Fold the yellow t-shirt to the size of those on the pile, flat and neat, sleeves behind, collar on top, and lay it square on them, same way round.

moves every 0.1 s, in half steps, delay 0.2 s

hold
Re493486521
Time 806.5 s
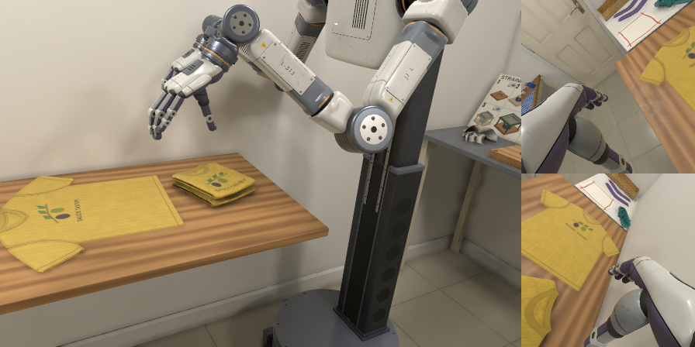C524 R447583578500600500412500453096t515488623i521606624m504606625r487607622l472604602e526573634 L469569452500600500588500547096t515512623i521394624m504394625r487393622l472396602e559567460

Re484464552
Re476444570
R500500502500500500500
hold
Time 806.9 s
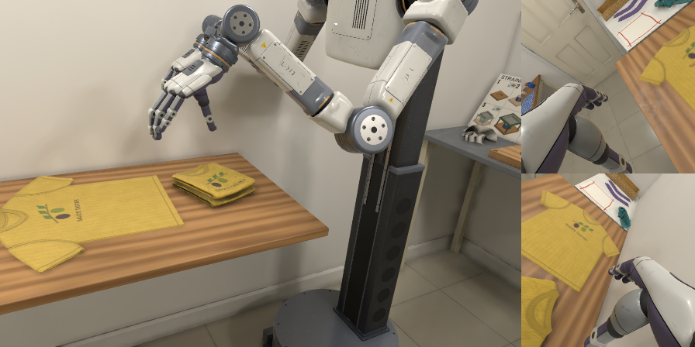C524 R448583577500600500412500453096t515488623i521606624m504606625r487607622l472604602e525570638 L469569452500600500588500547096t515512623i521394624m504394625r487393622l472396602e559567460

hold
hold
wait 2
B500505500
B500517500
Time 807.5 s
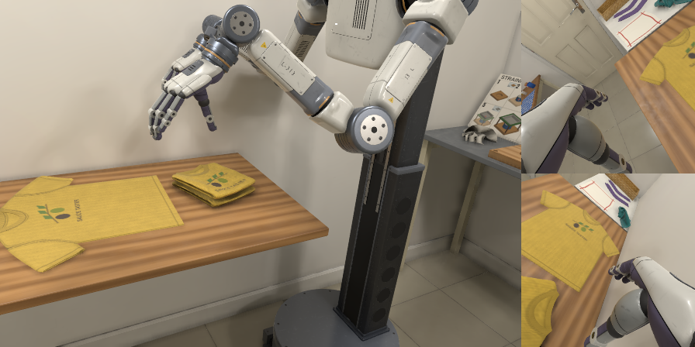C524 R448583577500600500412500453096t515488623i521606624m504606625r487607622l472604602e525570638 L469569452500600500588500547096t515512623i521394624m504394625r487393622l472396602e559567460

B500533500
B500546500
B500553499
B500552499
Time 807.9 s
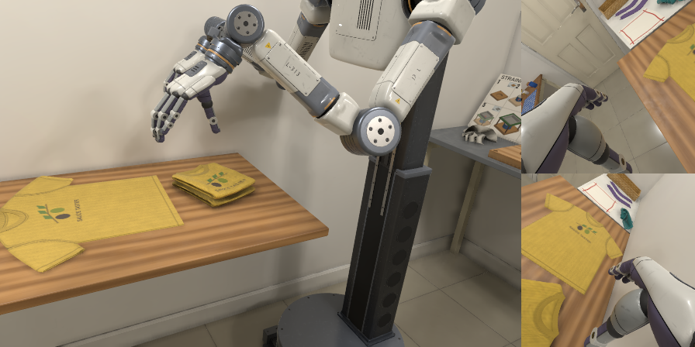C524 R450584573501600499412500453096t515488623i521606624m504606625r487607622l472604602e528570631 L471569448500600499588500547096t515512623i521394624m504394625r487393622l472396602e562567454

B500543500
B500531500
B500514500
hold
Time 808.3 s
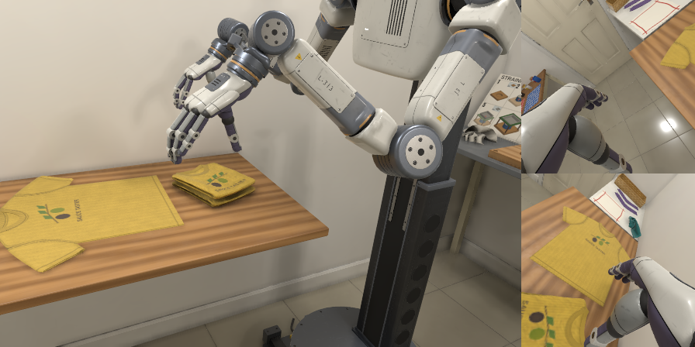C524 R463583549500600500412500453096t515488623i521606624m504606625r487607622l472604602e539570612 L484570424500600501588500547096t515512623i521394624m504394625r487393622l472396602e572567435

hold
R497502503500502500500t500509501i500491501m500491500r500491500l500493504 Lt500491501i500509501m500509500r500510500l500507504 B500501500
R499500494500504500500t500512501i500488501m500488500r500488500l500491505 L498500500500502500500t500489501i500512501m500512500r500512500l500509505e502492484
R500498484500510500500t500513501i500487501m500488500r500488500l501491504 L497500493500506500500t500487501i500513501m500512500r500512500l501509504e501488476
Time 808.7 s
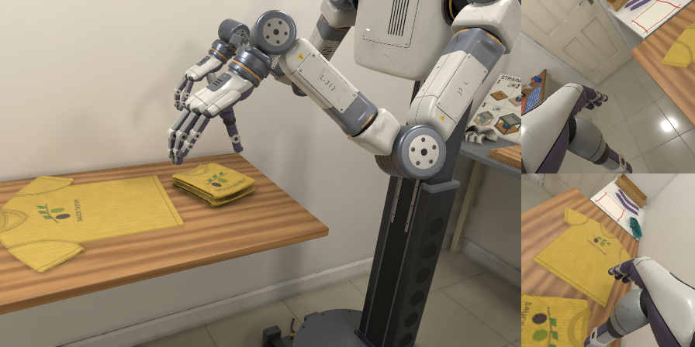C524 R463583549500600500412500453096t515488623i521606624m504606625r487607622l472604602e540570609 L484569424500600500588500547096t515512623i521394624m504394625r487393622l472396602e574567432

R496500481500514500500t500512500i500489500m500488500r500488500l501490504 L493500494500508500500t500488500i500511500m500512500r500512500l501510504e501486476
R491504484500520500500t500512500i500489500m500488500r500488500l500492503 L487498503500510500500t500488500i500511500m500512500r500512500l500508503e499486479
R488506483500524500500t500512500i500490500m500488500r500488500l500490502 L482496508500512500500t500488500i500510500m500512500r500512500l500510502e497484479
R487506475500530500500t500501500i500501500m500499500r500495500l500494500 L480496506500514500500t500498500i500499500m500501500r500505500l500506500e495484478
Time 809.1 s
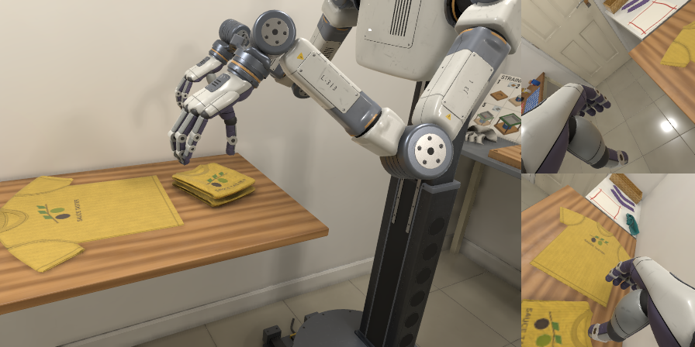C524 R463583546500600500408500460069t515505624i521588626m504590625r488590622l473592608e540572606 L483569423500600500590500544069t515496624i521412626m504410625r488410622l473408608e574565428

R485504466500534500500t500511499i500496499m500498499r500495500l500494499 L479498501500516500500t500489500i500504500m500502500r500505500l500506499e493482478
R486504462500536500500t500503500i500496500m500495500r500496500l500498500 L480498499502518500500t500497500i500504500m500505500r500504500l500502500
R486506464500536500500t500504500i500495500m500495500l500497500 L477498501502520500500t500497500i500504500m500505500l500503500
R485506466500536500500i500497500m500495500 L476496505500520502500t500501500m500501500
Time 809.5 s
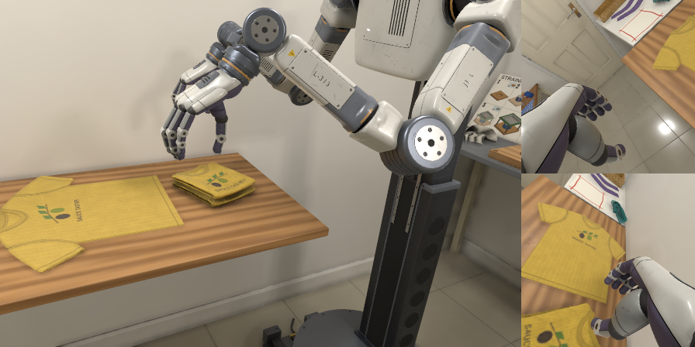C524 R460584542500600499403500477057t515512624i521584626m504584625r488582622l473583609e537575597 L479569425500600500593500535057t515488625i521416626m504416625r488419622l473417609e573561424

R485506468500536500500t501512498i500494499m500499499 L476496507500520502500t501485498i500507499m500503499
R485506466500536500500t500500499i500499500m500500501 L478496505500518500500t500500499i500501500m500501500
R484506463502538500500t500498500m500500501 L479496503500518500500t500491498i500506499m500505499
R484504463502538500500 L477498503500518500500t499507500i500499500m500501500
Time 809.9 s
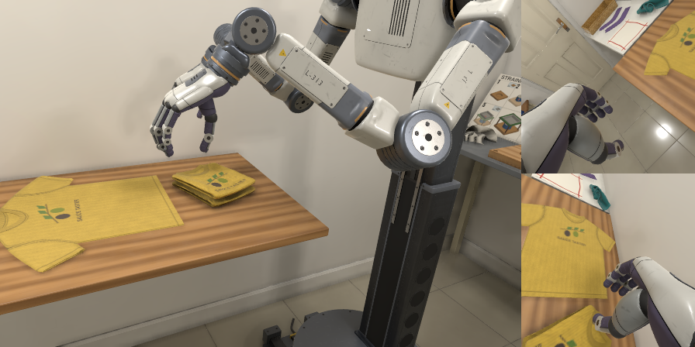C524 R457586534500600499400500506041t516521624i521576625m504578625r488578622l473580609e534578585 L474568425500600500598500521040t516478624i521424625m504422625r488422622l473420609e571559422

R486504464500536500500 L477498503500520500500t500505501i500499500
R485506466500536500500 L476496505500520500500
R485506466500536500500 L478496505500518500500
R485506466500536500500 L476496505500518502500e485480494
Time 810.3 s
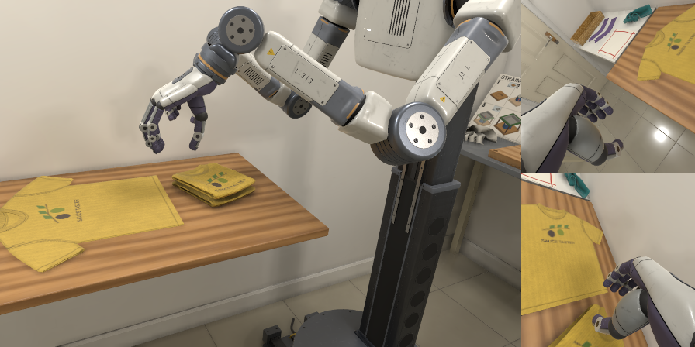C524 R454587528500600500404500528046t515516624i521578625m504578626r488578622l473580609e530579571 L470568426500600500600500510042t515481624i521424625m504424625r488422622l473420609e567556422

R485506466500536500500 L477498503500518502500m500499500e486476489
R485506466500538500500 L477498503500518500500e487474487
R486504464500536500500 L479498503500518500500e486474489
R487504468500532500500 L481496504500516500500e485478493
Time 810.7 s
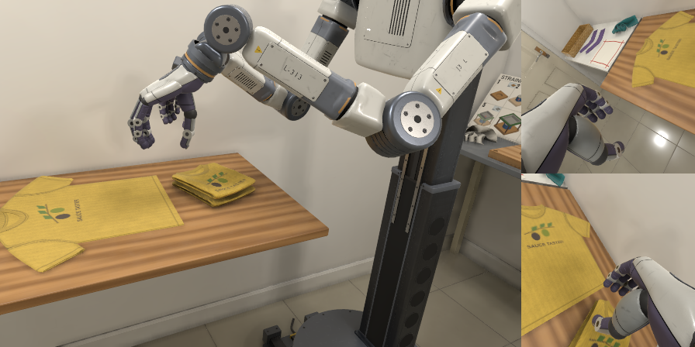C524 R451588521500600499414500551047t515516624i521578625m504578626r488578622l473580609e527578558 L465567427500600499600500496046t515484624i521423625m504423625r488422622l473420609e564552421

R487504475500526500500 L483498502500514500500
R490504479500522500500 L487498503500512500500
R493502484500518500500 L489498504500510500500
R496502489500512500500 L493498503
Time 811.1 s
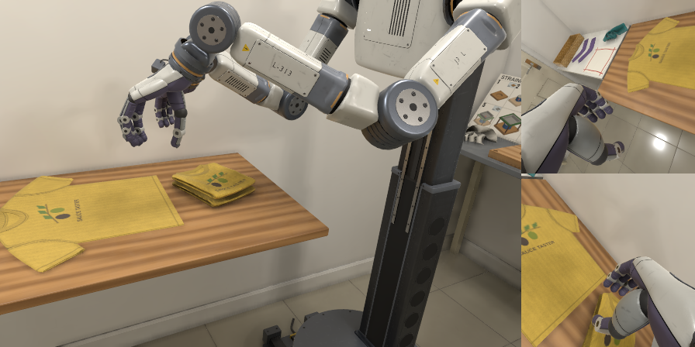C524 R448589514500600499428500569047t515516624i521578625m504578626r488578622l473580609e524575547 L461566427500600499599500485046t515484624i521423625m504423625r488422622l473420609e561547419

R497500495500508500500 L496500501500504500500
R498500498 L498500500
hold
hold
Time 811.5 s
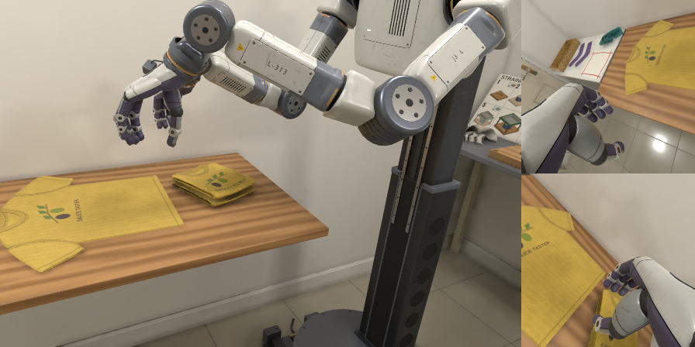C524 R447589512500600499436500576047t515516624i521578625m504578626r488578622l473580609e523573543 L460566428500600499598500480046t515484624i521423625m504423625r488422622l473420609e559546420

hold
R500502500 L500502500
R500510500e499510504 L500510500e502512500
R500524500e497524503 L500524500e502526500
R500536500e500538502 L500536500e502538500
R498546500e502544500 L500546500e502546500
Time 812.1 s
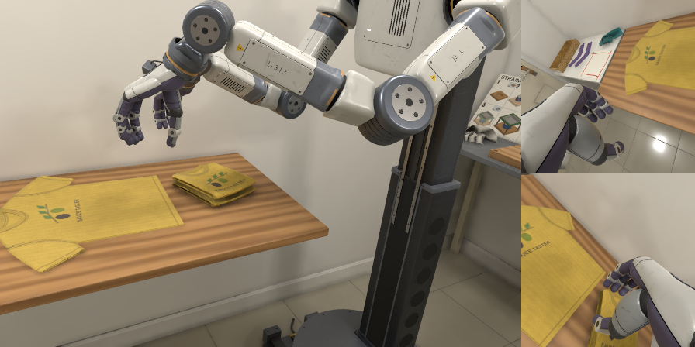C524 R447589512500600499436500576047t515516624i521578625m504578626r488578622l473580609e523573543 L460566428500600499598500480046t515484624i521423625m504423625r488422622l473420609e559546420

R498554500e504548501 L500554500e504550501
R500558500e503550503 L500558500e504552501
R502552500e502548502 L500552500e502550500
R500546500e500546500 L500546500e500546500
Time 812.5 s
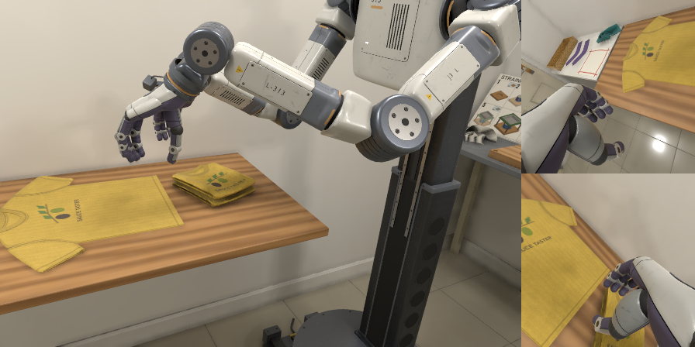C524 R447597512500600499435500576047t515516624i521578625m504578626r488578622l473580609e523581543 L460574428500600499598500480046t515484624i521423625m504423625r488422622l473420609e560555420

R500544500e500546500 L500544500e500546500
R500544500e500546500 L500546500e500546500
R500546500e500546500 L500546500e500548500
R500546500e500546500 L500546500e500546500
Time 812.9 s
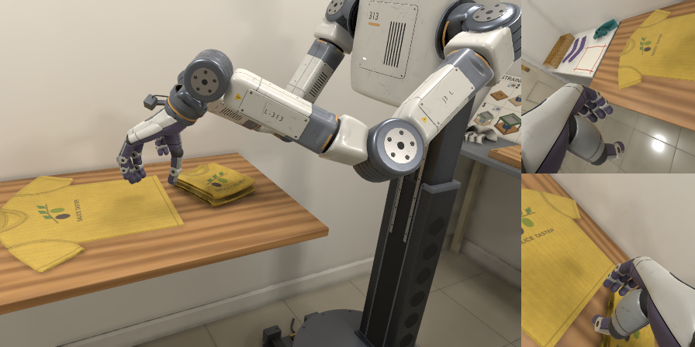C524 R447608512500600499435500576047t515516624i521578625m504578626r488578622l473580609e523591543 L460585428500600499598500480046t515484624i521423625m504423625r488422622l473420609e560564420

R500546500e500546500 L500544500e500546500
R500544500e500546500 L500544500e500546500
R500546500e500546500 L500546500e500546500
R500546500e500546500 L500546500e500546500
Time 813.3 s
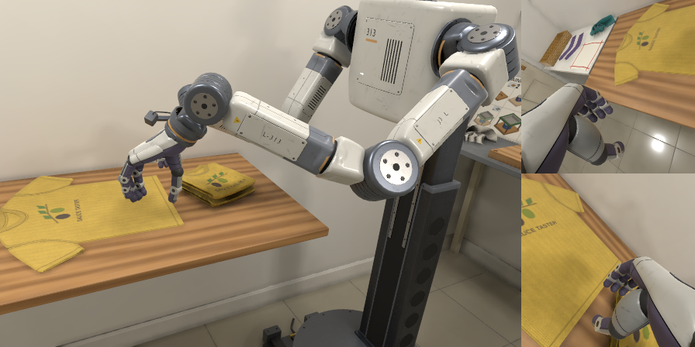C524 R447618512500600499436500576047t515516624i521578625m504578626r488578622l473580609e523600543 L460595428500600499598500480046t515484624i521423625m504423625r488422622l473420609e560574420

R500544500e500546500 L500544500e500546500
R500544500e500546500 L500544500e500546500
R500542500e500544500 L500544500e500544498
R500538500e498544500 L500538500e500542498
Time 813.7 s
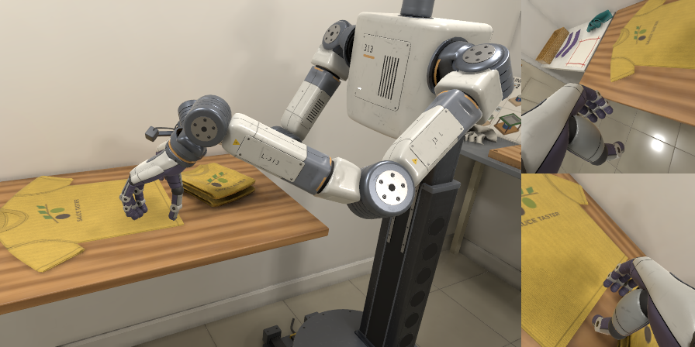C524 R447626512500600499435500576047t515516624i521578625m504578626r488578622l473580609e523609543 L460603428500600499598500480046t515484624i521423625m504423625r488422622l473420609e560583420

R500526500e496536499 L500526500e498534498
R500514500e496522499 L500514500
hold
L500500500
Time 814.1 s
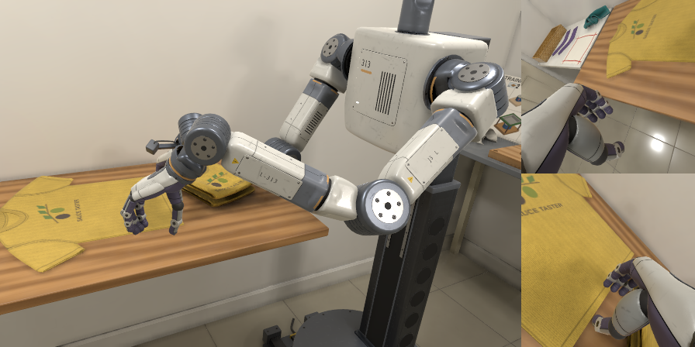C524 R447635512500600499436501576047t515516624i521578625m504578626r488578622l473580609e522618543 L460612428500600499598500480046t515484624i521423625m504423625r488422622l473420609e560591420

hold
R500502500
hold
R500502500
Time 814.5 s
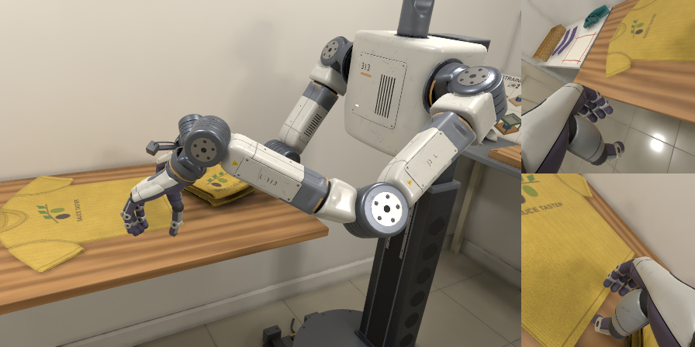C524 R447635512500600499435500576047t515516624i521578625m504578626r488578622l473580609e522619543 L460612428500600499598500480046t515484624i521423625m504423625r488422622l473420609e559592420

R502506498
R503514497
R505522495
R506526493
R508528494
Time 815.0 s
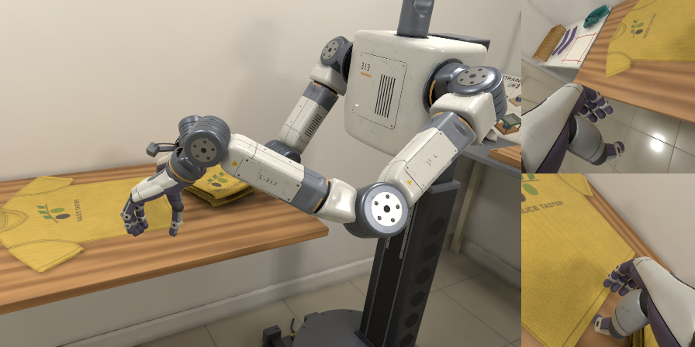C524 R447636512500600499436500576047t515516624i521578625m504578626r488578622l473580609e523619543 L460612428500600499598500480046t515484624i521423625m504423625r488422622l473420609e559592420

R506526493
R505522495
R503514497
R502508498
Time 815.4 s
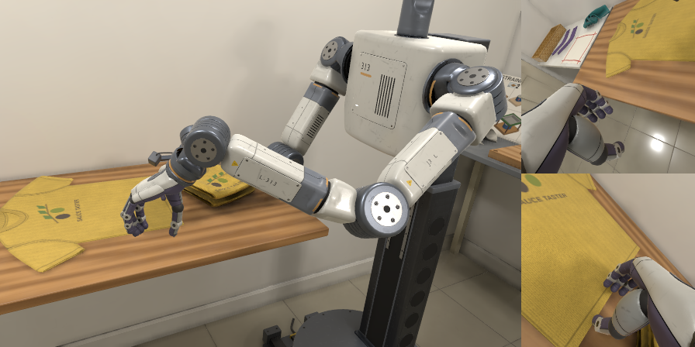C524 R449642510500600499435500576047t515516624i521578625m504578626r488578622l473580609e525620543 L460612428500600499598500480046t515484624i521423625m504423625r488422622l473420609e559592420

hold
hold
hold
hold
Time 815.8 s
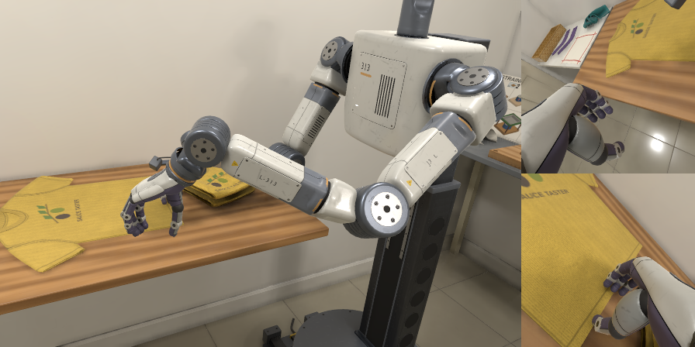C524 R449644510500600499436500576047t515516624i521578625m504578626r488578622l473580609e526621543 L460612428500600499598500480046t515484624i521423625m504423625r488422622l473420609e559592420

R500502502
R500506502
R500508502
R500506500
R500506500
R500506500
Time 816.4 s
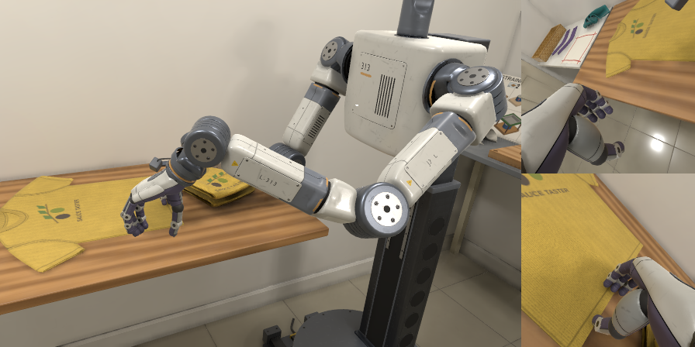C524 R449645510500600499435500576047t515516624i521578625m504578626r488578622l473580609e526621543 L460612428500600499598500480046t515484624i521423625m504423625r488422622l473420609e559592420

R500506500
R500506500
R500508500
R500508500
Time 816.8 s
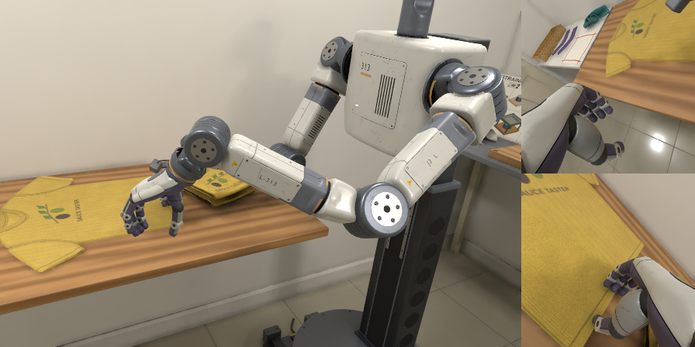C524 R449646510500600499435500576047t515516624i521578625m504578626r488578622l473580609e526621543 L460612428500600499598500480046t515484624i521423625m504423625r488422622l473420609e559592420

R500506500
R500508500
R500510500
R500500500
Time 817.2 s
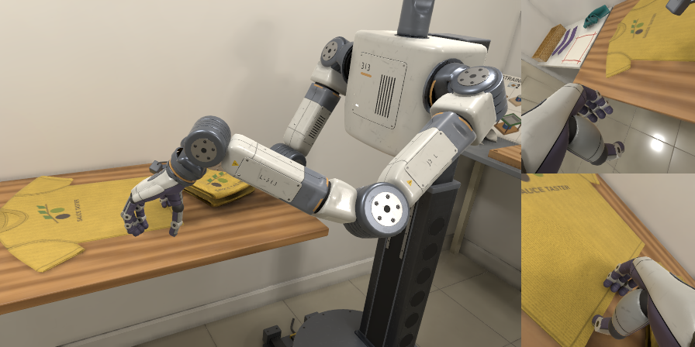C524 R449647510500600500436500576046t515516624i521578625m504578626r488578622l473580609e527621543 L460612428500600499598500480046t515484624i521423625m504423625r488422622l473420609e559592420

R500500500500500500500i500499500
Rm500499500
hold
hold
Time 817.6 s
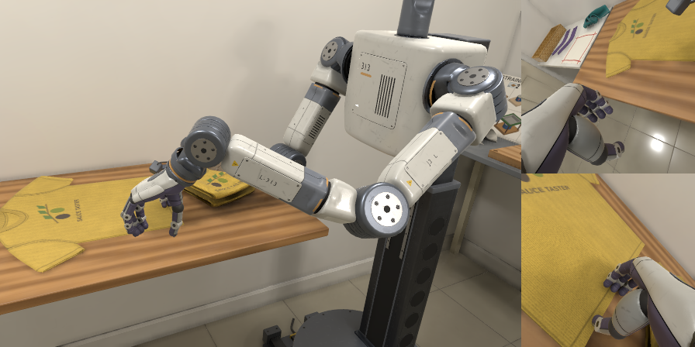C524 R449647510500600500436500576046t515516624i521577625m504577626r488578622l473580609e527621543 L460612428500600499598500480046t515484624i521423625m504423625r488422622l473420609e559592420

hold
Rt500501500i500501500
R500504500
hold
R500506500t500501501
Rm500500499
R500506500
Ri500499500
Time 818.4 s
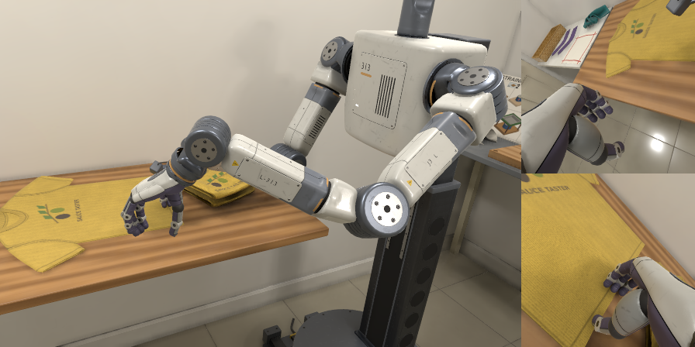C524 R449647510499600500436500576046t515516625i521577625m504577625r488578622l473580609e527621543 L460612428500600499598500480046t515484624i521423625m504423625r488422622l473420609e559592420

R500508500
Rm500500501
Rt500500499
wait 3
Rt500505500i500495500m500496500r500495500l500495500
hold
Ri500495500m500495500r500495500l500495500
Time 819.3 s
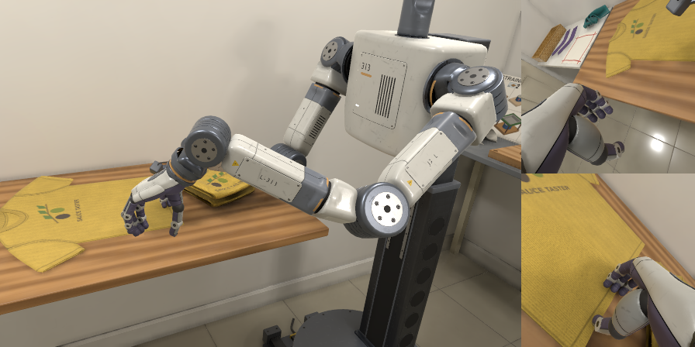C524 R449647510499600500436500576046t515516624i521577625m504577625r488578622l473580609e527621543 L460612428500600499598500480046t515484624i521423625m504423625r488422622l473420609e559592420

Rt500504500i500495500m500496500r500495500l500495500
Rt500504500i500495500m500496500r500495500l500495500
Ri500495500m500496500r500495500l500495500
Rt500504500i500494500m500496500r500495500l500495500
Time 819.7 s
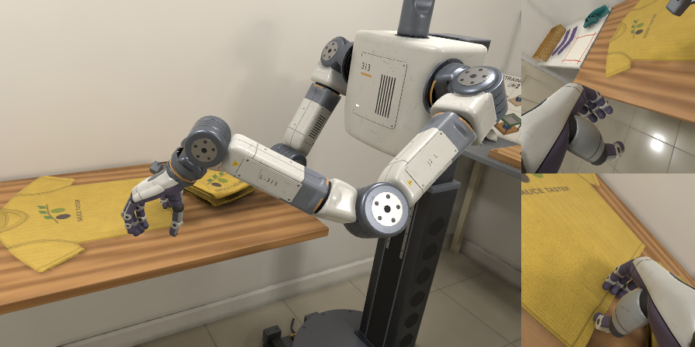C524 R449647510499600500436500576037t515520624i521571626m504572625r488571622l472573609e527621543 L460612428500600499598500480046t515484624i521423625m504423625r488422622l473420609e559592420

Rt500504500i500494500m500496501r500495500l500495500
R500506500t500505500i500494500m500496501r500495500l500495500
Rt500505500i500494499m500496500r500494500l500495500
R500508500t500505500i500493500m500495500r500494500l500495500
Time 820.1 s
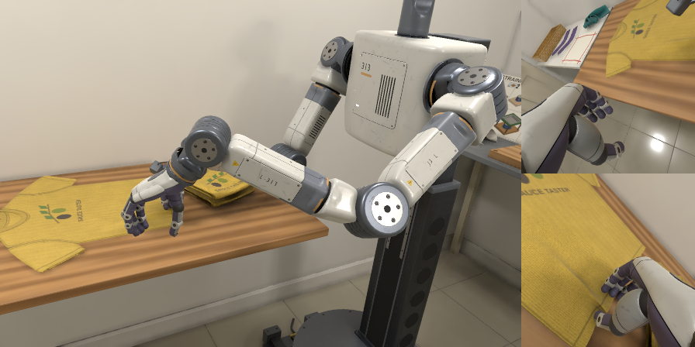C524 R449647510499600500436500576028t515523624i521566626m504567625r488565622l472566609e527621543 L460612428500600499598500480046t515484624i521423625m504423625r488422622l473420609e559592420

Rt500505500i500494500m500495500r500494500l500495500
Rt500506500i500495500m500495500r500494500l500495500
Rt500506500i500493499m500495500r500494500l500495500
Rt500506500i500493500m500495500r500494500l500495500
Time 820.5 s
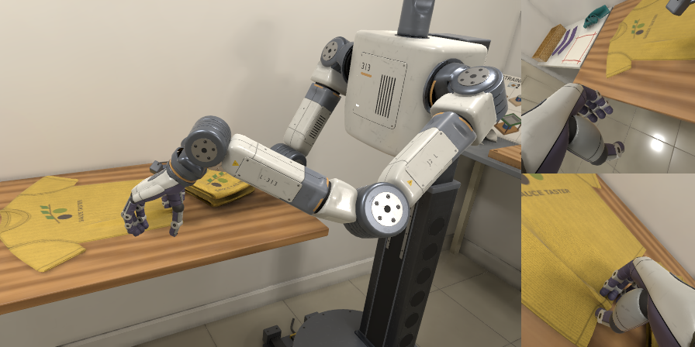C524 R449647510499600500436500576017t515528625i521559626m504561625r488557622l472560609e527621543 L460612428500600499598500480046t515484624i521423625m504423625r488422622l473420609e559592420

R500506500t500506500i500494500m500495500r500494500l501495500
Rt501507500i500493499m500495500r500494500l501495500
R500508500t500507499i500493498m500495500l500495500
Rt500508499m500495500l500496500
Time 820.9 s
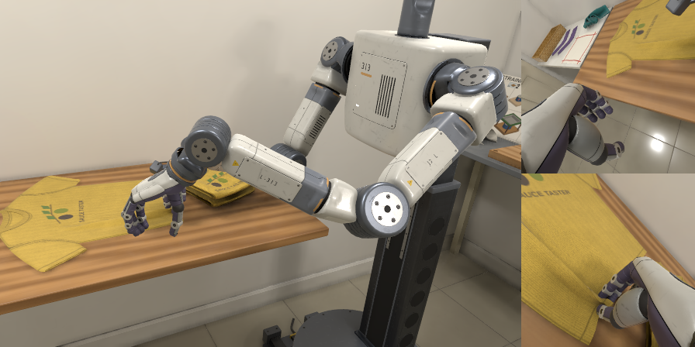C524 R449647510499600499436500576005t515533625i521553626m504555625r487550622l472554609e527621543 L460612428500600499598500480046t515484624i521423625m504423625r488422622l473420609e559592420

Rt500503499m500495500
Rt500504499i499498500m500497500
Rt502517495i499492497m500496498
Rt504531487i498484493m501493495
R502506500t506543478i497478489m501490494
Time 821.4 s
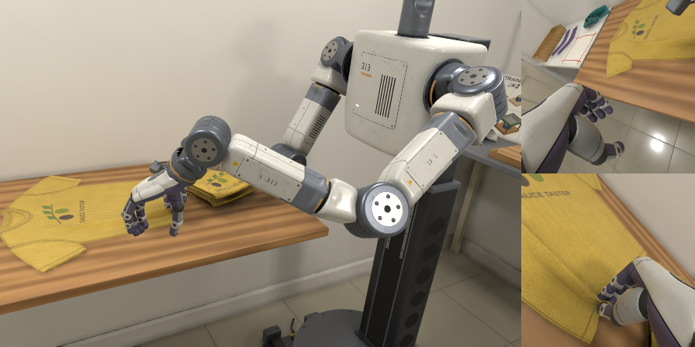C524 R449647510499600499436500576001t515534625i521550626m504550626r488547622l472549609e527621543 L460612428500600499598500480046t515484624i521423625m504423625r488422622l473420609e559592420

Rm501489494
R500506502
R500508502
hold
hold
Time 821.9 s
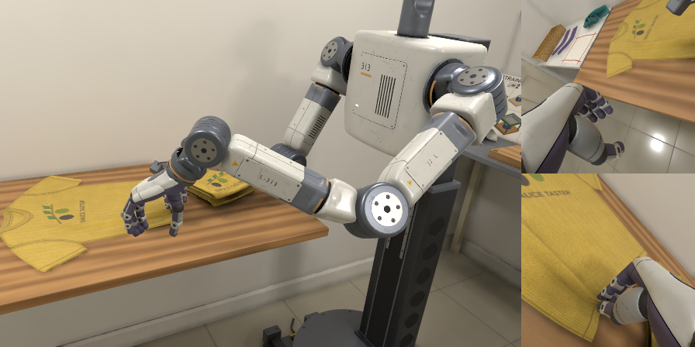C524 R449647510500600499436500576000t515537625i522549625m505550625r488547622l472549609e527621543 L460612428500600499598500480046t515484624i521423625m504423625r488422622l473420609e559592420

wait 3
R500502502
R500498502
R502488502
R505478503
R507472504t506541478
R509472504
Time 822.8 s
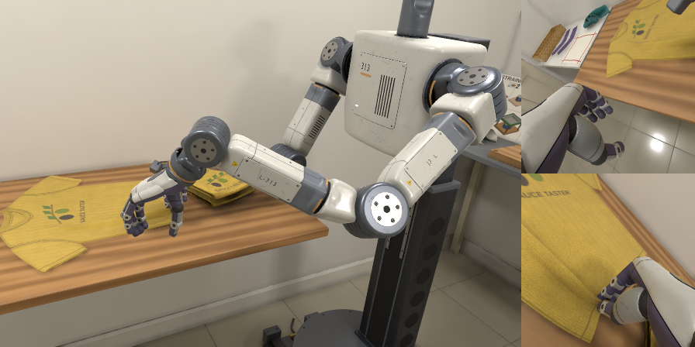C524 R449646510500600500436500576000t515537625i522550625m506550625r488547622l472549609e527621543 L460613428500600499598500480046t515484624i521423625m504423625r488422622l473420609e559592420

R509472506
R510474509t506542478i496476488m499488494
R512476511
R514478511
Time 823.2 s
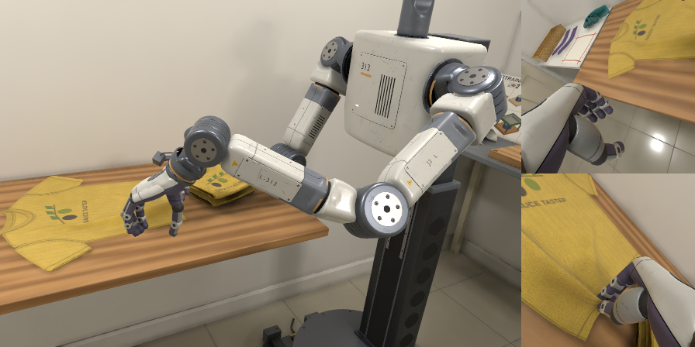C524 R451640511500600499436500576000t515537625i522550626m506550625r488547622l472549609e527621543 L460612428500600499598500480046t515484624i521423625m504423625r488422622l473420609e559592420

R512484509t505542477m499487493
R509490506
hold
hold
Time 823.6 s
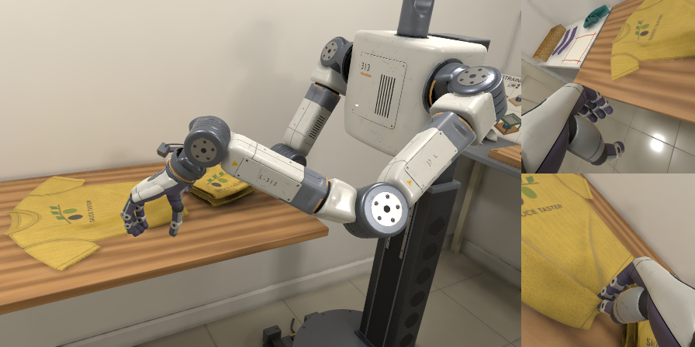C524 R453636513499600500436500576000t515538625i522550626m506551626r488547622l472549609e527622544 L460612428500600499598500480046t515484624i521423625m504423625r488422622l473420609e559592420

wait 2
Rm503488494
R502498500
R503498503500498500500
R507496506500496500500m499487492
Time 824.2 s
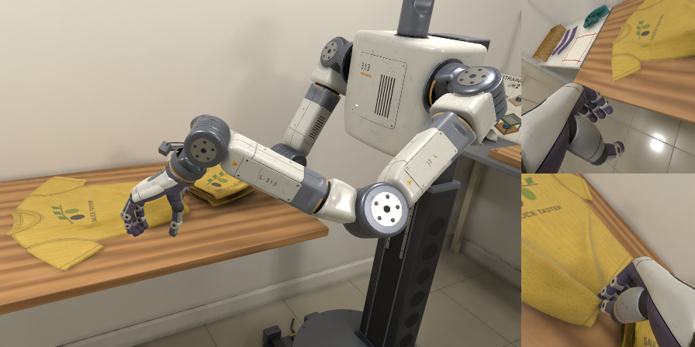C524 R454635514500600500436500576000t514539625i522550626m502549625r488547622l472549609e527622544 L460612428500600499598500480046t515484624i521423625m504423625r488422622l473420609e559592420

R510494509500494500500
R516492512500490500500
R519492517500488500500
R522490521500486500500
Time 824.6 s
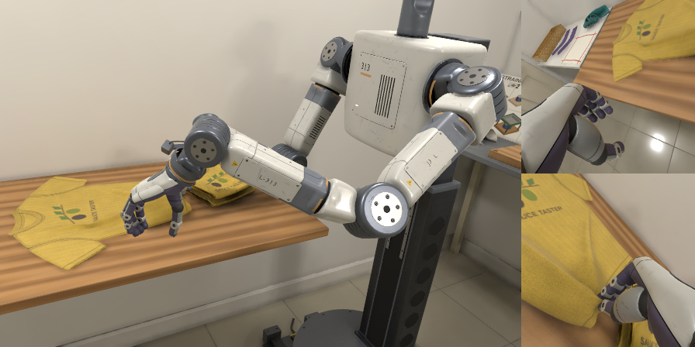C524 R455635514500600500434500575000t514539625i522550626m505550626r488547622l472549609e528623546 L460612428500600499598500480046t515484624i521423625m504423625r488422622l473420609e559592420

R525488524500484500500
R527488525500482498500
R527488525502482498500
R527490527500484498500
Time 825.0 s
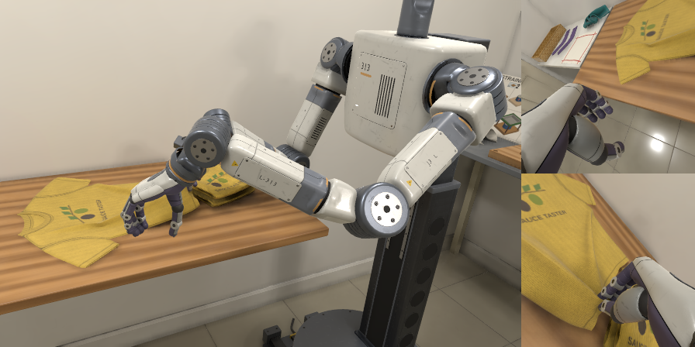C524 R459633518499600500428500569000t514539625i522550626m504550626r488547622l472549609e531625551 L460612428500600499598500480046t515484624i521423625m504423625r488422622l473420609e559592420

R527492527500486500500
R524492528500488500500
R524494528500490500500e525510526
R524494530500492500500e526508522
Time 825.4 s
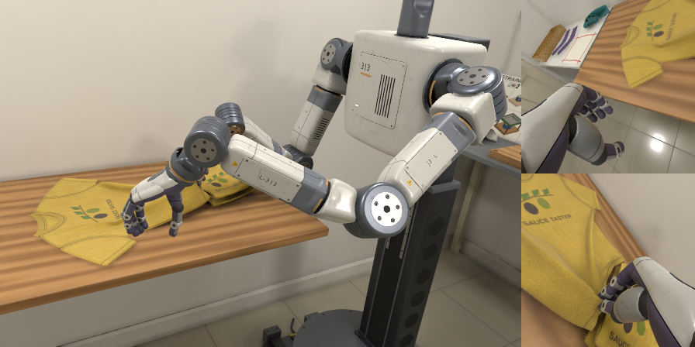C524 R465631524500600500420500560000t514539625i522550626m504550626r488547622l472549609e535627558 L460612428500600500598500480046t515484624i521423625m504423625r488422622l473420609e559592420

R524494530500492500500
R524494530500492500500
R523494532500492500500
R521496532500492498500
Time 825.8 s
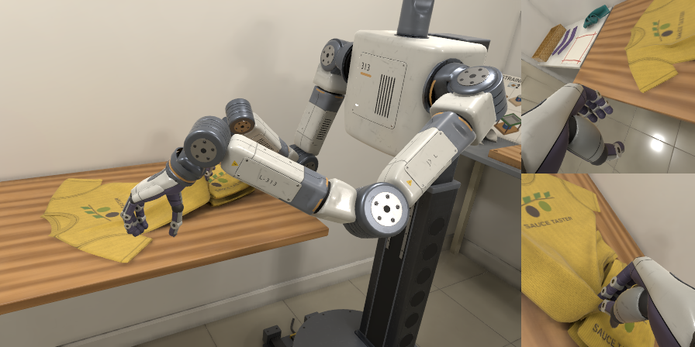C524 R469629529500600500416500555000t514539625i522550626m504550626r488547622l472549609e539629563 L460612428500600500598500480046t515484624i521423625m504423625r488422622l473420609e559592420

R520496529500492498500
R517498524500494500500
R514498522500494500500
R511500517
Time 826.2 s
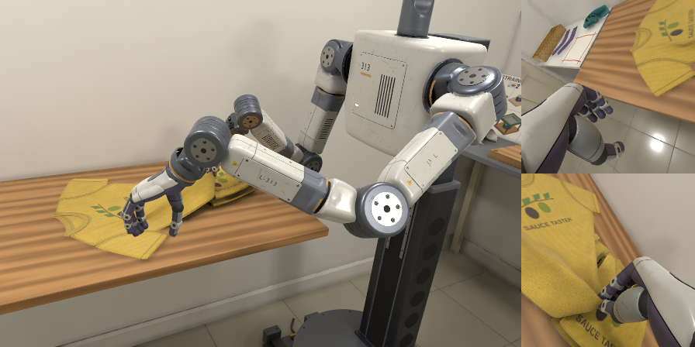C524 R474628536501600500413501549000t514539625i522550626m504550626r488547622l472549609e543630569 L460612428500600499598500480046t515484624i521423625m504423625r488422622l473420609e559592420

R506498510
R503500505
hold
hold
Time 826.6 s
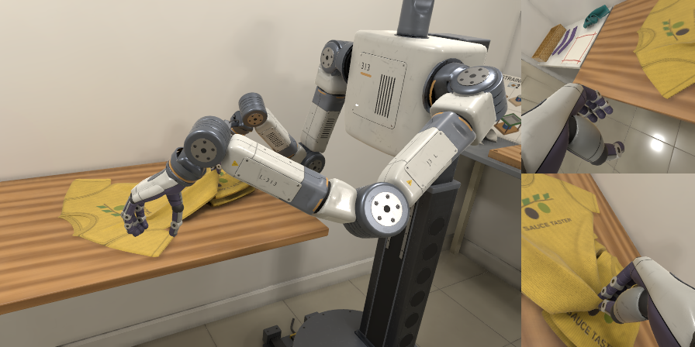C524 R476628539500600500412501547000t514539625i522550626m504550626r488547622l472549609e546630573 L460612428500600499598500480046t515484624i521423625m504423625r488422622l473420609e559592420

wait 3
R498500498500498500500 L503500497 B500500499
R499500494 L504500493500498500500 B500500497
R500500492500498500500 L507500489 B500500495
R499500487500498500500 L509500486500498500500 B500500493
R497500485500496500500 L512500482500496500500 B500500492
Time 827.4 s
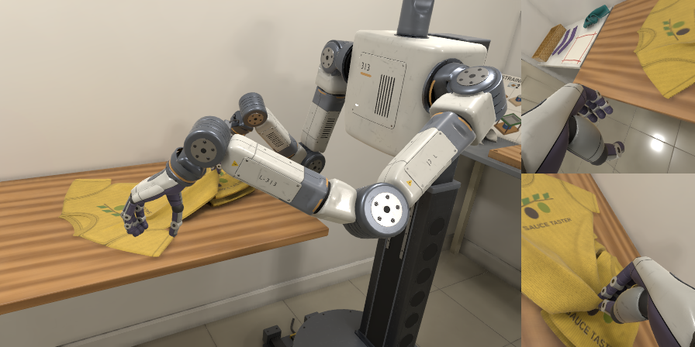C524 R476628539501600500412501547000t514539625i522550626m504550626r488547622l472549609e546630573 L460612428500600499598500480046t515484624i521423625m504423625r488422622l473420609e559592420

R498500481500494500500 L514500481500496500500 B500500490
R499500477500494502500 L517500477500496500500 B500500489
R497500475500494502500 L520500471500494500500 B500500487
R497500473500494500500 L521500467500494500500 B500500486
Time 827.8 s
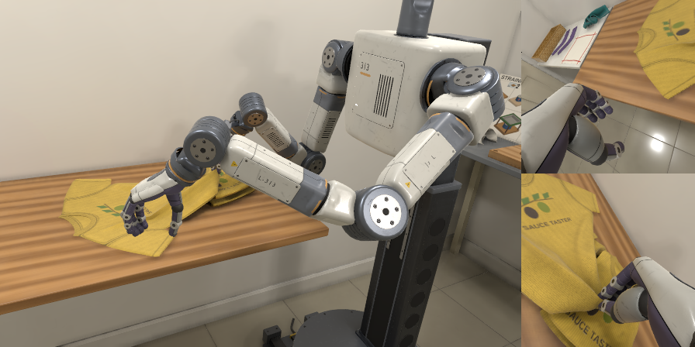C524 R476628539501600500411501546000t514539625i522550626m504550626r488547622l472549609e546630573 L460612428500600499598500479046t515484624i521423625m504423625r488422622l473420609e559593419

R497500471500494500500 L522500467500494500500 B500500484
R497500467500494500500 L524500464500492500500 B500500483
R495498465500492500500 L526500462500492500500 B500500482
R495498463500490500500 L528500458500492500500 B500500481
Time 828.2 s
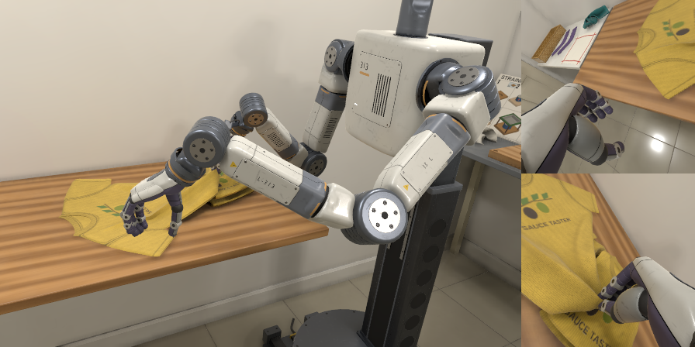C524 R476628540500600500412500547000t514539625i522550626m504550626r488547622l472549609e547630573 L459612428500600499598500479046t515484624i521423625m504423625r488422622l473420609e558594418

R497500461500490500500 L532500458500492500500 B500500480
R497500459500492500500 L531500455500490500500 B500500479
R496500457500492500500e486496483 L533500453500490500500 B500500478
R495500457500490500500 L534500453500490500500 B500500477
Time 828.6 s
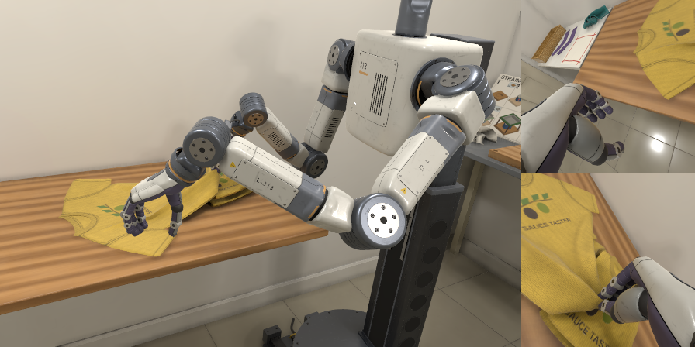C524 R476628540500600500411500547000t514539625i522550626m504550626r488547622l472549609e548630572 L459612428500600499598500479046t515484624i521423625m504423625r488422622l473420609e558596416

R495500456500488500500 L533500450500490500500 B500500477
R496500456500490500500 L534500449500490498500 B500500476
R497500454500490500500 L535500449500490498500 B500500476
R496500454498490500500 L536500448500490500500 B500500476
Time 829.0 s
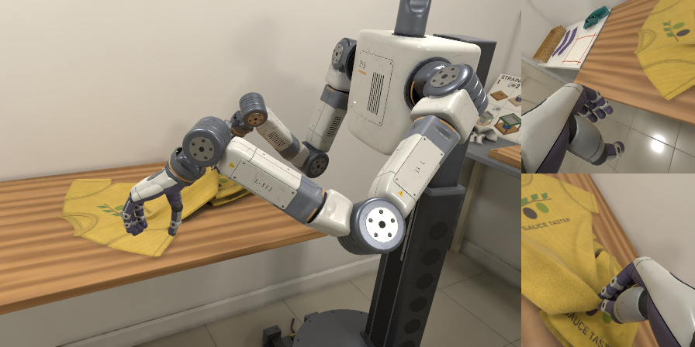C524 R476628540500600500412500547000t514539625i522550626m504550626r488547622l472549609e548629572 L459613428500600499598500479046t515484624i521423625m504423625r488422622l473420609e557597414

R496500454500488500500 L535500448500490500500 B500500476
R495500454500490500500 L535498449500490500500 B500500476
R494500454500490500500 L536500450500490500500 B500500476
R495500454500490500500 L535502450500490500500 B500500476
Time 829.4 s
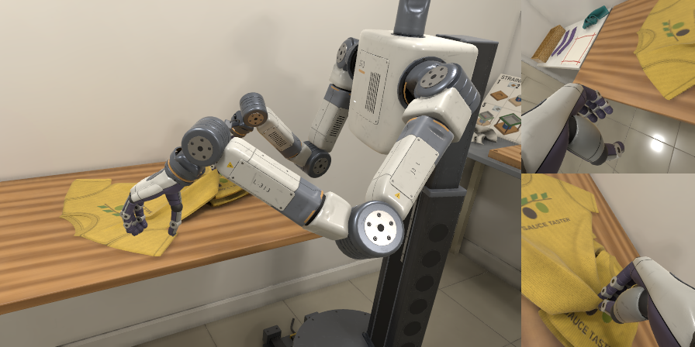C524 R477628540500600500412500547000t514539625i522550626m504550626r488547622l472549609e550628572 L459612429500600499598500479046t515484624i521423625m504423625r488422622l473420609e556598412

R496500454500490500500 L534500451500490500500 B500500477
R496498458500490500500 L533500452500490500500 B500500478
R495500458498490500500e488496487 L533498454500490500500 B500500478
R497500460498490500500 L530500453500490500500 B500500479
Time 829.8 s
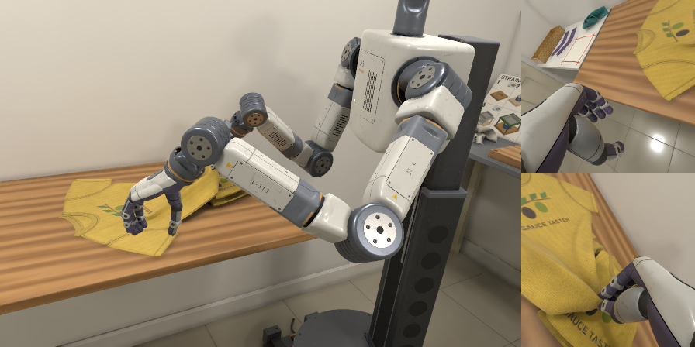C524 R476628540500600500412500547000t514539625i522550626m504550626r488547622l472549609e551627571 L459612429500600499598500479046t515484624i521423625m504423625r488422622l473420609e555598410

R496500462500492500500 L530500457500492500500 B500500480
R496500464500492500500 L527500459500492500500 B500500481
R497500464500492500500 L527500460500492500500 B500500482
R497500466500492500500 L525500464500492500500 B500500483
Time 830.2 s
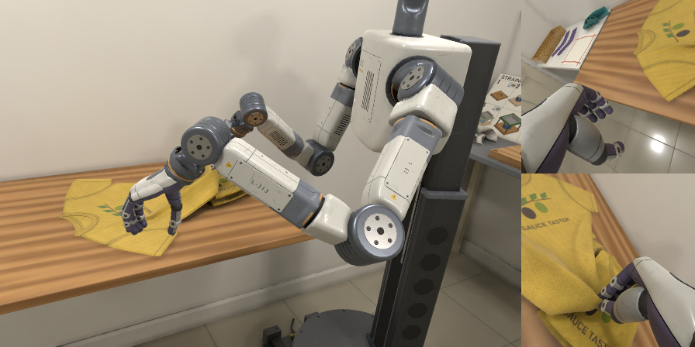C524 R476628540500600500412500547000t514540625i522550626m504550626r488547622l472549609e552626571 L459612429500600499598500479046t515484624i521423625m504423625r488422622l473420609e555598408

R496500470500494500500 L523500466500494498500 B500500484
R496500474500494500500 L520500469500494498500 B500500485
R498500476500494500500 L518500471500494500500 B500500487
R498498478500494500500 L517502477 B500500489
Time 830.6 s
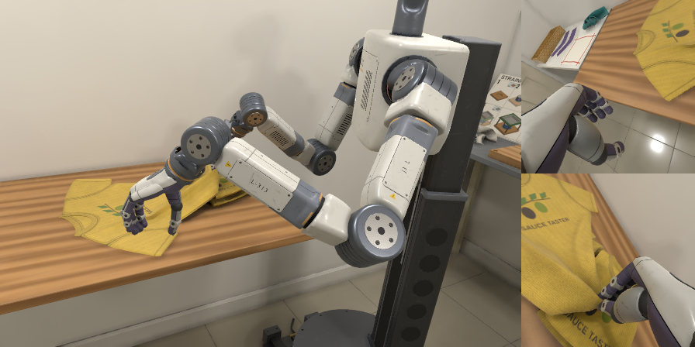C524 R476628540500600500412500548000t514540625i522550626m504550626r488547622l472549609e554625570 L459612429500600499598500479046t515484624i521423625m504423625r488422622l473420609e555598407

R497498482 L515500479500496500500 B500500490
R498500484500496500500 L512500482 B500500492
R499502488 L508500485500496500500 B500500494
R500500492 L507500490 B500500495
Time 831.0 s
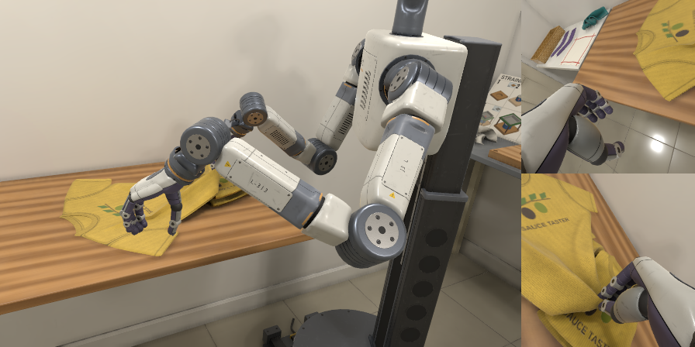C524 R476628541500600500412500548000t514540625i522550626m504550626r488547622l472549609e554625570 L459612429500600499598500479046t515484624i521423625m504423625r488422622l473420609e555597406

R500500494
L501500498
R499500498500498500500 L499500498
hold
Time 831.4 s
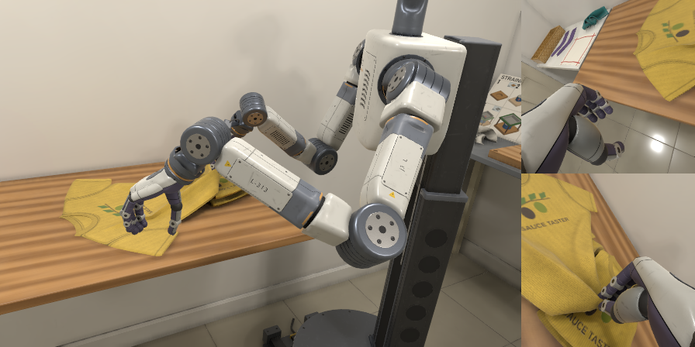C524 R476628540500600500412500548000t514540625i522550626m504550626r488547622l472549609e555625570 L459612429500600499598500479046t515484624i521423625m504423625r488422622l473420609e555597406

hold
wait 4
L495500506
L489500512498502501500
L478502523498506501500
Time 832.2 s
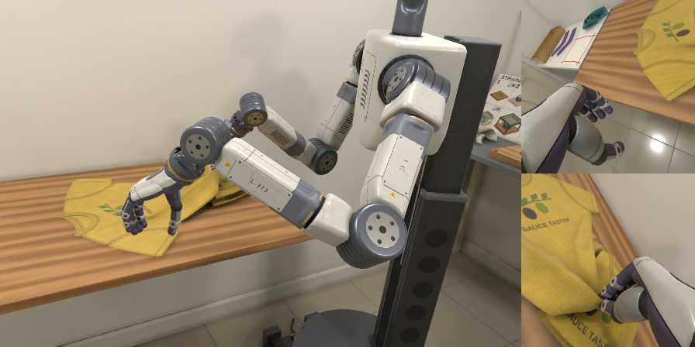C524 R476628540500600500412500547000t514540625i522550626m504550626r488547622l472549609e555625570 L459612429500600499598500479046t515484624i521423625m504423625r488422622l473420609e555597406

L466504533498508501500
L453506547496512501500
L446508556494514502500
L439514562495514504500
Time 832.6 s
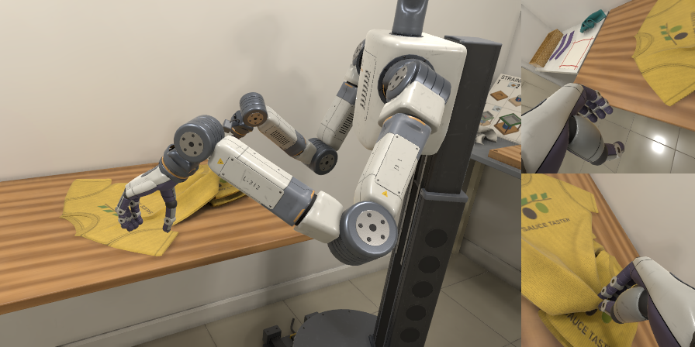C524 R476628540500600500412500547000t514540625i522550626m504550626r488547622l472549609e555625570 L455613433500600498597500476046t515484624i521423625m504423625r488422622l473420609e551597408

L437518562495514504500
L437522562495516504500
L439522560495516504500
L440526559495516504500
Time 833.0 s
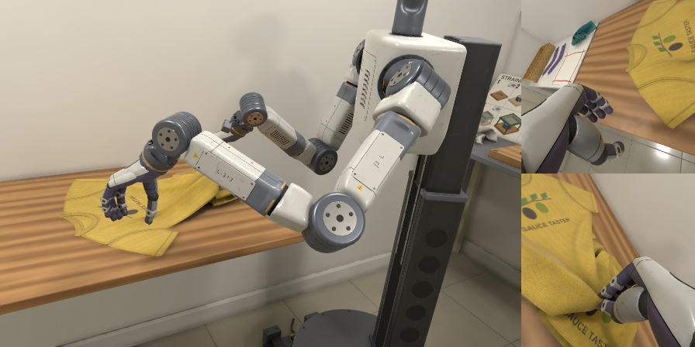C524 R476628540500600500412500547000t514540625i522550626m504550626r488547622l472549609e555625570 L445615443498600495595500468046t515484624i521423625m504423625r488422622l473420609e539597417

L442528557493516504500
L444532556493516504500
L445532554495516504500
L447536553495516504500
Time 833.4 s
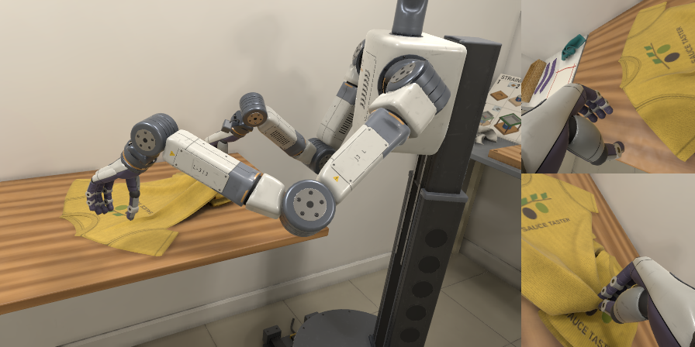C524 R476628540500600500412500547000t514540625i522550626m504550626r488547622l472549609e555625570 L431621456496600491590500456046t515484624i521423625m504423625r488422622l473420609e529596427

L448538551495514504500
L452544550497512503500
L457548544497512503500
L465546536497512503500
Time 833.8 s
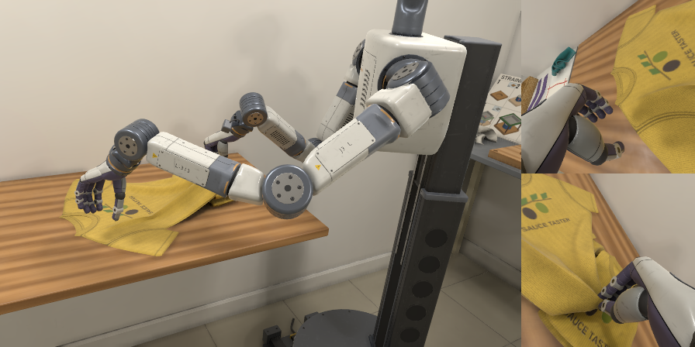C524 R476628540500600500412500547000t514540625i522550626m504550626r488547622l472549609e555625570 L420628467493599488584500446046t515484624i521423625m504423625r488422622l473420609e520593439

L473538527497508503500
L480526518499506502500
L489516512
L495508506
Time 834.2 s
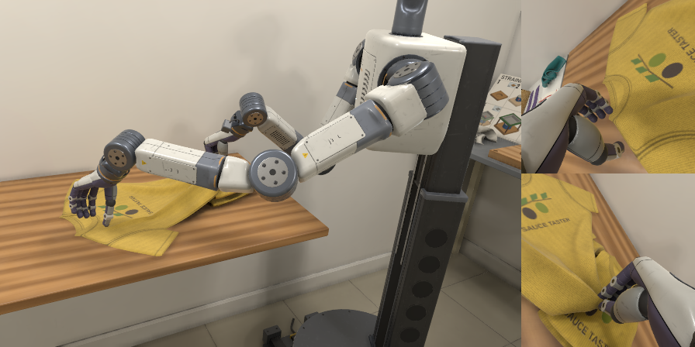C524 R476628540500600500412500547000t514540625i522550626m504550626r488547622l472549609e555625570 L412637474490599486580499440046t515484624i521423625m504422625r488422622l473420609e514590449

hold
hold
hold
L500502500
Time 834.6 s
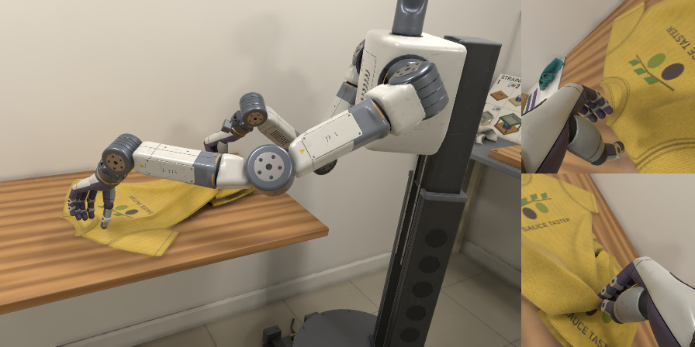C524 R476628540500600500412500547000t514540625i522550626m504550626r488547622l472549609e555625570 L411639476490599486579500439046t515484624i521423625m504422625r488422622l473420609e513589451

L502506499
L502510499
L504512499
L504512501
L504512501
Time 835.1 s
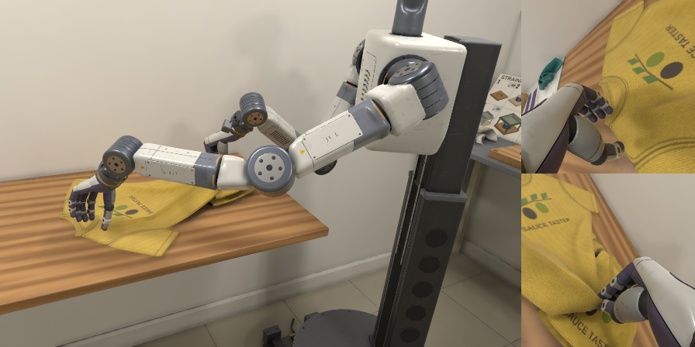C524 R476628540500600500412500547000t514540625i522550626m504550626r488547622l472549609e555625570 L411640476490599486579500439046t515484624i521423625m504422625r488422622l473420609e513590451

L502512499
L502512499
L502512501
L502510501
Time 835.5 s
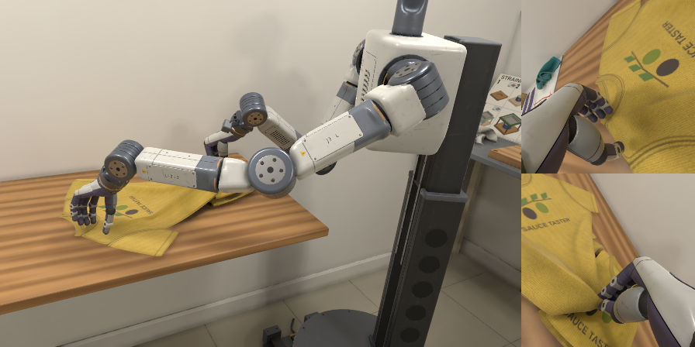C524 R476628540500600500412500547000t514540625i522550626m504550626r488547622l472549609e555625570 L412643476490599486579500439046t515484624i521423625m504422625r488422622l473420609e514591451

L502508501
L502508499
L500508500
L500508500
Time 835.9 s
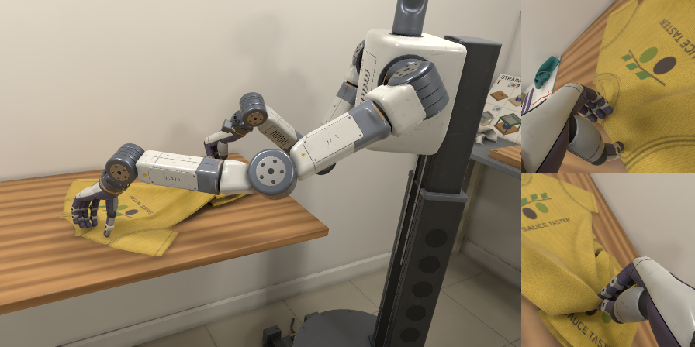C524 R476628540500600500412500547000t514540625i522550626m504550626r488547622l472549609e555625570 L412644476490599486579500439046t515484624i521423625m504422625r488422622l473420609e514591452

L500508500
L500508500
L500508500
L500506500
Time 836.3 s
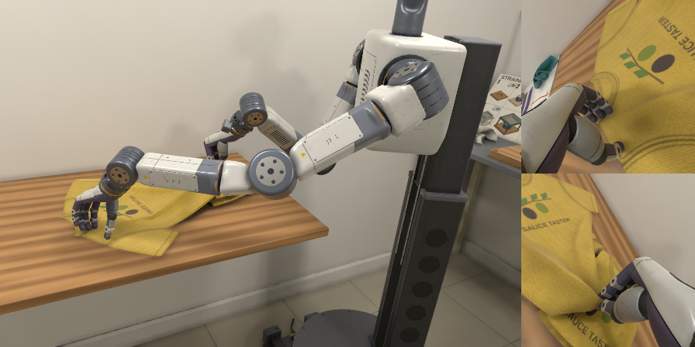C524 R476628540500600500412500547000t514540625i522550626m504550626r488547622l472549609e555625570 L412646476490599486579500439046t515484624i521423625m504422625r488422622l473420609e515592452

L500508500
L500512500
L500500500500500500500
hold
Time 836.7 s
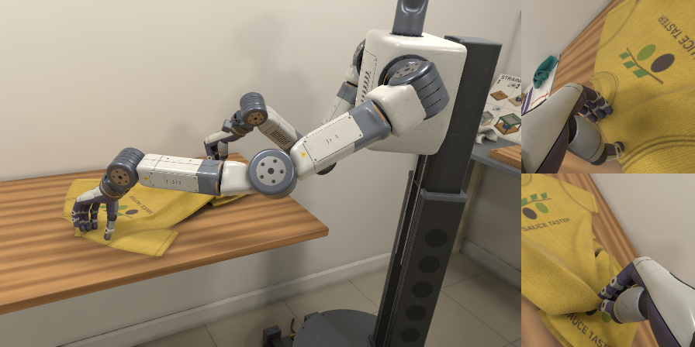C524 R477628540500600500412500547000t514540625i522550626m504550626r488547622l472549609e555625570 L412647476489599487579501439046t515484624i521423625m504422625r488422622l473420609e514592453

hold
Li500499500
hold
hold
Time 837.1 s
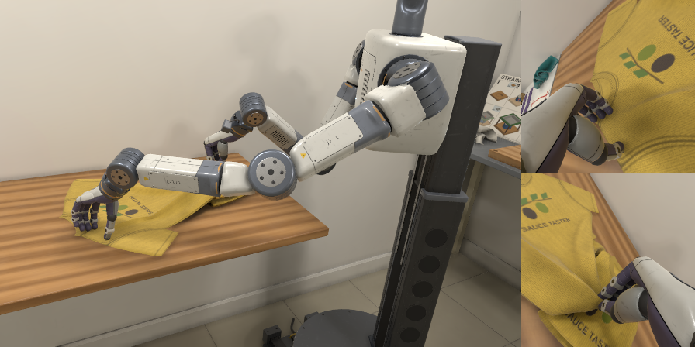C524 R476628540500600500412500547000t514540625i522550626m504550626r488547622l472549609e555625570 L412647476489599487579501439046t515484624i521423625m504422625r488422622l473420609e515592452

hold
L500502500
L500504500
L499506498
Li501499501
L499506498
L499508498
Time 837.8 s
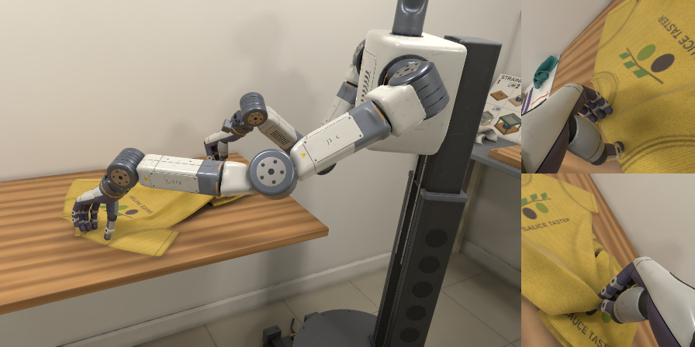C524 R476628540500600500412500547000t514540625i522550626m504550626r488547622l472549609e555625570 L412647476489599487579501439046t515484624i521423625m504422625r488422622l473420609e515592452

Li500498500
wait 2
Lt500495500i500504500m500504500r500505500l500505500
Li500505500
Lt500495500m500504500r500505500l500505500
L501510498t500495500i500505500m500504500r500505500l500505500
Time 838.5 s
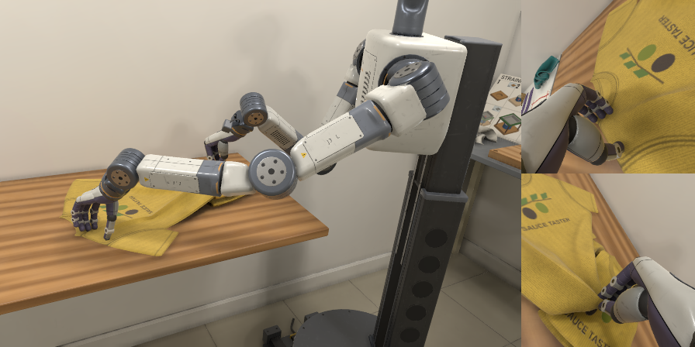C524 R477628540500600500412500547000t514540625i522550626m504550626r488547622l472549609e555625570 L412647476489599487579501439046t515484624i521423625m504423625r488422622l473420609e515592453

Li500505500m500504501r500505500l500505500
Lt500496500i500505500m500504501r500505500l500505500
Lt500495500i500506500m500505500r500505500l500505500
Li500506500m500506500r500505500l500505500
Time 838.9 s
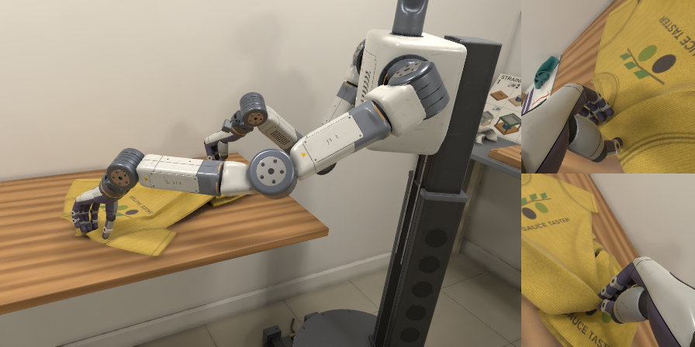C524 R477628540500600500412500547000t514540625i522550626m504550626r488547622l472549609e555625570 L411647476488599487579502439034t515477625i521427626m504429625r488430622l472428609e515592453

Lt499495500i500506500m500506500r500505500l500505500
Lt499495500i500507500m500505500r500505500l500505500
Lt500495500i500507500m500506500r500505500l500505500
Lt500495500i500507500m500506500r500505500l500505500
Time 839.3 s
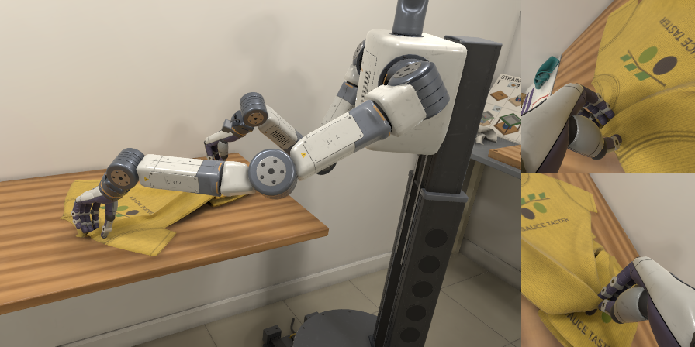C524 R477628540500600500412500547000t514540625i522550626m504550626r488547622l472549609e555625570 L411647476488599487579502439024t515473625i521432626m504435626r488436622l472434609e515592453

Lt500494500i500508500m500506500r500505500l500505500
Lt500494499i500508499m500506499r500505500l500505500
Lt500494499i500508499m500506499r500506500l500505500
Lt500495500i500508499m500506500r500506500l501505500
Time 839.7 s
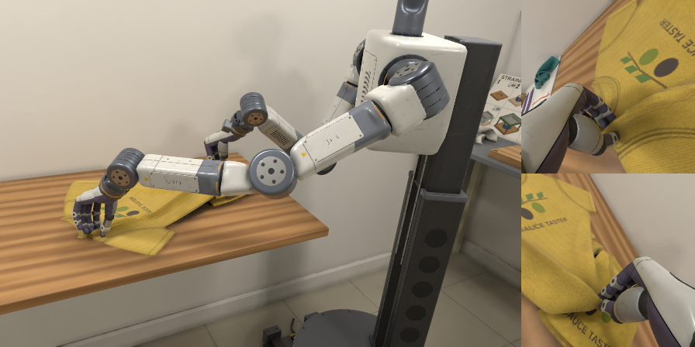C524 R477628540500600500412500547000t514540625i522550626m504550626r488547622l472549609e555625570 L411647476488598487579502439011t515467625i521439626m504442626r488442622l472441609e515592453

Lm500505500r500506500l501505500
Lt500494500i500501500m500506500r500505500l500505500
Li500502499m500504499l500504500
Lt501481493i500511496m500507496
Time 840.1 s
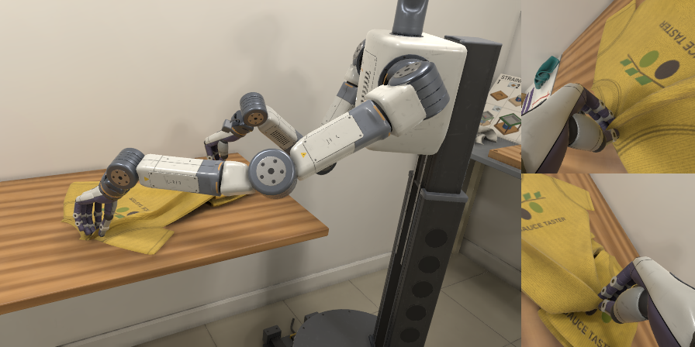C524 R477628540500600500412500547000t514540625i522550626m504550626r488547622l472549609e555625570 L411647476488598487579502439002t515464625i521446626m504447626r488449622l472447609e514592453

Lt503467485i499519493m501511494
Lt505458477i498525489m501514492
hold
L501510498i498524488
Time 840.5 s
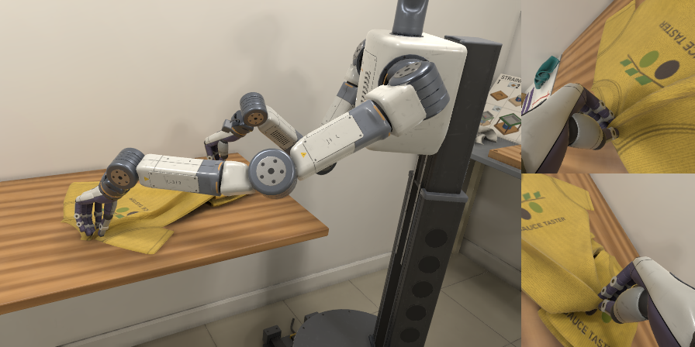C524 R477628540500600500412500547000t514540625i522550626m504550626r488547622l472549609e555625570 L411647476488598487579501439000t515462625i521447626m503448627r488453622l472451609e514592453

hold
hold
Lt504459477
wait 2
R498498501 L504508499
R498490501e500490500 L504500499e501492502
R499480498e500478500 L501488498e501478502
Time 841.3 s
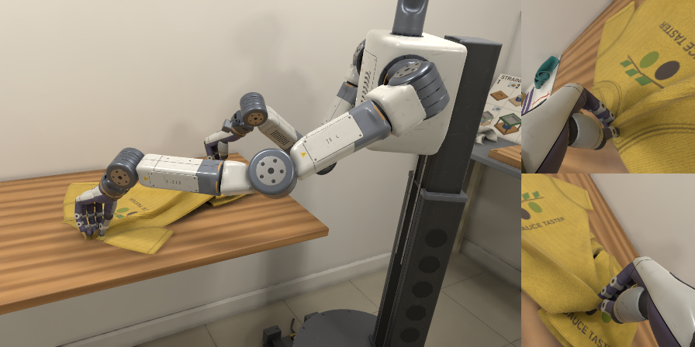C524 R477628540500600500412500547000t514540625i522550626m504550626r488547622l472549609e555625570 L411646476488598487579501439000t517462625i522447626m509447627r488453622l472451609e514592453

R499468498e502466499 L500474500e499464502
R502458499e500458500 L500458500e498456501
R501446502e498452499 L502446499e499452498
R501442502e495450497 L502440499e499452496
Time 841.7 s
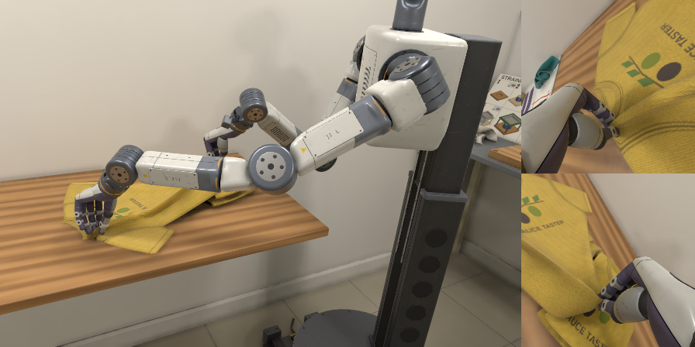C524 R476624540500600500412500547000t514540625i522550626m504550626r488547622l472549609e554621570 L412644476489599487579500439000t517462625i522447626m509447627r488453622l472451609e515588453

R500446500e495452497 L500444500e499452498
R500452500e498454499 L500450500e498452501
R500454500e500454500 L500456500e498454501
R500454500e500454500 L500454500e500452500
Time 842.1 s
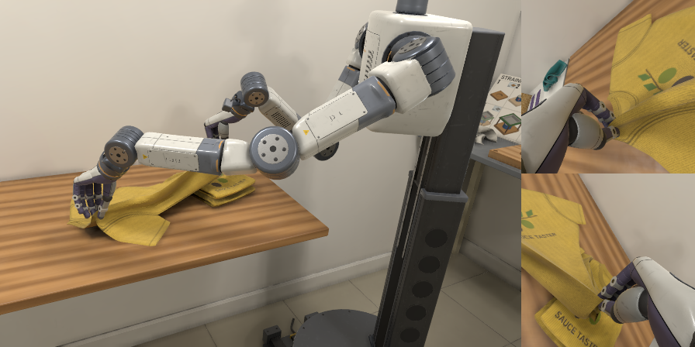C524 R476613540500600500412500547000t514540625i522550626m504550626r488547622l472549609e554611569 L412633476489599487579500439000t517462625i522447626m509447627r488453622l472451609e515579452

R500456500e501454502 L500458500e499454502
R500456500e501454502 L500456500e499452502
R500452500e500454500 L500452500e500452500
R500454500e500454500 L500452500e500452500
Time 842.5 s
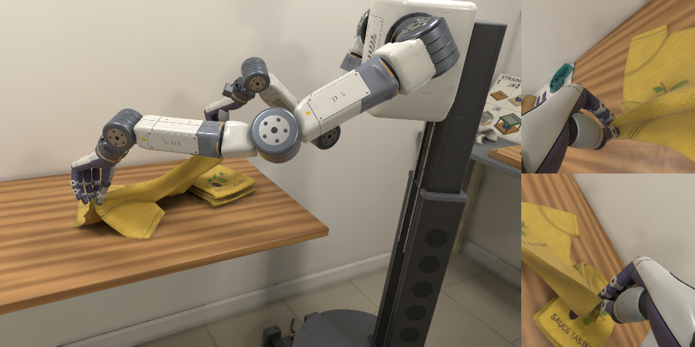C524 R476604540500600500412500547000t514540625i522550626m504550626r488547622l472549609e554602569 L412624476489599487579500439000t517462625i522447626m509447627r488453622l472451609e515569452

R500452500e500454500 L500452500e500454500
R500456500e500454500 L500456500e500454500
R500456500e500454500 L500456500e500454500
R500456500e500456500 L500456500e500454500
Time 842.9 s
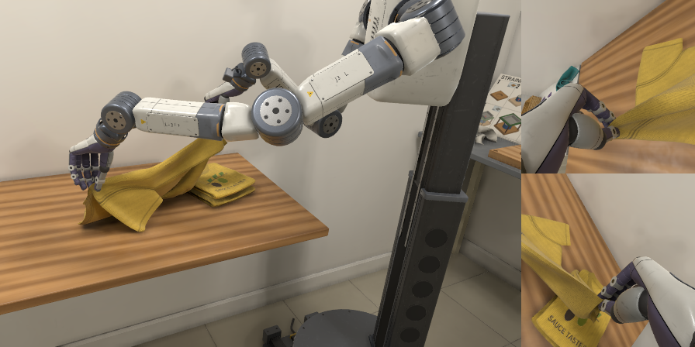C524 R476594540500600500412500547000t514540625i522550626m504550626r488547622l472549609e554592569 L412614476489599487579500439000t517462625i522447626m509447627r488453622l472451609e515560452

R500454500e500456500 L500454500e500456500
R500456500e500456500 L500456500e500456500
R500456500e500456500 L500456500e500454500
R500462500e502458501 L502462499e499456502
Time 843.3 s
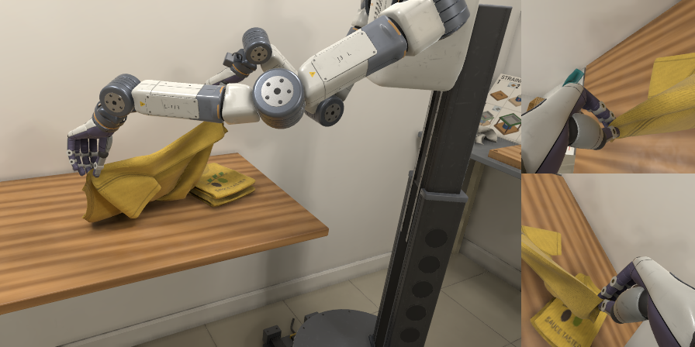C524 R476585540500600500412500547000t514540625i522550626m504550626r488547622l472549609e554583569 L412605476489599487579500439000t517462625i522447626m509447627r488453622l472451609e515551452

R500470500e507460504 L500470500e499458504
R500482500e505474503 L500482500e499472504
hold
hold
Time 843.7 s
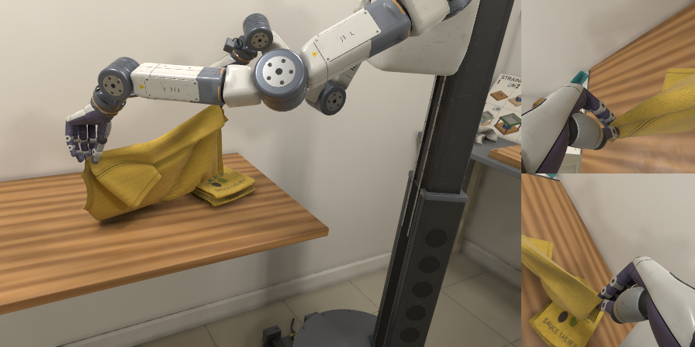C524 R476578540500600500412500547000t514540625i522550626m504550626r488547622l472549609e554574570 L412597476489599487579501439000t517462625i522447626m509447627r488453622l472451609e515542453

R500500500 L500500500
hold
hold
hold
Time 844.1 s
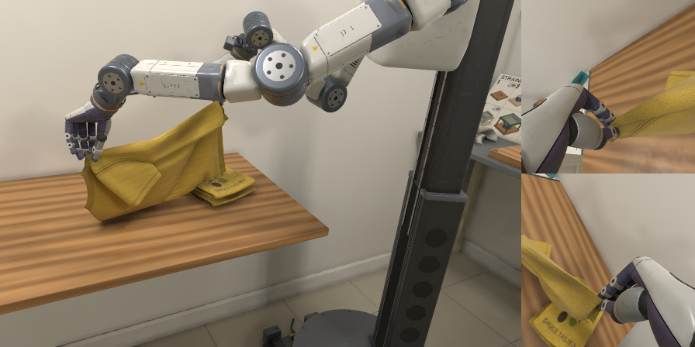C524 R476577540500600500412500547000t514540625i522550626m504550626r488547622l472549609e555573570 L412597476489599487579501439000t517462625i522447626m509447627r488453622l472451609e515541453

hold
hold
hold
hold
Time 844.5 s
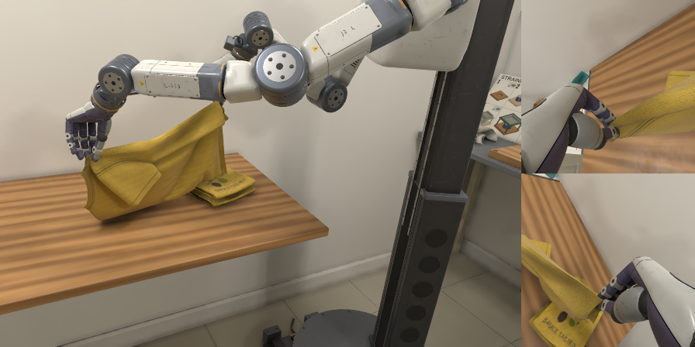C524 R476577540500600500412500547000t514540625i522550626m504550626r488547622l472549609e555573570 L412597476489599487579501439000t517462625i522447626m509447627r488453622l472451609e515541453

hold
hold
hold
hold
hold
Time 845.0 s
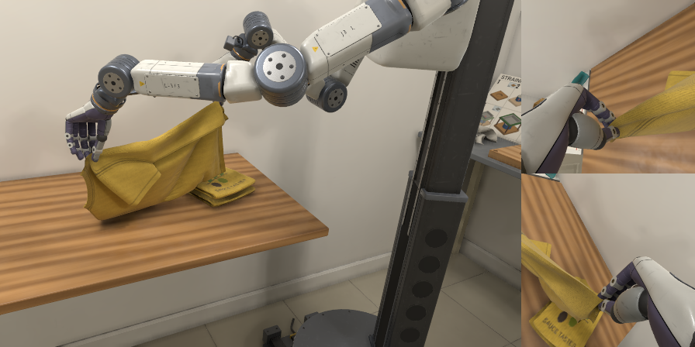C524 R476577540500600500412500547000t514540625i522550626m504550626r488547622l472549609e555573570 L412597476489599487579501439000t517462625i522447626m509447627r488453622l472451609e515541453

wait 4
R500498500e496500507 L500498500498502499500
R500496500e492498515 L499494498
R501494502e489498520 L499486498
R499494504500498500500e487496520 L499478498
R500492506e486496523 L501470496502498499500
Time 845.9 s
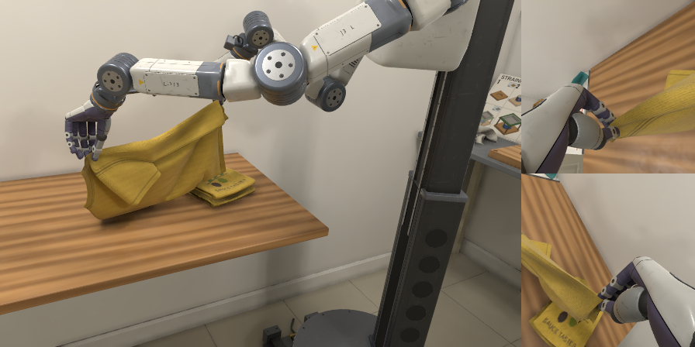C524 R476576540500600500412500547000t514540625i522550626m504550626r488547622l472549609e554573571 L412596476490598486579499438000t517462625i522447626m509447627r488453622l472451609e514540453

R498488507501498502500e484496524 L500464494
R497486511501496502500e483494526 L503460491504496499500
R493484512500494500500e483492528 L507454489504494499500
R492482515500492500500e487492525 L511452486504492499500
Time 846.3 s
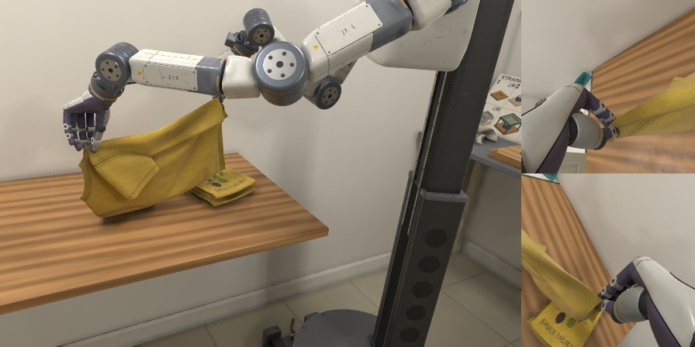C524 R476575541499600500411499546000t514540625i522550626m504550626r488547622l472549609e551572575 L412590475490599487579500439000t517462625i522447626m509447627r488453622l472451609e514540451

R491482517501490502500 L512452486504490499500
R489482518501488502500 L517454487504488499500
R485482519501488502500 L518456484504488501500
R482482518501486502500 L520460484504488501500
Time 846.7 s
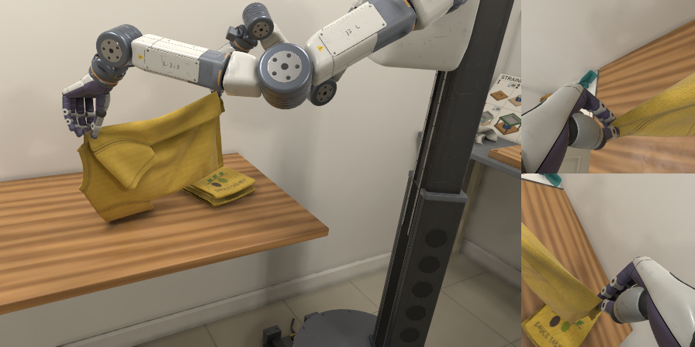C524 R474571545499600501408498540000t514540625i522550626m504550626r488547622l472549609e548571580 L414580472491599489583501444000t517462625i522447626m509447627r488453622l472451609e516540446

R480482518501486502500 L522462483506486498500
R480482518501486502500 L525466484506486498500
R480480518501484504500e479486535 L526468484504484501500
R477480519501482504500e474480554 L533470484504482501500
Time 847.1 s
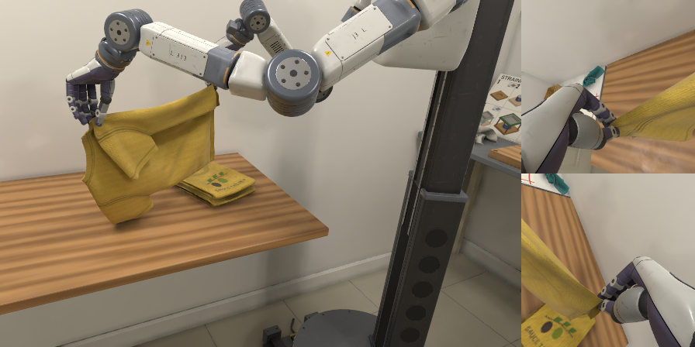C524 R471568548497600501405497532000t514540625i522550626m504550626r488547622l472549609e546569584 L418572469492599491588503452000t517462625i522447626m509447627r488453622l472451609e519542440

R473482523501480504500e472474560 L537470485504480501500
R469482524501478502500e477476550 L544472487506476500500
R466482525499474502500 L550474485506474500500
R463482522499472504500 L558476485506470500500
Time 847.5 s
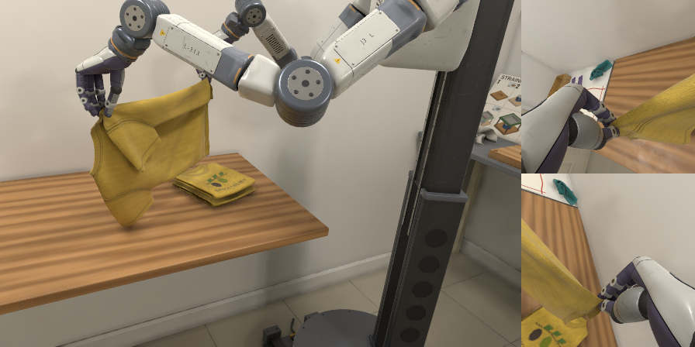C524 R466564552495600501402495519000t514540625i522550626m504551626r488547622l472549609e541566593 L425566466492599493593505464000t517462625i522447626m509447627r488453622l472451609e524545435

R461484522499470504500 L563478488506468500500
R458484521499468504500 L567480493507468502500
R456484519499468504500 L566480497505468503500
R460488514499472504500 L560484499505470503500
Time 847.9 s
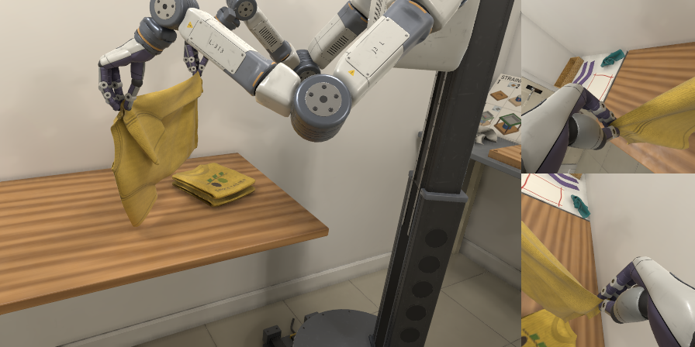C524 R458561557493600500400493499000t514540625i522550626m504551626r488547622l472549609e538562600 L437561464492600497599507485000t517462625i522447626m509447627r488453622l472451609e531549430

R463490509499474504500 L554488501504472501500
R470492505501478502500 L546492501502476501500
R476492503501484502500 L537492504502482501500
R484496503499488502500 L526496503502488499500
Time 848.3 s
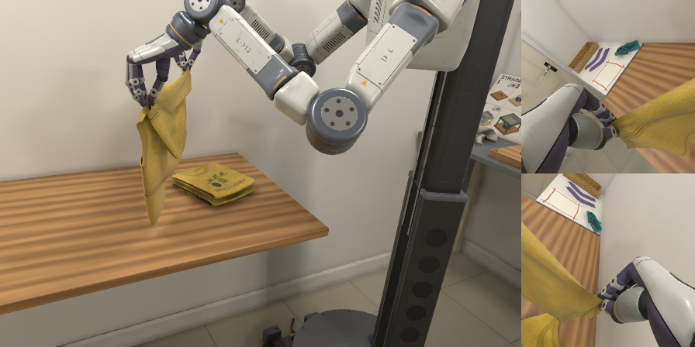C524 R451558559491600498402491482000t513540625i522550626m504551626r488547622l472549609e535558605 L448559464491600498599510503000t516461625i522448626m509447627r488453622l472451609e538554428

R490498501 L515498502500492500500
R494498502500496500500t507540478
hold
R500500500 L500500500
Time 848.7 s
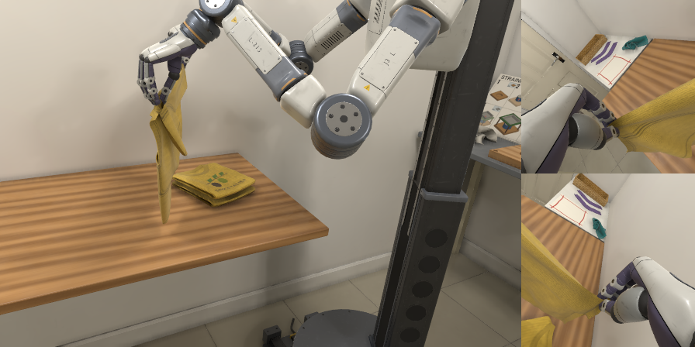C524 R447557559490599497404489473000t513540625i522550626m504551626r488547622l472549609e533556606 L454557464490599498599510514000t516461625i522448626m509447627r488453622l472451609e540556428

hold
hold
hold
hold
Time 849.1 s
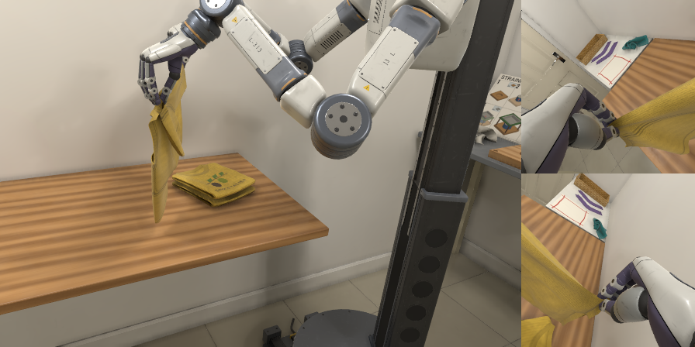C524 R447557559490599497405490472000t513540625i522550626m504551626r488547622l472549609e533556606 L454558464490599498599510514000t516461625i522448626m509447627r488453622l472451609e540557429

hold
hold
hold
hold
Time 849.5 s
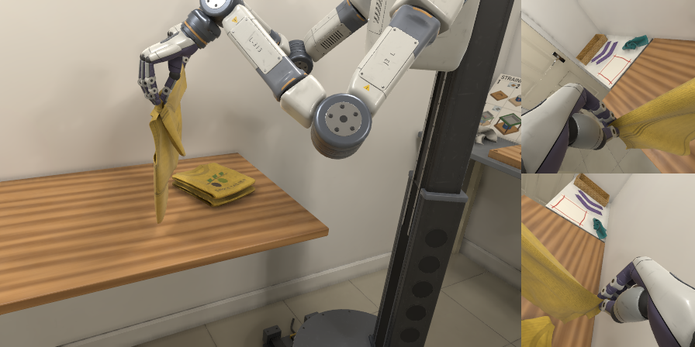C524 R447557559490599497405490472000t513540625i522550626m504551626r488547622l472549609e533556606 L454558464490599498599510514000t516461625i522448626m509447627r488453622l472451609e540557429

hold
hold
hold
hold
hold
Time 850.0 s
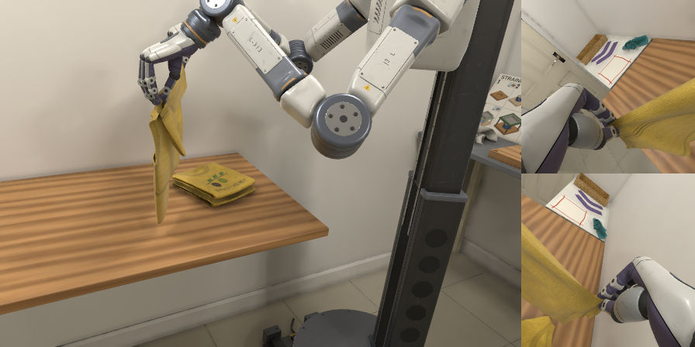C524 R447557559490599497405490472000t513540625i522550626m504551626r488547622l472549609e533556606 L454557464490599498599510514000t516461625i522448626m509447627r488453622l472451609e540557429

hold
R500500500
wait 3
R501500502 L499500502 B500500501
R502500506500502500500 L497500505 B500500502
R503500512 L497498509500502500500 B500500504
R505500515500502500500 L496498514 B500500506
R504500520500504500500 L493500519500504500500 B500500508
R504500522 L491500521502504499500 B500500510
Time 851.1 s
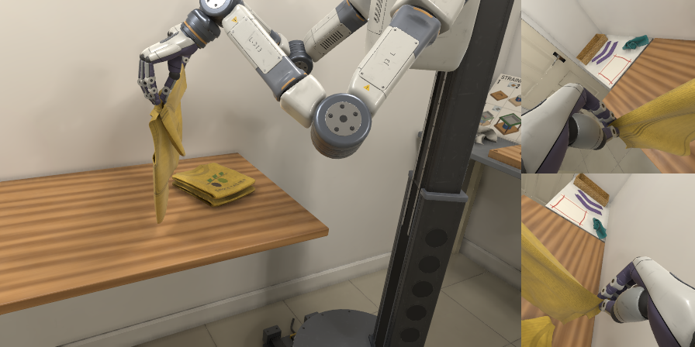C524 R447557559490599497404490472000t513540625i522550626m504551626r488547622l472549609e533556606 L454557464490599498599510514000t516461625i522448626m509447627r488453622l472451609e540556429

R505498526500504500500 L490500525500506500500 B500500511
R508500529500506500500 L489500528500506500500 B500500512
R509500533500506500500 L488500532500506500500 B500500514
R510500539500506500500 L488500536500506500500 B500500516
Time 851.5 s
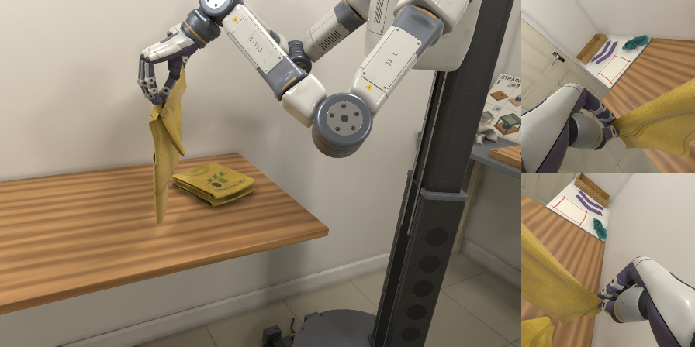C524 R447557559490599497405490472000t513540625i522550626m504551626r488547622l472549609e532556606 L454557464490599498599510514000t516461625i522448626m509447627r488453622l472451609e541556429

R510498541500508500500 L486500538500508500500 B500500517
R512500543500508500500 L484500540500508500500 B500500518
R511502545500508500500 L482500543500508500500 B500500519
R511500547500508500500 L483500546500508500500 B500500520
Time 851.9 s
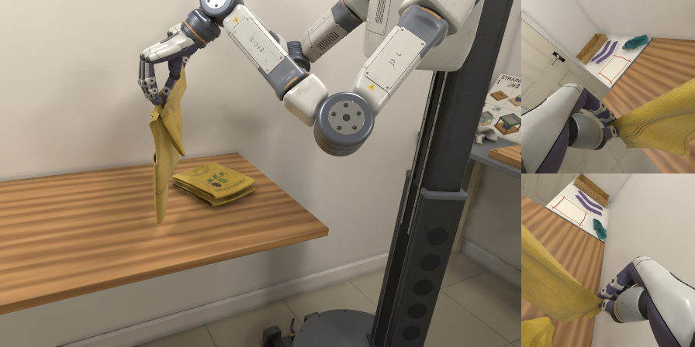C524 R447557559490599497404490472000t513540625i522550626m504551626r488547622l472549609e531557607 L454557464490600498599510514000t516461625i522448626m509447627r488453622l472451609e542556430

R513500550500510500500 L482498548500508500500 B500500521
R513500553500510500500 L482500552500510500500 B500500522
R514500555502510500500 L481500551500510502500 B500500523
R513500555502510500500 L481498553500510502500 B500500523
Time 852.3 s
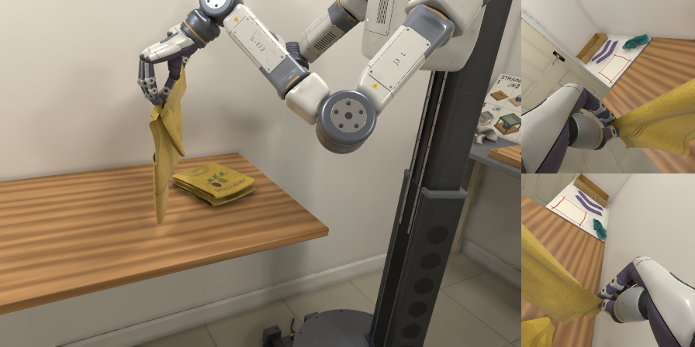C524 R447557559490599496405489472000t513540625i522550626m504551626r488547622l472549609e530558608 L454558464491600498599510514000t516461625i522448626m509447627r488453622l472451609e543555432

R514498557500510500500 L480500553500510500500 B500500524
R515500557500510500500 L479500556500512500500 B500500524
R514500557500510500500 L480500556502510500500 B500500524
R513500557500510500500 L479500555502510500500 B500500524
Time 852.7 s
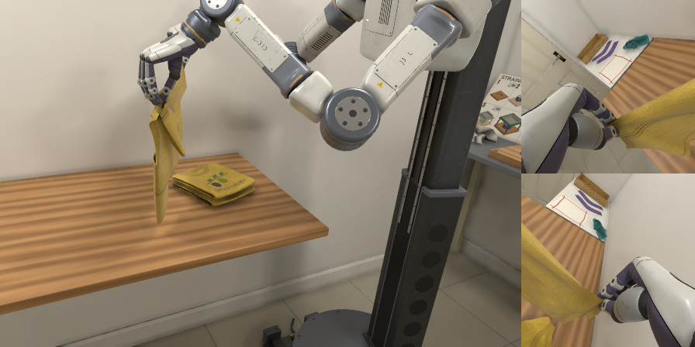C524 R447557559490599497405489472000t513540625i522550626m504551626r488547622l472549609e529558609 L454557463490599498598510514000t516461625i522448626m509447627r488453622l472451609e545555433

R514500558500510498500 L480498555500510500500 B500500524
R515500558500510500500 L479498554500510500500 B500500524
R514500556500510500500 L480500554500510500500 B500500524
R513500554500510500500 L481500554500510500500 B500500524
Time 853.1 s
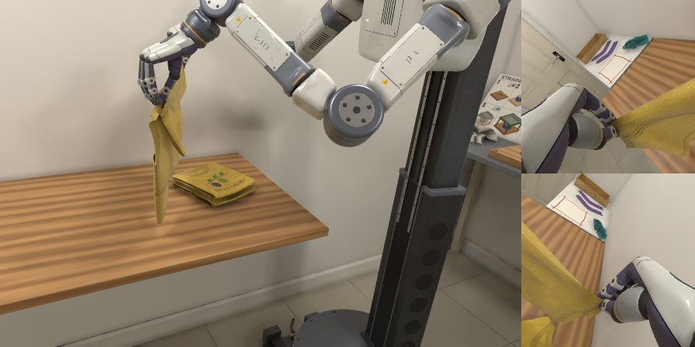C524 R447557559490599497405490472000t513540625i522550626m504551626r488547622l472549609e528558611 L454557464490600498598510514000t516461625i522448626m509447627r488453622l472451609e547553435

R512500552500510500500 L480500551500510502500 B500500523
R513500553500510500500 L481500551500510500500e481488519 B500500522
R512500551500510500500 L482500549500510500500 B500500521
R512500547500510500500 L484498545500508500500 B500500520
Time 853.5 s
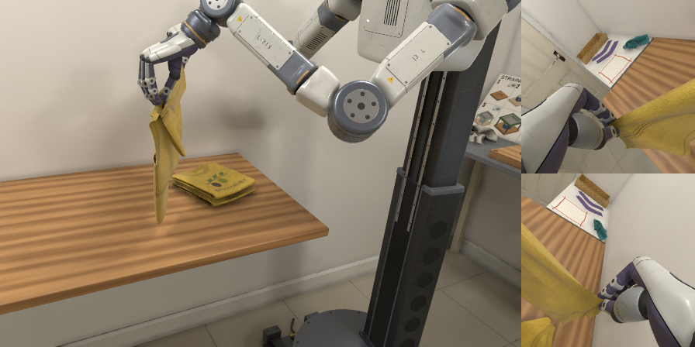C524 R446557559490599497405489472000t513540625i522550626m504551626r488547622l472549609e527557612 L454558463490599498598510514000t516461625i522448626m509447627r488453622l472451609e549552437

R511500545500508500500 L483500545500508500500 B500500519
R511500544502508500500 L483500542500508500500 B500500518
R511500542502508500500 L485500538500508500500 B500500517
R509500538500506498500 L487500534500508500500 B500500516
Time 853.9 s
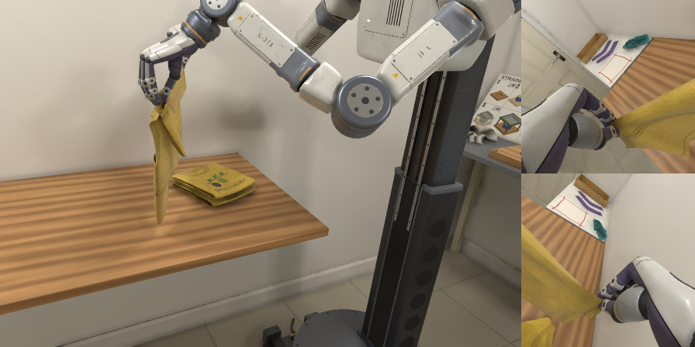C524 R447557559490599496405489472000t513540625i522550626m504551626r488547622l472549609e527557613 L454557464490600498598510514000t516461625i522448626m509447627r488453622l472451609e550549437

R509500534500506498500 L489500533 B500500514
R507500530500506500500 L489500529500504500500 B500500512
R505500525 L491500525500504502500 B500500511
R506500522500504500500 L492498521500506502500 B500500510
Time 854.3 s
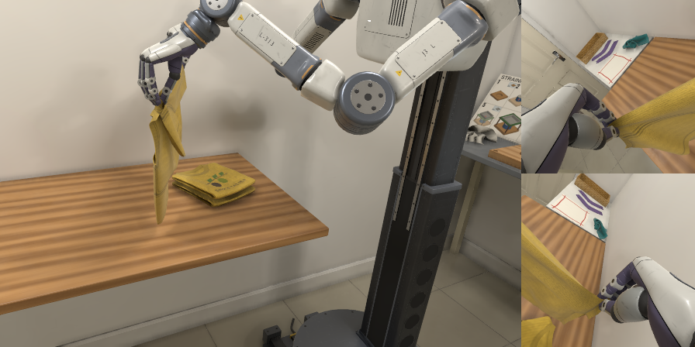C524 R447557559490599497404490472000t513540625i522550626m504551626r488547622l472549609e527557613 L454558464491600498598510514000t516461625i522448626m509447627r488453622l472451609e551548439

R504498519 L494500517 B500500508
R503500515 L493500513 B500500506
R502500511500502500500 L496500511502502500500 B500500504
R503500507 B500500503
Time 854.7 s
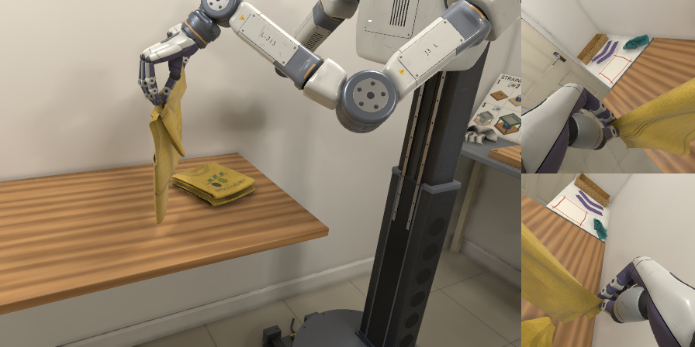C524 R447557559490599497405490472000t513540625i522550626m504551626r488547622l472549609e527556613 L454558463490599498598510514000t516461625i522448626m509447627r488453622l472451609e552548439

R501500504
hold
L500500500
hold
hold
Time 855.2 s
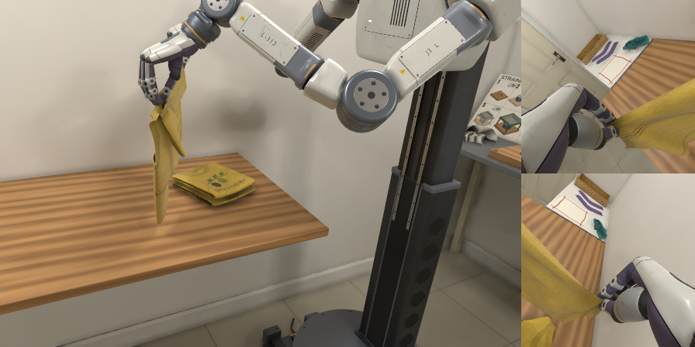C524 R447557559490599497405490472000t513540625i522550626m504551626r488547622l472549609e527556613 L454557463490599499598511514000t516461625i522448626m509447627r488453622l472451609e553547440

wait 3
L504500501
R502500502 L509500504500498500500
R503500507 L517500506
R506500510500498502500 L524500510500496500500e511506486
R508502512500496502500 L536502514500496500500e516504475
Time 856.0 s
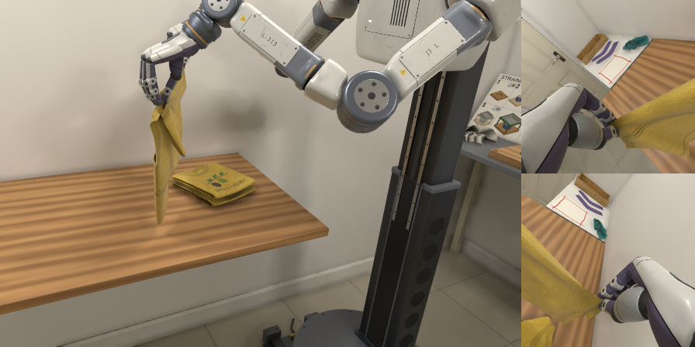C524 R447557559490599497405490472000t513540625i522550626m504551626r488547622l472549609e527556613 L455558464490599499598510514000t516461625i522448626m509447627r488453622l472451609e553548440

R510502512 L543502518500494502500e519510480
R509502514500494500500 L551502520500494502500
R509502516500494502500 L552502522500494500500
R510502519500494502500 L554502524500494500500
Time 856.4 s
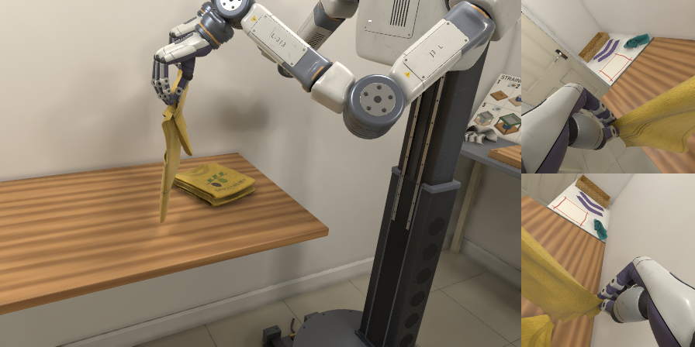C524 R448558561489599497405489470000t513540625i522550626m504551626r488547622l472549609e530557615 L461558467489599498598511517000t516461625i522448626m509447627r488453622l472451609e556549436

R511502517500494500500 L554502524500494500500
R511502517500494500500 L556502525500494500500e518512492
R509502514500494500500 L554502524500494500500e515502481
R509502514500494502500 L554504526500492500500e513504487
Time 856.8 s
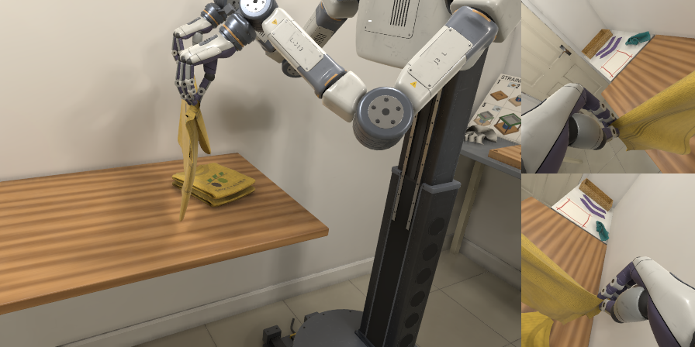C524 R450558564489599496407488466000t513540625i522550626m504551626r488547622l472549609e534557617 L472558471488599498597512522000t516461625i522448626m509447627r488453622l472451609e561555437

R509502514 L554504526500492500500
R511504515500496502500 L555502529500494500500
R511502513500494500500 L555500529500494500500
R511502513500494500500 L555502529500494500500
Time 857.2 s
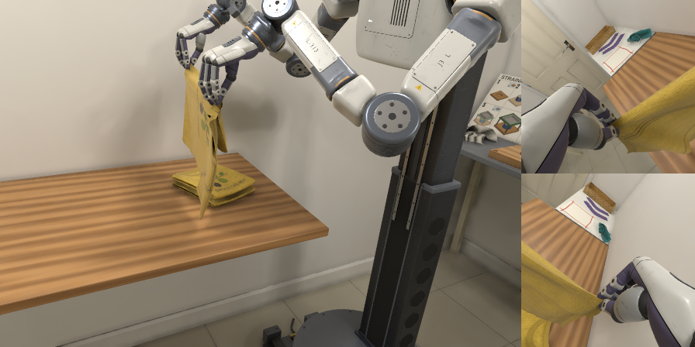C524 R451559567488599495408487463000t513540625i522550626m504551626r488547622l472549609e537557619 L481559476488599497596513526000t516461625i522448626m509447627r488453622l472451609e564556435

R512502511500494500500 L553502528498494500500
R510502510500494502500 L549502527498494500500
R508502510 L545502527500494500500
R508502508500496500500 L538502523
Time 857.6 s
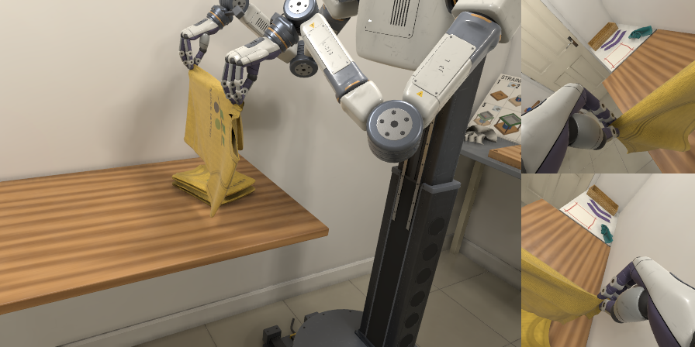C524 R454559570488599494410487459000t513540625i522550626m504551626r488547622l472549609e541557620 L494559482487599496594514530000t516461625i522448626m509447627r488453622l472451609e567560437

R507502506 L529502517500496500500
R503502503500498500500 L520502511
R502502502 L511502507
L505500503
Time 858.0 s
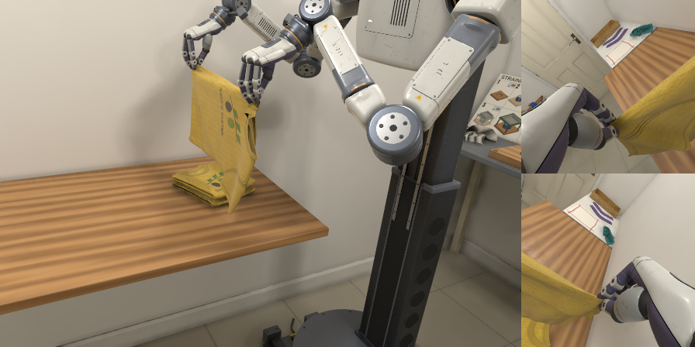C524 R455559571488599494411486457000t513540625i522550626m504551626r488547622l472549609e543557621 L501559486487599496593514533000t516461625i522448626m509447627r488453622l472451609e569563440

hold
hold
hold
hold
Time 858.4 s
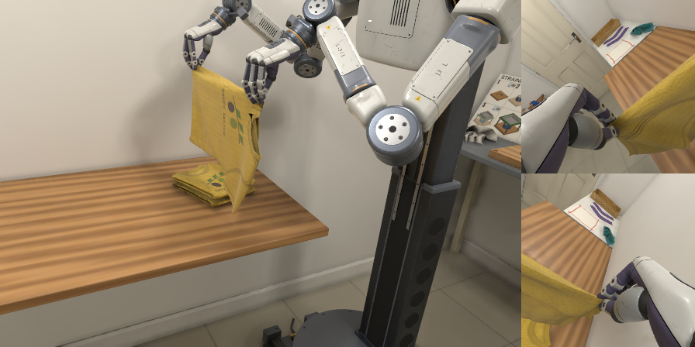C524 R456560572488599494411486457000t513540625i522550626m504551626r488547622l472549609e544557621 L503560488487599495593514534000t516461625i522448626m509447627r488453622l472451609e570563441

hold
hold
hold
hold
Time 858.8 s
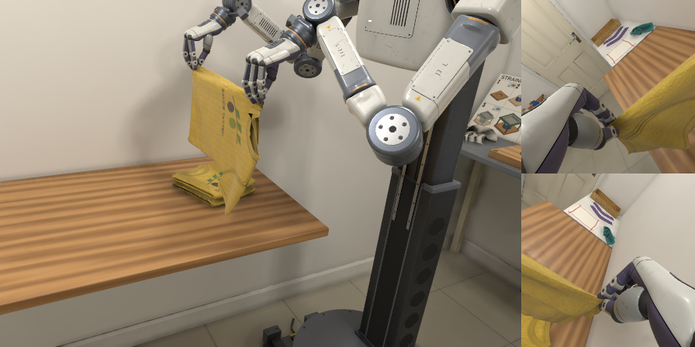C524 R456560572488599494411486457000t513540625i522550626m504551626r488547622l472549609e544557621 L503560488487599495593514534000t516461625i522448626m509447627r488453622l472451609e570563441

hold
hold
hold
hold
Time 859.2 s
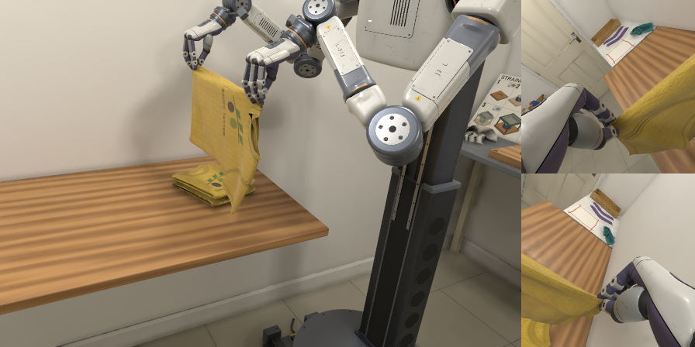C524 R456560572488599494411486457000t513540625i522550626m504551626r488547622l472549609e544557621 L503560488487599495593514534000t516461625i522448626m509447627r488453622l472451609e569563441

hold
hold
hold
hold
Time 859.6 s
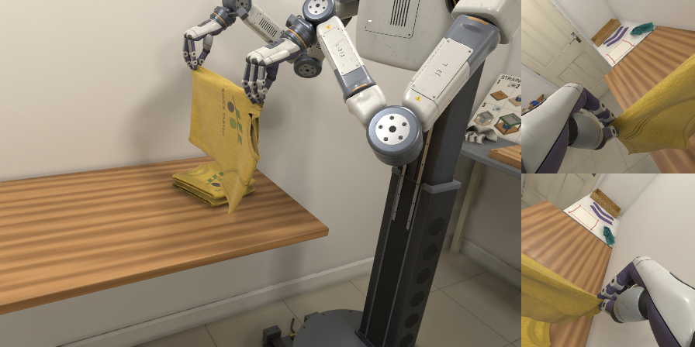C524 R456560572488599494411486457000t513540625i522550626m504551626r488547622l472549609e544557621 L503560488487599495593514534000t516461625i522448626m509447627r488453622l472451609e569563441

hold
R500502500500498500500 L498502500
R500504498 L498504500
R498510498 L497510497e500498492
R497516497 L497516497
R493522496 L493522496500500498500
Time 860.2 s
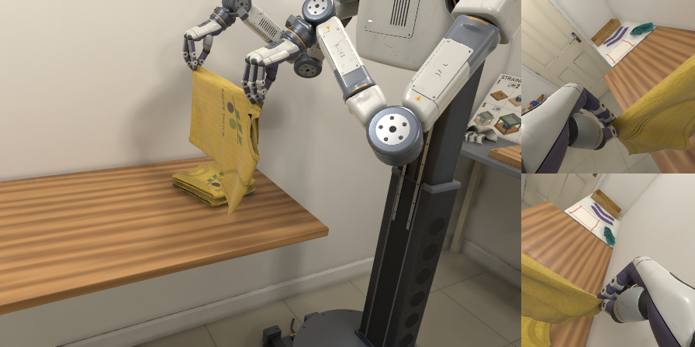C524 R456560572488599494411486456000t513540625i522550626m504551626r488547622l472549609e544557621 L503560487487599495593514534000t516461625i522448626m509447627r488453622l472451609e570563441

R491526494500500498500 L490528498
R487532493 L487532495
R485534493502500498500 L485534493500500498500
R482532490502500498500 L482532490
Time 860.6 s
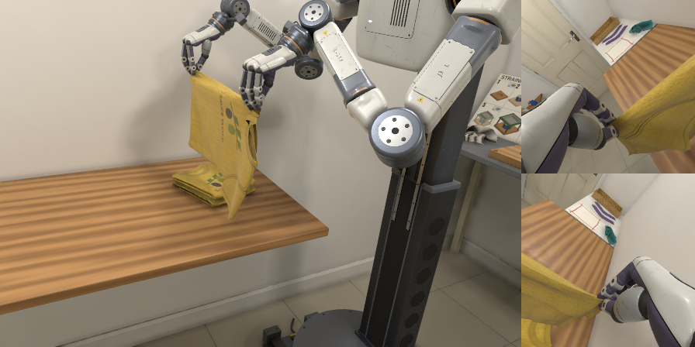C524 R455564571488599494411487456000t513540625i522550626m504551626r488547622l472549609e545558620 L501564487488599495593513534000t516461625i522448626m509447627r488453622l472451609e571564440

R478530487 L480530489502498498500
R476528486500500498500 L478528487502498498500
R474528486500498498500 L476528486500498498500
R471526485500498498500 L473526484500498498500
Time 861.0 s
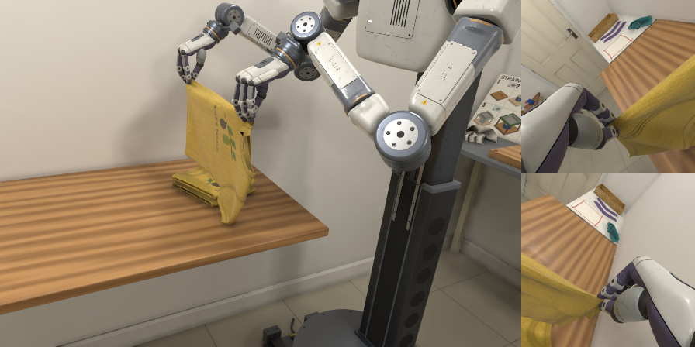C524 R451571569489599495411488456000t513540625i522550626m504551626r488547622l472549609e543559618 L498571485489599496593512535000t516461625i522448626m509447627r488453622l472451609e573565439

R469526485500498498500 L471526485500498498500
R467526482 L469524483500496498500
R467526482502498498500 L469524483
R468524480 L469524483502498498500
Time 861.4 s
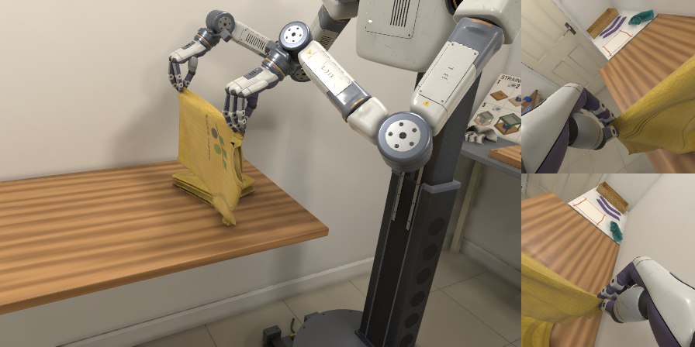C524 R446576566491599495411490455000t513540625i522550626m504551626r488547622l472549609e538560615 L493576482491600496593510536000t516461625i522448626m509447627r488453622l472451609e573565438

R467522482500498498500 L469524483502498498500e493492494
R467524482500498498500 L471524485
R467526482 L471526485500496500500
R469528483 L471528485500496498500
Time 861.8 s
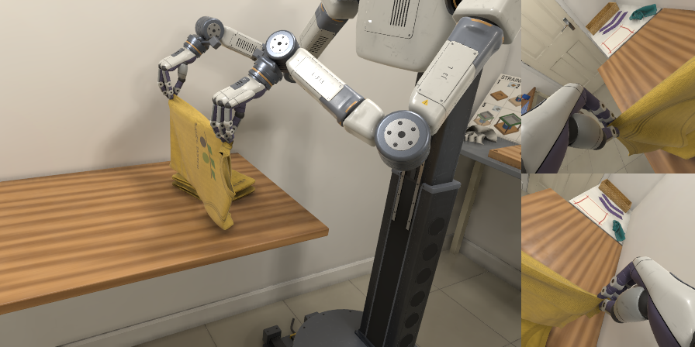C524 R439581562493600496412492454000t513540625i522550626m504551626r488547622l472549609e533560612 L487581479493600497592508538000t516461625i522448626m509447627r488453622l472451609e572564438

R469528483500498498500 L471526483
R471526485 L473526484
R471526485502498498500 L472528486500500498500
R473528484 L472528486500498498500
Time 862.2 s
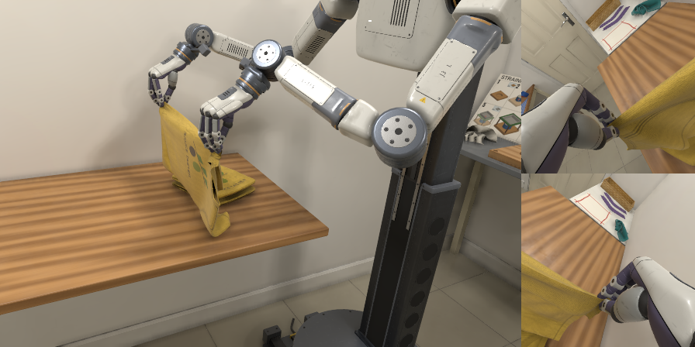C524 R433587559494600496412493453000t513540625i522550626m504551626r488547622l472549609e528561607 L481587476494600497592507540000t516461625i522448626m509447627r488453622l472451609e571563439

R471528485 L474528486502498498500
R471528485500500498500 L474528486
R471528485 L474528486500498498500
R473528484500498498500 L472528486500498498500
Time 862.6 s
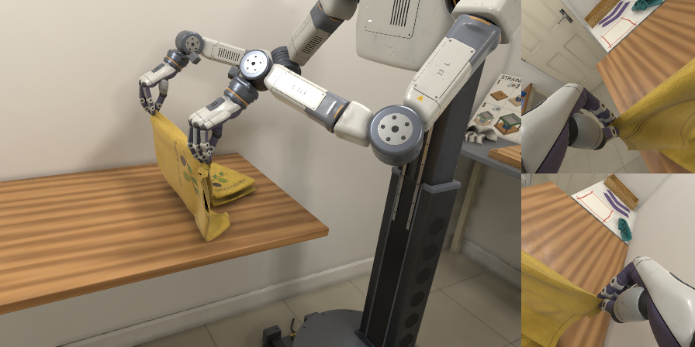C524 R427592556495600497413494452000t513540625i522550626m504551626r488547622l472549609e523561603 L475592473495600498591505540000t516461625i522448626m509447627r488453622l472451609e569562439

R473530484 L472528486
R472528486 L473530484
R472528486502500498500 L475530484500498498500
R472528486 L474528486
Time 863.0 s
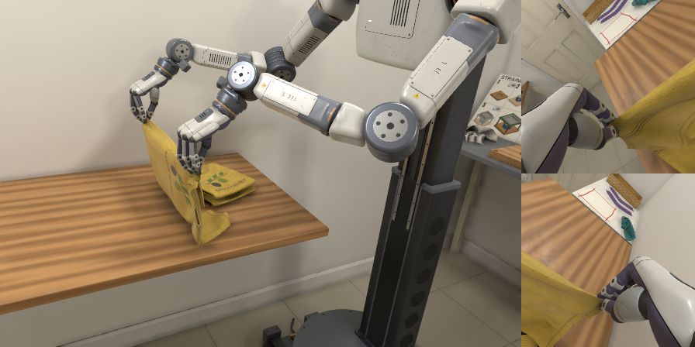C524 R421598553497600498413496451000t513540625i522550626m504551626r488547622l472549609e518561597 L470598470497600498591504541000t516461625i522448626m509447627r488453622l472451609e567561441

R471530485502498498500 L474528486
R471530485 L474530486502500498500
R472528486 L474530486
R475530484500500498500 L474528486e478486505
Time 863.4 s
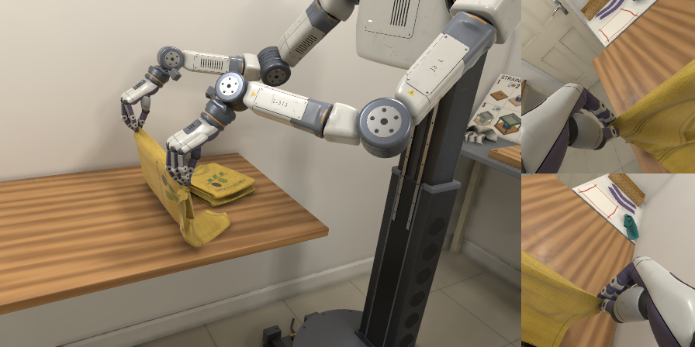C524 R416604550498600499413498450000t513540625i522550626m504551626r488547622l472549609e513560591 L465604467498600498591503542000t516461625i522448626m509447627r488453622l472451609e564560443

R474530486 L474528486500498498500e476478499
R474526486 L476526486e472474496
R478524489502498500500 L480524489e475474494
R481518492 L483520492e480478496
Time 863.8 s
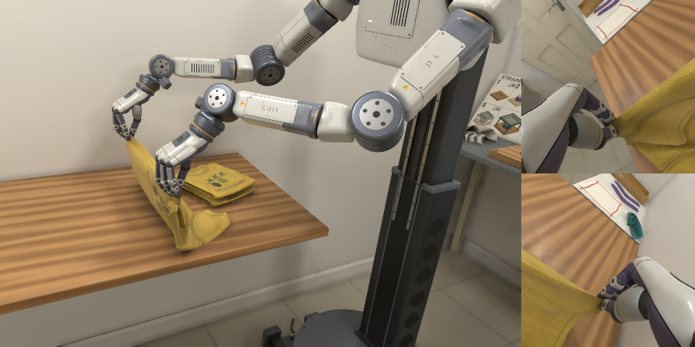C524 R410610547499600499413499450000t513540625i522550626m504551626r488547622l472549609e508558585 L460610465499600500591501542000t516461625i522448626m509447627r488453622l472451609e560557444

R487514493 L487514493e484484498
R493510494500500498500 L493508496e488488499
R495506497 L495506497e490490498
R496502499500500500500
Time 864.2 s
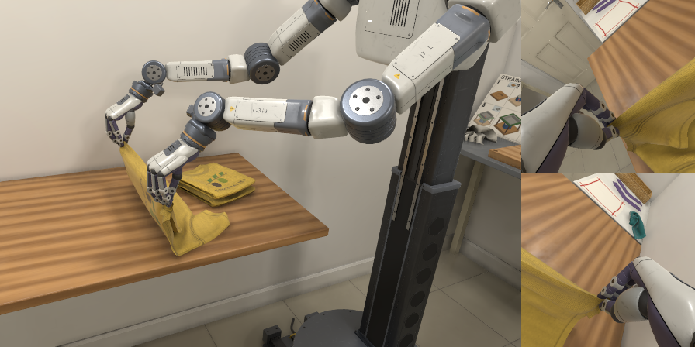C524 R406614545499600500414499449000t513540625i522550626m504551626r488547622l472549609e505556580 L456614463500600500590501543000t516461625i522448626m509447627r488453622l472451609e556552443

hold
L502500498500500498500
hold
hold
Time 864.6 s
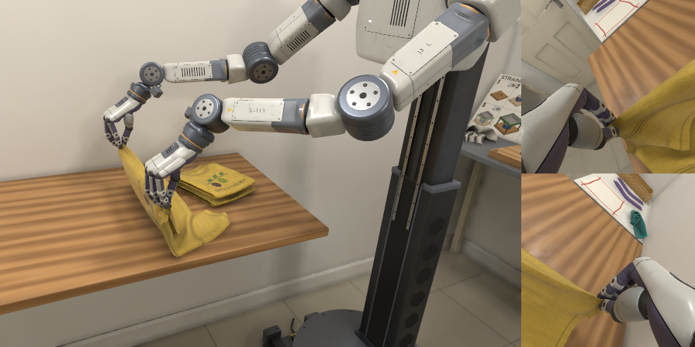C524 R406615544500600500414500449000t513540625i522550626m504551626r488547622l472549609e504556579 L455615462499600500590501543000t516461625i522448626m509447627r488453622l472451609e554551443

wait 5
L500498500
hold
R500498500e502508500 Le499506496
Re502514502 Le499512494
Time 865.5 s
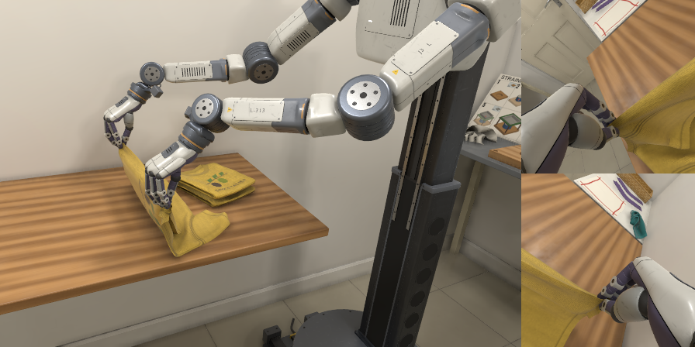C524 R406615544500600500414500449000t513540625i522550626m504551626r488547622l472549609e504556579 L455615462500600500590500543000t516461625i522448626m509447627r488453622l472451609e554551443

Re501518504 Le500516492
Re501518506 Le500516492
Re500522508 Le500518492
Re500524508 Le498522489
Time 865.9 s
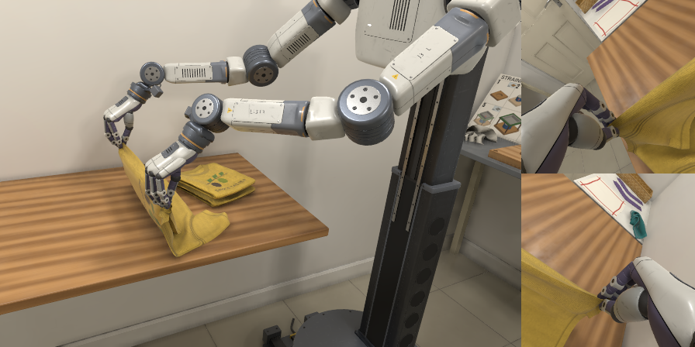C524 R406615544500600500414500449000t513540625i522550626m504551626r488547622l472549609e504558579 L455615462500600500590500543000t516461625i522448626m509447627r488453622l472451609e554553442

Re498528508 Le498524489
Re498530508 L500498500e498526489
Re498532510 Le498530489
Re496534509 Le497530487
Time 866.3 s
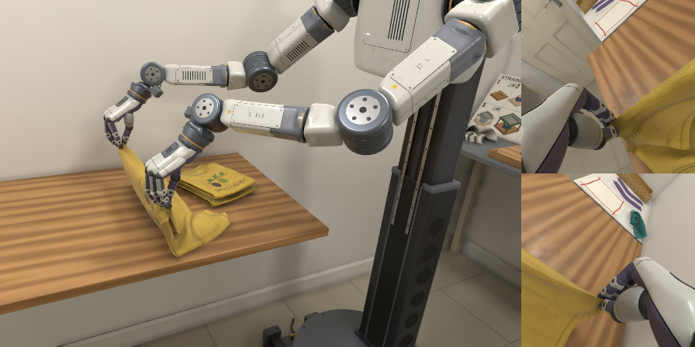C524 R406615544500600500414500449000t513540625i522550626m504551626r488547622l472549609e504563581 L455615462500600500590500543000t516461625i522448626m509447627r488453622l472451609e554557440

R500498500e496536509 Le497532487
Re494536509 Le494532488
Re494536509 Le494534488
Re492536506 Le494534488
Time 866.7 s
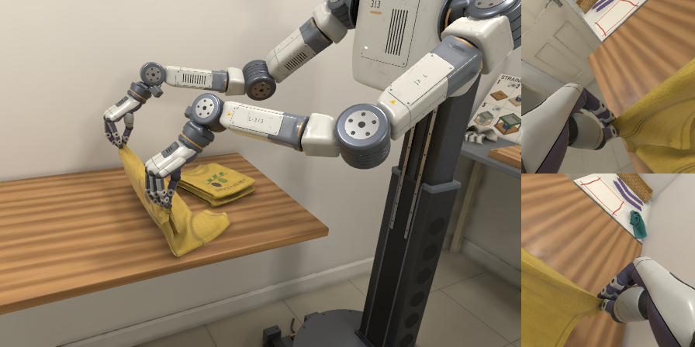C524 R406615544500600500414500449000t513540625i522550626m504551626r488547622l472549609e503570583 L455615462500600500590500543000t516461625i522448626m509447627r488453622l472451609e554563438

Re492536506 Le494532490
Re492534506 Le494532490
Re491534504 Le494530492
Re491532504 Le494530492
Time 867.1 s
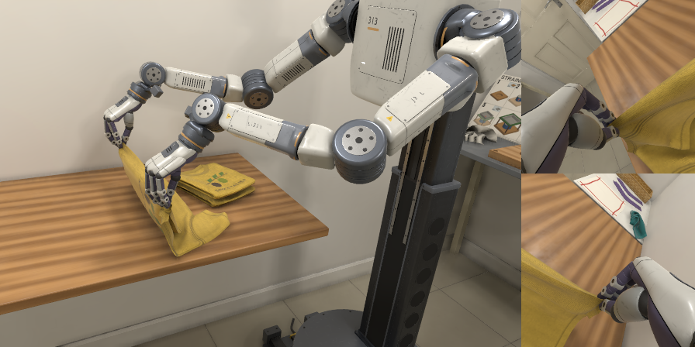C524 R406615544500600500414500449000t513540625i522550626m504551626r488547622l472549609e502577584 L455615462500600500590500543000t516461625i522448626m509447627r488453622l472451609e553570436

Re491532504 Le492530492
Re491532504 Le491530494
Re489532502 Le491528494
Re489532502 Le491528494
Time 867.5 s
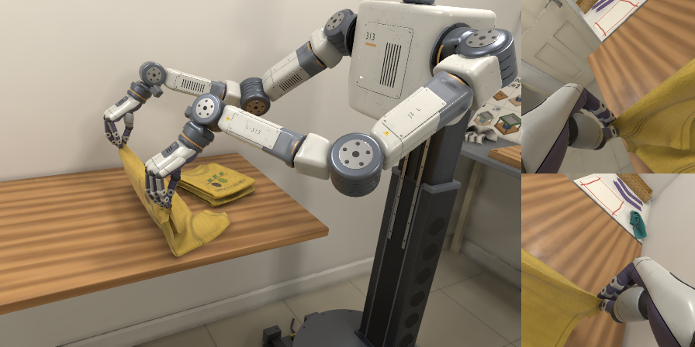C524 R406615544500600500414500449000t513540625i522550626m504551626r488547622l472549609e501584585 L455615462500600500590500543000t516461625i522448626m509447627r488453622l472451609e551576434

Re489532502 Le491528494
R500500500e487530501 Le491528496
Re487530501 Le491528496
Re487530501 Le491528496
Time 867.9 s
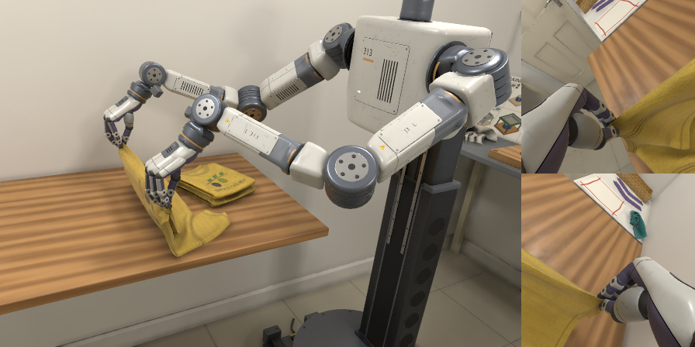C524 R406615544500600500414500449000t513540625i522550626m504551626r488547622l472549609e498591586 L455615462500600500590500543000t516461625i522448626m509447627r488453622l472451609e550582433

Re488530499 Le491528496
R500500500e488528499 Le490524498
Re490522498 L500502500e492520498
Re492518498 Le494516499
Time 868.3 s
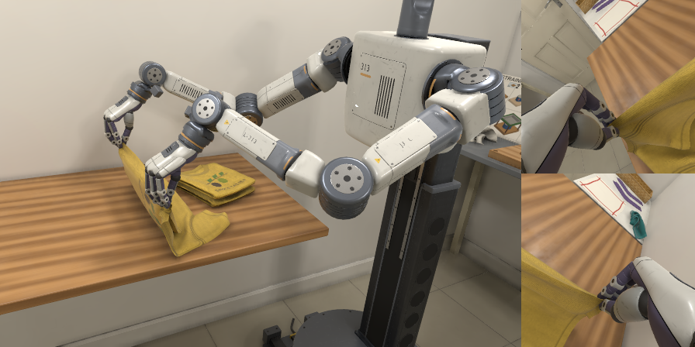C524 R406615544500600500414500449000t513540625i522550626m504551626r488547622l472549609e496597586 L455615462500600500590500543000t516461625i522448626m509447627r488453622l472451609e548587432

Re492514498 Le494514499
Re494512501 Le496512499
R500502500e494510499 Le496510499
Re496508499
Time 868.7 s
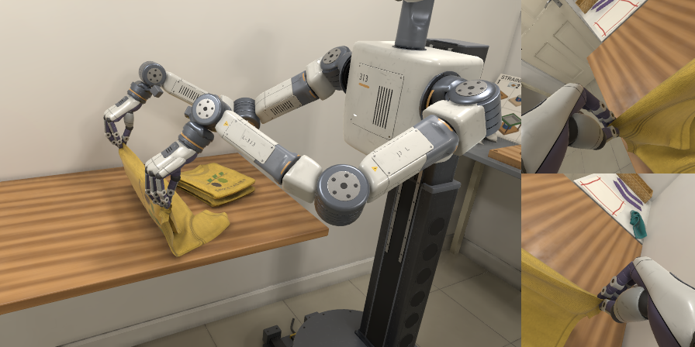C524 R406615544500600500414500449000t513540625i522550626m504551626r488547622l472549609e494601586 L455615462500600500590500543000t516461625i522448626m509447627r488453622l472451609e546591432

hold
hold
hold
L500502500
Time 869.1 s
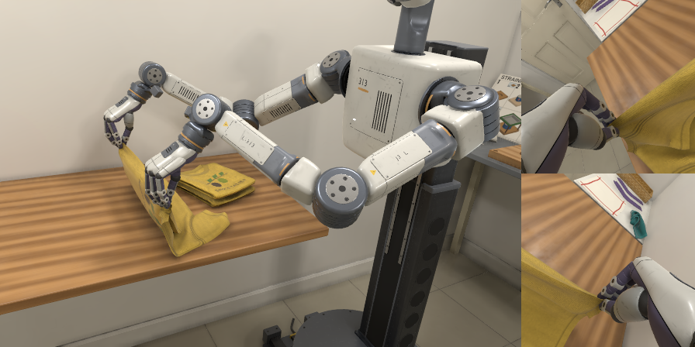C524 R406615544500600500414500449000t513540625i522550626m504551626r488547622l472549609e493602586 L455615462500600500590500543000t516461625i522448626m509447627r488453622l472451609e546592432

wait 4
R500500498 L500500498 B500499500
R504500493 L504500493 B500497500
R507500489 L507500489 B500494500
R507502485 L509500486 B500492500
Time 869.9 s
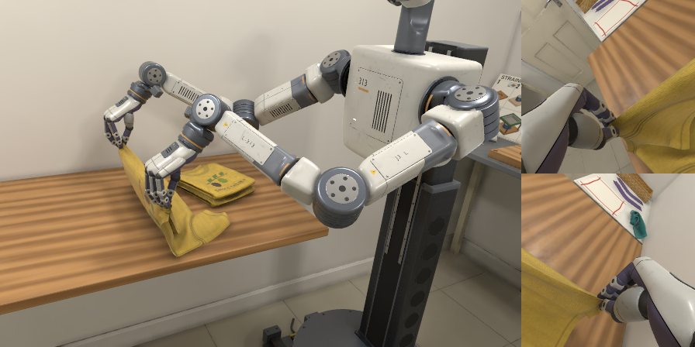C524 R406615544500600500414500449000t513540625i522550626m504551626r488547622l472549609e493602586 L455615462500600500590500543000t516461625i522448626m509447627r488453622l472451609e546592432

R510502482 L510500482 B500490500
R511502478 L511500478 B500488500
R514500474 L512500474 B500486500
R514500472 L514500472 B500486500
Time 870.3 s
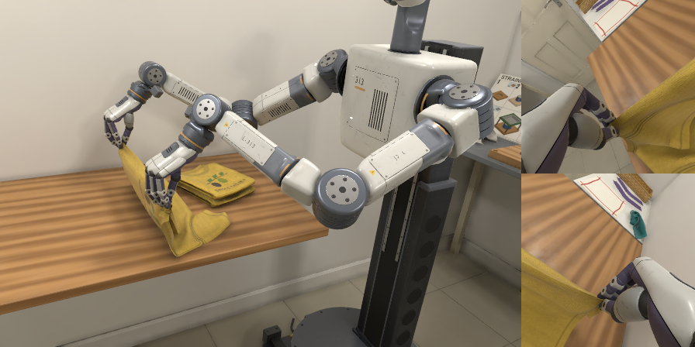C524 R406615544500600500414500449000t513540625i522550626m504551626r488547622l472549609e492603588 L455615462500600500590500543000t516461625i522448626m509447627r488453622l472451609e546593432

R516500473 L517502471 B500485500
R517500471 L517502471 B500485500
R515500471 L515502469 B500485500
R515500471 L514500472 B500485500
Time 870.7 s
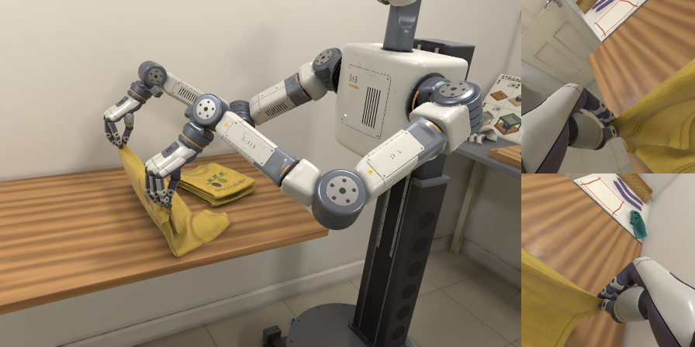C524 R406615545500600500414500449000t513540625i522550626m504551626r488547622l472549609e490605591 L455615462500600500590500543000t516461625i522448626m509447627r488453622l472451609e546594434

R514500472 L514500472 B500486500
R514500474 L514498476 B500487500
R511500478 L514500476 B500489500
R510500482 L511500480 B500490500
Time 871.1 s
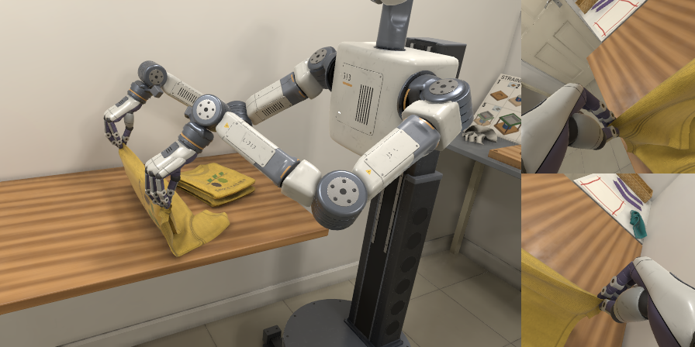C524 R406615544500600500414500449000t513540625i522550626m504551626r488547622l472549609e487606595 L455615462500600500590500543000t516461625i522448626m509447627r488453622l472451609e546596435

R507500485 L507500485 B500492500
R507500489 L505500489 B500495500
B500498500
L503500497
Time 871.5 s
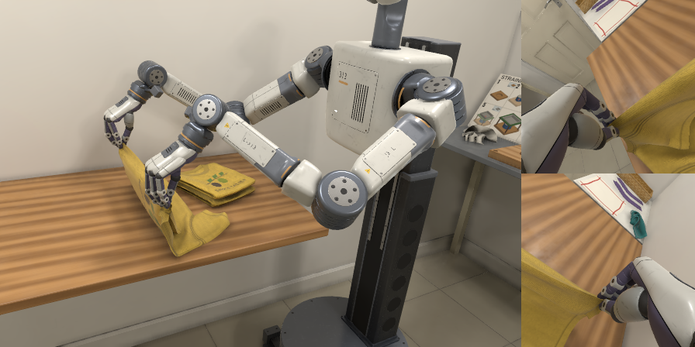C524 R406615544500600500414500449000t513540625i522550626m504551626r488547622l472549609e485607597 L455615462500600500590500543000t516461625i522448626m509447627r488453622l472451609e547596437

hold
hold
hold
hold
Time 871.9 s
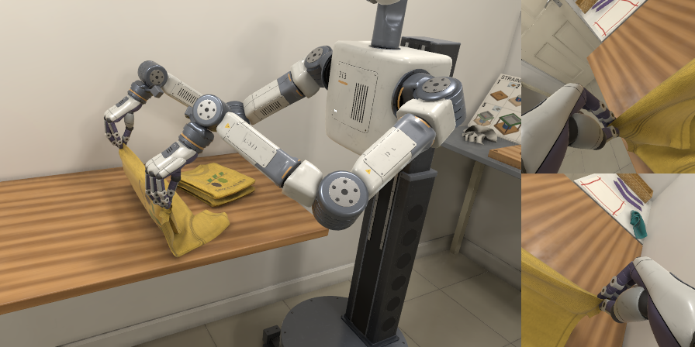C524 R406615544500600500414500449000t513540625i522550626m504551626r488547622l472549609e485607597 L456615462500600500590500543000t516461625i522448626m509447627r488453622l472451609e547596437

hold
R498500500 L498502500
R497504497 L497504497
R493508496 L493506496
R489510493 L489510493
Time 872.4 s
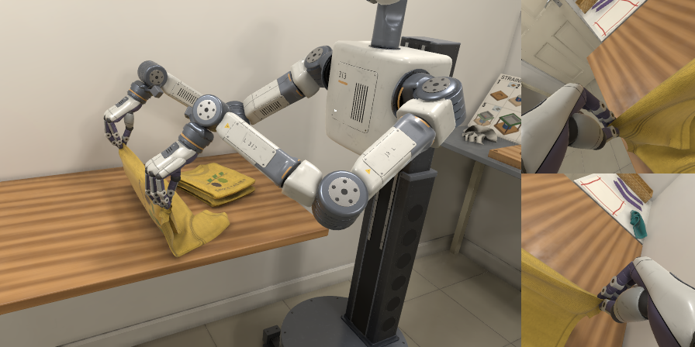C524 R406615544500600500414500449000t513540625i522550626m504551626r488547622l472549609e485607597 L455615462500600500590500543000t516461625i522448626m509447627r488453622l472451609e547596437

R485514493500502500500 L485514493
R482518490 L482518490
R478522489 L478522489
R474524488 L474524488
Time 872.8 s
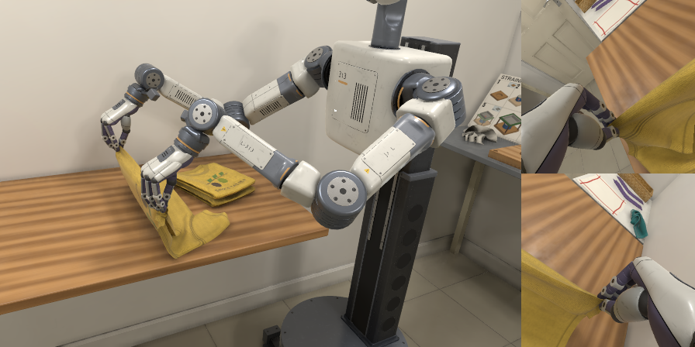C524 R403617543500600500413500450000t513540625i522550626m504551626r488547622l472549609e485607596 L453617461500600500590500543000t516461625i522448626m509447627r488453622l472451609e546596437

R472526488 L474526486
R472526486 L474526486
R474526486 L474526486
R474526486 L474526488
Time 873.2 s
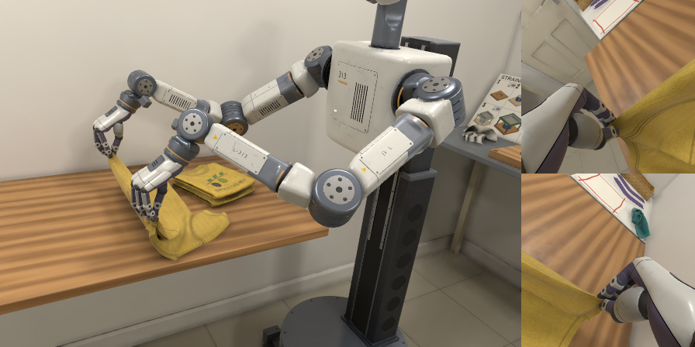C524 R398622540500600500413500450000t513540625i522550626m504551626r488547622l472549609e484606592 L448622458500600500590500543000t516461625i522448626m509447627r488453622l472451609e545596439

R474526488500502500500 L474526486
R474528486 L474526486
R474526486 L474528486
R474526486 L474528486
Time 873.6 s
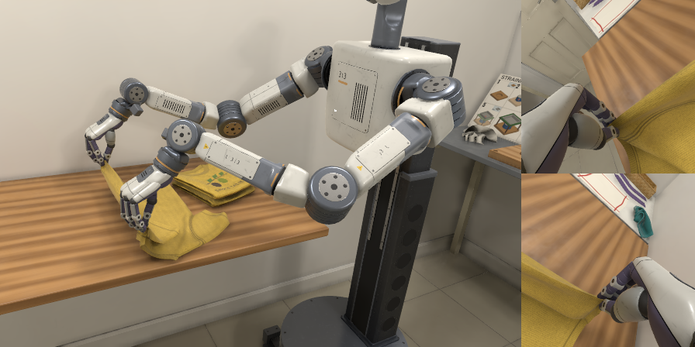C524 R393628538500600500413500451000t513540625i522550626m504551626r488547622l472549609e482604588 L443628456501600500590500543000t516461625i522448626m509447627r488453622l472451609e543596441

R476528488 L476526488
R476528488500502502500 L476526488
R476528488 L476526486
R476526486 L476526486
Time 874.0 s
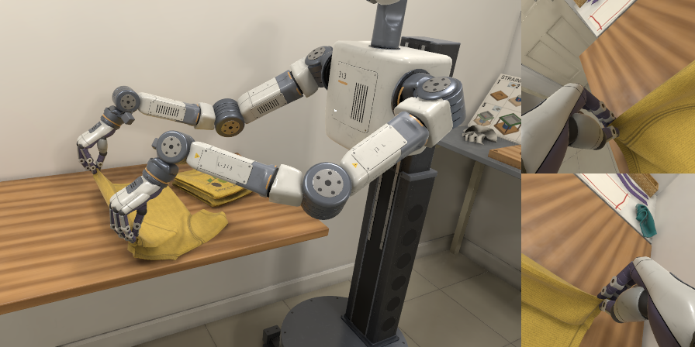C524 R389632535500600500413500451000t513540625i522550626m504551626r488547622l472549609e480602583 L438632453501600500590499543000t516461625i522448626m509447627r488453622l472451609e541595445

R476526486 L476526486
R478526489500502500500 L478528489
R480524489 L480524489
R481520492 L484522490
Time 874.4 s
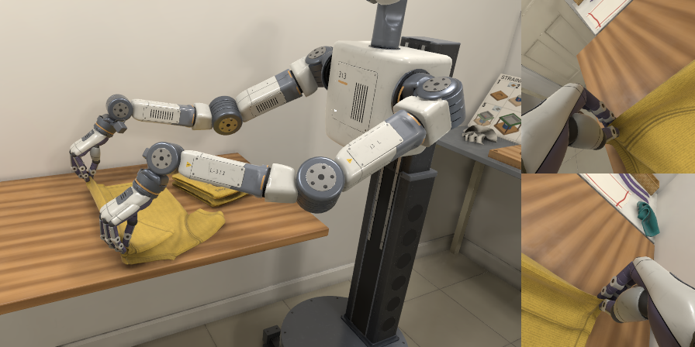C524 R383639532500600500413500452000t513540625i522550626m504551626r488547622l472549609e479599578 L433638450501600500590500543000t516461625i522448626m509447627r488453622l472451609e538594448

R487516493 L485516493
R491512494 L489512493
R493508496 L493506496
R495506497 L497506497
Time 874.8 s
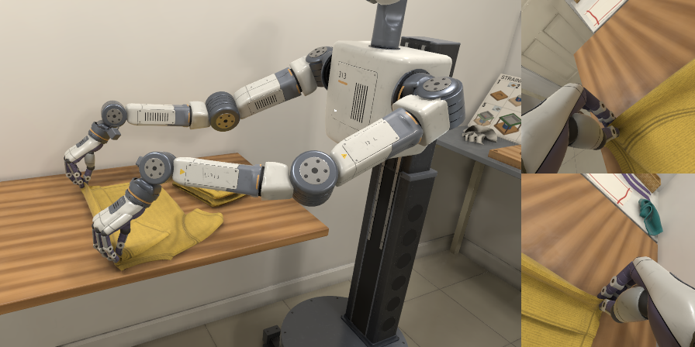C524 R380643531500600500412500452000t513540625i522550626m504551626r488547622l472549609e477594574 L430643449500600500590500543000t516461625i522448626m509447627r488453622l472451609e535592452

hold
hold
hold
hold
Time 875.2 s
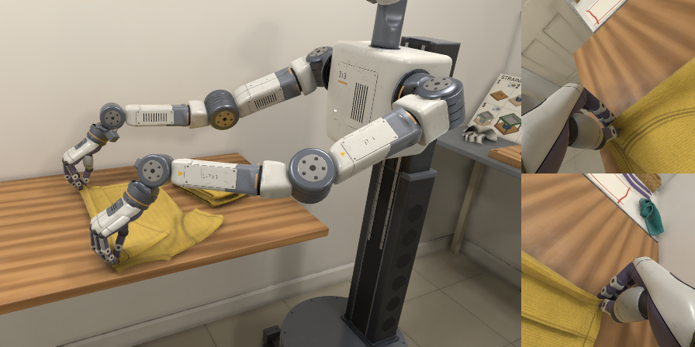C524 R379644530500600500412500452000t513540625i522550626m504551626r488547622l472549609e476592572 L429644448500600500590500543000t516461625i522448626m509447627r488453622l472451609e534592453

hold
Rm501486493
Rt505528486i497486493m500494495r499506501l498506501 Lt503470485i498513494m496509494r499494501l498494501
Rt502501498i499507500m500511500r499516501l497517502 Lt500497497i499495499m496493499r499479502l498483502
Rt502479500i500523500m501519499r500524500l499524501 Lt499519500i499484499m497480499r499471501l499476501
Rt502474501i499522500m501524500r500524500l502523499 Lt499525500i499480500m498482499r500482499l502477499
Rt501476501i499520499m501517499r501514499 Lt499524500i499479499m498485499r501492498
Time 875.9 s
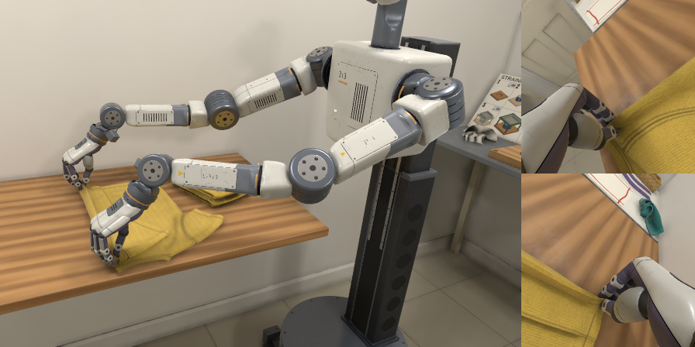C524 R379644530500600500412500452000t513541624i522551626m503552626r487550622l471552610e476592572 L429644448500600500590500543000t516461625i522447626m507446627r487449623l471448610e534592453

Rt500490500i499509500m500508500r501507499 Lt500510499i500489499m499492499r501496498
Rt500498500i500503500 Lt500501500i500496500m500496500
hold
Rt500501500m500499500 Li500501500r500499500
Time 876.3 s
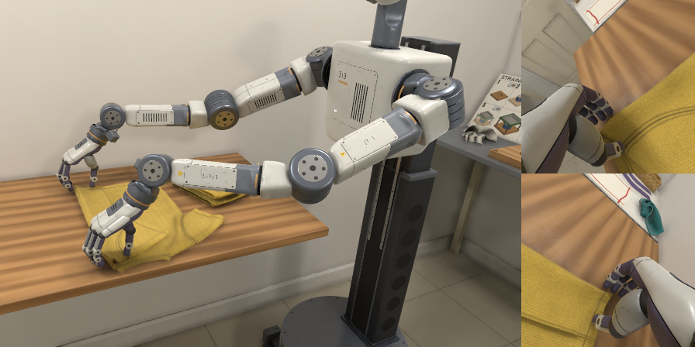C524 R379644530500600500412500452046t515516625i521577625m504577625r488575622l472578610e476592572 L429644448500600500590500543045t515484624i521423625m504425625r487426622l472422610e534592453

Li500501500
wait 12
R500494500 L500494500
R500486500 L500488500
R500476502 L500474500
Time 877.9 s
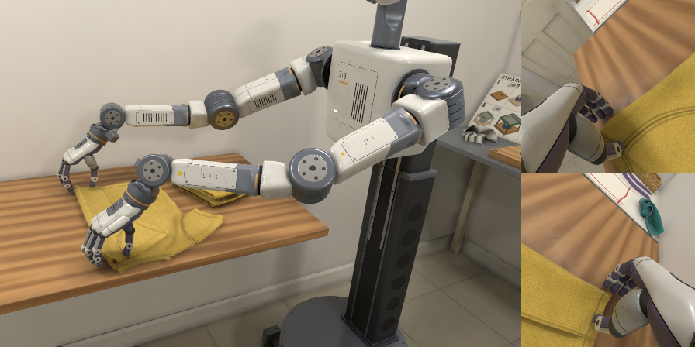C524 R379644530500600500412500452044t515517625i521577626m504576625r488577622l472579610e476592572 L429644448500600500590500543044t515483624i521424625m504423625r487423621l472421610e534592453

R500466502 L500466500
R500458502500502500500 L502458500
R502456500 L504458501
R509458504 L507458504
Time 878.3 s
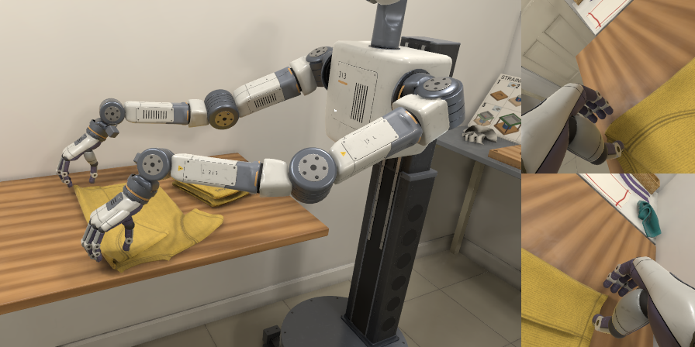C524 R379639530500600500412500452044t515517625i521577626m504576625r488577622l472579610e476592573 L429639448500600500590500543044t515483624i521424625m504423625r487423621l472421610e534591452

R515460507 L513460507e507492477
R520464511 L518462510
R522466511 L522464511
R518472510 L520474511
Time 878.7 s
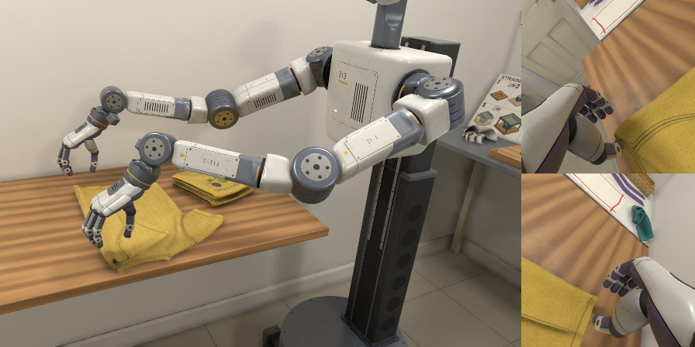C524 R380632531500600500412500453044t515517625i521577626m504576625r488577622l472579610e476593576 L430632449500600500590500543044t515483624i521424625m504423625r487423621l472421610e535589449

R515482507 L515484507
L507492504
R502498502
L500500500
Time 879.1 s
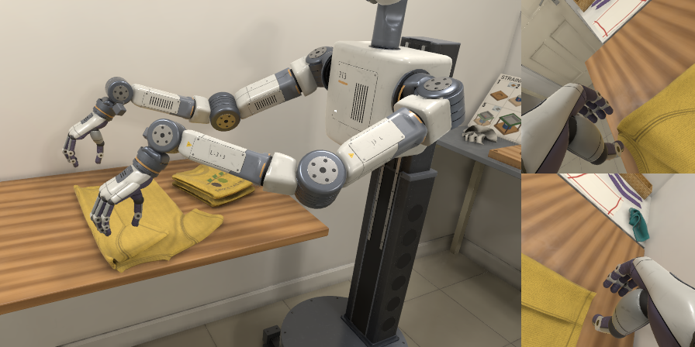C524 R384625533500600500412500453044t515517625i521577626m504576625r488577622l472579610e477596579 L434625451500600500590500543044t515483624i521424625m504423625r487423621l472421610e537590445

hold
hold
hold
Re502504490
hold
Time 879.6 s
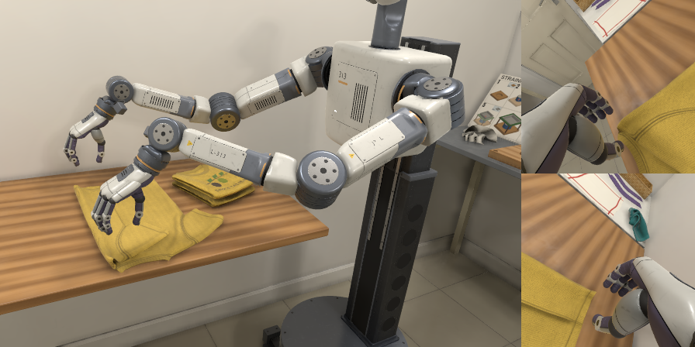C524 R385625533500600500412500453044t515517625i521577626m504576625r488577622l472579610e477596580 L434625451500600500590500543044t515483624i521424625m504423625r487423621l472421610e537590445

hold
hold
Re502502492
Re506506483
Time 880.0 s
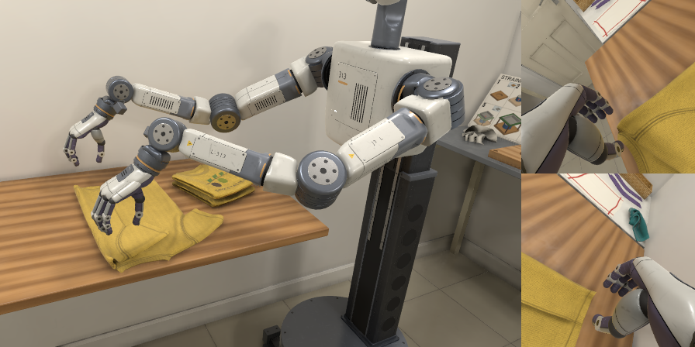C524 R385625533500600500412500453044t515517625i521577626m504576625r488577622l472579610e477597579 L434625451500600500590500543044t515483624i521424625m504423625r487423621l472421610e537590445

R500500498e508508475
Re507506477
hold
hold
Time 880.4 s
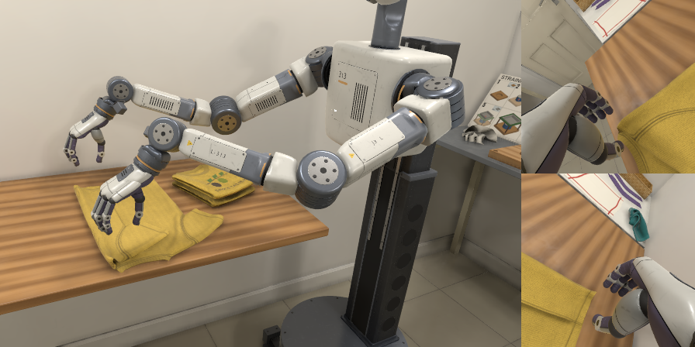C524 R385625533500600500412500453044t515517625i521577626m504576625r488577622l472579610e478598576 L434625451500600500590500543044t515483624i521424625m504423625r487423621l472421610e537590445

hold
R504500501t500504500i500495500m500496500r500496500l500498500 L503500505t500496500i500504500m500504500r500503500l500502500
R509500504t500506499i500496499m500498499r500495500l500495500 L508500512t500495500i500503500m500501500r500505500l500505500
R516500510t501517497i500491498m500495499 L518500522t501483497i500509499m500504499
R523500515500502500500t500504500i500497500m500498500 L526500532500498500500t500495499i500503499
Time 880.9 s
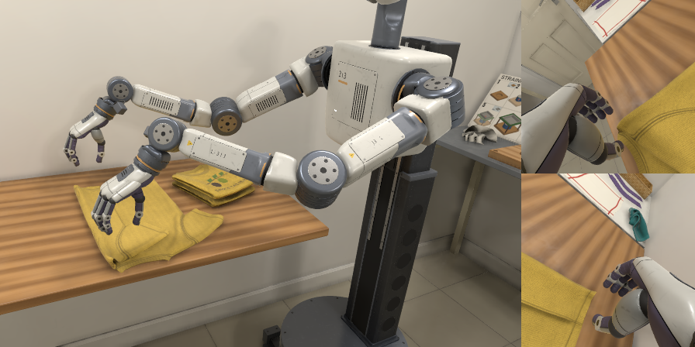C524 R385625533500600500412500453043t515518625i521576626m504575625r488576622l472578610e479598574 L435625451500600500590500543043t515482624i521424626m504424625r487424621l472422610e537590445

R534502520t501511498i500493499m500496500 L537500545t501487497i500508498m500506499
R542502524500502500500t499493502i500502501m500500501 L543500557500496500500t499507502i500498501m500501501
R547502527500504500500t499494501 L550500562
R547504529m500501500 L551500565500496500500t499509502i500496501
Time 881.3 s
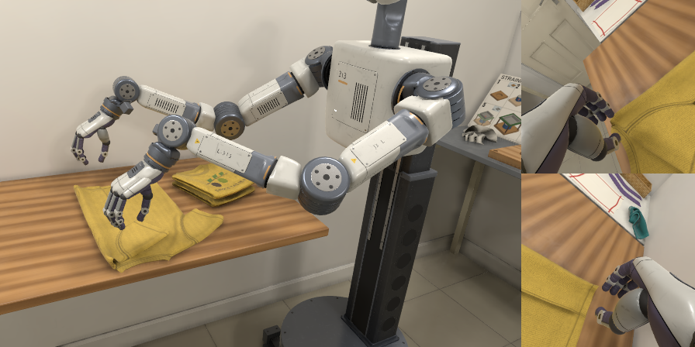C524 R388625535500600500411500454028t516528623i521569625m504572625r488572622l472574610e482603577 L438625456500600500590500543027t516472623i521431625m504428625r487428621l472426610e540593444

R547504527500504498500t500497500 L553500563
R547506527 L553500565500496500500
R547506527500502500500 L553504563e511520507
R547508527500502500500 L553504563500498498500
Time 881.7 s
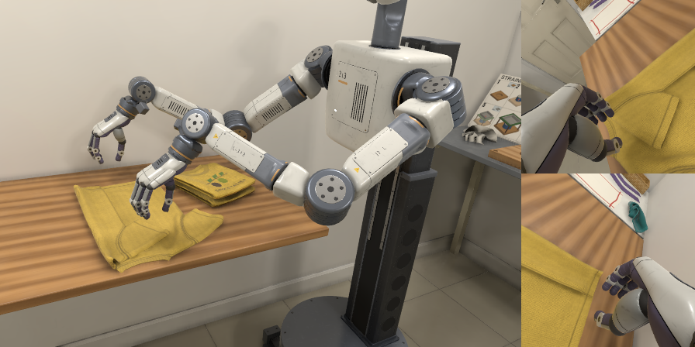C524 R399626541500600500410500456034t515523624i521571625m504571625r488572622l472574610e488612584 L450625470499600500589501546034t515478625i521429625m504429626r487428621l472426610e543600445

R545512527 L554508561500498498500
R543516526500502498500 L553514563
R543520526 L554522561500498498500
R544524524 L552526559500496498500
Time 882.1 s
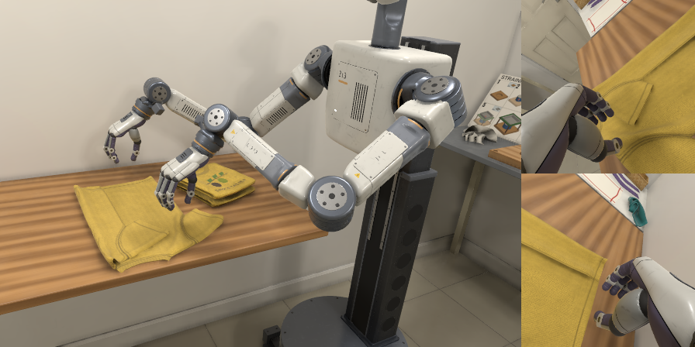C524 R408627547499600500410499457034t515522624i521571625m504571625r488572622l472574610e494618590 L460625483499600500588501548034t515478625i521429625m504429626r487428621l472426610e546604447

R542526524500502500500 L551530557
R538528521 L548532552500498500500e514526518
R533524518 L542532542e513522513
R526520514 L532526532500498500500
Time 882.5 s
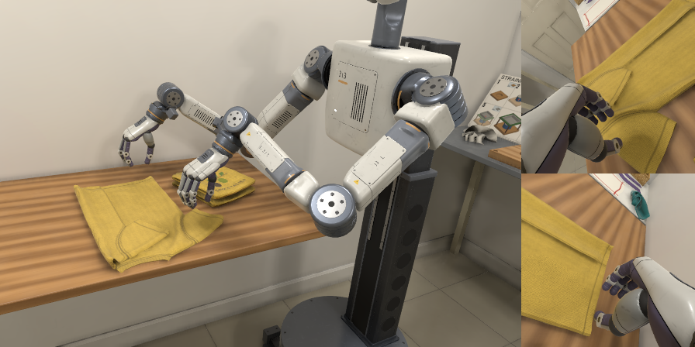C524 R416631551500600500409500458034t515522624i521571625m504571625r488572622l472574610e502624595 L470630494500600500587500549034t515478625i521429625m504429626r487428621l472426610e548610451

R516514510 L521518523
R511510507 L513510515
L506504508
R502502500
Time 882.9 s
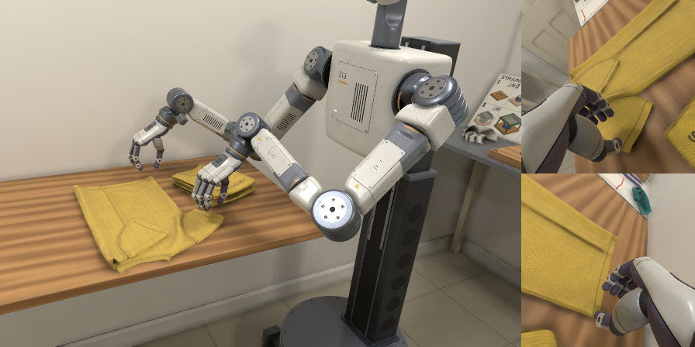C524 R422636555500600500409500459034t515522624i521571625m504571625r488572622l472574610e508627599 L478636502499600500586501550034t515478625i521429625m504429626r487428621l472426610e551614454

L500500500
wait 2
R498502500 L498502500
R498506500500498500500 L496506499
R498512500500496500500 L494512499500498500500
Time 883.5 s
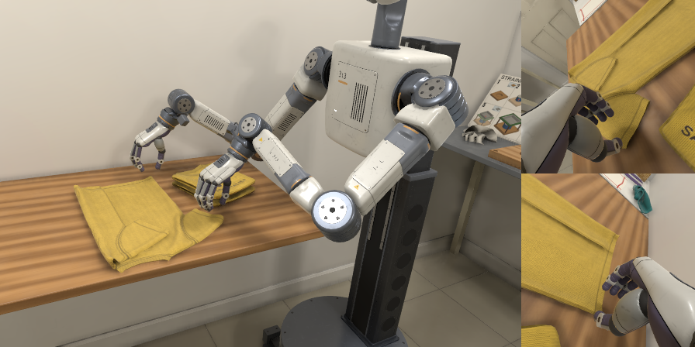C524 R423636555500600500409500458034t515522624i521571625m504571625r488572622l472574610e508627599 L479636503500600500586500550034t515478625i521429625m504429626r487428621l472426610e551615455

R498518502500494500500 L494518499500496500500
R496520501500492500500 L494520501
R496522501500492500500 L494522501500496500500
R498522500500494500500 L496522501
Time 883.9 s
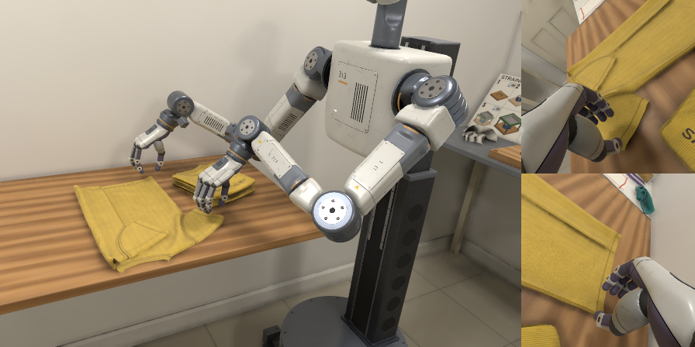C524 R423639555500600500410500456034t515522624i521571625m504571625r488572622l472574610e509628600 L478638503500600500586500551034t515478625i521429625m504428626r487428621l472426610e551616455

R498522500500494500500 L498522500
R500520500 L500520498500498500500
R500518500 L500520498
R500514500 L500516500
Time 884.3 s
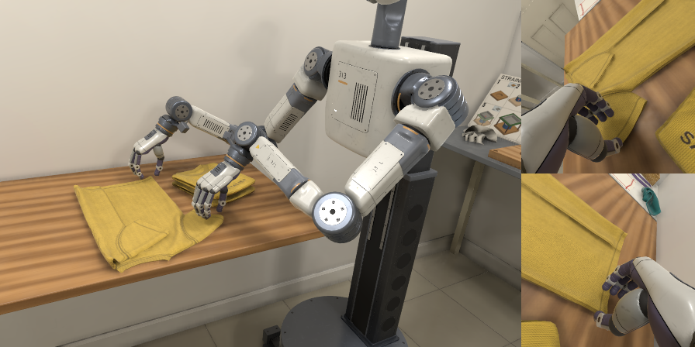C524 R422643555500600500412500452034t515522624i521571625m504571625r488572622l472574610e510628601 L477643503500600500585500553034t515478625i521429625m504428626r487428621l472426610e552617456

R500510500 L500510500
L500504500
L500502500
hold
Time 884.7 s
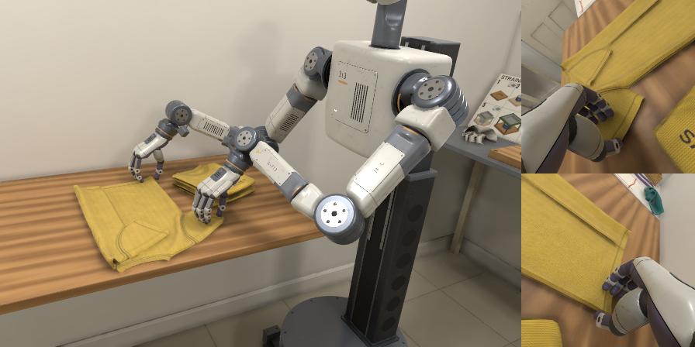C524 R422646555500600500413500451034t515522624i521571625m504571625r488572622l472574610e511628601 L477646503500600500584500554034t515478625i521429625m504429626r487428621l472426610e553618456

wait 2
R500502500
R500504500 L500504500
R500508500 L500506500
R500508500 L500508500
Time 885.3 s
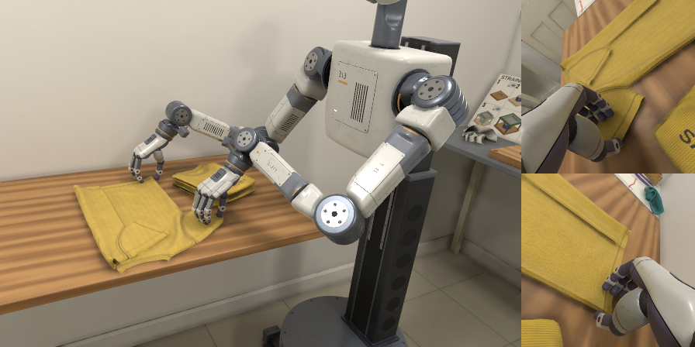C524 R422646555500600500413500451034t515522624i521571625m504571625r488572622l472574610e511629601 L477646503500600500584500554034t515478625i521429625m504429626r487428621l472426610e553618456

R500508500 L500508500
R500510500 L500508500
Ri500501500
hold
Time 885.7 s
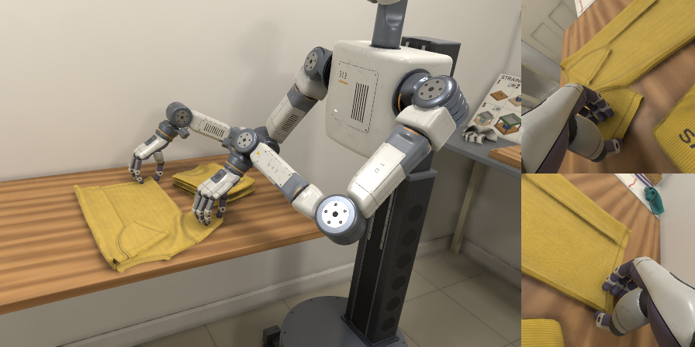C524 R422647555499600500413499451034t515522624i521571625m504571625r488572622l472574610e511629601 L477647503499600500584501554034t515478625i521429625m504429625r487428621l472426610e554618456

Lt501500499
Rm500501501
hold
L500508500i500499500
hold
Ri500502500
Lt500498500i500501500m500501500r500505500l500505500
Rt500505500i500497501m500496501r500495500l500496500 Lt500492499i500504499m500502499
Lt501481496i500510498m500505499
Rt500505500i500496500m500495500r500495500l500496500 Lt503470490i500516496m500509498r500502500l500502500
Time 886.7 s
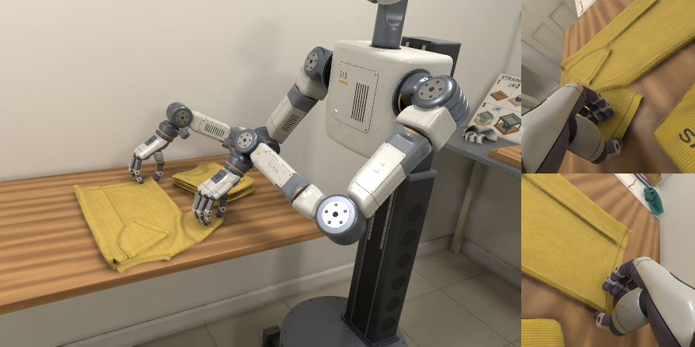C524 R422647555499600500413499451034t515522624i521571625m504571625r488572622l472574610e511629601 L477647503499600500584501554034t515478624i521429625m504429625r487429621l472427610e554618456

Rt500504500i500493500m500494500r500495500l500495500 Lt504469487i499518495m500510498r500503500l500503500
Rt500504500i500493500r500495500l500495500 L500506500t503478490i499515496m500509498r500505500l500505500
Rt500504500i500494500m500495500r500495500l500494500 L500506500i499514496m500507499r500505500l500505500
Rt500504500i500493499m500495500r500495500l500494500 L500508500500500498500t502483492i500516495m500506499r500505500l500505500
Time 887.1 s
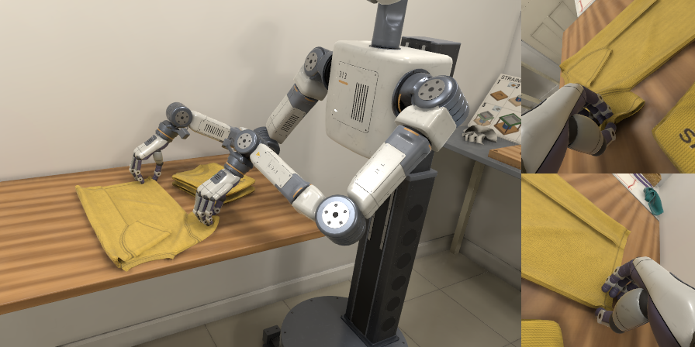C524 R422647555499600500413499451024t515528624i521567626m504566625r488565622l472569610e511629601 L477647503499600500584501554001t517454618i521440623m504437623r487434621l472432610e554618456

Rt500504500i500493499m500495500r500495500l500494500 Lt503481490i500517494m500507498r500505500l500505500
Rt500504500i500494500m500495500r500495500l500494500 L500508500t503480490i500518494m500507498r500504500
Rt500505500i500495500m500495500r500495500l501494500 Li499519493m501507498r500504500l500504500
Rt500505500i500495500m500496500r500495500l501494500 Lt503479489m501507498
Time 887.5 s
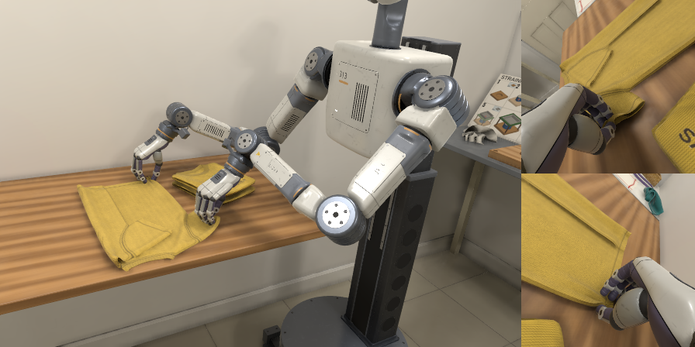C524 R422647555499600500413499451012t515532624i521559625m504560625r488559622l472561610e511629601 L477647503499600500584501554000t517454619i521440624m504442623r487440621l472439610e554618456

Rt500505500i500494500m500495500r500495500l500494499 L498508502t503478488i498520492m501508497r500503500l501503500
Rt500506499i500494499m500495500r500495500l500494499
Rt500507499i500493498m500495500r500495500 Lt502477488i497520492m500509497r500502500
Rt500504499i500498499m500494500r500496500 L500508502t502477487l500501500
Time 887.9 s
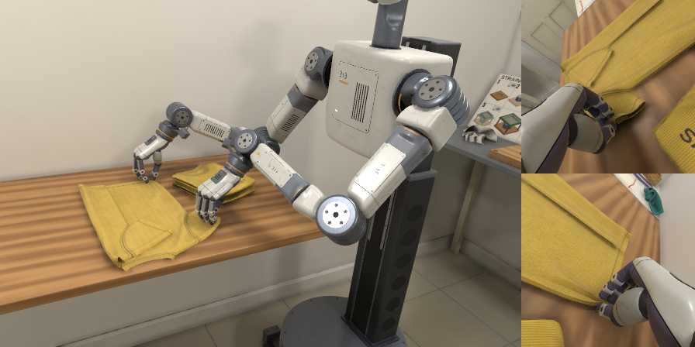C524 R422647555499600500413499451004t515535625i521554626m504555625r488554622l473554610e511629601 L477647503499600500584501554000t517454619i522440625m505443624r487444621l472442610e554618456

Rt500505499m500499500l500499500 Li496520492m500509496r500501500l500501500
Rt501519494i499491497m501496498 L500508498t504476487i498522492r500502500l500502500
Rt503533486i498483493m501493496 Lt504476487i499522491m501510496
R500508500t505542477i498477489m501489494 L500508498
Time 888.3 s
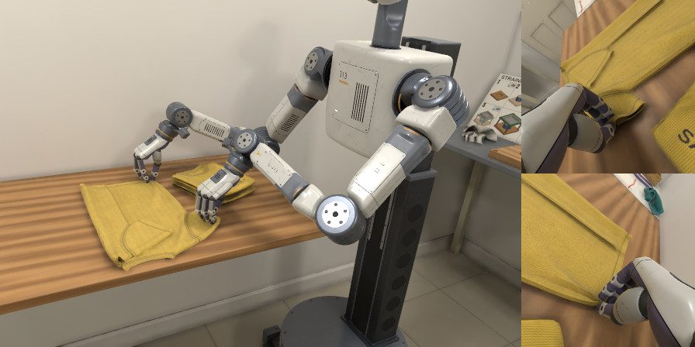C524 R422647555499600500413499451001t515535626i521552626m504551626r488548622l472550609e511629601 L477647503499600500584501554000t516453620i521441625m504444625r487446621l473444610e554618457

R500510500t505542477 Lt503474485i497522490m501510495r500502500l500502500
Rm501488494 Lm500510495
Ri496478489
Ri497477489 Li497523490
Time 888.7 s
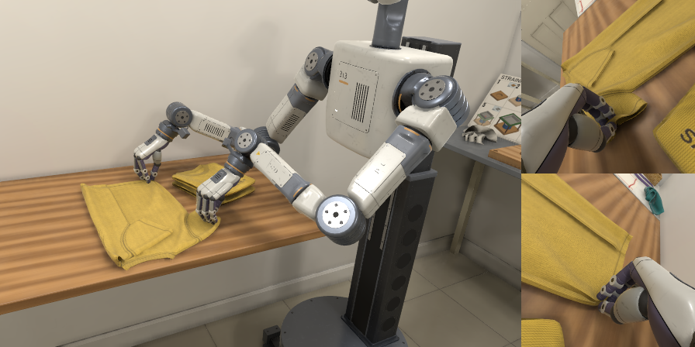C524 R422647555499600500413499451000t513538625i522551626m504552626r488547622l472549609e511629601 L477647503499600500584501554000t517453620i523441626m505444625r487448622l473446610e554618456

L500506500
Rt507541477
Rt507542477m498487493 Lm501510495
hold
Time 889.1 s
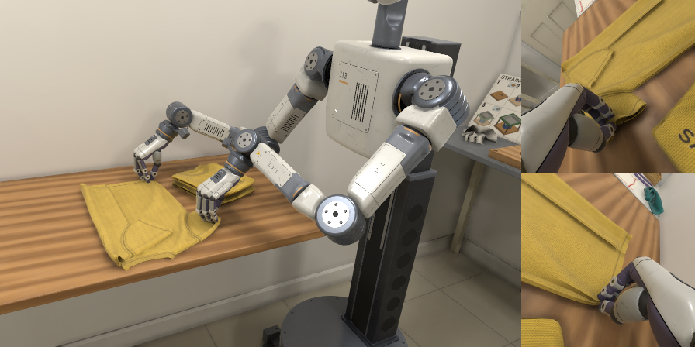C524 R422647555499600500413499451000t514538625i522550626m507552626r488547622l472549609e511629601 L477647503499600500584501554000t516453620i522441626m504445625r487449622l473447610e554618457

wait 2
R500508500 L498506500
L498502498
R500504498 L497498497
R500502498 L495492497
R500498498 L493484496
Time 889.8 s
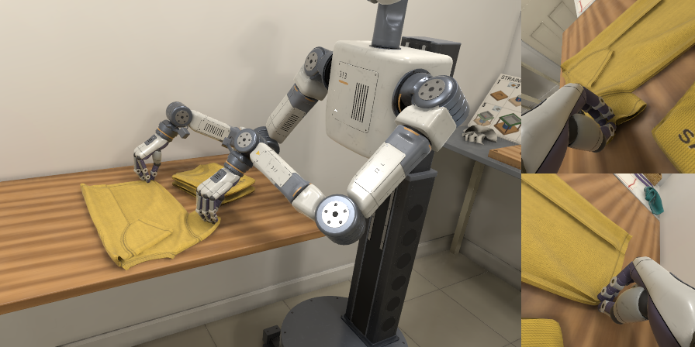C524 R422647555499600500413499451000t514538625i522550626m508552626r488547622l472549609e511629601 L477647503499600500584500554000t516453620i522441626m504445625r487449622l473447610e554618457

R498492500 L493478496
R498488500 L489472493
R497486497 L486470491
R497486497 L482470488
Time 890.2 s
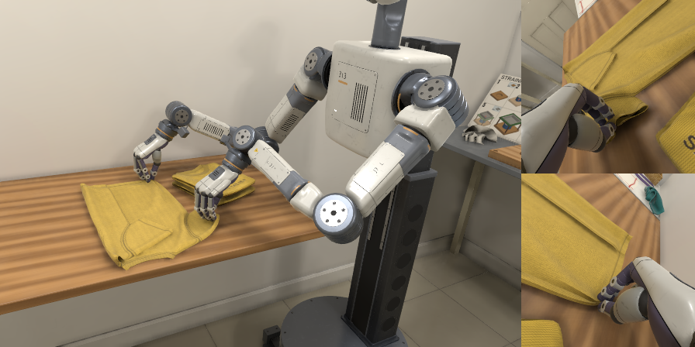C524 R422646555500600500413500451000t514538625i522550626m508552626r488547622l472549609e511628601 L476645502500600500584500554000t516453620i522441626m504445625r487449622l473447610e552617456

R495484497502500498500 L480470487
R493484496503500497500 L476470486500500498500
R491486496504500493500 L474470486
R491488496504500491500 L469472483503500497500
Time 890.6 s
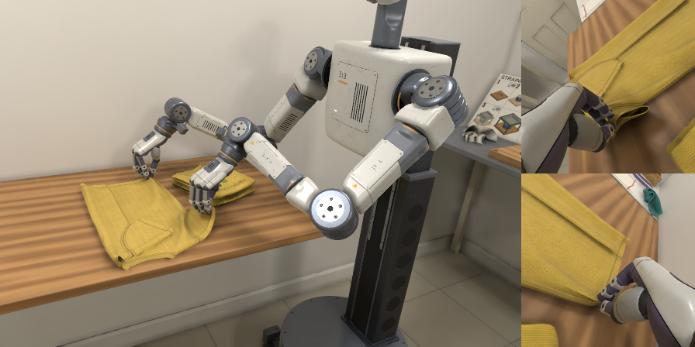C524 R421643555500600500413500451000t514538625i522550626m508552626r488547622l472549609e509627600 L473638500500600500584500554000t516453620i522441626m504445625r487449622l473447610e550614456

R487486495507500489500 L466472480
R487486493507500489500 L463472475503500497500
R485488493507500489500 L461474475501500496500e475468494
R485490493507500489500 L459476474501500496500
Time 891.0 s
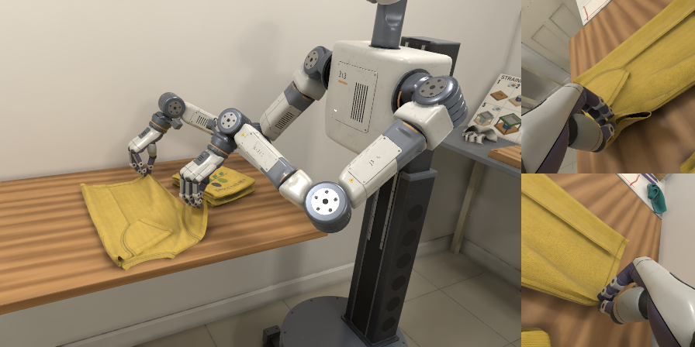C524 R420641554505600503413506451000t514538625i522550626m508552626r488547622l472549609e503624598 L468633497502600501584498554000t516453620i522441626m504445625r487449622l473447610e545610456

R485492493507500489500 L459480474503500497500
R486494491507500489500 L460486477503500497500
R486496491507500489500 L463490475503500497500
R486498491507498489500 L464498478e483470494
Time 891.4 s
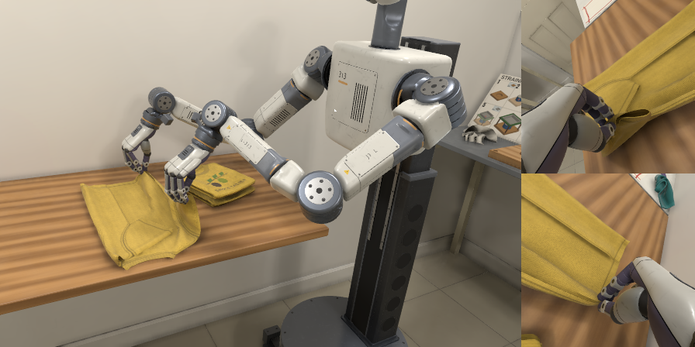C524 R417638553514599508414516452000t514538625i522550626m508552626r488547622l472549609e497620594 L459627492505600503584494553000t516453620i522441626m504445625r487449622l473447610e541604456

R485500493507498489500 L464502478500502498500e482464488
R485502493505498489500 L464508476501502496500e484466490
R485504493505500489500 L464510476503502497500e485470495
R486504491507500489500 L466514478503500497500e485468495
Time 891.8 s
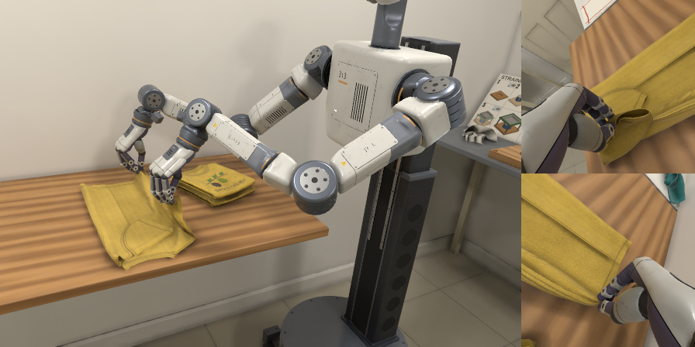C524 R414637551521597513416525452000t514538625i522550626m508552626r488547622l472549609e491615591 L451626487508600504584492553000t516453620i522441626m504445625r487449622l473447610e537598455

R486504491507500489500 L466516480502500498500e485466495
R486506491507498489500 L468518480503500497500e486466497
R485506493507498489500 L469520481503502497500e485466501
R485506493506498491500 L471520481e485468503
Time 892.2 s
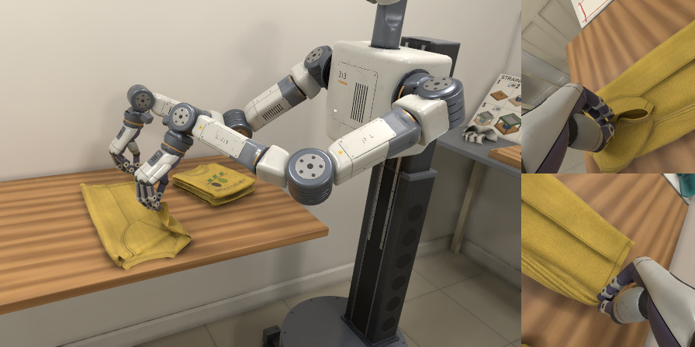C524 R412638549529594517418533453000t514538625i522550626m508552626r488547622l472549609e487610586 L444629482510599505584488552000t516453620i522441626m504445625r487449622l473447610e534592454

R487506493506500491500 L473520482502500498500e487472505
R489508493504500493500 L477522483503500497500e486474509
R489508493503500495500 L479524485e485476513
R489510493503500497500 L480524487500500498500e488480516
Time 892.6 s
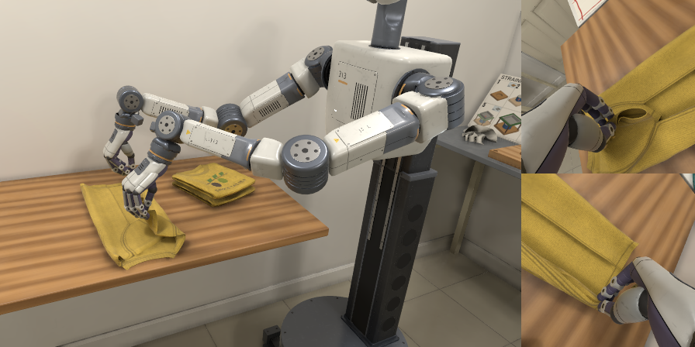C524 R409639548535591521421541454000t514538625i522550626m508552626r488547622l472549609e482605582 L439633479513599507585486551000t516453620i522441626m504445625r487449622l473447610e530585455

R491510494503500497500 L482526488e486482517
R493512496503500497500 L486524489500500498500e490488518
R493510496503500497500 L490520492e492492517
R494508499 L491518494e495494515
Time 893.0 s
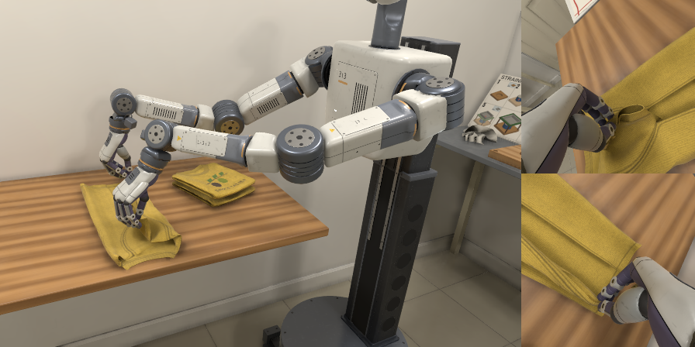C524 R407641547539589523423545455000t514538625i522550626m508552626r488547622l472549609e480601579 L435638476515599508584483551000t516453620i522441626m504445625r487449622l473447610e528581458

R496504499500500498500 L493514496502500500500e493494511
R498504500500500498500 L494510499e494496509
R498504498 Le495494503
L498502498
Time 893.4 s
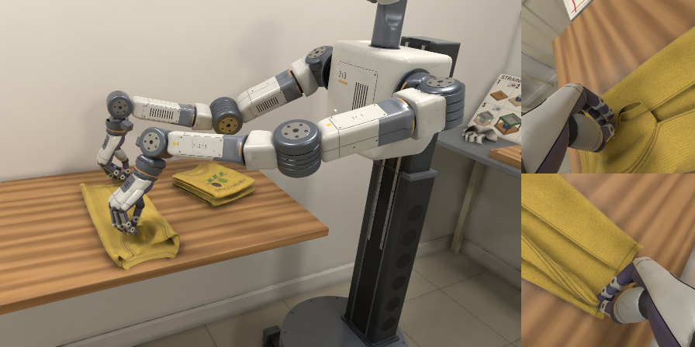C524 R406643546540588524424547456000t514538625i522550626m508552626r488547622l472549609e479599577 L433642475515598509584482551000t516453620i522441626m504445625r487449622l473447610e526579461

hold
hold
hold
hold
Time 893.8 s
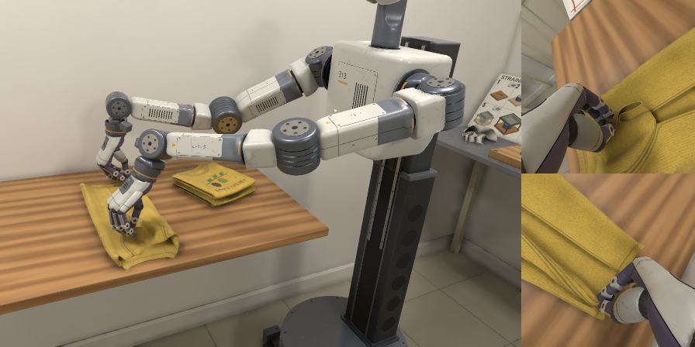C524 R406643546541588524424547456000t514538625i522550626m508552626r488547622l472549609e479598576 L432642474515598509584482551000t516453620i522441626m504445625r487449622l473447610e526578462

hold
hold
L500500500500500498500
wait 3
Rt506541478m497488494 Lt504475486
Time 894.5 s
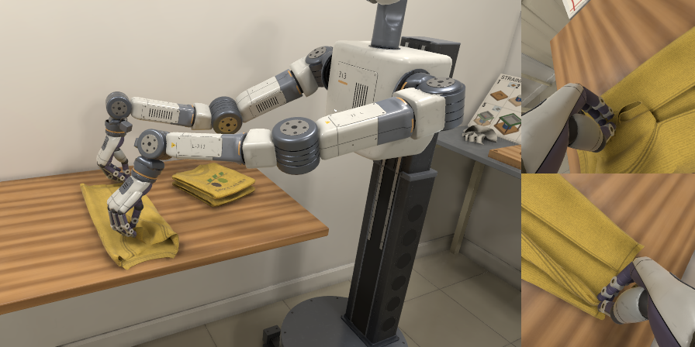C524 R406643546541588524424547456000t514538625i522550626m508552626r488547622l472549609e479598576 L432642474516598509584482551000t516453620i522441626m504445625r487449622l473447610e526578462

R500500500500500502500t504527488i498492496m497495496r499507501l498507502 L500502500498500502500t502488494i499513495m501502498r500493501l499494500
R498500500497500503500t501499498i499510501m496511500r499520502l498517502 L498502500497500503500t500511502i499496499m500489500r500485501l498485501
R496498499496500507500t501481500i500522500m497519500r500521500l500524500 L497502497497500505500t499526504i499486499m500483500r500481500l500481500
R496498499494500509500t502477500i499522499m498516499r501519499 L495500497497500505500t499529504i499484500m500482501r501487499
R496500499494500509500i500517499m499514500 L495500497497500505500r500490499l501492499
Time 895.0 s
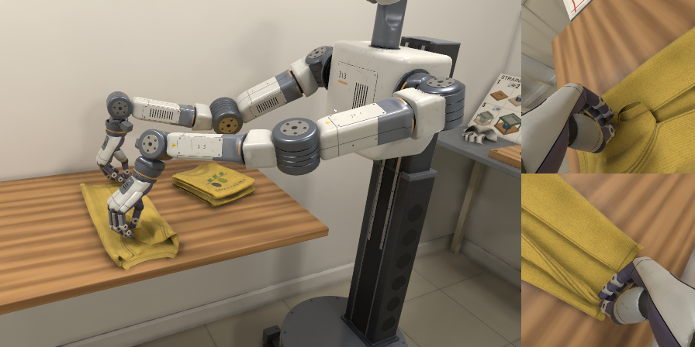C524 R406643546540589523423546455000t514540624i521553626m506555625r487555623l470556611e479599577 L432643474515599508584483551000t516454620i522441626m504442624r487443622l471441610e526578462

R496500499494500509500t500493500i500506500m500507500r500506499l501505499 L493500496497500505500t500507500i500496500m500496500r500494500l501494499
R494500499494500509500t500499500i500501500l501503500 L493500494497500505500
R494498499493500511500t500501500 L493500496497500505500t500499500r500498500
R494498499495500511500 L495500497497500505500l500499500
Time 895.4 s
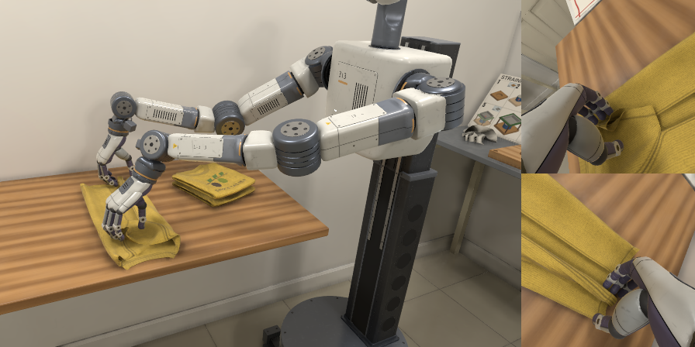C524 R405643546533592519420539453042t515518624i521575626m504574625r488574622l472575609e481602579 L431643473511599506585488551041t515482624i521426625m504425625r488426622l472425609e526579461

R495500497495500511500 L495500497497500505500
R493498496494500509500 L493500496497500505500
R493500496494500509500 L493500496496500507500
R491498496494500509500 L493500496496500507500
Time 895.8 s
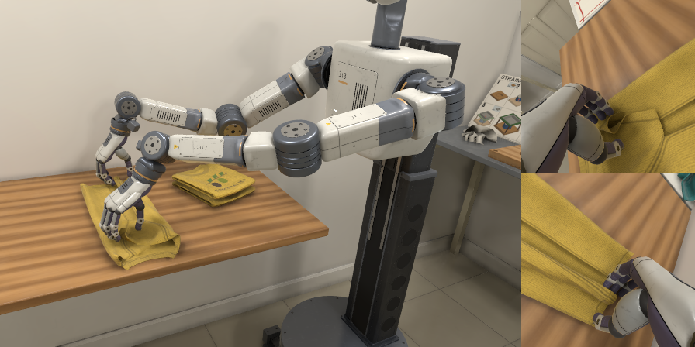C524 R403643545526595516418531452041t515519624i521574625m504575625r488575621l472577609e483605581 L429643472507600503585492552040t515481624i521426625m504425625r488425621l473423609e526579461

R491500494494500509500 L491500494497500505500
R491500494493500511500 L489498493497500505500
R489500493493500511500 L489498493497500505500
R489498493494500509500 L489498493497500505500
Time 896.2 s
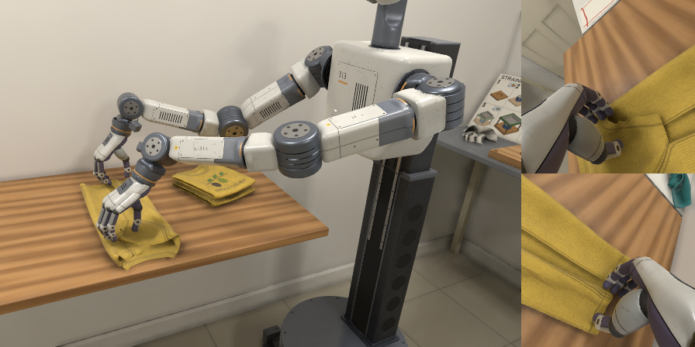C524 R401643544520597512416524451041t515519624i521574625m504575625r488575621l472577609e484607582 L427643471503600501585497552040t515481624i521426625m504425625r488425621l473423609e527580461

R487498493494500509500 L489498495497500505500
R489498493496500509500 L491496496497500505500
R489498495495500511500 L493496494497500505500
R491498496494500509500 L495496495497500505500
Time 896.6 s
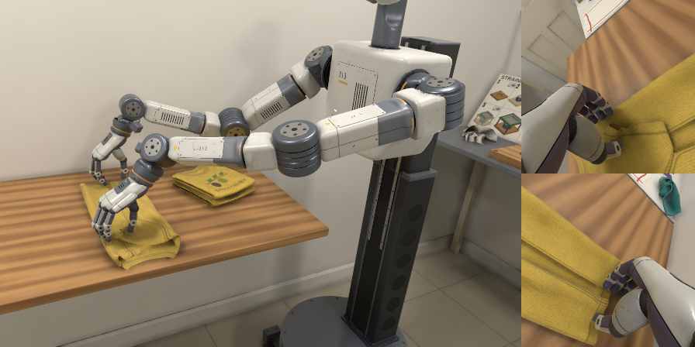C524 R398642542514599508415516450041t515519624i521574625m504575625r488575621l472577609e485608582 L425642470499600499586501552040t515481624i521426625m504425625r488425621l473423609e526579462

R493498496494500509500 L497496497497500505500
R495494497496502507500 L498492500
R497488497496502507500 L500486500500502502500
R497482497 L502480500500504502500
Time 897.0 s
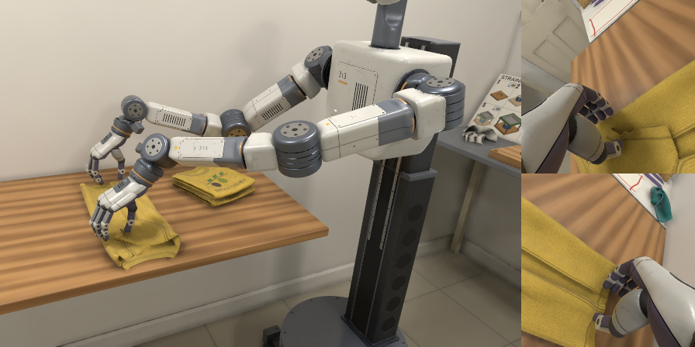C524 R396642541507600504414508450041t515519624i521574625m504575625r488575621l472577609e486610583 L424641469495600496585506552040t515481624i521426625m504425625r488425621l473423609e526580461

R497474497497502503500 L504474499
R497466497497502503500 L504470499500504500500
R496460499499502504500 L504464499
R498456500499502504500 L504458501500504500500
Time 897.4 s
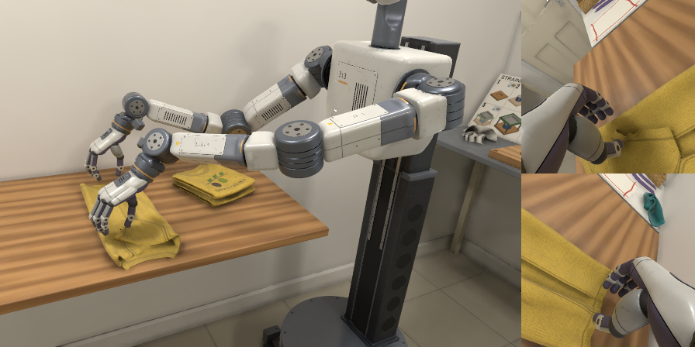C524 R396639541504600502413505451041t515519624i521574625m504575625r488575621l472577609e486610583 L424638469494600496586507550040t515481624i521426625m504425625r488425621l473423609e527578458

R498452500497502503500 L506456501
R500456500497502503500 L508460502500502500500e502478480
R498466500 L506470501e501480486
R500480500 L502480500500502500500
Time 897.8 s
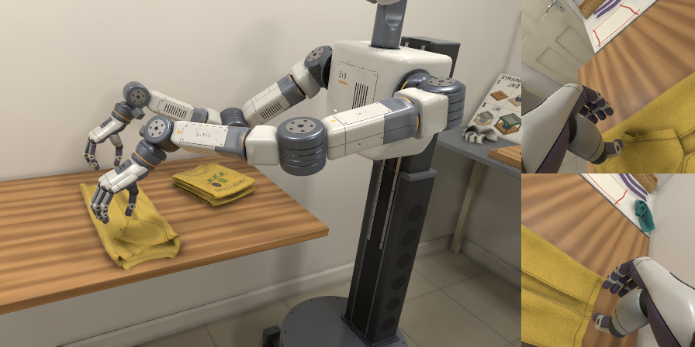C524 R395629541501600501412502452041t515519624i521574625m504575625r488575621l472577609e485609583 L425629470494600496587507548040t515481624i521426625m504425625r488425621l473423609e528575454

R500490500 L502492502
hold
hold
hold
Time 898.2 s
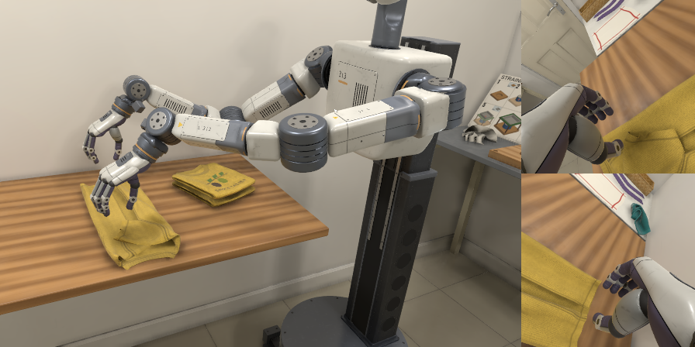C524 R395625540501600500412501452041t515519624i521574625m504575625r488575621l472577609e484607583 L426625470494600496588507547040t515481624i521426625m504425625r488425621l473423609e528572452

R502500500t500503500i500498500m500499500r500497500l500497500 L504500499500500498500t500497500i500501500r500503500l500503500
R505502503t500513498i500493499m500496499 L513502499t501487498i500506499m500503499
R511504507t500504500i500498500m500499500 L525504499500502498500t500495500i500502500m500501500r500503500l500503500
R518506510t501514497i500493499m500495499 L534506502t501486497i500507499m500505499
R524508514500498500500t500500501i500499500m500499500 L545506502502502498500t500501500i500500501m500500501
R526508514t499495501i500501500 L551508501503504497500t499505501m500502501
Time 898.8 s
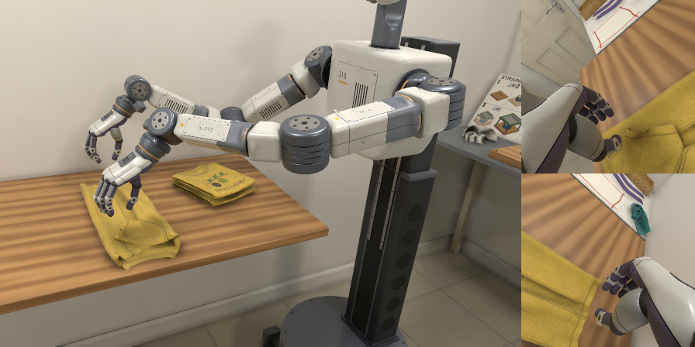C524 R396625541501600500412501452029t515527623i521570625m504572625r488572621l472574609e485608584 L428626470495600497588506547029t516473623i521430625m504427625r488428621l473426609e529573449

R526508514500498502500 L553508502t499509502
R526508514500498502500 L553508502503504497500i500499500m500501500e526502459
R526508514500498500500t500498500 L553508502503504497500
R526510514500496498500 L553508500501504496500
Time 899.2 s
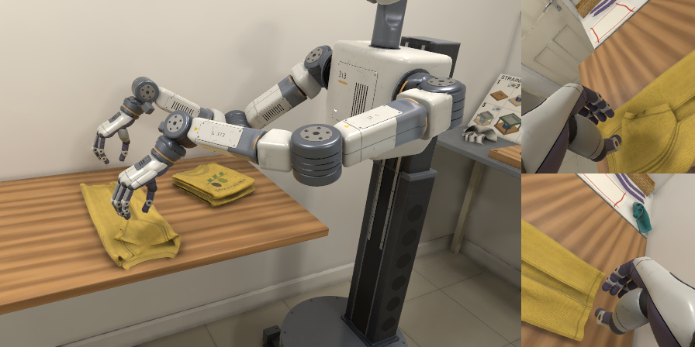C524 R400627543500600500413500451029t515526624i521569625m504571625r488572621l472574609e489612588 L437627470496600498589505545029t515474624i521430626m504429625r488429621l472427609e535575440

R528510514 L555508502501504496500
R526508514500498500500 L553508502503502497500
R524508514 L547508502503502497500
R520506513500498500500 L541506501501502496500
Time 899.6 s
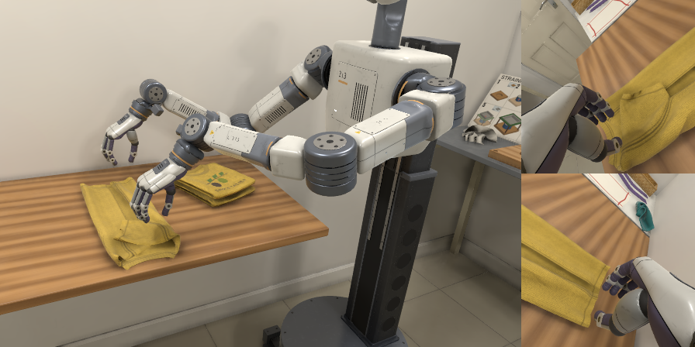C524 R406629547500600500414500449033t515523624i521571625m504571625r488572621l472574609e492616592 L449629470498600499590502543033t515477624i521429625m504429625r488429621l472427609e540576432

R514506509 L529504500
R509504506 L518504500500502498500
hold
L502500500
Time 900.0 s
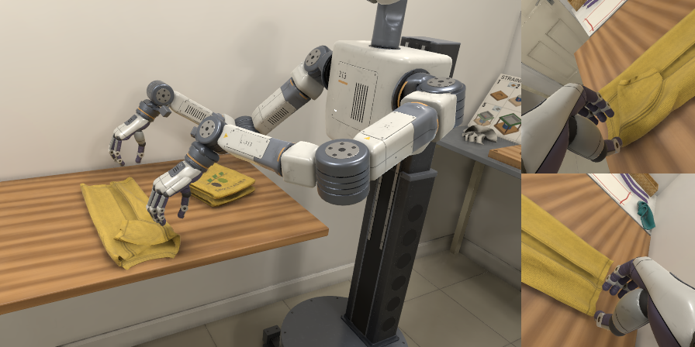C524 R410630549500600500414500449033t515523624i521571625m504571625r488572621l472574609e495619595 L457630471500600500591500542033t515477624i521429625m504429625r488429621l472427609e545577428

hold
hold
R500500502 L500500502 B500501500
R499500506 L499500506 B500503500
R495500511 L495500511e490494508 B500506500
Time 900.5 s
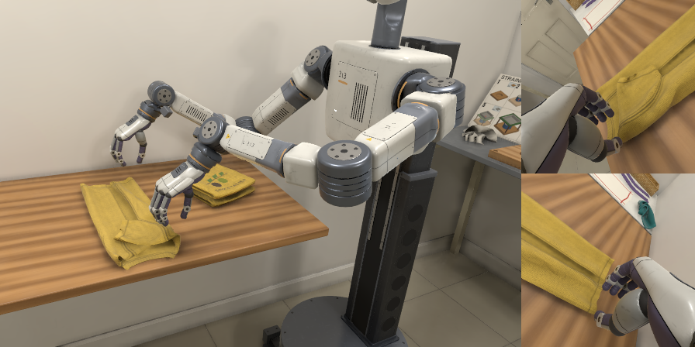C524 R411630549500600500414500449033t515523624i521571625m504571625r488572621l472574609e496619595 L458630471500600500591500541033t515477624i521429625m504429625r488429621l472427609e545577427

R493500515 L493500515 B500508500
R489498520 L489500520 B500511500
R486498524 L486500524 B500513500
R486500526 L486500526 B500514500
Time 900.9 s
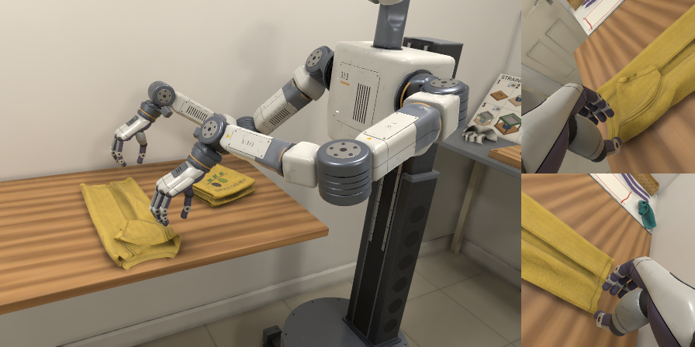C524 R411630549500600500414500449033t515523624i521571625m504571625r488572621l472574609e497619594 L459630471500600500591500541033t515477624i521429625m504429625r488429621l472427609e545577427

R486500528 L486500528 B500514500
R484500527 L486500528 B500514500
R484500527 L486500528 B500513500
R486500524 L486500524 B500512500
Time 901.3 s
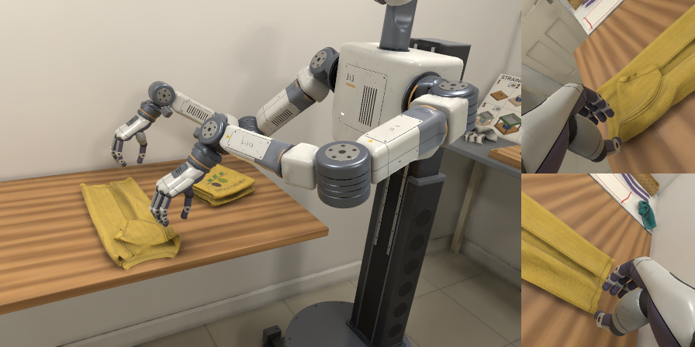C524 R411630549500600500414500449033t515523624i521571625m504571625r488572621l472574609e499617591 L459630471500600500591500541033t515477624i521429625m504429625r488429621l472427609e544577426

R489500520 L489500520 B500510500
R492500517 L493500515 B500508500
R495500511 L495500511 B500505500
L497500505
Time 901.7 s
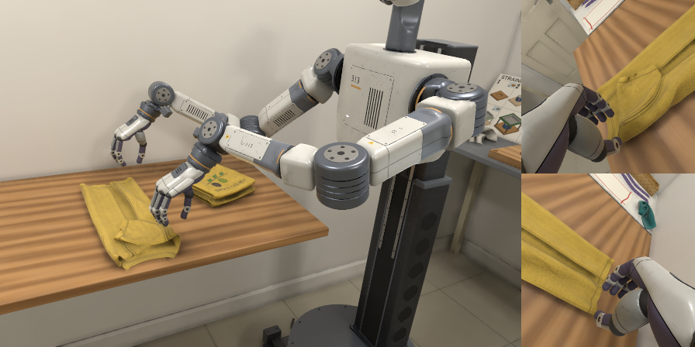C524 R411630549500600500414500449033t515523624i521571625m504571625r488572621l472574609e500616588 L459630471500600500591500541033t515477624i521429625m504429625r488429621l472427609e544577425

hold
R500502502
hold
hold
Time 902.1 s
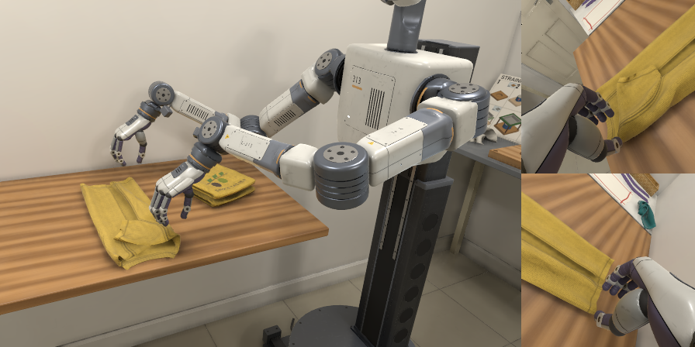C524 R411630549500600500414500449033t515523624i521571625m504571625r488572621l472574609e500615588 L458630471500600500591500541033t515477624i521429625m504429625r488429621l472427609e544578425

hold
hold
hold
Re504494501 L500502500e502496502
R500502500e506490499 Le502492502
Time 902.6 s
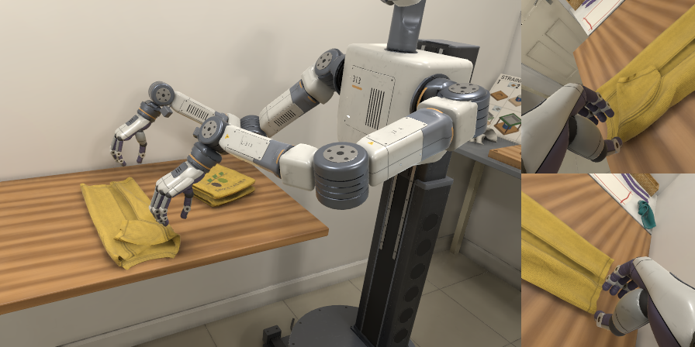C524 R411630550500600500414500449033t515523624i521571625m504571625r488572621l472574609e500615588 L458630471500600500591500541033t515477624i521429625m504429625r488429621l472427609e544578425

Re508486500 Le502490502
Re508484500 Le501488504
Re508480500 Le503486505
Re511476498 Le503484505
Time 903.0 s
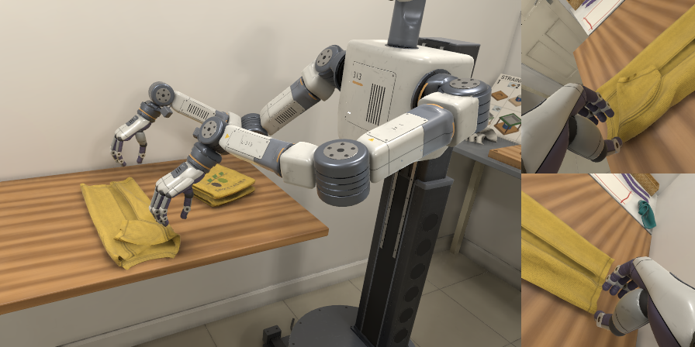C524 R411630550500600500414500449033t515523624i521571625m504571625r488572621l472574609e501614588 L458630471500600500591500541033t515477624i521429625m504429625r488429621l472427609e544576425

Re513474499 Le503482507
Re513470499 Le503480507
Re513468499 L500502500e502478509
Re513466499 Le504476509
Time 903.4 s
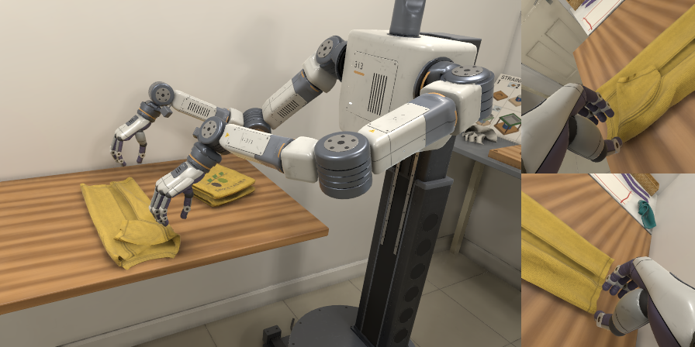C524 R411630550500600500414500449033t515523624i521571625m504571625r488572621l472574609e503609588 L458630471500600500591500541033t515477624i521429625m504429625r488429621l472427609e544573427

Re513466497 Le504476509
Re511466496 Le504476509
Re511464496 Le504476511
Re509462496 Le504476511
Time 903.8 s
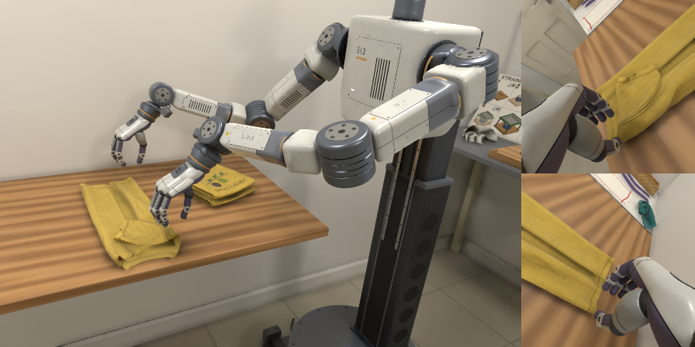C524 R411630550500600500414500449033t515523624i521571625m504571625r488572621l472574609e506602587 L458630471500600500591500541033t515477624i521429625m504429625r488429621l472427609e545568428

Re509462496 Le503476513
Re509464496 Le503476513
Re507464495 Le503476513
Re505462495 Le503476513
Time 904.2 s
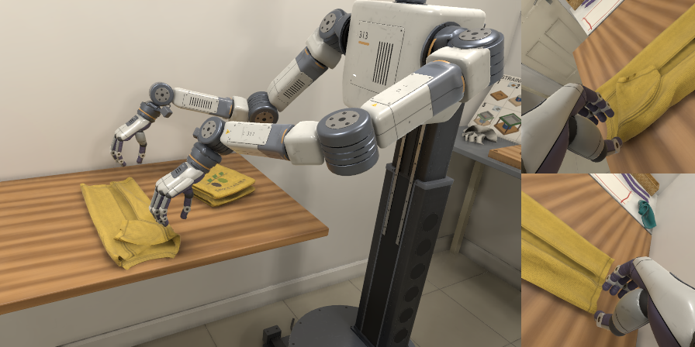C524 R411630550500600500414500449033t515523624i521571625m504571625r488572621l472574609e508595586 L458630471500600500591500541033t515477624i521429625m504429625r488429621l472427609e545563431

Re506462493 Le503476515
Re506464493 Le503478515
Re503470495 L500498500e501480513
R500500500e503474497 Le502484509
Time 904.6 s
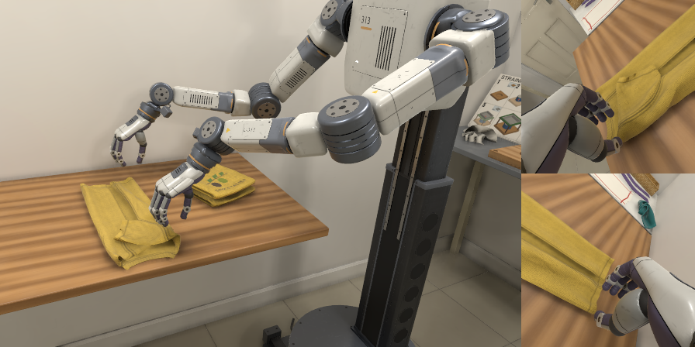C524 R411630550500600500414500449033t515523624i521571625m504571625r488572621l472574609e509587585 L458630471500600500591500541033t515477624i521429625m504429625r488429621l472427609e546559433

R500498500e501480496 Le500486508
Re501484496
hold
hold
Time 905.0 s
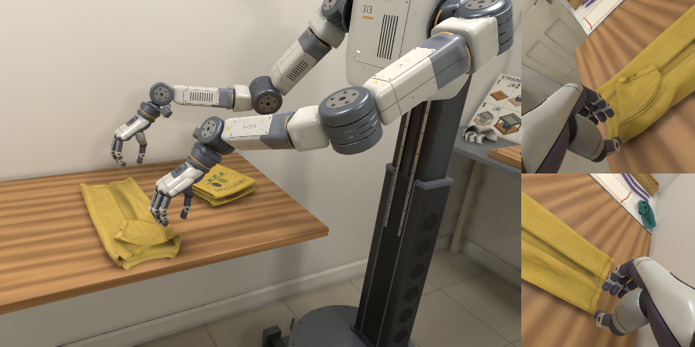C524 R411630549500600500414500449033t515523624i521571625m504571625r488572621l472574609e509582584 L458630471500600500591500541033t515477624i521429625m504429625r488429621l472427609e546555436

hold
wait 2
R500502500 L500502500
R498508500 L500508500500498500500
R498518500 L500516500500496500500
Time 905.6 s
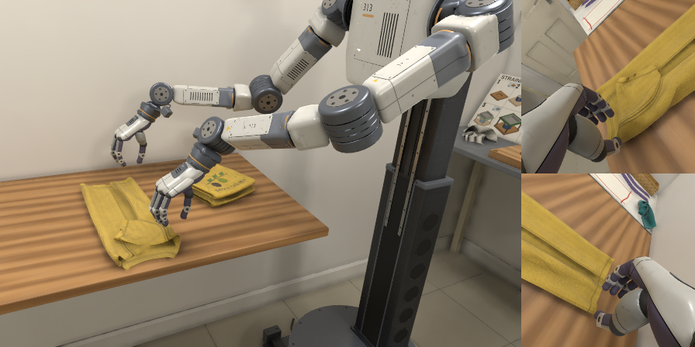C524 R411630550500600500414500449033t515523624i521571625m504571625r488572621l472574609e509581584 L458630471500600500591500541033t515477624i521429625m504429625r488429621l472427609e546554436

R498526498 L498524498500496500500
R498530498 L498528498500496500500
R498532498 L500530500500496500500
R498532500 L500530500500496500500
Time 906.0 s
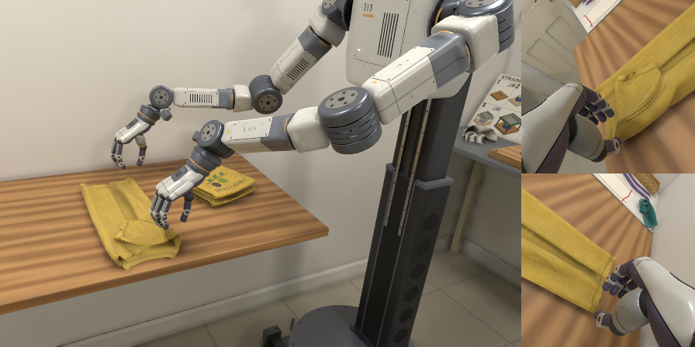C524 R411633550500600500414500449033t515523624i521571625m504571625r488572621l472574609e509581583 L458633471500600500590500543033t515477624i521429625m504429625r488429621l472427609e546556438

R500532500 L500530500500496500500
R500530500 L500530500
R500530498 L500528500
R500524500 L498520500
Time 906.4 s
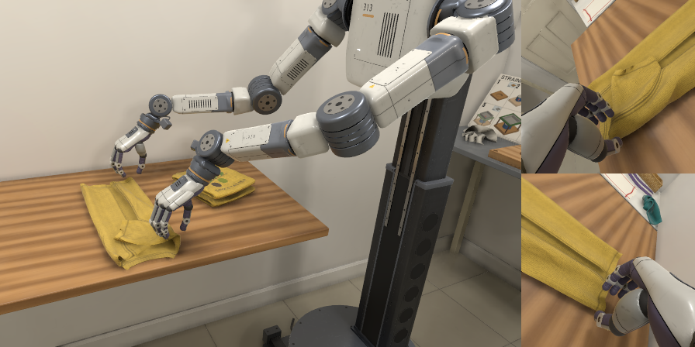C524 R410640549500600500414500449033t515523624i521571625m504571625r488572621l472574609e509581581 L458639471501600500589500545033t515477624i521429625m504429625r488429621l472427609e547559442

R500516500 L500514500
hold
R500502500
hold
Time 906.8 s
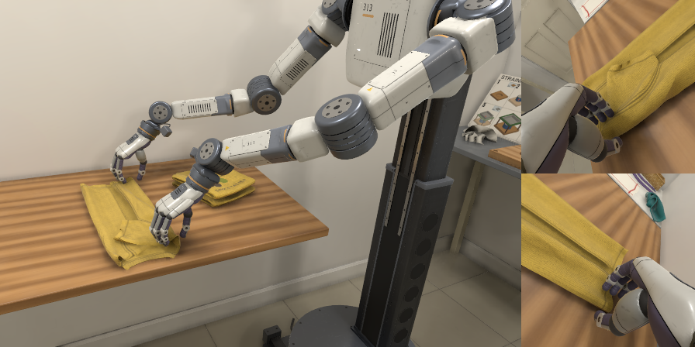C524 R410645549500600500414500449033t515523624i521571625m504571625r488572621l472574609e508580580 L458644471501600500589499546033t515477624i521429625m504429625r488429621l472427609e547561445

hold
R500500500
R500504500 L498504498
R500506500
R500506500 L500506500
R500506500 L500506502
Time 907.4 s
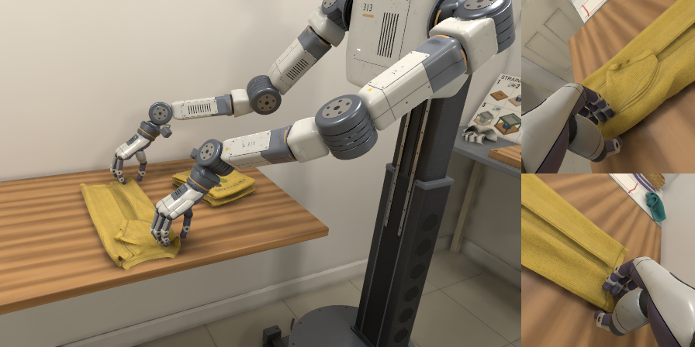C524 R410645549500600500414500449033t515523624i521571625m504571625r488572621l472574609e508580580 L458644471500600500589500546033t515477624i521429625m504429625r488429621l472427609e547561445

R500506500 L500506502
R500506500 L500504500
R500508500m500500501 L500504500
Ri500500501 L500504500
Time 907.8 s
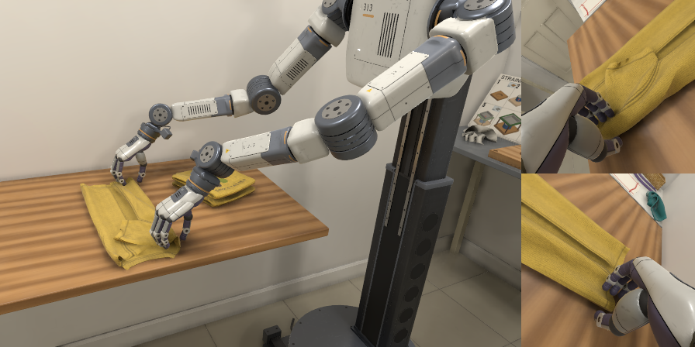C524 R410646549500600500414500449033t515523624i521571625m504571625r488572621l472574609e508580580 L458645471500600500589499546033t515477624i521429625m504429625r488429621l472427609e547562446

L500506500
Ri500501501 L498506500
R502508500 L498508500
Rm499502501
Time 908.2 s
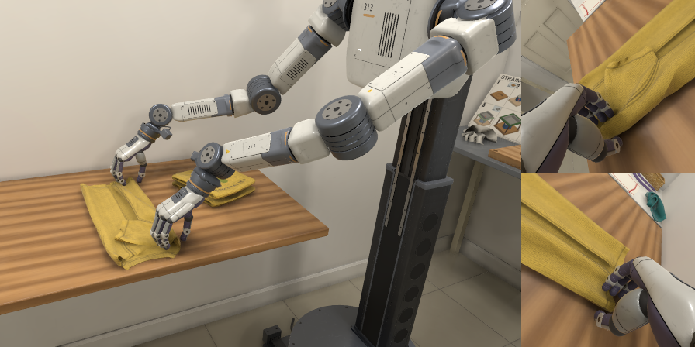C524 R410646549499600500414499449032t515523624i521570625m504570625r488572621l472574609e507580579 L458646471500600500589500546033t515477624i521429625m504429625r488429621l472427609e547562446

Ri500502500
hold
hold
Rt500505500i500495500m500495500r500495500l500495500 Lt500494500i500505500m500505500r500505500l500505500
hold
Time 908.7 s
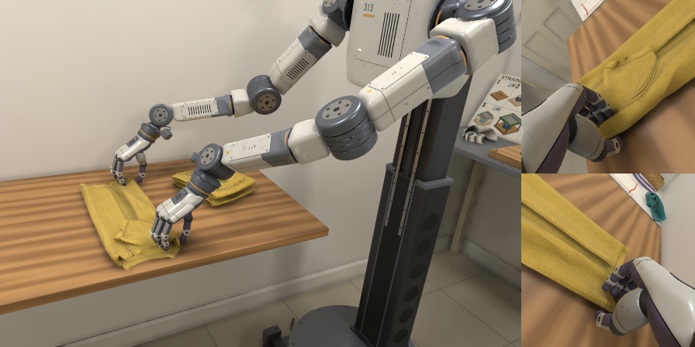C524 R410646549499600500414499449032t515523624i521570625m504570625r488572621l472574609e508580579 L458646471500600500589500545032t515477624i521430625m504429625r488429621l472427609e547562447

Ri500495500m500495500r500495500l500495500 Li500505500m500505500r500505500l500505500
Rt500504500i500494500m500495500r500495500l500495500 Lt500495500i500505500m500505500r500505500l500505500
Rt500504500m500495500r500495500l500494500 L502506500t500496500i500505500m500505500r500505500l500505500
Rt500504500i500494500m500495500r500495500l500494500 Lt500496500i500506500m500505500r500505500l500505500
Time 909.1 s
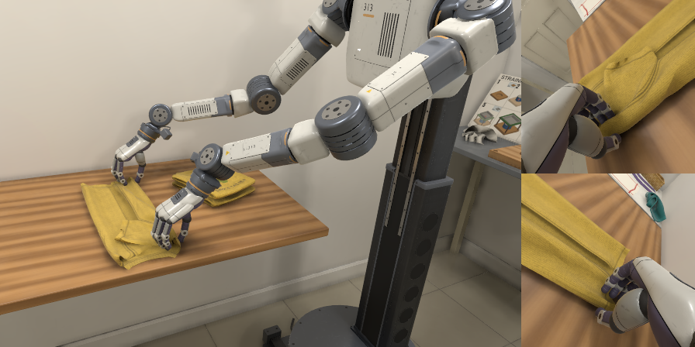C524 R410646549499600500414499449023t515528624i521566625m504565625r488566621l472569610e508580579 L458646471500600500589500545022t515471624i521434625m504434625r488434621l472432609e547562447

Rt500504500i500494500m500495500r500495500l500494500 Lt500495500i500506500m500505500r500505500l500505500
R502510502t500504500i500494500m500495500r500495500l500494500 Lt500495500i500506500m500505500r500505500l500505500
Rt500504500i500494499m500495500r500495500l500494500 Lt500495500i500507500m500505500r500505500l500505500
Rt500504500i500493499m500495500r500495500l501494500 Lt500494500i500508499m500505500r500505500l500505500
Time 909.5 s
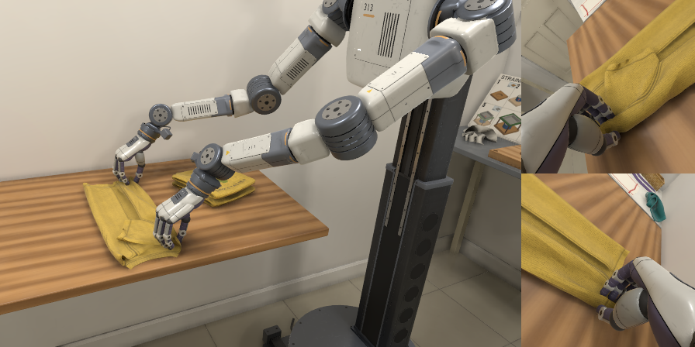C524 R410646549499600500414499449013t515532624i521560626m504560625r488561622l472562610e508580579 L458646471500600500589500545013t515467625i521438626m504440625r488440622l472438609e547562447

Rt500505500m500495500r500495500l501494500 Lt500494500i500509499m500506500r500505500l500505500
Rt500506500i500495500m500495500r500495500l500494500 Lt500493500i500504499m500506500r500505500l500505500
R504508501t500507499i500494499m500495500r500495500l500495499 Lt500492499m500506499r500505500l501505500
Rt500508499i500493499m500495500r500495500 Lt500494499i500503499r500506500l501506500
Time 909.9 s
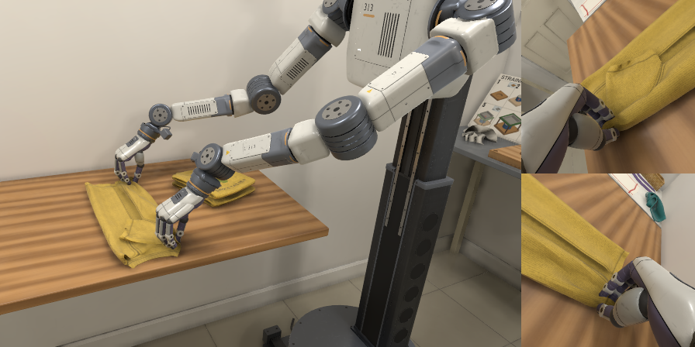C524 R410646549499600500414499449005t515534625i521554626m504555625r488555622l472554610e507580579 L458646471500600500589500546003t515463625i521444627m504446626r488446622l472444609e547562447

Rt500503499i500496499m501494500r500495500 Lt501481493i499513496m501506497
R502510502t501512496i500493497m501497498 Lt503468485i498521492m501509495l500502500
Rt503528489i499485494m501493496 Lt505458476i498527488m501513493
Rt505541480i498478490m501490494
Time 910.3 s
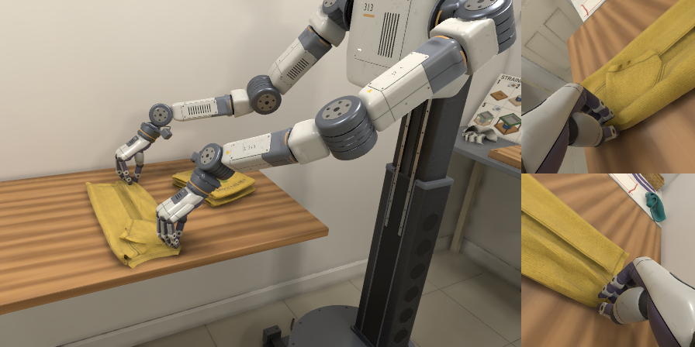C524 R410646549499600500414499449001t515535626i521552626m504550626r487548622l472549609e508580579 L458646471500600500589500546000t516461626i521444627m504448626r487453622l473451609e547562447

Rt505543477i496477489m501488494
L500506500i497528487
Ri497476488
hold
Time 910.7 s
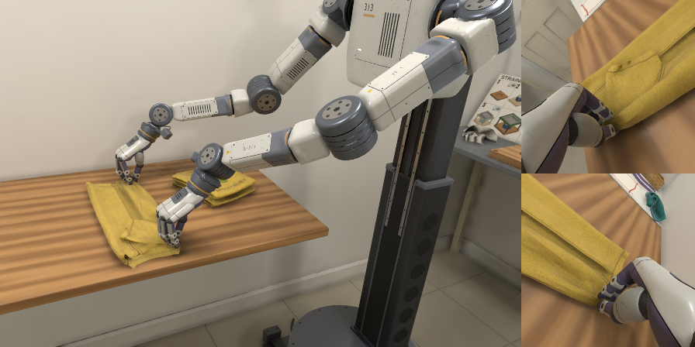C524 R410646549499600500414499449000t516538625i522552626m506552626r488547622l472549609e507580580 L458646471500600500589500545000t515458625i521444627m502452625r488453622l472451609e547562447

L500508500t505461478
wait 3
R502506498 L500504500
R502502498 L500500500
R502494500 L500492500
R503484503 L503482503500500500500
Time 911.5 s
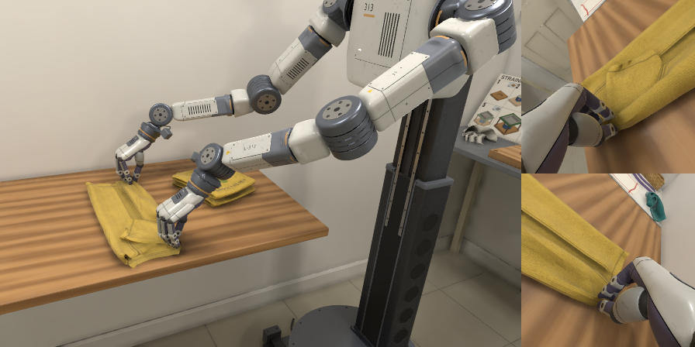C524 R410646549499600500414500449000t516538625i521552626m508552626r488547622l472549609e508580580 L458646471500600500589500546000t516457625i523443627m502452625r488453622l472451609e547562446

R505474503 L505474503
R507468504 L509470504
R507466504 L511470505
R509468506 L513472507
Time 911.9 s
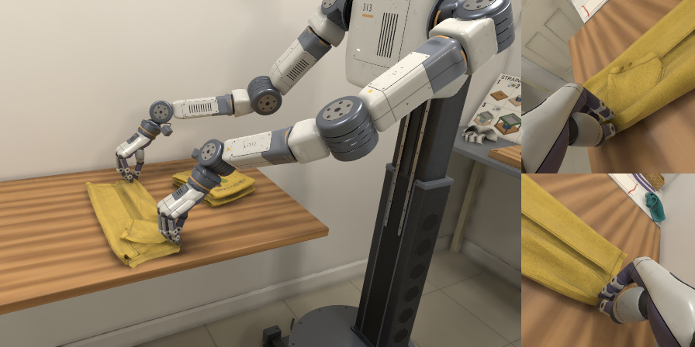C524 R411643550500600500414500449000t516538625i521552626m508552626r488547622l472549609e509581581 L459643471500600500589500546000t516457625i523443627m502452625r488453622l472451609e547561444

R511472507500498498500 L515474507500498500500
R513472507 L516476510e502488484
R517472508498498500500 L520478513
R520472511 L522478511500498498500
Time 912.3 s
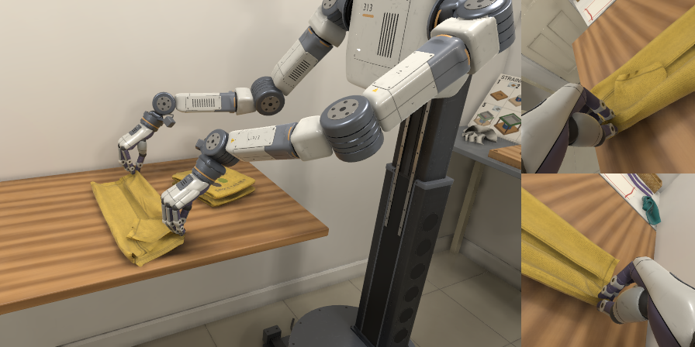C524 R412638550500600501414500449000t516538625i521552626m508552626r488547622l472549609e511582584 L461638472500600500589500546000t516457625i523443627m502452625r488453622l472451609e549560439

R518476510500498500500 L524482512
R516480510 L520484511
R511486507 L517492508
R507492504 L511496507
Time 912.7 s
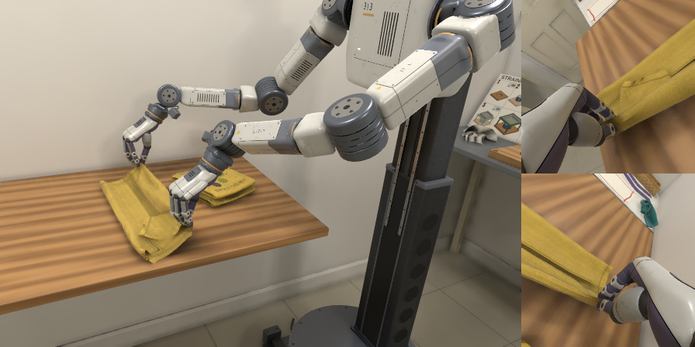C524 R416632552500600500415500447000t516538625i521552626m508552626r488547622l472549609e514583588 L465633474500600500588500547000t516457625i523443627m502452625r488453622l472451609e549558436

R503496503 L505498503
hold
hold
hold
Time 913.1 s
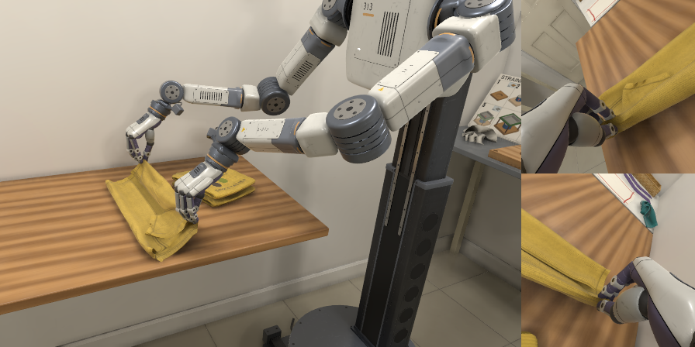C524 R418629553500600500415500447000t516538625i521552626m508552626r488547622l472549609e516583590 L468632476500600500588500547000t516457625i523443627m502452625r488453622l472451609e550559435

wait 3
R502500500498498500500 L502500502
L505498503498498502500
R505498503500498500500 L511498507
R509496506 L516496510500498498500
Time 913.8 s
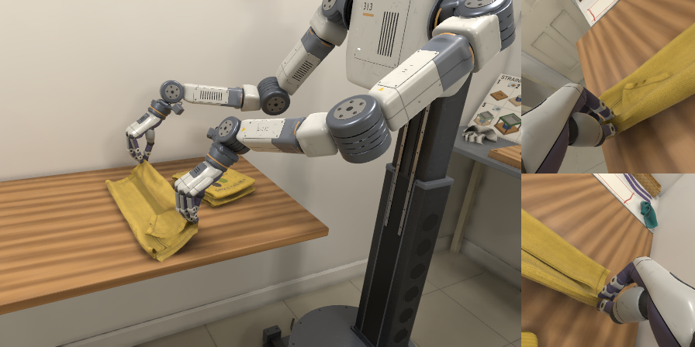C524 R418629553501600500416500446000t516538625i521552626m508552626r488547622l472549609e516583590 L468631476500600500588500547000t516457625i523443627m502452625r488453622l472451609e550559435

R515494507500498500500 L522496511
R519496508500496500500 L526494514502498498500
R520494511500494500500 L533494516500496498500
R522492511500494500500 L537492519501494496500e506500493
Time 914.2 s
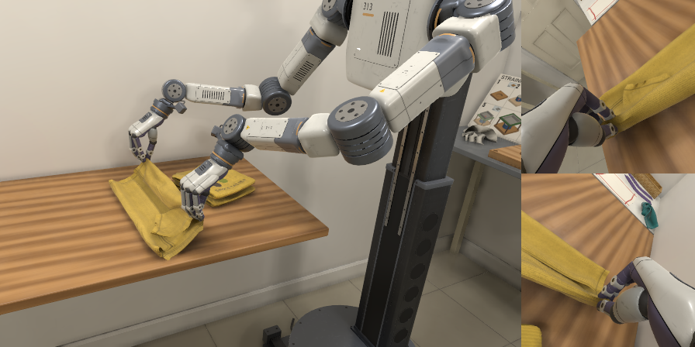C524 R420628554501600500416500445000t516538625i521552626m508552626r488547622l472549609e517584592 L472631478501600500587499548000t516457625i523443627m502452625r488453622l472451609e551559434

R524492512500494500500 L542492524501494496500e505502495
R526494514500494500500 L543492526503496497500e507504495
R528494514500494500500 L543494526502496498500e509510498
R528494514500494500500 L544494524500496498500e508510500
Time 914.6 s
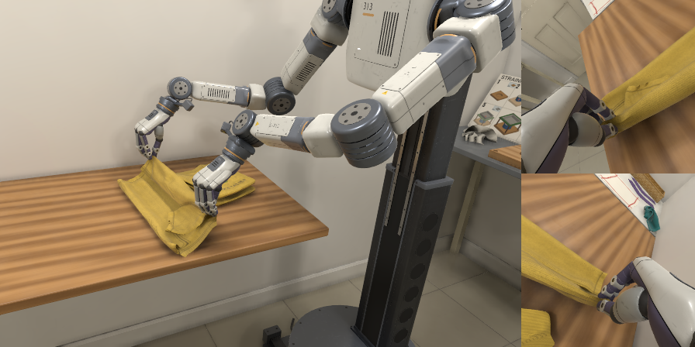C524 R424627556500600500418500442000t516538625i521552626m508552626r488547622l472549609e520584595 L478629482502600501586498551000t516457625i523443627m502452625r488453622l472451609e552560433

R526496512500494500500 L544496524501494496500e508512502
R526498512500494498500 L543498526e507512504
R526500512500494498500 L541500526503496497500e507512506
R526500514500494500500 L541502526503496497500e509512506
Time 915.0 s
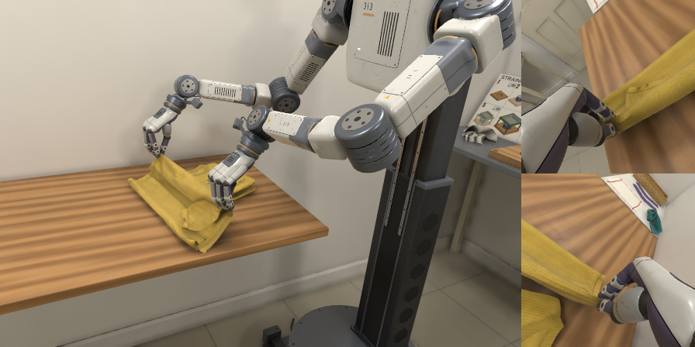C524 R430626559500600500421500439000t516538625i521552626m508552626r488547622l472549609e525585600 L488628487504600502584496555000t516457624i523443627m502452625r488453622l472451609e554562432

R526500514498494500500 L541502526500494498500e506514508
R524500514500494500500 L541502528500494498500
R524502512500494500500 L541502528501496496500
R524500512500494500500 L539502527501496496500
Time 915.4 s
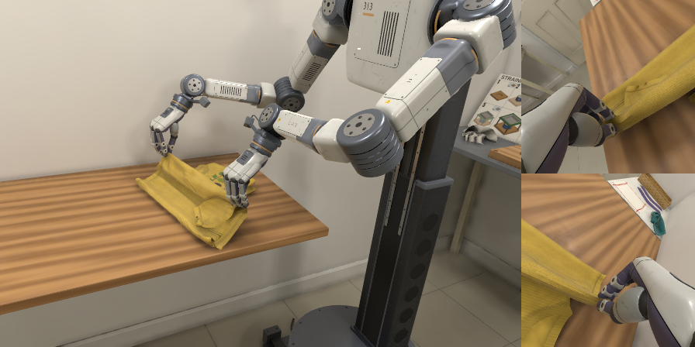C524 R435626562500600500423500436000t516538625i521552626m508552626r488547622l472549609e529585604 L496628492505600503582494557000t516457624i523443627m502452625r488453622l472451609e556564434

R524500512 L539502527502496498500
R524498514500496500500 L539502527502496498500
R526500514500494500500 L539502525502496498500e506510512
R526500514500494500500 L537502525501496496500
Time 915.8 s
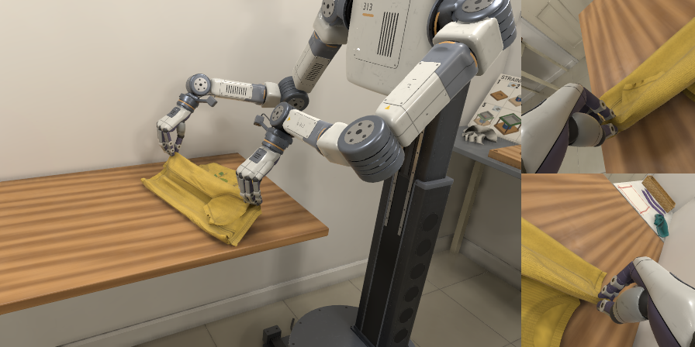C524 R440626565500600500426500433000t516538625i521552626m508552626r488547622l472549609e533585607 L505629498507600505580492560000t516457624i523443627m502452625r488453622l472451609e558568436

R526502514500496500500 L536504524501496496500
R526502512500496500500 L536504524501496496500
R526502512500496500500 L536506522502496498500
R526502512500496498500 L536506522502496498500
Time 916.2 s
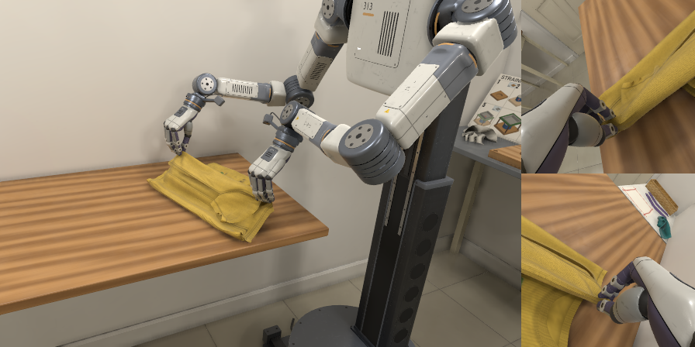C524 R445626567500600500428500430000t516538625i521552626m508552626r488547622l472549609e537584611 L511629503508600506578490562000t516457624i523443627m502452625r488453622l472451609e559571439

R528504514500496498500 L536510522502496498500
R526506512500496500500 L536510522e507514516
R528508512500496500500 L534512522500496498500e507512514
R528510512500496500500 L534514522501496496500e509514516
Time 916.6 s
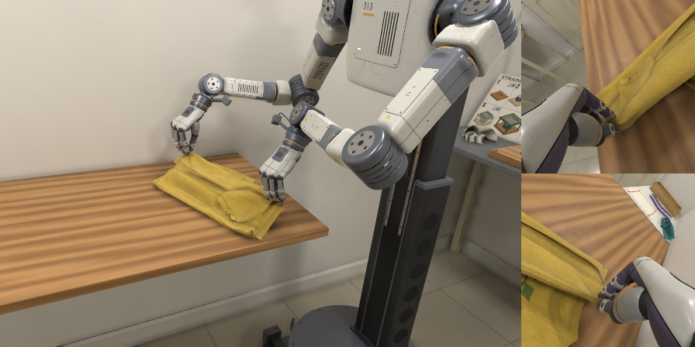C524 R450627569501600500430501428000t516538625i521552626m508552626r488547622l472549609e542584614 L518630507509599507576488564000t515457624i523443627m502452625r488453622l472451609e562574441

R526508512500496500500 L532516520503496497500
R524508512e523502505 L531514519
R522508511500498500500e522502503 L525512516502498498500
R519508508500498500500 L522510513
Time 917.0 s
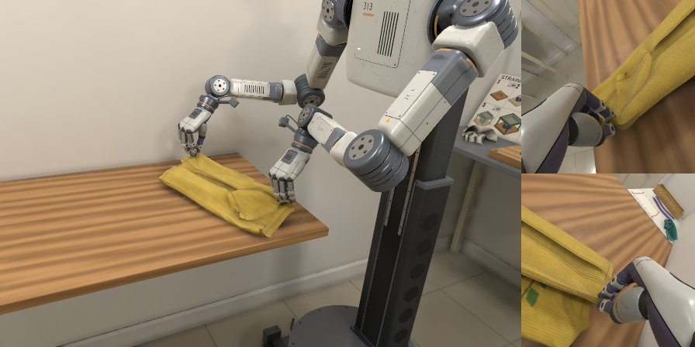C524 R456628572500600500432500426000t516538625i521552626m508552626r488547622l472549609e547583616 L526633512511599509574486565000t515457624i523443627m502452625r488453622l472451609e563577444

R515506507500498500500 L516510510501498496500
R511504505 L514508509
R507502504 L509506506502498498500
R504502501 L505502503502500498500
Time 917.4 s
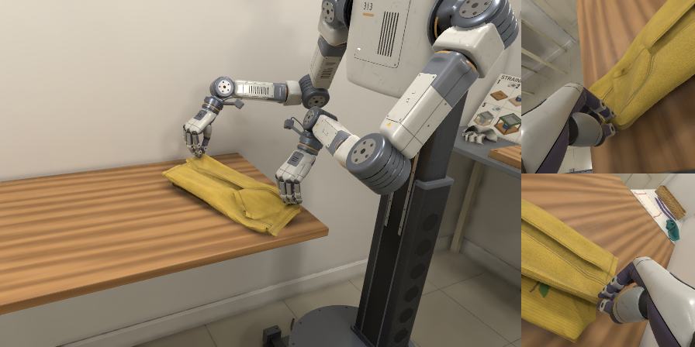C524 R460630574500600500433500426000t516538625i521552626m508552626r488547622l472549609e551583617 L530636515512599510573484566000t515457624i523443627m502452625r488453622l472451609e565579446

R504502501
L500500500
hold
hold
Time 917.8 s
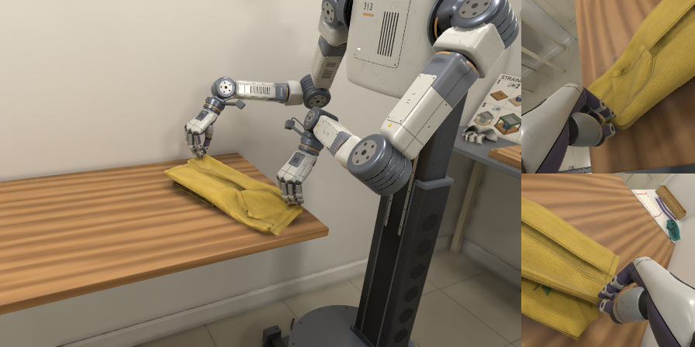C524 R460630574500600500433500426000t516538625i521552626m508552626r488547622l472549609e552583618 L531636515513599511573483566000t515457624i523443627m502452625r488453622l472451609e566580447

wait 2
R500500502500498500500 L502500500
R501502504 L503502503
R506504508 L505502505
R510506512 L506504508
R510508512 L508504510
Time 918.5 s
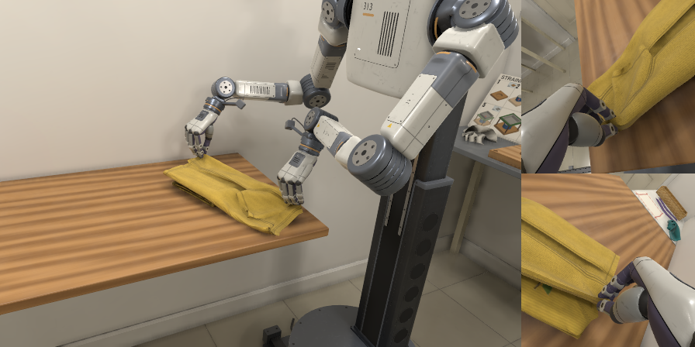C524 R461630575500600500434500425000t516538625i521552626m508552626r488547622l472549609e552583618 L532636516513599511573483566000t515457624i523443627m502452625r488453622l472451609e566580447

R509508514 L510506510
R510510512498500500500 L508508510
R508508510498500502500 L506510510
R506508508495498503500 L506510510500498500500
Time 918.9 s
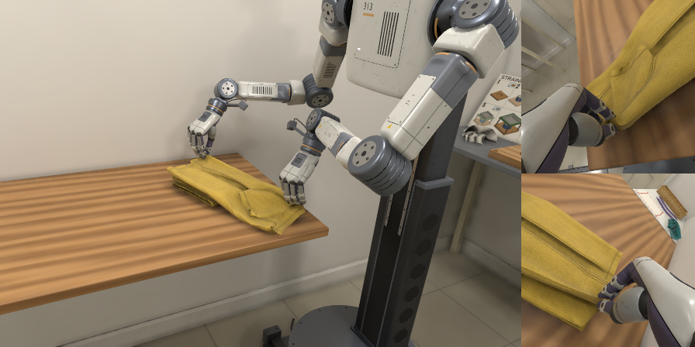C524 R463632577500600500434500425000t516538625i521552626m508552626r488547622l472549609e554583619 L533637518513599511573483566000t515457624i523443627m502452625r488453622l472451609e567581449

R505508507495498505500 L506510508
R505508507494496507500 L506510508500496502500
R505508505494496507500 L505512507499496504500
R503506503492498506500 L503512505497496503500
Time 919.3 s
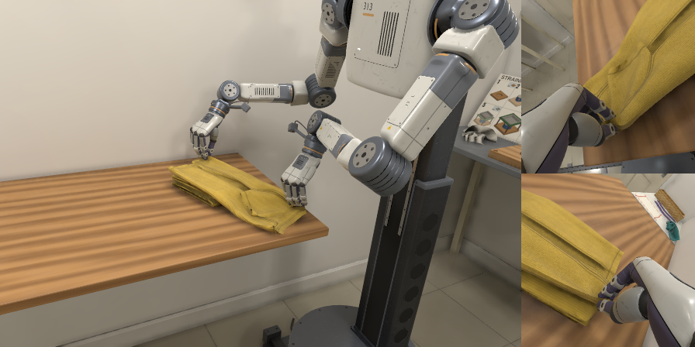C524 R464634579498600497435496424000t516538625i521552626m508552626r488547622l472549609e557582619 L534639519513599511572483567000t515457624i523443627m502452625r488453622l472451609e568582450

R503506503493498505500 L503512503e498500508
L502508502
R500502500498498502500 L500506502500498500500
R500502500
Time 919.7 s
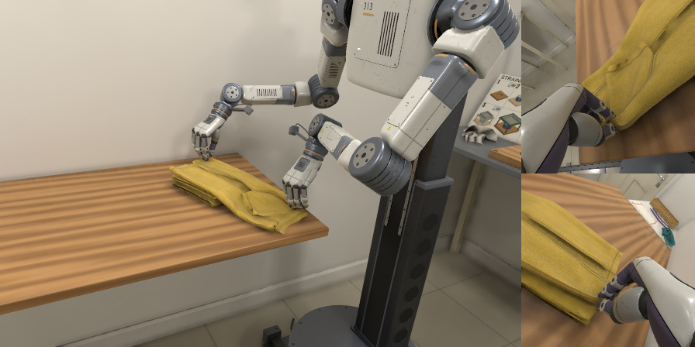C524 R464635579494600492436490423000t516539625i521552626m508552626r488547622l472549609e559582619 L535642520510599510571486569000t515456624i523443627m502452625r488453622l472451609e568583452

hold
hold
hold
hold
L502500500
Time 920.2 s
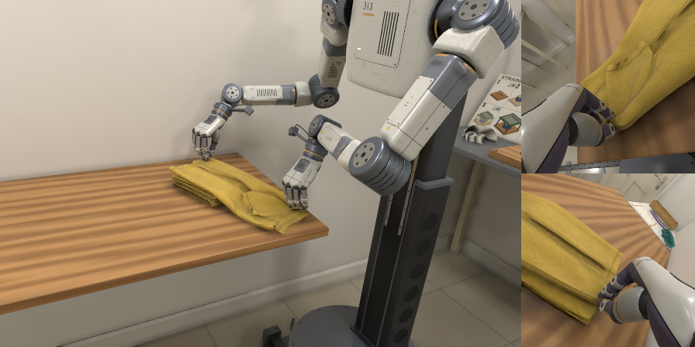C524 R464635579494599491437489423000t516539625i521552626m508552626r488547622l472549609e560582619 L535642520510599510571486569000t515456624i523443627m502452625r488453622l472451609e568583453

Rt502530485i498484493m497492495r499506501l499505501 Lt503473486i497520492m502503497r499494501l499495501
R502500502502500500500t500506496i499503499m497507499r500513501l498512502 L503500503t501498497i498501498m501490500r499486501l498484501
R503500505t499485500i501517499m498514499r500520500l500522501 L503500503t499520500i497486499m500479501r500477501l500477500
R505500505502500498500t500480500i503519499m499520500r500522501 L503498505t499525501i495484499m501479501r500484500l501483499
R505498505t500479501i502518499m499516500r500513499 L503498505500500502500t500525501i497483498m502483500r501492499
R505498505t500491500i500507500m499508500r500507499l501506499 L503498505t500510500i498493499m502493500r501494499l501495499
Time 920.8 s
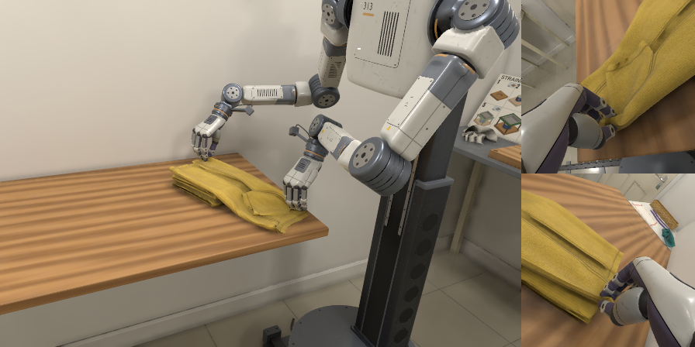C524 R465635580494599492437490423001t515540624i519556626m505555625r487555622l471557610e560582620 L535642521510599510571486569000t515456623i525442627m503446624r487444622l471441611e569583453

R505498505502502498500t500499500 L505498505t500502500i499499500m500498500
R505498505 L505498505500502500500t500498500m500501500
R505498505i500499500 L503498505
R505498505502500498500 L503498505
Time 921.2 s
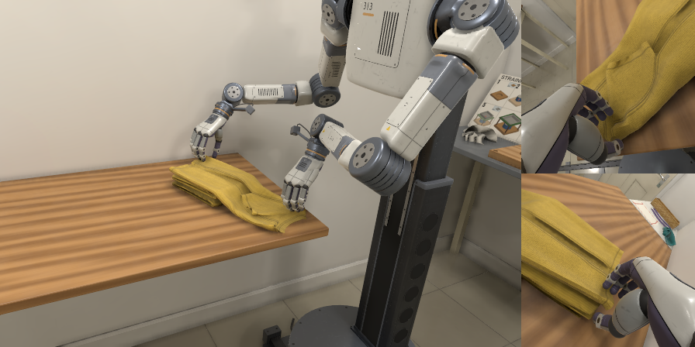C524 R466635581495600493436491423038t515520624i521574625m504573625r487573622l472574609e561582620 L536642522510599510571486569039t515480624i521426625m504426625r488429622l472426609e569584454

R505498505 L503498505
R505498507502500498500 L505496505
R505496507503502497500 L505494505
R506494508505502495500 L507492506
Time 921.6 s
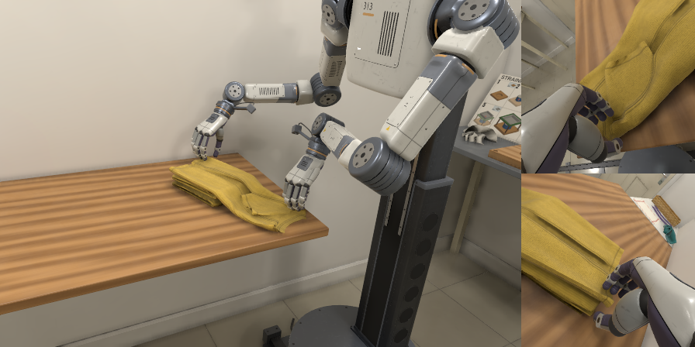C524 R467634582495600495436493423036t515521624i521573625m504573625r487573622l472575609e561581621 L537641523510599510571486569036t515479624i521428626m504427625r488427622l472425609e569584455

R506492508505502495500 L505490505
R505490507505500497500 L505488505
R505490505505502497500 L503486505
R503488503505502497500 L502486502500502500500
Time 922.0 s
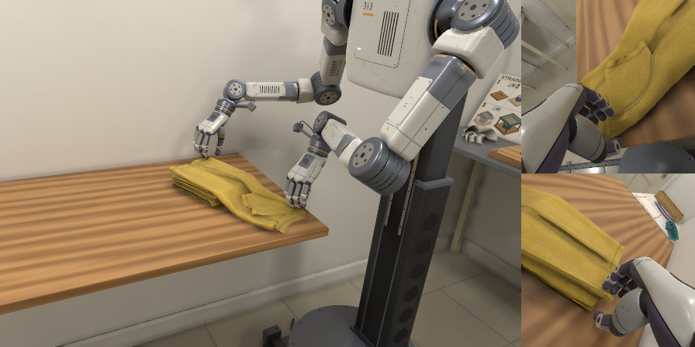C524 R468633584498600498435497424036t515521624i521573625m504573625r487573622l472575609e562580622 L538640524510599510571486569036t515479624i521428626m504427625r488427622l472425609e569584455

R502484500502504498500 L500484500498504502500
R500482500500504500500 L500482500498506502500
R502478498500506500500 L500478500500506502500e487490495
R503474497 L498476498500506502500
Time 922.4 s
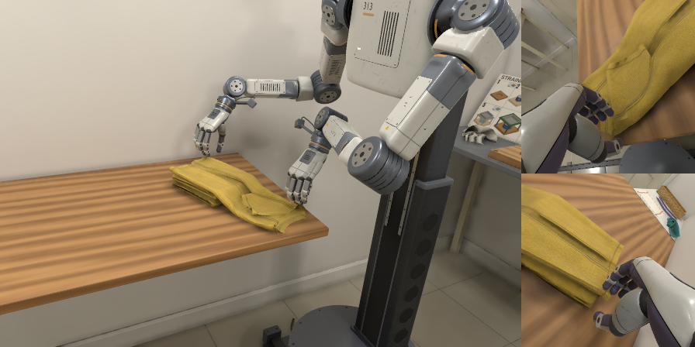C524 R469631585500600501434500425036t515521624i521573625m504573625r487573622l472575609e562579623 L538637524509599509572487568036t515479624i521428626m504427625r488427622l472425609e568584456

R503472497500504500500 L497472497500506502500
R501470496500504500500 L497472497498506502500
R503466497500506500500 L497470497
R503464497500506500500 L495468495498504500500
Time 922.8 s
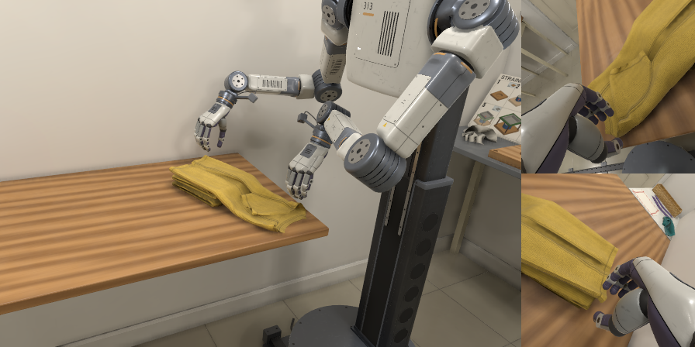C524 R469626584500600500432500427036t515521624i521573625m504573625r487573622l472575609e562579624 L538632524509599508575488565036t515479624i521428626m504427625r488427622l472425609e566582454

R503466495e500502500 L495468495500506500500
R501472494500502498500 L495476495
R501482496500502500500 L497484495500504502500
R500490498500502500500 L498492498
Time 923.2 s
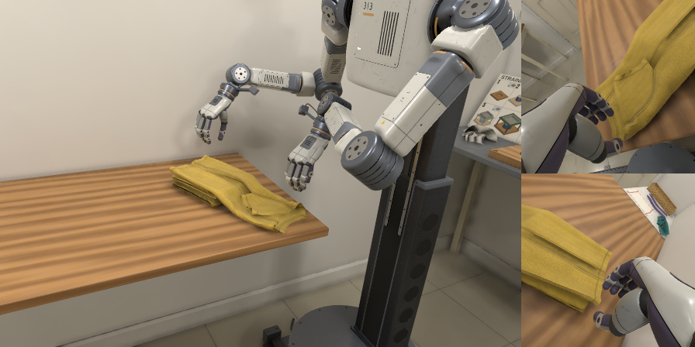C524 R470619583499600501429500429036t515521624i521573625m504573625r487573622l472575609e563578625 L537626523508599507577489562036t515479624i521428626m504427625r488427622l472425609e564581453

hold
hold
hold
R501500496t500502500i500499500r500499500l500499500 L499500496t500499500i500501500r500501500l500501500
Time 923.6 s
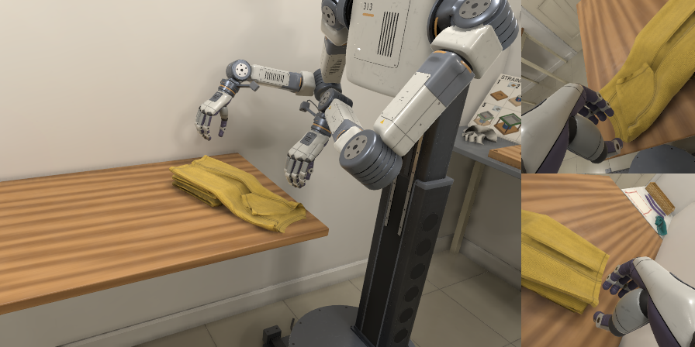C524 R470616583500600501428500430036t515521624i521573625m504573625r487573622l472575609e563578625 L537624522508599507579490561036t515479624i521428626m504427625r488427622l472425609e563580453

R503500488t500506499i500497499m500498499 L496500491500502500500m500501500
R507500477498502500500t500501500i500499500m500499500 L491498484500506500500
R511502468m500499500 L489498477500508500500e492484470
R514502456498504500500 L485498466502512502500e492478455
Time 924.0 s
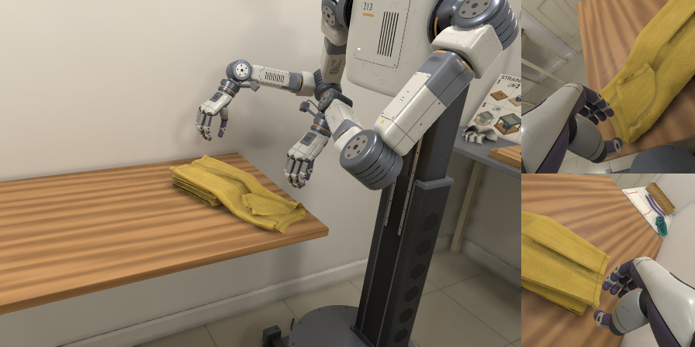C524 R470616581500600500428500430032t515524624i521571625m504572625r487572622l472574609e563579624 L536624521508599506579490560035t515478624i521429626m504428625r488428622l472426609e563580452

R519502443498504498500 L481498459502516502500e496474444
R522500429498506498500 L476496450502518502500e500470434
R526502422498506498500 L474494443502520502500e502464429
R527502416498506500500 L473496439501522504500e507460422
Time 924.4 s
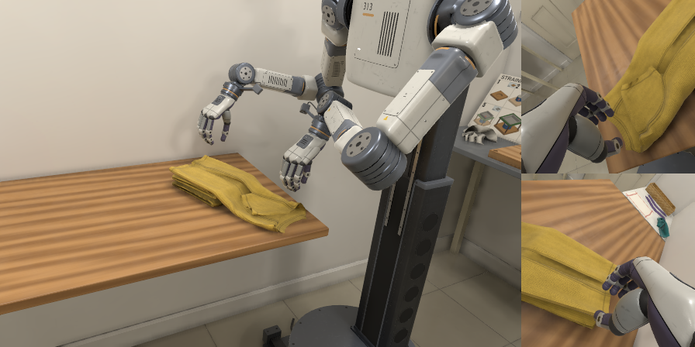C524 R474617572501600499426500432034t515523624i521572625m504571625r487572622l472574609e564581621 L533623515507600506584491553034t515478624i521429626m504428625r488428622l472426609e562576444

R528502414496506499500 L471496438503522505500e511456423
R530502414497508497500 L471496438503522503500
R530502414497508497500 L471494436502522502500
R527502416498506498500 L471494438502522502500
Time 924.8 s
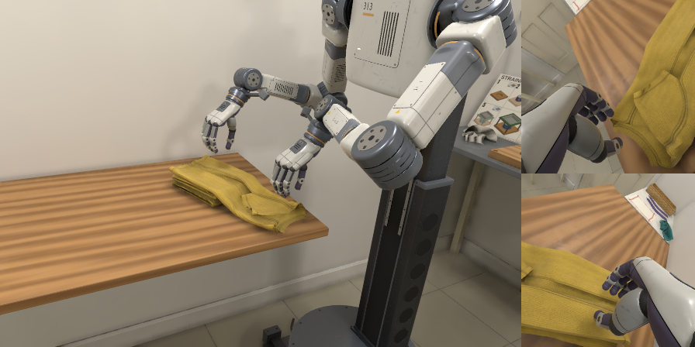C524 R478617557501600498424500435034t515523624i521572625m504571625r487572622l472574609e565587612 L528622504506600507591492541034t515478624i521429626m504428625r488428622l472426609e563568429

R528502414498506500500 L471494438503522505500
R528502414496506499500 L471496438503522505500e527448436
R530502414497506497500e497514460 L471496436503522505500
R529502416497506497500e480508481 L473496437502522502500
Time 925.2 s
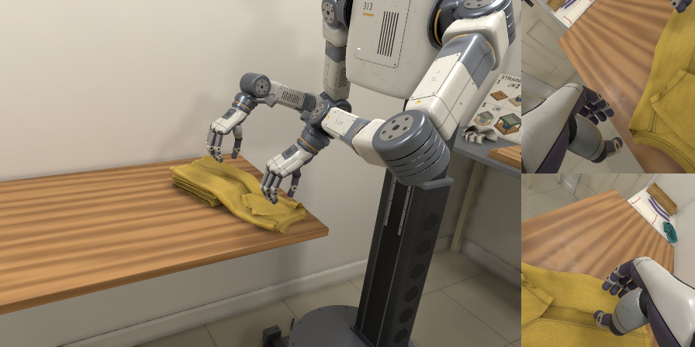C524 R484618540503600496421500439034t515523624i521572625m504571625r487572622l472574609e567592601 L522621492505600507596493527034t515478624i521429626m504428625r488428622l472426609e568559415

R527502416498506500500e478508479 L471496438502522502500
R527502416496506499500e478510472 L470494440502522502500
R528502414497506497500e469508473 L471494438503522505500
R530504414497506497500e461506475 L473496437503522505500
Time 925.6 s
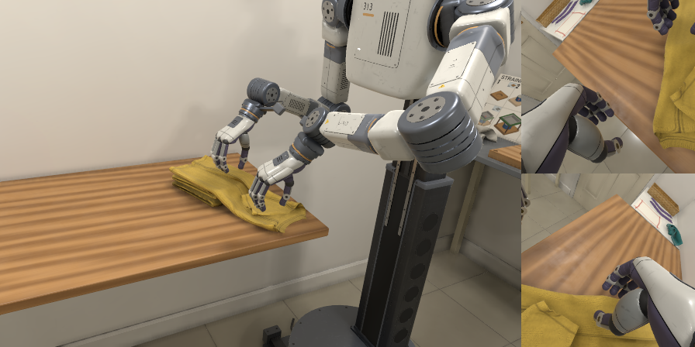C524 R490618521504600494418499443034t515523624i521572625m504571625r487572622l472574609e565594594 L516621478504600508599496509034t515478624i521429626m504428625r488428622l472426609e573549404

R527502418498506498500e459504474 L473496439503522503500
R524502428498506498500e454504477 L473496445502520502500
R520502437498506500500e451502481 L476496454502516502500
R518504449498504500500e458500484 L482498463502514502500
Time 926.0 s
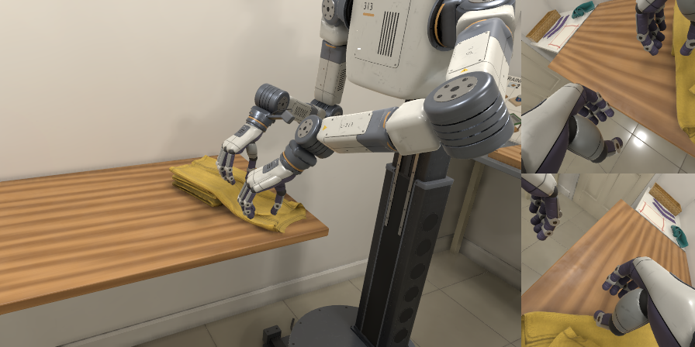C524 R495619506505600492416500446034t515523624i521572625m504571625r487572622l472574609e558596588 L511620467503600509600498496034t515478624i521429626m504428625r488428622l472426609e579540398

R514502458e475500482 L486498470502510502500
R510500472498502498500e485500484 L492498480500506502500
R506500483e487500493 L496498489500504500500
Re490500500 L497498493
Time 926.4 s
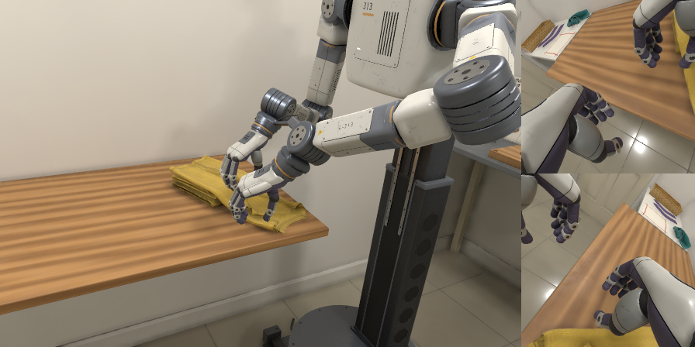C524 R499619494505599491414500449034t515523624i521572625m504571625r487572622l472574609e550596584 L507619458502599510599500485034t515478624i521429626m504428625r488428622l472426609e580533395

hold
hold
hold
hold
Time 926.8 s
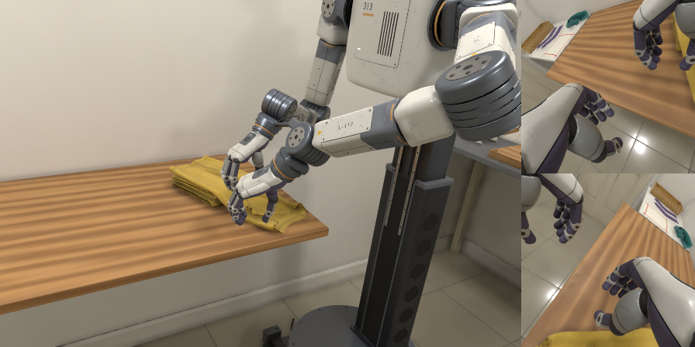C524 R500619492506599491414500450034t515523624i521572625m504571625r487572622l472574609e548596583 L506619457502599510599499484034t515478624i521429626m504428625r488428622l472426609e580532395

B500503500
B500511500
R502500498 B500524500
B500536500
B500546500
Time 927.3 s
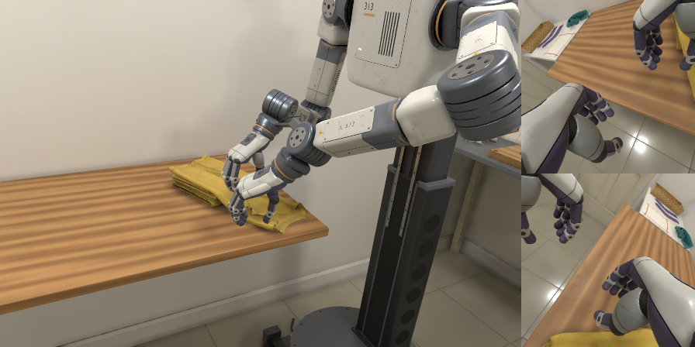C524 R501619490506599490414500450034t515523624i521572625m504571625r487572622l472574609e549596581 L507619455502600510599499484034t515478624i521429626m504428625r488428622l472426609e581532393

B499554500
B499560500
B500563500
B500563500
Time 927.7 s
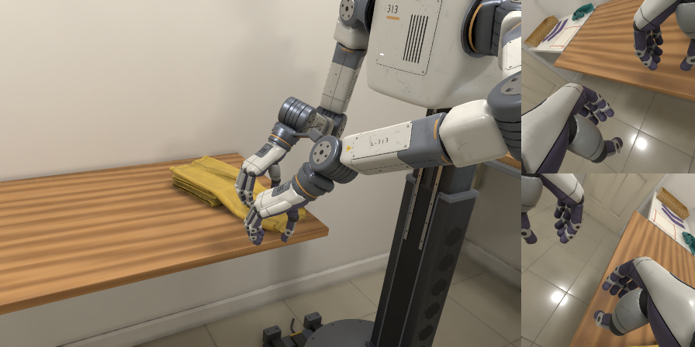C524 R512619471506599491414500450034t515523624i521572625m504571625r487572622l472574609e558596565 L518619435502599510599499484034t515478624i521429626m504428625r488428622l472426609e590532376

B500561500
B500557500
B499550500
B499541500
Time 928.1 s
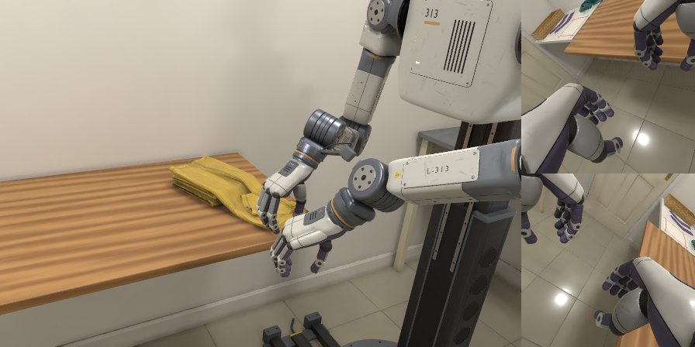C524 R524619446506599491414500450034t515523624i521572625m504571625r487572622l472574609e571596540 L531619411502599510599500484034t515478624i521429626m504428625r488428622l472426609e603532352

B500529500
B500517500
B500506499
B500500493
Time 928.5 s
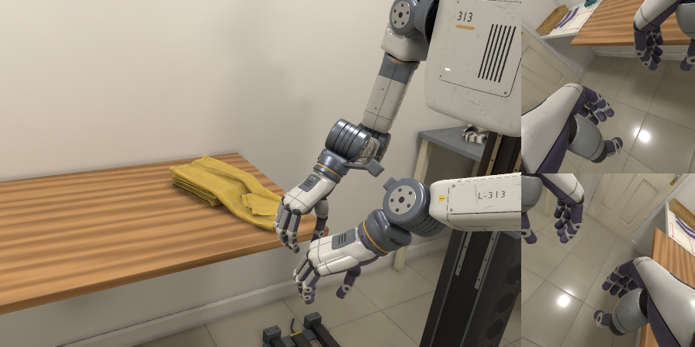C524 R532619433505599491414500450034t515523624i521572625m504571625r487572622l472574609e580596524 L539619397502599510599500484034t515478624i521429626m504428625r488428622l472426609e612532336

B500499483
B500500472
B500500462
B500500453
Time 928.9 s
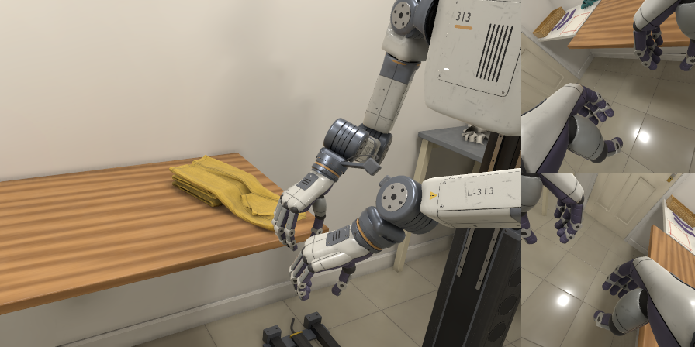C524 R531619436505599491412500453034t515523624i521572625m504571625r487572622l472574609e582596524 L536619400502599510598500480034t515478624i521429626m504428625r488428622l472426609e609532335

B500501444
B500501437
L500500502 B500500430
B500500425
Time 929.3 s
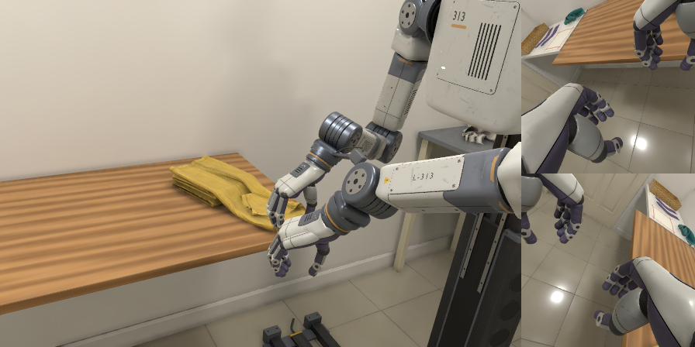C524 R527619451504599490406500466034t515523624i521572625m504571625r487572622l472574609e590596530 L527619415504599510594499466034t515478624i521429626m504428625r488428622l472426609e591532339

B500500423
B500500422
B500500422
B500500422
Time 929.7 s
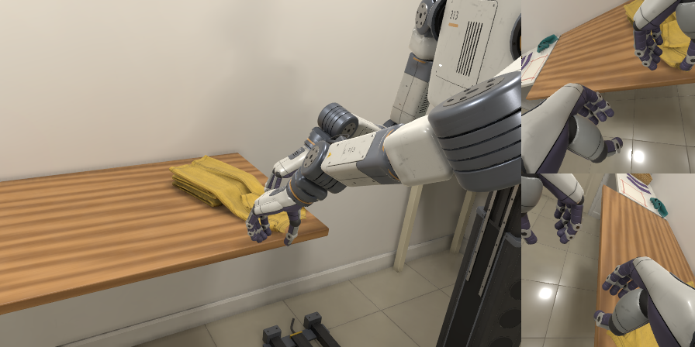C524 R526619473502599489401500486034t515523624i521572625m504571625r487572622l472574609e605596539 L518619438506599508585499448034t515478624i521429626m504428625r488428622l472426609e563532352

B500500426
B500500431
B500500435
B500500443
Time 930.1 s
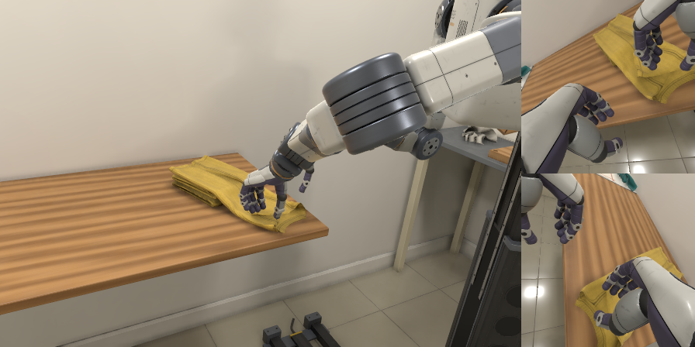C524 R530619498499599489400500509034t515523624i521572625m504571625r487572622l472574609e622596543 L514619465508599507571499429034t515478624i521429626m504428625r488428622l472426609e538532372

B500500451
B500500461
B500500470
B500500480
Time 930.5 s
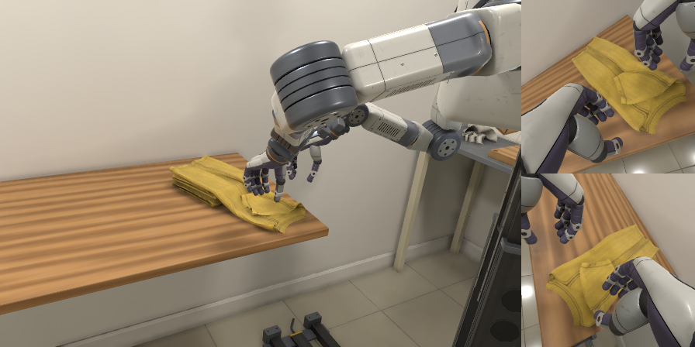C524 R537619517497599489404500528034t515523624i521572625m504571625r487572622l472574609e635596544 L516619489509599505556499417034t515478624i521429626m504428625r488428622l472426609e522532390

B500500491
hold
hold
R500504500 L500504500 B500500500
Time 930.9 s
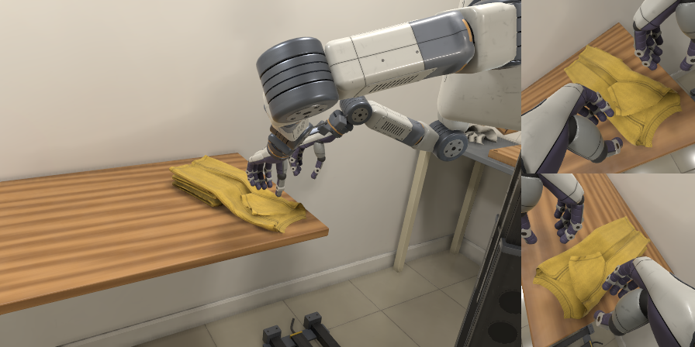C524 R540619522497599490406500533034t515523624i521572625m504571625r487572622l472574609e640596544 L517619494509599505551499414034t515478624i521429626m504428625r488428622l472426609e517532398

R500508500 L501508502
R500514500 L502514503
R499520498 L505522504
R498530497502502499500 L507530502
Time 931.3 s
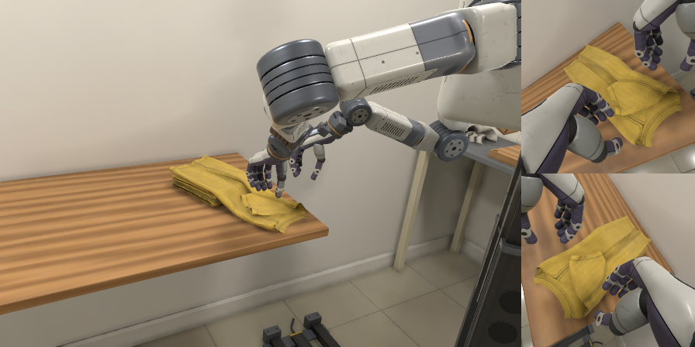C524 R540620522497599490406500533034t515523624i521572625m504571625r487572622l472574609e640596544 L517620494509599505551500414034t515478624i521429626m504428625r488428622l472426609e518533398

R498534497 L505534504
R496536495503502500500 L504536502500500503500
R496538498 L505538504
R499538498 L504538502
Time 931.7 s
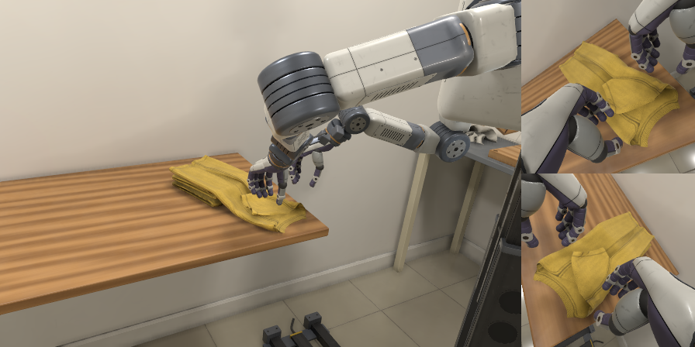C524 R540625521497600490406501534034t515523624i521572625m504571625r487572622l472574609e641596543 L518625495509599505551499414034t515478624i521429626m504428625r488428622l472426609e518537399

R500536500500502500500 L502538503
R500538500 L500538500
R500538500 L500538500e506522511
R500536500 L502538499e506520511
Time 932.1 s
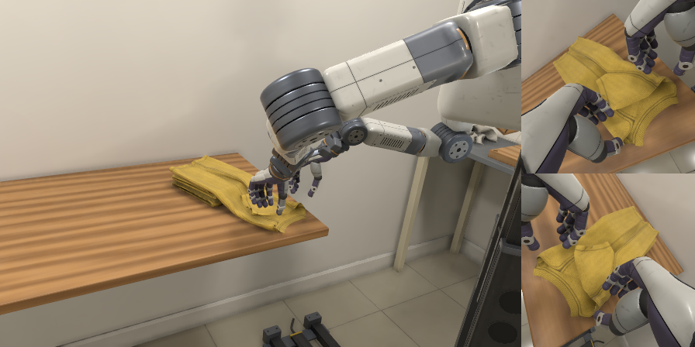C524 R539633521497600491406500535034t515523624i521572625m504571625r487572622l472574609e643596542 L519633496508600505551500414034t515478624i521429626m504428625r488428622l472426609e520543401

R500536500 L500536500
R500532500 L500532500
R500526500 L500526500
R500518500 L500520500
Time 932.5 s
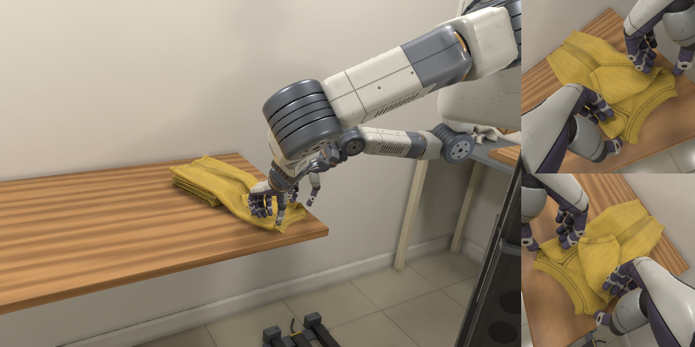C524 R539641521497600491406500535034t515523624i521572625m504571625r487572622l472574609e643596541 L519641496508600505551500414034t515478624i521429626m504428625r488428622l472426609e521547403

R500512500 L500512500
hold
L500502500
hold
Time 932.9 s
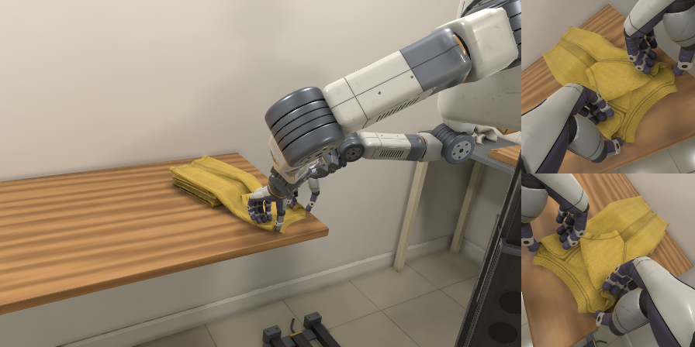C524 R539644521497600492406500535034t515523624i521572625m504571625r487572622l472574609e644596540 L519644496508600505551500414034t515478624i521429626m504428625r488428622l472426609e522550404

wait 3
R500504500 L500504500
R500506500 L500506500
R500506500 L500506500
R499506498 L500504500
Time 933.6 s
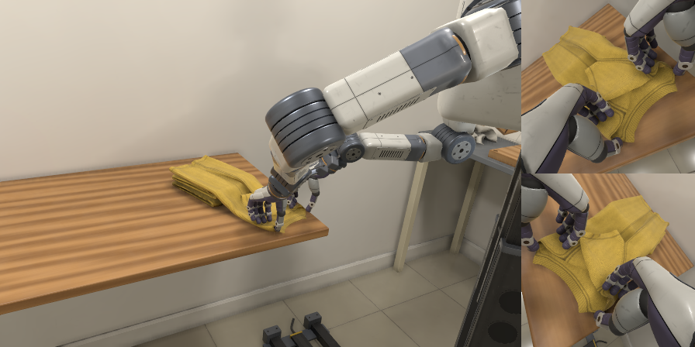C524 R539645521497600491406500535034t515523624i521572625m504571625r487572622l472574609e644596540 L519645496508600505551500414034t515478624i521429626m504428625r488428622l472426609e523550404

R499506498 L501506502
R500506500 L501506502
R500506500 L500506500
R500508500
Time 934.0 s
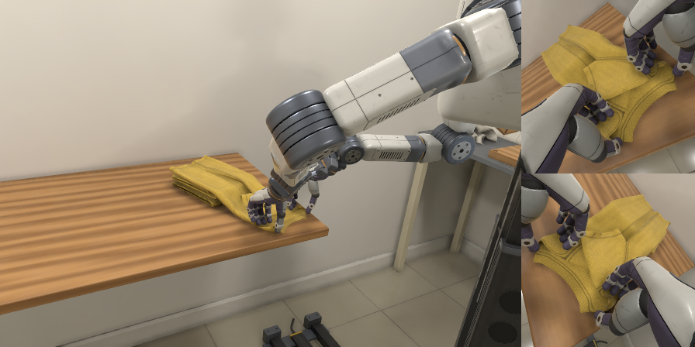C524 R539646521497600491406500535033t515523624i521572625m504571625r487572622l472574609e644597540 L519646496508600505551500414034t515478624i521429626m504428625r488428622l472426609e523551404

hold
R500506500 L500504500r499500500
Rm500501501 L500506500
R502506499 Li500500499m499500501
Rm500502502 Lr500499500
hold
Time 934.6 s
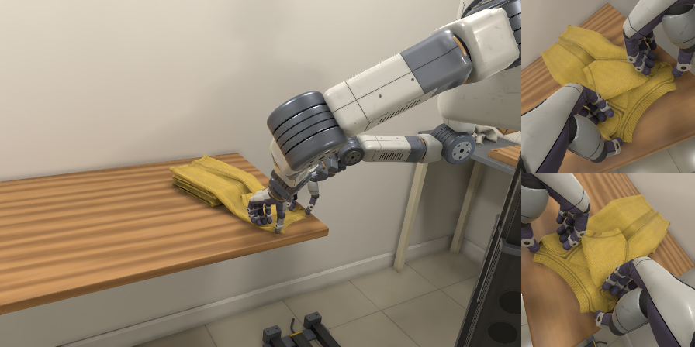C524 R539646521496600492406499535033t515523624i521571625m504570624r487572622l472574609e644597540 L519646496508600505551500414034t515478624i521429626m504429625r487429622l472426609e523552404

Rm501502502r501500500 Lm500499501
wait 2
Rt500505500i500495500m500496500r500495500l500495500 Lt500495500i500503501m500504501r500505500l500505500
Rm500495500
Rt500505500i500495500r499495500l500495500 L500506497i500503500m500505500r500505500l500505500
R502506499500500497500t500504500i500495500m500496500r500495500l500495500 Lt500496500i500505500m500505500r500505500l500505500
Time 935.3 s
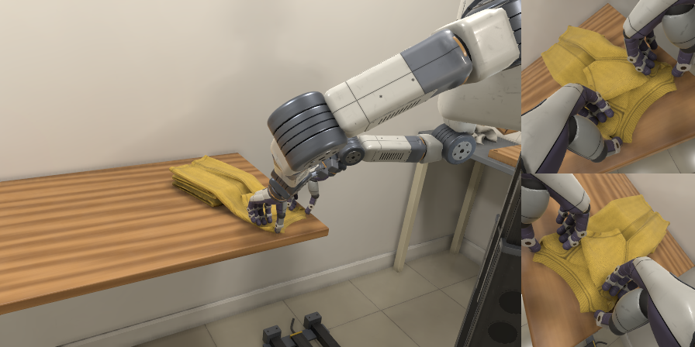C524 R539646521496600492406499535029t515525624i521569625m504569625r488570622l472571609e644597540 L519646496507600505551501414030t515476624i521430625m504431625r487430622l472429609e523552404

Rt500504500i500495500m500496501r500495500l500495500 L502506496497498500500t499496500i500505500m500505500r500505500l500505500
Rt500504500i500494500r500495500l500495500 Lt499496500m500505500r500505500l500505500
Rt499504500i500494500m500496501r500495500l500494500 L500506497t500496500i500505500m500505500r500505500l500505500
Rt499505500i500494500m500495500r500495500l500494500 L500508497t500496500i500505500m500505500r500505500l500505500
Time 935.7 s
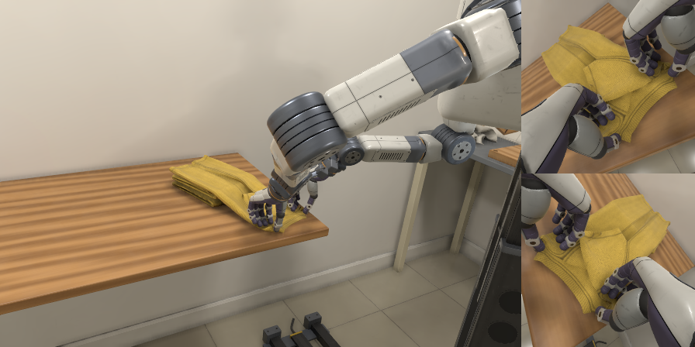C524 R539646521497600492406499535020t516529624i521564626m504564625r488564622l472566609e643597540 L519646496507600505552501414021t515472624i521435625m504436625r487436622l472434609e523552404

Rt499505500i500494500r500495500l500494500 Lt500495500i500505500m500505500r500505500l500505500
Rt500505500i500493500m499495500r500495500l500494500 L500506497t500495500i500506500m500505500r500506500l500505500
Rt500505500i500493500r500495500l501494500 Lt499495500i500506500r500506500l501505500
Rt500506500i500492499m500496501r500495500l501494500 Lt499494500i500506500m500505501r500506500l501505500
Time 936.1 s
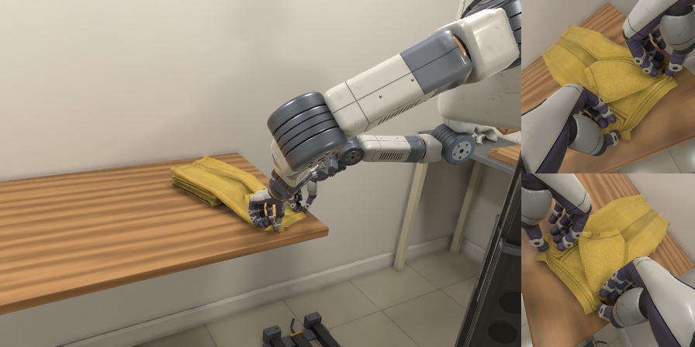C524 R539646521497600492406500535008t515535625i521557626m504559625r488557622l472558609e643597540 L519646496507600505552500415011t516467625i521441626m504441625r487442622l472441609e523552404

Rt500506500i500492498m500496501r500495500l500494500 L500508497t499494499i500507499m500505500r500506500l500505500
Rt500508499m500495500r500495500 Lt499493499i500507499m501500500r500506500l500505500
Rt500511497i499493498m500498499r500495500 L501508494t499493499i500506498l500505500
Rt502526489i498486494m501494496 Lt500492497m500503499
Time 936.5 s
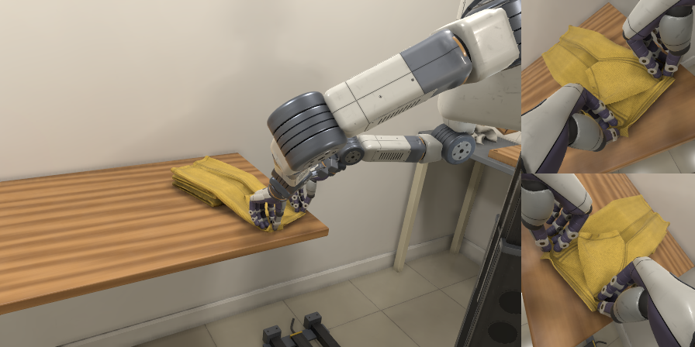C524 R539646521497600492406500535002t515537626i522552626m504556626r488552622l472551610e643597540 L519646496507600505552500415002t516463625i521447626m504444626r487449622l472447609e523552404

R503506500t504539480i497478490m501490495 Lt501477491i499513495m500508498
Rt505542477i496475488m501489495 Lt503465481i498521490m500512495
R501506502t506538478 L500506497t504461478i497523488m501512494
Rt506534480 Lm501509495
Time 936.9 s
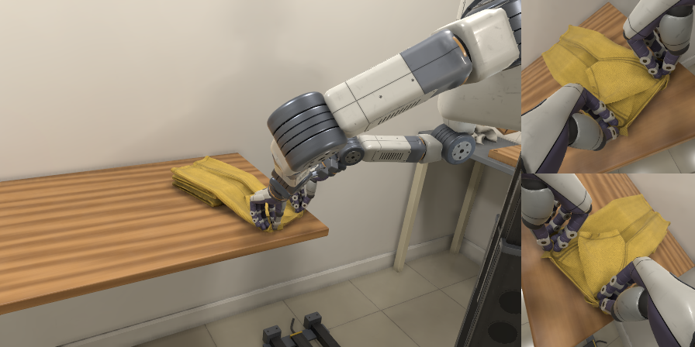C524 R539646521497600492406500535000t514544624i522551626m504554624r488547622l472549610e643597540 L519646496507600505552500415000t516460625i522448626m504447625r487453622l472451609e523552404

L499506498i498524488m501509496
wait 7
Ri498484491
R498506501
hold
hold
hold
R500504500e500498507
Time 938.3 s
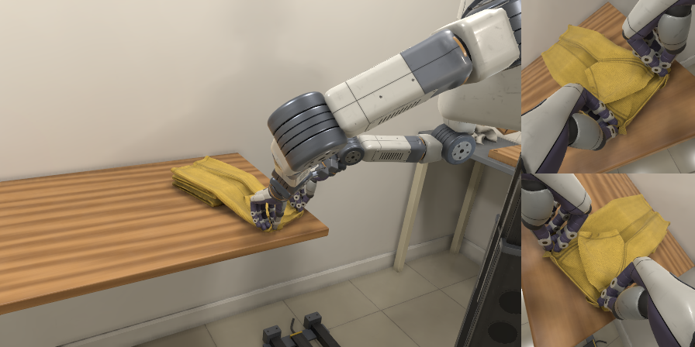C524 R539646521497600492406500535000t512549622i520542623m504556625r488547622l472549610e643597540 L519646496507600505552500415000t515459624i521447626m504449624r487453622l472452609e523552404

R500500500e498498517 L498502497
R500494503498502501500e497496522 L498494497
R498488504e497496522 L496488498502498499500
R498480504497502500500e496498515 L497478500
R500472503497502500500e499498508 L496472501500498497500
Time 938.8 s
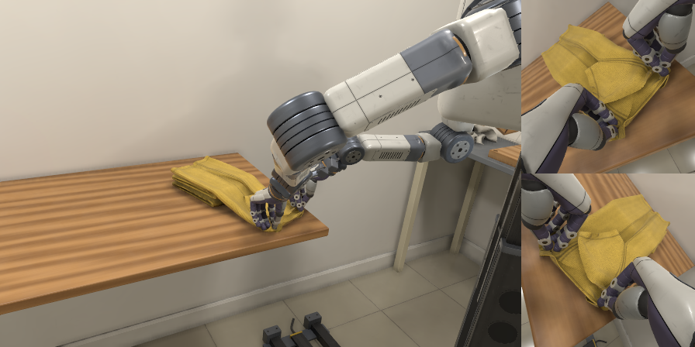C524 R539646521497600492407500536000t512550622i520542622m504557626r488547622l472549610e643596542 L519646496508600504552500415000t515459624i521447626m504449624r487453622l472452609e523551404

R498466504496504501500t508529482e501498504 L496464501500498497500
R496462505497504502500e498498504 L495462504502496496500
R498460507497504502500 L494460505502496496500
R496458508497504502500 L491458504502496496500
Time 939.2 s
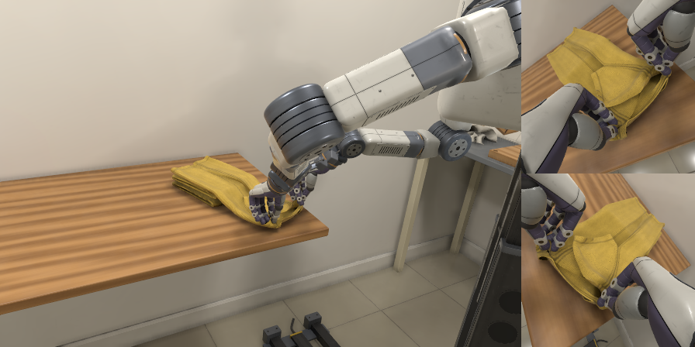C524 R539640522496599490407500537000t512550622i520541622m504557626r488547622l472549610e643596544 L518641496509599505553500415000t515459624i521447626m504449624r487453622l472452609e522548403

R493458510496504501500 L489458506503496498500
R490458510497506500500 L490458507503496498500
R487458510497506500500 L489460508502494496500
R487460510497504502500 L486460511
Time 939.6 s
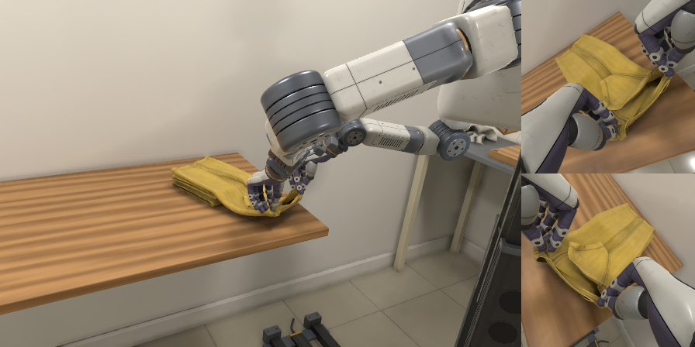C524 R538633523495599488408500540000t512550622i520541622m504557626r488547622l472549610e642596545 L517633497511599507555500417000t515459624i521447626m504449624r487453622l472452609e520543401

R486462511497504502500 L486462511500496497500
R486462511497504502500 L487460512503496498500
R484460512498506501500 L487460512503494498500e491474504
R485462514497504500500 L484462512502494496500
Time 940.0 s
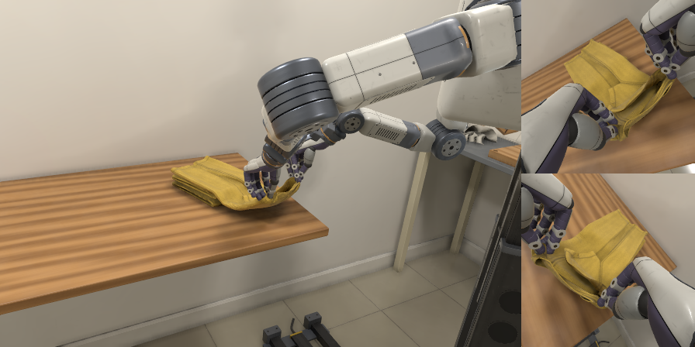C524 R536625525493599486410500543000t512550622i520541622m504557626r488547622l472549610e639596545 L514625499513599509558500419000t515459624i521447626m504449624r487453622l472452609e518538401

R484462512497504500500 L482462513
R482462513497504502500 L482462513500496497500
R484464515497504502500e474496509 L482464513502496499500
R484464515498504501500e471492524 L482464513502496499500
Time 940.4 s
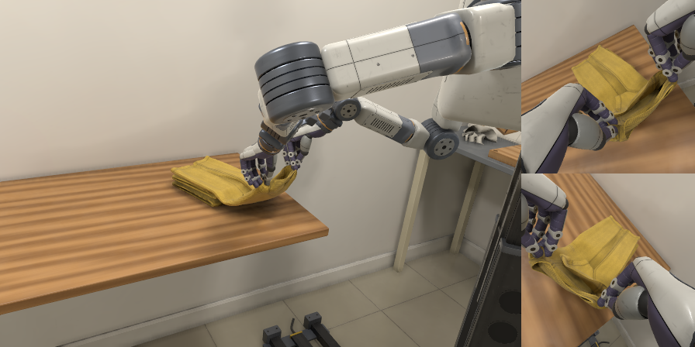C524 R532616527492598484411500546000t512550622i520541622m504557626r488547622l472549610e634596545 L511616501515598511561500421000t515459624i521447626m504449624r487453622l472452609e516533402

R485468514498504501500e472490526 L484468512502496499500
R484472512e473490528 L484472512502496499500
R487478510498502501500e478492521 L487480510
R490484507 L489484508502498499500
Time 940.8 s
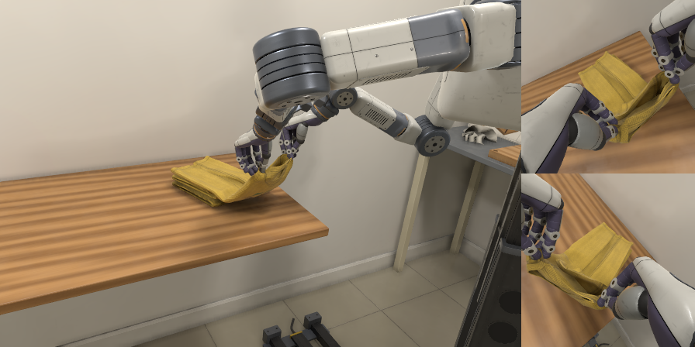C524 R529609530491598483412500548000t512550622i520541622m504557626r488547622l472549610e629594549 L508609504515598512563500423000t515459624i521447626m504449624r487453622l472452609e515528403

R494488505500502500500 L494488505
R495494504 L497492502
hold
hold
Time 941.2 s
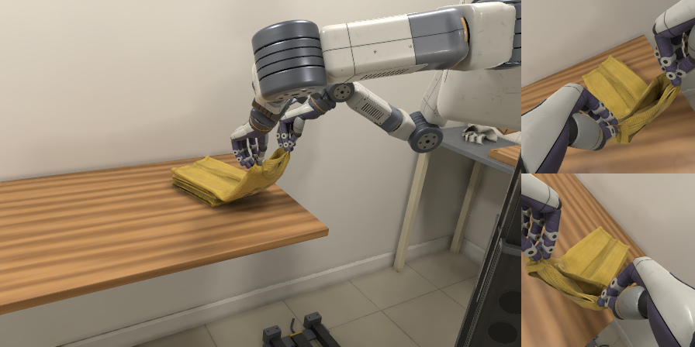C524 R527606532490598482413500549000t512550622i520541622m504557626r488547622l472549610e625593552 L506606506516598513564500424000t515459624i521447626m504449624r487453622l472452609e515526404

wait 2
R500498500
R502498499 L502500499
R503496498 L503498498
R505494496 L505494496
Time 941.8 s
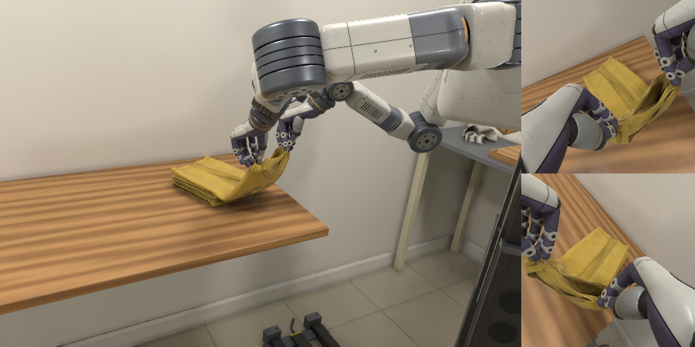C524 R526605532490598482413500550000t512550622i520541622m504557626r488547622l472549610e625593552 L506605506516598513564500424000t515459624i521447626m504449624r487453622l472452609e515526404

R506492495498500501500 L505492496
R508492494 L506490495
R508492494 L506490495
R508492494 L508492494
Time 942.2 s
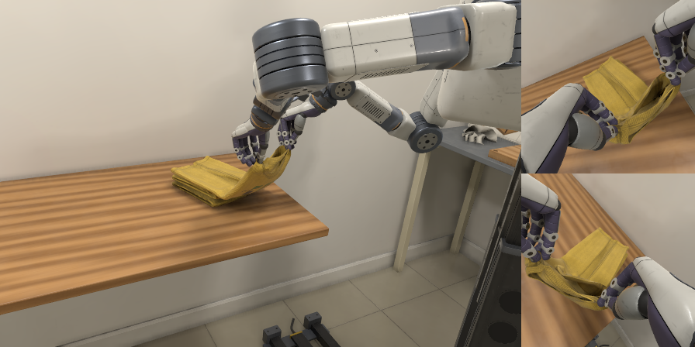C524 R527604531489598482413500550000t512550622i520541622m504557626r488547622l472549610e625593551 L506604505516598513564500424000t515459624i521447626m504449624r487453622l472452609e515526403

R507492492 L506492495
R505494494499500498500 L505494496
R503494498 L503494498
R502496499
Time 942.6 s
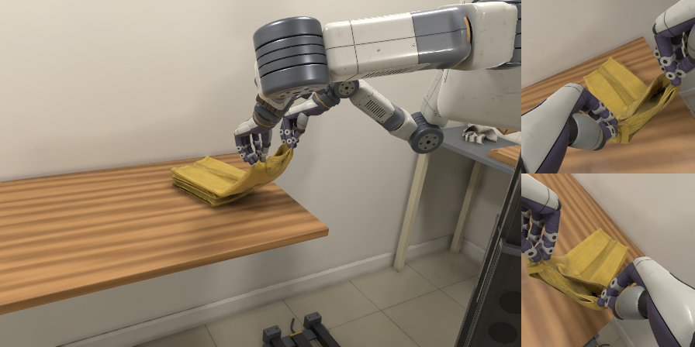C524 R529602530489598482413500550000t512550622i520541622m504557626r488547622l472549610e626593551 L508602504516598513564500424000t515459624i521447626m504449624r487453622l472452609e515525401

hold
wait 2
R502500499 L502500499
R503500498 L503500498
R506500495 L506500495
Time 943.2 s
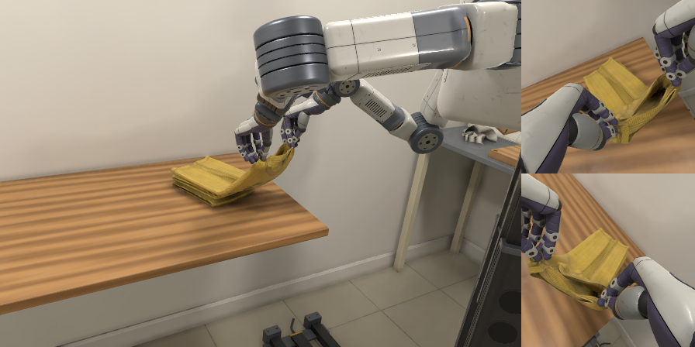C524 R529602530490598481413500550000t512550622i520541622m504557626r488547622l472549610e625594551 L508602504516598513564500424000t515459624i521447626m504449624r487453622l472452609e515525401

R508502494 L510500493
R510502493 L511500492
R510500493 L510500493499500498500
R510500493503500500500 L508500491
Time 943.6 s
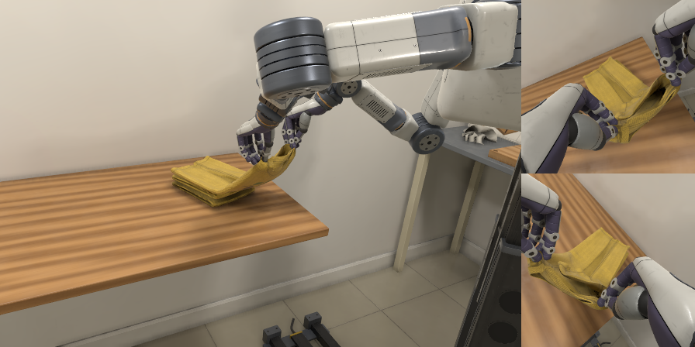C524 R530602529490598481413501550000t512550622i520541622m504557626r488547622l472549610e626594550 L510602503516598513564500424000t515459624i521447626m504449624r487453622l472452609e515525400

R507500492 L507500492
R505500494 L507500492
R505500496 L505500496
L503500498
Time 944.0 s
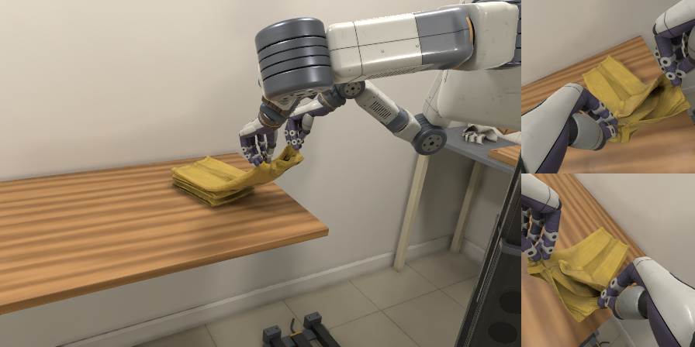C524 R532602527490598482413500550000t512550622i520541622m504557626r488547622l472549610e627594550 L511602501516598513564499424000t515459624i521447626m504449624r487453622l472452609e516525398

hold
R500500500
hold
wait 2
L498498501e498494504
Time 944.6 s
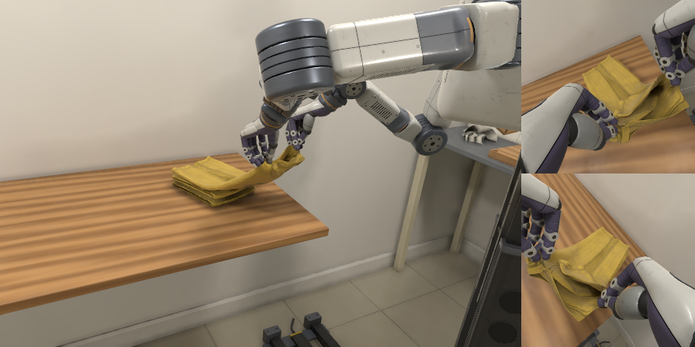C524 R532602527490598482413500550000t512550622i520541622m504557626r488547622l472549610e628594549 L512602501516598513564499424000t515459624i521447626m504449624r487453622l472452609e516525398

R497498502 L497498502e498494504
R494496505 L494496505e498494507
R490492507 L490494507500498500500e497496510
R487490510 L486490511e496492511
R484488515500502500500 L482488513e495492514
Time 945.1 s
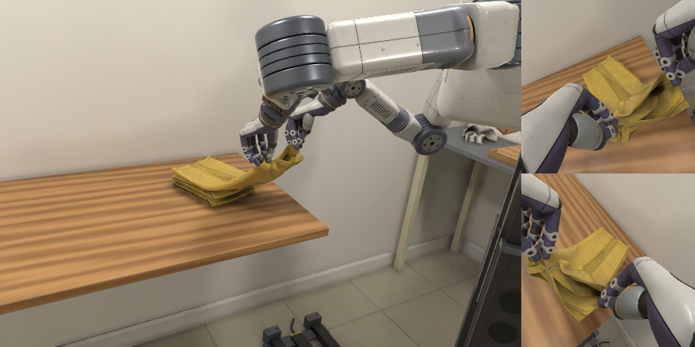C524 R532602527490598482413500550000t512550622i520541622m504557626r488547622l472549610e627594550 L511602501516598513564499424000t515459624i521447626m504449624r487453622l472452609e516524398

R480486517 L478486517e494486515
R477484520502502499500 L474484519500498503500e493484520
R474482522 L471482522e493484520
R472482523 L470482523
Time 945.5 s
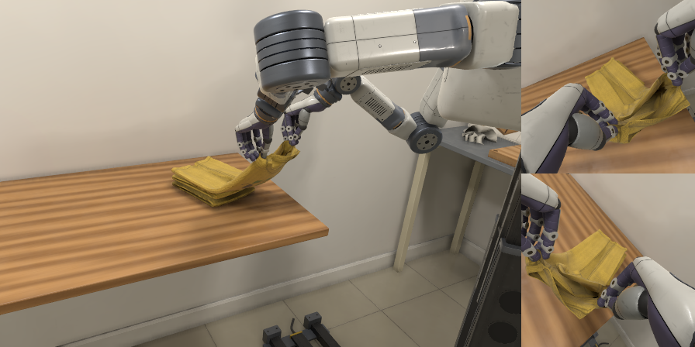C524 R529600529490598482413500550000t512550622i520541622m504557626r488547622l472549610e624593551 L508600503516598513565499424000t515459624i521447626m504449624r487453622l472452609e515522401

R471484524502502499500 L468484524
R471484524500502497500 L468484524498498501500
R472486526 L467484522497498500500
R470486527500500497500 L468484524497498500500
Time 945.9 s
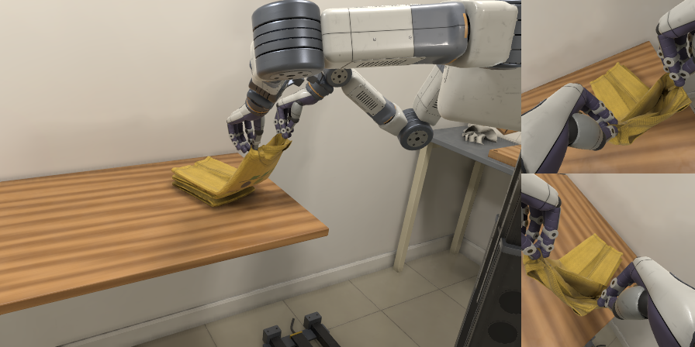C524 R523596534490598483414500551000t512550622i520541622m504557626r488547622l472549610e617591552 L502596509515598513566500425000t515459624i521447626m504449624r487453622l472452609e513520406

R470486527499500496500e467476530 L468486524497500500500
R470486527e467470542 L468488524497500500500
R469488528499502496500e469472536 L465488524496498498500
R469492528e470480520 L466492525496498498500
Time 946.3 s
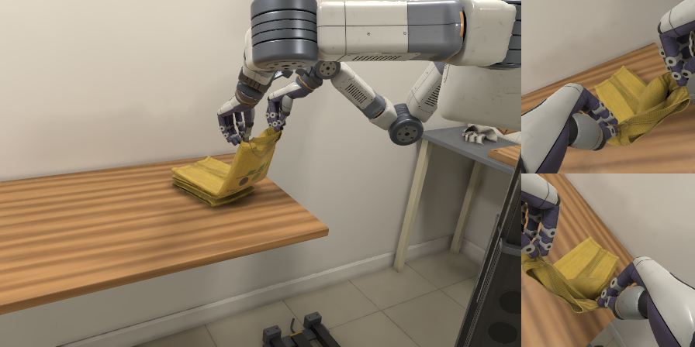C524 R518593539493598483414502551000t512551622i520541622m504557626r488547622l472549610e611588555 L495593513515598511566498425000t515459624i521447626m504449624r487453622l472452609e512517411

R468494527498500497500 L466494525496500498500
R468498527498500497500 L468498524496500498500
R469500526498500497500 L466500525
R470502527498502497500 L468502527498500497500
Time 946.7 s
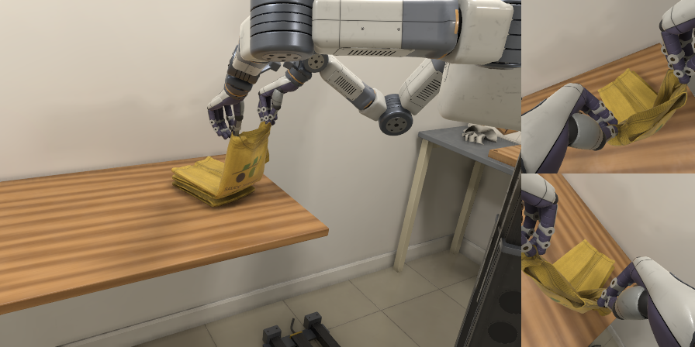C524 R511591545495598482415505552000t512551622i520541622m504557626r488547622l472549610e605584561 L489591518517598508567495426000t515459624i521447626m504449624r487453622l472452609e511516418

R469504528498500497500 L466504525495500496500e501504544
R468506527499500496500 L469506526
R470506527499500496500 L469508526496500498500
R472508523496500495500 L471510522498498497500
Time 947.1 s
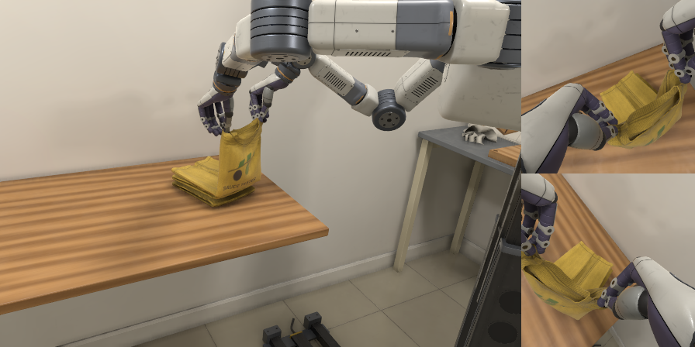C524 R506591550497598481415508552000t512551621i520541622m504557626r488547622l472549610e600581562 L483591522519598506566492426000t515459624i521447626m504449624r487453622l472452609e511517426

R476508521 L473508520498498497500
R479508518498500497500 L478508517
R484506515 L484506515499500498500
R487506512 L487506510
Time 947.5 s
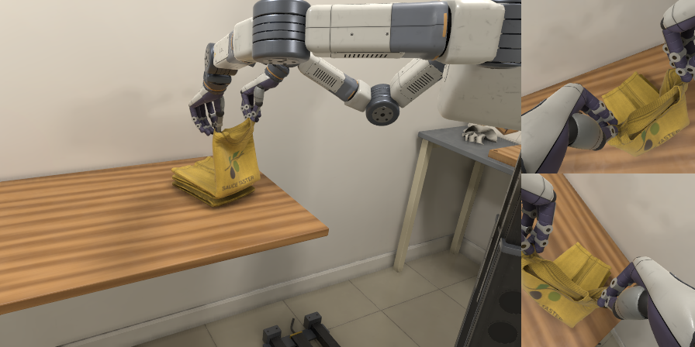C524 R500593555501598479415512551000t512551621i520541622m504557626r488547622l472549610e596577562 L476593527521598504567488426000t515459624i521447626m504449624r487453622l472452609e512520434

R490504507500502500500 L492504506497500500500
R495502504 L494502505
hold
hold
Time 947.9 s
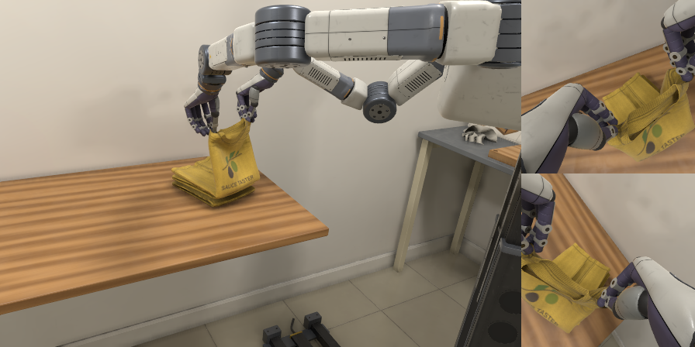C524 R497594558502598478415513551000t512551621i520541622m504557626r488547622l472549610e593576563 L474595530522598502567487427000t515459624i521447626m504449624r487453622l472452609e513522438

hold
hold
R498500501
hold
hold
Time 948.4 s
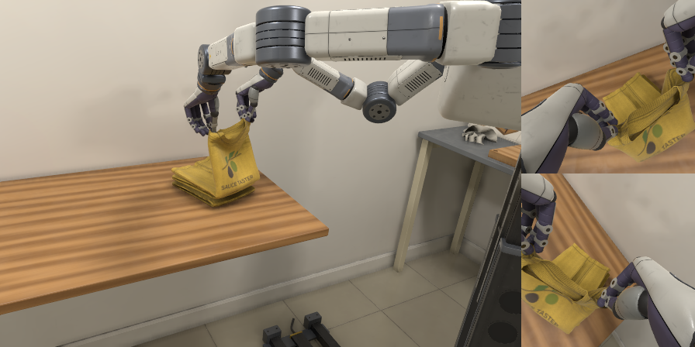C524 R497595558502598478416513552000t512551621i520541622m504557626r488547622l472549610e593576563 L473595530522598502567487427000t515459624i521447626m504449624r487453622l472452609e513522439

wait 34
R502500499
L502500499 B501500500
R502500496 L502500496 B502499500
R502500493 L502500493 B502498500
R504500492499500498500 L502500493 B503497500
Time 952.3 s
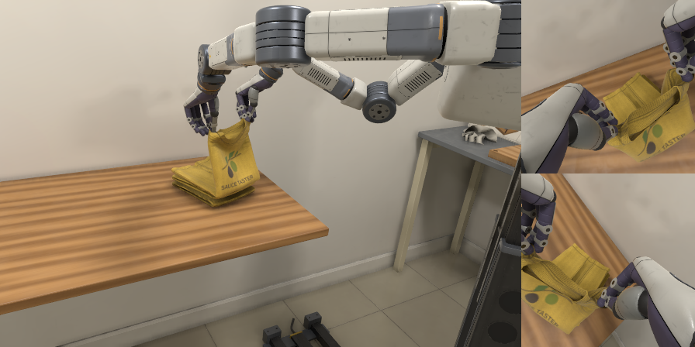C524 R497595558502598478416513552000t512551621i520541622m504557626r488547622l472549610e593576563 L473595530522598502567487427000t515459624i521447626m504449624r487453622l472452609e513522439

R507500492 L504500492 B504497500
R506500491 L506500491 B504496500
R505502486 L508502487 B505496500
R508500484 L509500486 B506496500
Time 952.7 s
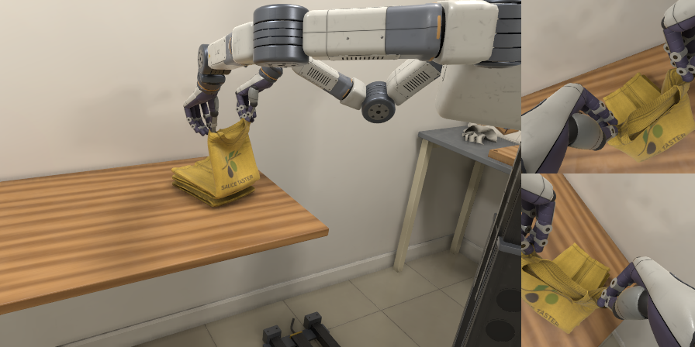C524 R497594558502597478416514552000t512551621i520541622m504557626r488547622l472549610e593576564 L473594530522598502567487427000t515459624i521447626m504449624r487453622l472452609e512522439

R508500484 L507500482 B506494500
R510500483 L508500481 B507494500
R512500483 L511500482e496488481 B508494500
R510502480 L511502482 B508493500
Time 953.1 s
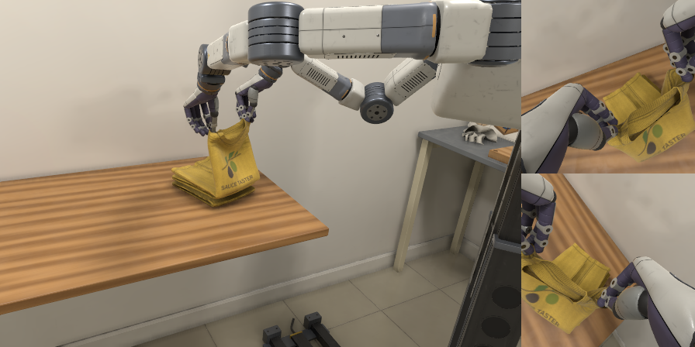C524 R497595558502597478416514552000t512551621i520541622m504557626r488547622l472549610e592577565 L473595530522598502567487427000t515459624i521447626m504449624r487453622l472452609e510521438

R512500479 L512500479 B509492500
R512498476 L512498476 B510492500
R514500475 L514500475 B510492500
R512502473 L514502475 B510491500
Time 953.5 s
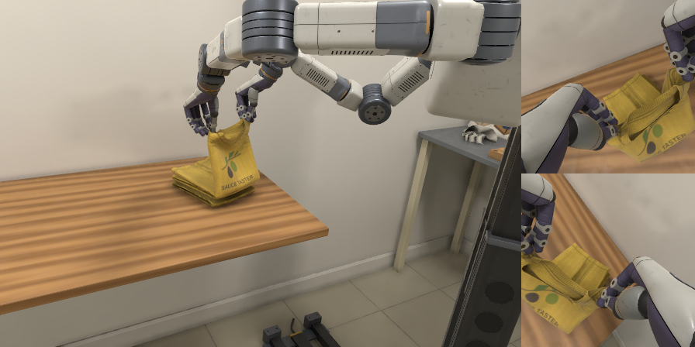C524 R497595558502597478416514552000t512551621i520541622m504557626r488547622l472549610e591579568 L473595530522598502567487427000t515459624i521447626m504449624r487453622l472452609e507519438

R514500472 L515500474 B511491500
R515498474 L517500472 B511491500
R516500471 L514500469 B511490500
R517502470 L516500471 B512490500
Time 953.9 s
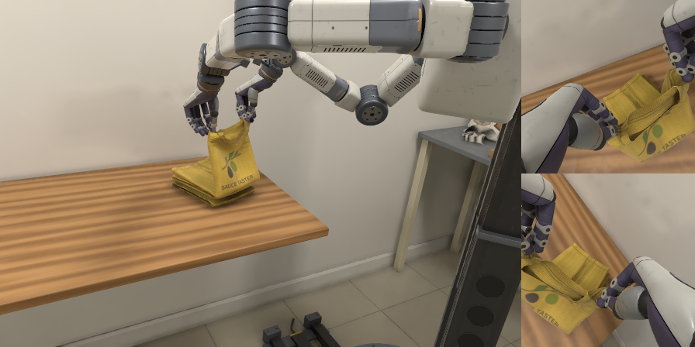C524 R496595558502597478416514552000t512551621i520541622m504557626r488547622l472549610e589581571 L473595530522598502567487427000t515459624i521447626m504449624r487453622l472452609e504518437

R517500470 L516498471 B512490500
R516500471 L517500470 B512489500
R517500470 L517500470e503488468 B513489500
R518500467 L516500468e503490470 B513490500
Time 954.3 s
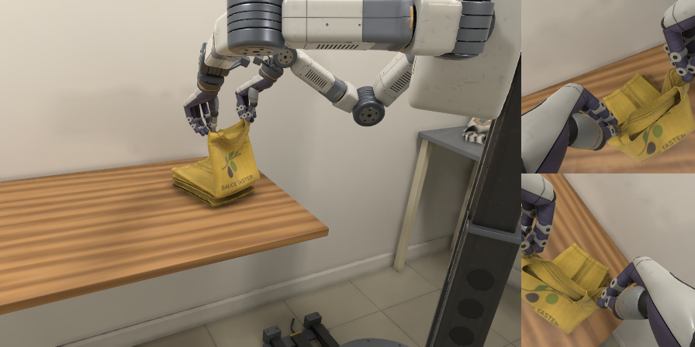C524 R497595558502597478416514552000t512551621i520541622m504557626r488547622l472549610e588583575 L473595530522598502567487427000t515459624i521447626m504449624r487453622l472452609e501517436

R518500467 L518500467e505490464 B513489500
R518500467 L518500467e505492466 B513489500
R519500468e507504490 L518500467 B514489500
R518500467 L518502467 B513489500
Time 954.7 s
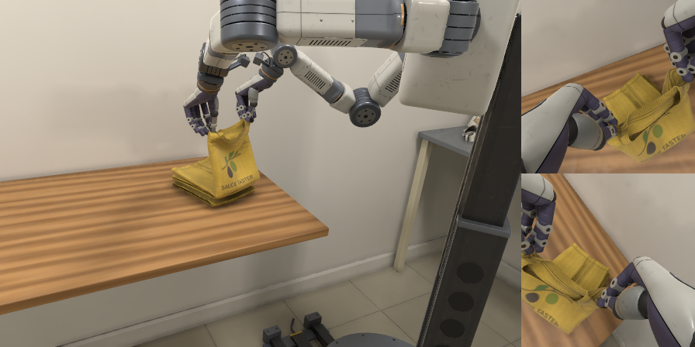C524 R497595558502597478416514552000t512551621i520541622m504557626r488547622l472549610e586585579 L473595530522598502567487427000t515459624i521447626m504449624r487453622l472452609e498515436

R516500468 L518500467 B513488500
R518500467 L520500467 B513489500
R518500467 L519500468 B513489500
R518500467 L515500466 B513489500
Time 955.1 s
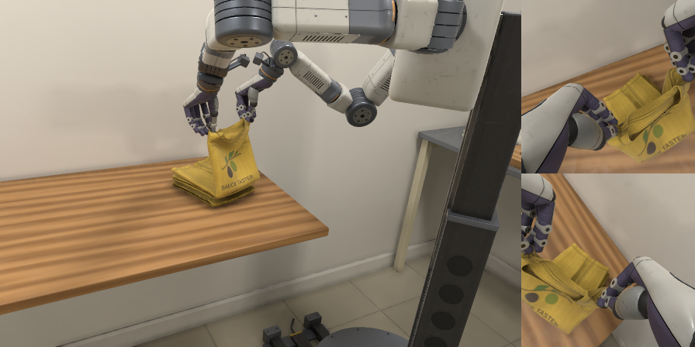C524 R496595558502597478416514552000t512551621i520541622m504557626r488547622l472549610e584586583 L473595530522598502567487427000t515459624i521447626m504449624r487453622l472452609e496513436

R518500467 L518500467 B513490500
R516500468 L516500468 B512490500
R516500471 L516500471 B512490500
R518500471 L516498471 B512490500
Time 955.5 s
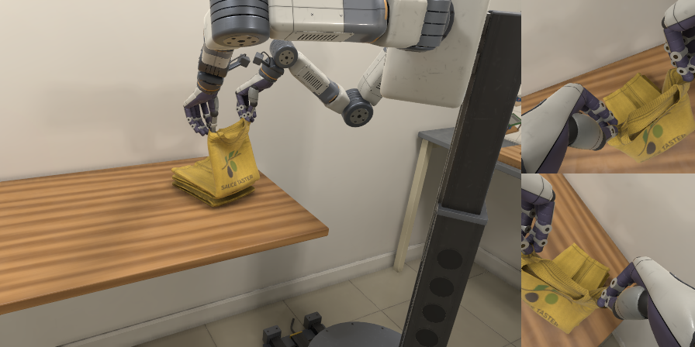C524 R497595558502597478416514552000t512551621i520541622m504557626r488547622l472549610e581587586 L473595530522598502567487427000t515459624i521447626m504449624r487453622l472452609e494513436

R515500474 L517500472 B511490500
R514500472 L517500472 B511491500
R514500472 L515500474 B511491500
R514500472 L512500473 B510491500
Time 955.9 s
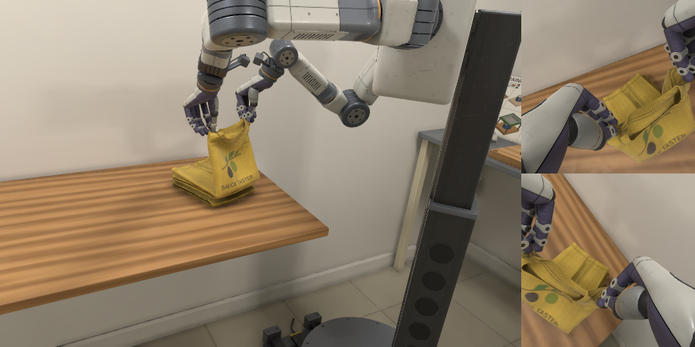C524 R497595559502597478416514552000t512551621i520541622m504557626r488547622l472549610e579589589 L473595530522598502567487427000t515459624i521447626m504449624r487453622l472452609e493513436

R515500476 L512500476 B510492500
R513500478 L513500478 B510492500
R510500477 L510500477 B509492500
R510500480 L512500479 B508493500
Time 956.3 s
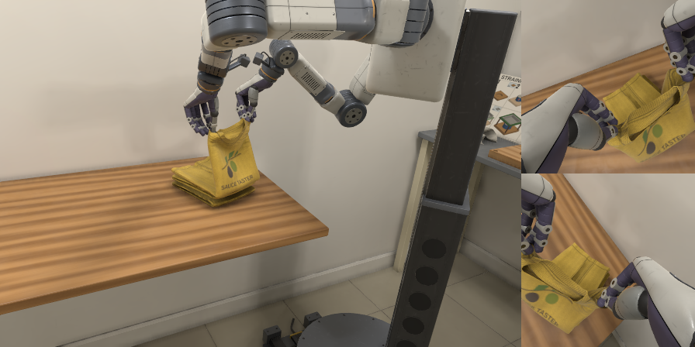C524 R497595558502597478416514552000t512551621i520541622m504557626r488547622l472549610e577589591 L473595530522598502567487427000t515459624i521447626m504449624r487453622l472452609e493513436

R511500482 L511500482 B507494500
R510500483 L510500483 B506495500
R508500484 L510500483 B506495500
R506500485 L506500485 B506495500
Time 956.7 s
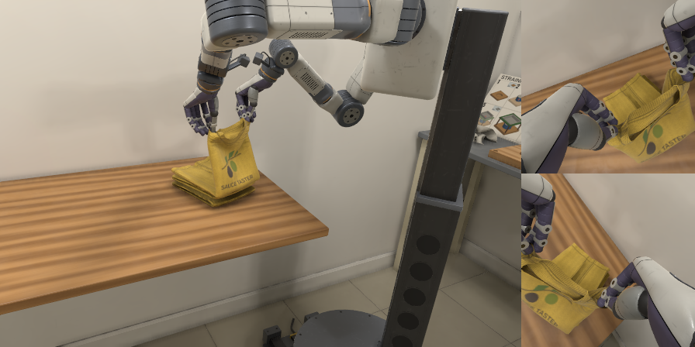C524 R496595559502597478416514552000t512551621i520541622m504557626r488547622l472549610e575590593 L473595531522598502567487427000t515459624i521447626m504449624r487453622l472452609e493513436

R506500488 L506500488 B505496501
R506500491 L506500491 B504497500
R506500491 L506500491 B503497500
R506498491 L504500492 B503497500
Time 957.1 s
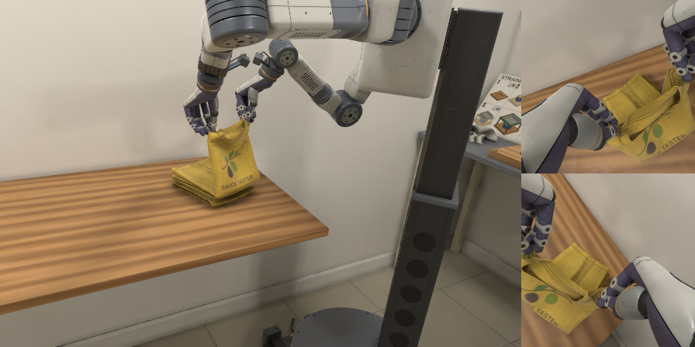C524 R496595558502597478416514552000t512551621i520541622m504557626r488547622l472549610e574590594 L473595530522598502567487427000t515459624i521447626m504449624r487453622l472452609e493513435

R504498495 L504500495
R500500497 B501499500
hold
L502500499
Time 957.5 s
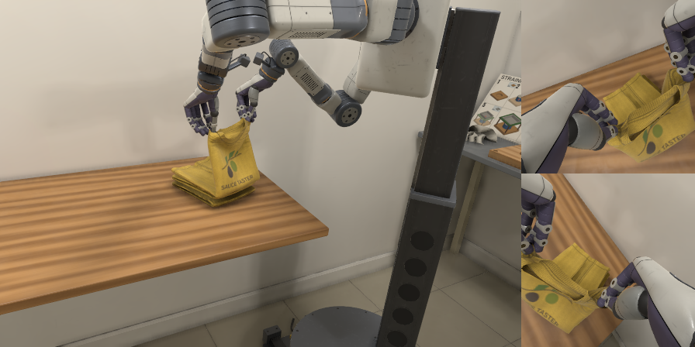C524 R497594558502597478416514552000t512551621i520541622m504557626r488547622l472549610e574591595 L473595530522598502567487427000t515459624i521447626m504449624r487453622l472452609e493513435

hold
hold
hold
hold
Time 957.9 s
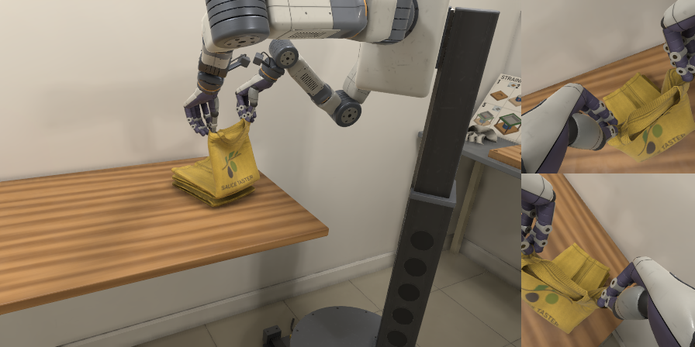C524 R497595558502597478416514552000t512551621i520541622m504557626r488547622l472549610e574591595 L473595530522598502567487427000t515459624i521447626m504449624r487453622l472452609e494513435

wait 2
L498500501
R498502501 L497502502
R495504504499500498500 L495504504499500498500
R492506506 L494506505
R489508508499500498500 L490508507499500498500
R488510511498500497500 L487510510498500497500
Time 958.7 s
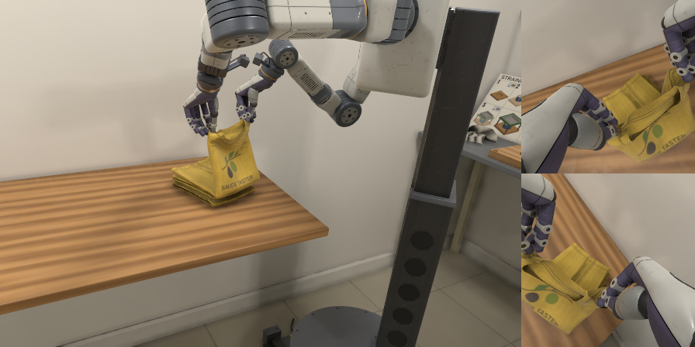C524 R496595558503597477416514552000t512551621i520541622m504557626r488547622l472549610e574591595 L473595531522598502567486427000t515459624i521447626m504449624r487453622l472452609e493513436

R485514514e494496512 L485512514496500498500
R484516515498500497500e490492523 L484516515496500498500
R480518517496500495500e484488532 L482518516496500495500
R480518517495500494500e482484539 L479520516496502495500
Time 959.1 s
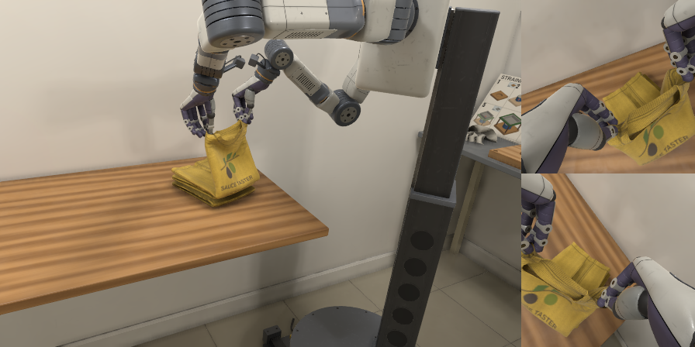C524 R494597560505597476416517551000t512551621i520541622m504557626r488547622l472549610e573590596 L470597532524597500566484427000t515459624i521447626m504449624r487453622l472452609e491514440

R478520517496500495500e480482540 L478520517495502496500
R476522518496500495500e480480543 L476522518495500496500
R479522518496500495500e481480542 L477522520494500495500
R479522518496500495500e480478540 L478522517
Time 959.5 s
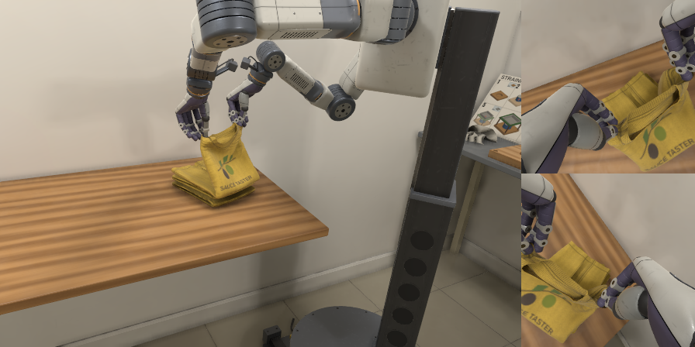C524 R490601564508596474416521551000t512551621i520541622m504557626r488547622l472549610e570587604 L467601536526596497565480427000t515459624i521447626m504449624r487453622l472452609e488515446

R479522518496498495500e480476537 L479522518496500495500
R478522517495498494500e481476534 L479522516496500495500
R478522517495500494500e481476532 L478522517495500496500
R479522518495500494500e486482521 L478522517495500496500
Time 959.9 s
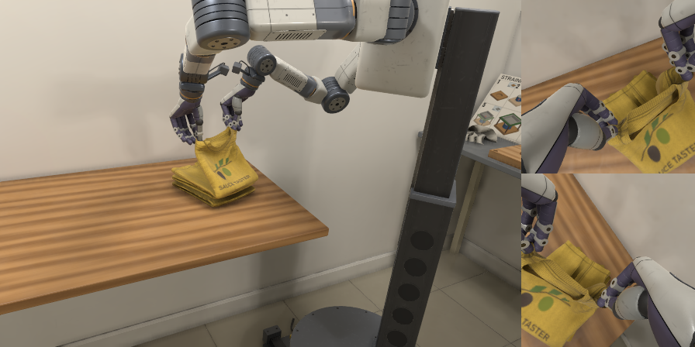C524 R486605567512595472417525550000t512551621i520541622m504557626r488547622l472549610e566583612 L462605539530595494564475428000t515459624i521447626m504449624r487453622l472452609e485517453

R479522518496500495500 L479522518494500495500
R480524517496500495500 L480524517494500495500
R479524516496500495500 L480524517496500495500
R479524516495500494500 L479524516496500495500
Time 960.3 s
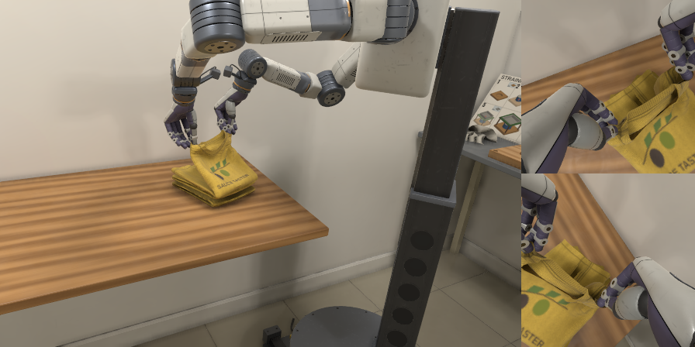C524 R482610571516594469418530549000t512551621i520541622m504557626r488547622l472549610e563580616 L458610542533594490563470428000t515459624i521447626m504449624r487453622l472452609e483520460

R479524516495500494500 L479524516495500496500
R479524516495500494500 L479526516494500495500
R482524516496500495500 L480526517494500495500
R480524517496500495500 L480524517495500496500
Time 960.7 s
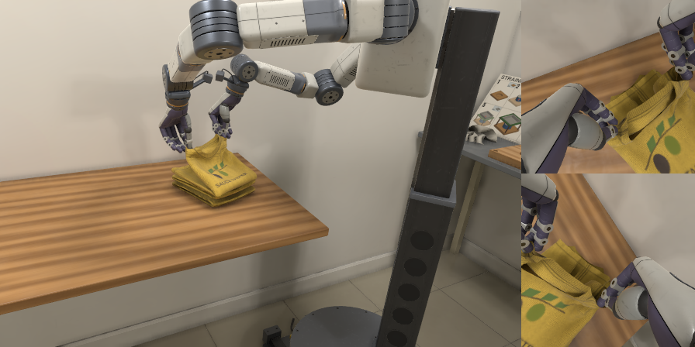C524 R478615574520592466419535548000t512551621i520541622m504557626r488547622l472549610e561579615 L454615545536592487562465429000t515459624i521447626m504449624r487453622l472452609e482524467

R481526514496500495500 L482524516495502496500t505464479
R481524514496500495500 L481524514496502495500
R484524515498498494500 L482524513496500495500
R485520514 L484522512496500498500
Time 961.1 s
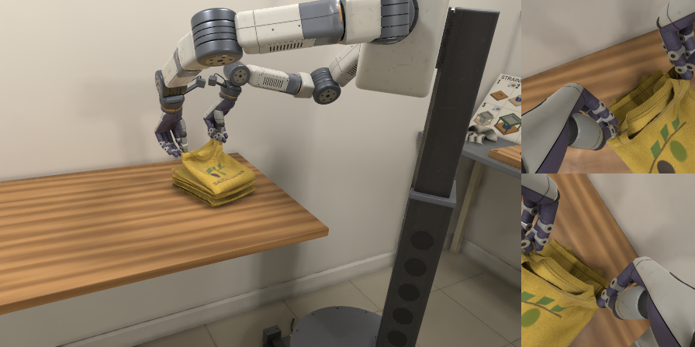C524 R474620577524590464421540546000t512551621i520541622m504557626r488547622l472549610e559577615 L450619549539590483560461431000t515459624i521447626m504449624r487453622l472452609e481529475

R487518510498500497500 L487518512496500498500
R489516508 L490516510
R490512507498500497500 L492512506499502498500
R494510505 L494510505499502498500
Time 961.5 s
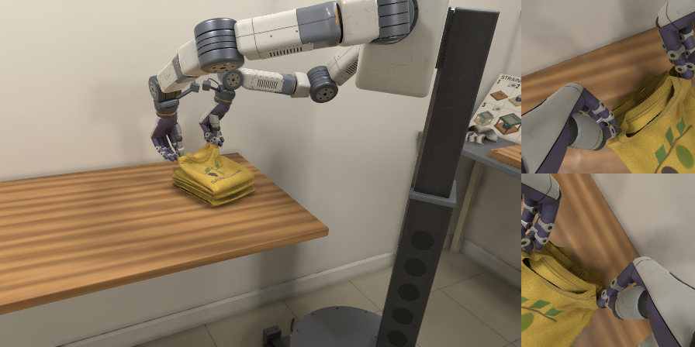C524 R471623579527589463422543545000t512551621i520541622m504557626r488547622l472549610e556576614 L448623551542589481559458431000t515459624i521447626m504449624r487453622l472452609e482533483

R495506504 L494506505
R498504504
L498502501
hold
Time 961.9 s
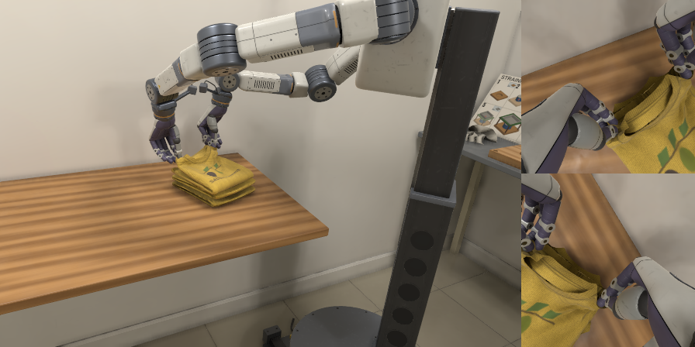C524 R469626580528588461422545545000t512551621i520541622m504557626r488547622l472549610e555575613 L446626552543588479558456431000t515459624i521447626m504449624r487453622l472452609e483536487

hold
hold
hold
hold
hold
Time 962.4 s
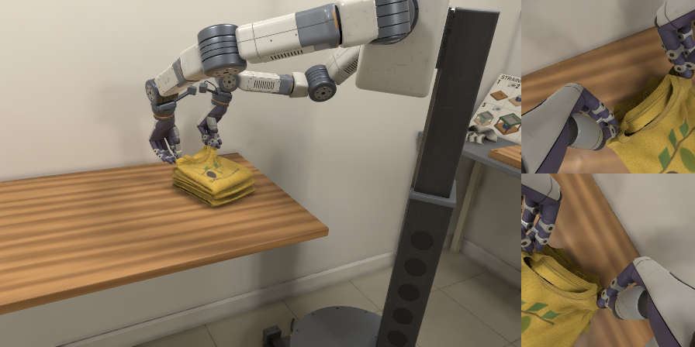C524 R469626581528588461422544545000t512551621i520541622m504557626r488547622l472549610e555575613 L446626552543588479558456431000t515459624i521447626m504449624r487453622l472452609e483536487

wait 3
R498502501 L500502500499500498500
R498504501
R498506501499498498500 L500506503
R500508503 L498508504
R498510504502498499500 L499510506498502501500
R498512504 L501510504
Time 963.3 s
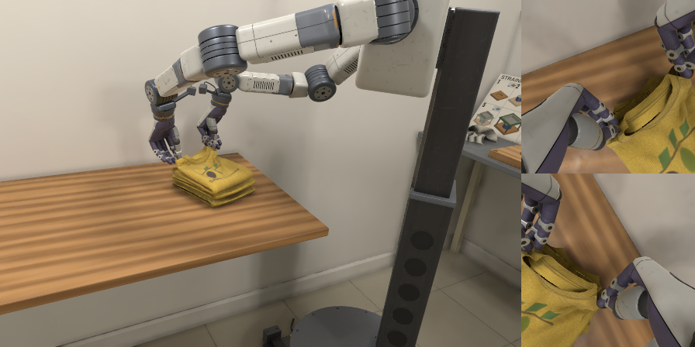C524 R469627581529588461422545544000t512551621i520541622m504557626r488547622l472549610e555575613 L446627553543588479558455432000t515459624i521447626m504449624r487453622l472452609e483537488

R498510501502498499500 L500510503
R498510501 L498510501498500501500
R498506501 L500508503
R500504503 L500506503
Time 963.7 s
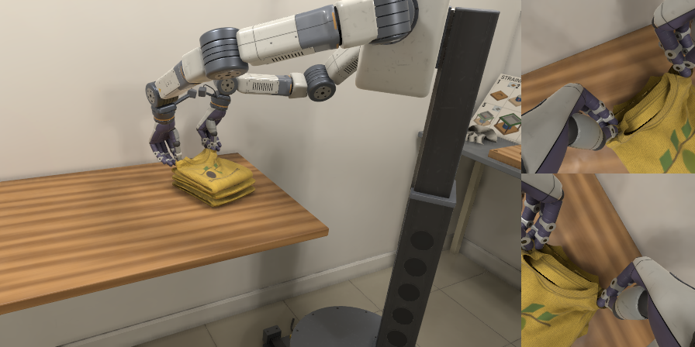C524 R469629582530588462422545544000t512551621i520541622m504557626r488547622l472549610e554575612 L446629553543588478557455432000t515459624i521447626m504449624r487453622l472452609e484538490

R500502503
hold
hold
hold
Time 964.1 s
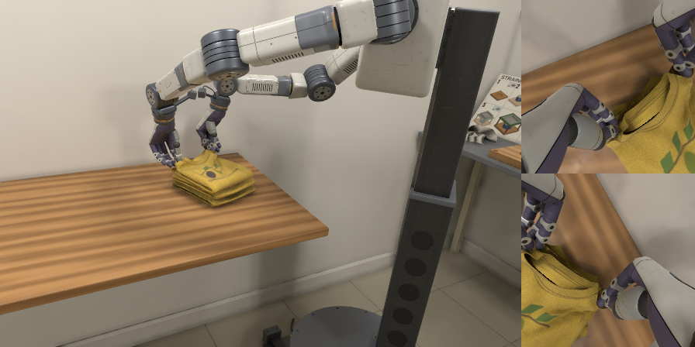C524 R469630582530588462422545543000t512551621i520541622m504557626r488547622l472549610e554575612 L445630554542588477557455432000t515459624i521447626m504449624r487453622l472452609e484539491

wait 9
R501500502
R504500505
R503500508
R503500508
R504500509
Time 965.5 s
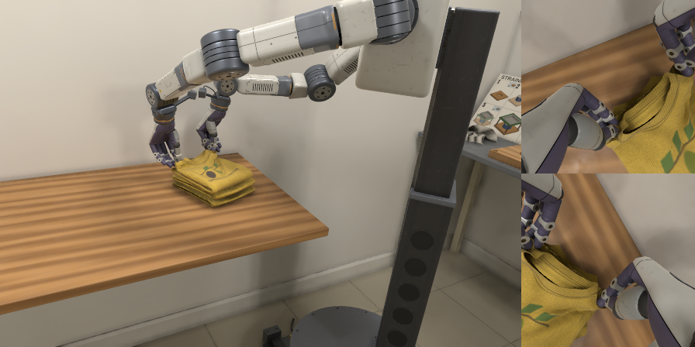C524 R469630582530588463422545543000t512551621i520541622m504557626r488547622l472549610e554575612 L445630554542588477557455432000t515459624i521447626m504449624r487453622l472452609e484539491

R504500509
R504502509
hold
R502500503
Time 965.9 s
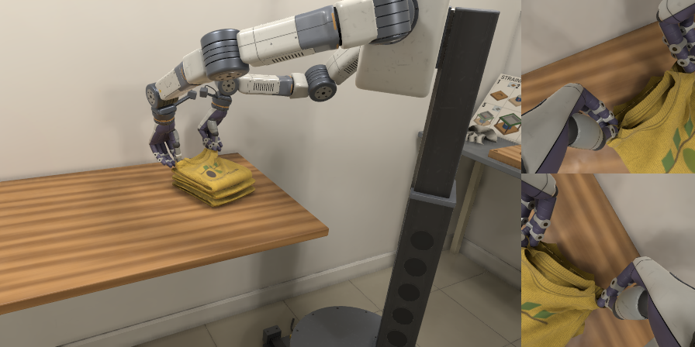C524 R470630584530588463422545543000t512551621i520541622m504557626r488547622l472549610e555575613 L445630554542588477557455432000t515459624i521447626m504449624r487453622l472452609e484539491

hold
R501500502
hold
hold
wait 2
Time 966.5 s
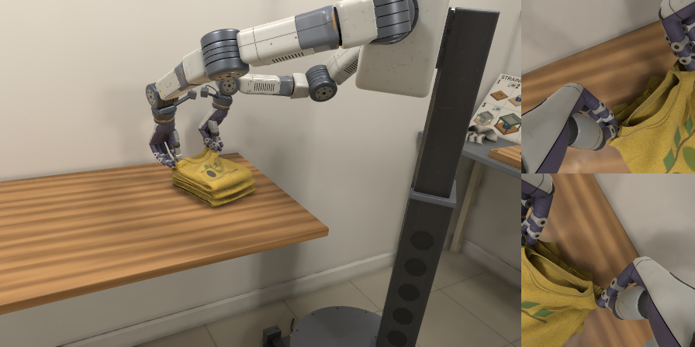C524 R470630585530588462422545543000t512551621i520541622m504557626r488547622l472549610e556575614 L445630554542588477557455432000t515459624i521447626m504449624r487453622l472452609e484539491

R500500500503500500500
R498500501t507521488i499492496m500490495r499504500l500503500 L500500500501502502500t504471485i499519492m501504497r500496500l499496501
R497500500502498503500t505499498i501510502m500502497r499514502l498513501 L498500501504502505500t501493496i500502498m500493500r499486501l498487501
R497500500504498505500t504477503i501527504m500512499r499525502l499519501 L498500501505500506500t500515500i501486499m500482501r498475502l499479501e494490489
R498500501505500506500t504471504i502526503m501513499r500517500l501520500 L500500503505500506500t500521501i503483500m500485501r500483500l501480500
R497500502506500508500t505464505i501528504m501513500r501508498l502513499 L498500504506500505500t500524501i501481499m500485501r502492498l501488499
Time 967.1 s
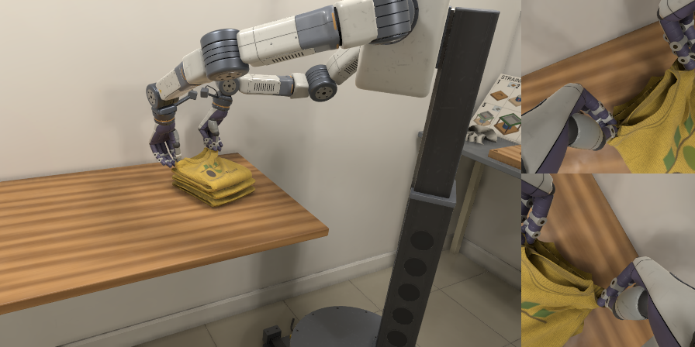C524 R470630585529588464422544544000t511551621i520543623m503559626r487552622l471553610e556575614 L445630554541588478557456431000t515458623i518446626m504447624r487448622l471447610e484539490

R497500502506500508500t502482501i500514500m500506500r501505498l502507499 L495500504506500505500t500512501i500491500m500493500r502495498l501493499
R496500501506500508500t500495500i499505500m500502500l501504499 L495500504506500508500t500503500
R494500502505500506500m500499500 L497500502506502508500i500501500
R495500504505500506500l500501500 L496500505508502507500
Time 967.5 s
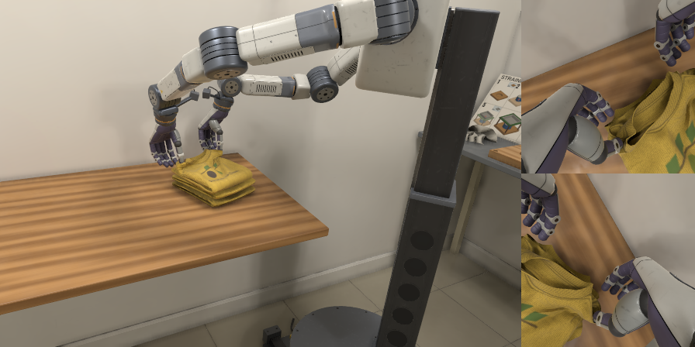C524 R469630585525591467419538545038t516519624i522571626m504573625r487569622l472573610e557576615 L445630555537591481559461429037t515480624i521427625m504428625r488431621l472427610e484538488

R495498504506500508500t500501500 L495500504508500507500
R495500504508500507500 L496500505506500508500
R495500504508500507500 L495500504505500506500
R495500504506500508500 L495500506505502506500
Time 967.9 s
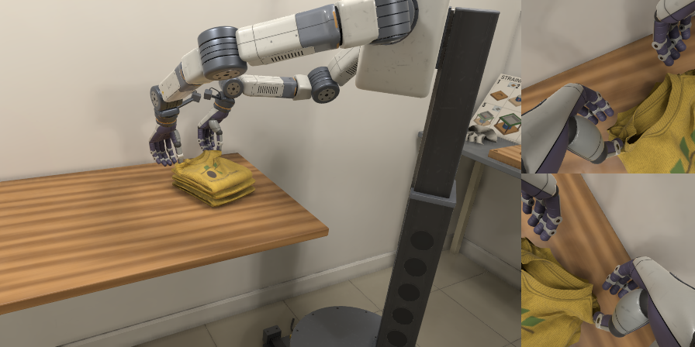C524 R468630586521593471418533546037t515521624i521572626m504572625r487573621l473575609e558577615 L444630556532593485560468427037t515479624i521428625m504427625r488427621l472425609e483537486

R494500505505498506500 L494500505506500508500
R492500506505498506500 L495500506506500508500
R491500504506500508500 L492500509506500508500
R491500504506500508500 L490500510505500506500
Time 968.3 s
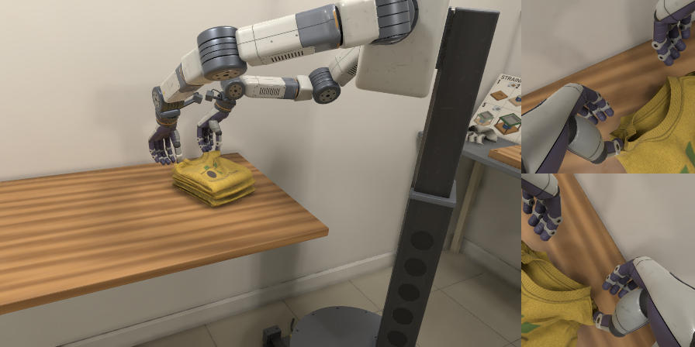C524 R467630587516595475416527548036t515521624i521572626m504572625r487573621l473575609e559577615 L442630557528595488561473426036t515479624i521428625m504427625r488427621l472425609e483537484

R489500506506500505500 L490500510505500506500
R489498508506500505500 L492500509505502506500
R490500507505500506500e498494507 L492500509506502508500
R490500507506498508500 L490500507508500507500
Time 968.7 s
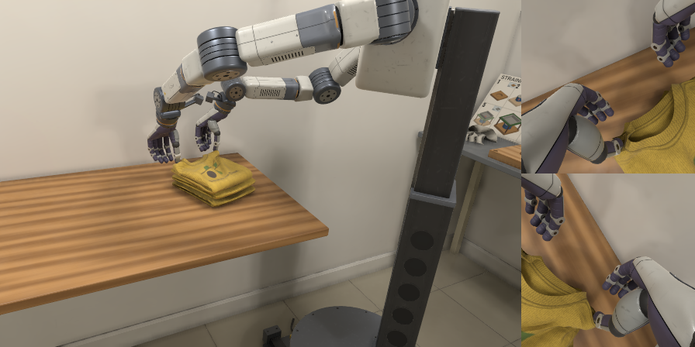C524 R465630588512597479415520548036t515521624i521572626m504572625r487573621l473575609e559577615 L440630559523597492563479425036t515479624i521428625m504427625r488427621l472425609e483538484

R492500506506498508500 L492500506508500507500
R494500505506500505500 L494500505505500506500
R497500502505500504500 L495498504504502505500
R497498500502498503500 L496498501502502503500
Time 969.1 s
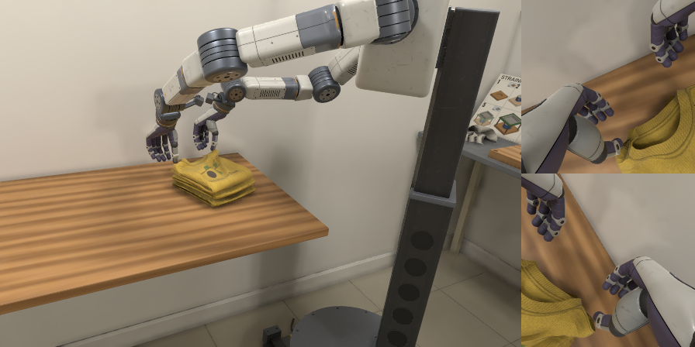C524 R462630590507598483413514548036t515521624i521572626m504572625r487573621l473575609e559577616 L438630560518598497563486424036t515479624i521428625m504427625r488427621l472425609e484538484

R502492499501496502500 L496494498501502502500
R504486499499494498500 L499486498497504500500
R506478501499494498500 L500478497
R507474502499494496500 L500472497498504497500
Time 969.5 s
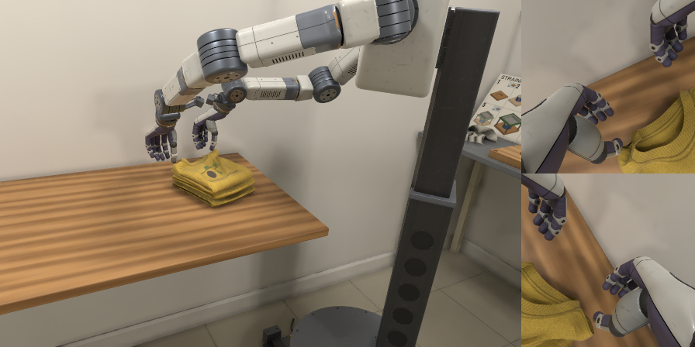C524 R462630590505599486413511547036t515521624i521572626m504572625r487573621l473575609e559577616 L437630561515599498562489423036t515479624i521428625m504427625r488427621l472425609e484538483

R510468500499494496500 L501468494498504497500e493474490
R510462497498494497500 L501462494498504497500
R513458498498494497500 L503458490496504498500
R516454498498494497500 L503454490496504498500
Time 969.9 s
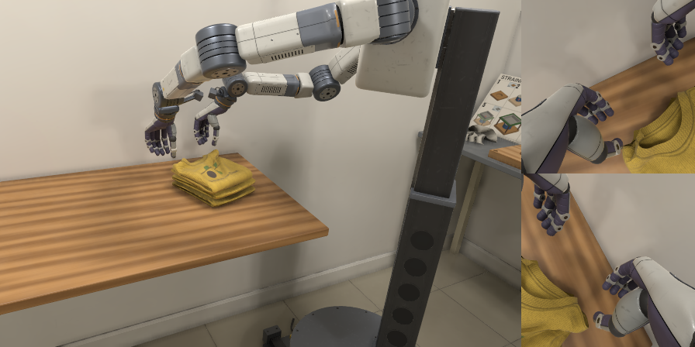C524 R464625590508599485411514544036t515521624i521572626m504572625r487573621l473575609e559576619 L437624560517599496560486421036t515479624i521428625m504427625r488427621l472425609e483535482

R518456497499494496500 L503454490496504498500
R515460496 L503462490499504498500
R510470497499496498500 L502470493499504498500
R506480498499498498500 L502482496
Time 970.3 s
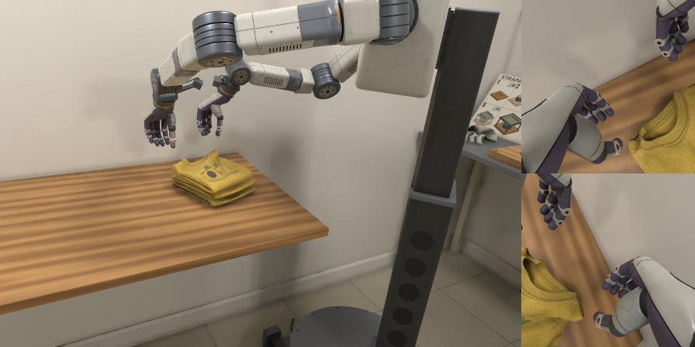C524 R467616590510598484410516540036t515521624i521572626m504572625r487573621l473575609e560575622 L438616558518598493558484420036t515479624i521428625m504427625r488427621l472425609e481529478

L500490497
hold
hold
hold
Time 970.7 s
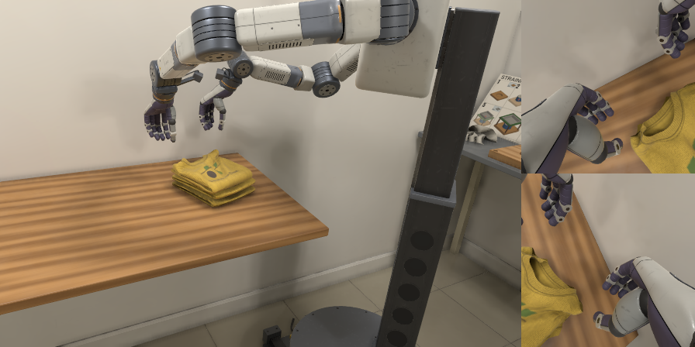C524 R468611589512598484409517538036t515521624i521572626m504572625r487573621l473575609e560574623 L438611557518598492556483419036t515479624i521428625m504427625r488427621l472425609e481527476

R502500499500498500500t500493500i500507500m500507500r500507500l500507500
R503500500501496502500 L502500499
R506500501501494504500 L502498496
R506500501501490504500 L502496493
R510500500502486506500 L501494492
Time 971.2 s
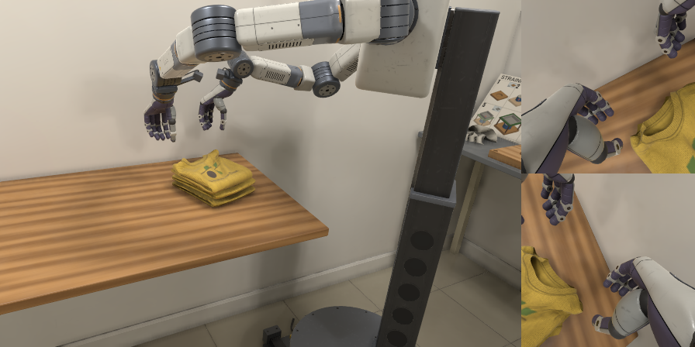C524 R469611589512598485409517537046t515516624i521577626m504578625r487578621l473580610e560574623 L439611557518598492556483419036t515479624i521428625m504427625r488427621l472425609e481526476

R511502502502484509500 L502492489500502503500
R514504499503480510500 L502492486
R517504500504476512500 L505490484501502502500
R517502500504474515500 L506490481501502502500
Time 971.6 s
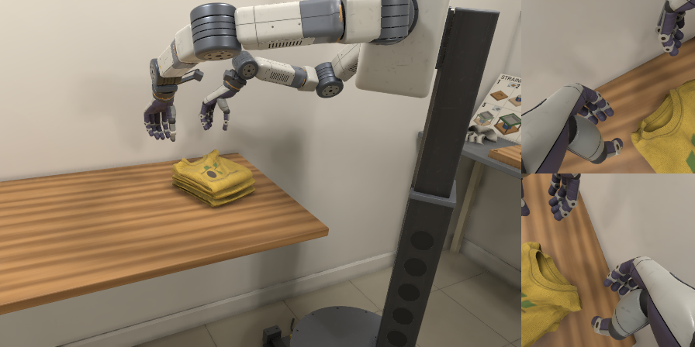C524 R470612589508599487405511528050t515514624i521579626m504579625r487580621l473582609e563575626 L439610555517598492556483419036t515479624i521428625m504427625r488427621l472425609e481525474

R519504498504472515500e535498534 L504488479500502503500
R519506496504470515500 L503486478500502503500e502482476
R519508496505470516500 L504486479500502503500e504482475
R518510497505470516500 L504488479500502503500e504488475
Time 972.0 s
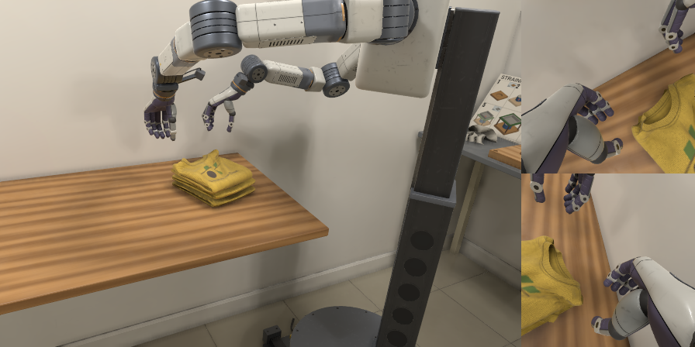C524 R473612589501600490401502512050t515514624i521579626m504579625r487580621l473582609e569575631 L440608551516598492555484418036t515479624i521428625m504427625r488427621l472425609e481524469

R518510494504470515500 L504488479502502503500e504488475
R517510492504470515500 L504488479501502502500
R514510492502470516500 L504488479500502503500
R514512492505470516500 L504488479500502503500
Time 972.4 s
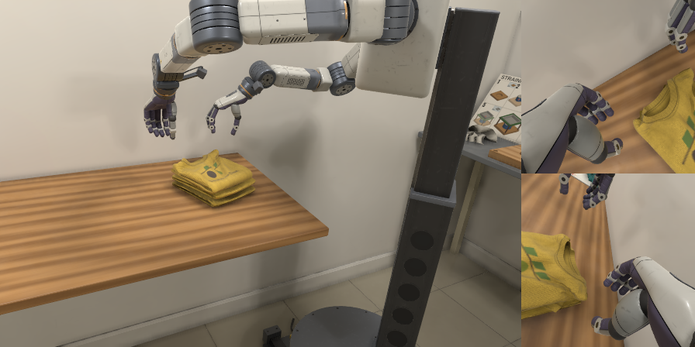C524 R477614588491599493401490488050t515514624i521579626m504579625r487580621l473582609e576574637 L440605547513599492554487417036t515479624i521428625m504427625r488427621l472425609e482521464

R513512490503470518500 L504486479500502503500
R510512487501472514500 L504486479500502503500
R509516488496472511500 L506488478500502503500
R508516487493474510500 L504488479501502502500
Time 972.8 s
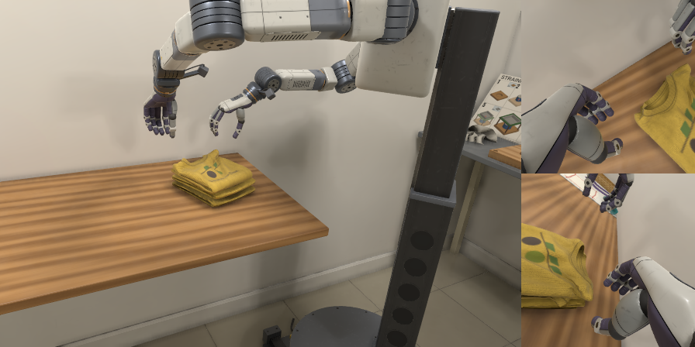C524 R479616587482598493407481470050t515514624i521579626m504579625r487580621l473582609e581573641 L441603543511599492554487417036t515479624i521428625m504427625r488427621l472425609e483518460

R509520488491474512500 L504488479501502502500
R509522486491474512500 L504488479501502504500
R511524484491474512500 L504488479
R511526484491474512500 L503488480500502503500
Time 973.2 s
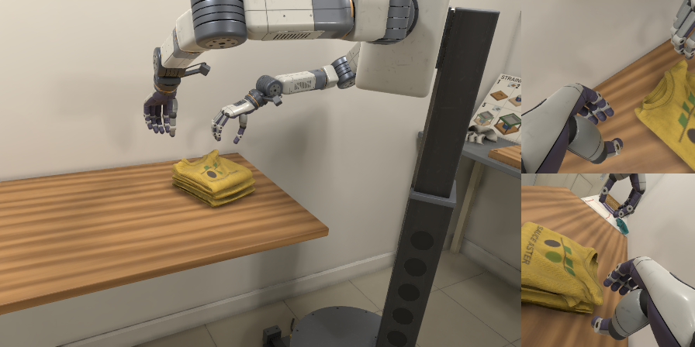C524 R481619583476596486416472454050t515514624i521579626m504579625r487580621l473582609e582570645 L442600539510599492553488416036t515479624i521428625m504427625r488427621l472425609e484517455

R511528484491476512500e470462520 L503488480501504502500
R507528490492480509500e480480507 L504490482
R507528490493482508500 L504490482501502502500
R508522487495482506500 L504490485
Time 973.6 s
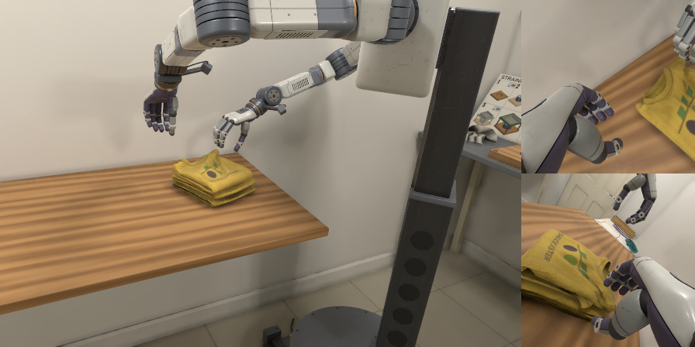C524 R482624580472593475428463442050t515514624i521579626m504579625r487580621l473582609e578563649 L443598535507599492551490415036t515479624i521428625m504427625r488427621l472425609e486516450

R509520486496482508500 L503492488500502503500
R508518487496484508500 L503492490
R506516491495488506500 L501494492
R504512492495490504500 L501496492
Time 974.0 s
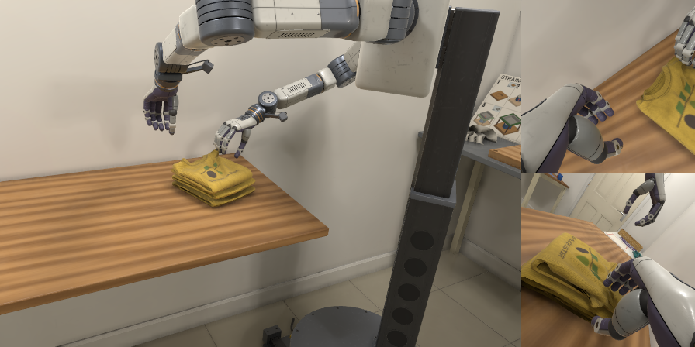C524 R484629577471590469437457435050t515514624i521579626m504579625r487580621l473582609e580569645 L443596532506600493550491414036t515479624i521428625m504427625r488427621l472425609e487515447

R502508496
R502504496500496503500
L500500500
R500502500500500500500
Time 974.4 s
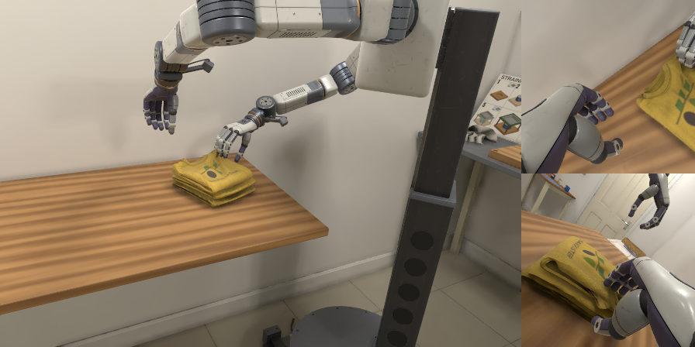C524 R485632576470588464443453432050t515514624i521579626m504579625r487580621l473582609e582574640 L444595530505600493550491414036t515479624i521428625m504427625r488427621l472425609e488514445

R500500500
R500500500
hold
hold
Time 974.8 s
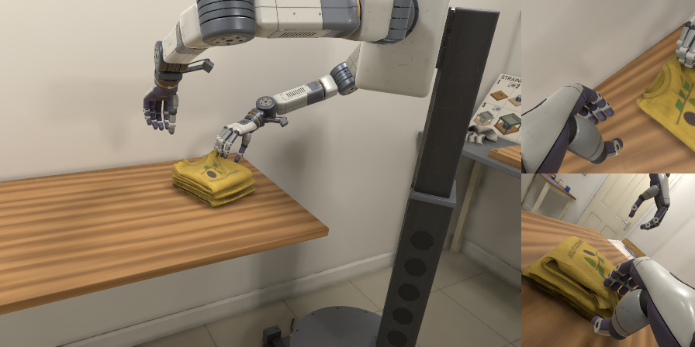C524 R485632575470588464444453432050t515514624i521579626m504579625r487580621l473582609e582574640 L444595530505600493550491414036t515479624i521428625m504427625r488427621l472425609e488514445

R500502500498500501500
R498502501497500502500
R497504500495500504500
R494504499494500505500
R496504498492500506500
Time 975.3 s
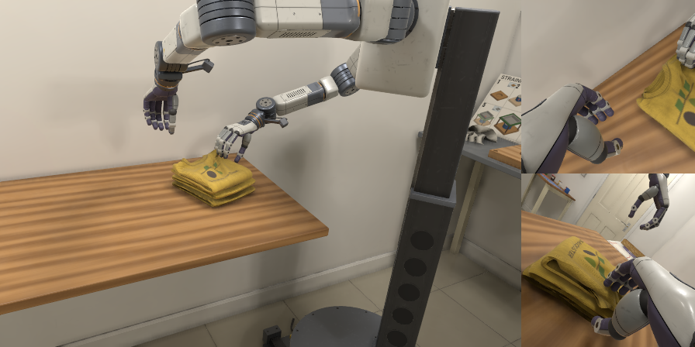C524 R485632576469588463444452432050t515514624i521579626m504579625r487580621l473582609e583575639 L444595530505600493550491414036t515479624i521428625m504427625r488427621l472425609e488514445

R496504498492500506500
R493502498493500508500
R493502498495500506500
R494502495495500504500
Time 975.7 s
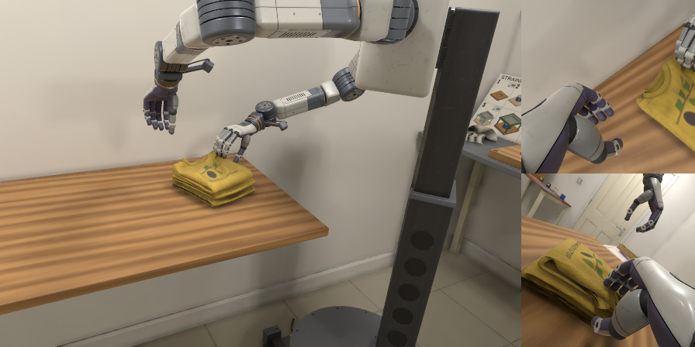C524 R484633575466584458446446435050t515514624i521579626m504579625r487580621l473582609e584579635 L444595530505600493550491414036t515479624i521428625m504427625r488427621l472425609e488514445

R494502495
R492500493
R492498493
R493498490
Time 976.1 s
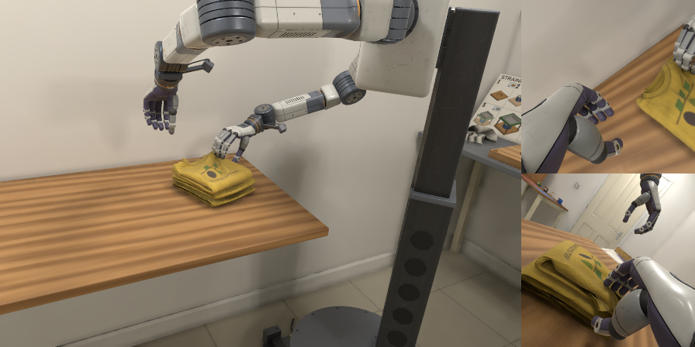C524 R482633574464582456448443437050t515514624i521579626m504579625r487580621l473582609e584581632 L444595530505600493550491414036t515479624i521428625m504427625r488427621l472425609e488514445

R493496490
R494496492502500499500
R497496492e490490510
R497494492503500498500e490490513
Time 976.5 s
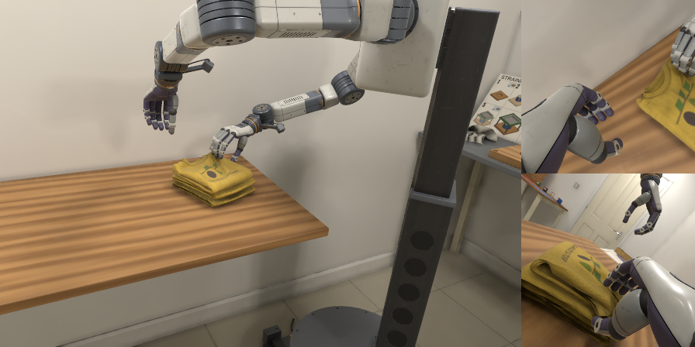C524 R481632572464582456447443437050t515514624i521579626m504579625r487580621l473582609e583581631 L444595530505600493550491414036t515479624i521428625m504427625r488427621l472425609e488514445

R495492494e490490510
R494492492503500498500e490492507
R494494492e489492506
R494494492503500498500e489492506
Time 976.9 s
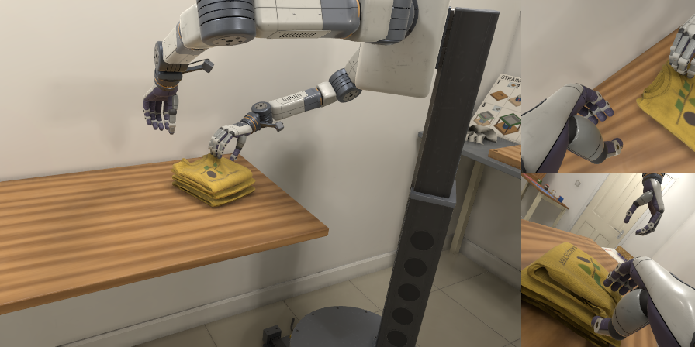C524 R480631571465583457447445436050t515514624i521579626m504579625r487580621l473582609e581579633 L444595530505600493550491414036t515479624i521428625m504427625r488427621l472425609e488514445

R494496492e490492503
R494496492503500498500e490492503
R494496492e490492503
R495496494502500499500e490494503
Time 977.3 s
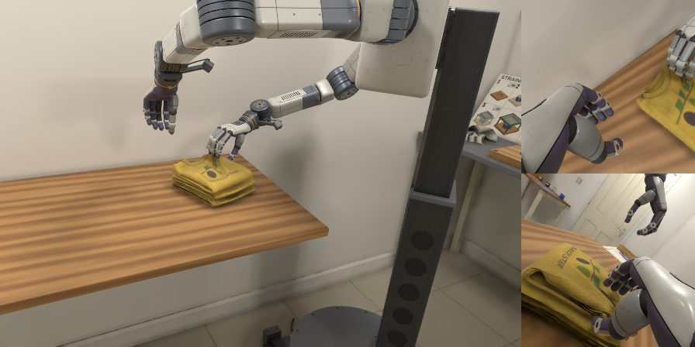C524 R479630569466585459446447435050t515514624i521579626m504579625r487580621l473582609e578578634 L444595530505600493550491414036t515479624i521428625m504427625r488427621l472425609e488514445

R496498495502500499500e494496502
hold
R500500497
hold
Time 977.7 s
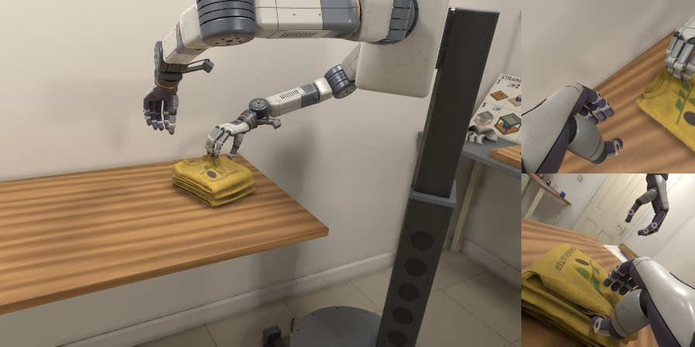C524 R478630568467586460445448434050t515514624i521579626m504579625r487580621l473582609e576576634 L444595530505600493550491414036t515479624i521428625m504427625r488427621l472425609e488514445

hold
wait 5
R497500500
R496500498
R495500496
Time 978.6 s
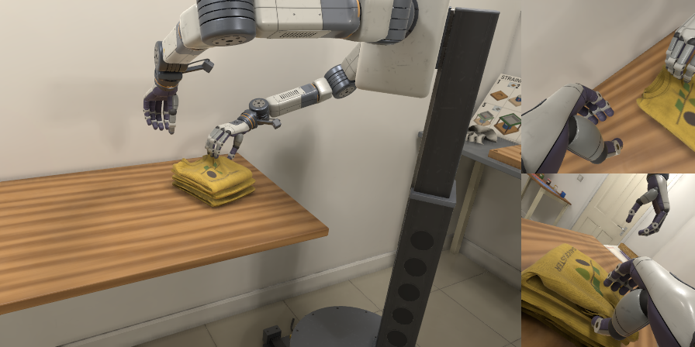C524 R478630568467586460445448434050t515514624i521579626m504579625r487580621l473582609e576576634 L444595530505600493550491414036t515479624i521428625m504427625r488427621l472425609e488514445

R496500495
R496500495
R498500497
hold
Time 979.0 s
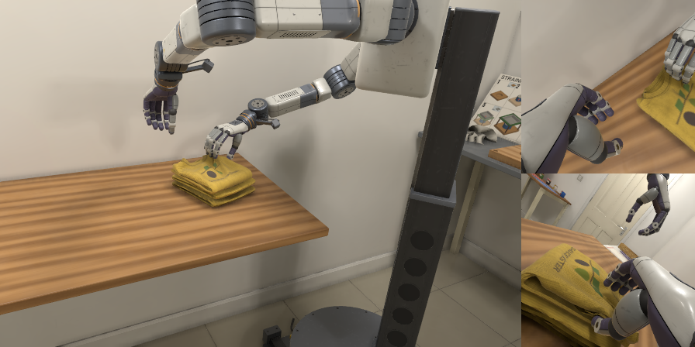C524 R477630567467586460445448434050t515514624i521579626m504579625r487580621l473582609e576577634 L444595530505600493550491414036t515479624i521428625m504427625r488427621l472425609e488514445

hold
R501502502
R502504503
R508506507
R511506512498500501500
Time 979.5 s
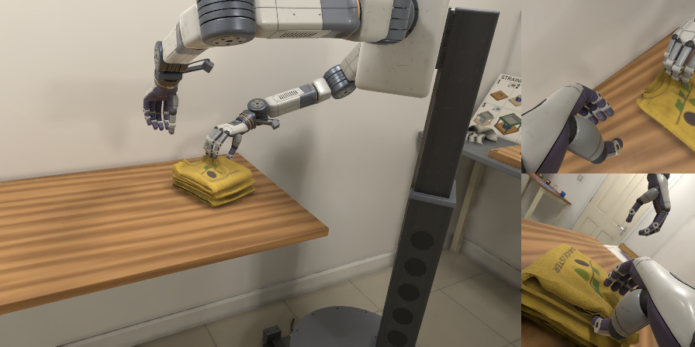C524 R477630567467586460445448434050t515514624i521579626m504579625r487580621l473582609e575577634 L444595530505600493550491414036t515479624i521428625m504427625r488427621l472425609e488514445

R514504515
R515502516498502501500
R515502516498502501500
R515500516498500501500
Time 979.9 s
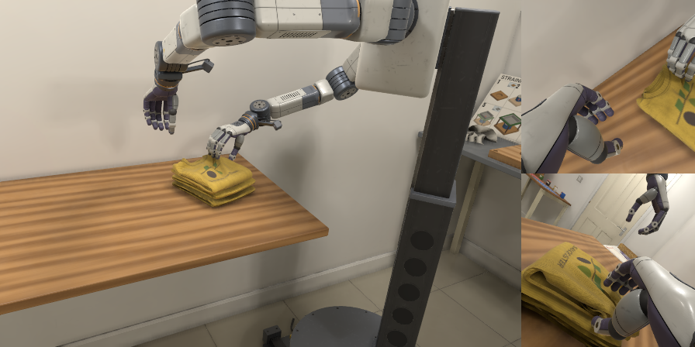C524 R479631569467585460446448434050t515514624i521579626m504579625r487580621l473582609e578578634 L444595530505600493550491414036t515479624i521428625m504427625r488427621l472425609e488514445

R515498516
R516498515498500501500
R514498515
R514496512
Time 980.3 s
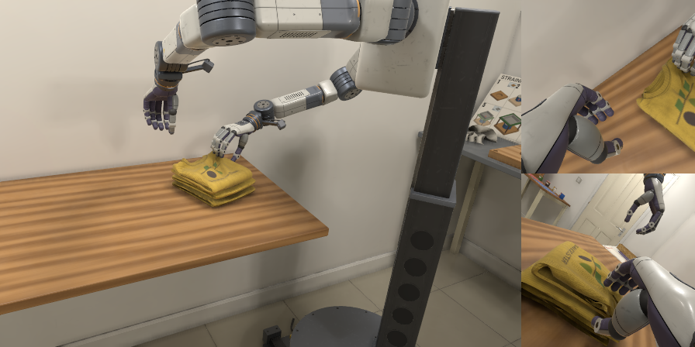C524 R482631572466585459446447435050t515514624i521579626m504579625r487580621l473582609e582578635 L444595530505600493550491414036t515479624i521428625m504427625r488427621l472425609e488514445

R510498510
R508498507
hold
hold
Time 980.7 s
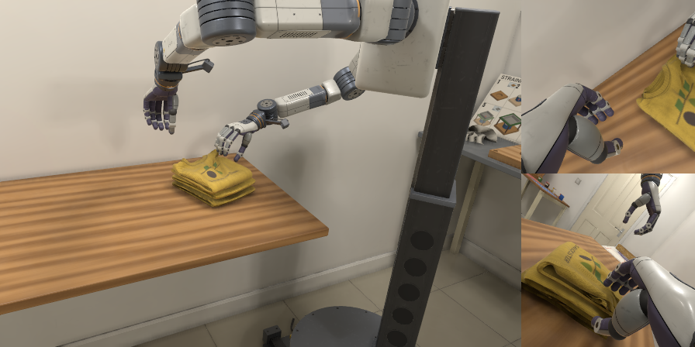C524 R485630575465584459446446436050t515514624i521579626m504579625r487580621l473582609e585578637 L444595530505600493550491414036t515479624i521428625m504427625r488427621l472425609e488514445

hold
R500494500
R500484500
R502468496e497480522
R504458492e496474528
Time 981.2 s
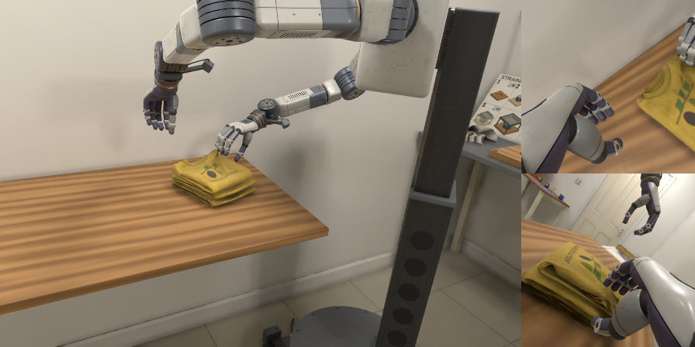C524 R485630575465584459446446436050t515514624i521579626m504579625r487580621l473582609e586578638 L444595530505600493550491414036t515479624i521428625m504427625r488427621l472425609e488514445

R506460488e495474526
R508470481
R507480472502498499500
R504488462503498498500
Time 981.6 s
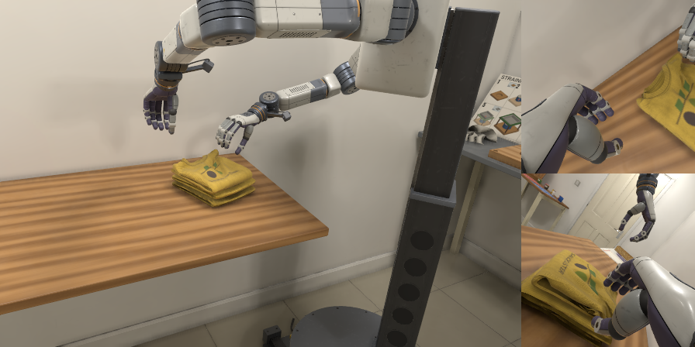C524 R486623574465584459446446436050t515514624i521579626m504579625r487580621l473582609e585573642 L444595530505600493550491414036t515479624i521428625m504427625r488427621l472425609e488514445

R500490453505500496500
R498494444505500496500
R497494440505500496500e438460507
R497496440
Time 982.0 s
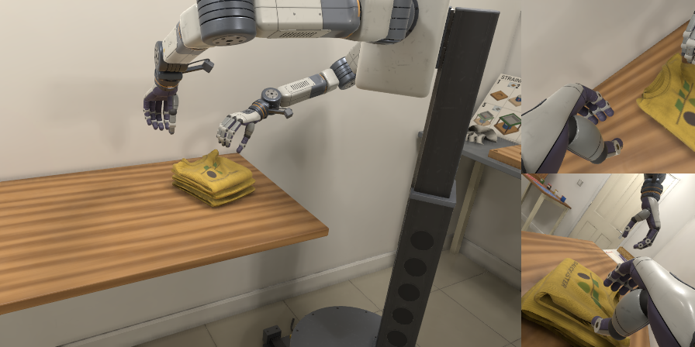C524 R487620567467586460445448434050t515514624i521579626m504579625r487580621l473582609e581569644 L444595530505600493550491414036t515479624i521428625m504427625r488427621l472425609e488514445

R497494440503500498500
R496496435
R497498442502500496500
R499500458
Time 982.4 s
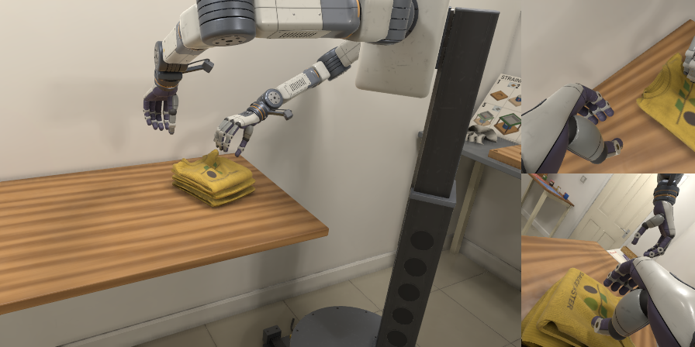C524 R486619557468587463445451433050t515514624i521579626m504579625r487580621l473582609e569563644 L444595530505600493550491414036t515479624i521428625m504427625r488427621l472425609e488514445

R498500477
L500500500
R499500498
hold
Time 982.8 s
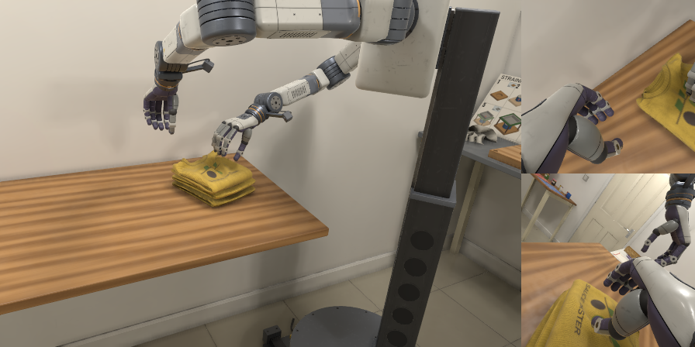C524 R486619546470588463444453432050t515514624i521579626m504579625r487580621l473582609e569570637 L444595530505600493550491414036t515479624i521428625m504427625r488427621l472425609e488514445

R500500500
hold
Rt513506501i501509500m500503501r500501500
Rt538525495i502528496m500516502r499510501l499503499
Rt552548480i504546486m500549495r498531498l495514496
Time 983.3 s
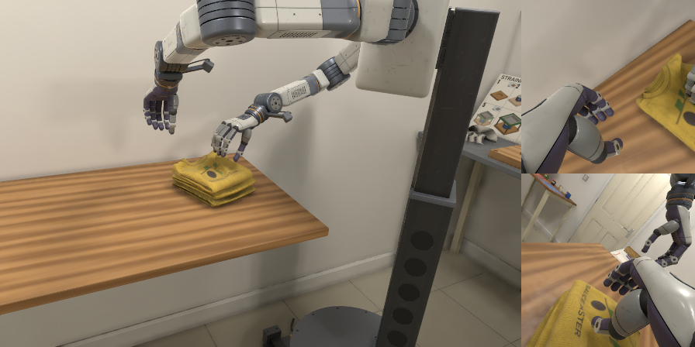C524 R485619546470588464444453432050t515514624i521579626m504579625r487580621l473582609e569570637 L444595530505600493550491414036t515479624i521428625m504427625r488427621l472425609e488514445

Rt540564463i504550475m500557486r496549488l492525490
Rt505567454i504535477m500552476r496550477l490531482
Ri502517486r497533479l492526481
Rt485523484i501507493l496515487
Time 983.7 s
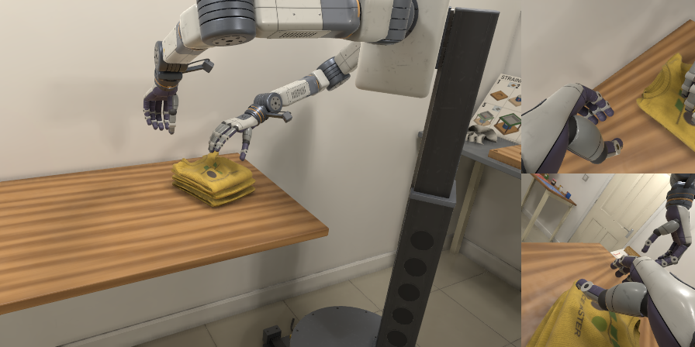C524 R485619546470588463444453432052t570557607i525625613m504624623r485611620l468596606e569570637 L444595530505600493550491414036t515479624i521428625m504427625r488427621l472425609e488514445

Rt493507495m501504495r500505495l498507493
Rt495503499r500502498l499503497
R502506499t497501500
R500514497500502500500r500501499
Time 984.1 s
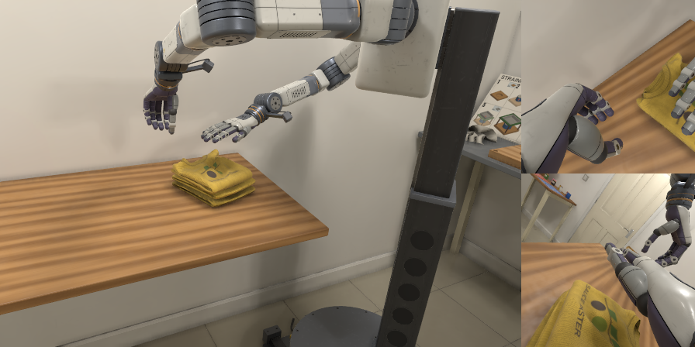C524 R485619546470588463444453432030t559602575i527642598m504651604r482643599l461621587e569570637 L444595530505600493550491414036t515479624i521428625m504427625r488427621l472425609e488514445

R504528495498504501500
R504540492500506503500
R507548490500508503500
R507550490497508502500
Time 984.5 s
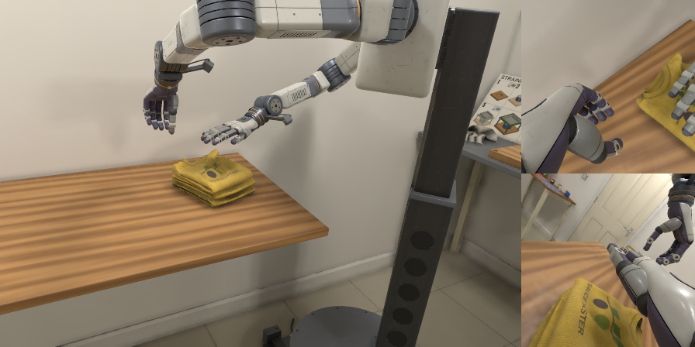C524 R486621545469588464443452433029t556604575i527643597m505653602r482645597l460623585e570572636 L444595530505600493550491414036t515479624i521428625m504427625r488427621l472425609e488514445

R506552491497508502500
R506550491498508504500
R506550491500508503500
R507548492498508501500
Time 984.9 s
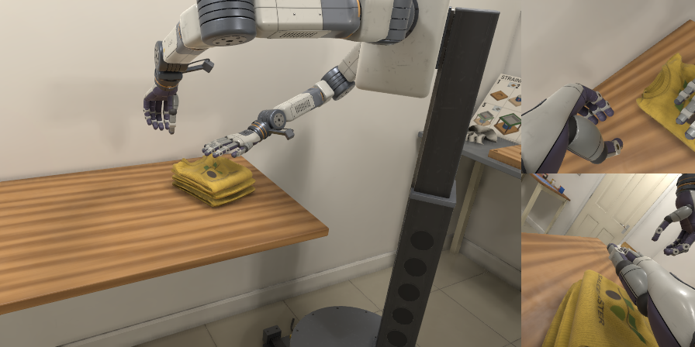C524 R487631543466587464440450437029t556604575i527643597m505653602r482645597l460623585e574578630 L444595530505600493550491414036t515479624i521428625m504427625r488427621l472425609e488514445

R504538492498506501500
R504526495
hold
R500504500
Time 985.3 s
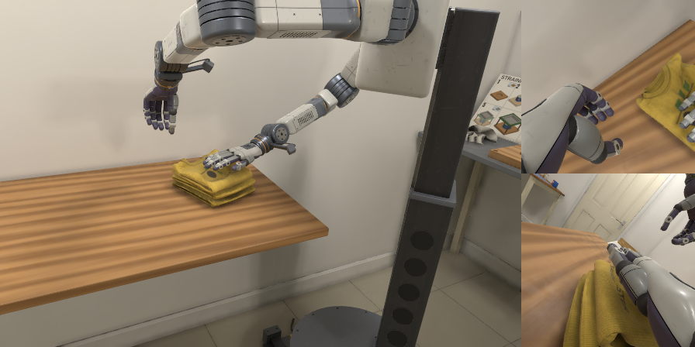C524 R488640542463586465438449441029t556604575i527643597m505653602r482645597l460623585e576583625 L444595530505600493550491414036t515479624i521428625m504427625r488427621l472425609e488514445

hold
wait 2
R500502500
R500506500
R498510501
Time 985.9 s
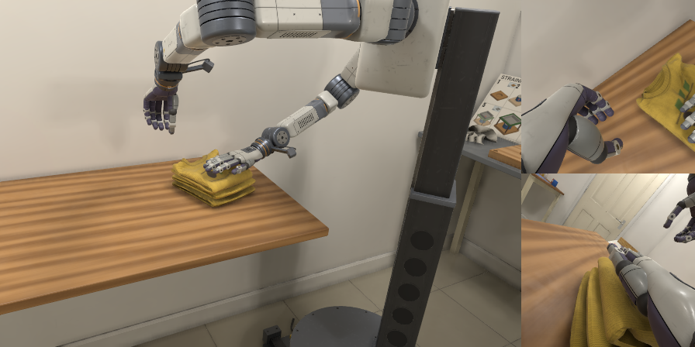C524 R488642541463586465438449441029t556604575i527643597m505653602r482645597l460623585e576583624 L444595530505600493550491414036t515479624i521428625m504427625r488427621l472425609e488514445

R500512500
R500512500500502500500
R500512500
R500512500
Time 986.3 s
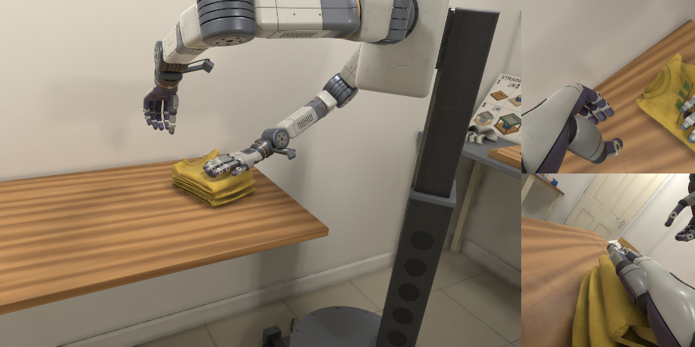C524 R488644541462586465438449441029t556604575i527643597m505653602r482645597l460623585e575582624 L444595530505600493550491414036t515479624i521428625m504427625r488427621l472425609e488514445

R500512500
R500512500
R498512501
R500512500
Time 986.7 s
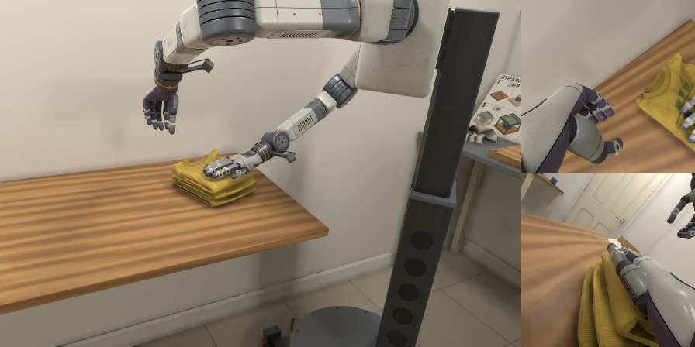C524 R488646541462586465437449441029t556604575i527643597m505653602r482645597l460623585e574583623 L444595530505600493550491414036t515479624i521428625m504427625r488427621l472425609e488514445

R500512500
R500512500
R500512500
R500512500
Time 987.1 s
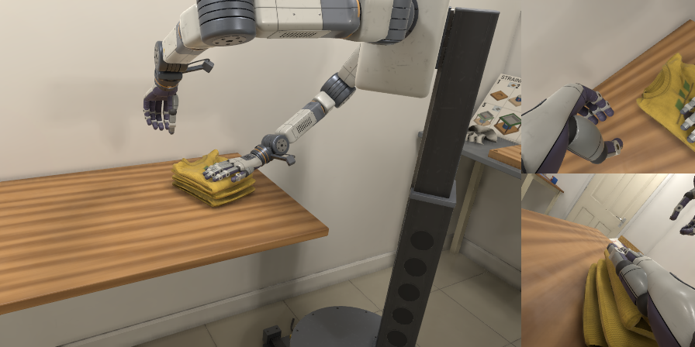C524 R488648541462586465437449441029t556604575i527643597m505653602r482645597l460623585e573582623 L444595530505600493550491414036t515479624i521428625m504427625r488427621l472425609e488514445

R500512500
R500512500
R500512500
R500512500
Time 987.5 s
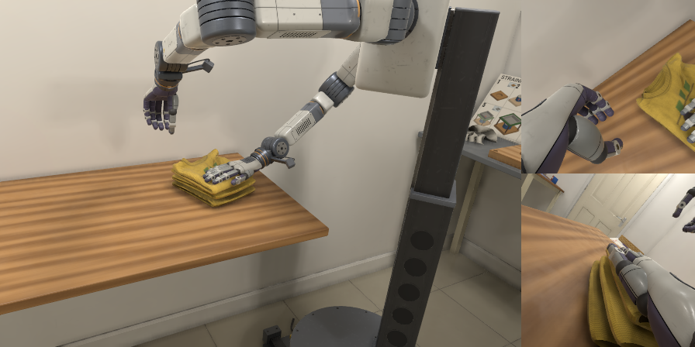C524 R488651541462586465437449441029t556604575i527643597m505653602r482645597l460623585e571581622 L444595530505600493550491414036t515479624i521428625m504427625r488427621l472425609e488514445

R500514500
R500514500499500498500t500501500
hold
Rl501499501
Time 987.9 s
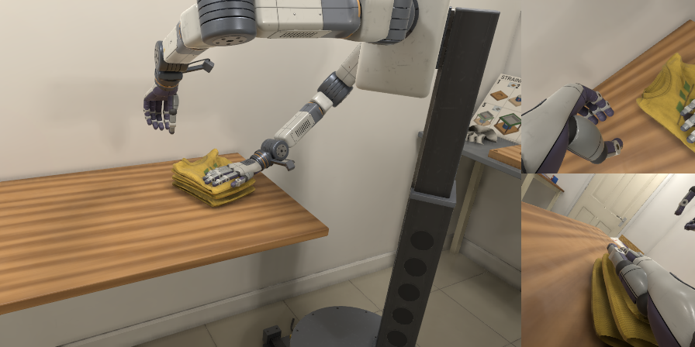C524 R488652541462586465438448441030t556604575i527643597m505653601r482645597l460623585e570581622 L444595530505600493550491414036t515479624i521428625m504427625r488427621l472425609e488514445

Rt500500499
Rl500498501
R501510502t499500500m499500501
hold
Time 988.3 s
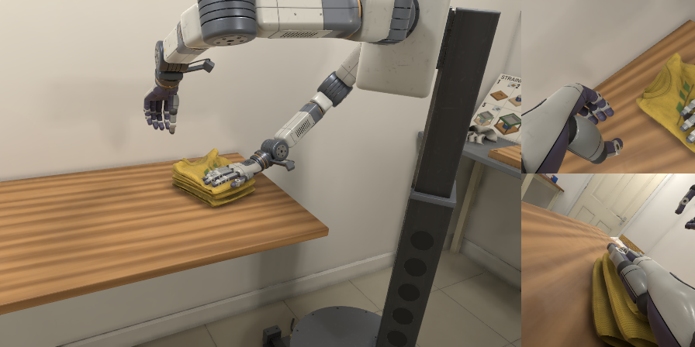C524 R488652541462586465437449442029t556604574i527644597m505653601r482645597l461623585e569581622 L444595530505600493550491414036t515479624i521428625m504427625r488427621l472425609e488514445

hold
Rl500499502
hold
R501506502t500500501
R501500502l500499501
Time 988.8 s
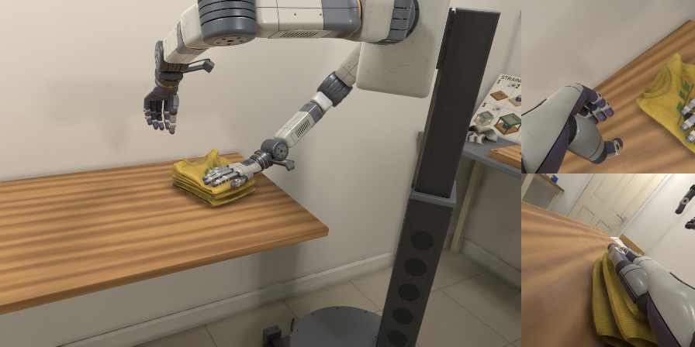C524 R488653541462586465437449441029t555604574i527644597m504654602r482645597l460622585e569581622 L444595530505600493550491414036t515479624i521428625m504427625r488427621l472425609e488514445

R501490502
R500478503
R498468504498498501500t501500500
R496464505l500501500
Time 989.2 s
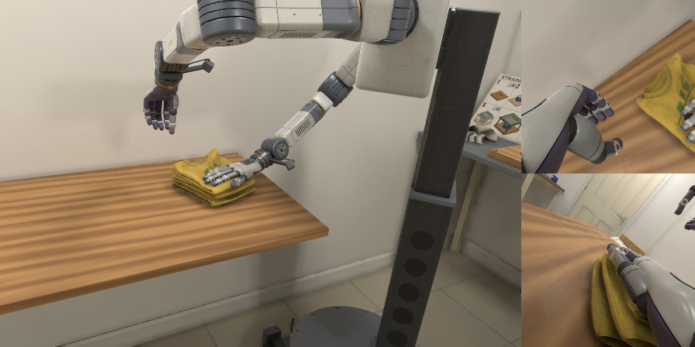C524 R488652541463586465437449441030t556604575i527644597m504653602r482645597l460622586e570581622 L444595530505600493550491414036t515479624i521428625m504427625r488427621l472425609e488514445

R488466511l500501499
R479472518m501500500
R468478524t499500500l500501498
R466486525l499502498
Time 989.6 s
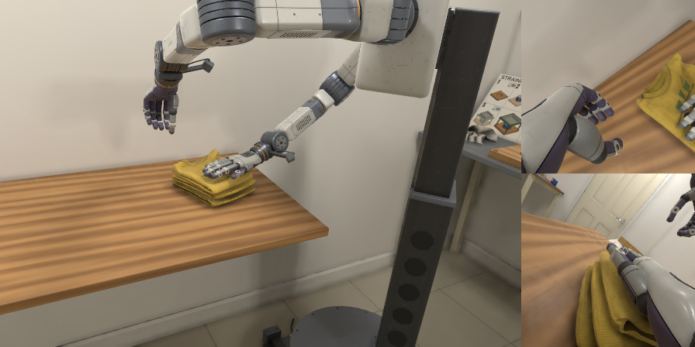C524 R487646542463586465438448441030t556604575i527644597m504653602r482645597l460623586e572580625 L444595530505600493550491414036t515479624i521428625m504427625r488427621l472425609e488514445

R464494529
R466504528
R471510524l500501498
R474514522
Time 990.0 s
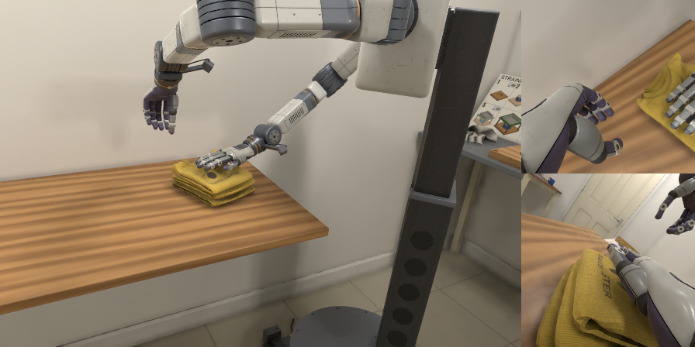C524 R481642547462586464438448441030t555604575i527644597m505653602r482645597l460623586e564573629 L444595530505600493550491414036t515479624i521428625m504427625r488427621l472425609e488514445

R479512518l500499500
R486510511l500499501
hold
R497502502
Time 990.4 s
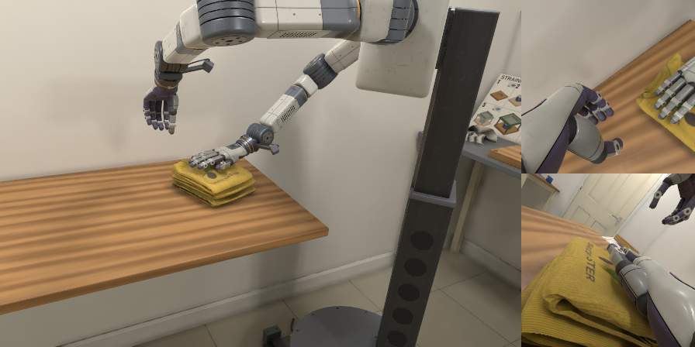C524 R475644552462585464438448441030t555604575i527644597m505653602r482645597l460623584e556567628 L444595530505600493550491414036t515479624i521428625m504427625r488427621l472425609e488514445

R500500500e493494498
hold
hold
hold
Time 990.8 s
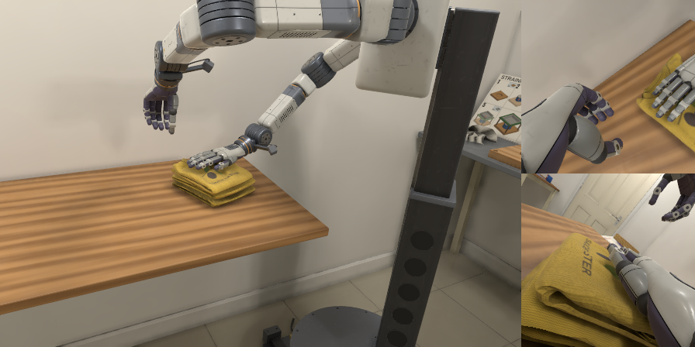C524 R474645553462586464438448441030t555604575i527644597m505653602r482645597l460623585e554566627 L444595530505600493550491414036t515479624i521428625m504427625r488427621l472425609e488514445

R500502500
R500506500
R500510500
R500510500
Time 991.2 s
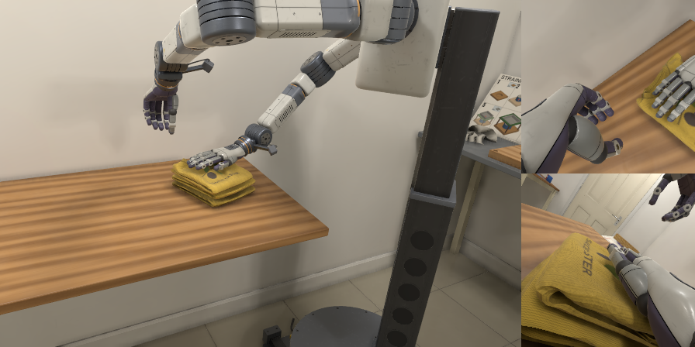C524 R474645553462586464438448441030t555604575i527644597m505653602r482645597l460623585e554566627 L444595530505600493550491414036t515479624i521428625m504427625r488427621l472425609e488514445

R500510500
R502512499
R502512499
R500512500
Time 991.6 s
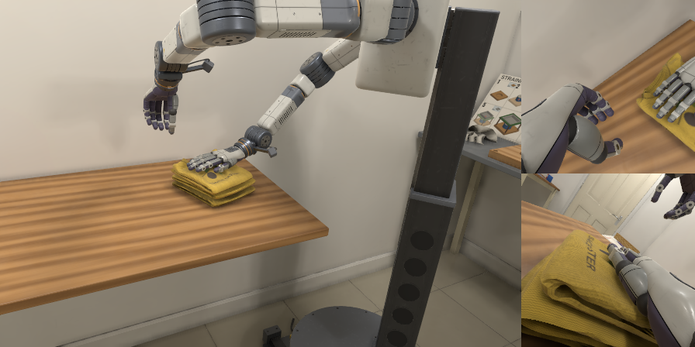C524 R474647553462586464438448441030t555604575i527644597m505653602r482645597l460623585e554566626 L444595530505600493550491414036t515479624i521428625m504427625r488427621l472425609e488514445

R499510498
R500512500
R500512500
R500512500
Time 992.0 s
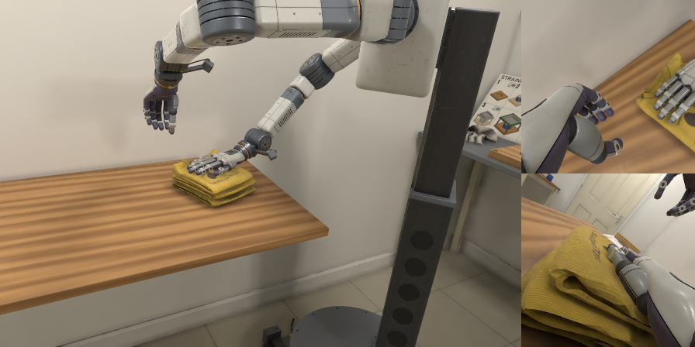C524 R474649553462586464438448441030t555604575i527644597m505653602r482645597l460623585e553567624 L444595530505600493550491414036t515479624i521428625m504427625r488427621l472425609e488514445

R500512500
R500512500
R500514500
R500516500
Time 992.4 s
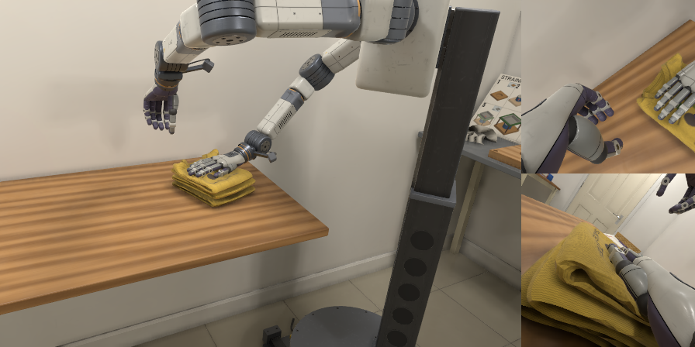C524 R474651553462586464438448441030t555604575i527644597m505653602r482645597l460623585e553568623 L444595530505600493550491414036t515479624i521428625m504427625r488427621l472425609e488514445

R500518500t501500500
R500500500
Rt501500500
hold
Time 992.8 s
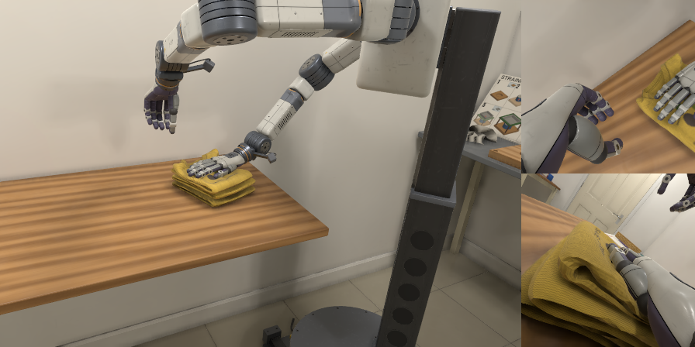C524 R474652553463586464438448441029t556604574i527644597m505653602r482645597l460623585e552568622 L444595530505600493550491414036t515479624i521428625m504427625r488427621l472425609e488514445

hold
Rt501500500
hold
hold
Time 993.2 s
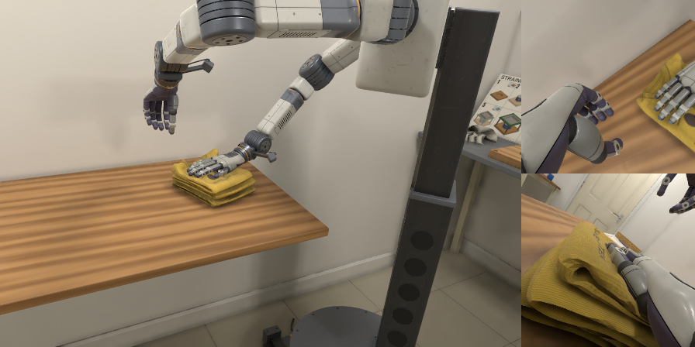C524 R474651553463586464438449441030t557604574i527644597m505653602r482645597l460623585e553568623 L444595530505600493550491414036t515479624i521428625m504427625r488427621l472425609e488514445

Rt499500500
hold
R500498500t498501501
R500490500
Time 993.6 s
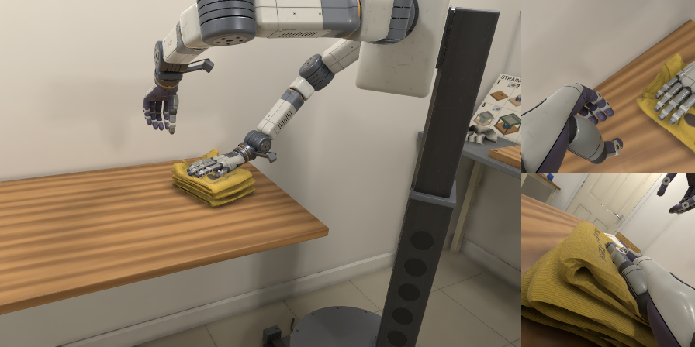C524 R474651553463586464438448441030t558603574i527644597m505653602r482645597l460623585e553568622 L444595530505600493550491414036t515479624i521428625m504427625r488427621l472425609e488514445

R498480501t497501501
R497472502500502500500t499500500
R495468504
R494466505
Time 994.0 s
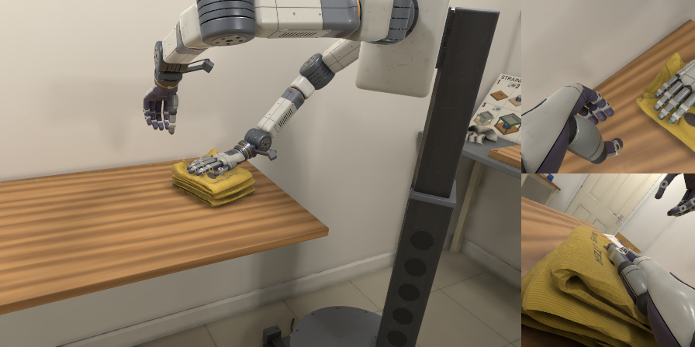C524 R474649553463586465438448441029t556604575i527644597m505653602r482645597l460623585e553567624 L444595530505600493550491414036t515479624i521428625m504427625r488427621l472425609e488514445

R487466512500502500500
R480472520500504500500
R474480525500504500500
R470488527500504500500
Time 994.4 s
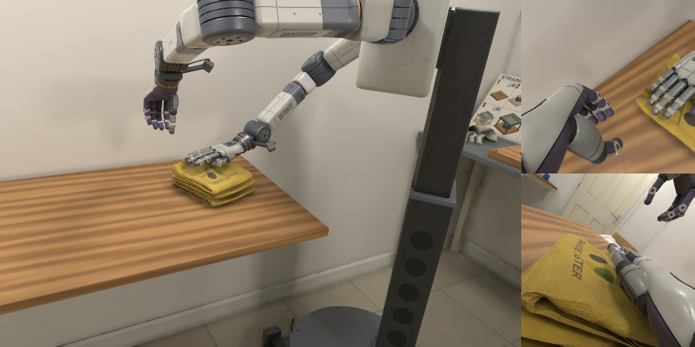C524 R472643554462586465437449442030t555604574i527644597m505653602r482645597l460623585e555566628 L444595530505600493550491414036t515479624i521428625m504427625r488427621l472425609e488514445

R470496527500504500500
R474504525
R475510524500502500500
R479514518
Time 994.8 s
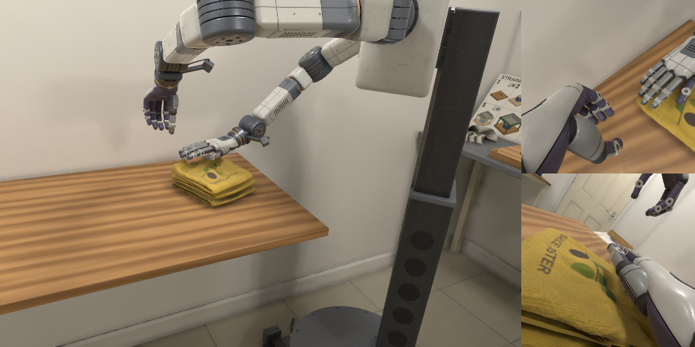C524 R466640560461586466435449444030t555604574i527644597m505653602r482645597l460623585e552562629 L444595530505600493550491414036t515479624i521428625m504427625r488427621l472425609e488514445

R485512514500502500500
R490508507
hold
R500502503
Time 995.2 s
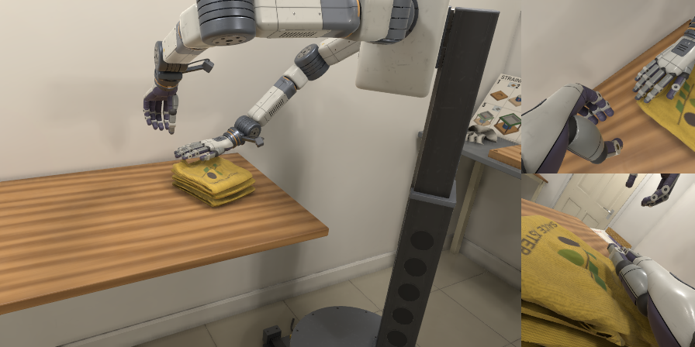C524 R463642563461586467435449445030t555604574i527644597m505653602r482645597l460623585e548560626 L444595530505600493550491414036t515479624i521428625m504427625r488427621l472425609e488514445

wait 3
R500504500
R500508500
R502512499
R500512497
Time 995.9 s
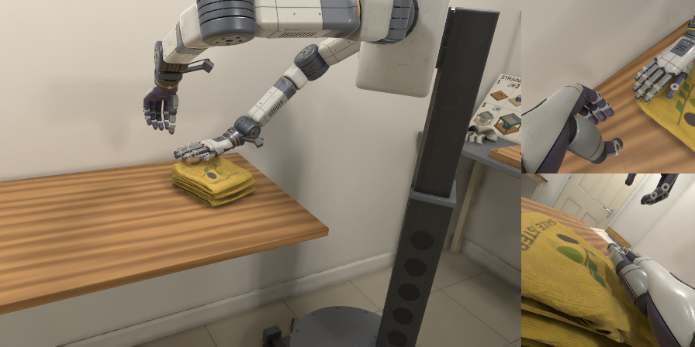C524 R462643564461586467434449445030t555604574i527644597m505653602r482645597l460623585e548560626 L444595530505600493550491414036t515479624i521428625m504427625r488427621l472425609e488514445

R500514497
R500514500
R500514503
R500512500
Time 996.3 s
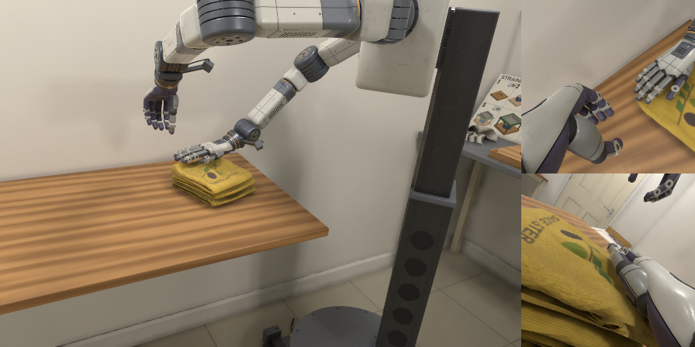C524 R462645564461586467434449445030t555604574i527644597m505653602r482645597l460623585e547562624 L444595530505600493550491414036t515479624i521428625m504427625r488427621l472425609e488514445

R499512498
R499512498
R500512500
R501512502
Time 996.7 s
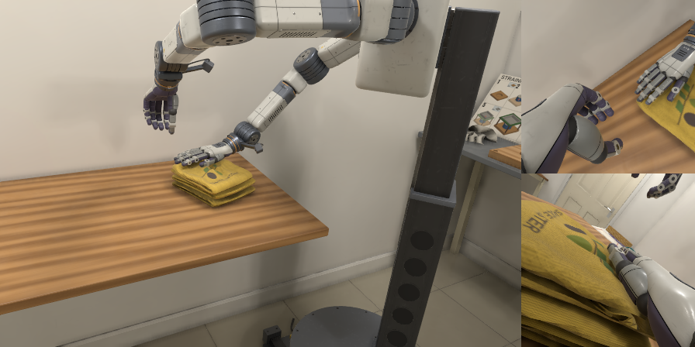C524 R462648564461586467434449445030t555604574i527644597m505653602r482645597l460623585e547563621 L444595530505600493550491414036t515479624i521428625m504427625r488427621l472425609e488514445

R500512500
R500514500
R500514500
R500514500
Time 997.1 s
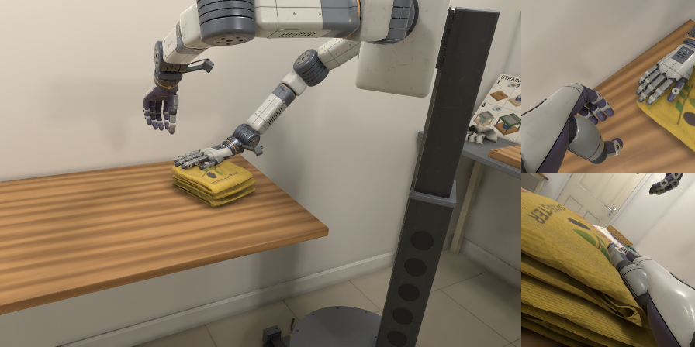C524 R462650564461586467434449445030t555604574i527644597m505653602r482645597l460623585e547564619 L444595530505600493550491414036t515479624i521428625m504427625r488427621l472425609e488514445

R500516500501500502500
R502518499
R498502501500500500500
R500500500
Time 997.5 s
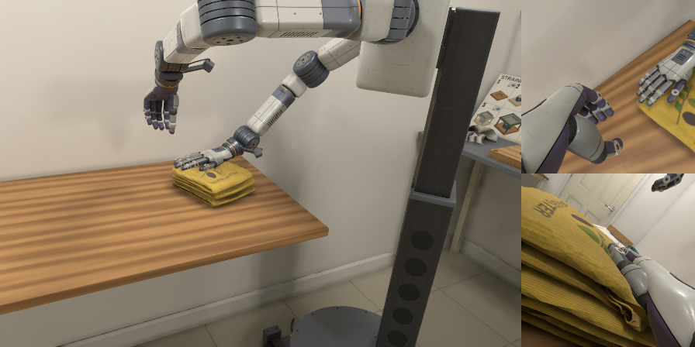C524 R462652564461586467434449445030t555604574i527644597m505654602r482645597l460623585e547565617 L444595530505600493550491414036t515479624i521428625m504427625r488427621l472425609e488514445

hold
hold
hold
hold
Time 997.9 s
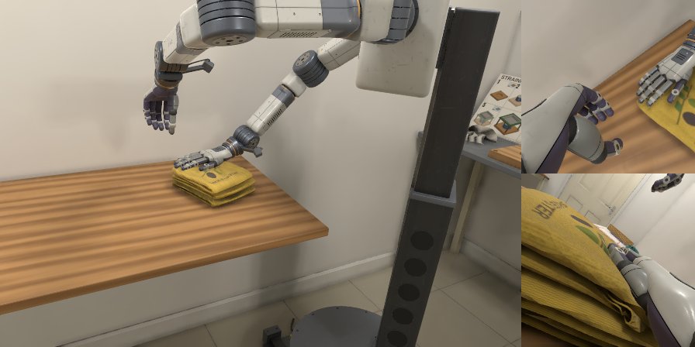C524 R462651564462586467434449445030t555604574i527644597m505654602r482645597l460623585e547564618 L444595530505600493550491414036t515479624i521428625m504427625r488427621l472425609e488514445

R500498500
R500488500
R501468502
R504452502500500503500
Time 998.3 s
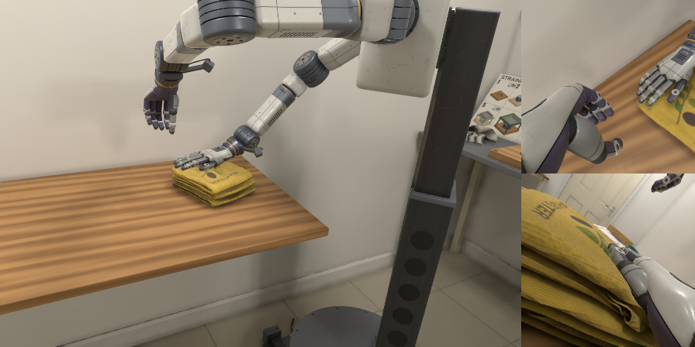C524 R462651564461586467434449445030t555604574i527644597m505654602r482645597l460623585e547564618 L444595530505600493550491414036t515479624i521428625m504427625r488427621l472425609e488514445

R508438507
R512434509501502502500
R517436512
R525444514502504499500
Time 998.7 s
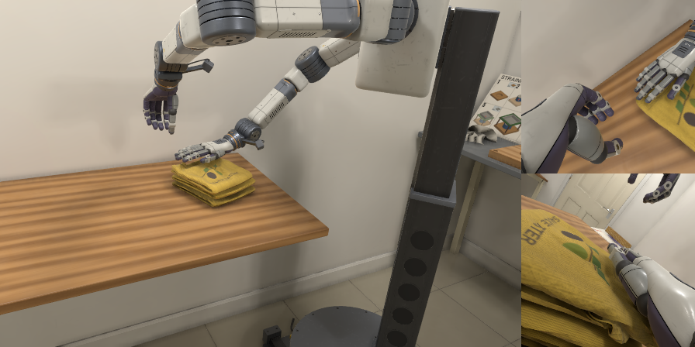C524 R463645564461586467435448445030t555604574i527644597m505653602r482645597l460623585e549561627 L444595530505600493550491414036t515479624i521428625m504427625r488427621l472425609e488514445

R533446520500504497500
R543448528500504497500
R551452534500504497500
R560458540
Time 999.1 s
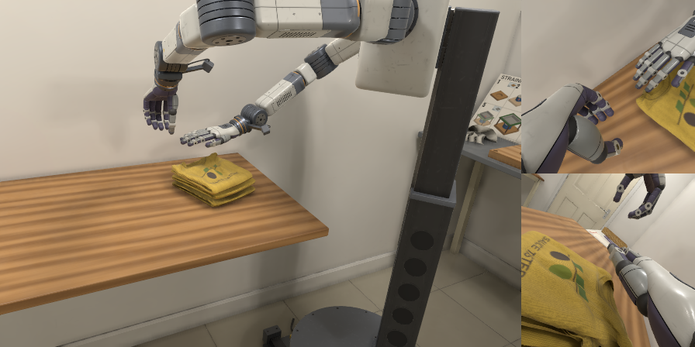C524 R467632567460586469433449446030t555604574i527644597m505653602r482645597l460623585e559561638 L444595530505600493550491414036t515479624i521428625m504427625r488427621l472425609e488514445

R566462545502502499500
R569468548503504498500
R566478545
R560484540500502497500
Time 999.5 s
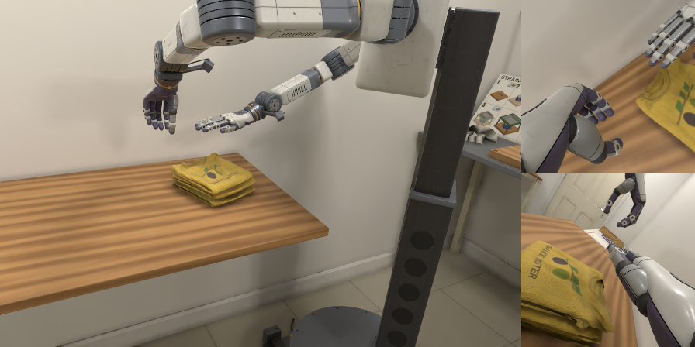C524 R479622575461587471431451447030t555604574i527644597m505653602r482645597l460623585e576563648 L444595530505600493550491414036t515479624i521428625m504427625r488427621l472425609e488514445

R544490529
R529496518
R513500508
hold
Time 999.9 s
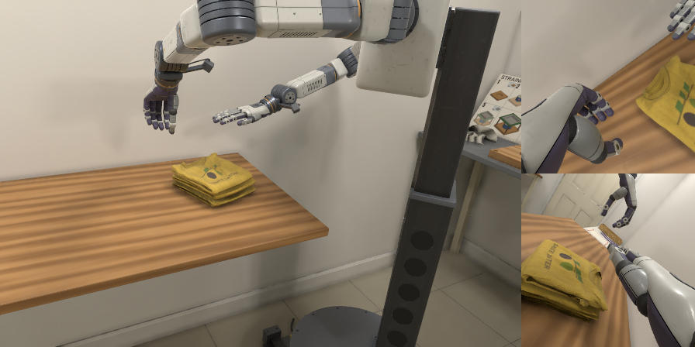C524 R491618584461588472429452448030t555604574i527644597m505653602r482645597l460623585e589561655 L444595530505600493550491414036t515479624i521428625m504427625r488427621l472425609e488514445

R500500500500502500500
hold
R500500500
hold
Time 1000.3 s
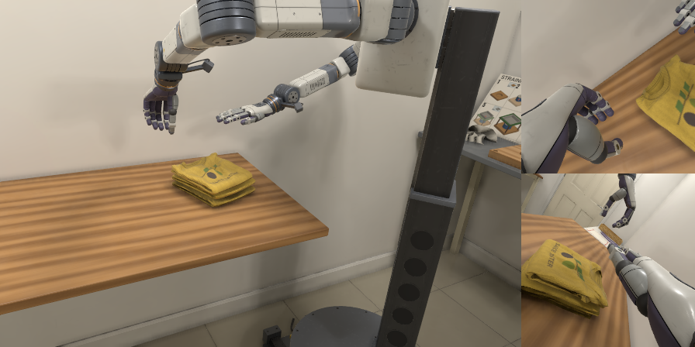C524 R493618585461588472429452448030t555604574i527644597m505653602r482645597l460623585e591560656 L444595530505600493550491414036t515479624i521428625m504427625r488427621l472425609e488514445

R501502502502500499500
R507504502
R516508508504500495500
R526514515506500491500
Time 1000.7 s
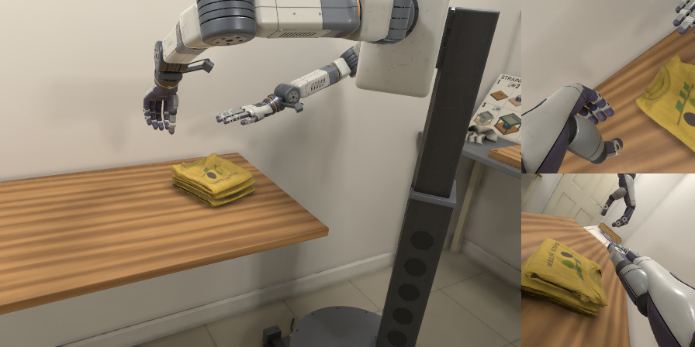C524 R493618585462588473429453448030t555604574i527644597m505653602r482645597l460623585e592561655 L444595530505600493550491414036t515479624i521428625m504427625r488427621l472425609e488514445

R534520519508500487500
R541526522509500486500
R541532522511500484500
R537536520512500483500
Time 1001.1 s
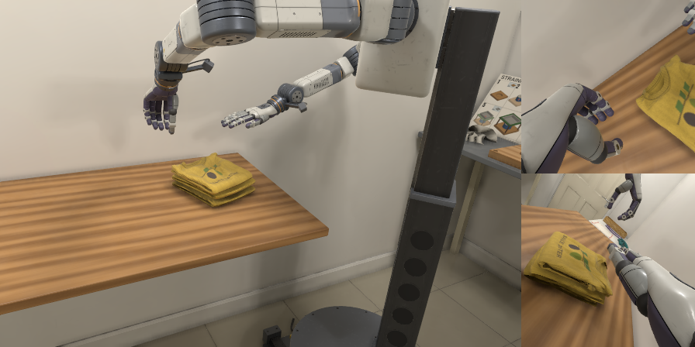C524 R499621588467592477426460446030t555604574i527644597m505653602r482645597l460623585e595559657 L444595530505600493550491414036t515479624i521428625m504427625r488427621l472425609e488514445

R529538516512500483500
R522540513512502483500e504512492
R514542509511502484500e499516488
R508542504508500487500e490516487
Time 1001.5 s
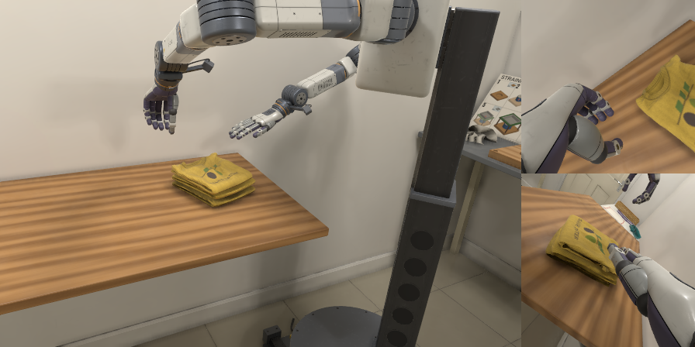C524 R506629592478596485422473444030t555604574i527644597m505653602r482645597l460623585e598559658 L444595530505600493550491414036t515479624i521428625m504427625r488427621l472425609e488514445

R501546502506500491500e486516488
R497550502
R494548502
R495544504
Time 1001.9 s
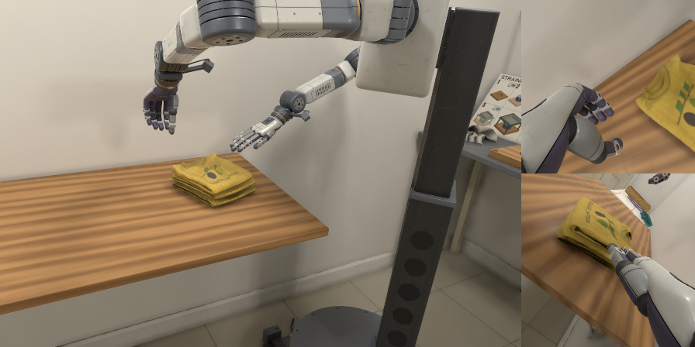C524 R508638593486598490420483443030t555604574i527644597m505653602r482645597l460623585e596562655 L444595530505600493550491414036t515479624i521428625m504427625r488427621l472425609e488514445

R496534501
R496524501
R497512500
hold
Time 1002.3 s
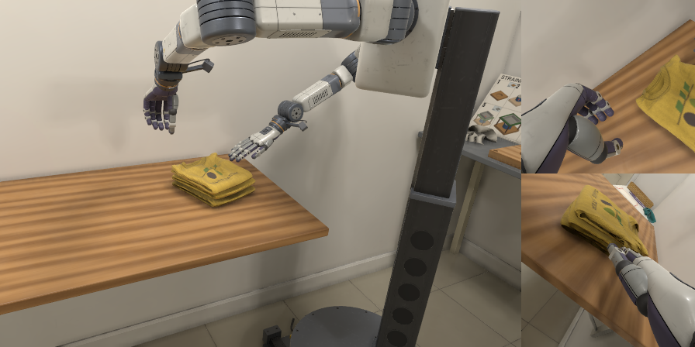C524 R507646594486598490420483443030t555604574i527644597m505653602r482645597l460623585e593564653 L444595530505600493550491414036t515479624i521428625m504427625r488427621l472425609e488514445

R500502500
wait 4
R499500498
R496500495
R494500492
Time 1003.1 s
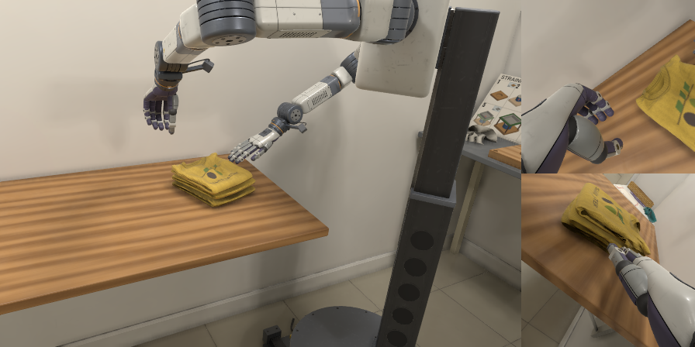C524 R507647593486598490420483443030t555604574i527644597m505653602r482645597l460623585e593565652 L444595530505600493550491414036t515479624i521428625m504427625r488427621l472425609e488514445

R493500490
R493500490
R493500490
R491498492
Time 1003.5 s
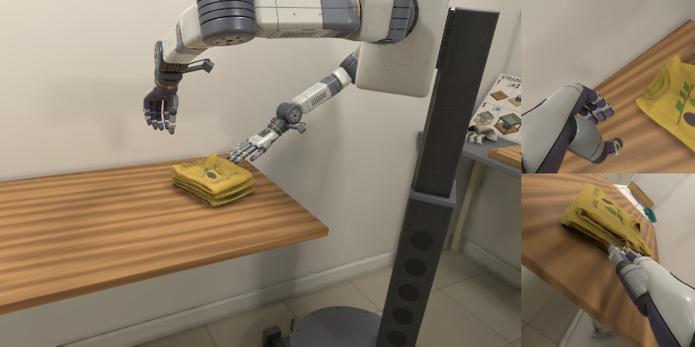C524 R506647592486598490420483443030t555604574i527644597m505653602r482645597l460623585e592566651 L444595530505600493550491414036t515479624i521428625m504427625r488427621l472425609e488514445

R491498492
R491496492
R493494490
R493494490
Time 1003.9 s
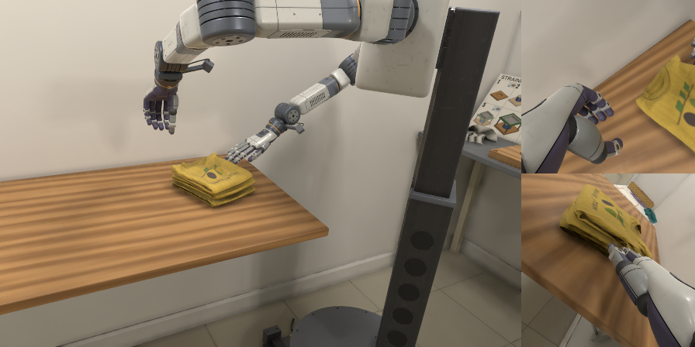C524 R504647591486599490420483443030t555604574i527644597m505653602r482645597l460623585e591567650 L444595530505600493550491414036t515479624i521428625m504427625r488427621l472425609e488514445

R493494490
R493496490
R494496492
R495496494
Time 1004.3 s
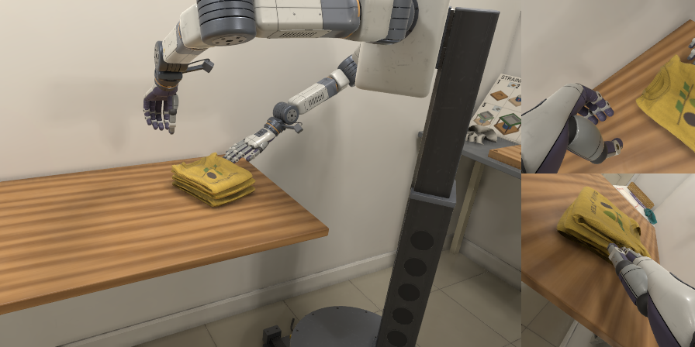C524 R503646589486599490420483443030t555604574i527644597m505653602r482645597l460623585e590568649 L444595530505600493550491414036t515479624i521428625m504427625r488427621l472425609e488514445

hold
hold
R500500500
hold
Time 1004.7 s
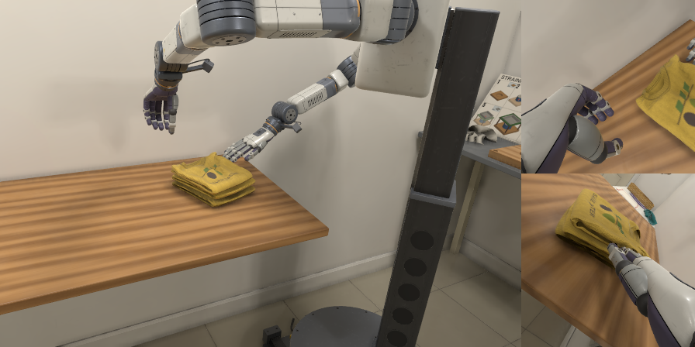C524 R502645587486598490420483443030t555604574i527644597m505653602r482645597l460623585e589569648 L444595530505600493550491414036t515479624i521428625m504427625r488427621l472425609e488514445

hold
R501502502
R504504505
R508506511
R512506516
R516502518
R518500517
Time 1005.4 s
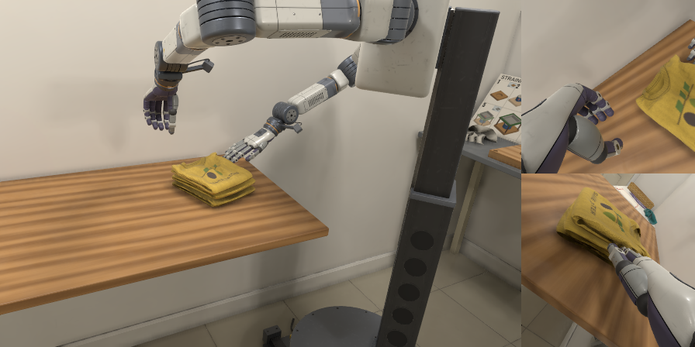C524 R503646589486599490420483443030t555604574i527644597m505653602r482645597l460623585e590568649 L444595530505600493550491414036t515479624i521428625m504427625r488427621l472425609e488514445

R519498518
R519498518
R518494517
R518494514
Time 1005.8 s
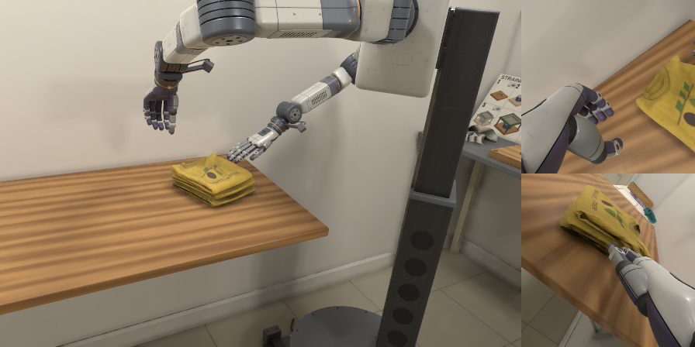C524 R506646592486598490420483443030t555604574i527644597m505653602r482645597l460623585e593566651 L444595530505600493550491414036t515479624i521428625m504427625r488427621l472425609e488514445

R516494511
R512496509
R505496504
hold
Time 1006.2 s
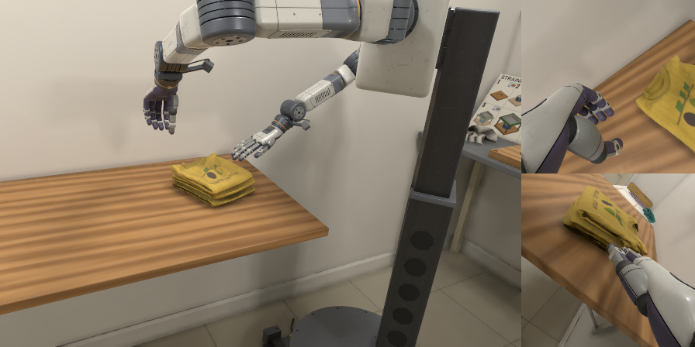C524 R510645595486598490420483443030t555604574i527644597m505653602r482645597l460623585e596564654 L444595530505600493550491414036t515479624i521428625m504427625r488427621l472425609e488514445

hold
hold
R500496500
R503488500
R506476501
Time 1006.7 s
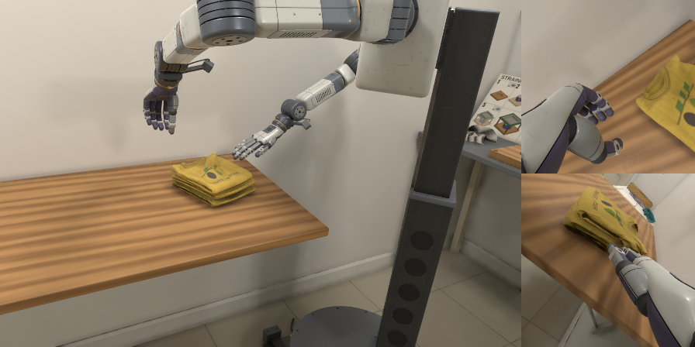C524 R510644595486598490420483443030t555604574i527644597m505653602r482645597l460623585e596563654 L444595530505600493550491414036t515479624i521428625m504427625r488427621l472425609e488514445

R508466501500502500500
R509454498
R512446496
R509440496500502500500
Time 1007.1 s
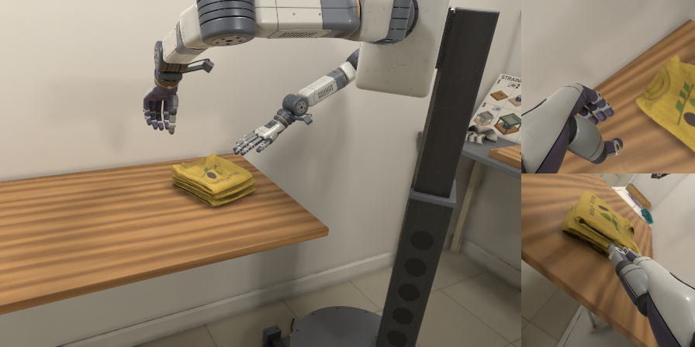C524 R511640595486598490419483443030t555604574i527644597m505653602r482645597l460623585e598562656 L444595530505600493550491414036t515479624i521428625m504427625r488427621l472425609e488514445

R507440492500506503500
R506440491498508504500
R507440490498510504500
R507440490498510504500
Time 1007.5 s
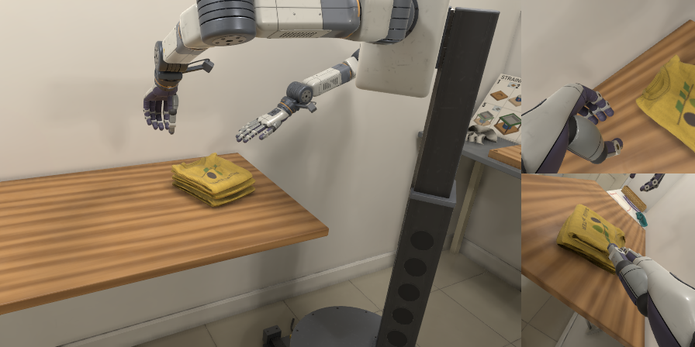C524 R513629595485598490418482445030t555604574i527644597m505653602r482645597l460623585e603559658 L444595530505600493550491414036t515479624i521428625m504427625r488427621l472425609e488514445

R508442487497510502500
R506442485497508502500
R506444485498508504500
R508450487498508504500
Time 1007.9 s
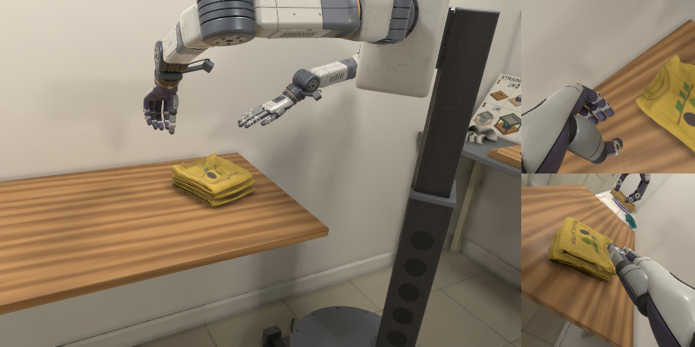C524 R514615592481598490415479452030t555604574i527644597m505653602r482645597l460623585e607559658 L444595530505600493550491414036t515479624i521428625m504427625r488427621l472425609e488514445

R507458490500508503500
R504470492498506501500
R502482493
R500492497
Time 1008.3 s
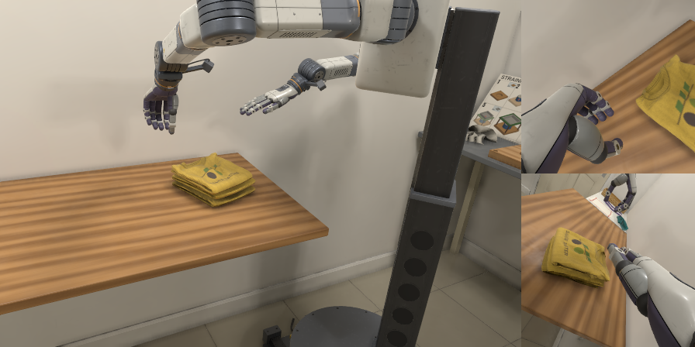C524 R515606590479597490413476456030t555604574i527644597m505653602r482645597l460623585e610558658 L444595530505600493550491414036t515479624i521428625m504427625r488427621l472425609e488514445

hold
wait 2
Rt503498501i500498502
Rt519481512i498490510m499493506r500498503
Rt522452530i496482517m499479516r502489511l502497504
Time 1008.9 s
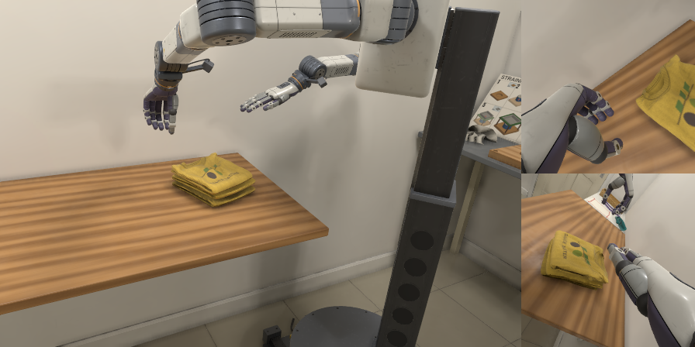C524 R515604589479597489413476458030t555604574i527644597m505653602r482645597l460623585e610558658 L444595530505600493550491414036t515479624i521428625m504427625r488427621l472425609e488514445

Rt500424544i495474520m499467519r504475519l506492510
Rt456410540i496474517m500467515r504470519l509486514
Rt445429521i498480510m500477508r503475513l509485513
Rt458458504i499489504m500485503r502485506l506490508
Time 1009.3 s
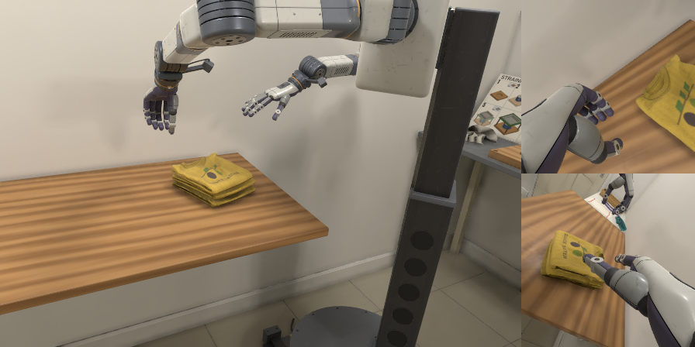C524 R515604589479597489413476458054t576561603i523626613m504633617r484633609l462620589e610558658 L444595530505600493550491414036t515479624i521428625m504427625r488427621l472425609e488514445

Rt482481497i500496502r501493502
Rt491492498
Rt493497499
hold
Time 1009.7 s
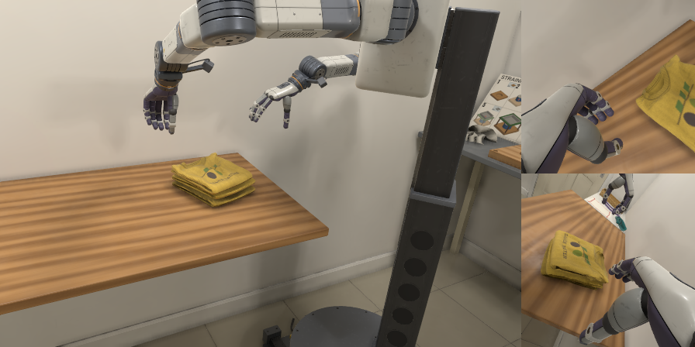C524 R515604589479597489413476458096t523492625i521606624m504608625r488608621l471605601e610558658 L444595530505600493550491414036t515479624i521428625m504427625r488427621l472425609e488514445

hold
hold
hold
hold
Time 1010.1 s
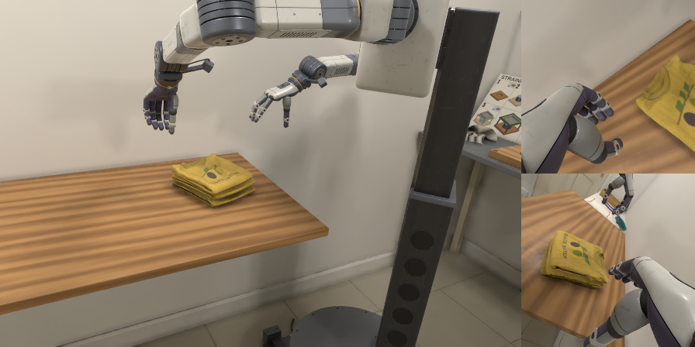C524 R515604589479597489413476458096t515488623i521606624m504606625r488607621l472602604e610558658 L444595530505600493550491414036t515479624i521428625m504427625r488427621l472425609e488514445

hold
hold
hold
hold
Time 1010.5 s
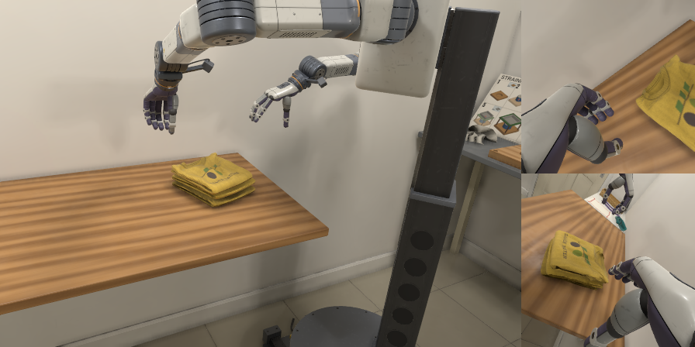C524 R515604589479597489413476458096t515488623i521606624m504606625r488607621l472602604e610558658 L444595530505600493550491414036t515479624i521428625m504427625r488427621l472425609e488514445

hold
hold
hold
hold
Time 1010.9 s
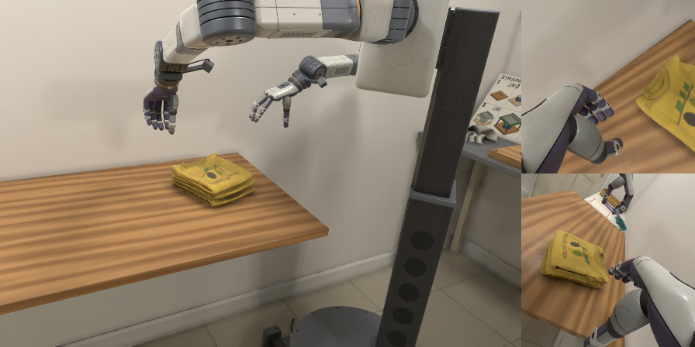C524 R515604589479597489413476458096t515488623i521606624m504606625r488607621l472602604e610558658 L444595530505600493550491414036t515479624i521428625m504427625r488427621l472425609e488514445

done
